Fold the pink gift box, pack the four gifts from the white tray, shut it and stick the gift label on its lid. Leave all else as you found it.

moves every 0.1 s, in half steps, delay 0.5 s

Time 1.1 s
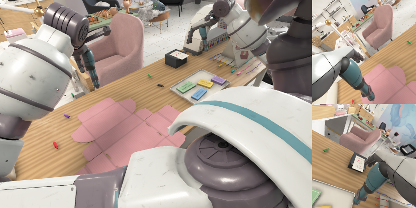C543 R559610493501600500445501584119t521486652i530630654m506630655e655621429 L430590394500600501555501416119t522514652i530370654m506370654e406588276

hold
B497501501
B490504502
B481507503
B471511505
B462514507
B454517509
B448520510
B443521511
B439522511
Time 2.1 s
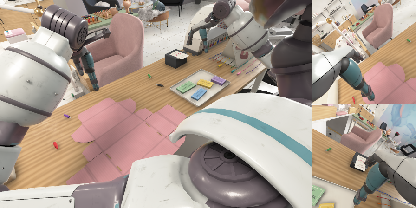C543 R559610488501600499444501583119t521486652i530630654m506630655e655621425 L431591388500600500555500417119t522514652i530370654m506370654e407588271

B437523512
B438523512
B439523512
B441522511
B446520510
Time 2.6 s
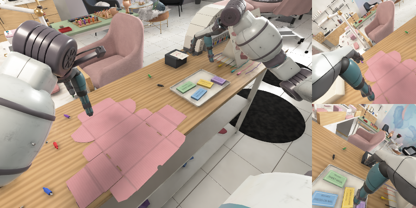C543 R558610458501600500441501581119t521486652i530630654m506630655e657621401 L434590353500600501559501419119t522514652i530370654m506370654e414588238

B452518509
B458516508
B466513507
B475509505
B484506503
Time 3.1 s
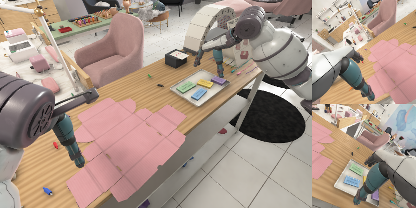C543 R559609421501600500438501578119t521486652i530630654m506630655e661621369 L440590312500600501562501422119t522514652i530370654m506370654e425588196

hold
hold
hold
hold
hold
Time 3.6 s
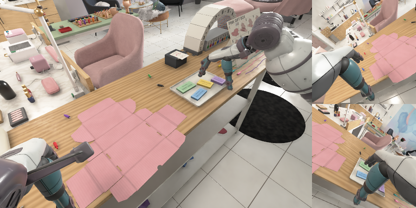C543 R561609400501600500436500577119t521486652i530630654m506630655e664621349 L444590288500600501564501423119t522514652i530370654m506370654e433588169

hold
hold
hold
hold
Rt522511503i501509497m500504500
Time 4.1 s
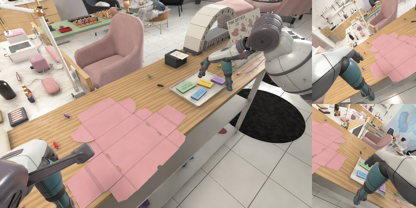C543 R561610401501600500436501577119t521486652i530630654m506630655e664621348 L444590288500600501564501423119t522514652i530370654m506370654e434588168

Rt559547496i503525488m500520496
Rt574584475i505534479m500538488
Rt548608450i507539469m501548477
Rt497600443i505525478m501533481
Rt474564461m501520485
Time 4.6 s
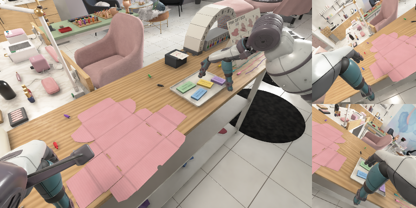C543 R561610400501600500436501577119t522487652i530630654m506630655e664621348 L444590288500600501564501423119t522514652i530370654m506370654e434588167

Rt481525485i500502497m500507493
Rt492503500i496488512m499495504
Rt497484511i488452532m499443526
Rt486467515i489413535m500387505
Rt472452510i494402519m502386465
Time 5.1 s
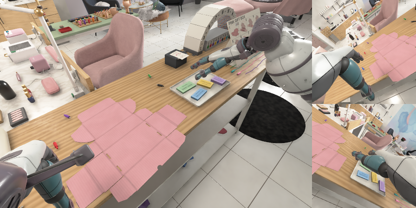C543 R561610400501600500436501577041t585618597i537676621m506684632e664621348 L444590287500600501564501423119t522514652i530370654m506370654e434588167

Rt461448496i499434503m503427444
Rt470462492i500469496
Rt484480493
Rt493495496i501492498m500498492
Rt496496497m500499494
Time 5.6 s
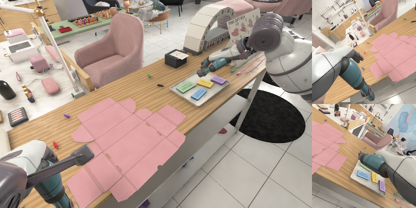C543 R561610400501600500436501577000t568602608i525613657m505600650e664621347 L444590287500600501564501423119t522514652i530370654m506370654e434588167

Ri500497499m500500495 Lt521489503i501491497m500496500
Ri500501500 Lt559453496i503475488m500480496
Ri500498499 Lt574416475i505466479m500462488
Ri501496499 Lt549392450i507461469m500452477
Lt497400443i505475478
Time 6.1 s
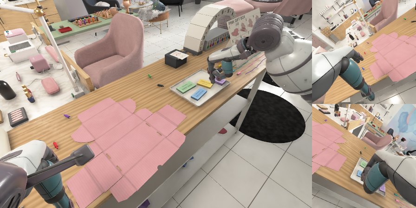C543 R561610400501600500436501577000t533558601i526563654m508554596e664621347 L444590287500600501564501423119t522514652i530370654m506370654e434588167

Lt473436462i503488488m501480485
Ri499501501 Lt481475485m501493493
Ri500499500 Lt496499501i496512512m500507505
Ri500501500 Lt496517512i488547532m499552525
Lt484533516i488587535m500609508
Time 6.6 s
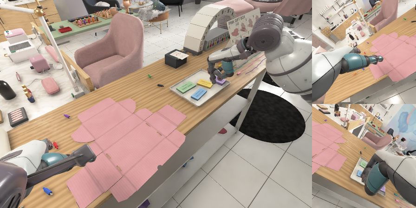C543 R561610400501600500436501577000t530554600i526558653m508555593e664621347 L444590288500600501564501423059t599402610i537326624m506320635e434588167

Lt469548509i493597520m502617462
Ri499500500 Lt460552494i499572502m503576441
Ri500498500 Lt469537490m502526454
Lt484520493
Ri500501500 Lt491504494i501504499m500501495
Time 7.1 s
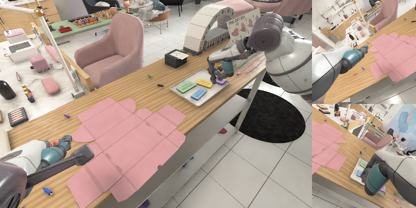C543 R561610400501600500436501577000t530554600i526558653m508555593e664621347 L444590287500600501564501423017t575385604i529351644m506345649e434588167

R498502501 L500502502t498501497
R483508502499500498500 L493514513499500498500t498501498
R464516504497498497500i500502501 L484528525495498497500
R438530508493498494500 L472548540493498494500t498499498
R417540511492498492500i500501500 L462564555492498492500t499499498
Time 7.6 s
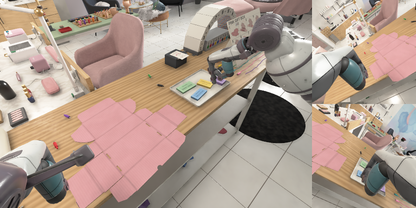C543 R561610400501600500436501577000t530554600i526559653m508555593e664621347 L444590287500600501564501423000t534445604i525437655m508445594e434588167

R409544511490496491500 L459572560490496491500t499499498
R409544511492496492500 L461570560490496491500t499499498
R411542511492498492500 L461568560490496491500
R411542509492498492500i499502501 L461570560492498492500e507518555
R409542509491496494500 L461570560492498492500e509514556
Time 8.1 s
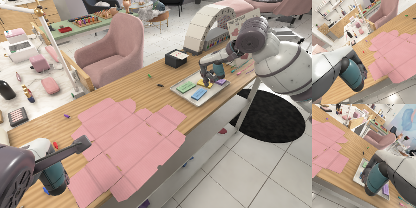C543 R551614401504600496435506576000t530554600i526560654m508555593e656622349 L440598294503600497565495424000t531446602i526440654m508445593e434590172

R409544511491496494500i500501500 L461570559492496492500
R411544511494498492500 L461570560491496494500
R411546509494498492500 L461570560491496494500
R411544511491496494500 L461566559491496494500
R415540510491496494500i499502501 L465564553491498494500
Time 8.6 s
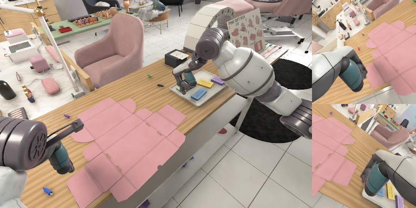C543 R527627404513598486434519573000t530553600i526559654m508555593e631622352 L429617310513598486566481427000t530446600i526440654m508445593e436597188

R432532508495498495500 L474546539495498495500
R453522505499500498500i500501500 L484524523
R479510503500500500500 L494508509
hold
hold
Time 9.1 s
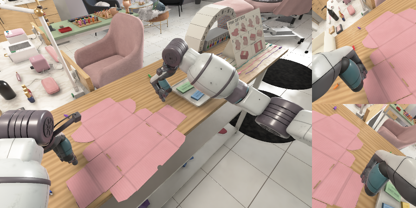C543 R501640406523595476434533568000t530553600i526559653m508555593e600616351 L418638327523594476566467433000t530446600i526440654m508445593e442601211

R500502500i499502501 L500500500500500500500
hold
Ri500501500
L500498500
hold
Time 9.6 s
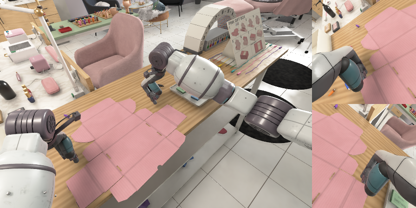C543 R494642407524594475434535567000t530553600i526559653m508555593e593613350 L416641330524594476566466433000t530446600i526440654m508445593e443602215

L500498502
Ri499502501 L498498501
hold
Ri500501500
hold
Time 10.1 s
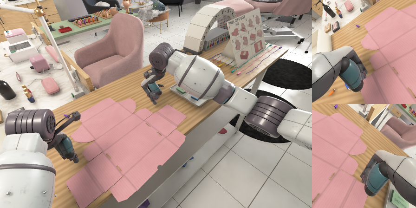C543 R494643407524594475434534567000t530553600i526559653m508555593e593614350 L416641330524594476566466433000t530446600i526440654m508445593e443602215

R500510502 L500510500
R501528504i499502501 L498526501
R501542504 L496540501e501510496
R501544502i500501500 L498540500
R505534495 L503530495
R511518488 L511516488
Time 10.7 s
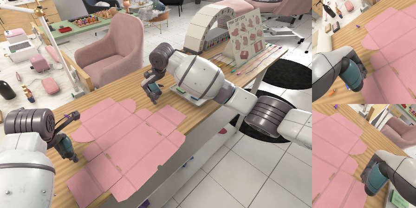C543 R494643407524594475434534567000t530553600i526559653m508555593e593614350 L416641330524594476566466433000t530446600i526440654m508445593e443602215

R520508478i499502501 L517506479
R530508470 L520502476
R536508461i499503501 L522502477
R542508455 L523502475
R545508451e555528495 L523502473
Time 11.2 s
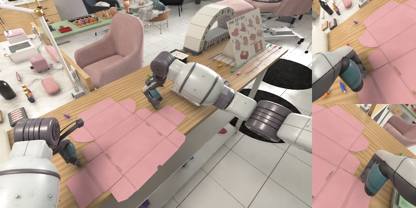C543 R495652407524594476434534567000t530553600i526558653m508555593e596619348 L416650329524594476566466433000t530446600i526440654m508445593e443605213

R543510451 L523502473i499500500
R537510458 L520502476
R528510468 L516502483
R514506483 L506498493
R500498498 L497490505
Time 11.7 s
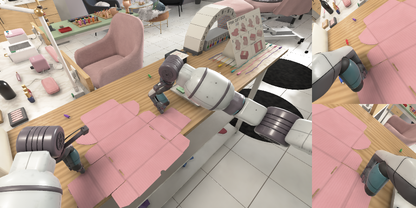C543 R504652398523594476434533567000t530554600i526559653m508555593e605625347 L422650323524594476566466433000t530446600i526440654m508445593e442607206

R494486507 L491480510i500501500
R494474509 L491472510
R494474507i500499500 L494474507
R498486501
hold
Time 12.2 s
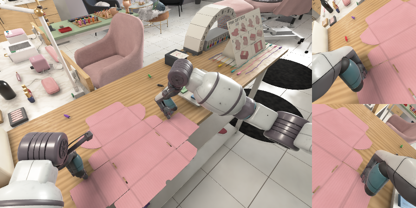C543 R510652390523594476434533567000t530554600i526560654m508555593e614630346 L426649318524594476566466433000t530446600i526440654m508445593e442608200

Li500501500
L500500500
Li500501500
Li500501500
hold
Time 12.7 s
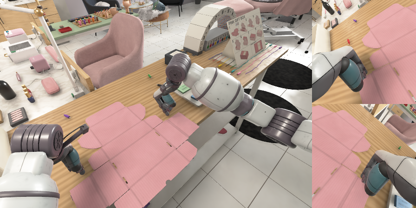C543 R509647391524594475434534567000t530554600i526560654m508555593e612627347 L424644320524594476566466433000t530445600i526440654m508445593e441606203

L500502500
hold
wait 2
R504496484503494503500 L491494510507498498500
R507492465507486506500 L478488522514496493500
R510486443512478509500 L467480535523492489500e500500500
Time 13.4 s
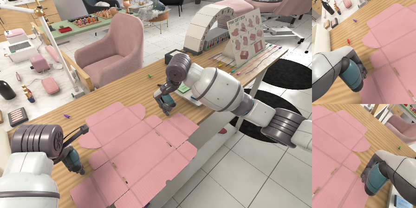C543 R509647391524594475434534567000t530554600i526560654m508555593e612627347 L424644320524594476566466433000t530446600i526441654m508445593e441606203

R513482429515472514500 L458476545530490487500e501502502
R514482423515468514500 L453472548534490486500e503508505
R514482423513468513500 L453474550535488484500e506512508
R514482423513470513500 L453478550535488484500
R513484423515470514500 L454480553534490486500
R509494422515468514500 L458492556534490486500
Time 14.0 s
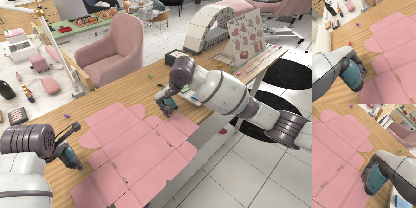C543 R510645382521597485424526560000t530554600i526560654m508555593e620632345 L419641326531594489567470432000t530446600i526441654m508445593e442606204

R502504422513468513500 L461502559534488486500
R496512423513468513500 L465518561534488486500
R492516424515468514500 L466526564534488486500
R492518424515470514500 L468528566534488486500
R492516424515470514500 L469524567536488486500
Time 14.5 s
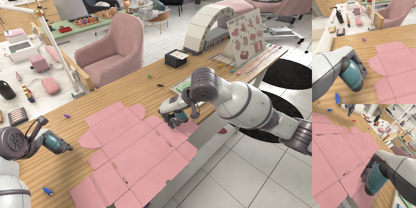C543 R513640364511599504409508540000t530554600i526560654m508555593e631636342 L408635340543588518569480430000t530446600i526441654m508445593e443609208

R492516424515468514500 L470526565537488484500
R493516426513470513500 L472528565534488486500
R495520435511474513500 L483530562528488488500
R495520452508480510500 L497532553521490491500
R498524473505488505500 L514530543
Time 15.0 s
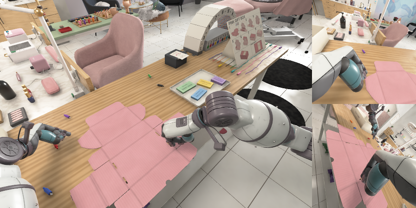C543 R512643343494598520401492511000t530554600i526560654m508555593e641643337 L398638358552571547573491433000t530446600i526441654m508445593e450615219

R498526491 L525528533
R500528500 L523522522502498500500
R500526502 L515516514
R500522500i500498500
R500518500
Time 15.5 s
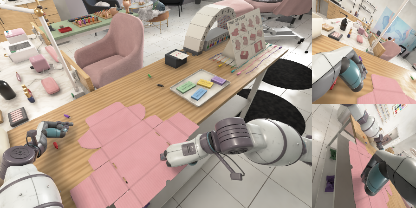C543 R509648325477593529403481483000t530554600i526560654m508555593e649647331 L393645376555547569579499438000t530446600i526441654m508445593e461617239

hold
hold
hold
L509500506
L519500515
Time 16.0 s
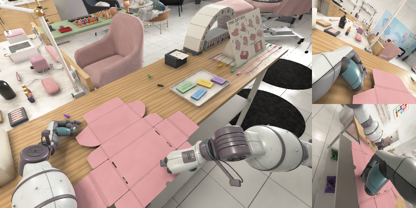C543 R509654324476593529404480483000t530554600i526560654m508555593e651649328 L398649381554547570579500439000t530446600i526441654m508445593e464618241

L531500526e505506503
L536500529
L533496524
R500496502i500501500 L526490519
R500484502 L512486509t500499500
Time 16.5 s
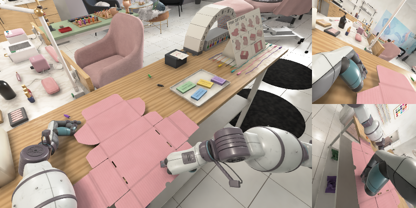C543 R509655324476593529403480483000t530554600i526559654m508555593e651649328 L398649381554547570579500439000t530446600i526441654m508445593e464619241

R498472501 L504486501
R491468504504498501500i500502501 L500492498
R482470508510494500500
R469474511521490499500i500501500
R460482513527486498500
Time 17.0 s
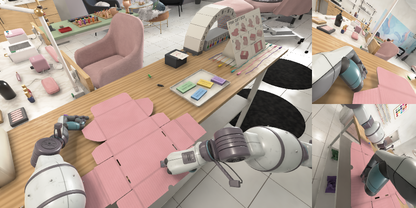C543 R509655325476593529403480483000t530554600i526559653m508555593e651649328 L406648388554547570579500439000t530446600i526441654m508445593e466621242

R455486516531484499500
R454490520533484500500
R456498522531484499500i499502501
R457504523531482501500
R459508525533482502500i500501500
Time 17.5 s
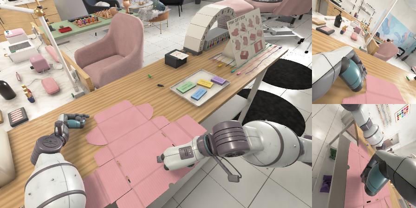C543 R505647327475590535404482477000t530554600i526560654m508555593e645646333 L407646388554547570579500439000t530446600i526441654m508445593e465621241

R458508527533484500500
R458508527531484499500
R461510526529484501500
R471514520522488501500i499502501
R482518514514492501500
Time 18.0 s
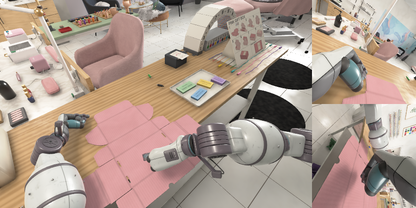C543 R491645334467575558410494456000t530554600i526560654m508555593e634641338 L407646388554547570579500439000t530446600i526441654m508445593e466621241

R492524506508496500500i500501500
R498528501
R500524498
R500516498
R500514500498500500500i499502501
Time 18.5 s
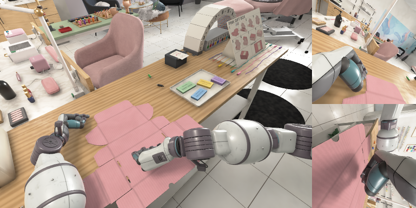C543 R481648341459558570417507445000t530553600i526559653m508555593e630639341 L407646388554547570579500439000t530446600i526441654m508445593e465621241

R500514500i499503501
hold
Ri500502501
hold
hold
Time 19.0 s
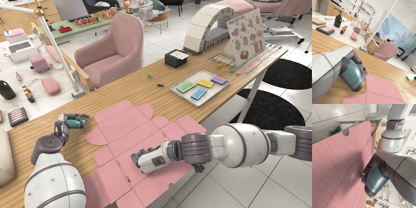C543 R480652341458556571417508445000t530553600i526559653m508555593e631640339 L407646388554547570579500439000t530446600i526441654m508445593e466621241

L497504503
L495504503
hold
Ri500501500
hold
Ri500499500
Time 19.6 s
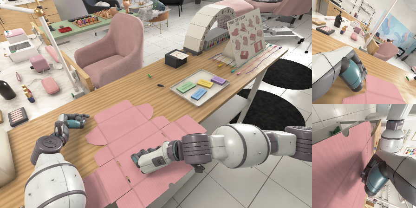C543 R480651341457556571417508444000t530554600i526559653m508555593e631641339 L407646388554547570579500439000t530446600i526441654m508445593e466621241

R501510502i500501501 L496508501498502500500
R501502502e500490508 L492514498500508500500
R504492499494502499500 L489516495500510500500
R512480493490506500500 L489514495500510500500
R527472484484510500500 L497508497500508500500
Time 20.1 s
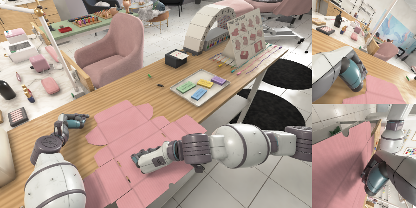C543 R480651341457556571417508444000t530554600i526559653m508555593e631641339 L407646388554547570579500439000t530446600i526441654m508445593e466620242

R540476479475516500500i499500500 L500502498
R547480476469518501500i500499500
R547482474468520503500
R547484474469520501500
R548488472469520501500
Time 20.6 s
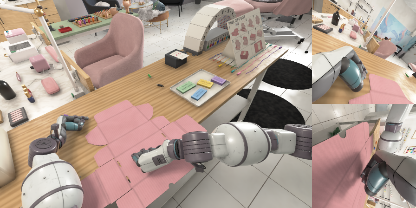C543 R481650341459559570416506446000t530554600i526560654m508555593e631639340 L405649387558547566575500434000t530446600i526441654m508445593e466615246

R544494472469520501500
R541504467469520501500
R539508466469520501500
R539510466469518501500
R534514469475516502500
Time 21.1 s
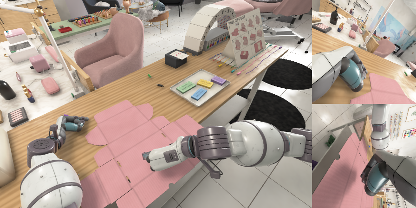C543 R495644333470577556408491463000t530554600i526559653m508555593e638644336 L405649387559547566574500433000t530446600i526441654m508445593e466614248

R526516477482512500500
R513518487490508500500
R505522495
R500524500498500500500
R500522502
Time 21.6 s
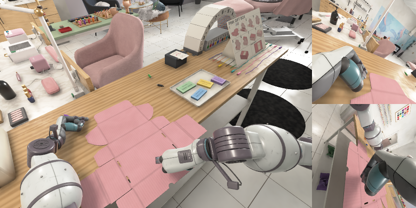C543 R506646324476590537403482482000t530554600i526559653m508555593e644649330 L405649387559547566574500433000t530446600i526441654m508445593e466614248

R500520500
R500516500
R500510500
hold
hold
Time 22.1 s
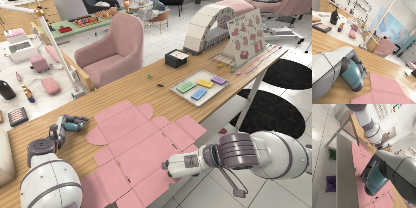C543 R510651320478593530402480490000t530554600i526559653m508555593e648652325 L405649387559547566574500433000t530446600i526441654m508445593e466614248

hold
Ri500499500
hold
L502500500
Ri499500500
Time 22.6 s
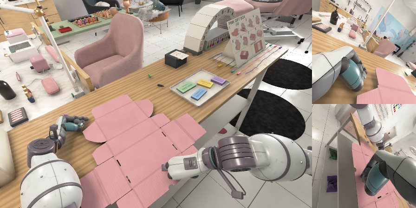C543 R510655320478593530402480490000t530554600i526559653m508555593e650653324 L405649387559547566574500433000t530446600i526441654m508445593e466614248

Ri500501500 L500500498
hold
hold
L509500506
Ri499502501 L518500512
L528500521
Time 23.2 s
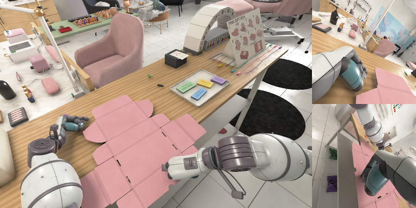C543 R510655320478593530402480490000t530554600i526559654m508555593e650653324 L405649387559547566574500433000t530446600i526441654m508445593e466614247

R500500500 L535498525
R500494500i500501500 L534494523
R498484501 L525490516500502500500
R493474502502500500500 L514488510
R489466503506498499500 L505488503i500499500
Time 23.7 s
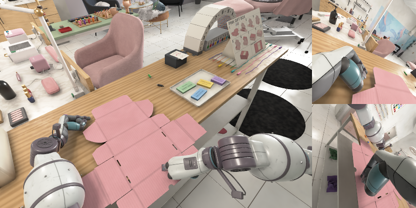C543 R510655320478593530402480490000t530554600i526559654m508555593e650653324 L409649389559547566574500433000t530446600i526441654m508445593e467616247

R479468511515494497500 Li500499500
R467474519525488498500 Li500500501
R459484523530484497500 Li500499500
R459490525532484497500 Li500501500
R458494529533484498500 Li500501500
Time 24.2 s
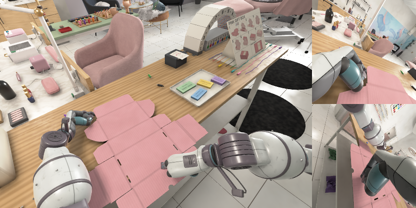C543 R509650320478593531403480490000t530553600i526559653m508555593e648652325 L414647393560547565574500432000t530446600i526441654m508445593e469617248

R459502531533482498500 Li500501500
R461506534533482498500
R463508534532484497500 L502500500
R463508534532484497500 Li500501500
R463508532532484497500
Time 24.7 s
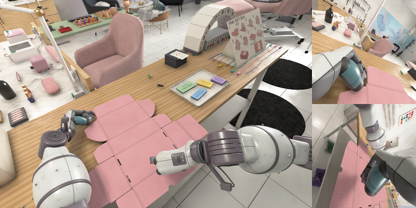C543 R499645327475583550404488474000t530553600i526559653m508555593e638647332 L414647393560547565574500432000t530445600i526440654m508445593e468617248

R471514526525486498500
R479520518519490498500
R489526510
R497526503502498500500
R500522500
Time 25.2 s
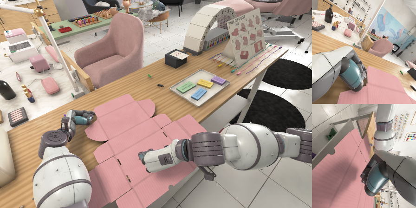C543 R488646337468565569410502457000t530553600i526559653m508555593e632642338 L415647393560547565574500432000t530445600i526439654m508445593e468618248

R500518498
R500514498i500502501
hold
hold
hold
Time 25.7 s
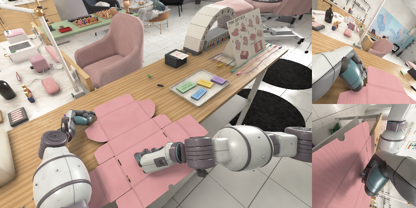C543 R484651341464557574413508452000t530553600i526559653m508555593e632641338 L415647393560547565574500432000t530445600i526440654m508445593e468618248

Li500501500
hold
L498502501
Li500501500
Li500502499
Li500502499
hold
L500500502i500501500
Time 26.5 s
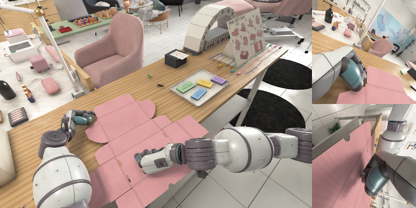C543 R484651341464556574413508452000t530554600i526559654m508555593e632642338 L415646392560547565574500432000t530445600i526440654m508445593e468618248

L503500503i500499500
R502514500i500502501 L507496506i500499500
L509482506500500502500i500501500
R500516500 L513464505501504502500i500499500
L512448501503508505500i500501500
Ri500501500 L509438496504510507500e481490485
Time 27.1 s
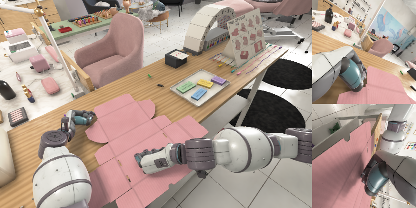C543 R484651341464556574413508452000t530554600i526559654m508555593e632642338 L414646393560547565574500432000t530446600i526441653m508445593e468617248

L511434490506514510500i500502499e479486485
Ri500502501 L513438487508518510500
Ri499504502 L511450490506516508500i500502499
L508468494504512507500
Ri500501500 L502484499i500500501
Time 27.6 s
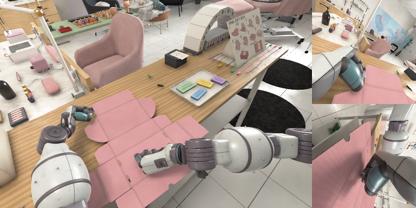C543 R484651341464556574413507452000t530554600i526559653m508555593e632642338 L418637393561548564571503430000t530445600i526440653m508445593e466617245

Ri500502500 L500496502
L500502502500502500500i500502500
Li500501500
Ri499504501
L500498500
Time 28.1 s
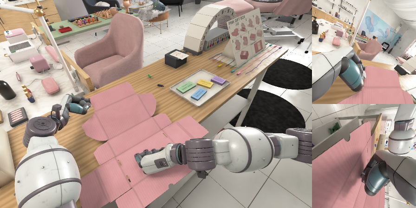C543 R484651341464556574413507452000t530554600i526560654m508555593e632642338 L421624390564550559562512422000t530445600i526442653m508445593e464615243

L506484493501506502500i500501500
R500514500i499505502 L512466482504514507500
L523442473509522514500i500501500
Ri499504501 L532428462512526519500i500502499
L536424453512530519500
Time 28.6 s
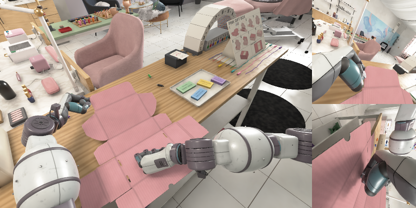C543 R484652341464556575413507452000t530553600i526559653m508555593e632642338 L421623390565550558561513421000t530445600i526441653m508445593e463614244

Ri499504501 L537430447512532517500i500502499
Ri499505502 L538436443512532517500i500502499e477492474
Ri499506502 L539442440512532517500i500501500
L543446434512532519500
Ri499504501 L547454431512532519500i500502500
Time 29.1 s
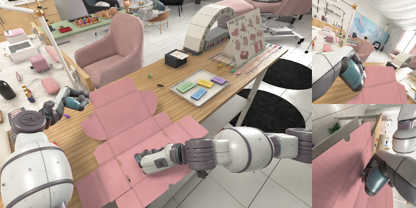C543 R484651341464556574413507452000t530554600i526560654m508555593e632642338 L426611384567554552547523415000t530445600i526440654m508445593e461614240

Ri500501500 L548464427510532517500i500501499
L549476425510532517500
L551486424510534517500i501503499
Ri499506502 L551492424510534517500i500502500e492512467
R501514502i499506502 L553502424510532517500e494516466
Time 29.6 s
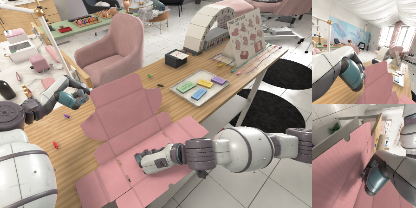C543 R484651341464556574413507452000t530554600i526561654m508555593e632642338 L439593365568563538512541410000t530445600i526440654m508445593e455614230

Ri499505502 L553510424510532517500i500502499e498520465
Ri500503501 L553518426510534517500i500501499e500522467
Ri500502500 L550526428510534517500
Ri500500499 L548536429510532517500i500500499
L547540431510530517500i500499500
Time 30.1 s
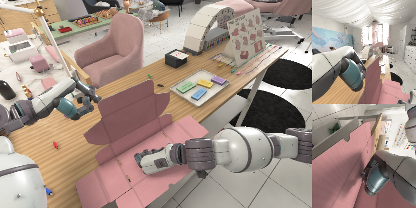C543 R484651341464556574413507452000t530554600i526561654m508555593e632642338 L454587344565572526479549416000t530445600i526440654m508445593e453619220

Ri500502500 L547552431507524514500
L547560433504520509500
Ri500503501 L540556444502514507500
L526542461501510504500
L500508498500502502500
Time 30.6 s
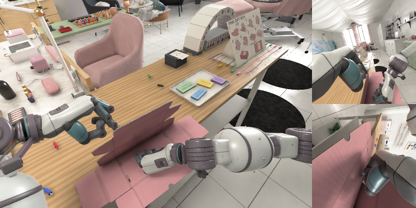C543 R484651341464556574413507452000t530554600i526559653m508555593e632642338 L467593325557580518450551430000t530446600i526441653m508445593e453625212

L477472536498496501500i500498500
L461450560498490501500
L452446573498484501500i499498500
L446452578497478503500
L443462583497472505500
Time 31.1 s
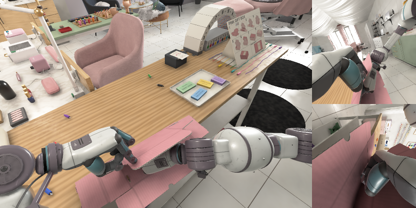C543 R484651341464556574413507452000t530554600i526559654m508555593e632642338 L478606309551585514435549442000t530446600i526440653m508445593e456634200

L437472583497470505500i499498501e485450537
L431482582498468508500
R500514500497500497500 L427494581498468508500
R500514502493498496500 L425504581499468506500i500501500
R501512506483496496500 L423514578498470508500
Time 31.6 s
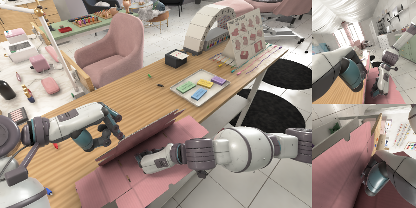C543 R484651341464556574413508452000t530554600i526560654m508555593e632642338 L468594324548586517441547434000t530446600i526440654m508445593e452623213

R500512508471496493500 L420518569500472508500i500502499
R500512510465494492500 L412518549505480512500
R500512510461494491500 L407516521509490514500i500501500
R499514512461494491500 L432516484508498516500i500499500
R497516512461492491500 L467522451505504520500i500500501
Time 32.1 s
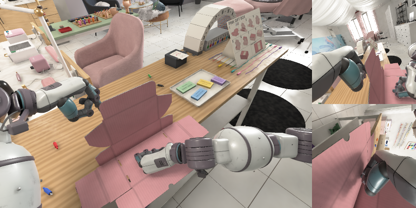C543 R484651341464557573413507451000t530554600i526559653m508555593e632641338 L449590346538589526459541419000t530445600i525438654m508445593e450611224

R499516512461492491500 L500526422503508521500i500501500e480534419
R499518512461494491500 L523524405501510521500i500501500
R497518512463494491500 L533526399501512521500
R498520510463494491500 L537528400500512518500
R497520512463494491500 L540532405498512518500
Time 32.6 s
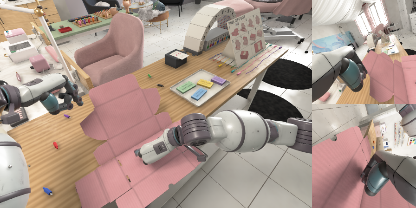C543 R484651342464578550416496446000t530554600i526559653m508555593e632634344 L428593355525591533466541415000t530445600i526440654m508445593e449604228

R497520512463492491500 L546538412498512518500
R498522510463492491500 L559548428500512518500
R498522510463494491500 L570558441500514518500
R496522507467494490500 L577564447498514518500
R497520505473494491500 L577564447498512518500
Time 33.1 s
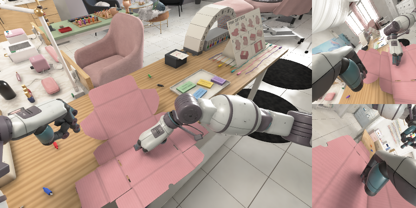C543 R484651344467593514419480445000t530554600i526560654m508555593e629629348 L434600327507594534449533420000t530445600i526440654m508445593e445617198

R497520503483496494500e484500498 L575564446498512518500
Ri499501500 L577562447500512518500
L582560458500512518500
R500518498500500498500 L589558472498512518500
Ri499502501 L594556488500512518500
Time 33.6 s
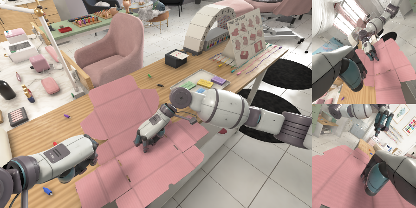C543 R483652346473595483421468448000t530554600i526561654m508555593e623630347 L449613310494594534437522426000t530445600i526440654m508445593e447624180

L597554497500512518500
R499518498 L599552499500512518500
L596552503501510521500
Ri500499500 L596552513507506520500
L595550525514502520500
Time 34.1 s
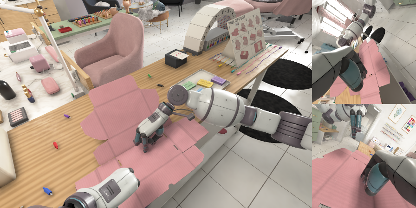C543 R483652346474593475421465450000t530554600i526560654m508555593e621630347 L474630297478591535425507434000t530445600i526440654m508445593e453631164

L592548535522500522500
L585550541525498523500
L560560543527496523500
Ri500499500 L529566542527496523500
L501550539522498518500
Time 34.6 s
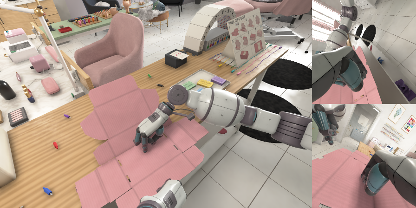C543 R483652346474593475421465450000t530554600i526561654m508555593e621630347 L498643298465585539420495440000t530445600i526440654m508445593e459639168

L485528536518500512500
L484514523510500509500
L490506508503500503500
hold
Ri500498499 L496502501
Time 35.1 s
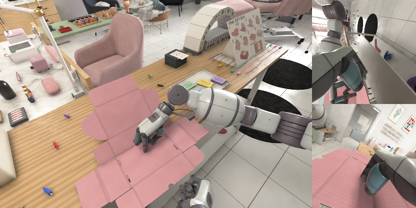C543 R483652346474593475421465450000t530554600i526561654m508555593e621630347 L516657310447565555424492436000t530445600i526440654m508445593e478657171

hold
Ri500497499
Ri500499500 L497504503
hold
Ri500498499
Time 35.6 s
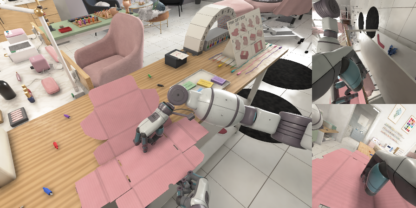C543 R483652346474593475421465450000t530554600i526561654m508555593e621630347 L514660314443557559424492435000t530445600i526440654m508445593e480659169

Ri500497499
hold
Ri501496499 L498502501
Ri500497499 L497496503
R500518498 L495484505
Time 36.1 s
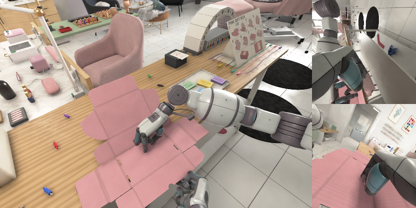C543 R483652346474593475421465450000t530554600i526560654m508555593e621630347 L513660315443557560424492435000t530445600i526440654m508445593e480659169

R500516498 L495470505
R500514498 L497456503
L497448503
L496444509
R500514498 L490446516
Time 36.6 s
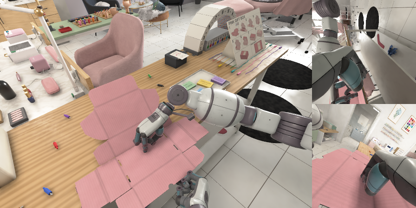C543 R483652346474593475421465450000t530554600i526560654m508555593e621630347 L513660315443557559424492435000t530445600i526440654m508445593e480659170

Ri501496499 L484448523
L478454532497502495500
L472460539494504492500
L467468543492504490500
Ri500495498 L464478549491506486500
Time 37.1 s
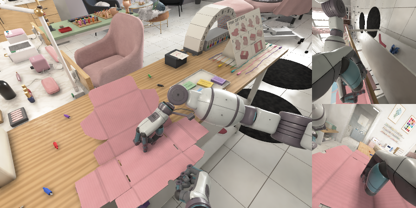C543 R483652346474593475421465450000t530554600i526560654m508555593e621630347 L512646316443557560424492435000t530445600i526440654m508445593e475656178

L463488551492508484500
L463500551490508483500
Ri501494498 L464512547491508486500
Ri501494498 L469518542493506488500e497492522
L482516524494504490500
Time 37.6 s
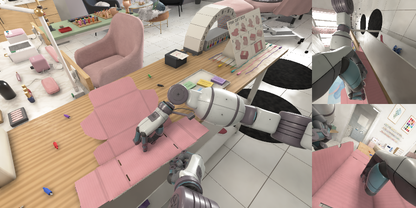C543 R483651346474593475421465450000t530554600i526560654m508555593e621630347 L507637323448562558422493437000t530445600i526440654m508445593e469650189

Ri501495498 L498504501
L513496480
L525494463
Ri500497499 L530500454
R500512498i500498499 L532510452
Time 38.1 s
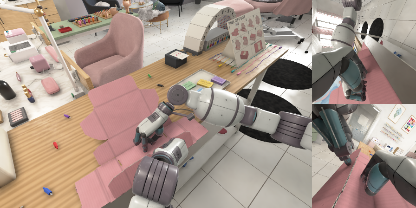C543 R483652346474594476421465450000t530554600i526559654m508555593e621630347 L498638336462574555417499444000t530446600i526441653m508445593e465644198

L525516455499498496500
L514516460500496492500
Ri500499500 L498512465498490483500
L479504468498486475500
L468498470497484468500
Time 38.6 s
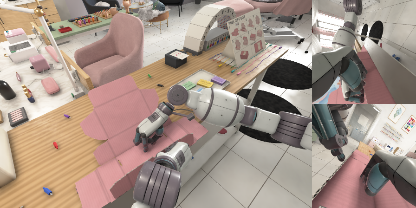C543 R483652346474594475421465450000t530553600i526559653m508555593e621630347 L503636329463574555417500444000t530446600i526440654m508445593e465645194

L464496471498482467500
L464496471497482468500
L464496471497482468500e511506453
L464496471497482468500
L464498471498480467500
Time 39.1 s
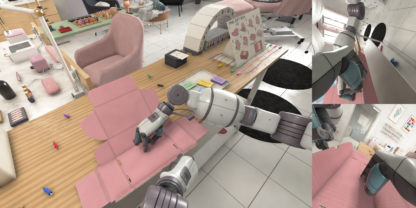C543 R483652346474594475421465450000t530553600i526559653m508555593e621630347 L505639317468579553422509438000t530446600i526440654m508445593e467648181

L463498473498480467500
L464498471497482468500
L463498473497482468500
L461500476497482468500
L458502478497482468500
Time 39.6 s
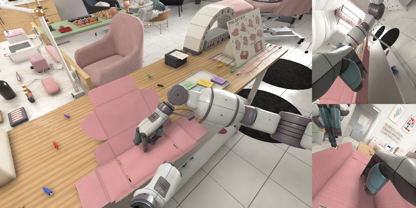C543 R483652346475594475421465450000t530554600i526559653m508555593e621630347 L496638308488588546442532425000t530446600i526440654m508445593e469649165

Ri500499499 L456504479497482468500
L456506479498482467500e522508470
L456506479498482467500
Ri500501500 L458506479497480468500
L458506479495480468500
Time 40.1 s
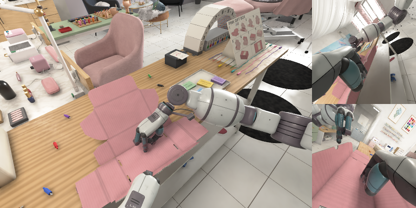C543 R483652346475594475421465450000t530554600i526559653m508555593e621630347 L487637300506589544465543417000t530446600i526440654m508445593e472649155

Ri499502500 L458504479497482468500
L458506479497482468500
Ri499503501 L458506479497482468500
L458506479497482468500
L458508486497482468500
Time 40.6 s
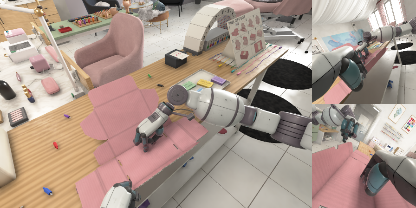C543 R483652346475594475421465450000t530553600i526559653m508555593e621630347 L476638294526585545495548412000t530446600i526440654m508445593e477650146

Ri500501500 L458508496497482468500
L459512509497482468500e515518514
L460514519495480468500
Ri499503500 L461514526497480468500
L460514527497482468500
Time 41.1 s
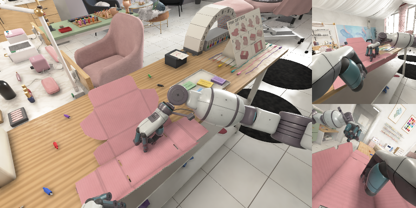C543 R483652346475594475421465450000t530554600i526560654m508555593e621630347 L465638288545574550527542413000t530446600i526440654m508445593e482652139

Ri499504501 L460514527497482468500
L461512526497480468500
Ri499505501 L463514526497480468500
L463514526497480468500
Ri499505501 L466514523496482472500
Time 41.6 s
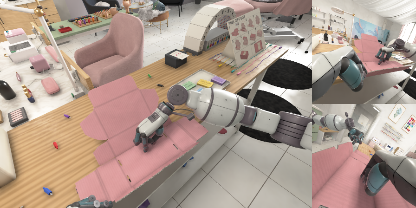C543 R483652346475594475421465450000t530553600i526559653m508555593e621630347 L455640291556561556550529419000t530446600i526440654m508445593e485655143

Ri499506501 L475510517497486479500
L485506511499492487500
Ri499507501 L492504506
hold
Ri498507501
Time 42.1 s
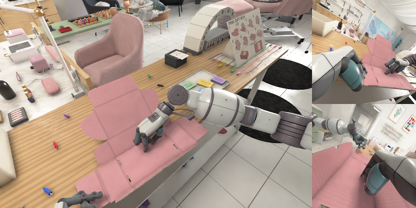C543 R483652346475594475421465450000t530554600i526560654m508555593e621630347 L444643299562542566571506430000t530446600i526440654m508445593e486659152

Ri498507501
Ri498508502
L500500500
hold
L500500500500500498500
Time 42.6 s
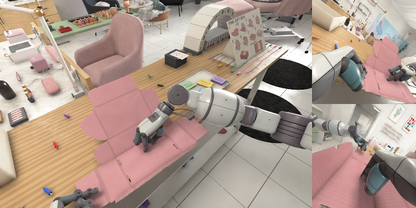C543 R483652346475594475421465449000t530554600i526560654m508555593e621630347 L441644301562538569574500433000t530446600i526440654m508445593e486660154

hold
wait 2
Lt500499503i499495502m500500501
Lt497505525i497465505m500498513
Lt496530547i497436498m498468540
Lt495566545i502415480m497427543
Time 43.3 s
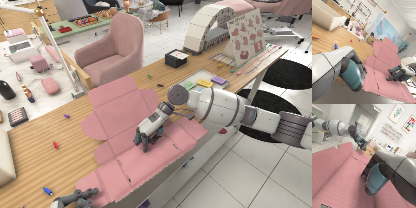C543 R483652346475594475421465449000t530554600i526561654m508555593e621630347 L442644301562537569574500433000t530446600i526440654m508445593e486660153

Lt494591509i507431473m498404524
L498502500t499572486i507464480m500425500
Lt498539480i504487490
Lt498514487i501496495m500486494
Ri498508501
Li500498498
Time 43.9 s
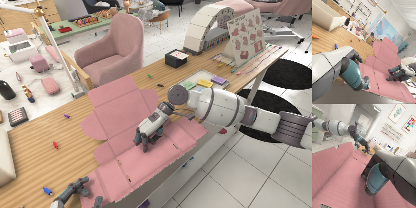C543 R483652346475594475421465449000t530554600i526561654m508555593e621630347 L442644301562537569574500433085t525487651i524365648m506399639e486660153

L501508513
L505516530500498500500
L516520545
L531518551
Ri498509502 L535512550
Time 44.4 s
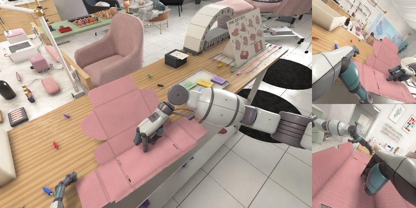C543 R483652346475594475421465449000t530554600i526561654m508555593e621630347 L442644300562537569574500433119t521544630i530340630m506340631e486660153

L526504547500498500500
L510502546500500500500
L493504548500502500500
L488502540500508500500
L497500528500516502500
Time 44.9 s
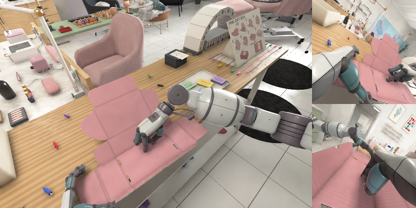C543 R483652346475594475421465449000t530554600i526561654m508555593e621630347 L447647310562537569575500433119t521544630i530340630m506340631e488662159

L506502518500520502500t501500500
L511502515500522500500
L511502515498520500500
Ri499507501 L509502513498516500500
L505500505500510500500t501499501
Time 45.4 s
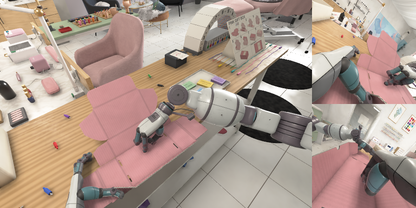C543 R483652346475594475421465449000t530554600i525562654m508555593e621630347 L448647322567537565570500428119t521545630i530340630m506340631e484662172

Li500501501
hold
Li501502502
hold
L502502500i500501501m500504504
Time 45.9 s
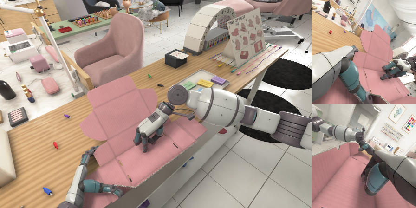C543 R483652346475594475421465449000t530554600i525562654m508555593e621630347 L451648325576538553558500418119t521545629i530339629m506340631e480659178

L502500499m500507507
L503498495m500510510
L504496491m500511510
L505496489m500511509
L505496489m500511508
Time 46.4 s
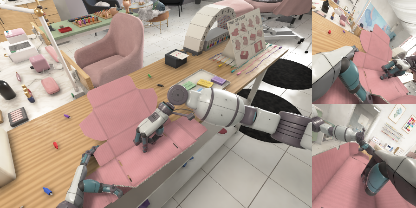C543 R483652346475594475421465450000t530554600i525562654m508555593e621630347 L451647324576538553557500418119t521545630i530339630m506340632e480659178

L505494487m500511508
L505494487m500512507
L505494489t500500499m500512505
L505494489t500499500i500502501m500501500
L504494491t500492506i500507504m500503499
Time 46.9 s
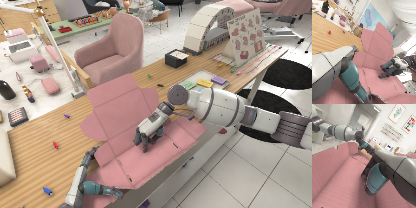C543 R483652346475594475421465450000t530554600i525562654m508555593e621630347 L452646322576538553557500418119t522544630i530339630m506355645e480659177

L504496493t501485510i500511506m501506499
L503496497t501482512i499514507m501511501
L502496500t500487508m501511502
L501496502t500490505i500509505m501512503
L501496502t499493502i500507505m501511503
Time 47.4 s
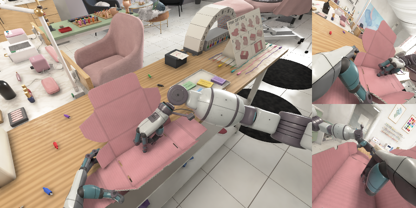C543 R483652346475594475421465449000t530554600i525563654m508555593e621630347 L454644318576538553557500418119t521542631i530342632m505364652e480659172

L501496502t500491504i500512508m501515502
L501496502t501491505i500509507
Ri499506501 L501496502t501491504i500504504m500506500
L503496503t501492503i500502503m500504500
L503496503t501496501i500501503m500504500
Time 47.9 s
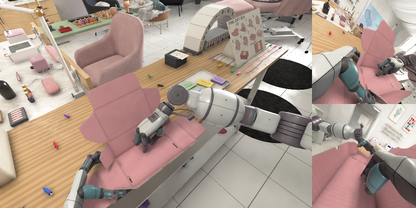C543 R483653346475594475421465449000t530554600i525563655m508555593e621630347 L454643318576538553557500418119t521523644i529359641m506375654e480659172

L503496503t501502500i500499502m501503500
Ri499505501 L503496503t501505499i501498501
Lt502504500
Lt502501500m500502500
Li500501501
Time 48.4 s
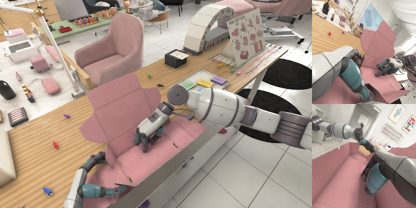C543 R483652346475594475421465449000t530554600i525563654m508555593e621630347 L455642318576538553557500418118t520513649i529367648m505383655e480659172

Lt501498501m500503500
hold
Li500502501
Lt501498501m501503500
Lt501497501i500502501
Li500502501
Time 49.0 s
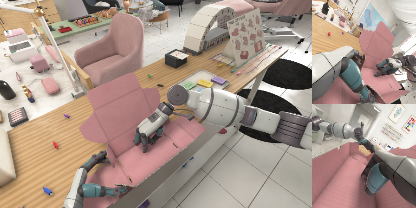C543 R483652346475594475421465449000t530554600i525563654m508555593e621630347 L455641318576538553557500418119t520518648i530365650m505385655e480659172

L499500504i500503501m500503500
hold
L501500502t501498501
Ri499505501
Lt502498501
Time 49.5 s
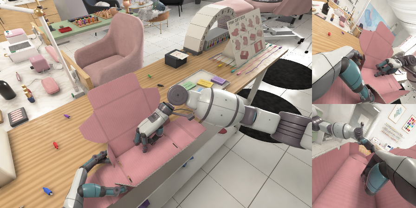C543 R483652346475594475421465449000t530554600i525563654m508555593e621630347 L455641318576538553557500418119t520516649i530366651m506387655e480659172

Lt502498501i500502501m500502500
hold
Lt501498501
Lt501498501i500503501m500502500
Ri499504501 Lt501498501
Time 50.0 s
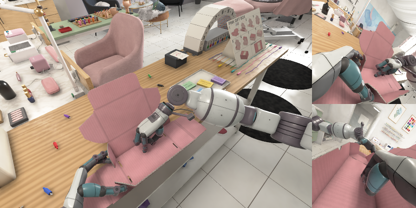C543 R483652346475594475421465449000t530554600i525563654m508555593e621630347 L455641318576538553557500418116t520515650i529368651m506389655e479659172

L501504502t501495502i500507503m500508500
Lt501492503i501508503
Ri499504500 Lt501492503
Ri499503500 Lt501491502i500507502m500505499
Li500506502
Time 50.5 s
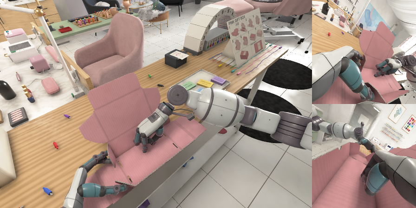C543 R483652346475594475421465449000t530554600i525562654m508555593e621630347 L455640318576538553557500418114t520513651i529368652m506390655e479659172

Ri499504501 L500502508t500495501
L501502515t500496501i500505501m500501500
L505502522
L512502528t501496501
Ri499504500 L520504529t501498501m500482501
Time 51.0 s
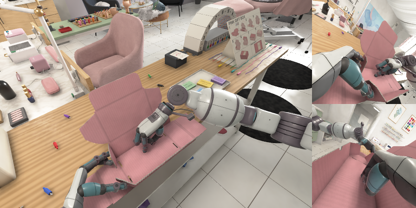C543 R483652346475594475421465450000t530554600i525562654m508555593e621630347 L455641318576538553557500418098t521506654i529375655m506400654e480659172

L526504527t501499500i501500500
L531504524t501500500i501499499m500484500
L533504524t501495501i500502500m500496500
L532504522t501492502i500505501m500501500
Ri499505501 L528506521t500491501
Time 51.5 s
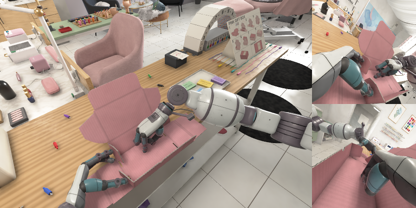C543 R483652346475594475421465450000t530554600i525562654m508555593e621630347 L457641323576537553557500418093t520504654i529380656m506401654e480659176

Lt500493501i500504501m500502500
L498502501t500495500i500503500
L475500484t500496500
L456500471t500496500i500502500m500501500
L442500459t500497500i500502500
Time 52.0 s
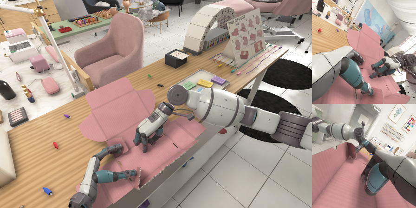C543 R483652346475594475421465450000t530554600i525562654m508555593e621630347 L465641329576538553557500418095t521500655i530383656m506385655e482661180

L432500449t500497501
L437500448t500497501i500502501m500501500
L449502455t500513497i500493498m500494500
L470502472
L486500488
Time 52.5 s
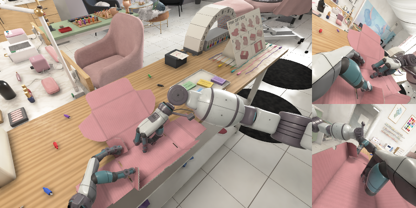C543 R483652346475594475421465450000t530554600i525562654m508555593e621630347 L460641325576538553557500418083t522491656i530387656m506387655e480659176

hold
hold
hold
Lt500504500i500496500m500496500
Lt500507500i500496501m500492500
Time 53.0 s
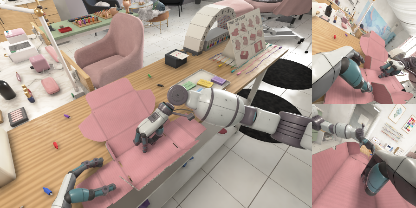C543 R483652346475594475421465450000t530554600i525562654m508555593e621630347 L447641314576538553557500418094t522498655i530384655m506383655e477657170

Lt500510499i500495501m500490500
Lt500510497i500490497m500489498
Ri499505501 Lt500512495i500488495m500489496
Lt500511494i500486493m500489494
Lt500511494i500487493m500489494
Lt496512493i500488492m500489493
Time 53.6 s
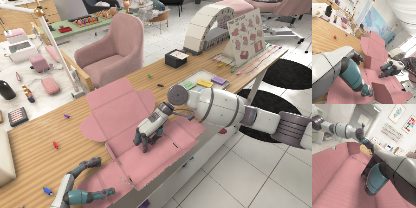C543 R483652346475594475421465450000t530554600i525562654m508555593e621630347 L447641314576538553557500418111t521508653i530377655m506376655e477656170

Lt498511493i500489491m500489491
Lt500511491i500489491m500489491
L499502504t502509491i500489490m500490491
L496510517500506500500t502510491i500489490m500489490
R500512498 L492520533501514502500
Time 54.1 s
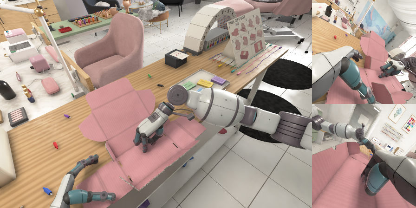C543 R483652346475594475421465450000t530554600i525562654m508555593e621630347 L447641314576538553557500418119t522524647i530361648m505361649e477656170

R499514498503500497500 L489530553503520503500t500505496
R499514496509498496500i499505501 L492532566503524503500
R498514491520496495500 L512526562501518502500
R498514489529494493500 L529516548500510502500
R499514487531494493500i499506501 L540510530500504502500
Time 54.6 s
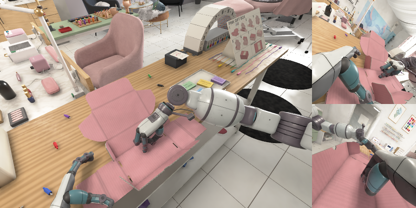C543 R483652346475594476421465450000t530554600i525562654m508555593e621630347 L446641315577538552556500417119t521540634i530344634m505344636e476656172

R497516489527496492500 L540508514
R498518491518496492500 L539506491
L536504472501498502500
R501520496503498497500 L532502462503498503500
L532502460504498501500
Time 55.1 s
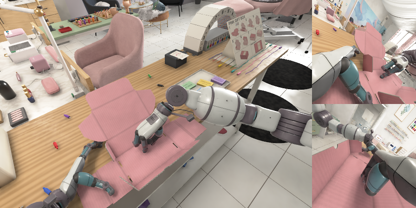C543 R483652346478597490422477443000t530554600i525562654m508555593e620626349 L450648330584538538540503408119t521545630i530340630m505340631e475654192

L530504468506498501500
Ri499507501 L526508476506496501500i501502501
L522510487508492502500i501502502
Ri498508502 L517514498509488504500i500503502
L515512506508486502500i500503502
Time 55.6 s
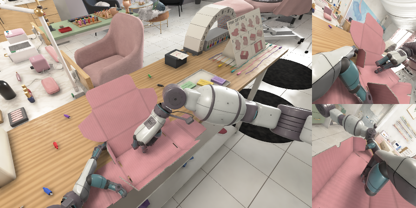C543 R483651345481598501422485439000t530554600i525562654m508555593e619624350 L459649326583539540541505409119t521545630i529339630m505340631e479658184

L515510508506484501500i500503503
Ri499506501 L515508508504484501500i500503503
Ri499506501 L514506510504484499500
Ri499506501 L510504509502488499500i499505503
Ri499507501 L509504506502492499500i500505503
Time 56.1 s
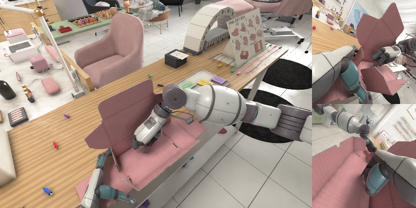C543 R483651345481598501422485439000t530554600i525562654m508555593e619624350 L466650320578539548547512413119t521545630i530339629m505340631e487664175

hold
Ri498508501
Li500505504
hold
Lt500498501i500504503m500501502
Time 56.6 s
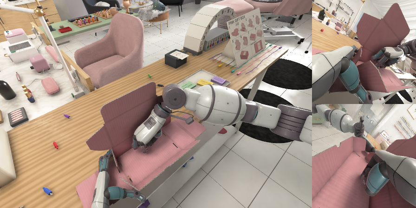C543 R483651345481598501422485439000t530554600i525562654m508555593e619624350 L469651323570537561560516421119t521545630i530338629m505340631e495668171

L503500503496500499500t500494504i500502501m500505505
Ri498508502 L503496503493500496500t500492508i501501501m501508508
L501490504489502493500t501492508m501511509
L498486508486502490500t502500500i500503502m500501500
R500522498i499507501 L496486509487502493500t503496501i500509506m500503499
L493490511489502493500t503488506i499513508m500505500
L489492512491502494500t502482510i500514508m500507502
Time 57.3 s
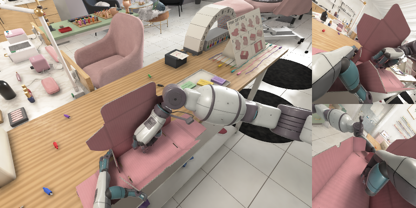C543 R483651345481598501422485439000t530554600i525562654m508555593e619624350 L469651323569536562562515423119t521543631i529339629m505341633e497669171

Ri498508502 L491494512493502496500t502486508i500509505
L494498509t502487507i500507504m500506503
L494498507t504488507m500506503
Ri499506501 L494500507t505488507
L494500507t504489506i500506504m500507503
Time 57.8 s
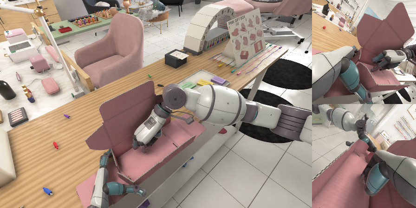C543 R483651345481598501422485439000t530554600i525562654m508555593e619624350 L468648324573537558562503421119t520535637i529346634m505348637e490666173

Lt504489505i500506504
Ri499507501 L495498505i500507504
L495498505m500507503
L493498504t503489506
Lt504488506m499508503
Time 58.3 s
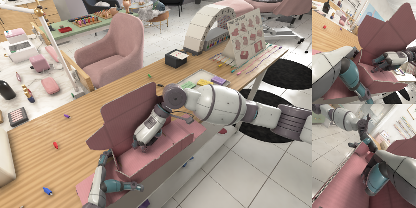C543 R483651345481598501422485439000t530554600i525563655m508555593e619624350 L467647324573537557561501421119t519530641i529351637m506351639e489665174

Lt503487507i500508504m499508503
hold
Lt503487506m500509503
L497500503t503488505i500507504m500509503
Lt502488505i500508505m500510504
Lt502488504i500509505m500511504
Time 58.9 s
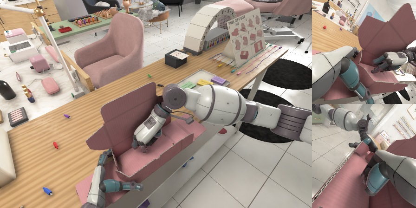C543 R483651345481598501422485439000t530554600i525562654m508555593e619624350 L466647324573537557561501421119t520528642i529352638m506352641e489665174

Lt501488504i500510505m500511505
Lt502487503i500511505m500512505
Lt501487503i501511505m500512504
Lt501487503i501511505m500513504
Lt501486503i501511505m500513504
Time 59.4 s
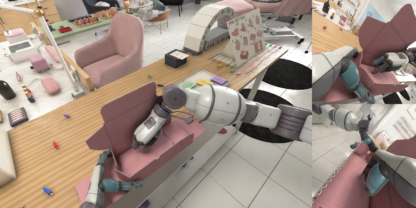C543 R483651345481598501422485439000t530554600i525562654m508555593e619624350 L466647325573537557561501421119t521521647i529355641m505356643e488665174

L504500501
hold
hold
hold
L503504503
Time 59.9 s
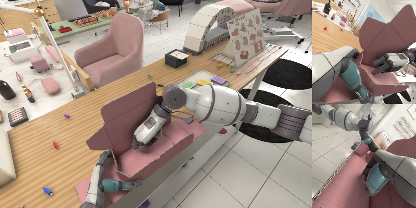C543 R483651345481598501422485439000t530554600i525562654m508555593e619624350 L465647325572537558562501422119t521518647i529358643m505358646e489665174

hold
Ri499508502
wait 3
Lt500486504i500509504m500513504
L503502503
hold
L503502503
hold
L504502501
hold
hold
L503504503
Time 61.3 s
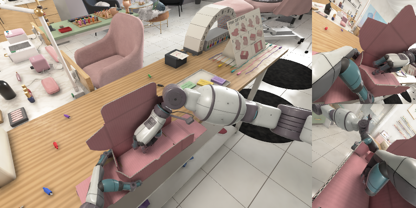C543 R483651345481598501422485439000t530554600i525562654m508555593e619624350 L465646325572537558563501422119t520519647i529359644m505359647e489665174

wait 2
R500520500 L501504502
R500516500
R500504500 L500504502
R498490500 L497504503497504497500
R493478504500498500500i499506501 L497504505497500497500t500482505i501510505m500516505
R491470510502494500500i500498499 L497504505498498500500
R493468511501492502500i501496499 L495504505498496500500
R495466511502492507500 L494504507499496498500
R503460511506492516500i500499500 L497504505499496498500
R514450512510494525500 L497506503
R523444516513494530500e556498505
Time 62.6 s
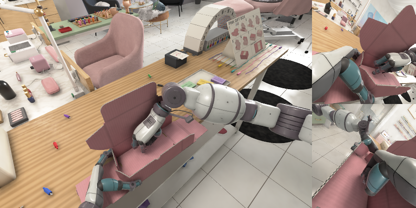C543 R482649345481598501423486438000t530554600i525565655m508555593e618623351 L465646325572537558563501422119t521520647i530360645m506361648e488665174

R527440525515494532500
R528436538514494534500
R528434548514494534500
R526434554515494532500
R520438554513494530500
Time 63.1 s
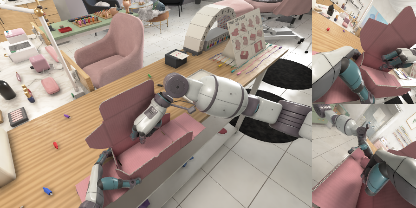C543 R482638348470595504429481432000t530554600i526560654m508555593e620621352 L464646326570537561565501424119t521521647i531361646m507362650e489665175

R504458550512496526500
R487478546514498520500 Lt499479505i499507502
R473494543513500513500i500499500
R467506541512500511500
R466514539512500509500e474506498
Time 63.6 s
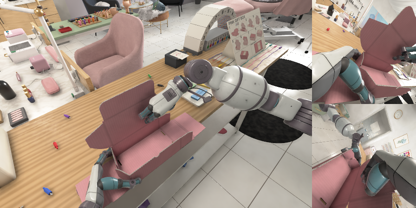C543 R488619359442580515441471425000t530554600i526560654m508555593e634621353 L464646326570537561565501424119t521521647i531361646m507362650e489665175

R469518536510502509500e478506499
R477512525507502506500
R489506512503500503500 Lt494480504i501508503
R508496494496498499500
R522494477486496497500
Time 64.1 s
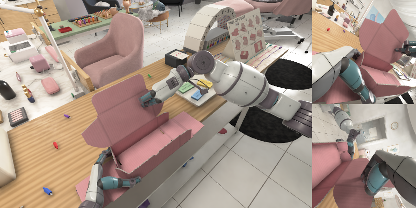C543 R484612372428566521449470419000t530554600i526560654m508555593e632623351 L464646327570537561566500425119t524520647i530360645m506361650e489665175

R536490463479494495500
R541490457473492491500
R539496468469498491500
R531506483467506492500
R524514494467510492500
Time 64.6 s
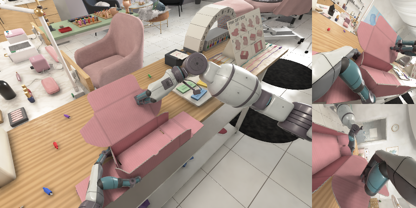C543 R481614376426563523450471418000t530554600i526560654m508555593e629624351 L464646327570537561566500425119t524520647i530360645m507361650e489665175

R521514499467512492500e531506493
R520514501466514494500
R522514501466516494500
R522518501465516492500
R520516503467514492500
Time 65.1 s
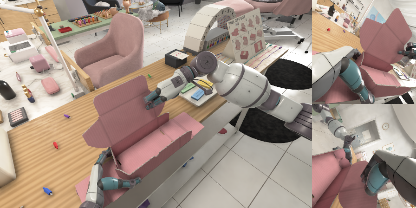C543 R490613368429571506449455427000t530554600i526560654m508555593e636625350 L464646326570537561566501425119t521520647i531360646m507361650e489665175

R520518503467514492500 Lt497479505i500506503
R520516503467516492500
R522516501467516492500
R522514503466514494500e537500492
R522516503466514494500
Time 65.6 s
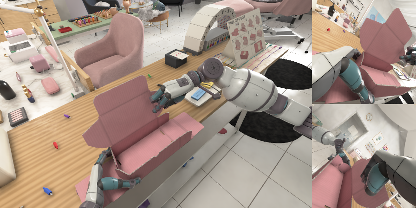C543 R497617367434575492436440452000t530554600i526560654m508555593e644628348 L464646326570537561566501425119t521520647i531360646m507361650e489665175

R522518503467516492500
R522518501467516492500 Lt499479505
R520516501469514492500
R522518503469514492500
R522518503467514492500
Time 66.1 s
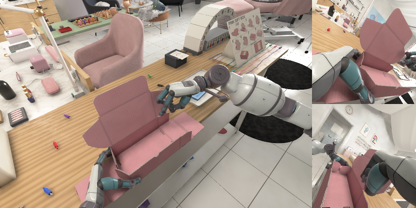C543 R503621367438575477427434482000t530554600i526560654m508555593e653629345 L464646326569537562566501425119t520520647i531359646m507361650e490665175

R521520507467516492500
R520522509466516494500
R521524513466516494500e532488495 Lt500478505i499506502
R522526518467514492500
R520526519467514492500
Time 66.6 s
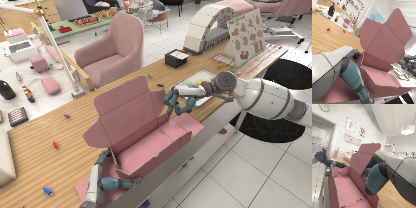C543 R509625367439570463422439513000t530554600i526560654m508555593e663628343 L464646326570537562566501425119t520520647i531359646m507361650e490665175

R521528517467516492500
R521526515469516492500
R521526515469514492500
R519526517467514492500
R519530517467516492500
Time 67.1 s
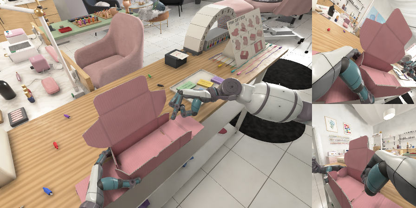C543 R515631369437561451422454542000t530554600i526560654m508555593e672626341 L464646326570537562566501425119t521520647i531359646m507361650e490665175

R515532514467516492500
R510532511469514492500
R506526510475512494500
R506520508483508494500
R503510505491504496500
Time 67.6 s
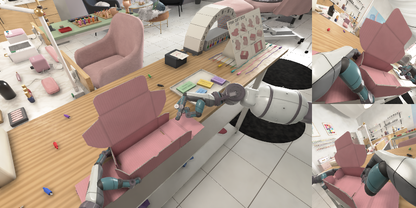C543 R521638374433547443428479566000t530554600i526560654m508555593e679623340 L464646326570537561566501425119t521520647i530359645m507361650e489665175

hold
hold
hold
hold
Re496526485 Lt501478505m498515502
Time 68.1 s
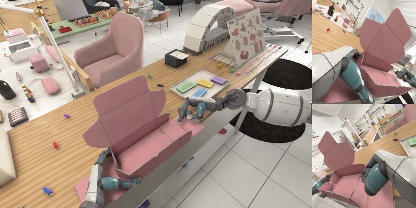C543 R523644376429538440435500576000t530554600i526560654m508555593e682620340 L464646326570537561566501425119t521520647i530359645m507361650e489665175

Re490548473
Re487554470
Re483554467
Re480556464
Re476558463
Re472560462
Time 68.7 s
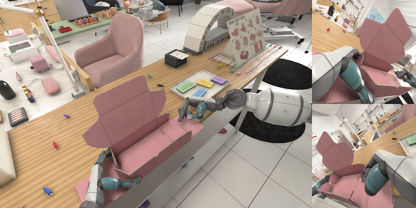C543 R523644376429538440435500576000t530554600i526560654m508555593e681622339 L464646326570537561566501425119t521520647i530359645m507361650e489665175

Re467558459
Re464552460
hold
Lt498478505
R500500500
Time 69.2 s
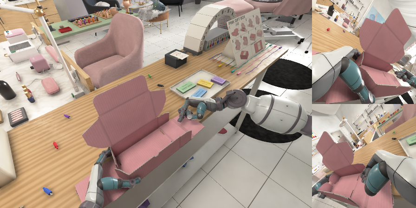C543 R523645376429538440436501576000t530554600i526560654m508555593e674641328 L464646326570537561566501424119t522520647i530359645m506361649e489665175

hold
R500500500
Ri500501500
Rt498500512i498516504m500501506
Rt496487536i496549503m498516528
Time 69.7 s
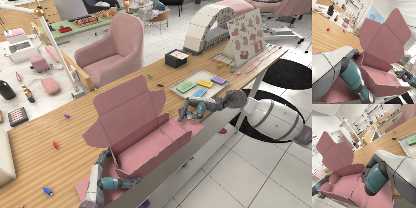C543 R523645376429538440436501576000t530554600i526560654m508555593e670647323 L464646326570537561566501424119t522520647i530359645m506361649e489665175

Rt495456550i500579491m497557546
Rt495420531i504583474m497588535
Rt494416499i507554474m499583512
Rt498442482i505524484m501549495
Rt497473482i503509492m501522493
Rt499488489m501511495
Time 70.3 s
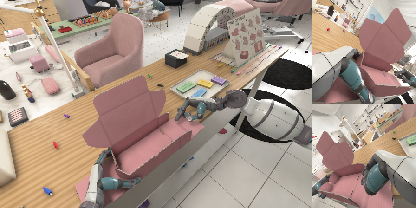C543 R523645376429538440435501576005t527550624i523588659m508561611e670647323 L464646326570537561566501425119t521520647i530359645m506360649e489665175

hold
Rt500499499m500504498
R497502497t500504502i500496504m500497504 Lt499489503i500503502m499508502
R490502491500502500500t500507506i500492508m500492508 L500504502t501500500i500500501m500500501
R481502483t500510509i500489510m500489510 Lt500501500i500500499m500499500
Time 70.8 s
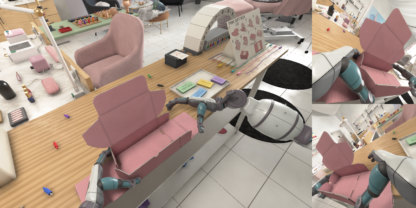C543 R523645376429538440435501576119t521456631i530659631m506657633e670647323 L464646326570537561566501425119t521520647i530359645m506360649e489665175

R475502475501502502500t500511510i500489510m500489510 Lt500501499i500500499m500499499
R472502471501504502500t500511509i500489509m500489509 Lt499500499i500500499
R472504471500504500500t500509506i500489508m500489508 Lt498500499i500499499m500499498
R477504476t501501502i500488507m500488507 L498500500t500502499i500499499m500499498
R485502484500502500500t501492493i500488507m500488506 Lt499501499
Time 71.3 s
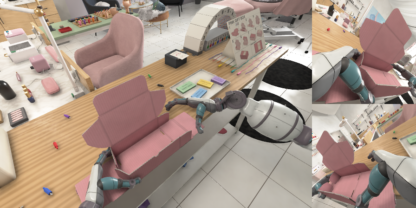C543 R521645374429538441436501577119t521462636i530653637m506653639e669648323 L463647326570537561566501425119t522521647i530357645m507359650e489665175

R492500492t501490492i500489506m500488505
R497500497i500503499m500489503 Lt500500499i499500500
Rm500490501 L502500500t501500500
Rm500490500
Rt501505502i500494502m500499500 Lt501500501i500501500
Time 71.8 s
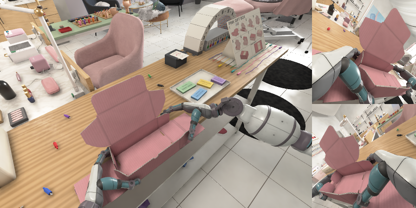C543 R515645368427537442438500578119t521469643i530636650m506635652e667650321 L463647326570537561565500424119t521524645i530355642m507357647e489665175

Rt501513507i500485505m500498501 Lt501499501i500502500
R500502498t501521511i500479506m500495501 Lt501498502
Rt500520510i500482505m500490501 Lm500500501
Rt499513505i499482504m500483499 Lt501497502i500501501
R499500498t499515506i499482503m500484499 Lt501496501
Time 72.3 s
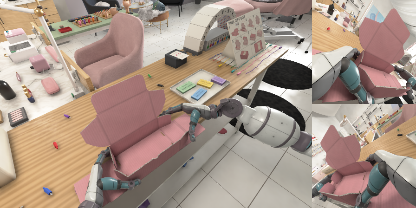C543 R514645367427537443438500578119t521461636i530638649m506622654e667650321 L463647326570537560565500424119t521525644i530354642m507357647e489665175

Rt499518504i500483501m500490499 Li500501501
Rt499520504i500485499m500493499 Lt501497501i500501502m500501500
Rt499512503i500490499 Li501502502
Rt499507503i500487497m500488499
Rt499508503i501491498m500489500
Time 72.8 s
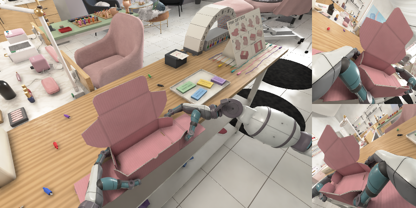C543 R514645367427537443438500579105t521484649i529612657m506608654e667650321 L463647326571537560565500424119t521524645i530356643m507356647e489665175

Rt500507501m500489500
Rt501502500i501500500m500496501
hold
R499500498 Lt502499500
Rt501502500i500498499m500498500 Li500502501
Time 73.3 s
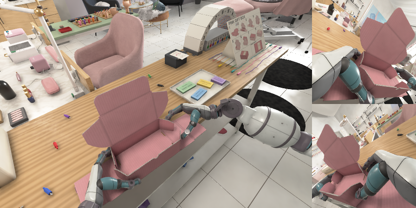C543 R514645367427537443438500579076t521500654i529597655m506596653e667650321 L463647326570537560565500424119t521523646i530357644m507357647e489665175

hold
hold
hold
Rt501500500 Li499502501
Ri500499500
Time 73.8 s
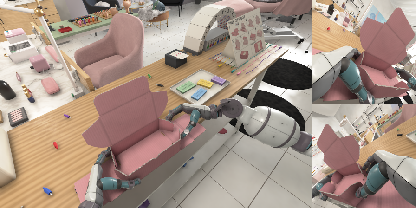C543 R514646367427537443438500579070t521503654i530596655m506590654e667650321 L463647326570537561565500424119t522523645i530358644m507357647e489665175

Rt501499499m499501500
Rt500498500i500500501 Lt500499500i500501500
hold
hold
Rt501500500 Lt501499501
Lt501498501
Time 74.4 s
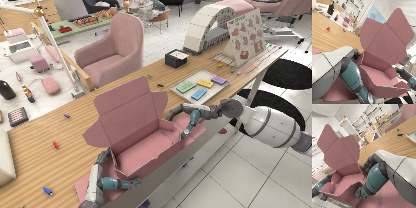C543 R514646367427537443438500579069t521502654i530596654m506588654e667650321 L463647326570537561565500424119t522523645i530358645m507357647e489665175

R495500495 Lt500498501
R493500488 Lt499497501
R487500478 Lt498497501i501502501
R481500469t501500500 Lt498497500
R474500465
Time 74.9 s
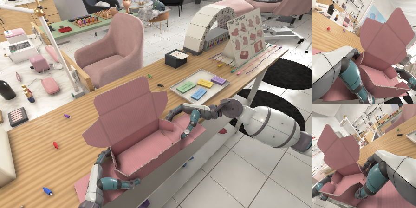C543 R514645367427537443438500579072t521500654i530596655m505589654e667650321 L463647326570537561565500424119t521523645i530358644m507357647e489665175

R469500466 Lt498497500
R466500469i500509500m500517501 Lt500498501
R465500473
R467502476 Lt501498501i501505503
R469502476t504506501 Lt502498501i501507504m499504501
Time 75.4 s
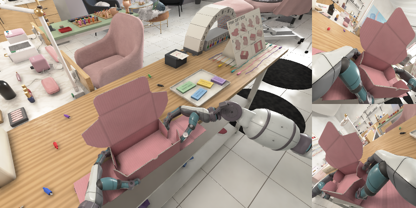C543 R511645361427537443438500579073t520499653i530596655m505589654e666652320 L463647326570537561565500424119t518521645i530358644m507357647e489665175

R474502479t505513502i500499500m501501500 Lt504498501i502510505m500506501
R481504485t506516502i500497499m501499499 Lt505498501i502513506m500507502
R495504495t506517502 Li502514507m500508503
R512506509t507517502i501497500m501499500 Lt503496502i503516507m500509503
R528504521t506518502 Lt500494503i503517508m500510503
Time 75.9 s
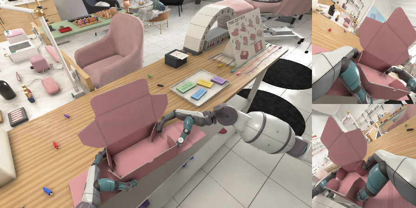C543 R505645357428538442437500578085t516496652i529601655m505603655e662653320 L461646325570537561566500425119t515521645i529352641m506353646e488664175

R540502532t505516501i500499500m500499500 Lt500493504i502517508m500510503
R541500533t504511501i500499500m500499500 Lt504493504i502516507m500509502
R533500526 Lt501492504
R521500517t501494499i500511500m500505500 Lt503493503i500507502m500502500
R509500506t500493499i500511500 Lt505494503i499506502
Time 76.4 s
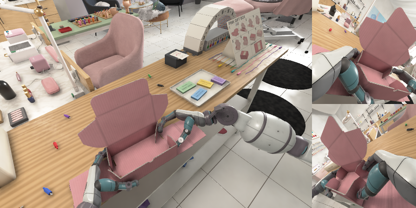C543 R507646357428538441437500577075t517504653i530596654m506602654e662653320 L462647326570537562566500425119t519527642i530353642m506354646e489665175

Li499504501m499499500
Lt502496502i498504501m499499499
Li498503500m499498499
Lt500497501m500498499
Li499503501m500498500
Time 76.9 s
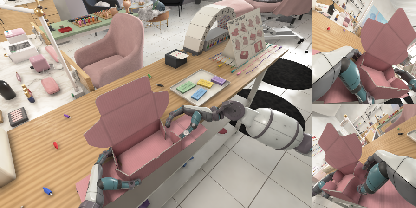C543 R516646364427537443438500578068t522514654i530601655m506604654e669650320 L463647327570537561566500424119t521524645i532364647m507362648e489665175

Lt500498500i499502501m501498500
Lt498498500
L500500498t497498500i499502501
Li499502501m500499500
Lt497498500i499502501
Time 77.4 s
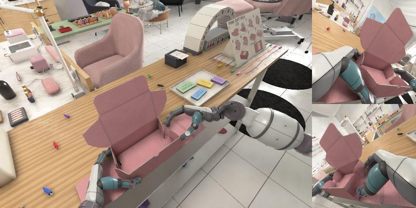C543 R516646364427537443438500579076t521510653i530606654m506606654e669650320 L463647327570537561565500424119t525523646i530361646m506359647e489665175

Lt495498500i499502501
Lt494498500
Li500502501
hold
Li500502500
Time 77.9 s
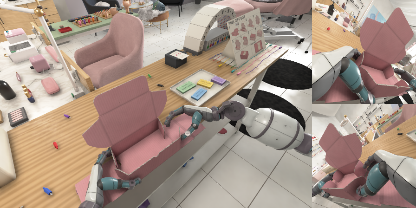C543 R516646364427537443438500579076t521510653i530606654m506606654e669650320 L463647326570537561565500424119t522522646i530359645m507357647e489665175

L502500500
Li500501500
hold
Li500501501
hold
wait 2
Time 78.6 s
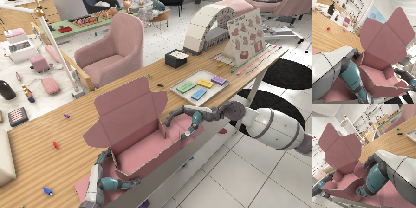C543 R516646364427537443438500579076t521510653i530606654m506606654e669650320 L464647326570537561566500424119t517521645i530359644m507357647e489665175

hold
hold
R497500503500502500500t500502499i500499500m500499500
R495500505500504500500t500506500i500495500m500496501
R495500503500504500500t500501500i500492500m500492501 Li500503502
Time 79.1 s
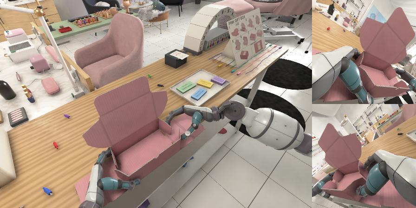C543 R516645364427537443438500579076t521510653i530606654m506606654e669650320 L464647326570537561565499424119t517521645i530358644m507357647e489665175

R496500499i500495500m500490500
R493500496i500495500m500495500
R487500493t500501500i500499500m500500499
R479500485t501508500i500496500m500500499
R473500477t501509500i500496500m500499500 Li500503501
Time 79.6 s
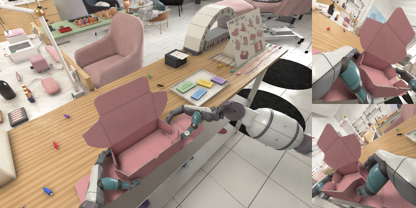C543 R515646365426537444439500580071t521512653i530603654m506604654e669651320 L464647326570537561566499424119t517521645i530358644m507357647e489665175

R467500476t501509500i500495500m500497500
R467498476t501509499i500494499m500496500 Li501503501
R472500479t501509499i500494499m500495499
R481500485t501509499m500496500
R491500494t501508499i500497500 Li500503501
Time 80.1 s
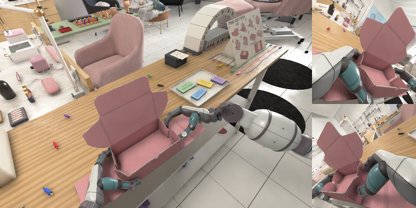C543 R512646362426537444440500580063t521514653i530597654m506598654e667651320 L464647326570537561566500424119t517521645i530358645m507357647e489665175

R497500497t500507499m500499500
Rt500501500i500501500m500501500 Lt499498500
Rt500496501i500503500m500502500
Rt500493502i500504501m500503501
Rt500493501i500504501 Lm500501500
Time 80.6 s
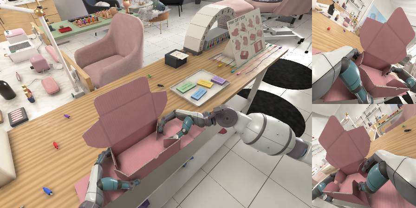C543 R505645357426537444440500580041t522529652i529588653m506591653e662654319 L463647326570537561566499425119t517521645i530358645m507357647e489665175

Rt500494501i500504501
Rt500495500m500502500
Rt500496500m500502500
Rt500496500i500502500 Lt500498501
Li501504502
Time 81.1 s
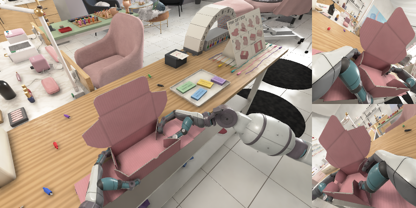C543 R505645357426537445440500580041t522529653i529590654m506592654e662654319 L464647326570537561566499425119t517521645i530358644m507357647e489665175

hold
Ri500502500 Lt499498501
Lm499501500
R498500500t500496500i500503500m500503500
R497500497t500491501i500508501m500508501
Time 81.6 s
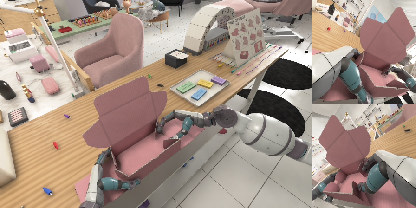C543 R505645357426537444440500580048t522525653i529592654m506593654e662654319 L464647326570537561566499425119t517521645i530358644m507357647e489665175

R493500494t500486501i500512501m500513501 Lm500501500
R489500493t500487500i500512500m500513500
R487500493t500488500m500511500
R487500493t500491499m500509499 Li500505502
R489500493t500493500m501508500 Lm500502501
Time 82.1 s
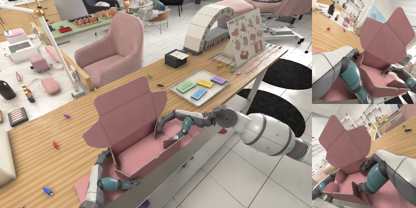C543 R505645357426537444440500580051t522523653i530594654m506594654e661654319 L464647326570537561566499425119t517522645i530358645m506357647e489665175

R490500491t501494500 Lm500503501
R491500494t501495500m501506500 Li500507503
R493500494m501506500 Lt502495501i500508503m500504501
Li500509504m500505502
Lt503495502i501509504
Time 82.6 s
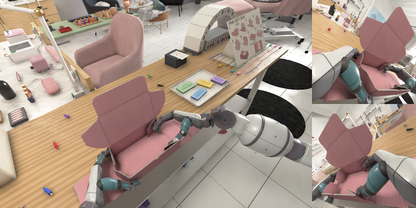C543 R502645356426537445440500580077t521509653i530608655m505606654e660655318 L463647326570537562566500425119t516523645i530356644m506355646e489665175

Lt503496502i501510504
Rt501497499 Lt504496502i501510505m501506502
Li501510505
Rm501505501 Lt504495503i501510505
Li501511505m500506502
hold
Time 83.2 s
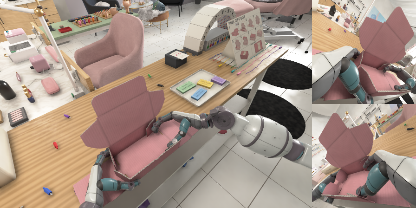C543 R502645355426538445441500580079t521508653i530608655m506607654e659655318 L463647326569537562567500425119t517524644i530356643m506355646e490665174

Lt503494502i500511504
Rt500494500 Li500511504
Lm500505501
R497502497t499494500
R501502502 Li500511505
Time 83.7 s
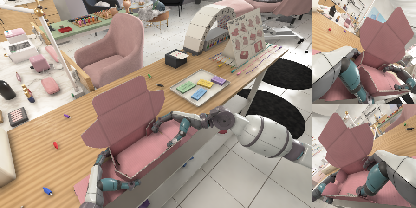C543 R502645355425538445441500580077t522510653i530608655m506608655e659655318 L463647326569537562567500426119t520525644i530357644m507357647e490665174

R507500512m501505499
R519500525502496500500t498494499m501506499 L504500501498504500500
R531500541502496500500t498494499 Lt500495502
R539500544500496502500 Lt499495502
R543500541500496502500m500507500 Lt498496502m500502500
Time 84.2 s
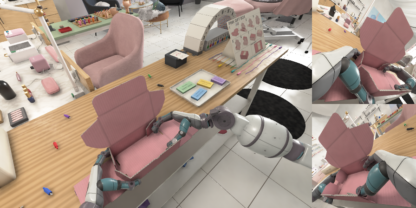C543 R502645355425538445441500581077t522509653i530608655m506607655e659655318 L463647326569537562567501426119t522524644i530358644m507357647e490665174

R538500532502496500500t500502500i500499500m499500500 Lt498496502i499506502
R525500523t501511501i500495500m499495500 Li499505501m500499500
R513500513t501519500i500490500m499492500 Lt497496501i499504500m500499499
R505500505t500502500i500501500m500499500 Lt498496501i499503501m500498500
Rt500497500i500503500m500497500 Lt499497501i499503501
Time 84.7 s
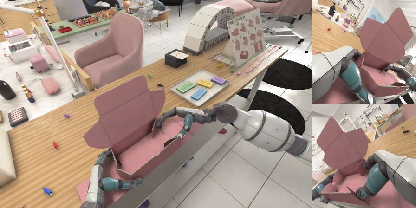C543 R508645363427537443439500579083t521505653i530607655m507611654e663652321 L464647326569537562566500425119t523523645i530362647m507361648e490665174

Rt500491500i500507500m500501500 Li499502501m499498500
Rt500496500i500503500 Lt498496501i500504502m500500501
Lt501499499i500500499m500497498
Lt504503496i500496496m500494495
Lt499505495i499493495
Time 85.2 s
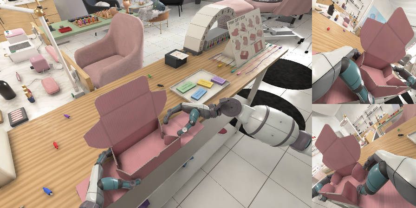C543 R514645368428538442437500578066t522517653i530601655m506607654e666650322 L464647326570537561565500424119t520522646i530362646m507359647e489665175

Lt501505496i499492495
Lt496501498i500494497
Lt501501499i500496499
Lt503501499
Lt505502499
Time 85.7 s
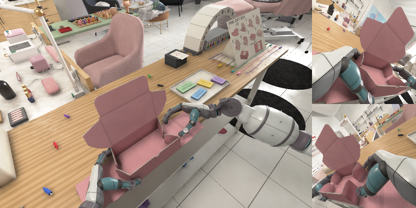C543 R514645368428538442437500578078t521509653i530607655m506608654e666650322 L464647326570537561565500424119t521522645i530359644m506355646e489665175

Lt506502499
Lt507502499i501502501
Lt507501499i501503501
Lt507501499i501503502
Lt507501499i501503502
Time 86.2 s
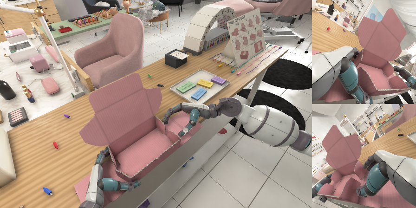C543 R514645368428538442437500578078t521509653i530607655m506608654e666650322 L464647326570537561565500424119t516524642i529348638m506352643e489665175

Li500503502
hold
Rt500501500m500499500 Lt503502501m500501501
R502500499504496499500t500505500i500496500m500496500 L502498500t500503500i500502501m500504503
R506500499510494500500t500508500i500493500m500492500 L503498503t498503500m500508506
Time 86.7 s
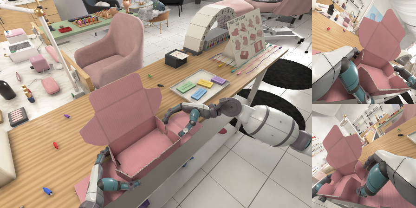C543 R514645368428538442437500578078t521509653i530607655m506608654e666650322 L464647326570537561565500424119t520525643i530349639m506352643e489665175

R510498502520490501500t500511500i500490500m500490500 L503500505i500501500m500510507
R514498501529486501500t500504500i500495500m500495500 L505500503m500505503
R514496501533484500500t500503500i500495500m500495500 L503500503t500488505i500506503m500501498
R516498500533484500500t500499500i500499500m500499500 Lt501477508i499512505m500504498
R516496500533484500500t500508499i500494499m500497499 L500500500t502471510i499516507m500507500
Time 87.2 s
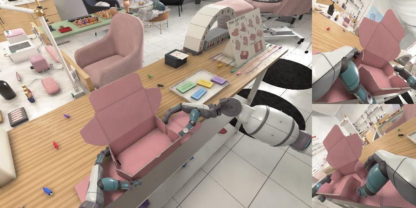C543 R514645368428539442437499577076t521510653i530606655m506606654e666650322 L464647326570537561565500424119t524528643i530350640m506353644e489665175

R516498500533484500500t500501500i500498500m500499500 Lt502478507m500509502
R515498499533484500500t500503500i500497500m500499500 L500502500t501483505i500510504m500511502
R515498499531484499500t500498501i500501501 L500504500i500511504m500512502
R516496500531484499500t500499500i500501500 L500506500t499484504i500512505m500512503
R516496500533482500500 L500508500t498483504m499512503
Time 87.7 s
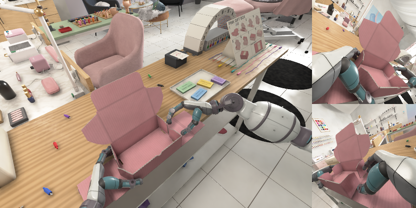C543 R518646368436555446427478564058t522518653i530597655m506597654e668647324 L465647327570537561565500424119t522520646i530357643m506357646e489665175

R515498497533482500500
R515500497533484500500 L502508500t499481504i499511504m499512503
R515500497533484500500
R516498500533484500500
R516498500531484499500 Lt500480505m498513504
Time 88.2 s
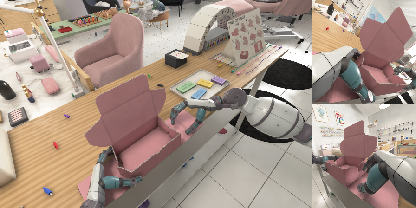C543 R523645368443569455419463545054t521521653i529595655m506596654e669645326 L465647327570537561565501424119t523518648i530359644m507358646e490665175

R517500498531484499500
R515500497533484500500
R515500497533484500500
R517500498531484499500
R517502498531484499500
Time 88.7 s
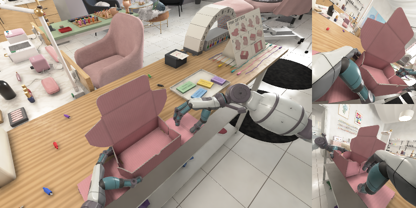C543 R527645368449581471414452517054t521520653i529595655m506596654e671642328 L465647327570537562566502425119t523518647i531359645m507359647e490666175

R516502500533484500500
R516502500533484500500
R517500498533482500500
R517502498533482500500
R517502498531484499500 Lt501480504i498511504m498514503
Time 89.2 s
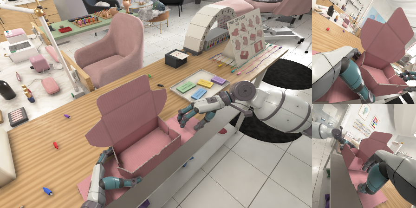C543 R532645368452587490413451489054t521520653i529595655m506596654e675640329 L464647327569537562566502425119t523519648i531360645m507359648e490666175

R517502498531484499500e524482502
R517502498533484500500
R517502498533484500500
R519504498533484500500
R519504498531484499500
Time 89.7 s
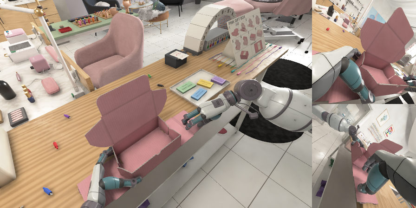C543 R537646369452587511418460460054t521520653i529595655m506596654e679637329 L464647327569537562566502425119t523519648i531360645m507359648e490666175

R522506495530490497500
R529512491530500495500
R538514487529510493500
R545518482526518488500
R546522480524522487500
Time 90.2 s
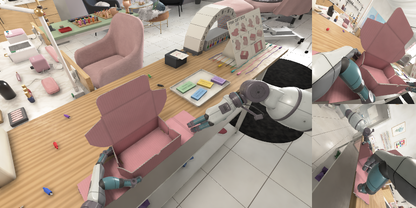C543 R542646369449581530425476438054t521520653i529595655m506596654e686633328 L464647327569537562566502425119t524519647i531360645m507359648e490666175

R544526482523522489500
R530538489519518490500
R511552498512514493500 Lt499481504i498510503m498514503
R493554513505508495500
R482540524503504497500e469538492
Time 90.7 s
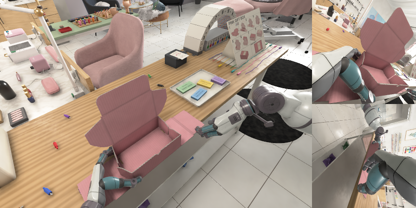C543 R553649367458572555422501438054t521520653i529595655m506595654e701626322 L464647327569537562566502425119t524519647i531360645m507359648e490666175

R474522533e464530506
R471506534
R477478525498498501500
R488452516497496503500
R492438508494490507500
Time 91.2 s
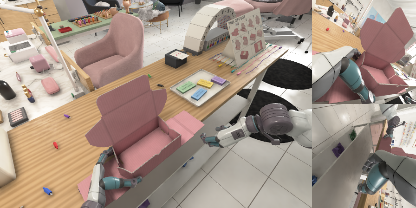C543 R557660367470567568415514449054t521520653i529595655m506595654e700633316 L465647327569537562566502425119t523519647i530360645m507360648e490665175

R492436506491484512500
R492448508488482514500e509468521
R492466506489484512500m499500501e505480514
R495482505494490509500 Lt496481504i499510504m499515503
R497492503
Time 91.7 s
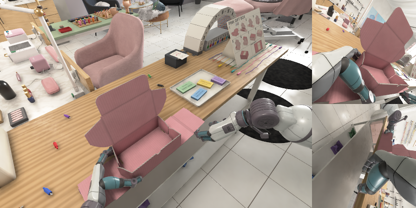C543 R552657373469567568415513448054t521520653i529595655m506595654e695633321 L465647327569537562566502425119t524519647i530360645m506360648e490666175

hold
hold
Lt495482505i500510504
hold
Rm499500499
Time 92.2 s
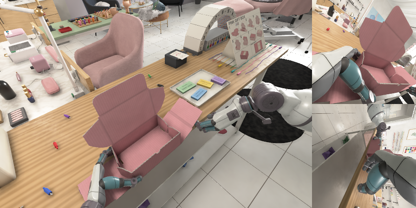C543 R550645374454568557423501437054t521520653i529595655m506595655e697625326 L464647327569537562566502425119t525519647i530359644m506360648e490666175

hold
Lt495481504
R498500501498500501500
R495496503495494503500
R492490508490488506500
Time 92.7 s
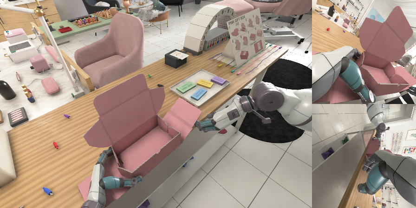C543 R549645374454568557423500436054t521520653i529595655m506595655e697625326 L464647327569537562566502425119t524520648i530360645m507360648e490666175

R489482512485482511500
R486478515482476514500
R482476514480474514500
R478476513478474513500m500501501 Lt496482504i500508503m499516504
R476478506476476513500
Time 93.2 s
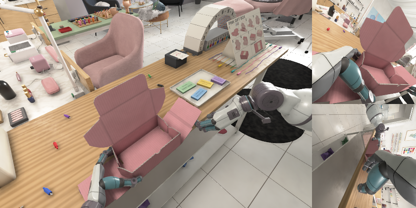C543 R549645374451569554425498434054t521520653i529595655m505595654e696625327 L464647327569537562566501425119t524519648i530359645m507360648e490666175

R471480501472478512500
R468480496471478509500 L502508500
R463478491472480506500
R454474485471484501500
R445470481470488495500e433498531
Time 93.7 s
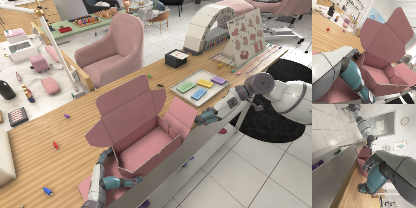C543 R544639376433569528443476421054t521520653i529595655m505595655e685631331 L465647327569537562566501425119t522520647i531360645m507360649e490666175

R436466476477496484500e442482537
R434464476485504478500m501500499e447472541 Lt499482504i498507502
R435468478492508475500 Lt499480505i498509504m498517504
R439474479495508476500
R448490475498506483500m500501500
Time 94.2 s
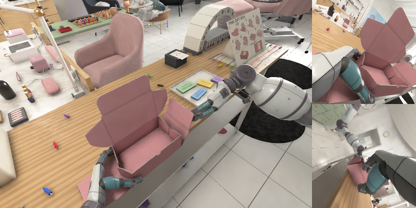C543 R535633373426568500458454422054t521520653i529595655m506595655e670635335 L464647327569537562566501425119t522520647i531360645m507360649e490665175

R458506469500504490500
R462522468502502492500
R464534471499502494500i500504500 Lt500479505
R471542476500502492500
R478548480501504486500i501504500
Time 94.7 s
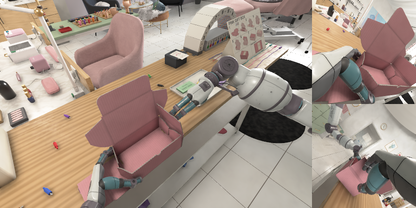C543 R517624366442581491446453430053t521520653i530593654m506595654e653628346 L464647327569537562566502425119t522520647i531360646m507361650e490665175

R488550489505506481500i501504501e494492507
R495552495507506479500e498486510
R501542502509506482500i501500501 Lt501479505i498508502
R503530503506504485500
R503514503504502491500i500497500
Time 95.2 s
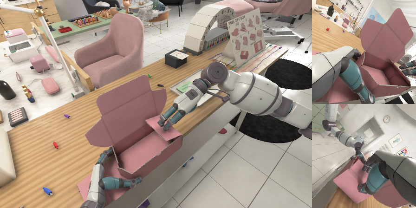C543 R509631359448585492441458431054t521521653i529594654m506595654e648629346 L464647327569537562566502425119t522520647i531361646m507361650e490665175

Ri500497500
Ri500496500
hold
Rt500502500i500499499m499499500
R501504502500502498500t500504500m499496500
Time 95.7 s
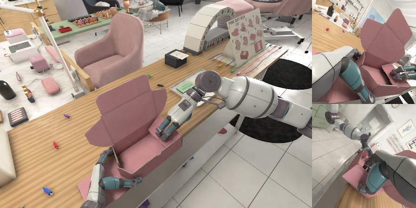C543 R509643358463593499432472432056t521521653i530599655m506595654e646627348 L464647327569537561566502425119t523520647i531360646m507360650e490665175

R504504501503502495500t500504500
R504504499506502491500t500504500i499500500m500496500
R506506499507504487500t500503500m500501500
R506508499507506487500t500503500
R506506499507506487500t500503500
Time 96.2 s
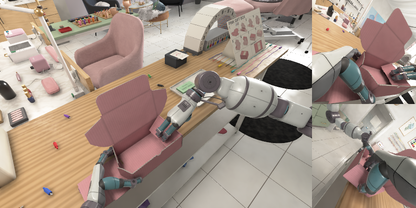C543 R509643358464593500431473432055t522521653i530598655m506595654e646627348 L464647327569538561566502425119t523520647i531360646m507361650e490665175

R507508498507504487500t500503500i501500500
R506508499507504487500t500503500
R504506499507504489500m501500500
R504506499506504491500t499502500
R502506499504502493500t499502500
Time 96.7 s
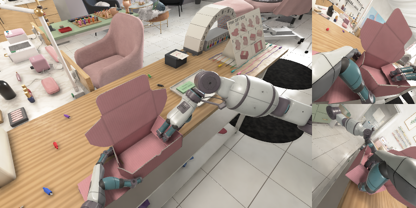C543 R510644358472596506427483434050t522526653i529599654m505594654e646624350 L464647327569538561566502425119t523520647i531360646m507361650e490666175

R502504500t500502500
R501500502497500503500t500502500m500500501
R501498502494498507500t500502500m499500500
R501498502494498507500t500502500m500499500
R501498502494498509500t500502500
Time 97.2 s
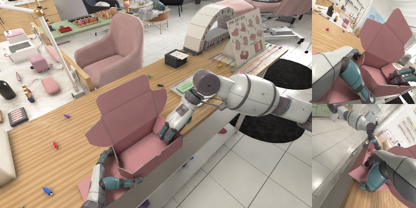C543 R512645358482598513423495436047t522530653i530599654m506596654e645621351 L464647327569538561566502425119t523520647i531360646m507361650e490666175

R501498502492498508500t500502500
R501498502492498508500
R501498504494496509500t500502500
R501498504494498507500
R501500502495500505500
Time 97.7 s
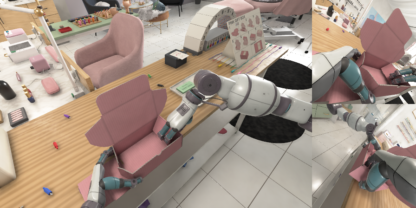C543 R513645357480597511424491436045t521533653i530600654m505597655e647622351 L465647327569538561566502425119t523520647i531360645m507361650e490666175

R500502500500500502500t500501500
R498504500503500497500
R498504500503500495500
R498506500503502495500t499501500
R500506500503502495500
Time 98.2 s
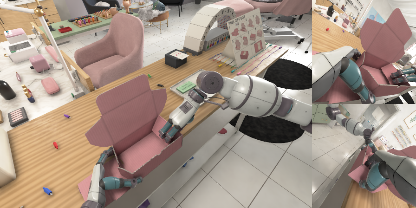C543 R513644358472596504426481435042t522535653i530600654m506596655e649624349 L465647327569538561566502425119t523520647i531360645m507361650e490666175

hold
R500502502t500501500
hold
hold
Rt500501500
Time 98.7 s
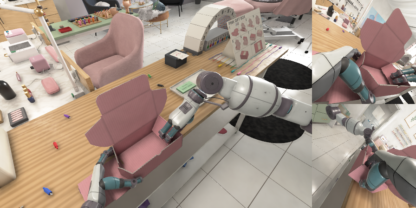C543 R513645357474596505426483435041t522536653i530600654m506596655e648624349 L465647327569538562566502425119t523520647i531360645m507361650e490666175

hold
Rt500501500
Rt500501500
hold
Rt500501500 Lt501478505i498507502
R500500500
Rt500501500
R500500502t500499500i500498500m500498500
Rt501508497i499492499m500495499
Rt502518494i499485498m500492498
R500504502t503524491i499482497m500490497
Rt502521492i500486498
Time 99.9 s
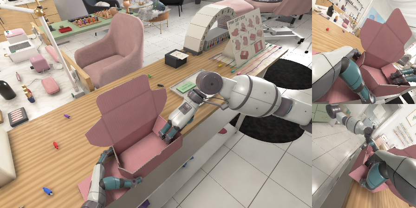C543 R513645357475597506425485435038t522539653i530600654m506596655e648624350 L465647327569538561566502425119t524520647i531360645m507360650e490666175

Rt502520492i500489498m500494499
Rt501518494i500492499m500496500
Rm500496500
Rt501517494i500493499m500496500 Lt499479505i499507503
Rt501518493i500492498m500496499
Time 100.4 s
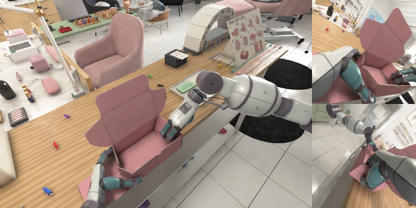C543 R514645358475597506425485436016t523549650i529585653m506586652e648623350 L464647327570538561565502424119t524520647i530360645m507360650e490665175

Rt501519493i500492498m500496499
Ri500492498m500496499
hold
R493500494
hold
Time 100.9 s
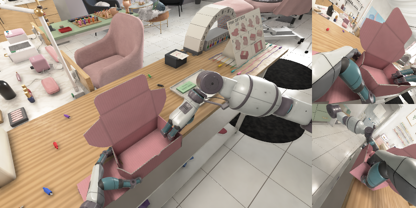C543 R514645358475597506425485436009t523552650i529582653m506582652e649623350 L464647327570538561565502424119t523520647i530360645m507360650e490665175

R493498496
hold
Rm500496498
hold
R493502496
hold
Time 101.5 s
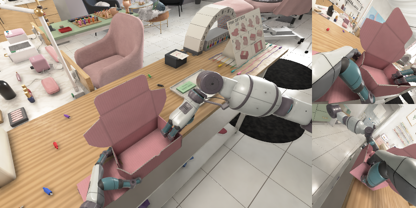C543 R514645358476597506425485436008t522553650i530581653m506581653e648623350 L464647327570538561565502424119t522520647i530360645m507360650e490665175

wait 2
R493502494500500500500t500509496i500496499m500498499
R493504494502500499500t500501500i500500501m500499500
R493504496505502495500t500499500i500501500m500501500
R493504496506502493500
R495506497506502493500t500501499i500501499m500502500 Lt502478505m498518503
R495506497506502493500i500501500m500502500
R496506499506502493500t500499499i500505500m500505500
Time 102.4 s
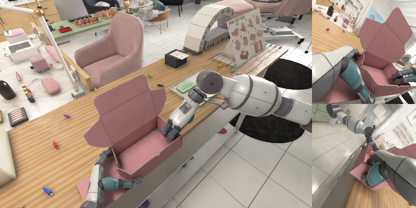C543 R514645358476597507425486436009t522552650i530581653m506581652e648623350 L464647327570538561565502424119t522520647i530359645m507360650e490665175

R496506499503500495500i500505500m500504500
Ri500504500m500502500
hold
Rt501502499
Rm500499500
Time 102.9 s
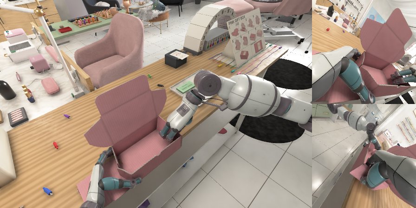C543 R513646358482598512423494436015t522548651i530583653m506583652e646622351 L464647327569538561566502425119t523520647i530359645m506360650e490665175

Rt500492502i500503501m500503502
Rt500491502i500499501
hold
Ri500501500
Rt501509498i500496499m500497499
Rt502520494i500489498m501493498
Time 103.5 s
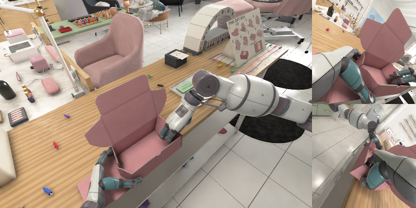C543 R513646358484598514423496436022t522545651i530589653m505587653e645621351 L464647327569538562566502425119t523520647i530359645m506360650e490665175

Rt503527491i500483496m501490497
Lt498478505i499506502
Rt501519493i500490497m500495499
Ri500491498m500497500
R495498497t501517494m500496500
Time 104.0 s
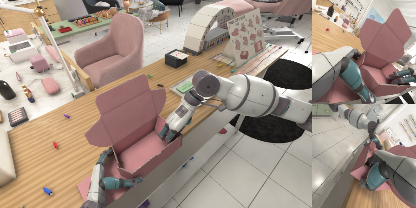C543 R513646357484598514423496436027t522541652i530589654m505588654e645621351 L464647327569538562566502425119t524520647i530359645m506361650e490666175

Rt501518493i500490498m500496499
R495498497500500500500t501519493m500495499
Rt501520492i499489497
R495498497m500495499
Rm500495498
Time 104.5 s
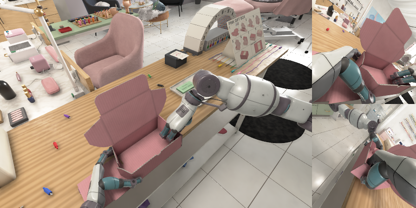C543 R513646358484598514423497436010t523550650i530580653m506580652e645621351 L464647327570538561566502424119t523520647i530359645m506360650e490665175

R494498499
hold
R494498499498500501500
R496498499497500505500
R496498499494498507500e509500498
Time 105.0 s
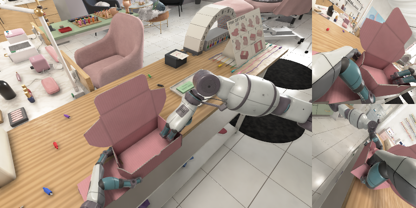C543 R513646358484598514423497436008t522550650i529578653m506578653e645621352 L464647327570538561566502424119t523520647i530359645m506360650e490665175

R496496499494498509500
R496494499494498509500
R498496500492498508500t502520493
R498496500491496510500t502519493
R498498500493496511500m500495498
R496496499494498509500
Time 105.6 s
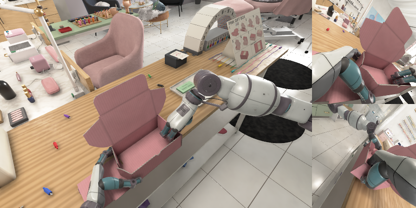C543 R513645358481598511423493436008t522550650i529578653m506578653e647621351 L464647327569537561566502425119t523520647i530359645m506360650e490665175

R496496499494498507500
R496500499m500494497
R494502499500500498500
R494502499503502495500
R495502497505502497500
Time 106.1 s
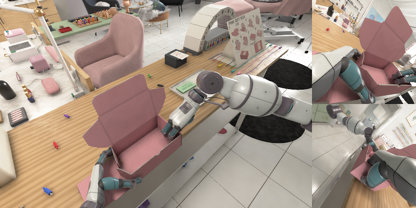C543 R514645358474596505426483435007t522551651i529578653m506579653e649623350 L464647327570537561566502424119t523520647i530359645m506360650e490665175

R495502497503502497500 Lt498478505i500506502
hold
Rt501519492
Ri500491497
hold
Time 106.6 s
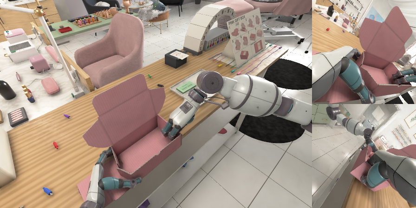C543 R514645358474596505426483435007t522551651i529578653m506578653e649623350 L464647327570537561566502425119t523520647i530359645m506360650e490665175

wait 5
R494498499
hold
hold
hold
hold
Rt501518492m501494497
hold
hold
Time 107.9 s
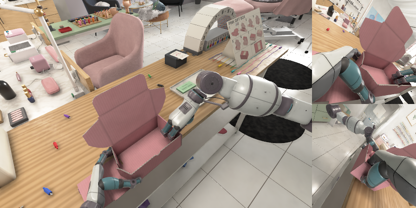C543 R513645358476597506425485436007t522551651i529578653m506578652e648623350 L464647327569537561566502425119t523520647i530359645m506360650e490665175

R495502497502500500500t500509497i500496499m500497499
R495502497502500499500t500500501i500501500m499500500
R495504497505500495500t500499500m499501500
R494504499506502493500i500501500m500501500
R496504499506502491500t500502499i500501500m500501500
R496502499506502491500t500502499i500501500m500502500
R496502499506502493500t500498499i500505500m500505500
Rt499490500i500508501m500506501
R498502500502500499500t499486500i500509501m500506501
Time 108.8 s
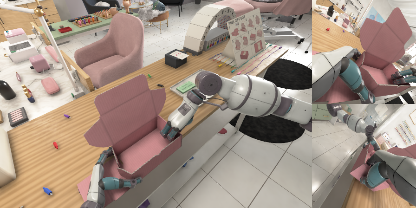C543 R513646357478597509424489435013t522546652i529579653m506579652e648622350 L464647327569537562566502425119t523520647i530359645m506360650e490665175

Rt499487501i501508501m500504501
Rt500494501i501503500m500502501
Rt500499501i500499500m500501501
Ri500497500m500501501
Ri500497501
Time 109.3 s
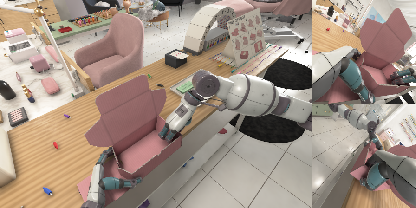C543 R513646357484598514423496436025t522540652i529586654m506585653e645621352 L464647327569538562566502425119t522520647i530359645m506360650e490665175

R500504502i500497500 Lt500479505i499506503
Ri500497500m500499500
Rm500498500
R500502502i500498500m500498500
Rm500497500
Ri500498500
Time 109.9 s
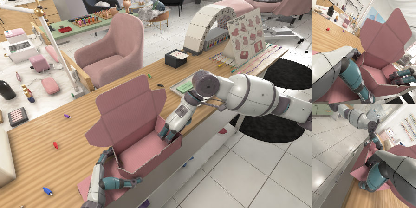C543 R513646357484598514423497436037t521532653i530589655m506589655e645621352 L464647327569538562566502425119t522520647i530359645m506360650e490665175

Rm500498500
Rm500498500
Rt500503500i500500499m500495500
Ri500501500m500499500
Rt500504500i500501500
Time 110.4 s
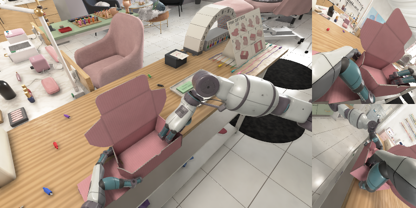C543 R513647357484598514423497436035t521532653i530587655m506586655e645621352 L464647327569537562566502425119t523520647i530359645m506360650e490665175

Rt500503500
Rt500503500
Rt500503500
Rt500503500
Rt500503500
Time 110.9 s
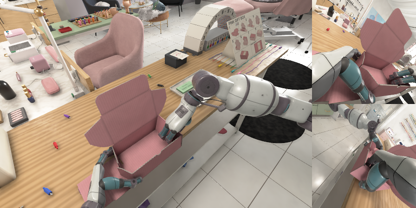C543 R513647357484598514423497436031t521534653i530587654m506584655e645621352 L464647327569537562566502425119t523520647i530359645m506360650e490665175

hold
Rt500502500
Rt500502500
Rt500502500
Rt499502500
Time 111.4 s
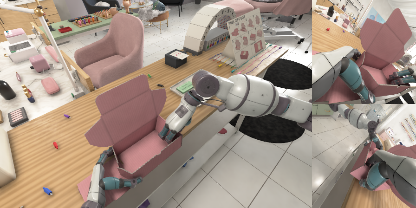C543 R513647357484598514423497436026t522539653i530587655m506585655e645621352 L464647327569537562566502425119t523520647i530359645m506360650e490665175

Rt499502500
R500500502t500502500
Rt500503500
Rt500502499i500498500m500497499
Rt501512496i500491498m500494498
Rt502522491i500484496m500490496
Rt503525490i499483495m501490496
Rt502523491
Rm500495499
R497498497m500495499
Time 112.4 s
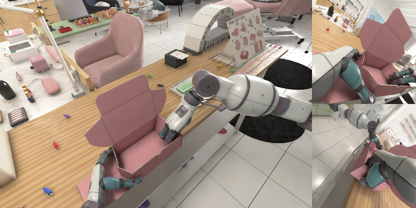C543 R513646358484598514423497436022t522543653i530587655m506585655e645621352 L464647327569537562566502425119t523520647i530359645m506360650e490665175

hold
Rt502521491i500490497m500494498
R495498497
hold
hold
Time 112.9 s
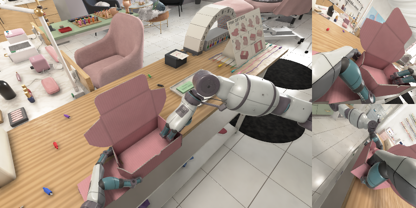C543 R513647358484598514423497436008t522550651i529578652m506578652e645621352 L464647327569537561566502425119t523520647i530359645m506360650e490665175

hold
R494498499498500501500
R496498499497500503500
R496498499494498507500
R496498499494498509500
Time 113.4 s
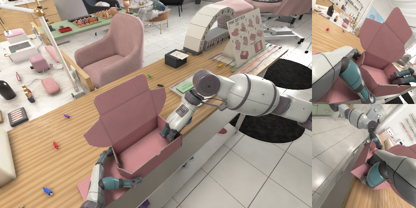C543 R513646358484598514423497436007t522550651i529577653m506577653e645620352 L464647327570537561566502425119t523520647i530359645m506360650e490665175

R498496500492498508500
R498496500492498508500t502520492i500490497
R496496499493498511500
R496496499493498511500
R498496500492498508500
R496498499494498507500
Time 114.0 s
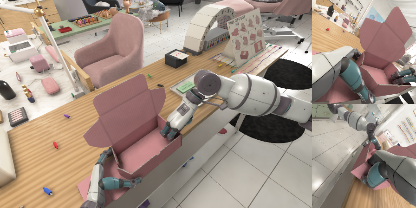C543 R513646358480597511424492436007t522550651i529577653m506578653e647621351 L464647327570537561566502425119t523520647i530359645m506360650e490665175

hold
R495500497500500500500
R495502497503500497500
R495502497503500495500
R495502497503500497500
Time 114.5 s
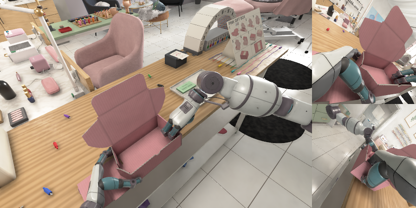C543 R513645358472596504426481435006t521551650i529578653m506578653e649624349 L464647327570537561566502424119t524520647i530359645m506360650e490665175

hold
R495500497500500500500 Lt498479505m499517503
hold
Rm501493497
hold
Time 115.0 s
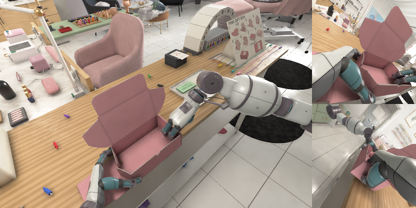C543 R513645358474596505426484435006t522551650i529578653m506578653e649623350 L464647327570537561566502424119t523520647i530359645m506360650e490665175

hold
hold
Rt501519492
hold
hold
hold
R497498497
hold
R495500497
R495502497
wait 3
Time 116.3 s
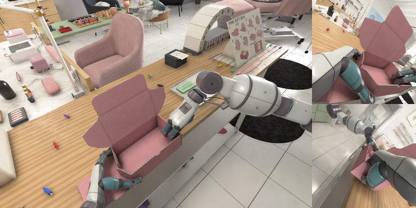C543 R513645358475597506425485435006t522551651i529577653m506577653e648623350 L464647327570537561566502425119t523520647i530359645m507360650e490665175

R496502499 Lt499488503i500504501m499510502
Lt500499500i500501500m500501500
Lt500501500i500499500m500499500
Lt500501500i500499500
Lt499501499i500499499m500500499
Rt501518493i500488496m500492497 Lt498501499m500500499
Lt500504497i500497496m500496496
Lt506512494i499490492m499490491
Lt499514490i499486488m499489489
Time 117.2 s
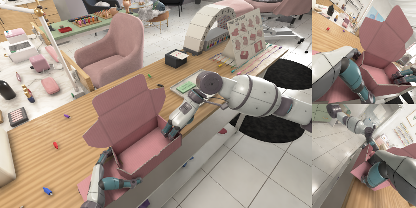C543 R513645358475597506425485435005t521551650i529577653m506577653e648623350 L464648327570537561566501424119t523521647i531358644m507358649e490665175

Lt498513490i500487490m499490491
Lt496510491i500493494m499490491
Lt499507493
Lt500505494m500496496
Lt500502497
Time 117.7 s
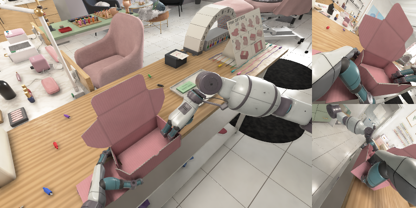C543 R513645358475597506425485435004t521553650i530577653m506578653e648623350 L465648327570537561565500424119t525531642i530350638m507351642e490665175

hold
hold
hold
R502502500 L500498500
R502504500
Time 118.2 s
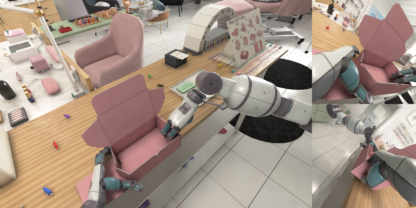C543 R513645358475597506425485435004t521553650i530577653m506577653e648623350 L465648327570537561565500424119t521544631i530340630m506340632e490665175

R502504500 L497496497
R502504500 L490492489
R501504502 L479486476
L472480462501504504500
L471474452504510509500
L478468445504516515500
L489466444505520522500
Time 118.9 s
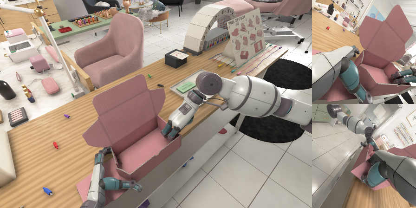C543 R513646358475597506425485435004t521553650i530577653m506577653e649624350 L464647326570537561565500424119t521544630i530340630m506340631e489665175

L501456455506524524500
L517446473506526526500
L527440490506526526500
L531444501506526526500
L526456510506526526500
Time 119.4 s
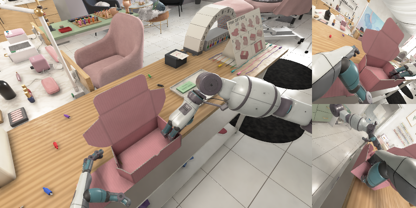C543 R513647358475597506425485435004t521553650i530577653m506577653e649624349 L458641315571543556559508419119t521544630i530340630m506340631e484661168

L522470518506526526500
L519480523504526526500
L517482525506526526500
L517482525506526526500
Rt501517494i500487496m500491496 L519484523506524524500
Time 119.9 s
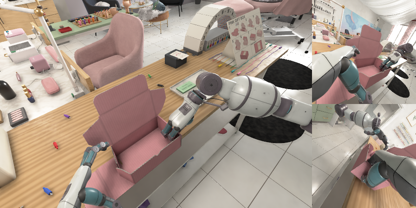C543 R513647358475597506425485435004t521553650i530577653m506577653e649624349 L464627309570558542534525409119t521544630i530340630m506340631e474653167

L517484523506524524500
L517484523506526526500
L519484523506526526500
L521486526506524526500
L520488529506524526500
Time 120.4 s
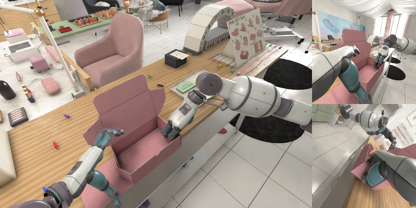C543 R513647358475597506425485435004t521553650i530577653m506577653e649624349 L469622315562573529503534406119t521544630i530340630m506340631e466647179

Rt501518493i500486495m501490496 L520490536506524526500
L523492543506524526500
L526494545506524526500
L524494547506524526500
L524494547506526526500
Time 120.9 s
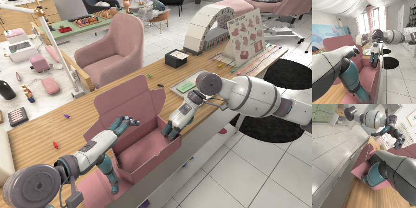C543 R513647358475597506425485435004t521553651i530577653m506577653e649624349 L474619322546587520469537412119t521544630i530340630m506340631e460639195

L521494540506522524500
L517496531505516520500
L512498519503510513500
hold
hold
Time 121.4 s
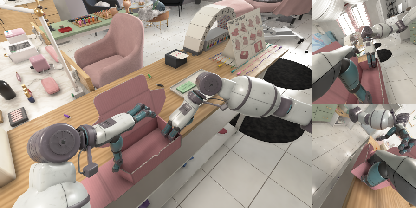C543 R513647358475597506425485435004t522553651i530577653m506577654e649624349 L479617334527595516441530425119t521544630i530340630m506340631e458631213

hold
hold
hold
hold
hold
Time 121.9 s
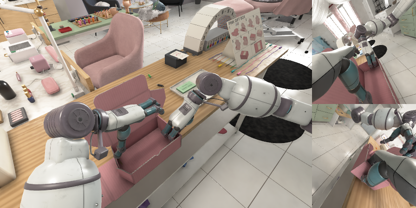C543 R513647358475597506425485435004t522553651i530577653m506577654e649624349 L482617339519597516432525431119t521544630i530340630m506340631e458627219

R500498498
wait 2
L500500500500502500500
hold
L500500500500500500500t516490508i501497499m500498500
Lt556457514i503493497m500495502
Lt580416501i506486492m500480499
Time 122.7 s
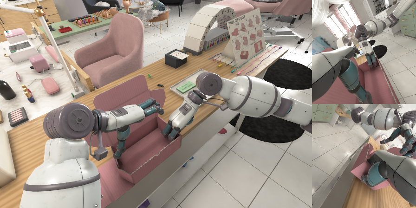C543 R513646358475597506425485435004t522553651i530577653m506578654e649624349 L482617339519597517432525431119t521544630i530340630m506340631e458627219

Lt568383473i506486491m500478498
Lt515375451i505491493m500482495
Lt476405456m500493498
Lt468449476
Lt481486498i500516513m501508508
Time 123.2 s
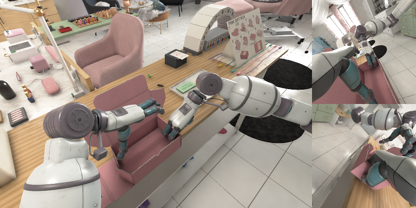C543 R513647358475597506425485435004t522553651i530577653m506578654e649624349 L482617339519597516432525431119t540533639i531337629m506337632e458627219

Lt492509514i496578526m501558528
Lt490524525i493618491m501619505
Lt477535528i493600449m501622454
Lt470530520i496549436m501576426
Lt477521511i499509463m501522445
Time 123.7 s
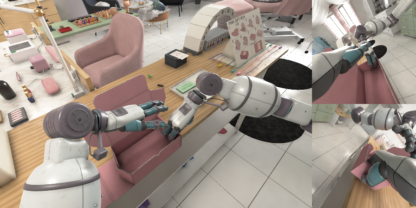C543 R513646358475597506425485435004t522553651i530577653m506578654e649624349 L482617339519597516432525431039t586378591i538323620m506313628e458627219

Lt488510503
Lt497506501i500500496m500500494
Rt501515494i499487495 L501500502t499502500
Rt500512495i500489496m500491496 L511506515t499502501
Rt500510497i500490497 L521514534501502502500t499501500
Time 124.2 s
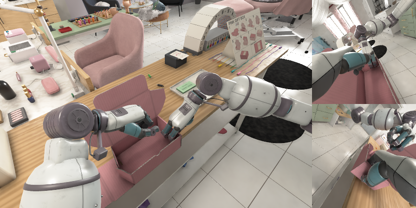C543 R513646358475597506425485435004t522553651i530577653m506578654e649624349 L482617339519597516432525431000t559408623i530447592m507449602e458627219

Rt500508497i500491497m500492497 L536522556502506507500
Ri500492497m500493497 L546528575502508509500t498500500
Rt500508497i500493498 L552534583502508509500
L550536582502506509500
L545540569504506509500
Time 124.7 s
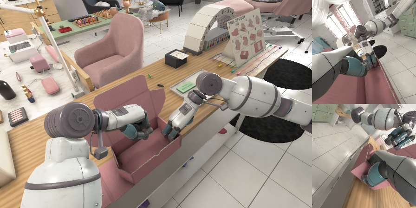C543 R513646358475597506425485435004t522553651i530577653m506577654e649624349 L483617340519597516432525431000t549420626i530448580m508450580e459628220

Rt500508497i499494498m500494497 L537546552504506507500
Rt500507498 L522540530503504505500
R500500500 L510530511t498499499
L502524500
L500522498
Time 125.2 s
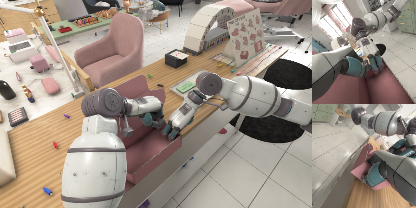C543 R513647358475597506425485435005t521551652i531577653m506577654e649624350 L494626360514598516426521436000t549421627i530448580m508450580e467626237

L498518500t498499500
Rt501509497m501494498 L498520500
L498522500t497500502
L498524500
Rt501511497 L500524502t496503505
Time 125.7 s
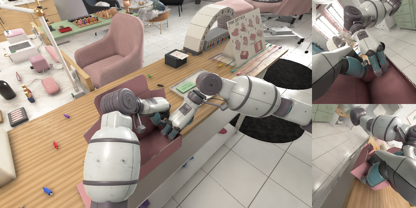C543 R513647358475597506426485435006t521551652i530577653m505577654e649624349 L499635367511598517423519439000t549421626i530448580m508450580e472628241

Rt501511496 L500522502i500500501
Lt496504506i500500501
Rt501512496 Lt495505507i500499500
hold
Rt501509497i500496499m500496499 Lt495506508
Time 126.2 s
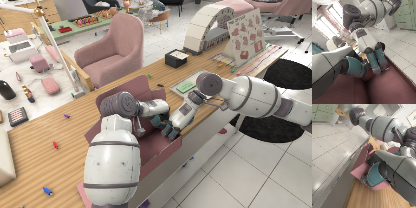C543 R514647358475597506425485435005t521550652i530575653m506575653e649624349 L499637367512598518424520439000t548418622i530447579m508450580e472629241

Rt500504499i500499500m500499500 Lt494507509
Rt500499500i500501500m500501500
Lt494508510
Ri500501500
Rt500500499i500501500m500501500 Lt494508510
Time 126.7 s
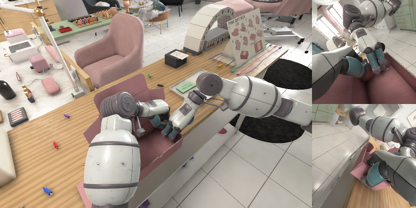C543 R514647358475597506425485435005t521550652i530575653m506575653e649624349 L499637367512598518424521439000t548418623i530446579m508450580e472629241

Rt500498500i500503500m500503500 Lt494508509i500499500
Rt501491500i500508501m500507500 Lt493509510
Rt501483500i500513501m500510500
Rt501483500i500514501m500511500 Li499500500
Ri500509501m500507501 Lt494510510
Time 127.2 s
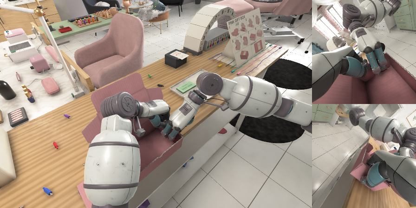C543 R514646358475597506426485435009t521547653i530577653m506577654e649624349 L499637367512598518424521439000t547419624i529445579m508450580e472629241

Rm500502501
Ri500500501
Ri500498500m500498500
R499500504i500497500m500499500
R500490500i500497500 Lt494510510
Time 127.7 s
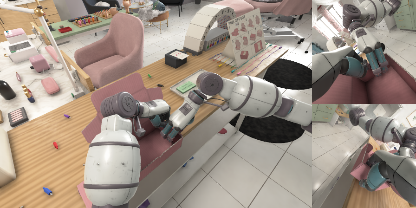C543 R514646358475597506426485435034t522533653i530589654m506587654e649624349 L500637367512598518424521439000t546419625i529444579m508450580e472629241

R503476497i500497500
R507448489e507476514 Lt494511510
R512424486498502500500e508466518
R516436494490508500500
R517462504482514500500 Lt495511510
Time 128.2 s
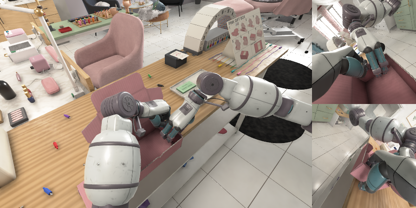C543 R514646358475597506425485435041t522528653i530591655m506588655e649624349 L500637367512598518423521439000t546419626i528444579m508450580e472629241

R520486513476520498500 Li500499500
R520498519471522499500
R521504524471524501500
R523506524471524499500
R523506522471524499500
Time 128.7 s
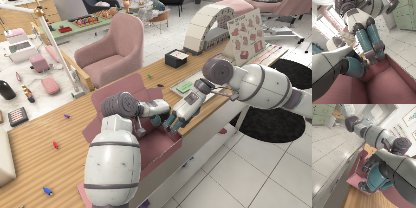C543 R517630355475597503423482439040t522528653i530589655m506588655e651618352 L500637366512598518423521439000t546420626i528444579m508450580e472629241

R522506522471524499500 Lt496510510
R523506522471524499500
R522506522471524499500
R516510520469524499500 Li500501500
R507514520469524499500
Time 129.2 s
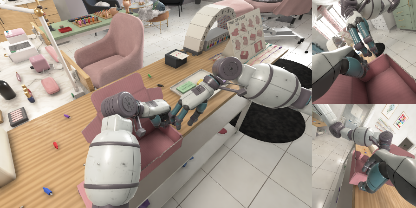C543 R524629358474595484412470464040t522528653i530589655m506588655e660619350 L500637367512598518423521439000t546420626i528443579m508450580e472629241

R498518518471524499500e521506489
R492522517473524500500e517508490
R488524514471524499500e513512487 Lt497510509
R487524513471524501500
R486522515471524501500
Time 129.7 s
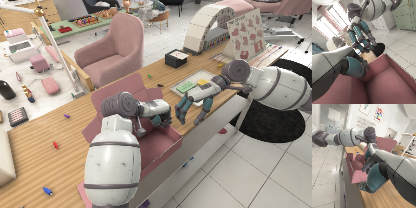C543 R529629362468588465407464494040t522528653i530589655m506588655e670620346 L500637367512598518424521439000t546420626i528444579m508450580e472629241

R488524514471524499500
R488524514473524500500
R488524514473524500500
R488524514471524499500
R489524512471524499500
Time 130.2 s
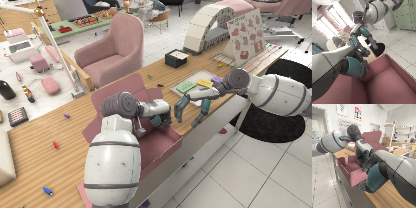C543 R527634365459576450409467525040t522528653i530589655m506588655e673623342 L500637367512598518424521439000t546420626i528444579m508450580e472629241

R487524511471526499500
R487524511471526499500
R487524511471524499500
R489522512473524500500
R492520508478520499500
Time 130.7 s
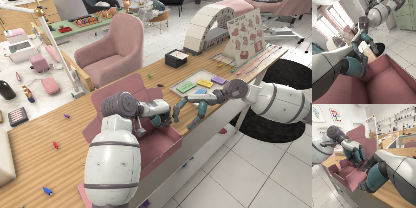C543 R524639367447562442418478553040t522528653i530589655m506588655e676626339 L500637367512598518424521439000t546420626i528444579m508450580e472629241

R492518506484514500500 Lt497509509
R494510507492508500500
hold
hold
Li501501500
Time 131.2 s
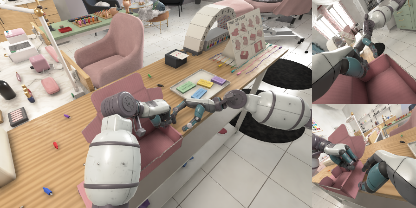C543 R520644369433546442433497575040t522528653i530589655m506588655e679628337 L500637367512598518424521439000t546420626i528444579m508450580e472629241

hold
R497504503498500500500
Rt500497501i500503500m500503500e501494504 Li500501500
Rt500493501i500506500m500507500
Rt500490500i500509500m500510500
Rt500489500i500510500m500511500
Rt500489500i500511500m500511500
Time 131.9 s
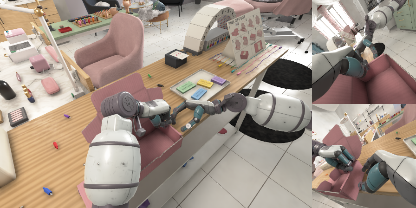C543 R520644370431544443436499577040t522528653i530589655m506588655e679628336 L500637367512598518424521439000t546420626i529444579m508450580e472629241

Rt500489500i500511500m500511500
Rt500488500i500511500m500511500
Rt500488500i500511500m500511500
Rt500488500i500511500m500511500 Lt497510508i500500499
Rt500489500i500511500m500511500 Li500501500
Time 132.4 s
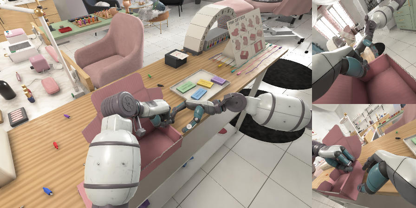C543 R520644370431544443436500577059t521518653i530597655m506598655e679627337 L500637367512598518424521439000t546420626i529445579m508450580e472629241

Rt500489500i500511500m500511500 Li499500500
Rt500490499i500510499m500511500 Li500501500
Rt500490497i500510497m500511498 Li500499500
Rt500489495i500510495m500511496 Li501500500
Rt500488494i500511494m500511494 Lt498509509i500501500
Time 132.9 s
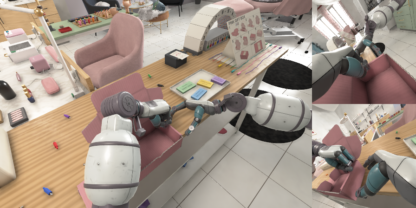C543 R520644370431544443436500577098t521499654i530617655m506617655e679627337 L500637367512598518424521439000t546420626i529445579m508450580e472629241

Rt500487493i500509494m500511493 Li500501500
Rt500489493i500513491m500511492
R496506501t501498499i500502497m500499501 Lt497509510
R490508498t500502501i500504498m500499502
R481512493t500500499i500504498m500501500
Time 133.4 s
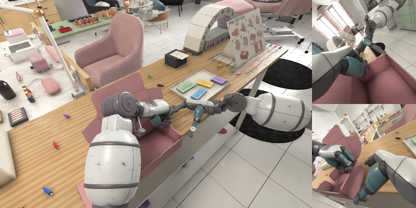C543 R520644370431544443436500577119t521484651i530629654m506633653e679627337 L500637367512598518424520439000t546420625i529444579m508450580e472629241

R473514491t497495497i500507495m500506495
R468516488
R466514486500498500500t500497497
R465512481t502499499 Lt497509509i500501500
R468508480t502499499 Li500500499
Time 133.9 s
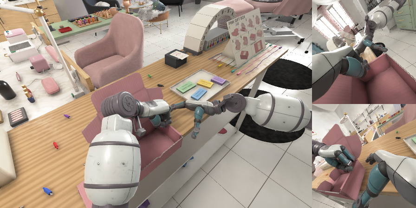C543 R518645369431544443436500577119t522474645i530641647m505641648e678628337 L500637367512598518424520439000t546420626i529445579m508450580e472629241

R472504481 Li500500499
R477502486 Li500500499
R483502492 Li500501500
hold
R498504501
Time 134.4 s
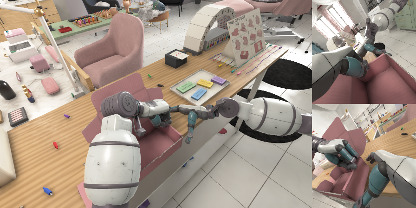C543 R511648365431544442435500576119t521471642i530647642m505647643e672631337 L500637367512598518424520439000t547420626i529445579m508450580e472629241

Li500501500
hold
hold
hold
R495506503
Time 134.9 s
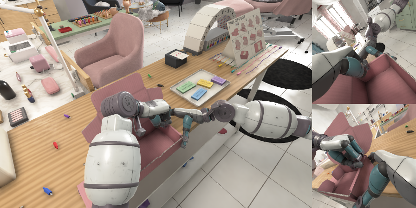C543 R506648361431544442435500576119t521468641i530647642m505647643e669633337 L500637367512598518424520439000t547420626i529445579m508450580e472629241

R495508505 Li500500499
Lt497509508i500500499
hold
Li500501501
Rt499500500
Ri500497503m500497503
Ri500493505m500494505 Li500500499
Ri500499500m500490507 Li500500499
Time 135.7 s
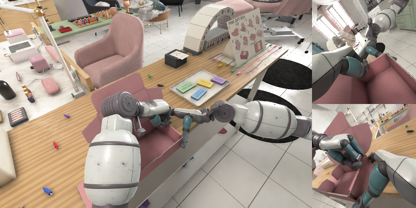C543 R506648361431544442435500576119t522468641i530647642m505647643e669633337 L500637367512598518424520439000t546420626i529444579m508450580e472629241

Ri500500499m500489507
Rm500489506 Li500501500
Rt499508504i500491505m500499499
Rt500519508i500485507m500496498
Rt500527510i500480508m500493499
Ri500485505m500492500 Lt496508509
Rt501525507i500483506m500490502
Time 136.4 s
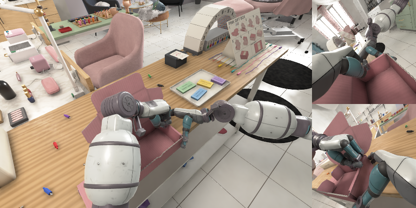C543 R506648361431544442436500576119t522468641i530646643m505639651e669633337 L500637367512598518424520439000t546420626i529445579m508450580e472629241

Rt501524507m500490502 Lt496508508
hold
R495506503m500489502
hold
hold
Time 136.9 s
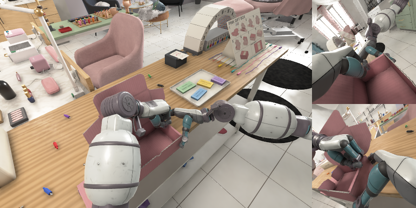C543 R506648361431544442435500576119t521474645i530639646m505637649e669633337 L500637367512598518424520439000t546420626i529445579m508450580e472629241

hold
hold
Lt497507507
Rt499521505i500482506
hold
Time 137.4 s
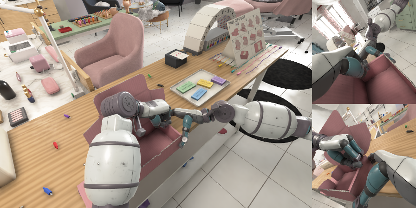C543 R506648361431543442436499576119t522476645i530640646m506637650e669633337 L500637367512598518424520439000t546420627i529445579m508450580e472629241

hold
Rt501512505i500490504m500494502
Rt500501500i500499500m500499500 L497518503
Rt500499500i500501500m500500499 L497506503
Rt498500500i500501500m500501499 L495492503
R498502501i499500500m500501499 L494480501t498505505
R505498505t499499499i500499499m500501499 L492468492500496500500
R520494513500500498500t502496497i500503496m500504496 L478464470498490491500t502498498
R536490521502498499500t504490494i500509492m499508493 L463466448496484483500t503497496
R553482521509494496500t498490493i500512491m499513490 L450470432495480478500t503496496
R561474513514488493500t497495497i500507496m500510494e547456509 L446470425494478474500t501496496i500501500
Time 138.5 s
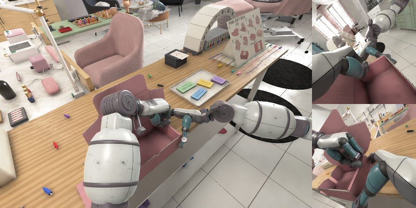C543 R505649361431543442435500576119t523474645i530644645m506639649e668634337 L499635367511598517424520439000t544425632i529445579m508450580e472629241

R558462500521482491500t497499499i500501500e544448515 L446476425494476474500t500496496
R546452487525478490500i500498502m500501500e533446518 L447480432494476474500i501502500
R525440473526478488500 L452490445492476473500
R503432464526478488500 L457500459493476471500i501501501
R484444465528476488500 L459508465492476473500i501501501
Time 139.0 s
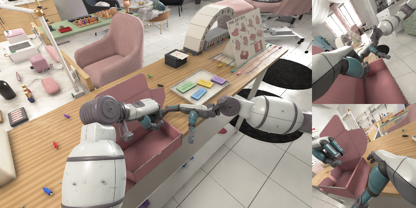C543 R515646366434548442433498574119t523463638i530653637m505650640e674629338 L491626355521596517435527429000t547424629i529445579m508450580e467630232

R475460475528476488500 L459508465494476474500i500501501
R472472481526478488500 L459508465494476474500
R469478482525478490500 L459508467494476474500
R467482482525478490500 L461506466494476474500
R467482484528478488500 L461508466494476474500
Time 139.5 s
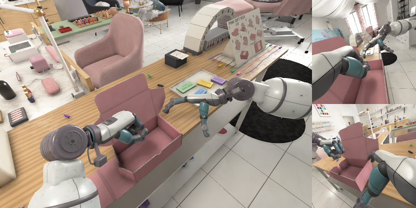C543 R523631360451567445420490559119t521463638i530652638m506653639e680616343 L478622339541589519462536415000t547422627i530447579m508450580e463637213

R469482484528478488500 L461508466494476474500
R469482482528478488500 L461508464492474473500
R467486482528478488500 L463508464494474474500
R467488484528478488500 L463510466494476476500
R464494487525478490500 L464518469494476474500
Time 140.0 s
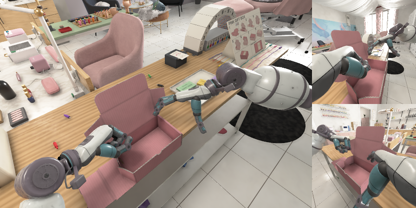C543 R515625355472586457407487535119t521463638i530652638m506653639e663612352 L467624329559576526495536407000t547422627i530447579m508450580e465644197

R463500491525478490500 L468526470494476474500
R463502491528478488500 L472534471494476474500
R464500489528480488500 L474536471494476474500
R467502490525482490500 L474536471494476474500
R473504493520484493500 L476538472494476476500
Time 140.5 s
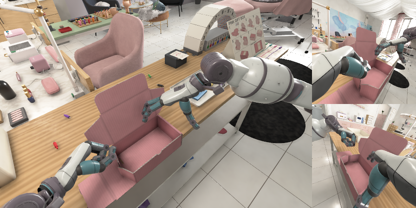C543 R507622351488596474401491514119t521463638i530652638m506653639e649609357 L458625321568564536522529407000t547422627i530447579m508450580e468648186

R484502496511490497500 L479542476494474476500
R494500499504496499500 L481542483494476476500
L488534489495482480500
L491526494497486487500
L495514497498492493500
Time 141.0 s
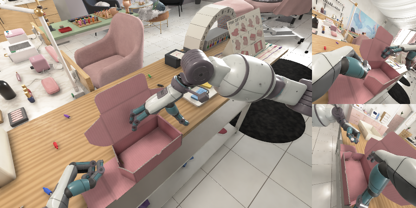C543 R498623350501600498400501492119t522463638i530652638m506653639e630604361 L449635313573547550551513415000t547422627i530447579m508450580e476655171

hold
L500500500500500500500
hold
hold
hold
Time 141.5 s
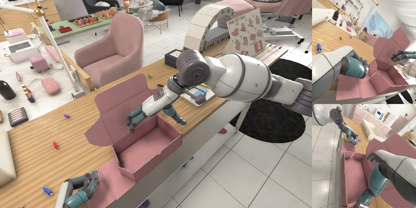C543 R497623350502600500401502490119t522463638i530652638m506653639e628603361 L446642310571537560564500423000t547422627i530447579m508450580e482659165

R500498498
hold
R502498499
hold
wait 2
Lt499501503i500505509m500501502
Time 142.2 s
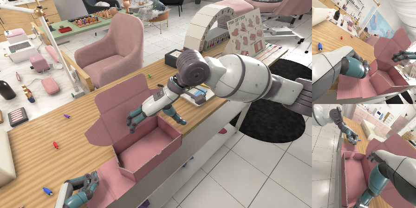C543 R497623350502600500401502490119t522463638i530652638m506653639e628603361 L446642310571537560565500424000t547422627i530447579m508450580e482659165

Lt496518516i500507536m500504517
Lt487555528i501479568m499480555
Lt483567523i502431569m499445569
Lt476560509i502422545m498421553
Lt484543497i499440506m499437521
Lt490525495
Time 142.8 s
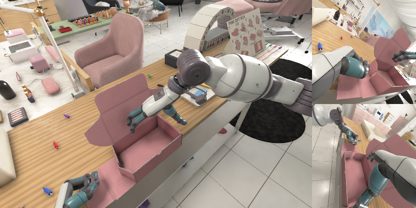C543 R497623349502600500401502490119t522463638i530652638m506653639e629603361 L446642310571537560565500424000t547428633i529452588m508452585e482659165

Li499490498m500488499
hold
hold
Rt521511506i501505498m500502500
Rt559548508i503510494m500510500
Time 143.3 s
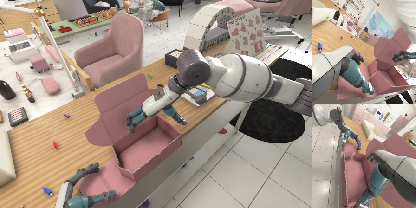C543 R497623349502600500401502490119t522463638i530652638m506653639e629603361 L446642310571537560565500424115t523509653i530373654m506375655e482659165

Rt579587491i506519488m500523496
Rt560616465i506519486m501528491
Rt507617448i505515487m501523490
Rt472585457
Rt467544478i501502497
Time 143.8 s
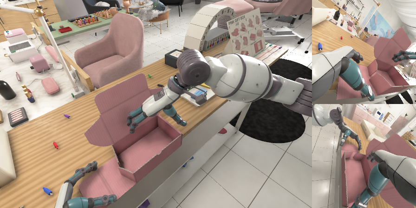C543 R497623349502600500401502490119t545475645i531656636m506656639e629603361 L446642310571537560565500424119t521514652i530370653m506370655e482659165

Rt482511498i496487513m500493506
Rt493487511i488452534m499448527
Rt488468517i489411536m500391510
Rt474452511i493403520m502382465
Rt459444496i499428502m503422439
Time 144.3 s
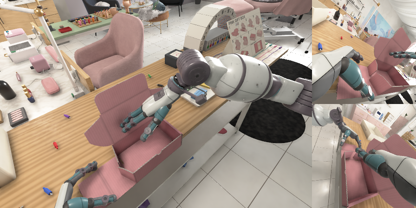C543 R497622349502600500401502490043t587619595i538677620m506687628e629603361 L446642310571537560565500424119t521514652i530370653m506370655e482659165

Rt468462491i501463494
Rt480477495
Rt492497494i501493498
Rt498499498i500497499
Rt498500498i500499500
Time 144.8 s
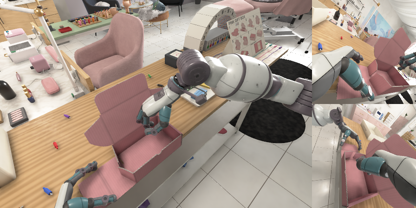C543 R497623349502600500401502490000t558588609i525582658m507566625e629603361 L446642310571537560565500424119t521514652i530370653m506370655e482659165

Rt498500497
hold
Rt499501497
Rt499501498m500500499
Ri500499500
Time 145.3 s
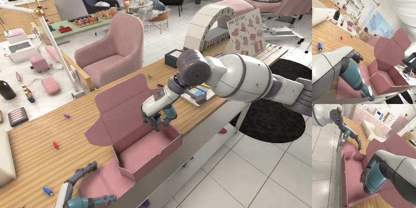C543 R497623349502600500401502490000t533553604i526561654m508555594e629603361 L446642310571537560565500424119t521514652i530370653m506370655e482659165

hold
hold
hold
hold
hold
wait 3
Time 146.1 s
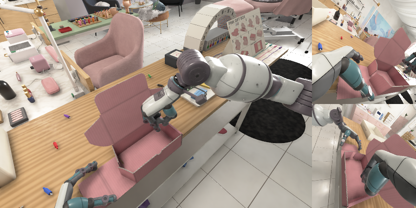C543 R497623349502600500401502490000t530554600i526559654m509555593e629603361 L446642310571537560565500424119t521514652i530370653m506370655e482659165

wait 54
R490520506502498499500 L501500502t500492502i500506501m500503500
R481544512505496497500e488508497 L505500505t500489502i500510501m500506500
R478576515509494496500e487518493 L508502508t500486501i500512501m500509500
R480592516511492497500e490528489 L510502511t500488500i500511500m500511500
R487596509509492496500e495532486 L510500511t500490500i500510500m500511500
R493582502509494498500e501528488 L510498511t500491500i500511500m500511500
R498558500 L510500511t500490500i500511500m500511500
R500538498 L512502509t500489500i500511500m500511500
R502524500 L510500511t500490500i500511500m500511500
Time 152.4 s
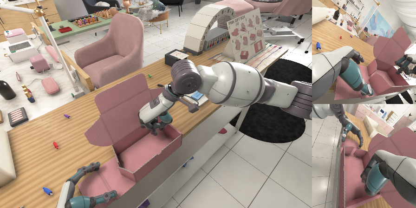C543 R494635352504600505401505487000t530554600i526559654m509555593e626605360 L447643311571537560565500424101t521501654i530382655m506378655e483660165

R502518500i500501500 L510500511t500492500i500505500m500511500
R502520500 L510502511t500498500i500504500m500505500
R502520500 L510502511t500498500m500505500
Ri499503501 L507502512t500502500i500501500m500501500
L507502512t500494499i500505499m500503499
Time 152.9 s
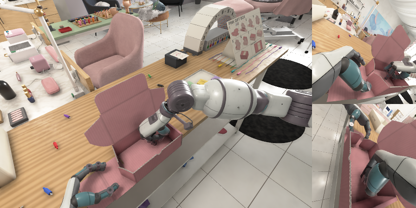C543 R492651353505599510402507483000t530554600i526559653m509555593e626612357 L450643314571537560565500424069t521486654i530399655m506395655e483660167

L509502513t500499500i500501500m500501500
Ri499504501 L509502513t500497500i500502500m500502500
L509502513t500501500i500498500m500500501
Ri499505502 L509504513
L513504513m500499500
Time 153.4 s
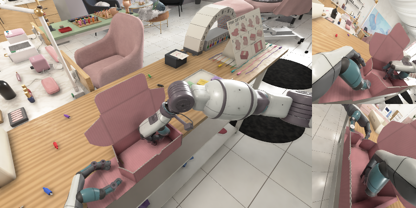C543 R492651353504599510402506483000t530553600i526558653m509555593e626613357 L453643317571537560564500424056t522481653i530405655m506404654e484661169

L515502516
L520500521
Ri499506502 L527502525
L532502528
L530502528i500499501
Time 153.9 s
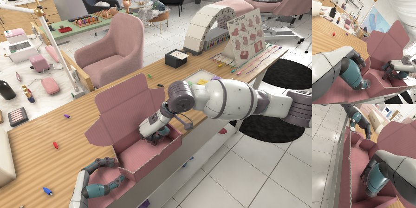C543 R492651353504599510402506483000t530553600i526558653m509555593e626613357 L456643320571537560564500424054t522479653i530405654m506405655e485662171

L523502524
L516502518
Ri499506502 L510502511i501500500
hold
Ri499507502
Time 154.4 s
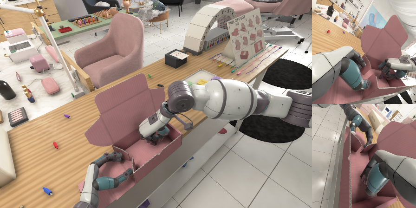C543 R492651353504599510402506483000t530554600i526558653m509555593e626613357 L463643325571537560564500423054t521479653i530405654m506405655e487663174

hold
hold
Ri499508502
Lt500504501i500496500m500497500
L501502504t500509501i500491500m500493500
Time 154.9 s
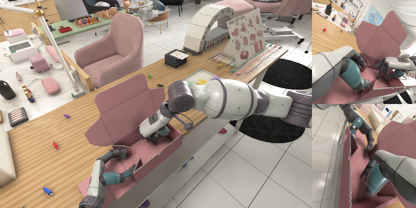C543 R492651353505599510402506483000t530554600i526558653m509555593e626613357 L466643328571537560564500424054t521479653i530405655m506405655e488664177

Ri498509503 L503502505t500514500i499486499m500490500
L504502507t500515499m500489499
L504502507t501513499i500496500m500489500
Ri499507502 L506502508m500491500
Ri499509503 L506502508m500492500
L506502508i500501500m500493500
L506502510t501501500m500496500
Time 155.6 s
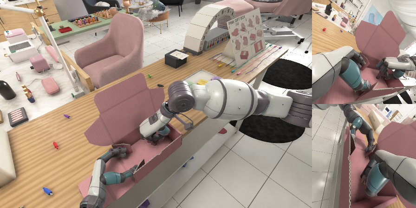C543 R492651353504599510402506483000t530554600i526559653m509555593e626613357 L467643329571537560565500424069t521487654i530395654m506399654e488664177

Ri498509503 Lt501492500i500504500m500502500
Lt501485500i500508500m501505500
L501504504t501482500i500510500m501506500
Ri498509503 L489504493t500490500i500506500m500502500
Ri498510503 L472504479t500499500i499500500m500499500
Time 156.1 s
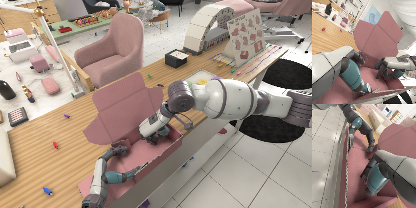C543 R492651353505599510402506483000t530554600i526559653m509555593e626612357 L468643329571537560565500424081t521494653i530393655m505393654e489665178

Ri498509503 L457502467t500506500i500496500m500496500
Ri499508502 L448502461t500508500i500495500
L453504464t500507500i500495500m500497500
Ri498510503 L463504473t500503500i500499500m500502500
Ri498512503 L477504484t500505500i500498500m500499500
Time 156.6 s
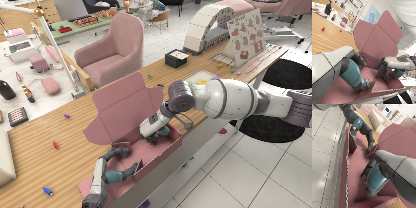C543 R492651353504599510402506483000t530554600i526559653m509555593e626613357 L467643329571537560565500424055t522477653i530403655m506400654e489665178

Lt500505500i500497500m500498500
Ri499508502 L498502501t500505500
hold
Ri499509502 Li500499500
hold
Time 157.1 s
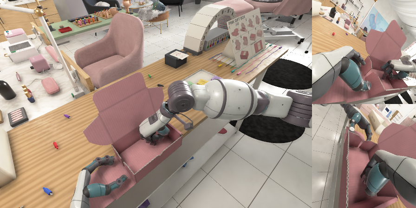C543 R492651353504599510402506483000t530554600i526559653m509555593e626613357 L456643319571537560565500424068t522485653i530397655m506396654e485662171

hold
Ri498510503 L497504503
hold
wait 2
L496502499501504506500t500496500i500503500m500503501
R502520500 L497502495503508515500t500493500i500507500m500507501
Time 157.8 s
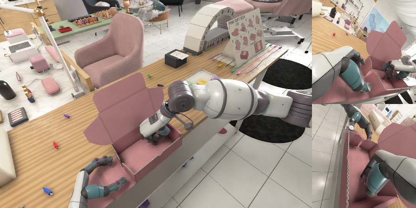C543 R493651353505599510402506483000t530553600i526559653m509555593e626613357 L455643319571537560564500424076t522490653i530394655m506394654e484661170

L496500491505512524500t500490500i500510500m500510500
Ri498510502 L495500486506514528500t500496500i500502500m500501500
L493500486507516532500t500487499i500507499m500503499
L495500486507518532500t499500500i500502500m500503500
Ri498511503 L495500486507518532500t500501500i500501500m500501500
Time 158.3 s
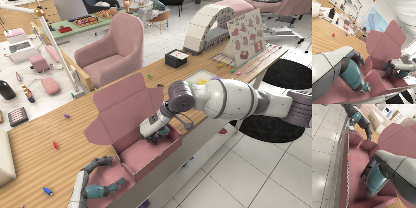C543 R492651353504599510402506483000t530554600i526559653m509555593e626613357 L455643319571540559563503422073t522489653i530396655m506395654e484661170

L495500486507516532500t500492499i500507500m500505500
L497500487507516532500t501500500i500501500m500501500
L497500485507518532500t500501500
L497500485505518532500
L495500486505516532500t500502500i500498500
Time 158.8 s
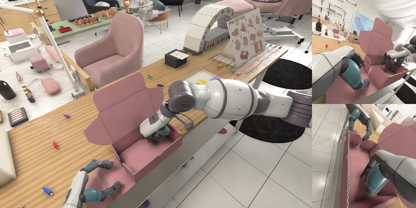C543 R493651353505599510402506483000t530554600i526559653m509555593e626613357 L454643314565556552547524415053t521478653i530405654m506403654e480658168

L497500487507516531500
L497500485507518531500
L497500485505518532500
L497502485505516532500
L497502485507516532500
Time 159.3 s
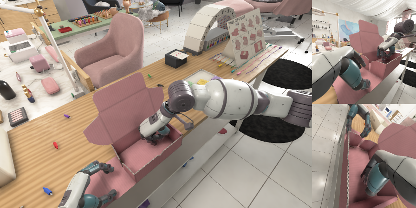C543 R493651353505599510402506483000t530554600i526560654m509555593e626612357 L453643310551572546523540412054t521479653i530406654m506405654e475654166

Ri498511502 L497502485507518532500
L497502485507518532500
L497502485505516532500
L497502485505516530500
L497502485507518531500
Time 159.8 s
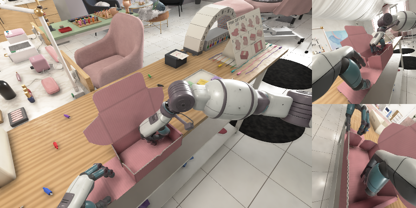C543 R493651353505599510402506483000t530554600i526560654m509555593e626612357 L452643305532584545493549413054t522479653i530405654m506405654e472651162

L498504483507518532500
L498504483505516532500
Ri498512503 L497504485505516532500
L497504485507518532500
L498504483507518532500
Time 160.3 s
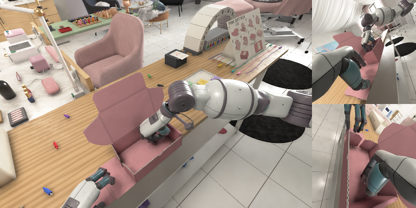C543 R493651353505599510402506483000t530554600i526559653m509555593e626613357 L451643300512588546464547420054t522479653i530405654m506405654e469648158

L496504483505516532500
L496504485505516530500
L498504483507516531500
L498506483507516532500
L498506481505514532500
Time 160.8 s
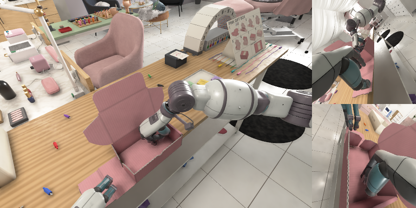C543 R493651353505599510402506483000t530554600i526559653m509555593e626613357 L450644295492586551438536430054t522479653i530405654m506405654e468644153

L501512471499504531500
L503518462495492530500
L507520454495482528500e523492440
Ri498512503 L510522451494478525500e531500442
L508528457492478525500e534506453
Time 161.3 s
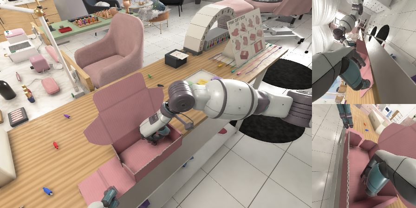C543 R493651353505599510402506483000t530554600i526559654m509555593e626613357 L449644291476578558421519441054t522479653i530405654m506405654e468642147

L504536466493480521500
L497550487494486515500
L490558506496492507500
L480546524497496503500
L471526534
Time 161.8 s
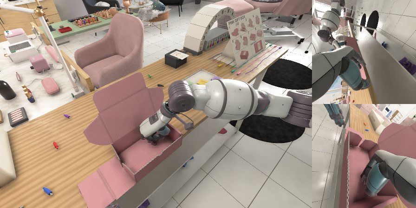C543 R493651353505599510402506483000t530554600i526560654m509555593e626613357 L450649278447570548428493431054t522479653i530405654m506405654e474640130

L471504534
L476482529500500498500
L485456519503504495500e476492521
L491438510506510493500e471480509
L494438509509518488500e469470501
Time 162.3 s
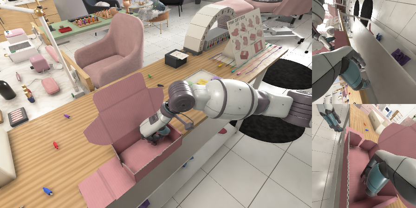C543 R493651353505599510402506483000t530554600i526560654m509555593e626612357 L447660278438566542435486426054t522479653i530405654m506405654e479644130

L495446513513524480500
L494456517516526477500
L495468519514526477500m499501500
L497472522514526477500
L499474522512526474500
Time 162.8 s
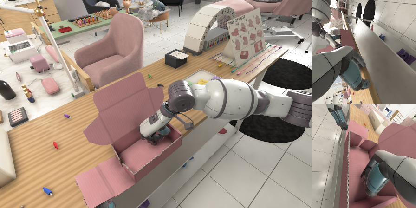C543 R493651353505599510402506483000t530554600i526560654m509555593e626613357 L443650284443567547430490429054t522479653i530405654m506404654e472643137

L501476523511526472500
L504478528509524471500m499499500
L507478531507522471500
L510478533506522468500
L515478541500520467500
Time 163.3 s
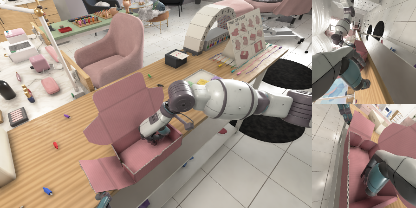C543 R493651353505599510402506483000t530554600i526560654m509555593e626613357 L444639289471569566416514448053t522479653i530405654m506406654e467638141

L523476549495516470500
L530470557485506476500m500499500
L534466564476500482500
L532464565473494491500m501498500
L528470562473492500500
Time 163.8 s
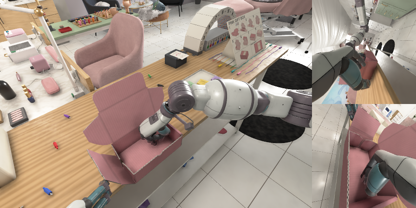C543 R493651353505599510402506483000t530554600i526560654m509555593e626612357 L447632297506567574414541469053t522479653i530405654m505405654e465642156

L530484553479492501500
L537502544487494501500m500499501
L537520536491496502500
L535530533493498502500m500501500
L530542528491498502500
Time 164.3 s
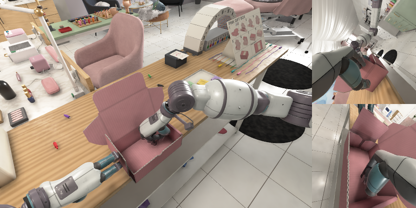C543 R493651353505599510402506483000t530554600i526560654m509555593e626612357 L457624312519577561421549463054t522479653i530405654m506405654e458638176

L523550522487496501500i500497500
L513554513482494506500i500496501
L505554505479494509500
L498544500481494510500
L494532499486496509500i501500500
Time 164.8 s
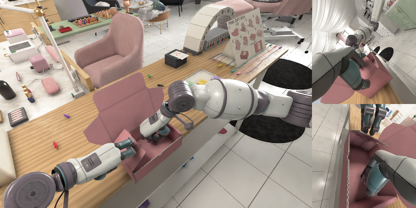C543 R493651353505599510402506483000t530554600i526560654m509555593e626612357 L467628322516585551422542454053t522479653i530407654m506404655e457636187

L494518499492498506500i501501500
Li501502500
Li500503500
hold
Lt500499500i500501500m500502500
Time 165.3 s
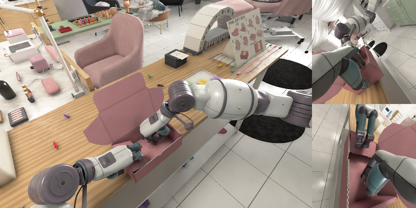C543 R493651353505599510402506483000t530554600i526560654m509555593e626613357 L469639323508592538422530444055t522479653i529402655m506405654e456636188

L498506501497500503500t500496500m500505500
L498506501495498505500m500505500e489488502
L498508500492498506500t500496500m500505500
L496508499490498508500t500497500m500499500
Ri498511502 L496508499489498510500t500497501m500499500
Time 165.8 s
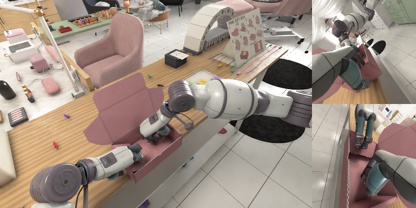C543 R493651353505599510402506483000t530554600i526560654m509555593e626613357 L468640323506593536422527443055t522479653i530403655m506405654e456635188

L496508499489496510500t500497501
L496508499487496509500t499497500
L496508499487498509500t499495500
L498510500489498510500t500495500
L496508499492498508500t500496500
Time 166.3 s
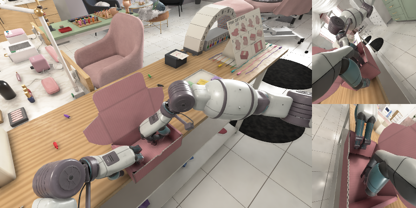C543 R493651353505599510402506483000t530554600i526560654m509555593e626613357 L468641322501595530422519441049t522474653i530403655m506407655e454632189

L496506499495498505500t500495500
Ri498512502 Lt500496500
L498504501501502496500t500496500
L498502501504502493500t500496500
Ri498513503 L496500501506502491500t500496500
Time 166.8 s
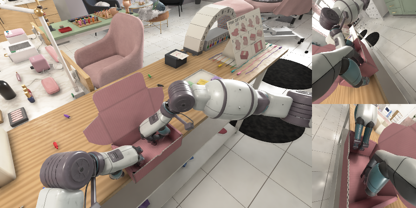C543 R493651353505599510402506483000t530554600i526560654m509555593e626613357 L468643321491597521422506437043t521468654i530403655m506406655e451629192

L494500499506502491500t500496500
L496500499506502491500t500496500
Ri498514503 L496500501506502491500t500496500
L496500501506502491500t500496500
L496500499506502493500t500496500
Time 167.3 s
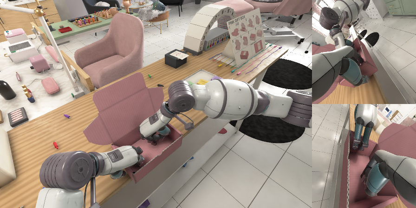C543 R493651353505599510402506483000t530554600i526560654m509555593e626613357 L467643321493597521422508438038t522462654i530403655m506406655e451629192

Ri498515503 L496500501505502495500t500496500
L498502501t500491497i500508499m500505499
L500506502498500501500t501481493i499515498m500508498
Ri498516503 L500506502495498505500t503473488i499520496m500511497
L501506504495498505500
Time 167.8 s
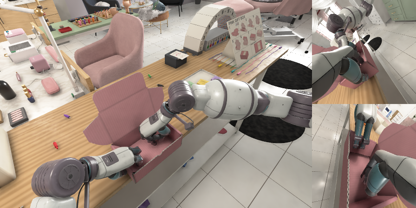C543 R493651353505599510402506483000t530554600i526560654m509555593e626613357 L467642321501596528422518440032t522457654i530403655m506406655e453631189

L503502505497500503500t503475489i500512497m500507498
Ri497517503 Lt503476490
L503502505500500502500
Ri497517503
Ri497517503
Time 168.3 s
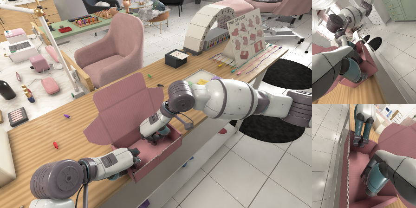C543 R493651353505599510402506483000t530554600i526560654m509555593e626613357 L466643320500596527422517440016t521450651i529413653m506414653e453631189

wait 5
L505500505
hold
hold
hold
L502502507
hold
hold
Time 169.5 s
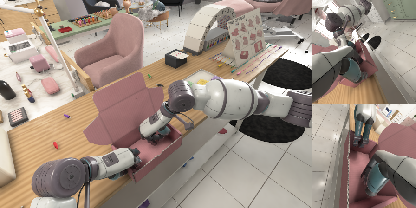C543 R493651353505599510402506483000t530554600i526560654m509555593e626613357 L466643320498597526422515439015t522450652i530414653m506414653e452631189

L505504505498500500500t502482493i500508498m500504499
L505504505497500503500t501494498i500503500m500501500
L504506507495498505500t500501500i500499500m500499500
L504508507494498507500
L503510505492498508500i500499500m500499500
L501510504492498508500t500499499i500499500m500498500
Ri498517503 L501510504494498507500t501501499i500497500m500497500
L499508504t501507500i500494501m500494501
L497506503498500501500t501514501i500493501m500493501
Lt500518501i500493501m501493502
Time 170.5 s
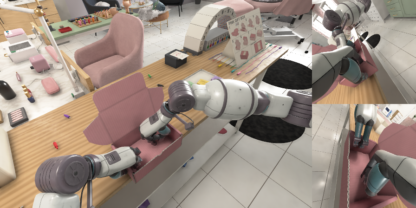C543 R493651353505599510402506483000t530554600i526561654m509555593e626613357 L467643321495597523422511438020t521453652i530412653m505414653e452630191

L498504501t500511501i500495500m501496501
Lm500500501
Lm500502500
Ri497517503 Li500501500
Li500503500
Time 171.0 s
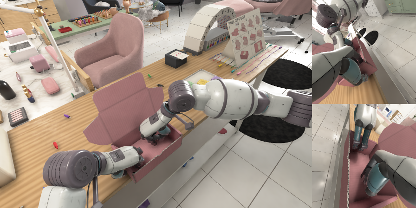C543 R493651353505599510402506483000t530554600i526561654m509555593e626613357 L467644321490598519423504437033t522460652i530405654m505407654e451628193

L496504501m500502499
Lm500503499
Li500502500
Li500502500
Li500502500
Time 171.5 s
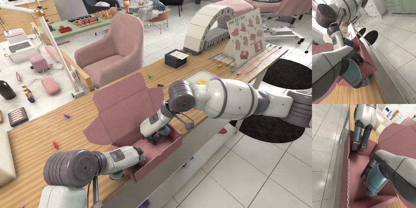C543 R493651353505599510402506483000t530554600i526561654m509555593e626613357 L467644321489598519423504437048t522471653i530401654m506404655e451628193

Li500502500
Li500501500m500501500
Lt500496500i501500500m499500500
Lm500499500
hold
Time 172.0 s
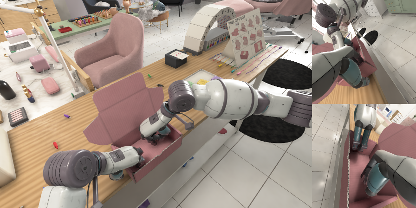C543 R493651353505599510402506483000t530554600i526561654m509555593e626613357 L467644321489598518422504437046t522471653i530403655m506405654e451628192

Lt500497500
Lt500497500i499500500
Lt500497500
Lt499497500
hold
Lt500498500
Lt500497500
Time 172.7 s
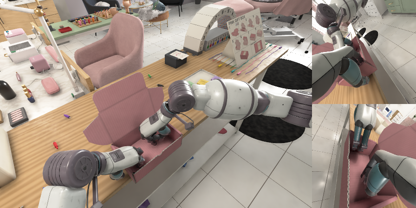C543 R493651353505599510402506483000t530554600i526561654m509555593e626613357 L467644321489598519423504437043t522467653i530402655m506404654e451628192

Lt500497500
Lt500497500
Lt500497500
Lt500497500
Lt500497500
Lt500497500
Lt500497500
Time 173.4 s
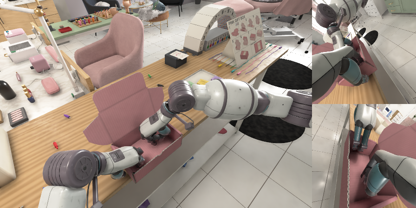C543 R493651353505599510402506483000t530554600i526561654m509555593e626613357 L467644321489598519423504437037t521461653i530402655m506404654e451628192

Lt500497500
Lt500497500
Lt500497500
Lt500493497i500506499m500503499
Lt502483493i500514498m500507498
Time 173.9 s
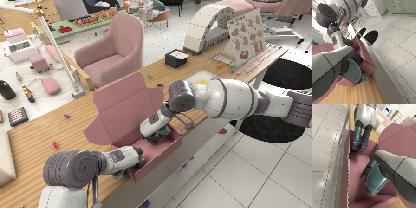C543 R493651353505599510402506483000t530554600i526561654m509555593e626613357 L467644321489598519423504437033t522457653i530402655m506404654e451628192

Lt503474489i500520497m500510498
Lt503476489i500516497
Lt503476490i500513498m500506499
L501498504
hold
hold
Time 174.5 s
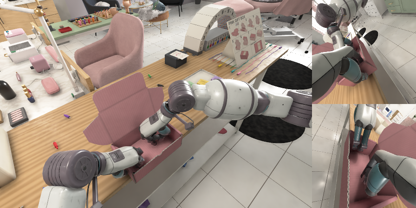C543 R493651353505599510402506483000t530554600i526560654m509555593e626613357 L467645320489598518423503437022t522451652i530409654m506409653e451628192

L503498503
L503496505
hold
hold
hold
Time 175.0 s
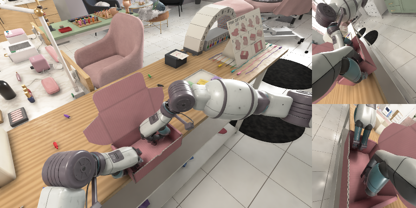C543 R493651353505599510402506483000t530554600i526560654m509555593e626613357 L467645320489598518423504437018t522450652i530411654m506412653e451628192

L501496504502500499500
L501494502503500497500
L501492502506502493500t502474489i500513497m500505499
L501492504506502491500
L501492504508502492500m500505499
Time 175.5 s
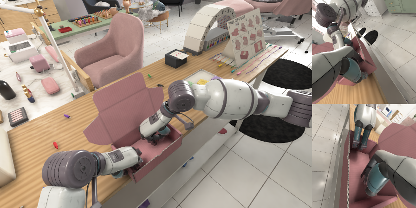C543 R493651353505599510402506483000t530554600i526560654m509555593e626613357 L467644320489598518423503437017t522450652i530412654m506412653e451628192

L501490504508504492500t502476490
L501490504509504490500
L503492505509502490500t502476490i499511497m500505498
L503492505509502490500i499511497m500505498
hold
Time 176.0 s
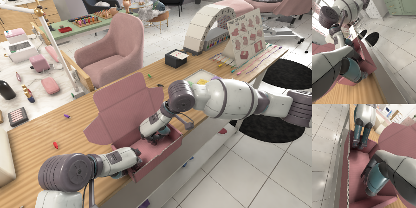C543 R493651353505599510402506483000t530554600i526560654m509555593e626613357 L466644320493598521423508437015t522448652i530413654m506413653e452629191

L504494507503502497500
L506496508500500500500
L506498508497500503500t502476489
L506498508497500503500
L506496508497498503500
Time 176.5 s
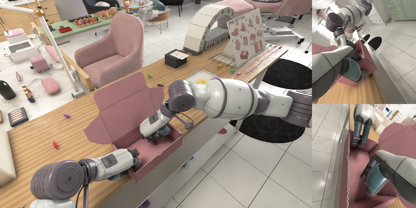C543 R493650353505599510402506483000t530554600i526560654m509555593e626612357 L466643320501596528422518440010t522447652i529416653m506416652e453632188

Lt501476489i500508498
hold
hold
hold
hold
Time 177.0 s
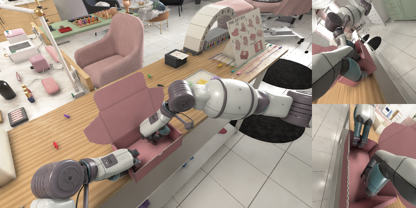C543 R493651353505599510402506483000t530554600i526560654m509555593e626613357 L466644320500596526422516440009t522447652i529417653m506417652e453631189

hold
hold
L504492507
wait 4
L504496507
hold
hold
hold
L506494508500500500500t500488495i500504499m500502499
L506496508500500502500t500501500i500501500m500501500
L506498508497500505500i500499500m500499500
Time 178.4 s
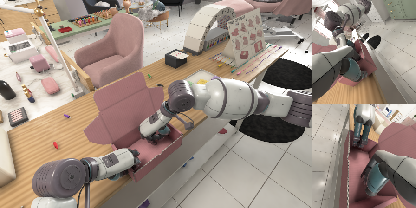C543 R493651353505599510402506483000t530554600i526560654m509555593e626613357 L466644320498597525422515439009t522446652i529417653m506417652e453631189

L504498507494498507500
L502502507494498509500t500498499i500498500m500497500
L501504504494498507500t500498499i500498500
L501504504495498505500t500501499i500495500m500495500
L501504506497500505500i500497500m500497500
L501504504t500501499m500499500
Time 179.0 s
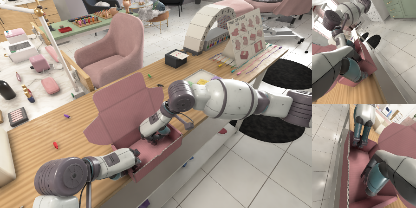C543 R493651353505599510402506483000t530554600i526560654m509555593e626613357 L467644320496597524422512439013t522451653i529418653m506417652e452630190

Li500501500m500502500
Lt500499499i500502500
Lt500498499i500503500m500503500
Lt499505501i500497502m500497503
Lt499506502i500499502m500500503
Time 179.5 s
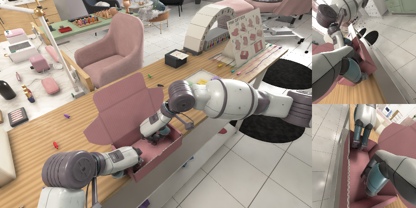C543 R493651353505599510402506483000t530554600i526560654m509555593e626613357 L467644321490598519422504437020t522453652i529413653m506412652e451628192

Ri498517503 Li500502501m500501502
Li500505500m500505500
Lt500501500i500506500m500505500
Li500506500m500505500
R498520500 Li500506500m500505500
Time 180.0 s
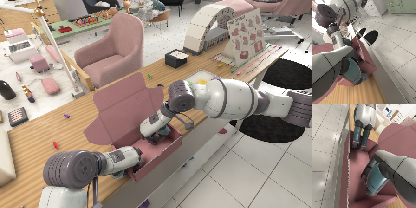C543 R493651353505599510402506483000t530554600i526560654m509555593e626613357 L467644321489598519422504437022t522456652i529413654m506413653e451628192

Li501506500m500505500
Li501501500m500505500
Ri497517503 Lm500505500
Lt501496499i500504499m500501499
Lt502488496i499510497m500503498
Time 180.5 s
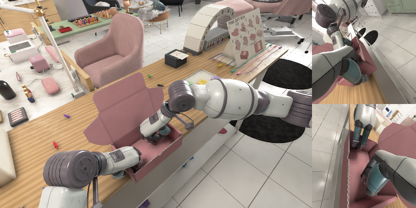C543 R493651353505599510402506483000t530554600i526560654m509555593e626613357 L467644321489598519422504437020t521460653i529420655m506419655e451628192

Lt503478493i499517495m501506497
L496502501t503475490i499520493m501509496
hold
Lt502478491i500516494m500507497
Lm500506498
hold
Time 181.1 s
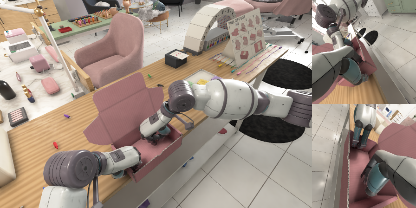C543 R493651353505599510402506483000t530554600i526560654m509555593e626613357 L468644321489598519422504437011t522454652i530423655m506423654e451629192

L498498501i499517494m500506498
hold
L500498502
Lt502477491m500507497
L498496501
hold
L500496502500500498500
L500496502503500495500
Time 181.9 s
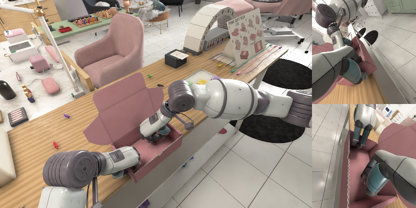C543 R493651353505599510402506483000t530554600i526560654m509555593e626613357 L467644321489598519422504437004t522452651i530428654m506427653e451628192

L498494500506502493500
L498494500506502493500
L498494501506502491500
L498494501506502491500
L498494500506502491500
L498492500509502490500
L498494500508502492500
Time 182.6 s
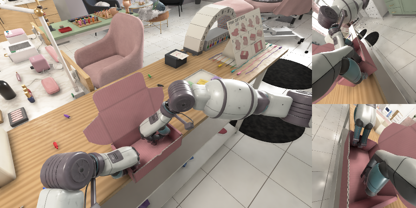C543 R493651353505599510402506483000t530554600i526560654m509555593e626613357 L467644321492597521422507438004t522451652i530428654m505427653e452629191

L498494501505502495500
L500496502
L501498502498500501500
L501500502495500503500
L501500502495500503500
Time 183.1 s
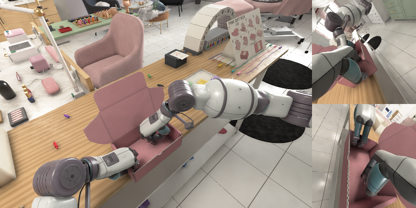C543 R493650353505599510402506483000t530554600i526560654m509555593e626612357 L467643321500596527422517440004t522451652i530428654m505427654e453632189

L500500502497498503500
L500498502
hold
hold
R498502500
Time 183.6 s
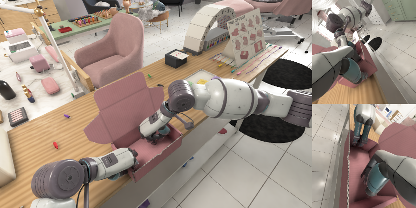C543 R493650353505599510402506483000t530554600i526560654m509555593e626613357 L467643321501596527422517440004t522451652i530428654m505427654e453631189

R498480500 L500498502i500518493
R496446499 L500502502
R497418495500498500500i501497499
R496422491499490504500i502490498 L500504498
R495442488496482509500i502491498e498478508 L499506498
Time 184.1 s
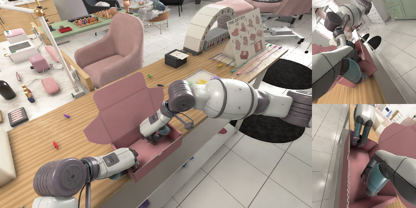C543 R493651353505599510402506483000t530554600i526560654m509555593e626613357 L467644321499597526422516439004t522451652i530428654m505427654e453631189

R493462488493476511500i500496499
R493470488493472513500
R491474486491470512500 L500502500
R489474485491470512500i500499500
R489474487493470513500
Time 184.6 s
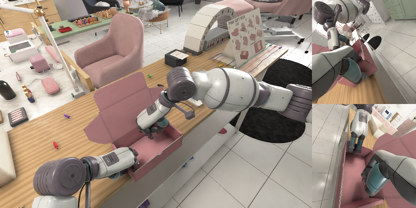C543 R491635351503600509403505478000t530554600i526563655m509555593e624606359 L467644321499597526422516439003t522451652i531428655m505427654e453631189

R491476487493470513500
R492480490493476511500
R496486493496484507500
R499494498497492503500
hold
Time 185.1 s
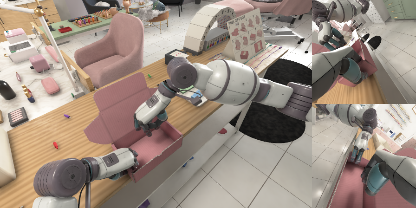C543 R489627348491600502411493455000t530554600i526561654m509555593e623607359 L466644321499597526422516439003t522451652i531428654m505427654e453631189

hold
hold
hold
hold
L502498500
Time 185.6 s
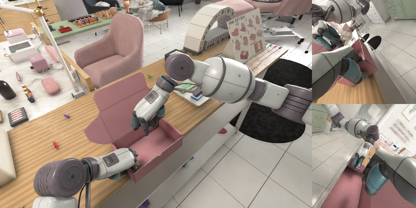C543 R487622345482598495422483440000t530554600i526560654m509555593e620608358 L466644321499597526422516439003t522451652i531428654m505427654e453631189

L502498499
hold
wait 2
Rt505502505i499511503m500499504
Rt520521509i498551504m499507530
Rt534539508i500587490m497554561
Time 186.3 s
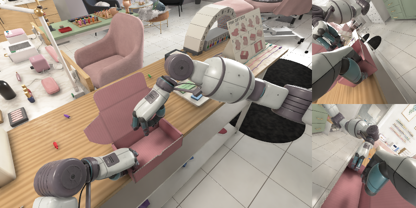C543 R487622345482598495422483440000t530554600i526560654m509555593e620608358 L467644321499597526422516439003t522451652i531428654m505427654e453631189

Rt537552498i509600466m499619539
Rt526553484i507572465m503621505
Rt509541478i509536473m498583473
Rt498523483i506511489m499519488
R500500500t497506495i504489508m497497502
Rt502487513i499431520m498448525
Rt498472526i494390488m500390502
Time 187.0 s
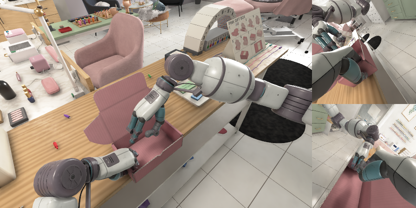C543 R487622345482598495422483440027t569597610i529653642m508636656e620608358 L467644321499597526422516439003t522451652i531428654m505427654e453631189

Rt482461530i495400442m501381455
Rt473466522i493450435m501422426
Rt477476514
Rt489490504
Rt497496501i500501494m500500493
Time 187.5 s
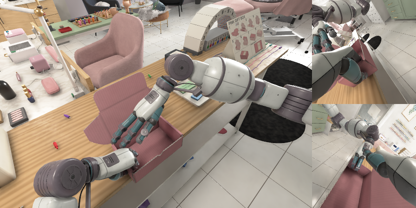C543 R487622345482598495422483440000t575621599i536628651m506653651e620608358 L467644321499597526422516439003t522451652i531428654m505427654e453631189

R498500500t499499499 Lt503479491m501507497
R485506494 Lt502484494i499514494m501505498
R465512490500498500500t499499499 Lt501488496i499512496m500504499
R439520481t498500499 L500500500t501491497i499510496m500503499
R418528474500498502500e430504485 Lt501492498i499509497
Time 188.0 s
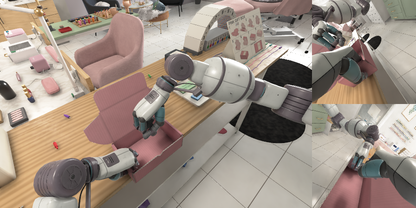C543 R487622345482598495422483440000t548581627i529551584m507550583e620608358 L467644321499597526422516439003t522451652i531428654m505427654e453631189

R411534470 Lt501493498i499508497m500502499
R414536473501498502500t498501500 Lt500494498
R436540476500498502500 Li499507497
R459542484 Lt501494498
R481536493501500502500 Lt501494498i500506498m500501499
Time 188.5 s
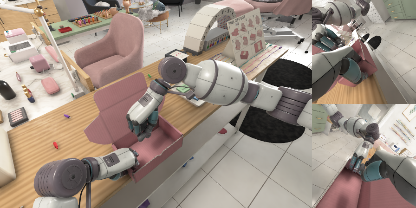C543 R477626342482598494423482439000t549579626i529552580m507550580e608609356 L467644321499597526422516439004t522452652i530428654m506426654e453631189

R497524497
R502518500 Lt501495498
R502520500 Lt501495499
R500526500t498500501
R500530500500500500500t498499502i500500499
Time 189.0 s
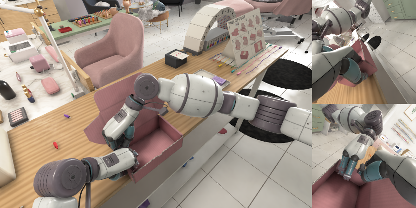C543 R460635336482598493424482438000t548579626i529552580m507550580e595612351 L467644321499597526422516439005t521453652i529428654m506426654e453631189

R500534500t497498503
R500536500t497497504 Lt501493498
R500534500i501500500
Rt497496506i501500500 Lt501492498m500501501
Rt496496506i499500500
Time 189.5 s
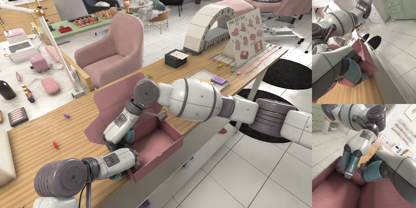C543 R460639336481598493424481438000t548582623i529553580m507550580e595615350 L467644321499597526422516439006t521454653i530428654m506426653e453631189

Rt496495507i499500500
R498522500
R498510500t496494508 Lm500501499
R501490502t496494509e506488510
R504472507t495494508i500500499e507480514 Lt502492497
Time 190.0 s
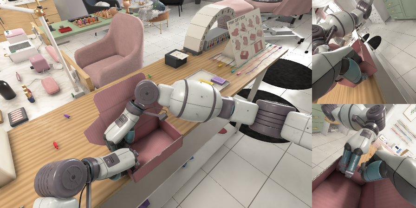C543 R460640336481598491424480438000t548582622i530554579m507550580e596615349 L467644320499596526422516439006t521454653i530428654m506427654e453631189

R510460511e507478512
R514458510t501501498e510480511
R511472507t503502496
Rt503503496
Rt502503497
Rt501503498
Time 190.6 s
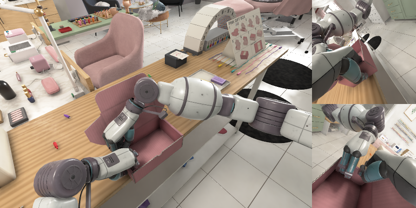C543 R460637337481598493424481438000t545576631i529554579m507550580e596613351 L467644321499597526422516439006t521453653i530428654m506426654e453631189

R502500500 Lt502492498
R514492501500502500500i500499500 Lt503483494i499512496m500505498
R531484501500506498500 Lt504474490i499518493m501508497
R557472503499512498500t499502498i501498500
R580462503499518498500 L499500504
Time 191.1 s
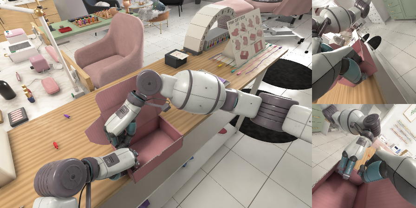C543 R462631338481598493424481438000t547577628i529554579m507550580e597610352 L467644321499597526422516439006t521453652i530428654m506426654e453631189

R590458503499520496500i501499501 L494500515i500518493m500508497
R591458506499520496500i500499501 L485500527
R588464517497520495500i500499501e590478520 L473500545500498500500
R583474532497520495500e587476515 L467500560
R578482550498520493500 L463500569500496502500
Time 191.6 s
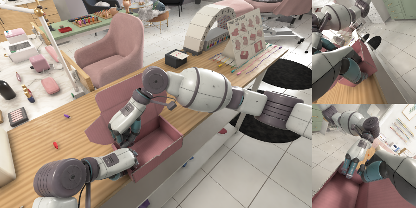C543 R469628339482598494421482442000t547578628i529554579m507550580e604610355 L467644321499597526422516439004t521452652i529429654m506427654e453631189

R578488562498520493500 L460500571
R576492568497520495500 L462502565
R574492567499520496500 L468500554500498500500
R575492565499520496500 L479500536
R575492565499522496500e577472496 L489500518t505474489
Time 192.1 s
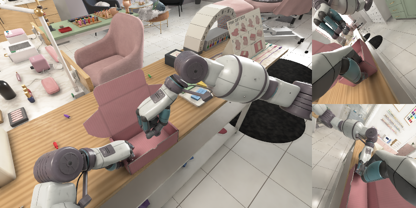C543 R493617342484599497410484458000t547578627i530553579m507550580e629605360 L461644330499597526422516439004t521452652i530429654m506427654e453630198

R575490565499522496500e573468495 L495500505501498502500
R573490565499520496500e568472492 Le495496495
R561494554499516496500 L500500500
R544494539501512496500
R523498522
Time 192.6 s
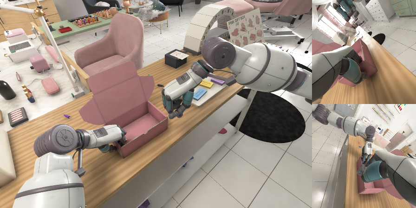C543 R514614360488599498403488477000t547578627i530553579m507550580e651601360 L453644346499597525424516437004t521452652i530429654m506427654e455625215

R506500508500502498500
hold
hold
hold
Rt499498504i500495511m500499503
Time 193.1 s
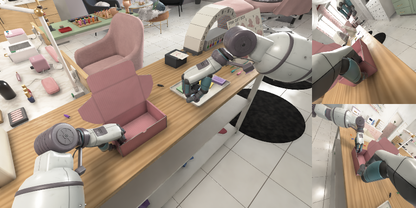C543 R532612376491600499401491494000t547578627i530553579m507550580e667594358 L452644347498597526424515437004t521452652i530429654m506427654e454624215

Rt498480517i500495541m500497520
Rt486442528i501525570m500524558
Rt480427521i502566568m499560569
Rt480439508i504580538m499574551
Rt485460497i499556504m499552518
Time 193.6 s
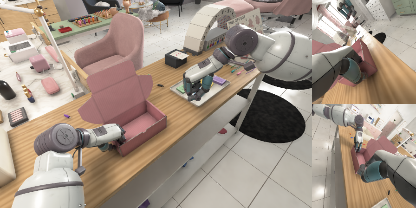C543 R533612377492600500401492495000t547578627i530553579m507550580e668594358 L452644346498597526424515437004t521452652i530429654m506427654e454624215

Rt491481496i498524495m499526501
Rt494490498m499515499
hold
Ri500501500m500506500
Lt503483494i499511496m500505498
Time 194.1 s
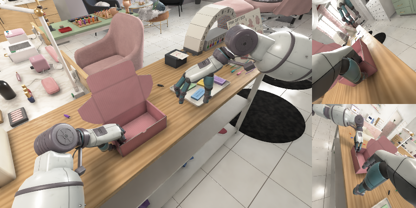C543 R533612377492600500401492495102t527496654i532621656m506616656e668594358 L452644346498597526424515437004t521452652i530429654m506427654e454624215

Lt501496499i500503499m500501499
Lt500501500i500499500m500499500
hold
Lt500501500i500499500m500499500
Lm500499500
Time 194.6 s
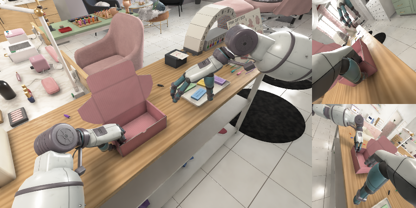C543 R533612377492600500401492495119t521487652i530630653m506630655e668594358 L452644346498597526424515437004t521452652i530429654m506427654e454624215

Lt500503500i500497500m500496500
Lt501510500i500492500m500493500
Lt501514500i500489500m500490500
Lt500514500i500488500m500489500
Lt500512500i500489500m500489500
Lt500510501i500491500m500491500
Lm500495500
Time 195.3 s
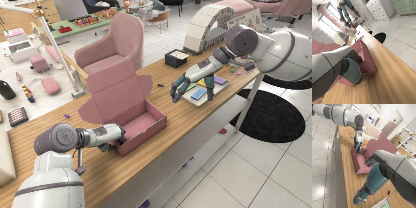C543 R533612377492600500401492495119t521486652i530630654m506630655e668594358 L452644346498597526424515437011t521456653i530425655m506423655e454624215

hold
hold
hold
hold
hold
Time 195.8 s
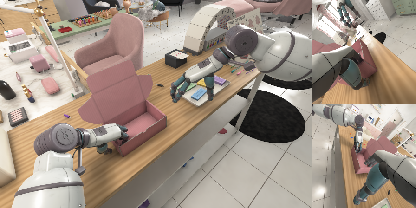C543 R533612377492600500401492495119t521486652i530630654m506630655e668594358 L452644346498597526424515437047t521475653i530408655m506407655e454624215

L500498500
L500492500
L500478498
L503450497
L502428492498498500500
L497420479498494500500
L487432460495490497500
R500500498 L472452436493482494500
L462468417491476494500
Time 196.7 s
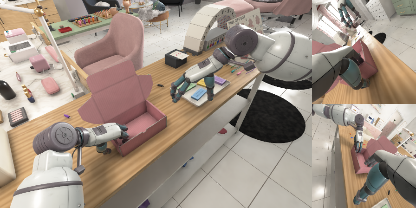C543 R533612377492600500401492495119t521486652i530630654m506630655e668594358 L452641346498597526424516437050t521477654i530407655m505406655e453623215

L459476408489474493500
L458476410487472493500
L458478410487472493500e477478416
L458478410487472493500
L456478409487474493500
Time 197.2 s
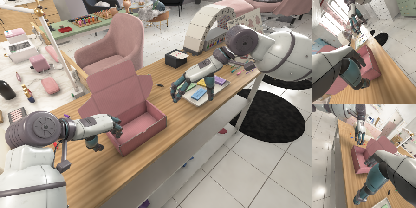C543 R533612377491600500401491495119t521486652i530630654m506630655e668594358 L449624337498597523430515430050t521477654i530407655m505406655e448618209

L461478416489476493500
L468482435491480496500
L480490456493486496500
L490494481
hold
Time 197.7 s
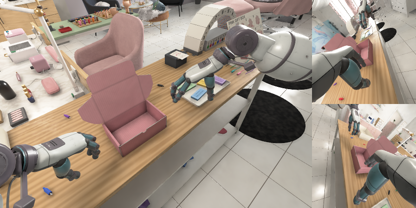C543 R533612377491600500401491495119t521486652i530630654m506630655e668594358 L437617309500599511454509412050t521477654i530407655m505406655e442613181

hold
hold
B500499500
B502495500
B505488500
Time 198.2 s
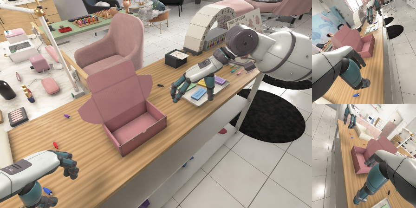C543 R533612377491600500401491495119t521486652i530630654m506630655e668594358 L431613296502600506466506406050t521477654i530407655m505406655e441610172

B509481499
B511475499
B513471499
L502500500 B514468499
B514467499
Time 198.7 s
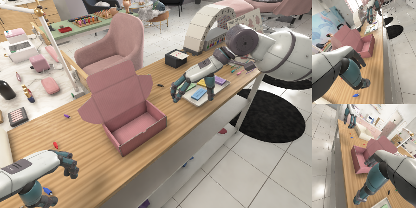C543 R533612377492600500400492495119t521486652i530630654m506630655e668594359 L431613296502600505466506406050t521477654i530407655m505406655e441610173

B514468500
B513472500
B510476499
B507482499
B505489500
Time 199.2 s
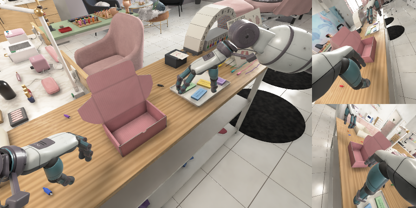C543 R542612393492600500400492495119t521486652i530630654m506630655e677594375 L439613313502600505466506406050t521477654i530407655m505406655e449610191

hold
hold
hold
hold
hold
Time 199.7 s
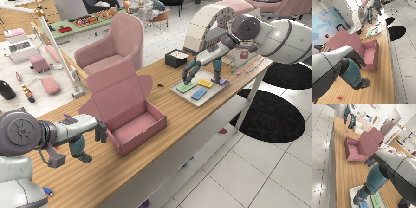C543 R548612406491600500400491495119t521486652i530630654m506630655e683594386 L446614326502600505465505406050t521477654i530407655m505406655e455610202

hold
hold
hold
R498506510500508500500t500507502i500498501m500498500 L485500486
R494516523500516500500t500511502i500495501m500494500 L471500476
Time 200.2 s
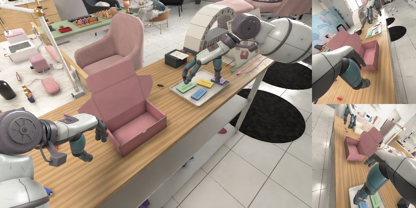C543 R548612406492600500400492495119t521486652i530630654m506630655e683594387 L446613326502600505466506406050t521477654i530407655m505406655e455610202

R491526537499524498500t500513501i500492501m500491500 L467500476
R486532548499532498500t500512500i500490500m500490500 L474500479
R485534554499536498500t500510500i500490500m500489500 L484500488
R487534554500538498500t500509500i500490500m500489500
R487534554500538498500i500490500m500489500
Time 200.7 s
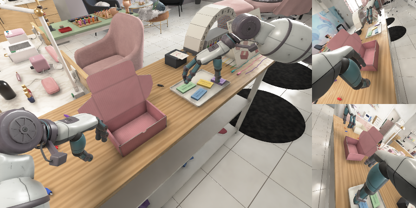C543 R548613407491600500400491498119t521487652i530629654m506630655e683594387 L445613325502600505466506406050t521477654i530407655m505406655e455609202

R487534552500536498500t500505500i500490500m500490500
R487534554500536498500t500504500i500496500m500495500
R485534554500536498500t500499500i500501500m500500499
R485536554500536498500t500506500i500496500m500498500
R485536552500536498500t500499500i500499500m500498500e466510504
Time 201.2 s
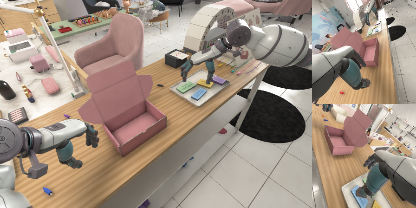C543 R545621420494600500404494527088t521506654i530614655m506615655e680597387 L439613321502600505466506406050t521477654i530407655m505406655e455608198

R487536552501538496500t500503500i500498500m500498500
R486534550501536496500t501513499i500492500m500494500
R488530540502528499500t500500499i500499500m500499500
R491522529502520499500t500497500i500501500m500501500
R496510516
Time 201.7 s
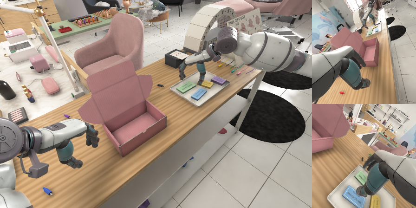C543 R542631435496600501418497558076t521510654i530607655m506607654e673601388 L439613321502600505466506406050t521477654i530407655m505406655e455608198

R499502504502504500500
hold
hold
R502514500
R501530502
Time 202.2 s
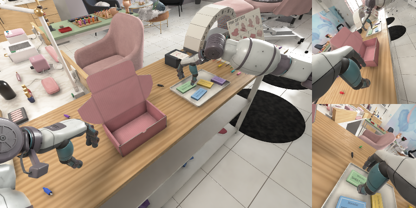C543 R539639447499600501438499579067t521515653i530602655m506603654e663604388 L439613321502600505466506406050t521477654i530407655m505406655e455608198

R501542502
R501544504500502500500
R501538502
R500524500
R500510500
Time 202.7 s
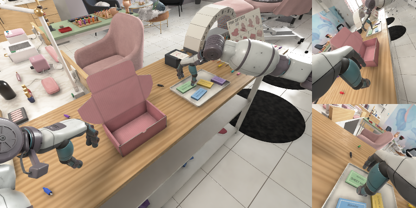C543 R539640447499600502440498580072t521512653i530604655m506605654e663605388 L439613321502600505466506406050t521477654i530407655m505406655e455608198

hold
hold
hold
Rt500503500i500497500m500497500
Rt500507500i500494500m500493500
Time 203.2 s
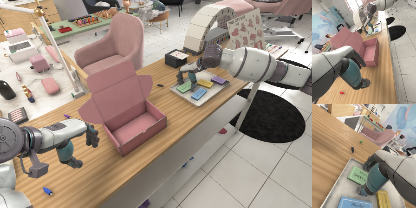C543 R539650448499600502440498580072t521512653i530604655m506605654e663609386 L439613321502600505466506406050t521477654i530407655m505406655e455608198

Rt500510500i500490500m500490500
Rt500512500i500489500m500489500
Rt500511500i500495500m500495500
Rt500503500i500495500m500495500
Rt500502500i500498500m500500499
Rt500505499i500495499m500499499
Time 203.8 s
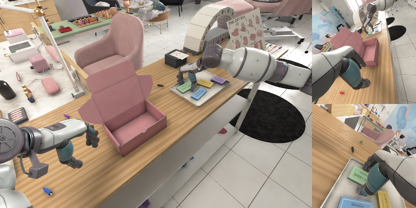C543 R540650448499600501440499580066t521514653i530600655m506600654e663609386 L439613321502600505466506406050t521477654i530407655m505406655e455608198

Rt500509499i500494499m500498500
Rm500498500
Rt501511499i500493499m500496500
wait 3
R500500500
R500496500
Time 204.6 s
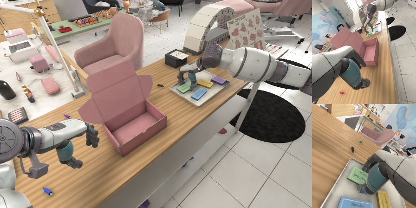C543 R540650448499600501440498580053t521519653i530592655m506593654e663609386 L439613321502600505466506406050t521477654i530407655m505406655e455608198

R498482500e503488505
R497460495500496500500
R493446486500488500500
R486450472500478500500
R478454462500470500500
R474458455500464500500
R472466452500462500500
R473470450500462500500
R471474448498464500500
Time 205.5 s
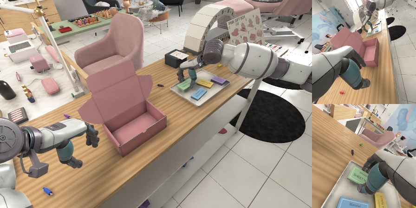C543 R539643447499600502437498578053t521519653i530592655m506592655e664606388 L439613321502600505466506406050t521477654i530407655m505406655e455608198

R470480447498464500500e484490506
R468484447498462500500e480492505
R468482445498462501500e479496503
R470482445498464501500
R470484445500464500500
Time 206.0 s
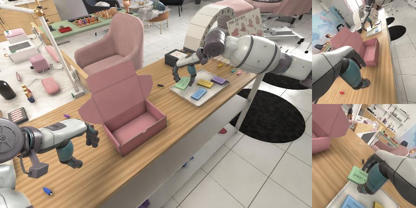C543 R531632433499600502414498550053t521519653i530592655m506592655e661602389 L439613321502600505466506406050t521477654i530407655m505406655e455608198

R470484445500462500500
R468484445498462500500
R468482447498464500500
R468482445500464500500
R462486444500466500500
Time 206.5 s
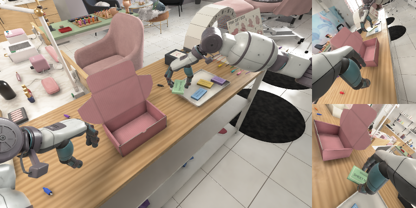C543 R523627418498600501402498518053t521519653i530592655m506592655e655601391 L439613321502600505466506406050t521477654i530407655m505406655e455608198

R446492442498470500500e438496500
R430498440498476500500
R418504439500480500500
R413506436500482500500
R413504436500482500500
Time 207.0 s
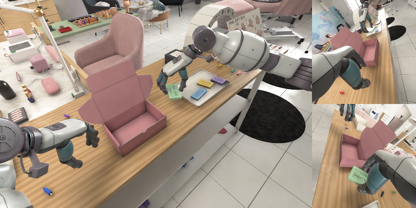C543 R515623404498600500401498485053t521519653i530592655m506592655e647601391 L439613321502600505466506406050t521477654i530407655m505406655e455608198

R414508438500482500500e410496480
R414514440500482500500e413494477
R426518447500484500500
R444520460501488502500
R466514477501492502500
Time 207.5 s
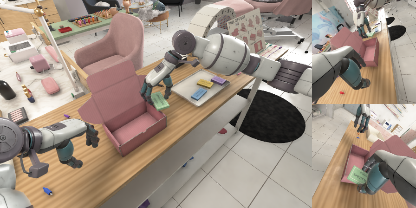C543 R495623388498600499407498463053t521519653i530592655m506592655e625601389 L439613321502600505466505406050t521477654i530407655m505406655e455608198

R488506491
hold
hold
hold
R498520500
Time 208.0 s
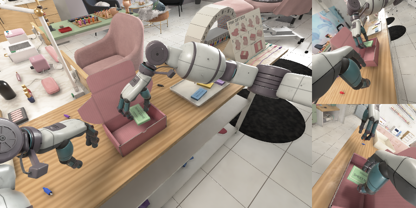C543 R474627373499600499414499449053t521519653i530592655m506592655e603601383 L439613321502600505466506406050t521477654i530407655m505406655e455608198

R496540499
R494564499
R492578498
R494576499500498500500e503530488
R496562499e502522490
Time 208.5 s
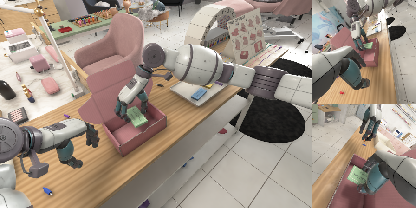C543 R473627372499600499415498448053t521519653i530592655m506592655e602601382 L439613321502600505466506406050t521477654i530407655m505406655e455608198

R498540500
R500524498
R500510500
hold
hold
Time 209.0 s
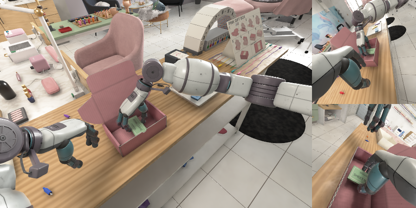C543 R471644371499600499415499447053t521519653i530592655m506592655e602609379 L439613321502600505466506406050t521477654i530407655m505406655e455608198

Rt501508499i500495499
Rt500503500i500498500m500499500
Rt500499500i500501500m500501500
hold
Rt500499500i500501500m500501500
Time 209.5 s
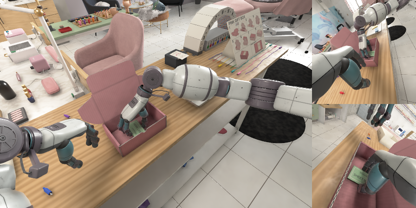C543 R471651371499600499415499447053t521519653i530592655m506592655e602611377 L439613321502600505466506406050t521477654i530407655m505406655e455608198

Rt500499500i500501500m500501500
Rt500497500i500503500m500503500
Rt500495500i500504500m500505500
Rm500504500
Rt500498500
hold
R500498500
R500492500
R502466500t500501500i500502500m500501500
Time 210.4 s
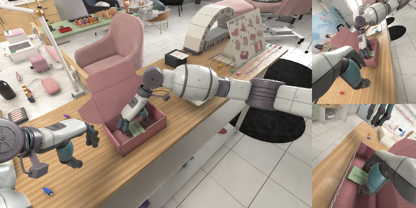C543 R471651371499600499415499447063t521514653i530597655m506597655e602611377 L439613321502600505466506406050t521477654i530407655m505406655e455608198

R506438501t500503500
R512414503
R521408507e511458523
R541416524500502500500e534462529
R562438540498504500500t500501500e555474530
R580460550498510500500
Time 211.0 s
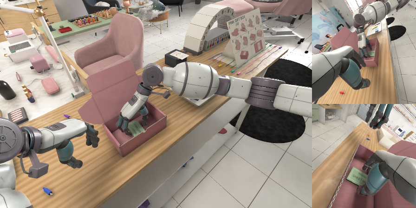C543 R471646371499600499415498447065t521513653i530598655m506599655e602610378 L439613321502600505466506406050t521477654i530407655m505406655e455608198

R590478555498516500500
R593488557498518500500
R594490556500520498500
R590490555500522498500e597492517
R586494554498522500500e592490512
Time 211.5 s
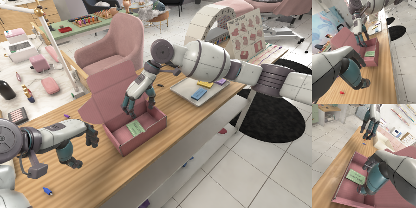C543 R482625377498600499414498449063t522515653i530599655m506599655e609601385 L439613321502600505466506406050t521477654i530407655m505406655e455608198

R574502551498526500500
R561512548500532500500
R553520544500536498500
R551518543500538498500
R551520543500538500500
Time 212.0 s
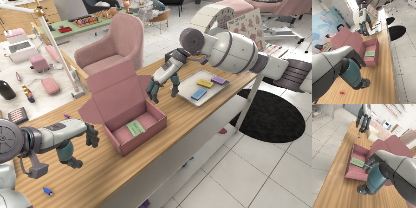C543 R508621393498600500406498467063t522516654i530599655m506599655e635601390 L439613321502600505466506406050t521477654i530407655m505406655e455608198

R551520543500536500500
R551520543500536500500
R551518543500538500500e557492493
R551520543500538500500
R551520543500538500500
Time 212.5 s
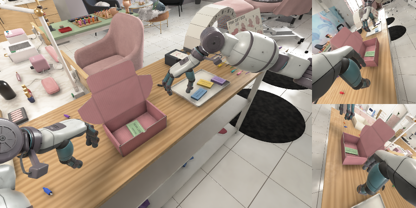C543 R524625405498600500400499499063t522516654i530599655m506599655e656601390 L439613321502600505466506406050t521477654i530407655m505406655e455608198

R550524541500536500500
R550526541500536500500
R548530540500538498500
R544532539502536499500
R536528531502528500500
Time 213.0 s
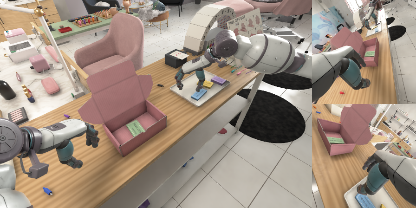C543 R538630417498600500406498534063t522516654i530599655m506599655e672600388 L439613321502600505466506406050t521477654i530407655m505406655e455608198

R526518521500522500500
R514510510
hold
hold
hold
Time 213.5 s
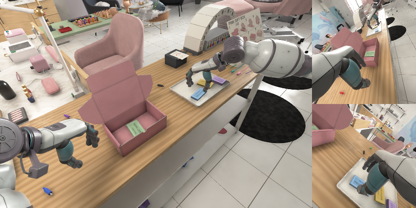C543 R551638428498600501423498564063t522516654i530599655m506599655e682601385 L439613321502600505466506406050t521477654i530407655m505406655e455608198

R502514500i500499500m500499500e502496500
R506528501t500504500i500497500m500498500
R508540502t500501500i500499500
R505546503t500502500i500499500
R504540501
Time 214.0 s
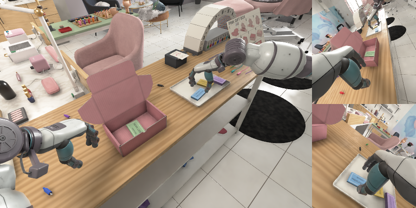C543 R554639430498600501428498569063t522516654i530599655m506599655e684602384 L439613321502600505466506406050t521477654i530407655m505406655e455608198

R500524500
R500510500
hold
hold
hold
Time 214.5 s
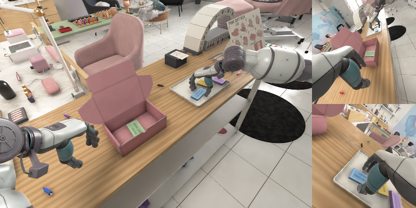C543 R555649431499600501427498569059t522518654i530598655m506598655e686603383 L439613321502600505466506406050t521477654i530407655m505406655e455608198

Rt500503500i500496500m500496500
Rt500507500i500493500m500493500
Rt500510500i500490500m500490500
Rt500512500i500489500m500489500
Rt500512500i500494500m500494500
Rt500500499i500499500m500499500
Rt500503499i500498499m500500499
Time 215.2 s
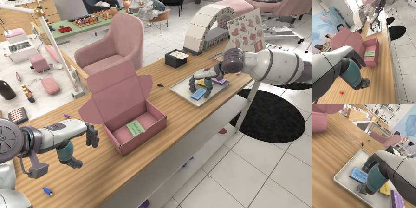C543 R555650431499600501427499569058t522518653i530597655m506597655e686604382 L439613321502600505466506406050t521477654i530407655m505406655e455608198

Rt500507498i500495498m500498498
Rt500510498i500494498
Ri500495499
Ri500494500m500497500
Ri500494499
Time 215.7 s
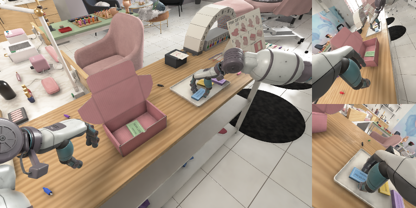C543 R555650431499600501427499569042t522524654i530587655m506587655e686604382 L439613321502600505466506406050t521477654i530407655m505406655e455608198

Rt501509499
hold
R500500500
R500496500
R499480498
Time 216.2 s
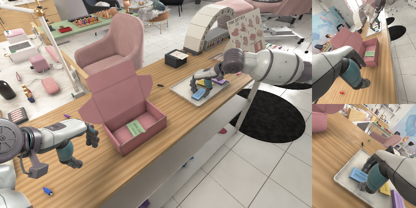C543 R555650431499600501427498569040t521525653i530586655m506587654e686605382 L439613321502600505466506406050t521477654i530407655m505406655e455608198

R495458495500498500500
R486446488500488500500
R472446481500476500500
R460454472500468500500
R452458468500464500500e467486517
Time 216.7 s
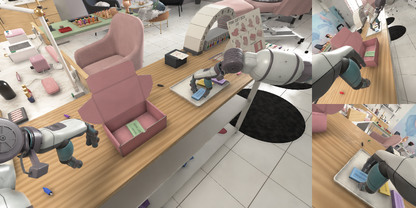C543 R555650431499600501427498569040t521525653i530585654m506586655e686604382 L439613321502600505466506406050t521477654i530407655m505406655e455608198

R451464465500464500500
R449468465500464500500
R446476460500462500500
R445478462500462500500
R444480460500462500500
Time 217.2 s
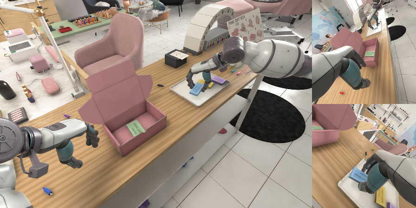C543 R548636425498600501416498554040t521525653i530585654m506586655e682601385 L439613321502600505466506406050t521477654i530407655m505406655e455608198

R444480460500464500500
R444482460498464500500
R443480462498462500500
R443480462500462500500e435494507
R443482462500464502500e433492504
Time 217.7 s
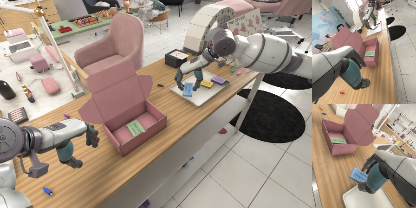C543 R534629415499600501402498520040t521525653i530585654m506586655e670601389 L439613321502600505466506406050t521477654i530407655m505406655e455608198

R440484457500468500500e428496501
R432492451500472500500e420500499
R421498442500476500500e415500496
R416502439500482500500e412504489
R413502436500484500500e411502485
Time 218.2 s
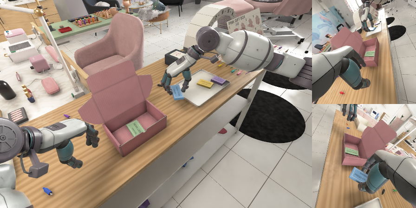C543 R518624404499600500401499485040t521525653i530586654m506586655e652600391 L439613321502600505466506406050t521477654i530407655m505406655e455608198

R413506436500484500500e410500482
R413508436500484502500e411500478
R414514438500484502500e413500475
R426518447500486500500
R444520460502488500500
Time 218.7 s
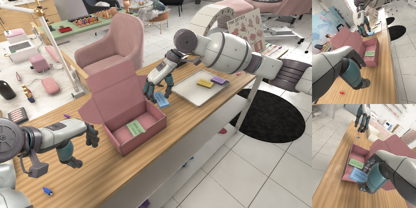C543 R497622389499600499407499462040t521525653i530585654m506586655e630600390 L439613321502600505466505406050t521477654i530407655m505406655e455608198

R467516476501492502500
R488506491
hold
hold
R500500500
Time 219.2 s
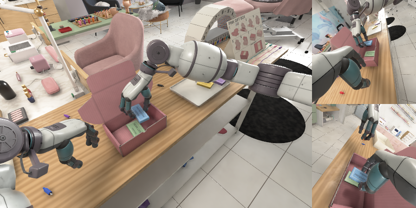C543 R474627372499600499415499448040t521525653i530586654m506586655e602600382 L439613321502600505466506406050t521477654i530407655m505406655e455608198

R498510500
R498524500
R498544500
R496566501
R496572499
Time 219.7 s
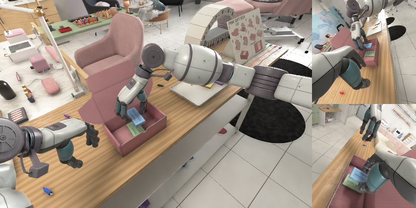C543 R472627371498600499415498447040t521525653i530586654m506586655e601601382 L440613321502600505466506406050t521477654i530407655m505406655e455608198

R498562500
R498544500e503514495
R500528500
R500514500t502510499m500497499
hold
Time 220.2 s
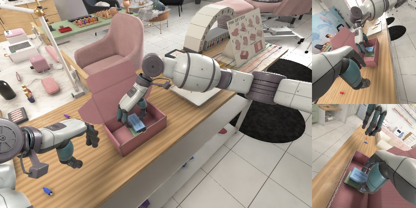C543 R472641371499600499415498447040t521525653i530586654m506586655e602607379 L439613321502600505466506406050t521477654i530407655m505406655e455608198

R500500500
hold
hold
Rt500505499i500497499m500498499
Rt499500500i500499500m500499500
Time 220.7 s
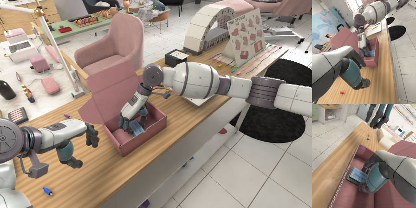C543 R471648371498600499415498447040t522525653i530586654m506586654e602610378 L439613321502600505466506406050t521477654i530407655m505406655e455608198

Rt500499500i500501500m500501500
hold
Rt500499500i500501500m500502500
Ri500501500m500502500
Rt500495500i500506500m500505500
Rt500493500i500510500m500509500
Rt500491500i500512500m500512500
Rt500492500i500510500m500510500
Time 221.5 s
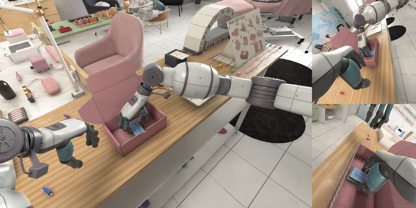C543 R471648371498600499415498447043t522524653i530587655m506587655e602610378 L439613321502600505466506406050t521477654i530407655m505406655e455608198

Rt500496500
hold
Rm500501500
hold
hold
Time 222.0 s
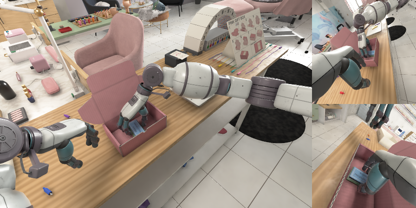C543 R471648371498600499415498447062t522516654i530599655m506599655e602610378 L439613321502600505466506406050t521477654i530407655m505406655e455608198

R500498500
R500484500
R502462500
R508438502
R517418506
R533414516
R552430531e540468528
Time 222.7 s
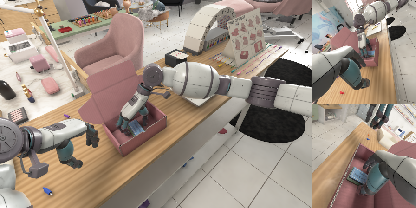C543 R471647371498600499415498447069t522513653i530603655m506602655e602609378 L439613321502600505466506406050t521477654i530407655m505406655e455608198

R568452543498498500500e555476530
R580472550498496500500e566488526
R586484554500494498500
R590488555500494498500
R590492555498494500500
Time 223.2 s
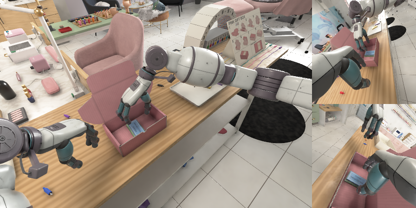C543 R477629373498600500415498447069t522513653i530603655m506602655e604603382 L439613321502600505466506406050t521477654i530407655m505406655e455608198

R589494557498494500500
R584498561499494498500e565490512
R579506566499492498500e557488510
R575514572500490498500
R573522573500490498500
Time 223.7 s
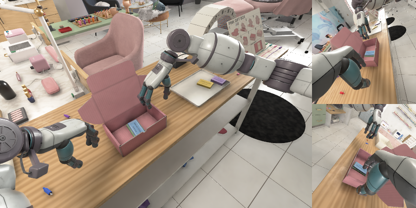C543 R499622388498600500418498443069t522513653i530603655m506602655e623600389 L439613321502600505466506406050t521477654i530407655m505406655e455608198

R570520575500490498500
R570520577500490498500
R568520576500488498500e528488503
R570520575500488498500e524486504
R570520575500490498500e520488503
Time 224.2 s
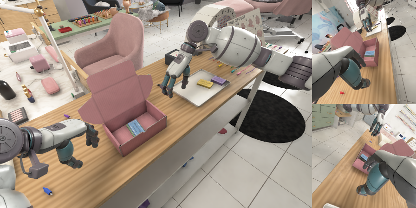C543 R524623407498600499423498437069t522513653i530603655m506602655e642599391 L439613321502600505466506406050t521477654i530407655m505406655e455608198

R570520577500490500500e516490502
R568520574500490500500e509488504
R567524574500490498500
R567528574502490499500
R567532572502490499500
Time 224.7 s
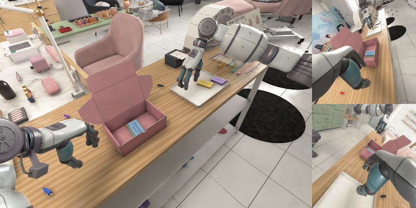C543 R541628426498600499429498430069t522513653i530603655m506602655e649597392 L439613321502600505466506406050t521477654i530407655m505406655e455608198

R559530562502490499500
R542524547
R524514528503496497500
R510506511
hold
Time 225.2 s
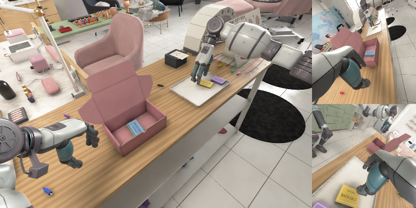C543 R562636448498600498437497422069t522513653i530603655m506602655e650594393 L439613321502600505466506406050t521477654i530407655m505406655e455608198

hold
hold
R498514501
R498528501
R498542501e494508499
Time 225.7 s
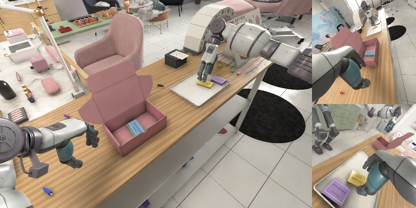C543 R569639455499600499440498420069t522513653i530603655m506602655e648593393 L439613321502600505466506406050t521477654i530407655m505406655e455608198

R500546502500498500500
R500536500
R500524500
R498510500
hold
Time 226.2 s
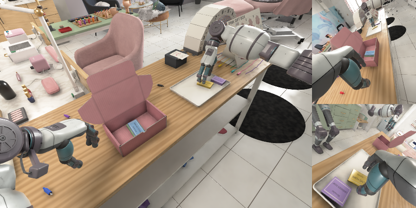C543 R569644455499600499440499420069t522513653i530603655m506602655e648594393 L439613321502600505466506406050t521477654i530407655m505406655e455608198

Rt499501500
hold
Rt499502500i500498500m500498500
Rt500505500i500495500m500495500
Rt500509500i500491500m500491500
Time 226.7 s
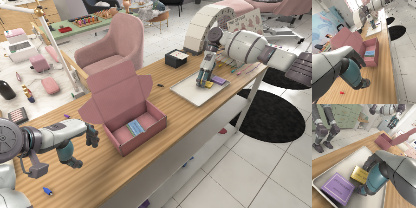C543 R569650455499600499441499420070t522513653i530603655m506602655e646596392 L439613321502600505466506406050t521477654i530407655m505406655e455608198

Rt500512500i500490500m500489500
Rt500511500i500490500m500494500
Rt500510500i500495500m500495500
Rt500501500i500499500m500499500
R500504500t500504499i500498499m500498499
Rt501508499i500495499m500497499
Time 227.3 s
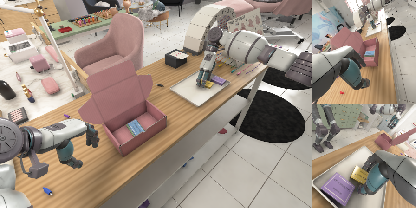C543 R569650455499600499441499420059t522517654i530596655m506596655e646596392 L439613321502600505466506406050t521477654i530407655m505406655e455608198

Rt500509499
Rt501511498i500493499m500495499
hold
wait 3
R500498498
R499492498
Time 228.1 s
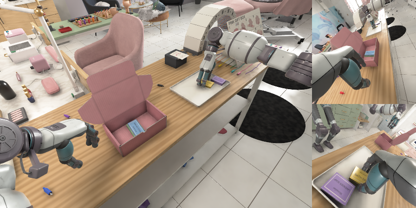C543 R569650455499600499441499420050t521520653i530591654m505591654e646596392 L439613321502600505466506406050t521477654i530407655m505406655e455608198

R497474497
R492454492500502500500
R476444474500506500500
R456444454500508500500
R442450443498508501500e510498500
R434456435498510501500e506500499
R428466431498512500500e499506498
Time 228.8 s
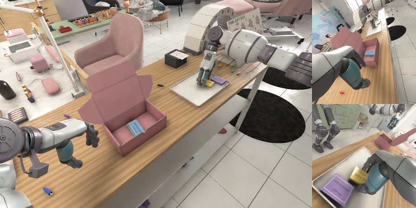C543 R568648455499600499441499420050t522520653i530591654m505591654e647596393 L439613321502600505466506406050t521477654i530407655m505406655e455608198

R427472429500510502500e492510498
R427478427500510502500e488512497
R427480427498512501500e482512498
R425482426498512501500e478510497
R425482426498510501500
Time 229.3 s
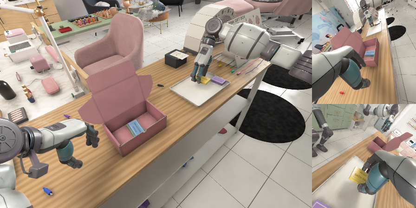C543 R556634443499600499435499424050t522520653i530591654m505591654e650595393 L439613321502600505466506406050t521477654i530407655m505406655e455608198

R425480426500510502500
R427480429500510502500
R425480428500510502500
R425482428500510502500e459500498
R422490430500510500500e453498497
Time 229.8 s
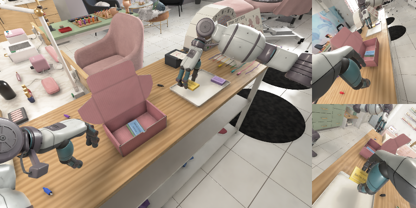C543 R536628423499600499427499432050t522520653i530591654m505591654e646597392 L439613321502600505466506406050t521477654i530407655m505406655e455608198

R421496434500508500500e444502493
R417500435500504502500e437506487
R417502437500504502500e433504486
R416506439500504502500e432504484
R416508439500504502500e430504481
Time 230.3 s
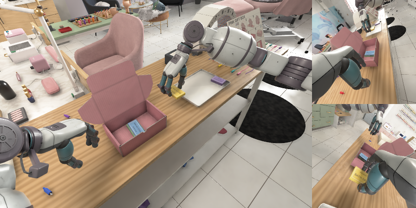C543 R515623403499600499421499439050t522520653i530591654m505591654e635599391 L439613321502600505466506406050t521477654i530407655m505406655e455608198

R416510439500506502500e431504477 L500500500
R421516442e436504476
R437518454
R458520471500502500500
R479512487
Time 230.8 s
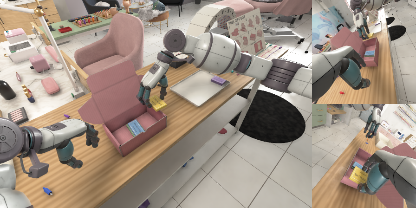C543 R492623385499600499418499443050t522520653i530591654m505591654e617599388 L439613321502600505466505406050t521477654i530407655m505406655e455608198

hold
hold
hold
R500512500
R496530499
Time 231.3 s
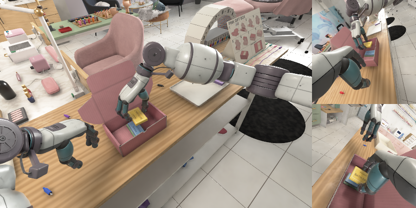C543 R473628371500600499416499446050t522520653i530591654m505591654e601600382 L439613321502600505466506406050t521477654i530407655m505406655e455608198

R494550499500502500500
R494562499
R496558499
R498544500
R500530500
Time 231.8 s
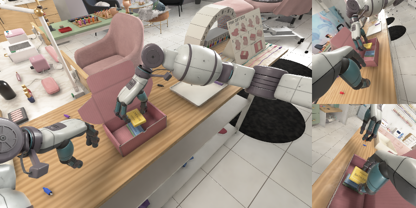C543 R472628371499600499416499446050t522520653i530591654m505591654e601601381 L439613321502600505466506406050t521477654i530407655m505406655e455608198

R500518500
hold
R500502500
hold
hold
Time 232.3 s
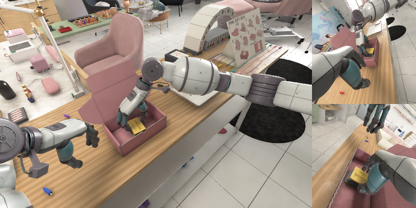C543 R471642371499600499415499447050t522520653i530591654m505591654e601608379 L439613321502600505466506406050t521477654i530407655m505406655e455608198

Rt500505500i500497500m500498500
Rt500501500i500499500m500499500
Rt500499500i500501500m500501500
hold
Rt500499500i500501500m500501500
Ri500501500m500502500
Rt500495500i500506500m500505500
Rt500493500i500509500m500510500
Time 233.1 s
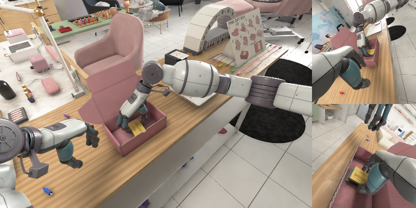C543 R471645371499600499415499447052t522519653i530592655m505591655e601609378 L439613321502600505466506406050t521477654i530407655m505406655e455608198

Rt500491500i500512500m500512500
Rt500490500i500512500m500512500
Rt500490500i499511500m500511500
hold
Rt500497500
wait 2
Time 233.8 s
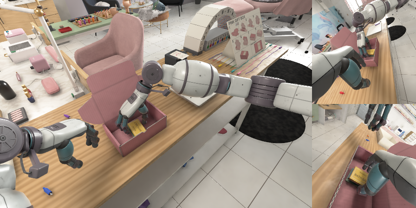C543 R471645371499600499415499447069t521512653i530601655m505601655e601609378 L439613321502600505466506406050t521477654i530407655m505406655e455608198

R500498500
R502482500
R504456501e501476513
R513434505e508466518
R528420513e519464523
R547426526500502500500e537470525
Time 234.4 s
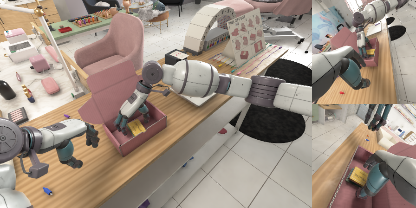C543 R471645371499600499415499447089t521503653i529612655m505612655e601609378 L439613321502600505466506406050t521477654i530407655m505406655e455608198

R566444541500506500500e559480529
R580464550498510500500e575490529
R590482555498516500500e590500526
R591488557500520500500e595498523
R591490557500520500500
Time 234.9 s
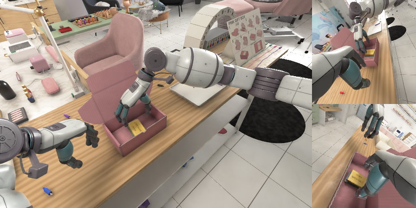C543 R476630373499600500415499447089t521503653i529612655m505612655e604603382 L439613321502600505466506406050t521477654i530407655m505406655e455608198

R589490557498520500500
R589496557499522498500
R586502560499524498500
R583508565500528500500e592494502
R580516569500532500500e591492497
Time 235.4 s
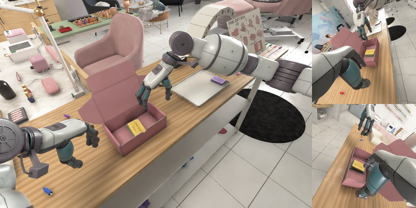C543 R499622387498600500409498459089t521503653i529612655m505612655e626600389 L439613321502600505466506406050t521477654i530407655m505406655e455608198

R580516569500532500500e588492494
R581518567500532500500e582492491
R580518569500532500500e581492489
R580516569500534500500e575488487
R580516569500534498500e572488484
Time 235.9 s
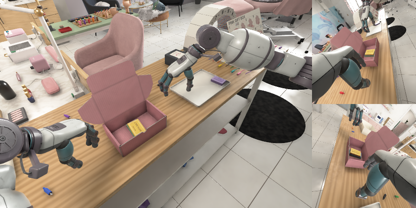C543 R525623406498600500401498486089t521503653i529612655m505612655e657599391 L439613321502600505466506406050t521477654i530407655m505406655e455608198

R581516567500532500500e568486483
R581516567500532500500e566484483
R580518569500532500500e560484484
R580516569500532498500
R581520567500532498500
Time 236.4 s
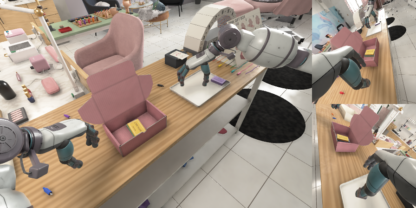C543 R545627423498600500401498514089t521503653i529612655m505612655e675598388 L439613321502600505466506406050t521477654i530407655m505406655e455608198

R580522569502534500500
R579528566500534500500
R577528566500532500500
R568526560502528499500e530484489
R553522544502522499500
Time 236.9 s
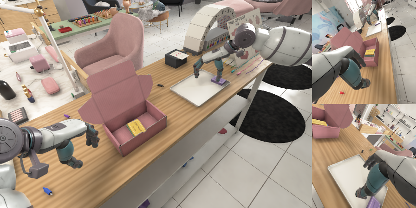C543 R567631441499600500410499543089t521503653i529612655m505612655e692594384 L439613321502600505466506406050t521477654i530407655m505406655e455608198

R533512526500514500500
hold
R501500502
hold
hold
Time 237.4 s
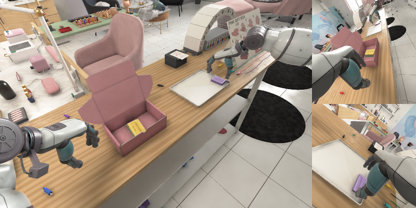C543 R587638459499600501426498568089t521503653i529612655m505612655e703590379 L440613321502600505466506406050t521477654i530407655m505406655e455608198

R499510498t500503500i500497500m500497500
R499520498t500504500i500498500m501499499
R497532497500502500500t500502500i501500500m500499500
R497536497t500502500i501500500m500499500
R499536498t500501500i500499500
R500530498
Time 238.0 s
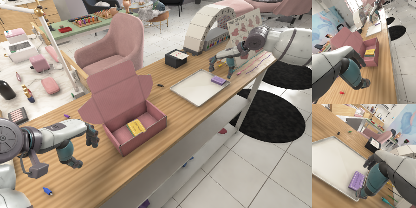C543 R590639461499600501429498571089t521503653i529612655m505612655e704590379 L439613321502600505466506406050t521477654i530407655m505406655e455608198

R500522500
R500514500
hold
hold
hold
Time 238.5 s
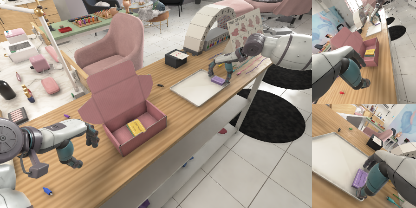C543 R590647460499600501430499571084t521506653i530610655m506610655e704592378 L439613321502600505466506406050t521477654i530407655m505406655e455608198

Rt500504500i500497500m500496500
Rt500507500i500494500m500493500
Rt500511500i500491500m500490500
Rt500505500i500495500m500495500
Rt500499500i501500500m501500500
Rt500504500i500499500m500499500
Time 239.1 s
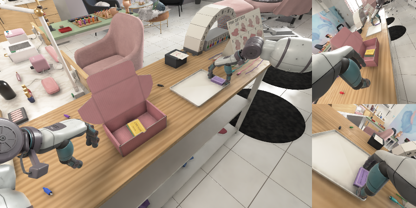C543 R590650460499600501430499571082t521507653i530609655m506609655e704593378 L439613321502600505466506406050t521477654i530407655m505406655e455608198

Rt500508500i500497500m500498499
Rt501511500i500494500m500496499
hold
Rt501511500m500496500
Ri500494500
hold
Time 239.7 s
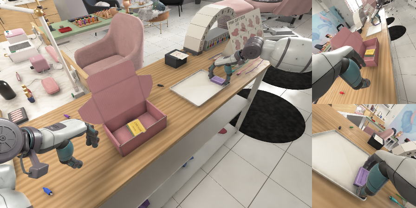C543 R590650460499600501430499571072t521511653i530603655m506603655e704593378 L439613321502600505466506406050t521477654i530407655m505406655e455608198

R498500500
R498494500
R496480499
R491458494502496500500
R474446479502488500500
R450446459500480500500
R431452446500472500500e469500517
R422458440500468500500e462500520
R420464439500466500500
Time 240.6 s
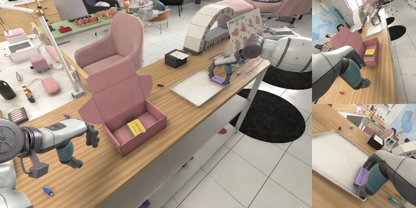C543 R589647460499600501430499571071t522512653i530602655m506603655e704592378 L439613321502600505466506406050t521477654i530407655m505406655e455608198

R417472435500466500500
R415478434500466500500
R415482434498466500500
R415482434498466500500
R415482434500466500500e432510518
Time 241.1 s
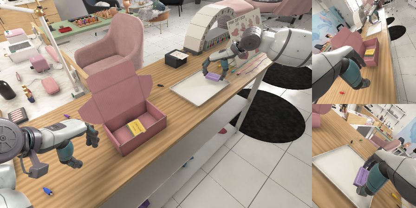C543 R575635449498600502417498555071t522512653i530602655m506603655e698592381 L439613321502600505466506406050t521477654i530407655m505406655e455608198

R415484434500466500500e428508518
R417484435500468500500e424510515
R415484434498468501500e419510513
R415482434498466501500
R415482434500466500500
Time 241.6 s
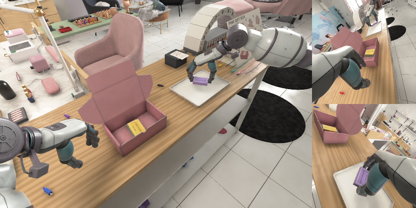C543 R552629431499600501403499526071t522512653i530602655m506603655e682597387 L439613321502600505466505406050t521477654i530407655m505406655e455608198

R415484434500468500500
R415486434500470500500
R413492434500474500500e410500499
R413498436500478502500e410496497
R413502436500480502500
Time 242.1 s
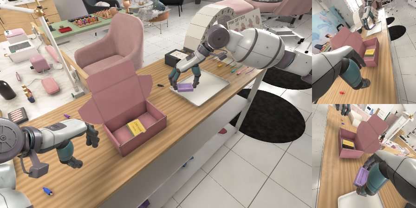C543 R528625413498600500400498494071t522512653i530602655m506603655e660599391 L439613321502600505466505406050t521477654i530407655m505406655e455608198

R413504436500482500500
R413506434500484500500
R413508436500484500500
R414514438500484502500
R425518445501486502500e426498476
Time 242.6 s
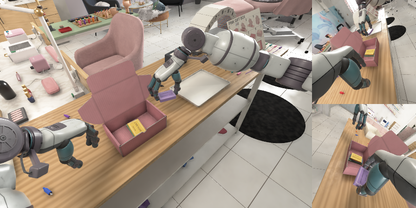C543 R502622393498600499406498466071t522512653i530602655m506603655e630600390 L439613321502600505466505406050t521477654i530407655m505406655e455608198

R444520460502488500500
R468514478
R488506491500498502500
hold
hold
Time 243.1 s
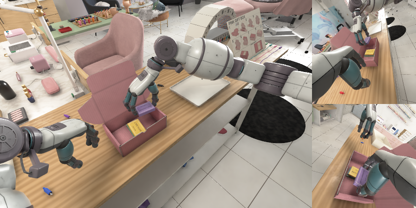C543 R481624377499600499412498452071t522512653i530602655m506603655e609601385 L439613321502600505466505406050t521477654i530407655m505406655e455608198

hold
R498512500
R498526500
R496542499
R494550501
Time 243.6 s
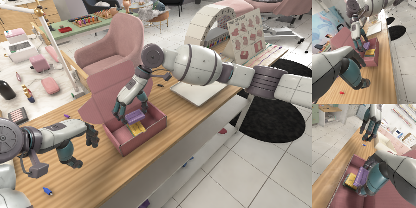C543 R472628371499600499415498447071t522512653i530602655m506603655e601601382 L439613321502600505466506406050t521477654i530407655m505406655e455608198

R496548499
R498536500
R500524500
R500514500
hold
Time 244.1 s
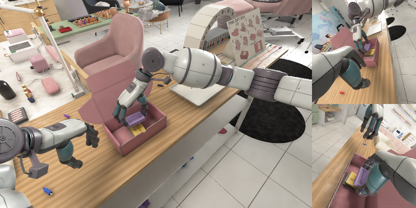C543 R472634371498600499415498447071t522512653i530602655m506603655e601605380 L439613321502600505466506406050t521477654i530407655m505406655e455608198

hold
hold
Rt500505500i500497500m500498500 L503496511502506500500t500502500i500498500m500498500
Rt499500500i500499500m500499500 L510492525505516503500t500505500i500495500m500495500
Rt500499500i500501500m500501500 L515486539507524506500t500509500i500491500m500492500
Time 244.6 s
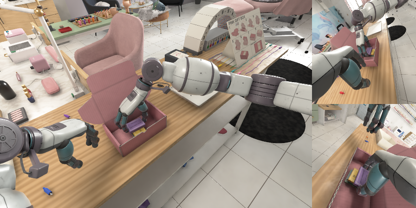C543 R471642371498600499415498447071t522512653i530602655m506603655e601608379 L439613321502600505466506406050t521477654i530407655m505406655e455608198

R502494500 L521480550509530506500t500511500i500489500m500490500
R504472501t500499500i500502500m500502500 L522478555511534507500t500512500i500489500m500489500
R509450504m500502500e505474514 L522480555511534507500i500492500m500491500
R526432512500498500500t500495500i500505500m500505500e517464523 L522480555511534507500
R544426523500496500500t500496500i500505500m500505500 L520480554510534509500
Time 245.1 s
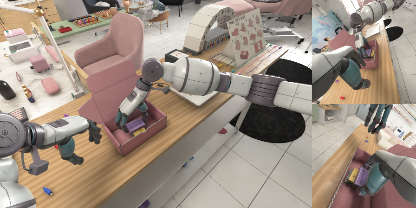C543 R471642371498600499415498447072t521510653i530603655m506603655e601608379 L441612325501600508458507409056t521480654i530404655m505403655e455609201

R556428532503490505500t500497500 L514478555513534507500
R563436538504482509500 L504476552511532507500
R563440538505476512500 L490476551511532507500
R561440537507472512500 L478474550510534509500
R559440537509468514500 L472474549510534509500
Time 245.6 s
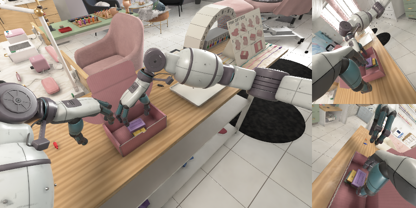C543 R475630373498600500416498446079t521507653i530607655m506607655e603603382 L446607340498598518431512428082t521493654i530391655m505390655e455608219

R553442537509468514500e536478515 L470472546511532507500
R525448541509468514500e506472510 L472474547511532507500
R491454547509468514500e473470502 L470474548510532509500
R459466550507468514500e442468494 L464486549510532509500
R442470554509468514500e423460487 L462496546510530509500
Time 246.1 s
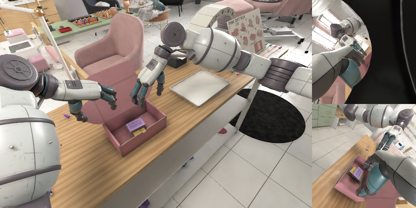C543 R493611384486599505431493428083t521506653i530609655m506610655e618597389 L443599356499596529410512458083t521494654i530391655m505390655e456600243

R435476556511470515500e414454483 L471502534508522508500
R439480555511470515500e416450480 L483500521505514505500
R454490546509476513500 L492502506501506504500
R469498536506484508500
R483502521 L498498500
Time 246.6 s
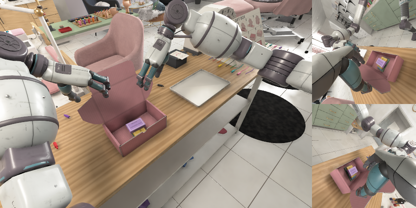C543 R491600395471596505454491411083t521506653i530609655m506610655e614591390 L436594368504592538401510486083t521494654i530391655m505390655e459588260

R492502506504498501500
L500500500500500500500
hold
R502502500500502500500t500501500m500498500 Li500501500m500502500
R502508500t500505500i500497500m500495500 L500506500t500497500i500505500m500505500
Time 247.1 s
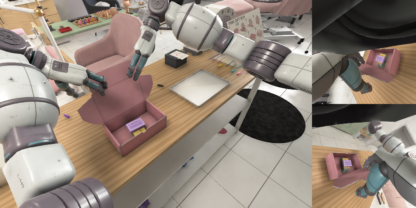C543 R478596408460592502476492403083t521506653i530609655m506610655e595580384 L433594372505591540400507496083t521494654i530391655m505390655e462580268

R501514502 L498514500
R503522505m500495500 L498524500i500505500m500505500
R505530505t500504500i500497500m500495500 L496530499t500497500i500505500m500505500
R506534501498502500500t500504500i500496500m500495500 L499534498i500505500m500505500
R506534499m500495500 L499532496499500498500t500497500i500505500m500505500
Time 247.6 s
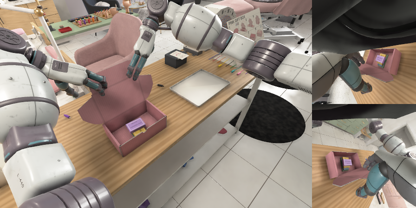C543 R478597408460591504476494403081t521507653i530609655m506608655e594580384 L433595372504591540400507496081t521493654i530392655m505392655e462580268

R509530498t500504500i500496500m500494500 L500530492t500497500i500505500m500505500
R509526496500502500500t500504500i500496500m500494500 L502528490500498500500t500497500i500505500m500505500
R510516494500508502500t500504500i500496500m500494500 L505518489502492499500t500497500i500505500m500505500
R513506491499514506500t500504500i500495500m500494500 L507504487505486497500t500496500i500505500m500505500
R515498487498518508500t500504500i500495500m500494500e552526513 L508498483507482498500t500496500i500505500m500505500e484538447
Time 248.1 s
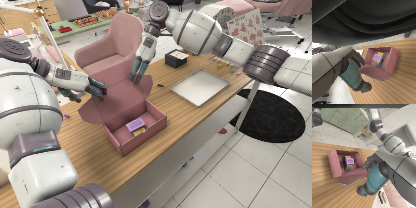C543 R479604409460592504475493403069t522513653i530604655m506601655e595583384 L432602371505591540400507496070t521489654i530399655m505399655e462584267

R515494487498518508500t500504500i500495500m500494500 L512494484507480498500t500495500i500505500m500505500
R513492487498518508500t500499500i500494500m500499500 L512492482507480498500t500495500i500505500m500505500
R512496484496520507500i500494500 L512496484507480496500t500500499i500505500m500505500
R508496485496522507500i500494500m500500499 L513498489507480496500i500505500m500505500
R506498483498522508500i500493500 L514498491507478496500i500505500m500506500
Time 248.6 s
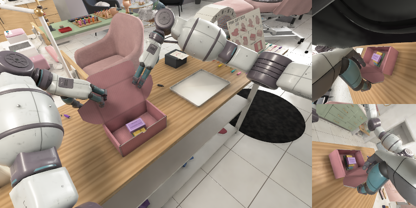C543 R481609407458591506468492406056t521518653i530598655m506592655e602591386 L433606369503591542401509489058t521485654i530407655m506406655e461592261

R506498483498522508500i500493500 L516498494507478496500t501501500i500505500m500506499
R504498483496522507500i500493500 L516500494507478496500i500505500m500506500
R500500484496522507500i500493500 L515502497507478496500i500505500m500506500
R498502483496522507500i500493500 L515502499508478494500i500506500m500506500
R497504485496522507500i500493499 L512504501508478494500i500506500m500507499
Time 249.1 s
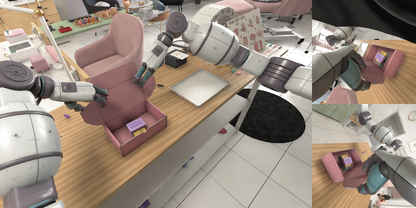C543 R484607403454588515449488415052t520517653i530588655m506590655e618599388 L437605365496588548406513468049t520484653i530415655m506414655e458604245

R495502486496522509500i500493499 L514504501507478496500i500506500m500507499
R493504486496520507500i500494500 L514504503505480495500i500506499m500507499
R493504488496520507500e519512498 L512504503505480495500i500506500m500505500
R492504490496520507500i500495500e516508500 L509504504505480495500i500505500m500505500
R494504492497518505500i500494500 L509504504505482495500i500504500m500505500
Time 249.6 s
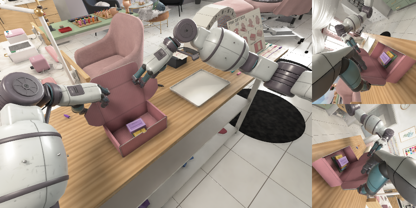C543 R485606400453585521435482426048t519515653i530578655m506589654e624603388 L440604364490585551414518452044t519486653i530423655m506420655e459610237

R494504492497516505500i500494500 L507504504505484497500i500505500m500505500e503512480
R493506494497514505500t502509500i500497499m500500501 L507506504505486497500i500504500m500505500e502510482
R495506497497512503500t503519498i499494496m500497499 L505506503503488497500t502489500i500502499m500501499
R494506499498512501500t503527496i499490494m500495499 L503506503503490497500t503480499i500506497m500502498
R496504501500508502500t503525495i499490495m500494498 L501502502503492497500t503473496i499511494m500504497
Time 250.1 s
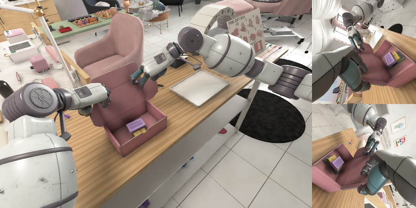C543 R483607397452583528424476440042t519516653i530570655m506588654e630607388 L443605365483583553425524438035t520486653i530431655m506429655e460617230

R496502499500506502500t502521495i500490497m500492499 Lt503475495i499511495m500505497
Rt502515497i500493499m500493499 L501500502502498500500t502478495i499510497m500508498
Ri500492498 Li500507499
Rt502514497i499489497m500495500 L500500500500500500500t501485497i500509498m500506500
Rt502516496i499489496m500495500 L500500500t501483496i500511496m501507499
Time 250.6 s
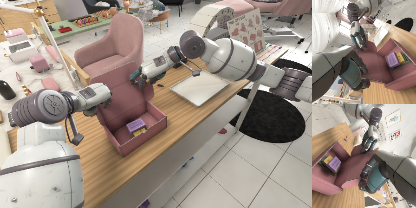C543 R482608396453583531418472451019t521532652i529558650m506584653e632609387 L444605365479582553434528430019t521476653i530438653m506434653e461619227

Rt503517495i500489495m500494499 Lt502481495m501507498
Rt504520494m500495499 Lt502479494
Rt504521494 Lt502478494
R499498498t504522494i498493497 Lm500504498
Ri497494497
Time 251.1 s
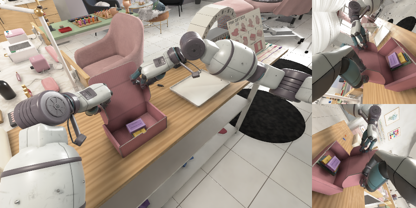C543 R482608396453582532417471452006t520537652i527555652m506574652e632610386 L444606366479582553435529430000t522464652i529446652m506441653e461620226

R499500496 L502498500
R500500492501498502500t504519494i500489495 L507498496501502502500
R502500484505496503500 L513502491505504505500
R504500476509496504500t505520494m500497500 L521504482509504506500
R510506467513496507500 L527508474514504510500
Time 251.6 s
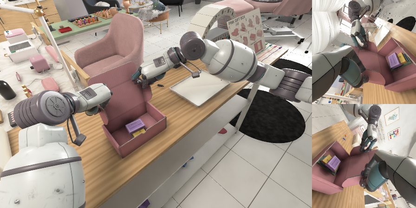C543 R482608396453582532417471453003t520538652i528554652m506569651e632610386 L444606365479582553435529429000t521464652i527446651m506442653e461620226

R521518458518496512500 L536520463519504515500
R528528451521496517500 L541534458524504518500
R532540452524498520500 L541544458526502519500
R529550456526498521500 L538554462526502519500
R526558459526498521500t507521494i497488494 L535562467526502519500
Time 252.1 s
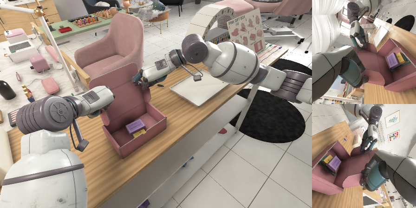C543 R483608393450579536418472450002t521538652i531555652m506568651e634611386 L447606363476579556433528432000t521464652i527446652m506443653e462622222

R521564466526498521500 L527566472526502521500t507479495i501511495
R515568473526498521500 L522570478528502521500
R511564480526498521500t508520494i497486493 L517564488526504519500
R506552485521500515500 L512548495518504512500t508479494i497510495m500502499
R502536490514500510500i497484492m500501501 L507532498511502507500
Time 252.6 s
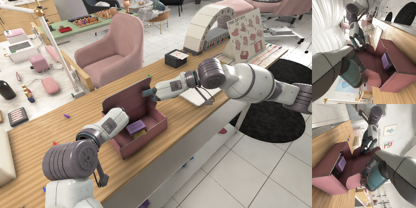C543 R492617381437558552424470442001t519539652i531555652m506566651e652627378 L456615351462556574426530439000t517464652i527446652m506444652e472637196

R499522496
Lt509478494m500501500
R496506499t510519494
hold
Re498492508
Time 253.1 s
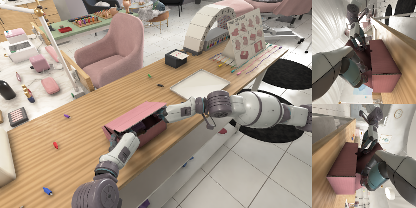C543 R496629376429536561429471436001t519540652i529557653m506565651e661641367 L459627347456535582422529445000t519464652i533447652m506444652e483646185

Re502472525 Lt510478494i495511495
Re505456538
Re505448540 Lt511477493i496512494
Re503446540 Li499511495
R496506499e501446539
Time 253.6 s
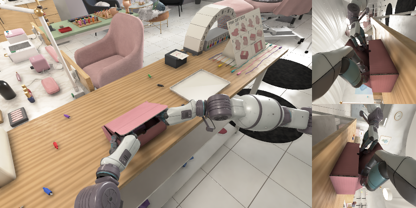C543 R496630376429534562430471435001t519540652i530556653m507566651e662642365 L459628347455534583422530446000t519464652i534447652m506444653e485647184

Rt511519494i498483491m500501500e499446537
Re498446534
Re496446534 Li498513493
Re494446532
R495506497e492446531
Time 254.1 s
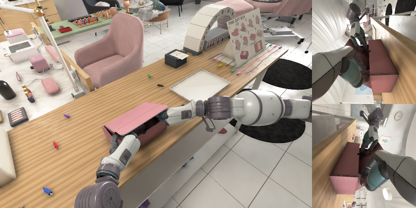C543 R496630376429533562430471435001t519540652i530557653m507566651e664632373 L459628347456534583421530446000t521464652i530445652m506444653e485647184

Ri498482491m499502502e491444531
Re489444528
Re490444526
R496506499t512520494m500502500e491460518
Re494482509
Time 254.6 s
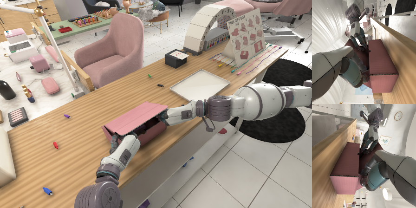C543 R496630376429533562430471435001t520540652i530556653m507566651e664619382 L459628347456534583421529446000t521463652i529445652m506444653e485647184

hold
hold
Rt506510498i499491496m500501501
Rt499500500i500499500m500500501
R496504499i500501500m500501500
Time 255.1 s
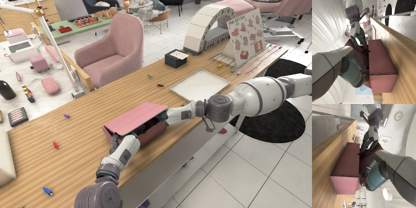C543 R496630376429533562430471435001t520539652i529556653m506566652e662606388 L459628347456534583421529446000t522463652i529445652m506444653e485647184

Rt500500499
Rt501500499i500501500m500502499 Lt509479494i499515493
Ri500502500m500502500
Rt502497500i500506501m500506501
Rt502493501i501516503m500511502
Rt503490501i500516502m500513502
Rt502492501i500518501m499510502
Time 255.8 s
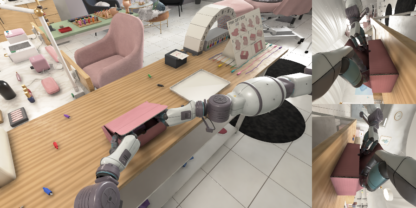C543 R495630375429534561430471435005t519536652i529558653m506567651e662605388 L459628347456534583421529446000t522463652i529444652m506444653e485647184

Rt502495501i500512500
Rm499504501
Rt502500500m500504501
Rt501501500
Rt501505500i500497500m500502501
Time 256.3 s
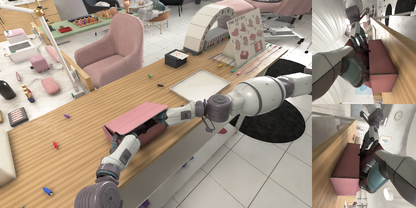C543 R495630375429534561430471435025t521528653i530571655m506577653e662605388 L460628347456534583421530446000t522463652i529445652m506444653e484647184

Rt500512499i500493499m500498500
R503496497t501520497i500489497m500495499
R508492492t501524495i500488496m500493498
R519482480t501513497i500495498m500496499
R534470469t500505499m500497500
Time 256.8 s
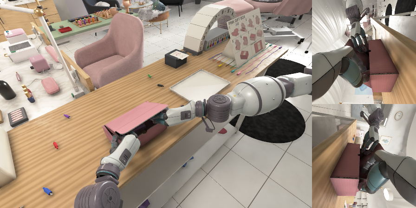C543 R495630375429534561430471435038t522524653i530582655m506583654e662605388 L460628347456534583421530446000t522463652i529445652m506444653e484647184

R552466480t499498501i500502502
R571474511t499496501i500502502m500500501
R575482529498502501500e585474488
R569484529493504504500t499495502i500508501m499504501e578486482 Lt509480494m501505497
R546480513487510509500t499493502i500511501m499508501e554508480
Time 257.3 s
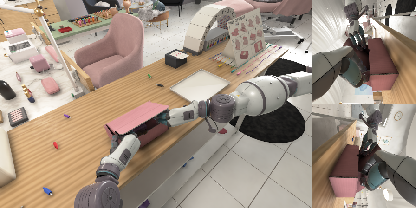C543 R499628372429534561430471435010t523543651i529570652m506577653e664604388 L460627347456534583421530446000t522463652i529446652m506443653e484647184

R519474488480516514500t500494501m499508501
R501468469475518517500m500504500
R494466464473520518500
R496466464475522519500m500499500
R497466462475522519500m500499500
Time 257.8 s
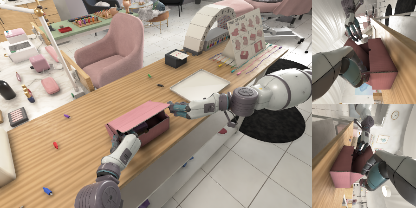C543 R517621376430535562429467438019t521537653i529576654m506579654e682598386 L460628347456534583421529446000t522463652i529446652m506441654e484647184

R497466462475520519500e458556486
R494468464475520519500e450556486
R486474466473522518500i501502500e436564483 L500504500500500500500
R475484465473522518500e420574472 Lm501506496
R467494467475522519500e412580464
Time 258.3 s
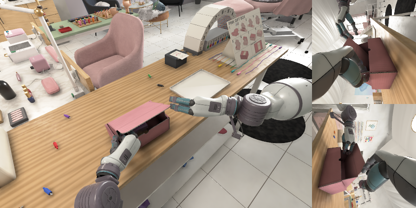C543 R518612367435540565427444461030t521533653i529582654m506584655e681609382 L460628347456534583421529446000t522463652i529446652m506441654e484647184

R460498468475522519500
R458500469475520519500
R458500469475520517500i499500500
R459500467475522517500e400566439
R457500467475522519500e401558435
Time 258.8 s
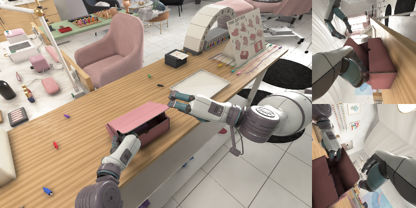C543 R513605357441546566435424495030t521533653i530583654m506584655e661630375 L460628347456534583421529446000t522463652i529446652m506441653e484647184

R458500469475520519500e405552432
R459502474475520517500e412546431
R460510486481516512500
R459518509490510508500
R465524525495504503500
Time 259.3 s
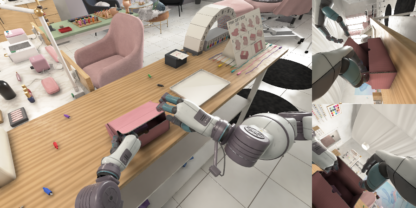C543 R504605350445552565449417523030t521533653i530583654m506584655e641645363 L460628347456534583421529446000t522463652i529446652m507441653e484647184

R475522527e498498501
R484514517e501496506
R492506506e501496504
Re502498500
hold
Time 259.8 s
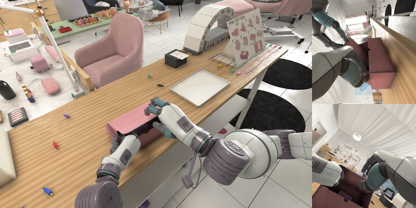C543 R493608347447557563463418544030t522533653i529583654m506584655e622656348 L460628347456534583421529446000t522463652i529446652m507441653e484647184

Lt510480494m500507496
L500500502t505490498i500506497m500504498
Lt500499500i500499500m501500500
Lt500501500m500499500
Lm500499500
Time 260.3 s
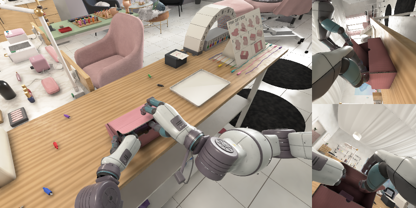C543 R490611350447557563463418544030t522533653i529583654m506584655e621655349 L460628347456534583421529446000t522463652i529446652m507441653e484647184

Lt501501500i500500501m500499500
Lm500499500
Lt501504500i500495501m500494500
Lt501507500i500488502m500487500
Lt501511500i500483501m500485500
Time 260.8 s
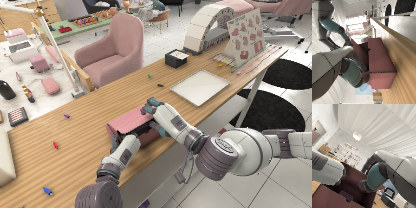C543 R490611350447557563463418544030t522533653i529583654m506584655e621655349 L460628347456534583421529446002t521465653i529445652m506440654e484647184

Lt501512500i500475501m500483500
Lt500509500i500481501m500485501
Ri501499500 Lt499503500i500483501m499488501
Lt499499500
Lt500497501
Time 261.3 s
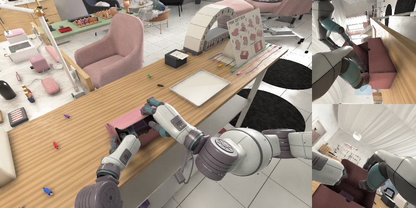C543 R490611350447557563463418544030t522533653i529584654m506584655e622655349 L460628347456534583421529446015t522470653i529439654m506431654e484647184

hold
Lt500497500
L503496497t500497500
Ri499499501 L507492489t500497500
L514484477t500497500
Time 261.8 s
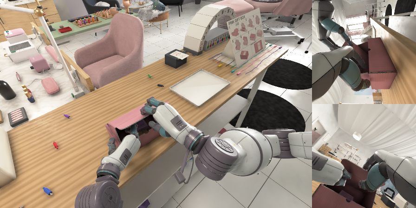C543 R490611350447557563463418544030t522533653i530583654m506584655e622655349 L460628347456534583421529446046t521479653i529412655m505412655e485647184

L520474460t500497500
L507470446
Ri500499499 L479476435
L454482435499500498500
Ri500500499 L442490441498498493500
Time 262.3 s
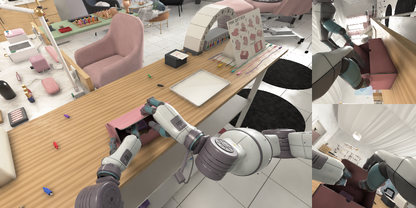C543 R490611350447557563463418544030t522533653i530583655m506584655e622655349 L461627346456534583421529446043t522475653i529412655m505411655e484647183

L448494461497496485500
L463494483494494474500
L471494499492492467500
L476498506492492465500
L478498505492492465500
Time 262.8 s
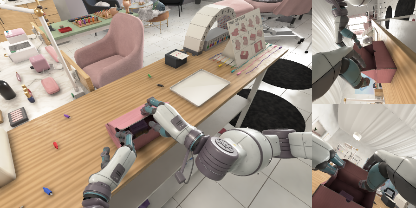C543 R490611350447557563463418544030t522533653i530583655m506584655e622655349 L455620328456536582422531445041t522473653i529412655m505411655e483638166

L476496505492492465500
L476496505492492465500
L478498505490492465500
L478498505490492465500
Ri501500500 L476498505492492465500
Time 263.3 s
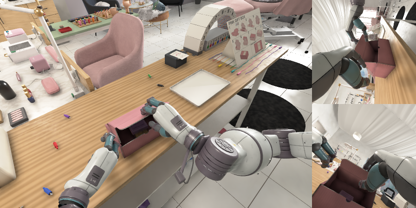C543 R490611350447557563463418544030t522533653i530583654m506584655e622655349 L448620327464551578436546439041t522473653i529412655m505411655e480635166

L478500505492492467500
L482506506492492467500
L486510507492492465500
Ri499500500 L488516507492492465500
L486516507492492465500
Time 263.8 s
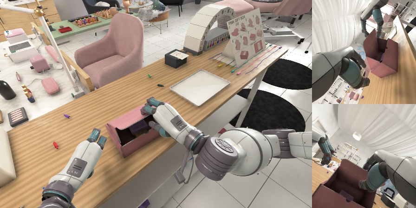C543 R490611350447557563463418544030t522533653i530583654m506584655e621655349 L442620328481569570461560430041t522473653i529412655m505411655e474630171

L488516507492492465500
L488516507492492465500
Ri500499500 L488516507492492465500
L488516507492492465500
L488518507490492467500
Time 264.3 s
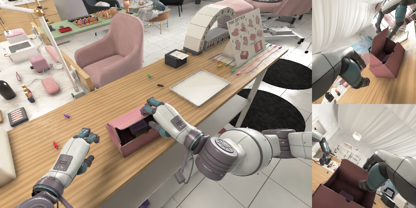C543 R490611350447557563463418544030t522533653i530584655m506584655e621655349 L438623329501577563487563423041t522473653i529412655m505411655e471628175

L488520507490492467500
Ri501499500 L486518507492492465500
L486518507492492465500e493496513
L486518507492492467500
L488518507492492467500
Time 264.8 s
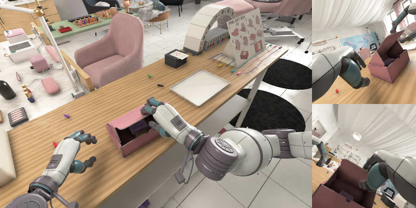C543 R490611350447557563463418544030t522533653i530584655m506584655e621655349 L436628331521578559511558419041t522473653i529412655m505411655e470628178

L488520507492492465500
L488520507490490465500
Ri499499500 L488518505490490465500
L488520505492492467500
L488522505492492467500
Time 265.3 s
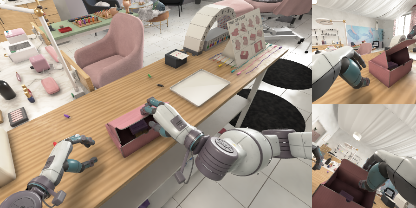C543 R490611350447557563463418544030t522533653i530583655m506584655e621655349 L433632333542573554534543416041t522473653i529412655m505411655e468628182

Ri500499499 L488520507492492465500
L488520507492492465500
L490518506493494469500
L493514502493494478500
Ri500499500 L496508501495496486500
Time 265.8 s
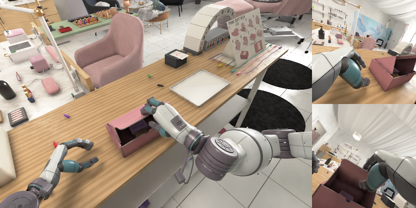C543 R490611350447557563463418544030t522533653i530583655m506584655e621655349 L431637334560560553551522417041t522473653i529412655m505411655e468629187

hold
hold
hold
Ri500499500 Lt499508501i500488500m500496500
Lt499530500i500467496m500483499
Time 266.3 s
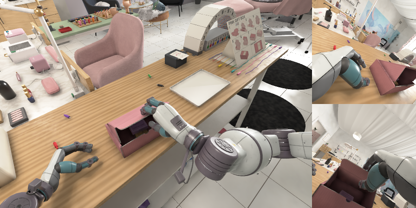C543 R490611350447557563463418544030t522533653i530583654m506584655e621655349 L429642336572544553559500420041t522473653i529412655m505411655e468630191

Lt500555490i500447487m500452491
Lt499559479i500443477m500443483
Lt499542480m501451481
Ri500499500 Lt498521483i500481487
Lt501508492i500493495m500486491
Lt501503495m500494495
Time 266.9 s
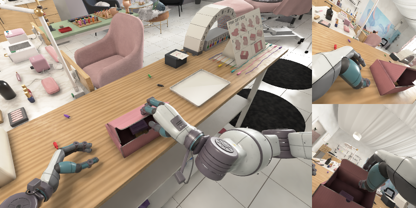C543 R490611350447557563463418544030t522533653i530583654m506584655e621655349 L429642336572544553559500420059t521482654i529399655m505406655e468630191

L501500502t501499499i500501501m500502502
R497500497 L510502509t501494504i500505505m500508507
R493500494 L521504515t500492508i500509508m500511510
R488500491 L537506527t501492508i500508507m500505504e503504503
R482500488 L547508536t500496505i500505505m500504504e502506507
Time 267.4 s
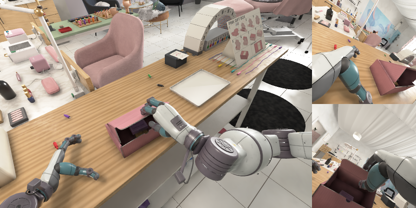C543 R490611350447557563463418544030t522533653i530583655m506584655e621655349 L429642336572544553560500420119t520543632i530342631m506343634e468630191

R481500485 L550508539t500497503i500504504
R483500486 L549508536t500498502
R481500485e479498493 L543504533i500502501m500501500
R481500485e479496493 L539502528t500499501i500504502m500502501
R482500488e482498491 L535502525t500502499i501500500m499500500
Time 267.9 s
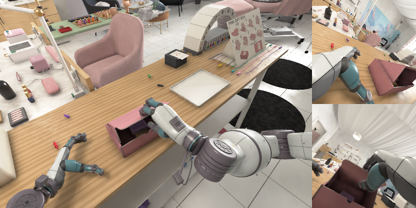C543 R488611349447557563463418544030t522533653i530583655m506584655e618655347 L435642340572544553559500420119t521536638i529349639m506350641e469631193

R484500488e482500491 L532502522t500501499i500501500m500501500
R488500491e487500495 L524500518t500500499i500498499m500499499
R493500494e493500496 L518500512
Re497500497 L509500506t500499500i500499500m500499500
hold
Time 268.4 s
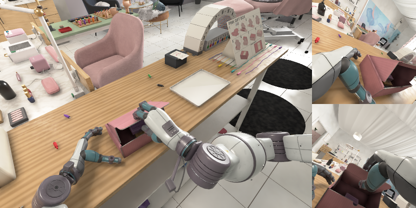C543 R483611345447557563463418544030t522533653i530583655m506584655e613655345 L447644349572544553559500420119t521532641i529353642m506352643e470634196

hold
hold
R499506498505502505500t500503500m500496500 Lt499496503i500504503m500503503
R499512496510506509500t500505500m500494500 Lt500493505i500508506m500507506
R500520492518508512500 Lt500489507i500511507m500510507
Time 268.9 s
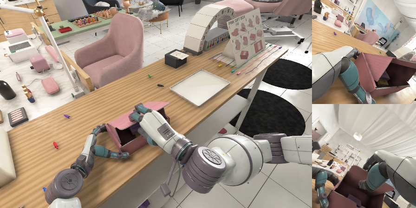C543 R481611343447557563463418544030t522533653i530583655m506584655e611656344 L452644353572544553559500420119t522530642i530352641m506352642e470635197

R501530488521508515500t500504500m500500499e520512493 Lt500494504i500501500m500511507
R506542485519504515500t500504500e526512494 Lt500504496m500511506
R510548486514502512500e531514493 Lt501496500i500510504m500502499
R512554486512500509500t500504499i500496499m500495499e531514491 Lt501485504i500516507m500505499
R510556484512500509500t501512496i500490497m501491498e531514491 Lt501475508i500521508m500506499
R510558486512500509500t502521492i500484495m501489497e527512492 L500500500i500517506m500507501
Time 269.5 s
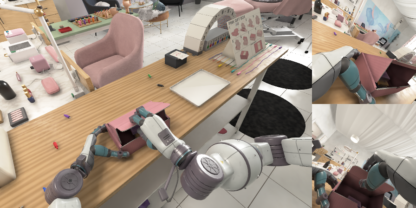C543 R481613342446547570471412537023t522537653i530582655m505580655e613658342 L452644353572544553560500420119t521527645i530356645m506359649e470635197

R506558491510500509500t502521492i500486496m501491497e522510493 Lt501476507i500518506m500509502
R503560495510500509500i500489497m500493498e518508494 Lm500510502
R500558498512500509500m500494498e511504497 Lt501477506
R497556503514500510500t501512495i499490497m500493498e504502499
R494550507516500510500e498500500
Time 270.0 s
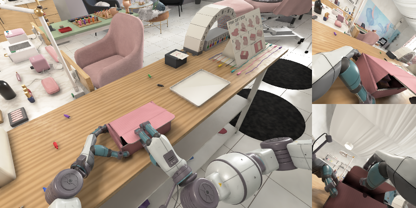C543 R483624339443532576481405526015t522543652i530579654m506578654e620661340 L452644353572544554560500420119t521525645i530361647m506362649e470635197

R493542511512500509500t501510496i500491497m500493498e494498499
R491536512507500506500t501508497i500493498m500493498
R491526510502500500500t501506498i500494498m500493498
R493520511t501505498i500495498m500492498
Rt501504498i500494498m500492498
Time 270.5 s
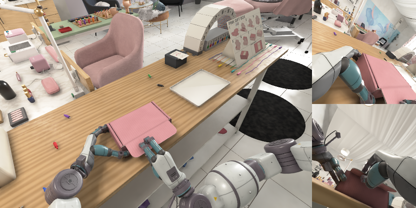C543 R484639337441517579490401514000t523553649i530572652m506574653e624663339 L452644353572544553559500419119t521522646i530361647m506362650e470635197

Rt501505498
R496510507t501507498i500491498m501490498
R497504505496500499500i500492498
R497498505t501506498 L502500500500500500500
R499488504500500502500m500491497
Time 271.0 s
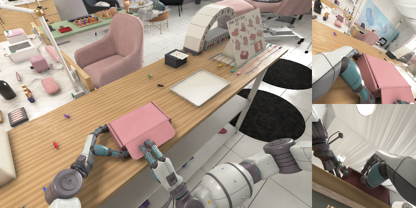C543 R484643338441505580496400504006t522551650i530575653m506578654e623662339 L452644353572544554559500420119t521522646i530360647m506361650e471635198

R501478502501502502500i500493498 L502500500
R502472500503502503500t500506498
R502468500503502503500m500496499
R499462504505502505500
R497458505509500506500e485486519
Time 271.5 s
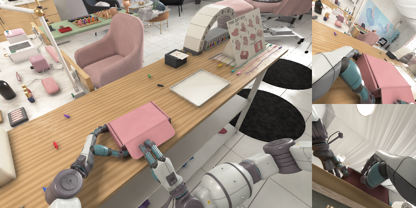C543 R484643338441505580497400504005t523551650i530575654m506578655e623662339 L451644353572543554560500420119t521522646i530360647m506361650e471635197

R493454511509500506500e484482523
R490450514507500506500m500497499e485482521 Lm499512502
R488446518505500505500e483482519
R484444523505500503500e483480521
R481446528i500495499e483480521
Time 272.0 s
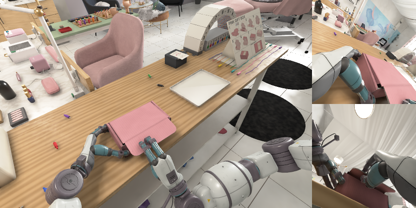C543 R484634338442498581501400499000t522552650i530572653m506573654e621660341 L452644353572543554560500420119t522522646i530360647m506361650e471635197

R478454532501500502500e481480520
R475466537501500502500
R472482539m500496499
R475496535 Lt498479505
R481504528499500498500i499493498
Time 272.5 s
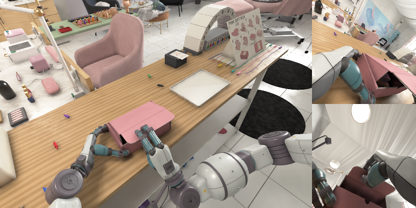C543 R482621341442491581505400493000t522553649i530572653m506572654e618657345 L452644353572543554560500420119t522522646i529360647m506361650e470635197

R489506518
Lt496479505
hold
hold
Rt502510497i500488496m501493497
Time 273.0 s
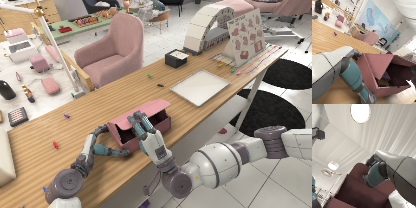C543 R476613349442489581507401492000t522554649i530573654m505573655e613652349 L451644353572543554560500420119t523522647i529360647m505361650e470635197

Rt503515494i500485494m501491496
Rt503515494i500484494m501490496
R496502507t503515494 Lt495479505i501519507m501513503
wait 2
R494502509
R491502512502500500500
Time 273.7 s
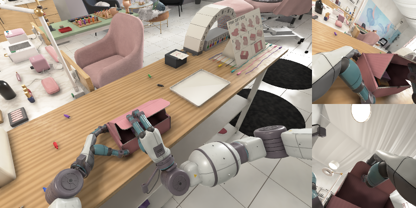C543 R475613351442490581506400492000t522555649i530572654m506572655e613652349 L452644353572543554560500420119t523522647i529359647m505361650e470635197

R488502516501500502500
R486502517501500502500
R486504517502500500500
R488506516502500500500
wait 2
R491508510
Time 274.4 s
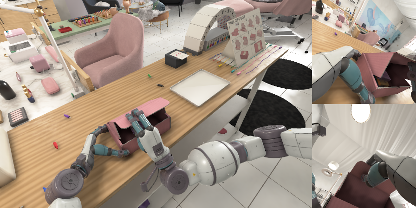C543 R474612352442488581507401491000t522556649i530572654m506573655e612651350 L451644353572543554561499421119t522521647i529358647m506361650e470634197

hold
Rt502510496i500487495m500492496 Lt494480505i502521507
R492510506t501503499i500496499m500497499
R493510502499500498500t500499500i500501500m501500500
R494508499497500495500m501500500
R498504493495500495500t500498500m500500499e498500500
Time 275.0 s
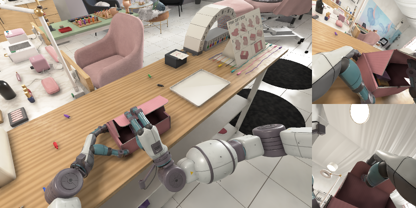C543 R473612353442487580509401490000t522556649i530573654m506573655e611651350 L451644353572544554561499421119t522521647i529358647m506360650e470634197

R503500488493502494500i500500499m500501499 Lt499479505i500519506
R508498483493502494500t501498500m500502500
R511496480495500497500t501499500i500501500
R513492480495500497500m500501500
R512494484495500497500 Lt500479505
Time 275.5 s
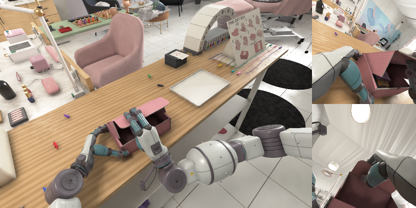C543 R473613352441489580507401491000t522555649i530576654m506575655e612651350 L451644353572544554561499421119t519522646i531359648m506361650e470634197

R509498490t500501500
hold
hold
Lt501479505i499517506m499513502
Ri500499500
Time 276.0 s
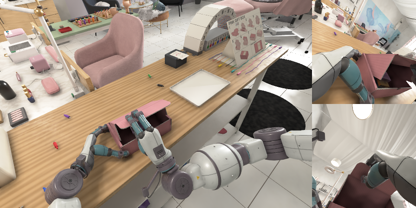C543 R475612347442497581502400498004t522552649i530577654m506576655e613653348 L452644353572544554560500420119t519522646i531360648m507361650e470635197

Rt499490504i500500501m500498500
Rt499493504i500502501m500495500
R500498500
Rt500502501i500501500m500499500
R500500500t500504500
Rt500505500
Rt500501500i500499500m500499500
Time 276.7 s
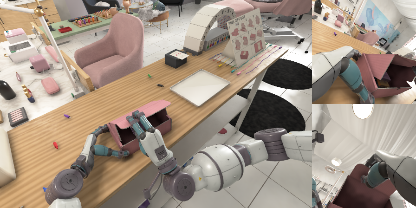C543 R476612347442497581502400498007t522548651i530577655m506576655e614654347 L452644353572543554560500420119t520522646i530360648m506361650e470635197

Rt501505498i500494499m500496499
Rt502514494i500488496m500493497
Rt503524489i499483493m500490495
Rt503524489i499486494m500490495 Lt501479505
hold
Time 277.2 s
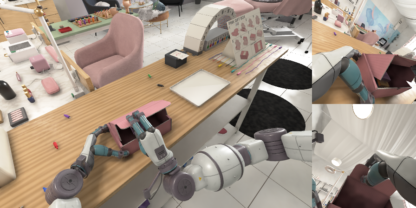C543 R476612347442497581502400498006t521549653i530578655m506574655e613654347 L452644353572543554560500420119t521522646i530360648m506361650e471635197

R500498498500500500500
hold
R500500500
R497502503503502503500
R492504508505502503500
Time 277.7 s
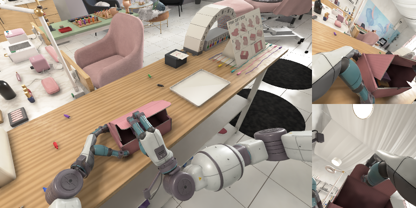C543 R476612347442498581502400498000t521553651i529572653m505572654e614654347 L452644353572544554560501420119t521522646i530360648m506361650e471635197

R489508512507502504500
R488510514507502506500
R486510515507500506500
R486508517507500504500t503520491i500486495m501489495
R488508518
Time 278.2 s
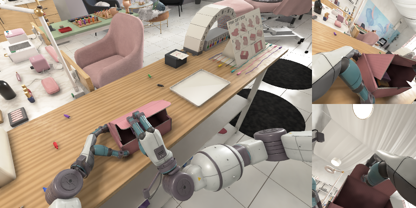C543 R476612347442496582503400497000t521554651i529572653m505572654e613654347 L452644353572543554560500420119t521522646i530359648m506361650e471635197

R488508516502500500500
R489508512t504517493i500484495m501487495e492492506 Lt496479505
hold
hold
hold
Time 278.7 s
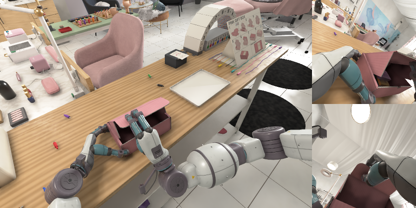C543 R474612350443488581507401490000t520556650i529574653m505574654e611652348 L451644353572544554560500420119t524521647i529358647m505361650e470635198

R493508502t503512495i500487495m501489495 Lt495480505i501519506
R494510499t501504499i500496499m500496499
R498510493497500497500t500499500i500501500m500501500
R500510490495500497500
R504508484489500493500t500498500m500500499
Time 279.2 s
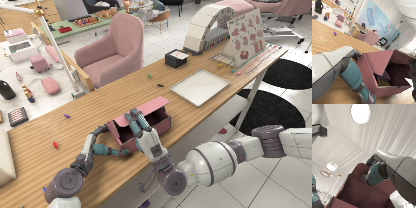C543 R473612351443487581508401489000t520557650i529574654m506574655e610651349 L451644353572544554560499420119t524521647i529358647m505361650e470634198

R509506482482500488500i500500499m500500499 L502502500500500500500
R514504477477500484500t501497500i500502500m500503500
R514502475474500481500t501488501i500507500m500507500e510520476
R513500479470500478500t501483502i500510500m500507499e504518474 L500500500t500478505
R512498482470500478500t501485502i500510500m500504499e500518473
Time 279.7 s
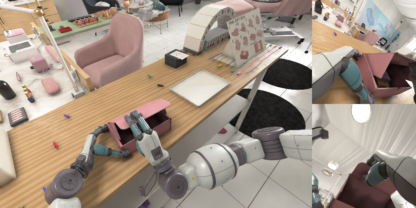C543 R474613348443490582506400492001t520555650i529577654m506576655e611653348 L451644353572544554560500420119t520522646i530360647m506361650e470635197

R514498483470500480500t501491502i500504501e495518470
R512500482470500480500t501495501i500499500m500499500e489514470
R512498482470500478500i500496500m500498500
R512498484470500478500i500496500
R510496486470500478500i500496500
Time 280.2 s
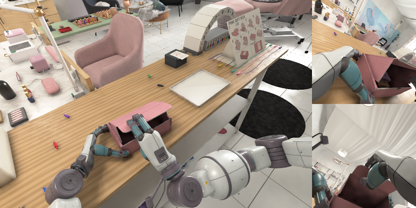C543 R477615342444520580489402517021t520542652i529584654m505583655e613658342 L452644353572543554560500420119t520522646i530360648m506361650e470635197

R507496489470500478500m501498499e465502473 Lt501478505
R506496491470500480500e461496476
R506496493470502480500m500499500e457494475
R504494493470500478500
R504494493472500479500
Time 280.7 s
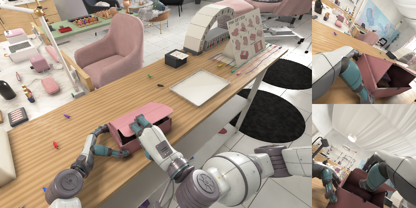C543 R481616338451552570470415543028t521535653i529584655m505583655e610662333 L452644353572543554560500420119t520521646i530360647m506361650e470635197

R503496495477500484500e462486489
R503498497484500488500e471482507
R502498500491500494500 Lt502478505i499516506
L500500500
hold
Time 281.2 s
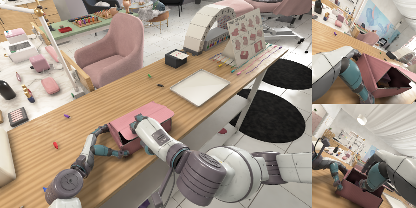C543 R483616335464578551455438564027t521535653i529582655m506583655e599661326 L452644353572543554560500420119t520521646i530360647m506361650e471635197

hold
R498500500t500502500i501497500
R499498498t500503500i501496500
R499498498i500496500e495490511
R497498497t500503501i500495500e494484523
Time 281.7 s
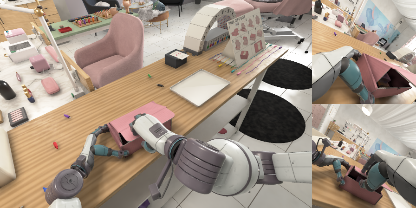C543 R483616334470585542451448570027t521535653i529582654m506582655e593658325 L452644353572543554560501420119t521521647i530359647m506361650e470635197

R496498499499502498500t500503501i500501500e492482525
R496498499t500503500e493484521
Rt500505500e497490514
R498498501t500505500
Rt500505500
R497496503t500505500
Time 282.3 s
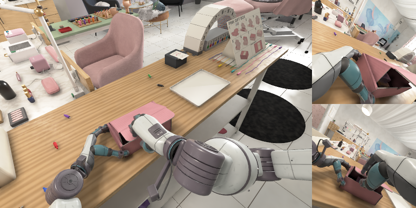C543 R483616333470585542451448570021t522538653i530577655m506582655e592657328 L452644353572543554560501420119t521521647i530359647m506361650e471635197

Rt499505500
Rt499504500
Rt500505500
Rt501506498i500495499m500497499
Rt502515494i499488497m500493498
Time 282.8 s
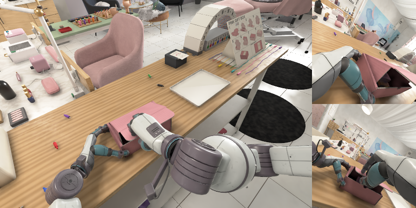C543 R482615333471586542451449571015t522545654i530580655m506582655e591654331 L452644353572543554560500420119t522521647i530359647m506361650e471635197

Rt503524489i499482494m501489497
Rt503526489i499482494m501489497
Rt502522490i500486495m500491497
Rt502510496i500492498m500499500
Rt502505498i500495499m500502501
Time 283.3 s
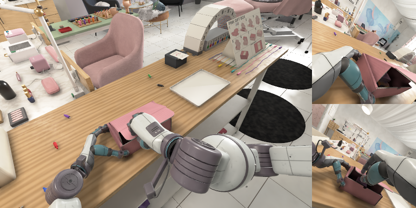C543 R482615334471586542451449571006t522552653i530577654m506580654e591654331 L452644353572543554560500420119t522521647i530359647m506361650e471635197

R499502504502500500500t500489504i500504502m500503503 Lt499479505i501517506
R499504504507500506500t500491504i500499501m500499502
R501506502512500509500i500497501
R504510499521500513500i500495500m500495500
R504514499528500519500i500494500m500495500
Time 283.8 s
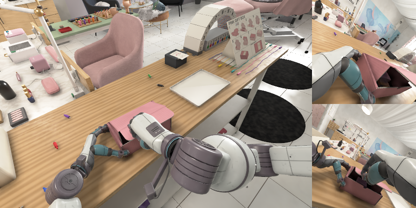C543 R482614333471586542451449571000t521560650i530573654m506572652e591654331 L452644353572543554560500420119t522521647i530359647m506361650e471635197

R504514499524500518500i500494500m500495500e542510521
R501508502i500495500m500495500
Rt500508497i500496498m500499499
R500500500 L500500500500500500500
hold
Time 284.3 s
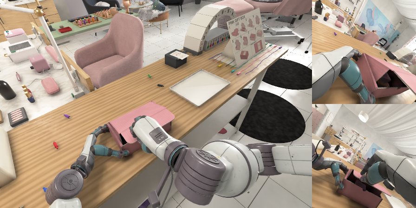C543 R482615333464577552456437564000t521551654i530570655m506570654e595655332 L452644353572543554560500420119t522521647i530359647m506361650e471635197

R500502502
Rt501505499
hold
Rt501503499i500498499m500501500
R499502504503500503500t500502499i500499499
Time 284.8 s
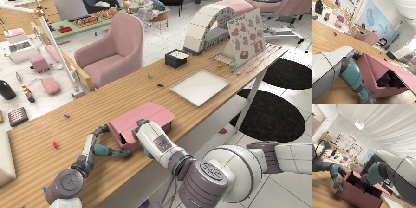C543 R483616333459571558460429558000t521553653i530567655m506566654e601657335 L452644353572543555560500420119t522521647i530359647m506361650e471635197

R499504504509500506500
R501508506513500507500t501503499i500498499
R500508508513502507500t501505498i500496499
R498510508518502512500
R498514508526500519500t501505499e535500525
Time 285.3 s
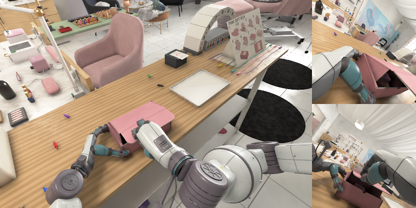C543 R483616333459570558460429558000t521553653i530568654m506567654e601657335 L452644353572543555560500420119t522521647i530359647m506361650e471635197

R496518507532500520500t501505499i499497499m500499500e538496530
R495518511532500522500e533494526 L500502498t496479505i500517506m500514502
R490520514532500522500t501504498e527494525
R489522518532500520500i500497499e521492524
R489518518526500519500t501503499e514490520
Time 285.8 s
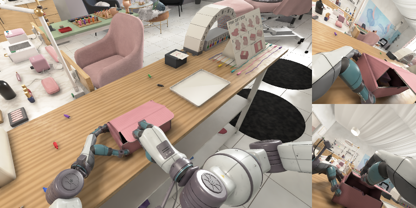C543 R483616334454558567468418548000t521553652i530568654m506568654e605658337 L452644354572543555561500421119t523521647i530358647m506361650e471635197

R490514514519500515500t501502499i500497499
R493508511513500507500t501500500i500499500m500501500
R496504507t500502499i500497499m499500500
Rm499500500
Ri500497499m500499500 Lt495478505
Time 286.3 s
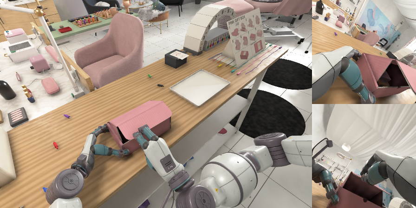C543 R481619336445524580487403520000t521554652i530568654m506567654e613656344 L452644354571543555561500421119t523521647i530358647m506361650e470635197

Rm501500500
R496502507
R495504511
R492504517
R489504522500498500500
R488504526
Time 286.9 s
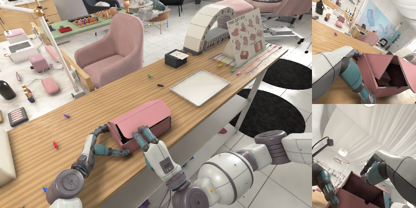C543 R480620337444518581490402514000t521554652i530568655m506567654e614656345 L452644354571543555561500421119t522521647i530358647m506361650e471635197

R487504528t500502499i500497499m500499500
R485502527t500503499e493490511
R484502525t500504498i500496498m500499499e493490513
R487502521t500505498m500499499e494492509
R490502516t500506497i500495498m500499499
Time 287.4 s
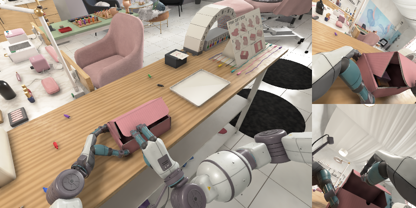C543 R479620340443517581490402514000t521555652i530569655m506568654e614655346 L452644354571543555561500421119t521521647i530358647m506361650e471635197

Rt500501499i500498500m499500500
R499500506t499497501i500500501m500501501
R499500504t500499500
Rt501509496i500493497m500497499 Lt498479505i500516505
Rt501511495i500492496
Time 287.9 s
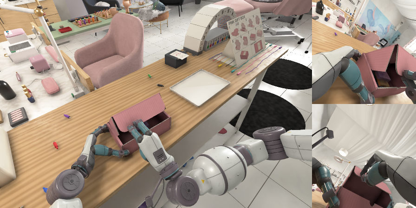C543 R475621346443517581490402514000t521555651i531568654m506567653e612653348 L452644354571543555561500421119t521521647i530358647m506361650e471635197

R500500502495500497500t501511496i499492496
R500498502489500493500t501506499i499495498m500499499
R501494502482500488500t501501501i499498500m500501500
R501494502476500482500
R502492500470500480500t501502500i499496499e486502490
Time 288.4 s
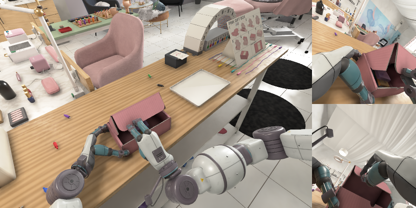C543 R475621346443518581490402514000t521556650i531567654m506567654e612653348 L452644353571543555561500421119t520521647i530359647m506361650e471635197

R502490499470500480500t501503500i499495498m500499500 Lt499478505m500515503
R502490500470500478500t501504499i499494498
R501492502470500478500t501506499i499493498
R501490502470500478500t502507498m500499499e469494491
R503490505470500478500t502508497i499492497m501498499e466490494
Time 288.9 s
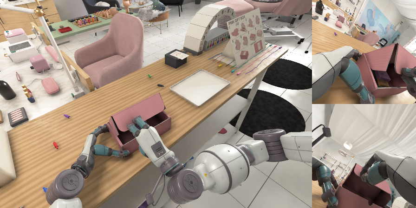C543 R475621346447536576479407529000t521556651i531569655m506568654e612654346 L452644353571543555561500421119t520521647i530359647m506361650e471635197

R504492507476500482500t502508497i499491497e474490496
R509492513482500488500t502509497m500497499
R514492518489502493500t503510497i499490497m500497499
R515492522t503510496i500490496
R517494525499500498500t502502499i500496498m501500500
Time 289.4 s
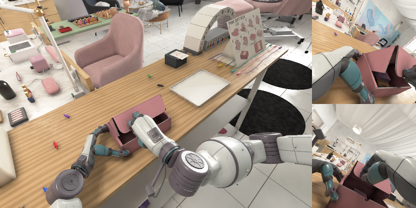C543 R476619346458568560460427556000t520556652i530568655m506567653e603653343 L452644353571543555561500421119t521521647i530359647m506360650e471635197

R519494525t501498500i500499499m500501500
R515494522 Lt500479505
R510496517i500499500e509496513
R506500510e506496510
hold
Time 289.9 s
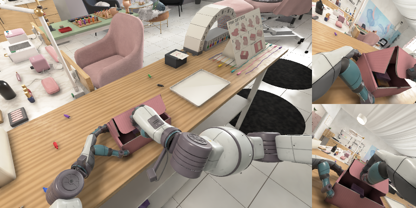C543 R480617350463576553456435562000t520556652i530567655m506566654e602652343 L452644353571543555561500421119t521521647i530359647m506360650e471635197

hold
R494500501
R486498499
R479496495501500502500t501500499
R474496490i500501500
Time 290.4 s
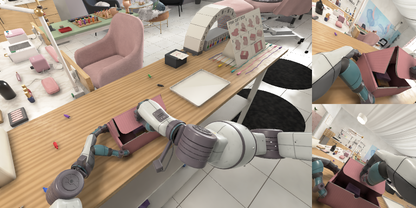C543 R483616353463577552455436562000t520553652i530567654m506567654e606651347 L452644353571543555561501421119t521521647i530359647m506361650e471635197

R470496489503500503500
R470494489t501501500e474490496
R475496492
R483500494502500500500
R490502498
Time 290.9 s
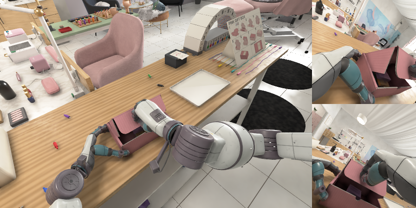C543 R480615353462576553456435562000t520553652i530566654m506567654e604651346 L451644353571543555561500421119t521521647i530359647m506361650e471635197

hold
hold
R498502501
hold
R497502503503500503500t501495501i500506501m500505501
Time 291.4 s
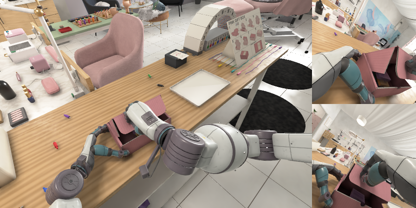C543 R475614350462575554457433561000t520552652i530566654m506567654e598649344 L451644353572543555560501420119t521521647i530359647m506360650e471635197

R495500505505500503500t501483501i501514501m500514501
R494498507509502506500t501479501i501517501m500518501
R494498509511502507500t500480500i500515500m500516500
R494500509507500504500t500486500i499517500m500512500
R494500509503500503500t500490500i499515500m500508500
R496500507i499512501m500506501
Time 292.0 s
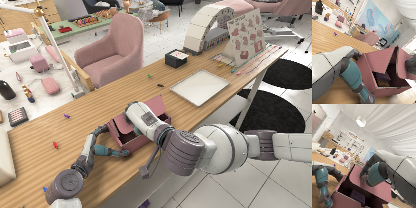C543 R474613350460573556458432559003t521547653i530569654m506572654e599650344 L451644353572543555560500420119t521521647i530359647m506360650e471635197

R497500505502500500500t501495501i499507501
R496500507t501506500i500500501m500501500
R494500507t501518498i500489499m500497500
R494500507t502528494i500482497m500493499
R494500507498500500500t502528492i500482496m500492498
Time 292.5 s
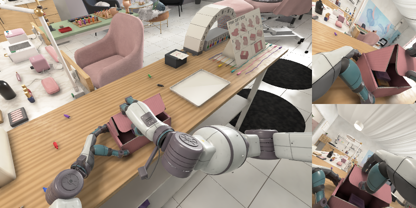C543 R473612352458568560461427556043t521527652i530591654m506589654e600649345 L451644353572543555560500420119t522521647i530359647m506360650e470635197

R494502507t501514496i500490498m500496500
R494502507499500498500t500497501i500499500m500503501
R494502507497500497500t499487505i500506501m500506502
R494504509497500497500t499483505i500504501m500504502e497492505
R494506509495500497500t498478506i500505502m500501502e497492505
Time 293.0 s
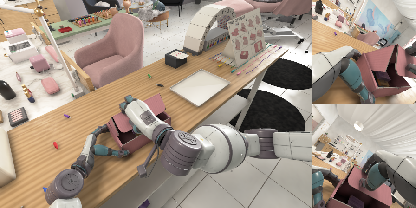C543 R472611353458568560461427556011t523550648i529581653m506582652e599649346 L451644353572543555561500420119t522521647i530359647m506360650e470635197

R494510509493500496500t498477504i500505501m500502501
R493516511493500494500t498480503
R493518511493500494500t499487501i500503500
R496518509493500494500
R496518509493500494500t499501500
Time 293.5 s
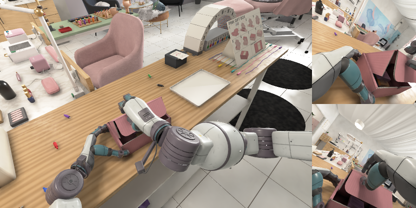C543 R471611354459571558459429558020t523543650i530582653m506585653e598648346 L451644353572543555560500420119t522521647i530359647m506360650e471635197

R496516507495502497500t499506500
R496514507497502497500t499509499
Rt499511499
Rt500513499
Rt500514499
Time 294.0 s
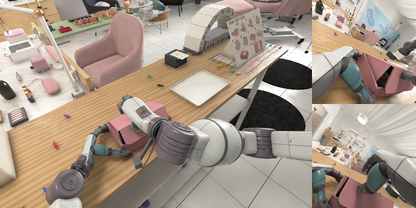C543 R471614355464578551455437564050t521516654i530587654m506587654e596647345 L451644353571543555561500421119t522521647i530359647m506360650e471635197

Rt501515499 Lt496480504
Rt501514498
Rt501513498
Rt501512498 Lt494480504i501517506
hold
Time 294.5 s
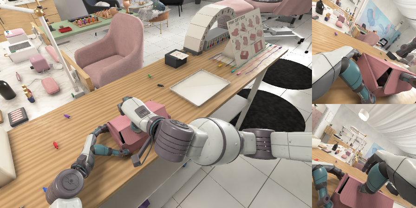C543 R471616355465580549454440565046t520520654i530587654m506587654e595647344 L451644354571543555561500421119t524520647i530358647m506360650e470635197

hold
R494502509t502510499
R493498511503498503500 Lt493481504
R492496515
R490494516
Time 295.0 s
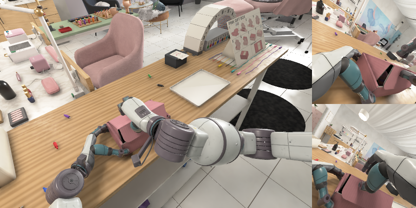C543 R471615355465580549454440565038t520528653i530587654m506587654e595647344 L451644354571543555561499421119t524520647i530358646m506360650e470635197

R486492515502500500500t502506500
R485494513t502504500
R486498509t502502500
R482504506t503501500
R479510501t504500500e495496503
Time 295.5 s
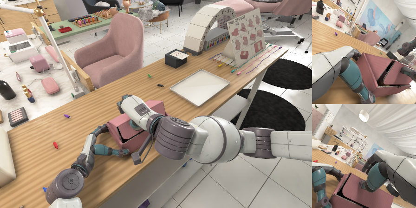C543 R470614356464579549454439565034t521533653i530587654m506587654e595647345 L451644354571543555561499421119t523520647i530358646m506360650e470634197

R480514497t505500501
R481516495t506499501
R483512494t506499501
R487510495
R490508498
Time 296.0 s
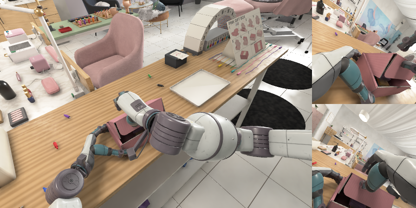C543 R468611357465580549454439565034t518533652i530587654m506587654e592645345 L451644353571544555561499421119t522520647i530358646m506360650e470634197

Rt504501500
hold
hold
R499510498
R501516496501500502500
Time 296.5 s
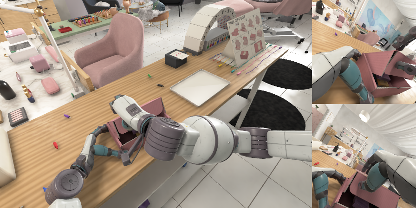C543 R464613355465579550454439565037t522529653i530587654m506587654e590644344 L451644353572544555561500421119t519520647i530358647m506360650e470635197

R504524493503502503500t502501500 Lt499481505i500518507m500517503
R506530491t500501500
R507534489503502503500
R506532491503502503500t499500500e519514496
R506532491t498500500e518512500
R504530493502500500500
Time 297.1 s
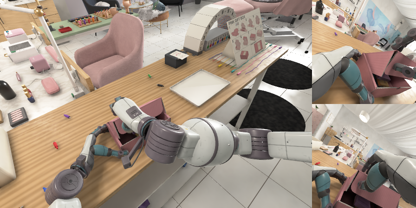C543 R464615354464579550454438564037t524529653i530587654m506587654e590645343 L451644353572543555561500420119t519520647i530358647m506360650e470635197

R503526497502500500500t498500500 Lt500479505i500516506m500515502
R502520499t498501500
Rt497501500i500500501m500500501
R500506502
Rt497502499
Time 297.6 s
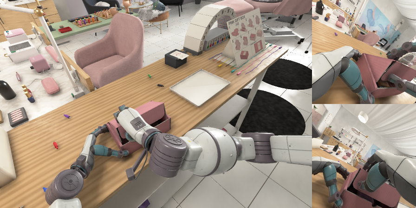C543 R466623351464577552456437564038t524529653i530587654m506587654e595649341 L451644353571543555561500421119t520521647i530359647m506361651e470635197

Rt498503499
Ri501499500
R502500499499500498500t498504499
R503498497493500494500i501499499m499499499
R506496493488500491500i500498499 Lt501479505
R510496492482500488500t499504499
R516502494479500487500m500498499
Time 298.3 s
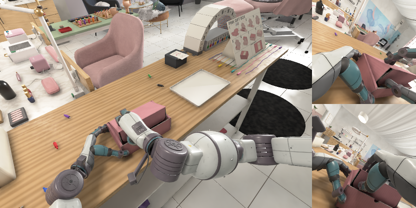C543 R467626350464577552456436563040t522527653i530588655m506588655e596651340 L451644353571543555561500421119t520521647i530358647m506361651e471635197

R517510496479500485500t500504500e489496493
R519520498482500488500t501499501e497500497
R518522500488500491500m501498500
R517528498491500494500i499500500
R515526499495502497500t501499500
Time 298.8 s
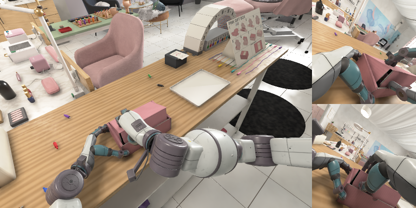C543 R468625349469584545452445569039t520528653i530588655m505588655e594651339 L451644353572543555561501421119t521521647i530359647m506361651e471635197

R512526501495502497500t501499500i500501500
R508524500m500496499
R504522501
R502518500m500495499
R500510500m499495499
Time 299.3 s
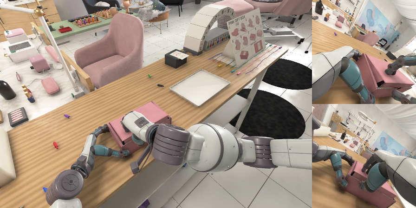C543 R474630347477592533447460575037t521530653i530586654m506589655e594652337 L452644353572543555561501420119t521521647i530359648m507361651e471635197

R500502500
R500486500m499494499
R500468500e484484508
R500456500m500500501e478478513
R500458500m500503501
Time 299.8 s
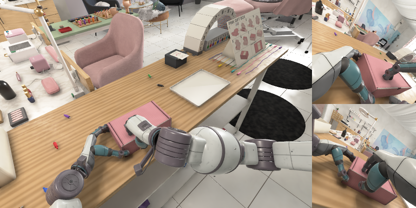C543 R475635347478592531447462576039t521529653i530587654m506589654e596654336 L452644353572543555560501420119t521521647i530359648m507361651e471635197

R500476500
hold
R500500500
hold
R501498502t500502500i500499500m501498500 Lt505483505i500512504m499511502
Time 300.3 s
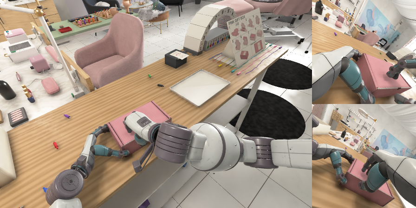C543 R476629347479593531447463576036t521529653i530587654m505584654e594652338 L452644353572543555560501420119t521521647i530359648m507361651e471635197

R517496514502500500500t500505500i500496500m501495500 Lt499495502i500504502m500504501
R536496531504500501500t500505500m500495500 Lt499500500i500499500m500499500
R560494550506500501500t500504500i500496500m500496500e559508535 Lt498500499m500499499
R575490563508498502500i500499500m500499500e577506545 L500498500t499500499i500500499m500499499
R582488569508498502500t501510498i500494499m500497499e588506546 Lt499501499i500500499
R584490570508500502500t500501500i500498500m500499500e589504542 L500498500t501503498i500498498m500498498
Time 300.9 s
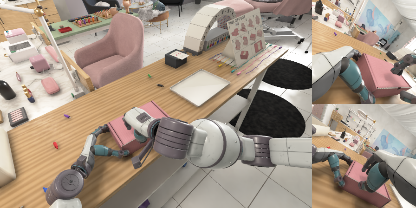C543 R477626348479593531448462576034t522531653i530586654m506585655e593651339 L451644353572543555560501420119t523522647i530359647m506361651e471635197

R582490569508500502500t500505498i500496499m500497499e591500539 L500498500t501507496i500494494m500493493
R578490570507500504500t499496501i500501501m500501501e592496537 L498496500t498512493i500493493m499490490
R569494579507500504500e590492534 L491494494t499511492i500492493m499490491
R557500588508500502500e585488531 L480494487t500507494
R547504594508500502500e580484528 L464488477t501502498i499498498
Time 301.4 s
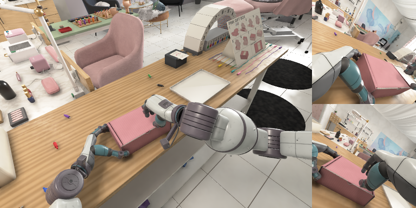C543 R494623363477590536447457573022t522538653i530580654m506580654e609652347 L452644353572543554560500420119t521524645i530356646m507358649e471635197

R542508599508500502500e578482525 L454484468t501500500
R540508600508500502500e575480522 L456472469
R540506600507500504500e571480519 L463460475
R540508598507500504500e568480516 L470450480
R540508600509500504500e564478516 L475444486
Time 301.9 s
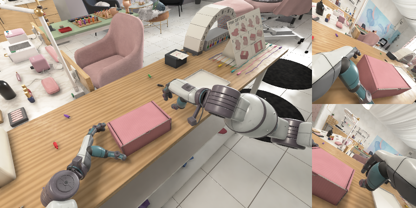C543 R513621385474587543448450570024t521536653i530581655m506581655e634651357 L449642351572544554560500420119t521538636i531347638m506347639e470634196

R540506600509500504500e560476515 L480444489500504502500
R542508599510500502500e555478511 L483452492501508506500
R542508601508500502500e551478510 L492466500503516515500
R540508600507500504500e545476511 L498478508503524521500
R540508600509500504500e541476510 L503484513503526523500
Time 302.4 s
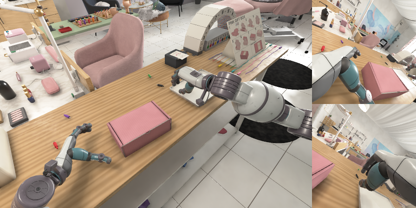C543 R524623413472583549449445566025t521536653i530581655m506581655e654645363 L438632344572543554560500420119t521538637i530347637m506346638e467629193

R540510600509500504500 L503486513503528523500
R540506600507500504500 L503486513505528524500
R540506600507500504500 L503486513504528526500
R540506600509500504500 L503486513502528525500
R540508600510500502500e516478512 L503486513502528525500
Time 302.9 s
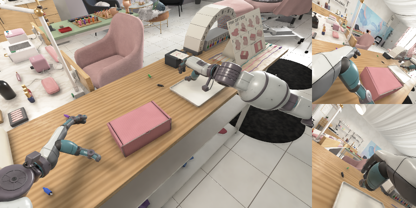C543 R535625440471578555451439561025t521536653i530581655m506581655e668639367 L436622343573552545548509413119t521538637i530347637m506346638e463624198

R540510600510498502500 L503486511503528523500
R538508598510498502500 L505484512503528523500
R534510597507500504500 L505486512502528525500
R523516592507500504500 L505486512504526526500
R497528580508500502500 L503486511504526526500
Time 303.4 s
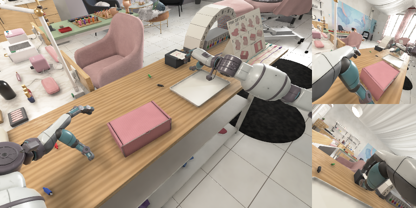C543 R547627471468573561452432556025t521536653i530581655m506581655e676631371 L437619346567569527517520404119t521538637i530347637m506346638e459618214

R477536560508500502500 L505486512502528525500
R475526535 L505486514503528523500
R484514515 L505488512503528523500
L508486510504528526500
L508484510504528526500
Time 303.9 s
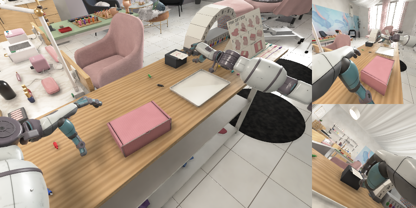C543 R555630495466568565453428551025t521536653i530581655m506581655e674627374 L437616349556582515490524403119t521538637i530347637m506346638e457613224

L506486510502526525500
L506488510502526525500e494466525
L508488510503528523500
L506486510503528523500
L508488510502528525500
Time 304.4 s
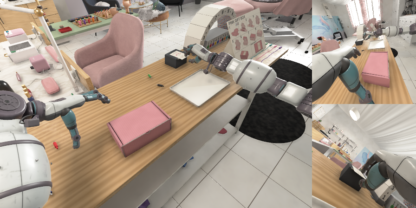C543 R551635502465566567454426549025t521536653i530581655m506581655e664629375 L439613352535594504456520412119t521538637i530347637m506346638e456604237

L508488510504526526500
L506490508504520519500
L503494503501514513500
L501498502501508506500
hold
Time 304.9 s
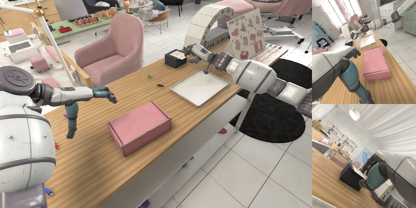C543 R550635502466566567454426549025t521536653i530581655m506581655e664629375 L439610354515599500434510426119t521538637i530347637m506346638e455597242

L500500500
hold
Lt500499502i500502502m500502502
R495502505 L502500500t500495505i500505505m500506505
R487504511500502500500 L505500503t500491506i500508507m500509507
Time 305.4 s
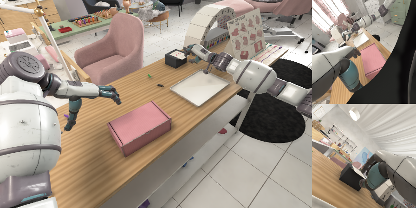C543 R550635502465566567454426549025t521536653i530581655m506581655e664629375 L440608355501600501423502436119t521538637i530347637m506346638e455594246

R479504518 L509500506t500489507i500510508m500511508
R478504523 L510500509i500511508m500511508
R478502523 L512500509t500495503i500512507m500511507
R481502518 L514500510t500497502i500512507m500511507
R486500515 L511500507t500497501i500511505m500512504
R491500510 L507500504t500495503i500511504m500512502
L503500503t500492504i500512502m500511500
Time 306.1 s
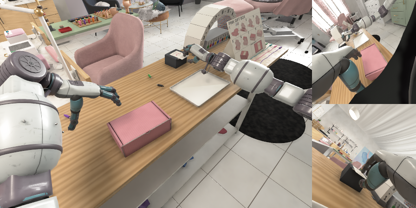C543 R547635505466566567454426549025t521536653i530581655m506581655e658629376 L441608356502600501423502436119t521528644i529356645m506357647e455594247

Lt500491505i501508500m500511500
R500500500 Lt500489504i501505498m500511500
Lt500489503i500506499m500511501
Lt500490501i500508499m500511500
Lt500491500i500510500m500511500
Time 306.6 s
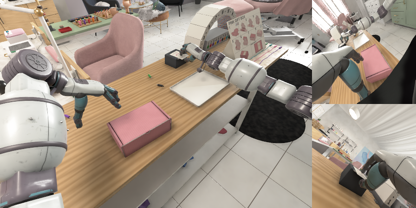C543 R543636509466566567454426549025t521536653i530581655m506581655e653627378 L444608358502600501423502436119t521521648i529378656m506375654e456595248

Rt500504500i500496500m500495500 Lt500491500i500511500m500511500
Rt500506500i500494500m500494500 Lt500491500i500511500m500511500
Ri500494500m500494500 Lt500490500i500511500m500511500
Rt500505500i500494500m500494500 Lt500489500i500511500m500511500
Rt500505500i500494500m500494500 Lt500488500i500511500m500511500
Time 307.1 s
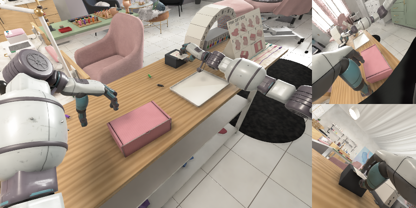C543 R543636509466566567454426549025t521536653i530581655m506581655e653627378 L444608358502600501423502436094t521505653i530389654m506392654e456595248

Ri500494500m500494500 Lt500488500i500511500m500511500
Rt500505500i500493500m500494500 Lt500488500i500511500m500505500
Rt500505500i500498499m500494499 Lt500489500i500504500m500505500
Rt500506500 Lt500489500i500504500m500503500
Rt500502499i500494498m500498499 Lt500489500i500503500
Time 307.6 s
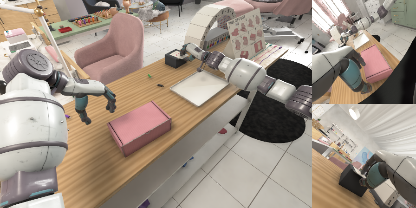C543 R543636509466566567454426549012t521541653i530574655m506574655e653627378 L444608358502600501423502436065t521492653i530404654m506407654e456595248

Rt501506498i499491498m500496498 Lt500499500i500502500
Rt501510496i499489497m500494497 Lt501491498i500508498m500504499
Rt501513495i499489496 Lt500498500i500501500m500501500
Rt502512496i500490497 Lt500496500
R502506499 Lt500501500
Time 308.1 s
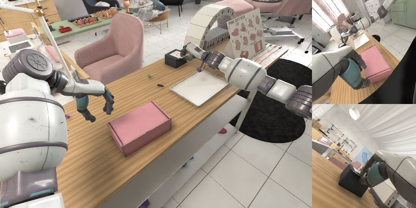C543 R543635509466566567454426549003t521546654i530570655m506567656e653627378 L444608358502600501423502436036t521474653i530417654m506418655e456595248

R505504497 Lt501490498i500506499m500502499
R508498492t501510497 Lt500499500i500499500m500499500
R512488486 Lt500498500i500501500m499500500
R514476483i499489496m501494497e530492503 Lt499503502i500496501m500498501
R514464483e534484506 Lt499502501
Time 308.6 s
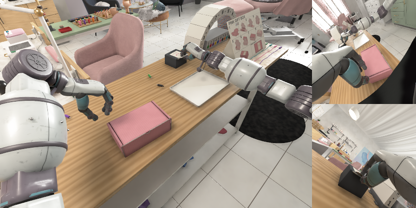C543 R543635509466565567454426549000t521548653i530567655m505566655e653627378 L444608358502600501423502436025t521466653i530421654m506421654e456595248

R511458488500500500500e524480510
R506456493t501509497i500493497m500496498e522478511
R505452495e521474513
R506442493e521470513
R507434489e521468513
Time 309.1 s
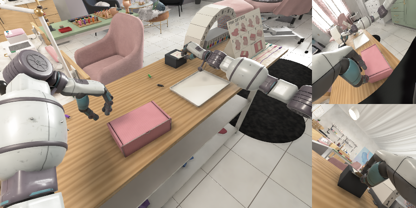C543 R546632507466566567454426549000t522549653i530566655m506566654e658626378 L444608358502600501423502436023t522464653i530421655m506420655e456595248

R504438484e518474511
R493454469502500500500e512494501
R478476447503500503500e503524486
R468492428505502503500e494546476
R463496421505502505500e487554470
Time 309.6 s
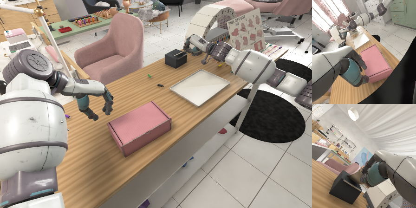C543 R547619505466565568455426549000t522549653i530566655m505565654e663621381 L444608358502600501423502436024t521465653i530420655m506420655e456595248

R462498419505502505500e483556467
R462502417505504503500e479554466
R462502417505504503500e478554464
R462500417507502504500e474552463
R461502416507502506500e472550464
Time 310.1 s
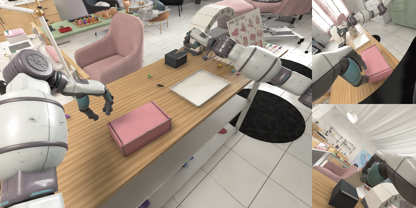C543 R544609493465563569456424548000t522549653i530566655m505565654e665623379 L444608358502600501423502436024t521465653i530420655m506420655e456595248

R460500418505504505500
R462500419505502503500
R462500419505502503500
R462502419505502503500e463542458
R462502417505504503500e463540458
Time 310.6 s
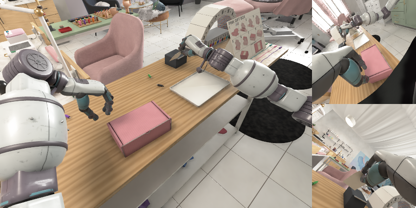C543 R532608468464557574461419544000t522549653i530566655m505565654e658640368 L444608358502600501423502436024t521465653i530420655m506420655e456595248

R462500417507504506500e461538458
R461502416505502505500t501510496
R460504418505502503500
R462508419505502503500
R462510419505502503500e461534447
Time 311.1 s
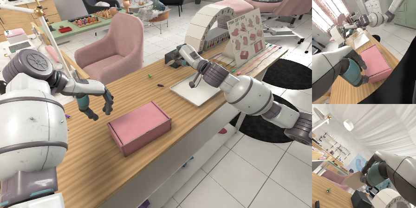C543 R523608448464553577465416541000t522549653i530566655m505565654e650650359 L444608358502600501423502436024t521465653i530420655m506420655e456595248

R460508418507502506500e463530450
R461508416507502506500e461528447
R462510417505504503500e462526445
R462510419505504503500e464520454
R462510419505502505500e475506484
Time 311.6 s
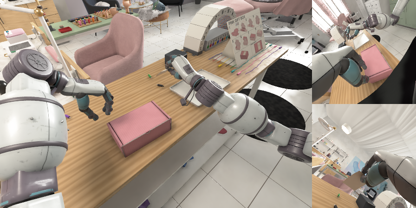C543 R512609425463547580469413538000t522549652i530565655m505565654e640660346 L444608358502600501423502436024t521465653i530420655m506420655e456595248

R462510419505502503500e479500495
R462508421505502503500e478492505
R460510418505502503500e475486517
R460510418505502503500e470486513
R462510419505502505500e462498487
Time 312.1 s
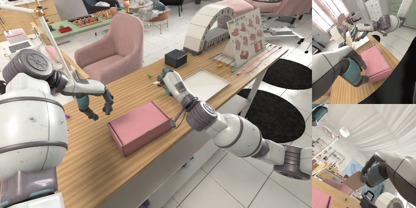C543 R502611403464541584474409533000t522549652i530565655m505565654e629667333 L444608358502600501423502436024t521465653i530420655m506420655e456594248

R462508419505502505500e458508463
R466508428503502503500e460510460
R474506444503502503500e470506470
R484504465
R493502486
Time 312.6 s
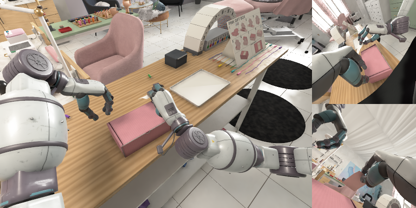C543 R490613378464534587479406528000t522549652i530565655m505565654e621665333 L444608358502600501423502436024t521465653i530420655m506420655e456594248

hold
hold
Ri499494498
R500504502 L507502506
R498512501 L521508517
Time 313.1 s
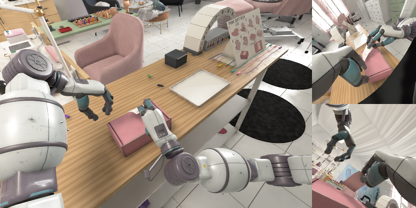C543 R483614363464530588483405526000t522549652i530565655m505565654e614667325 L444608358502600501423502436024t521465653i530420655m506420655e456595248

R497524503 L540516532
R497534505497500497500 L557522545
R499534504491500494500 L569524554e517514533
R502526500482500488500 L573526557e520514536
R503522497475500484500 L569526554e522514538
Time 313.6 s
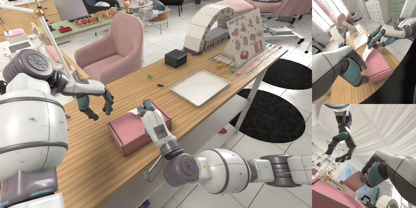C543 R483615363464530588482405526000t522549652i530566655m505565654e614667325 L444608359502600501423502436024t521465653i530420655m506420655e456595248

R501520496474500481500 L566528549
R501520496476500482500 L553530535
R500518500477500484500 L535536517
R498516500480500487500e482498489 L520538501
R500510500487500493500 L511538490
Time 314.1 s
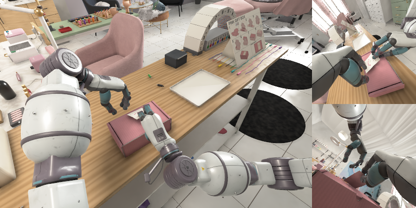C543 R483623364466538586478408532000t522549652i530566655m505565654e615669323 L460614371502600501423502436024t521465653i530420655m506420655e460598256

R500504500495500497500 L504534491
L503528497
L502522499
L500514500
L500510500
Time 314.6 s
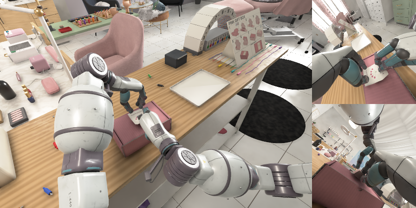C543 R484629363474561575465422551000t522549652i530566655m505565654e610669317 L473623379502600501423502436024t521465653i530420655m506420655e465604261

L500512500
Lt500499500
hold
Lt501499500
Lm499500500
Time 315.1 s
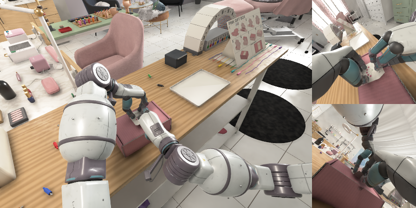C543 R484630363475563574463423553000t522549652i530566655m505565654e610669317 L473629377502600501423502436024t521465653i530420655m506420655e465608258

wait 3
Rt501505498i500497499m500498499
Rt499500500i500499500m500499500
Rt500499500i500501500m500501500 Lm501499500
Ri500501500
Rt500499500i500502500m500502500
Rt500499500i500502500m500502500
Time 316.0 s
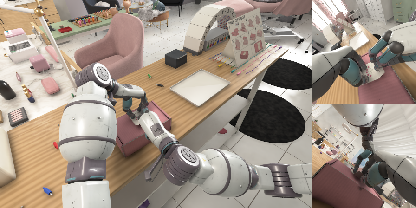C543 R484630362475563574463423553000t522549652i530566655m505565654e610669317 L473629377501600501423501436024t521464653i530420655m505420654e465608259

Rt500495500i500505500m500505500
Rt500489500i500510500m500510500
Rt500487501
Rt499488501
R498502501t499489501m501502500
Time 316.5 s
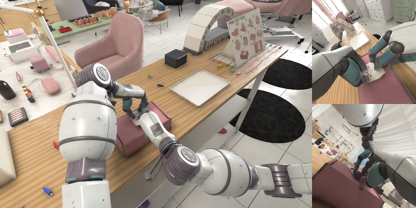C543 R484630362475563574463423553000t522548652i530567655m505567654e610669317 L473629377501600501423502436024t521464653i530420655m506420654e465608259

L500510500500502500500
R500504502t499490502
R500504502t499490502
Lm499500500
R498504501
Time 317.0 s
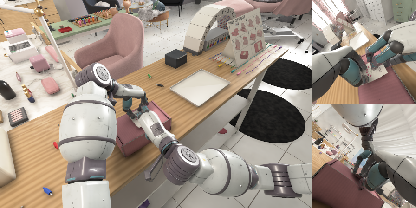C543 R484629363475563574464423553018t522539652i530577655m505577654e609669317 L473629377501600501423502436024t521464653i530420655m506420654e465608259

R500502502t499491502
R500500500t499491502 Lm500501500
R503500497
R506502493
R509502488502500500500t498494501
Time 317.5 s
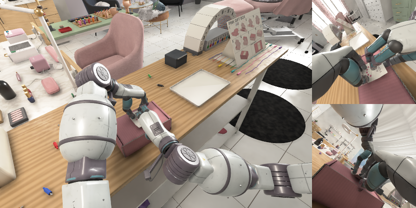C543 R483629363474563574464423553020t522537652i530577655m506577654e609669317 L473629377501600501423502437024t522464653i530420655m506419654e465608259

R513502480503500503500
R519500472503500503500 Lt497500500
R522500468503502503500t499496501e519510490 L500510498m500499501
R525496463505502503500e520510493 L504510491t496500500
R529490458509500504500t500498501 L511508482t497501500m501498501
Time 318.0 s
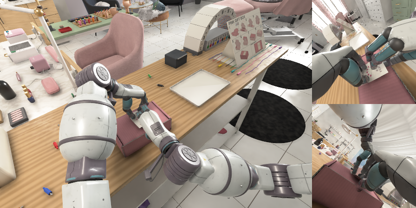C543 R484628362474562574464423552023t522534653i530578655m506577654e609669317 L473629377501600501423502437024t523464653i530420655m505420654e465608259

R527472463509500504500t500503500 L519508472
R518454476509500504500t501507499 L523508464
R507456487507500504500t501508499 L524508461t502502500m500499500
R501476496503502503500 L523506462t502502500e491512461
R500494500 L521506466t503501500
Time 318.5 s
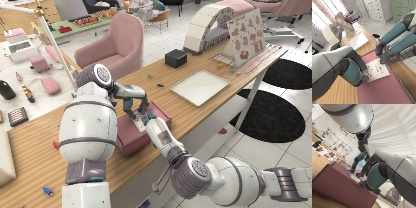C543 R490627353472558577467419549027t520530654i530578655m506577654e614671314 L474629376501600501423501437022t520463653i530420655m505420654e465608258

L519504472
L509504488
L491504510
L478504530t501500501
L471504542
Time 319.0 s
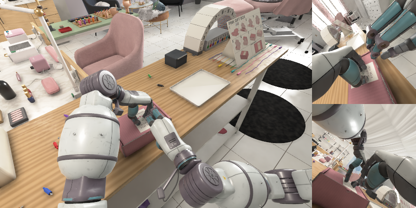C543 R493618349471552580470415544019t521538654i530578655m506577654e614672313 L481630366501600502423502437024t520464653i530420655m506419654e463612247

L468504546
L468506546m499500501
L472506540t497501500
L478508532
L485508521t496502500
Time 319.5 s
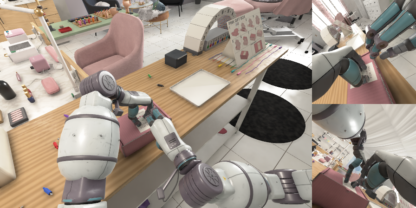C543 R493618349471552580470415544019t521538654i530578655m506577654e614672313 L479630369502600501423502437024t524464653i530420655m506419654e464611251

hold
Lt495501500m500498501
hold
hold
R517496514t500497499i500503499m500503500e517500516 L496496501t496505500i500497500m500494500
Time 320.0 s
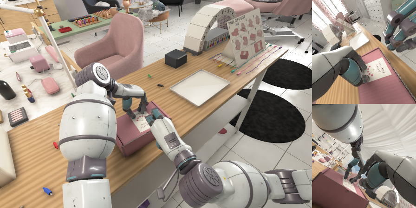C543 R493618349471552580470415544019t521538654i530578655m506577654e614672313 L473629378502600501423502437023t524464653i530420655m505421654e466607260

R538488530t500494499i500506499m500507500e535500527 L492482498t496509500i500494500m500490500
R563480546t500491500i500509500m500510500e553502535 L482460481t500511500i500491500m500489500
R581476555t500489500i500511500m500511500e568494558 L471442460t502510500i500489500m500490500
R584474553t500488500i500511500m500511500e575490565 L457436440t503510500i500489500m500491500
R576476551t500488500i500511500m500511500e568490549 L449434432t502508500i500491500m500493500
R549486535500500500500i500508500 L443438429t501505500
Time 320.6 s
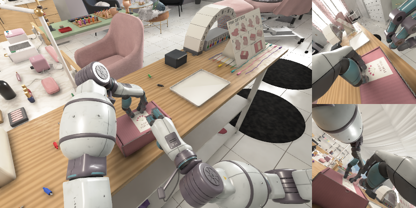C543 R495617350471552580470415544019t521538653i530578655m506578654e615672314 L472629379501600501423501437025t520465653i530419655m505419655e466607260

R524492518t500495500 L445438431e471468452
L456450444
R502500500 L469464459
L484482480
hold
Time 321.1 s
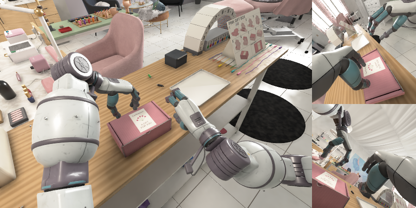C543 R515611363470552580470415544050t521523653i530593654m506594654e633670327 L463615367501600501423502437056t521480653i530404655m505403655e460601252

hold
hold
hold
hold
hold
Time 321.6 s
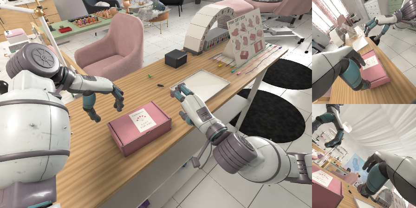C543 R518610366470552580470415544059t521518653i530598654m506598654e636670329 L453603354501600502423502437060t521482653i530402655m505402655e455596243

hold
hold
hold
hold
hold
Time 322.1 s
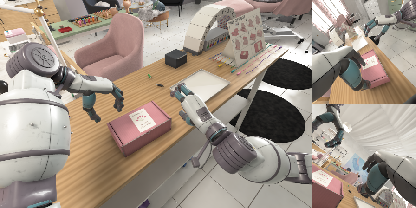C543 R518610366470552580470415544059t521518653i530598654m506598654e635670329 L453603354501600501423502437060t521482653i530402655m505402655e455596243

hold
hold
hold
hold
hold
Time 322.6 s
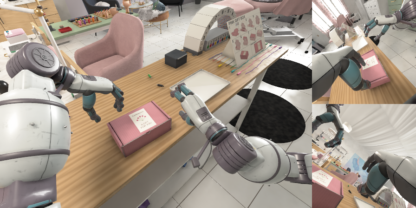C543 R518610366470552580470415544059t521518653i530598654m506598654e635670329 L453603354501600501423502437060t521482653i530402655m505402655e455596243

done
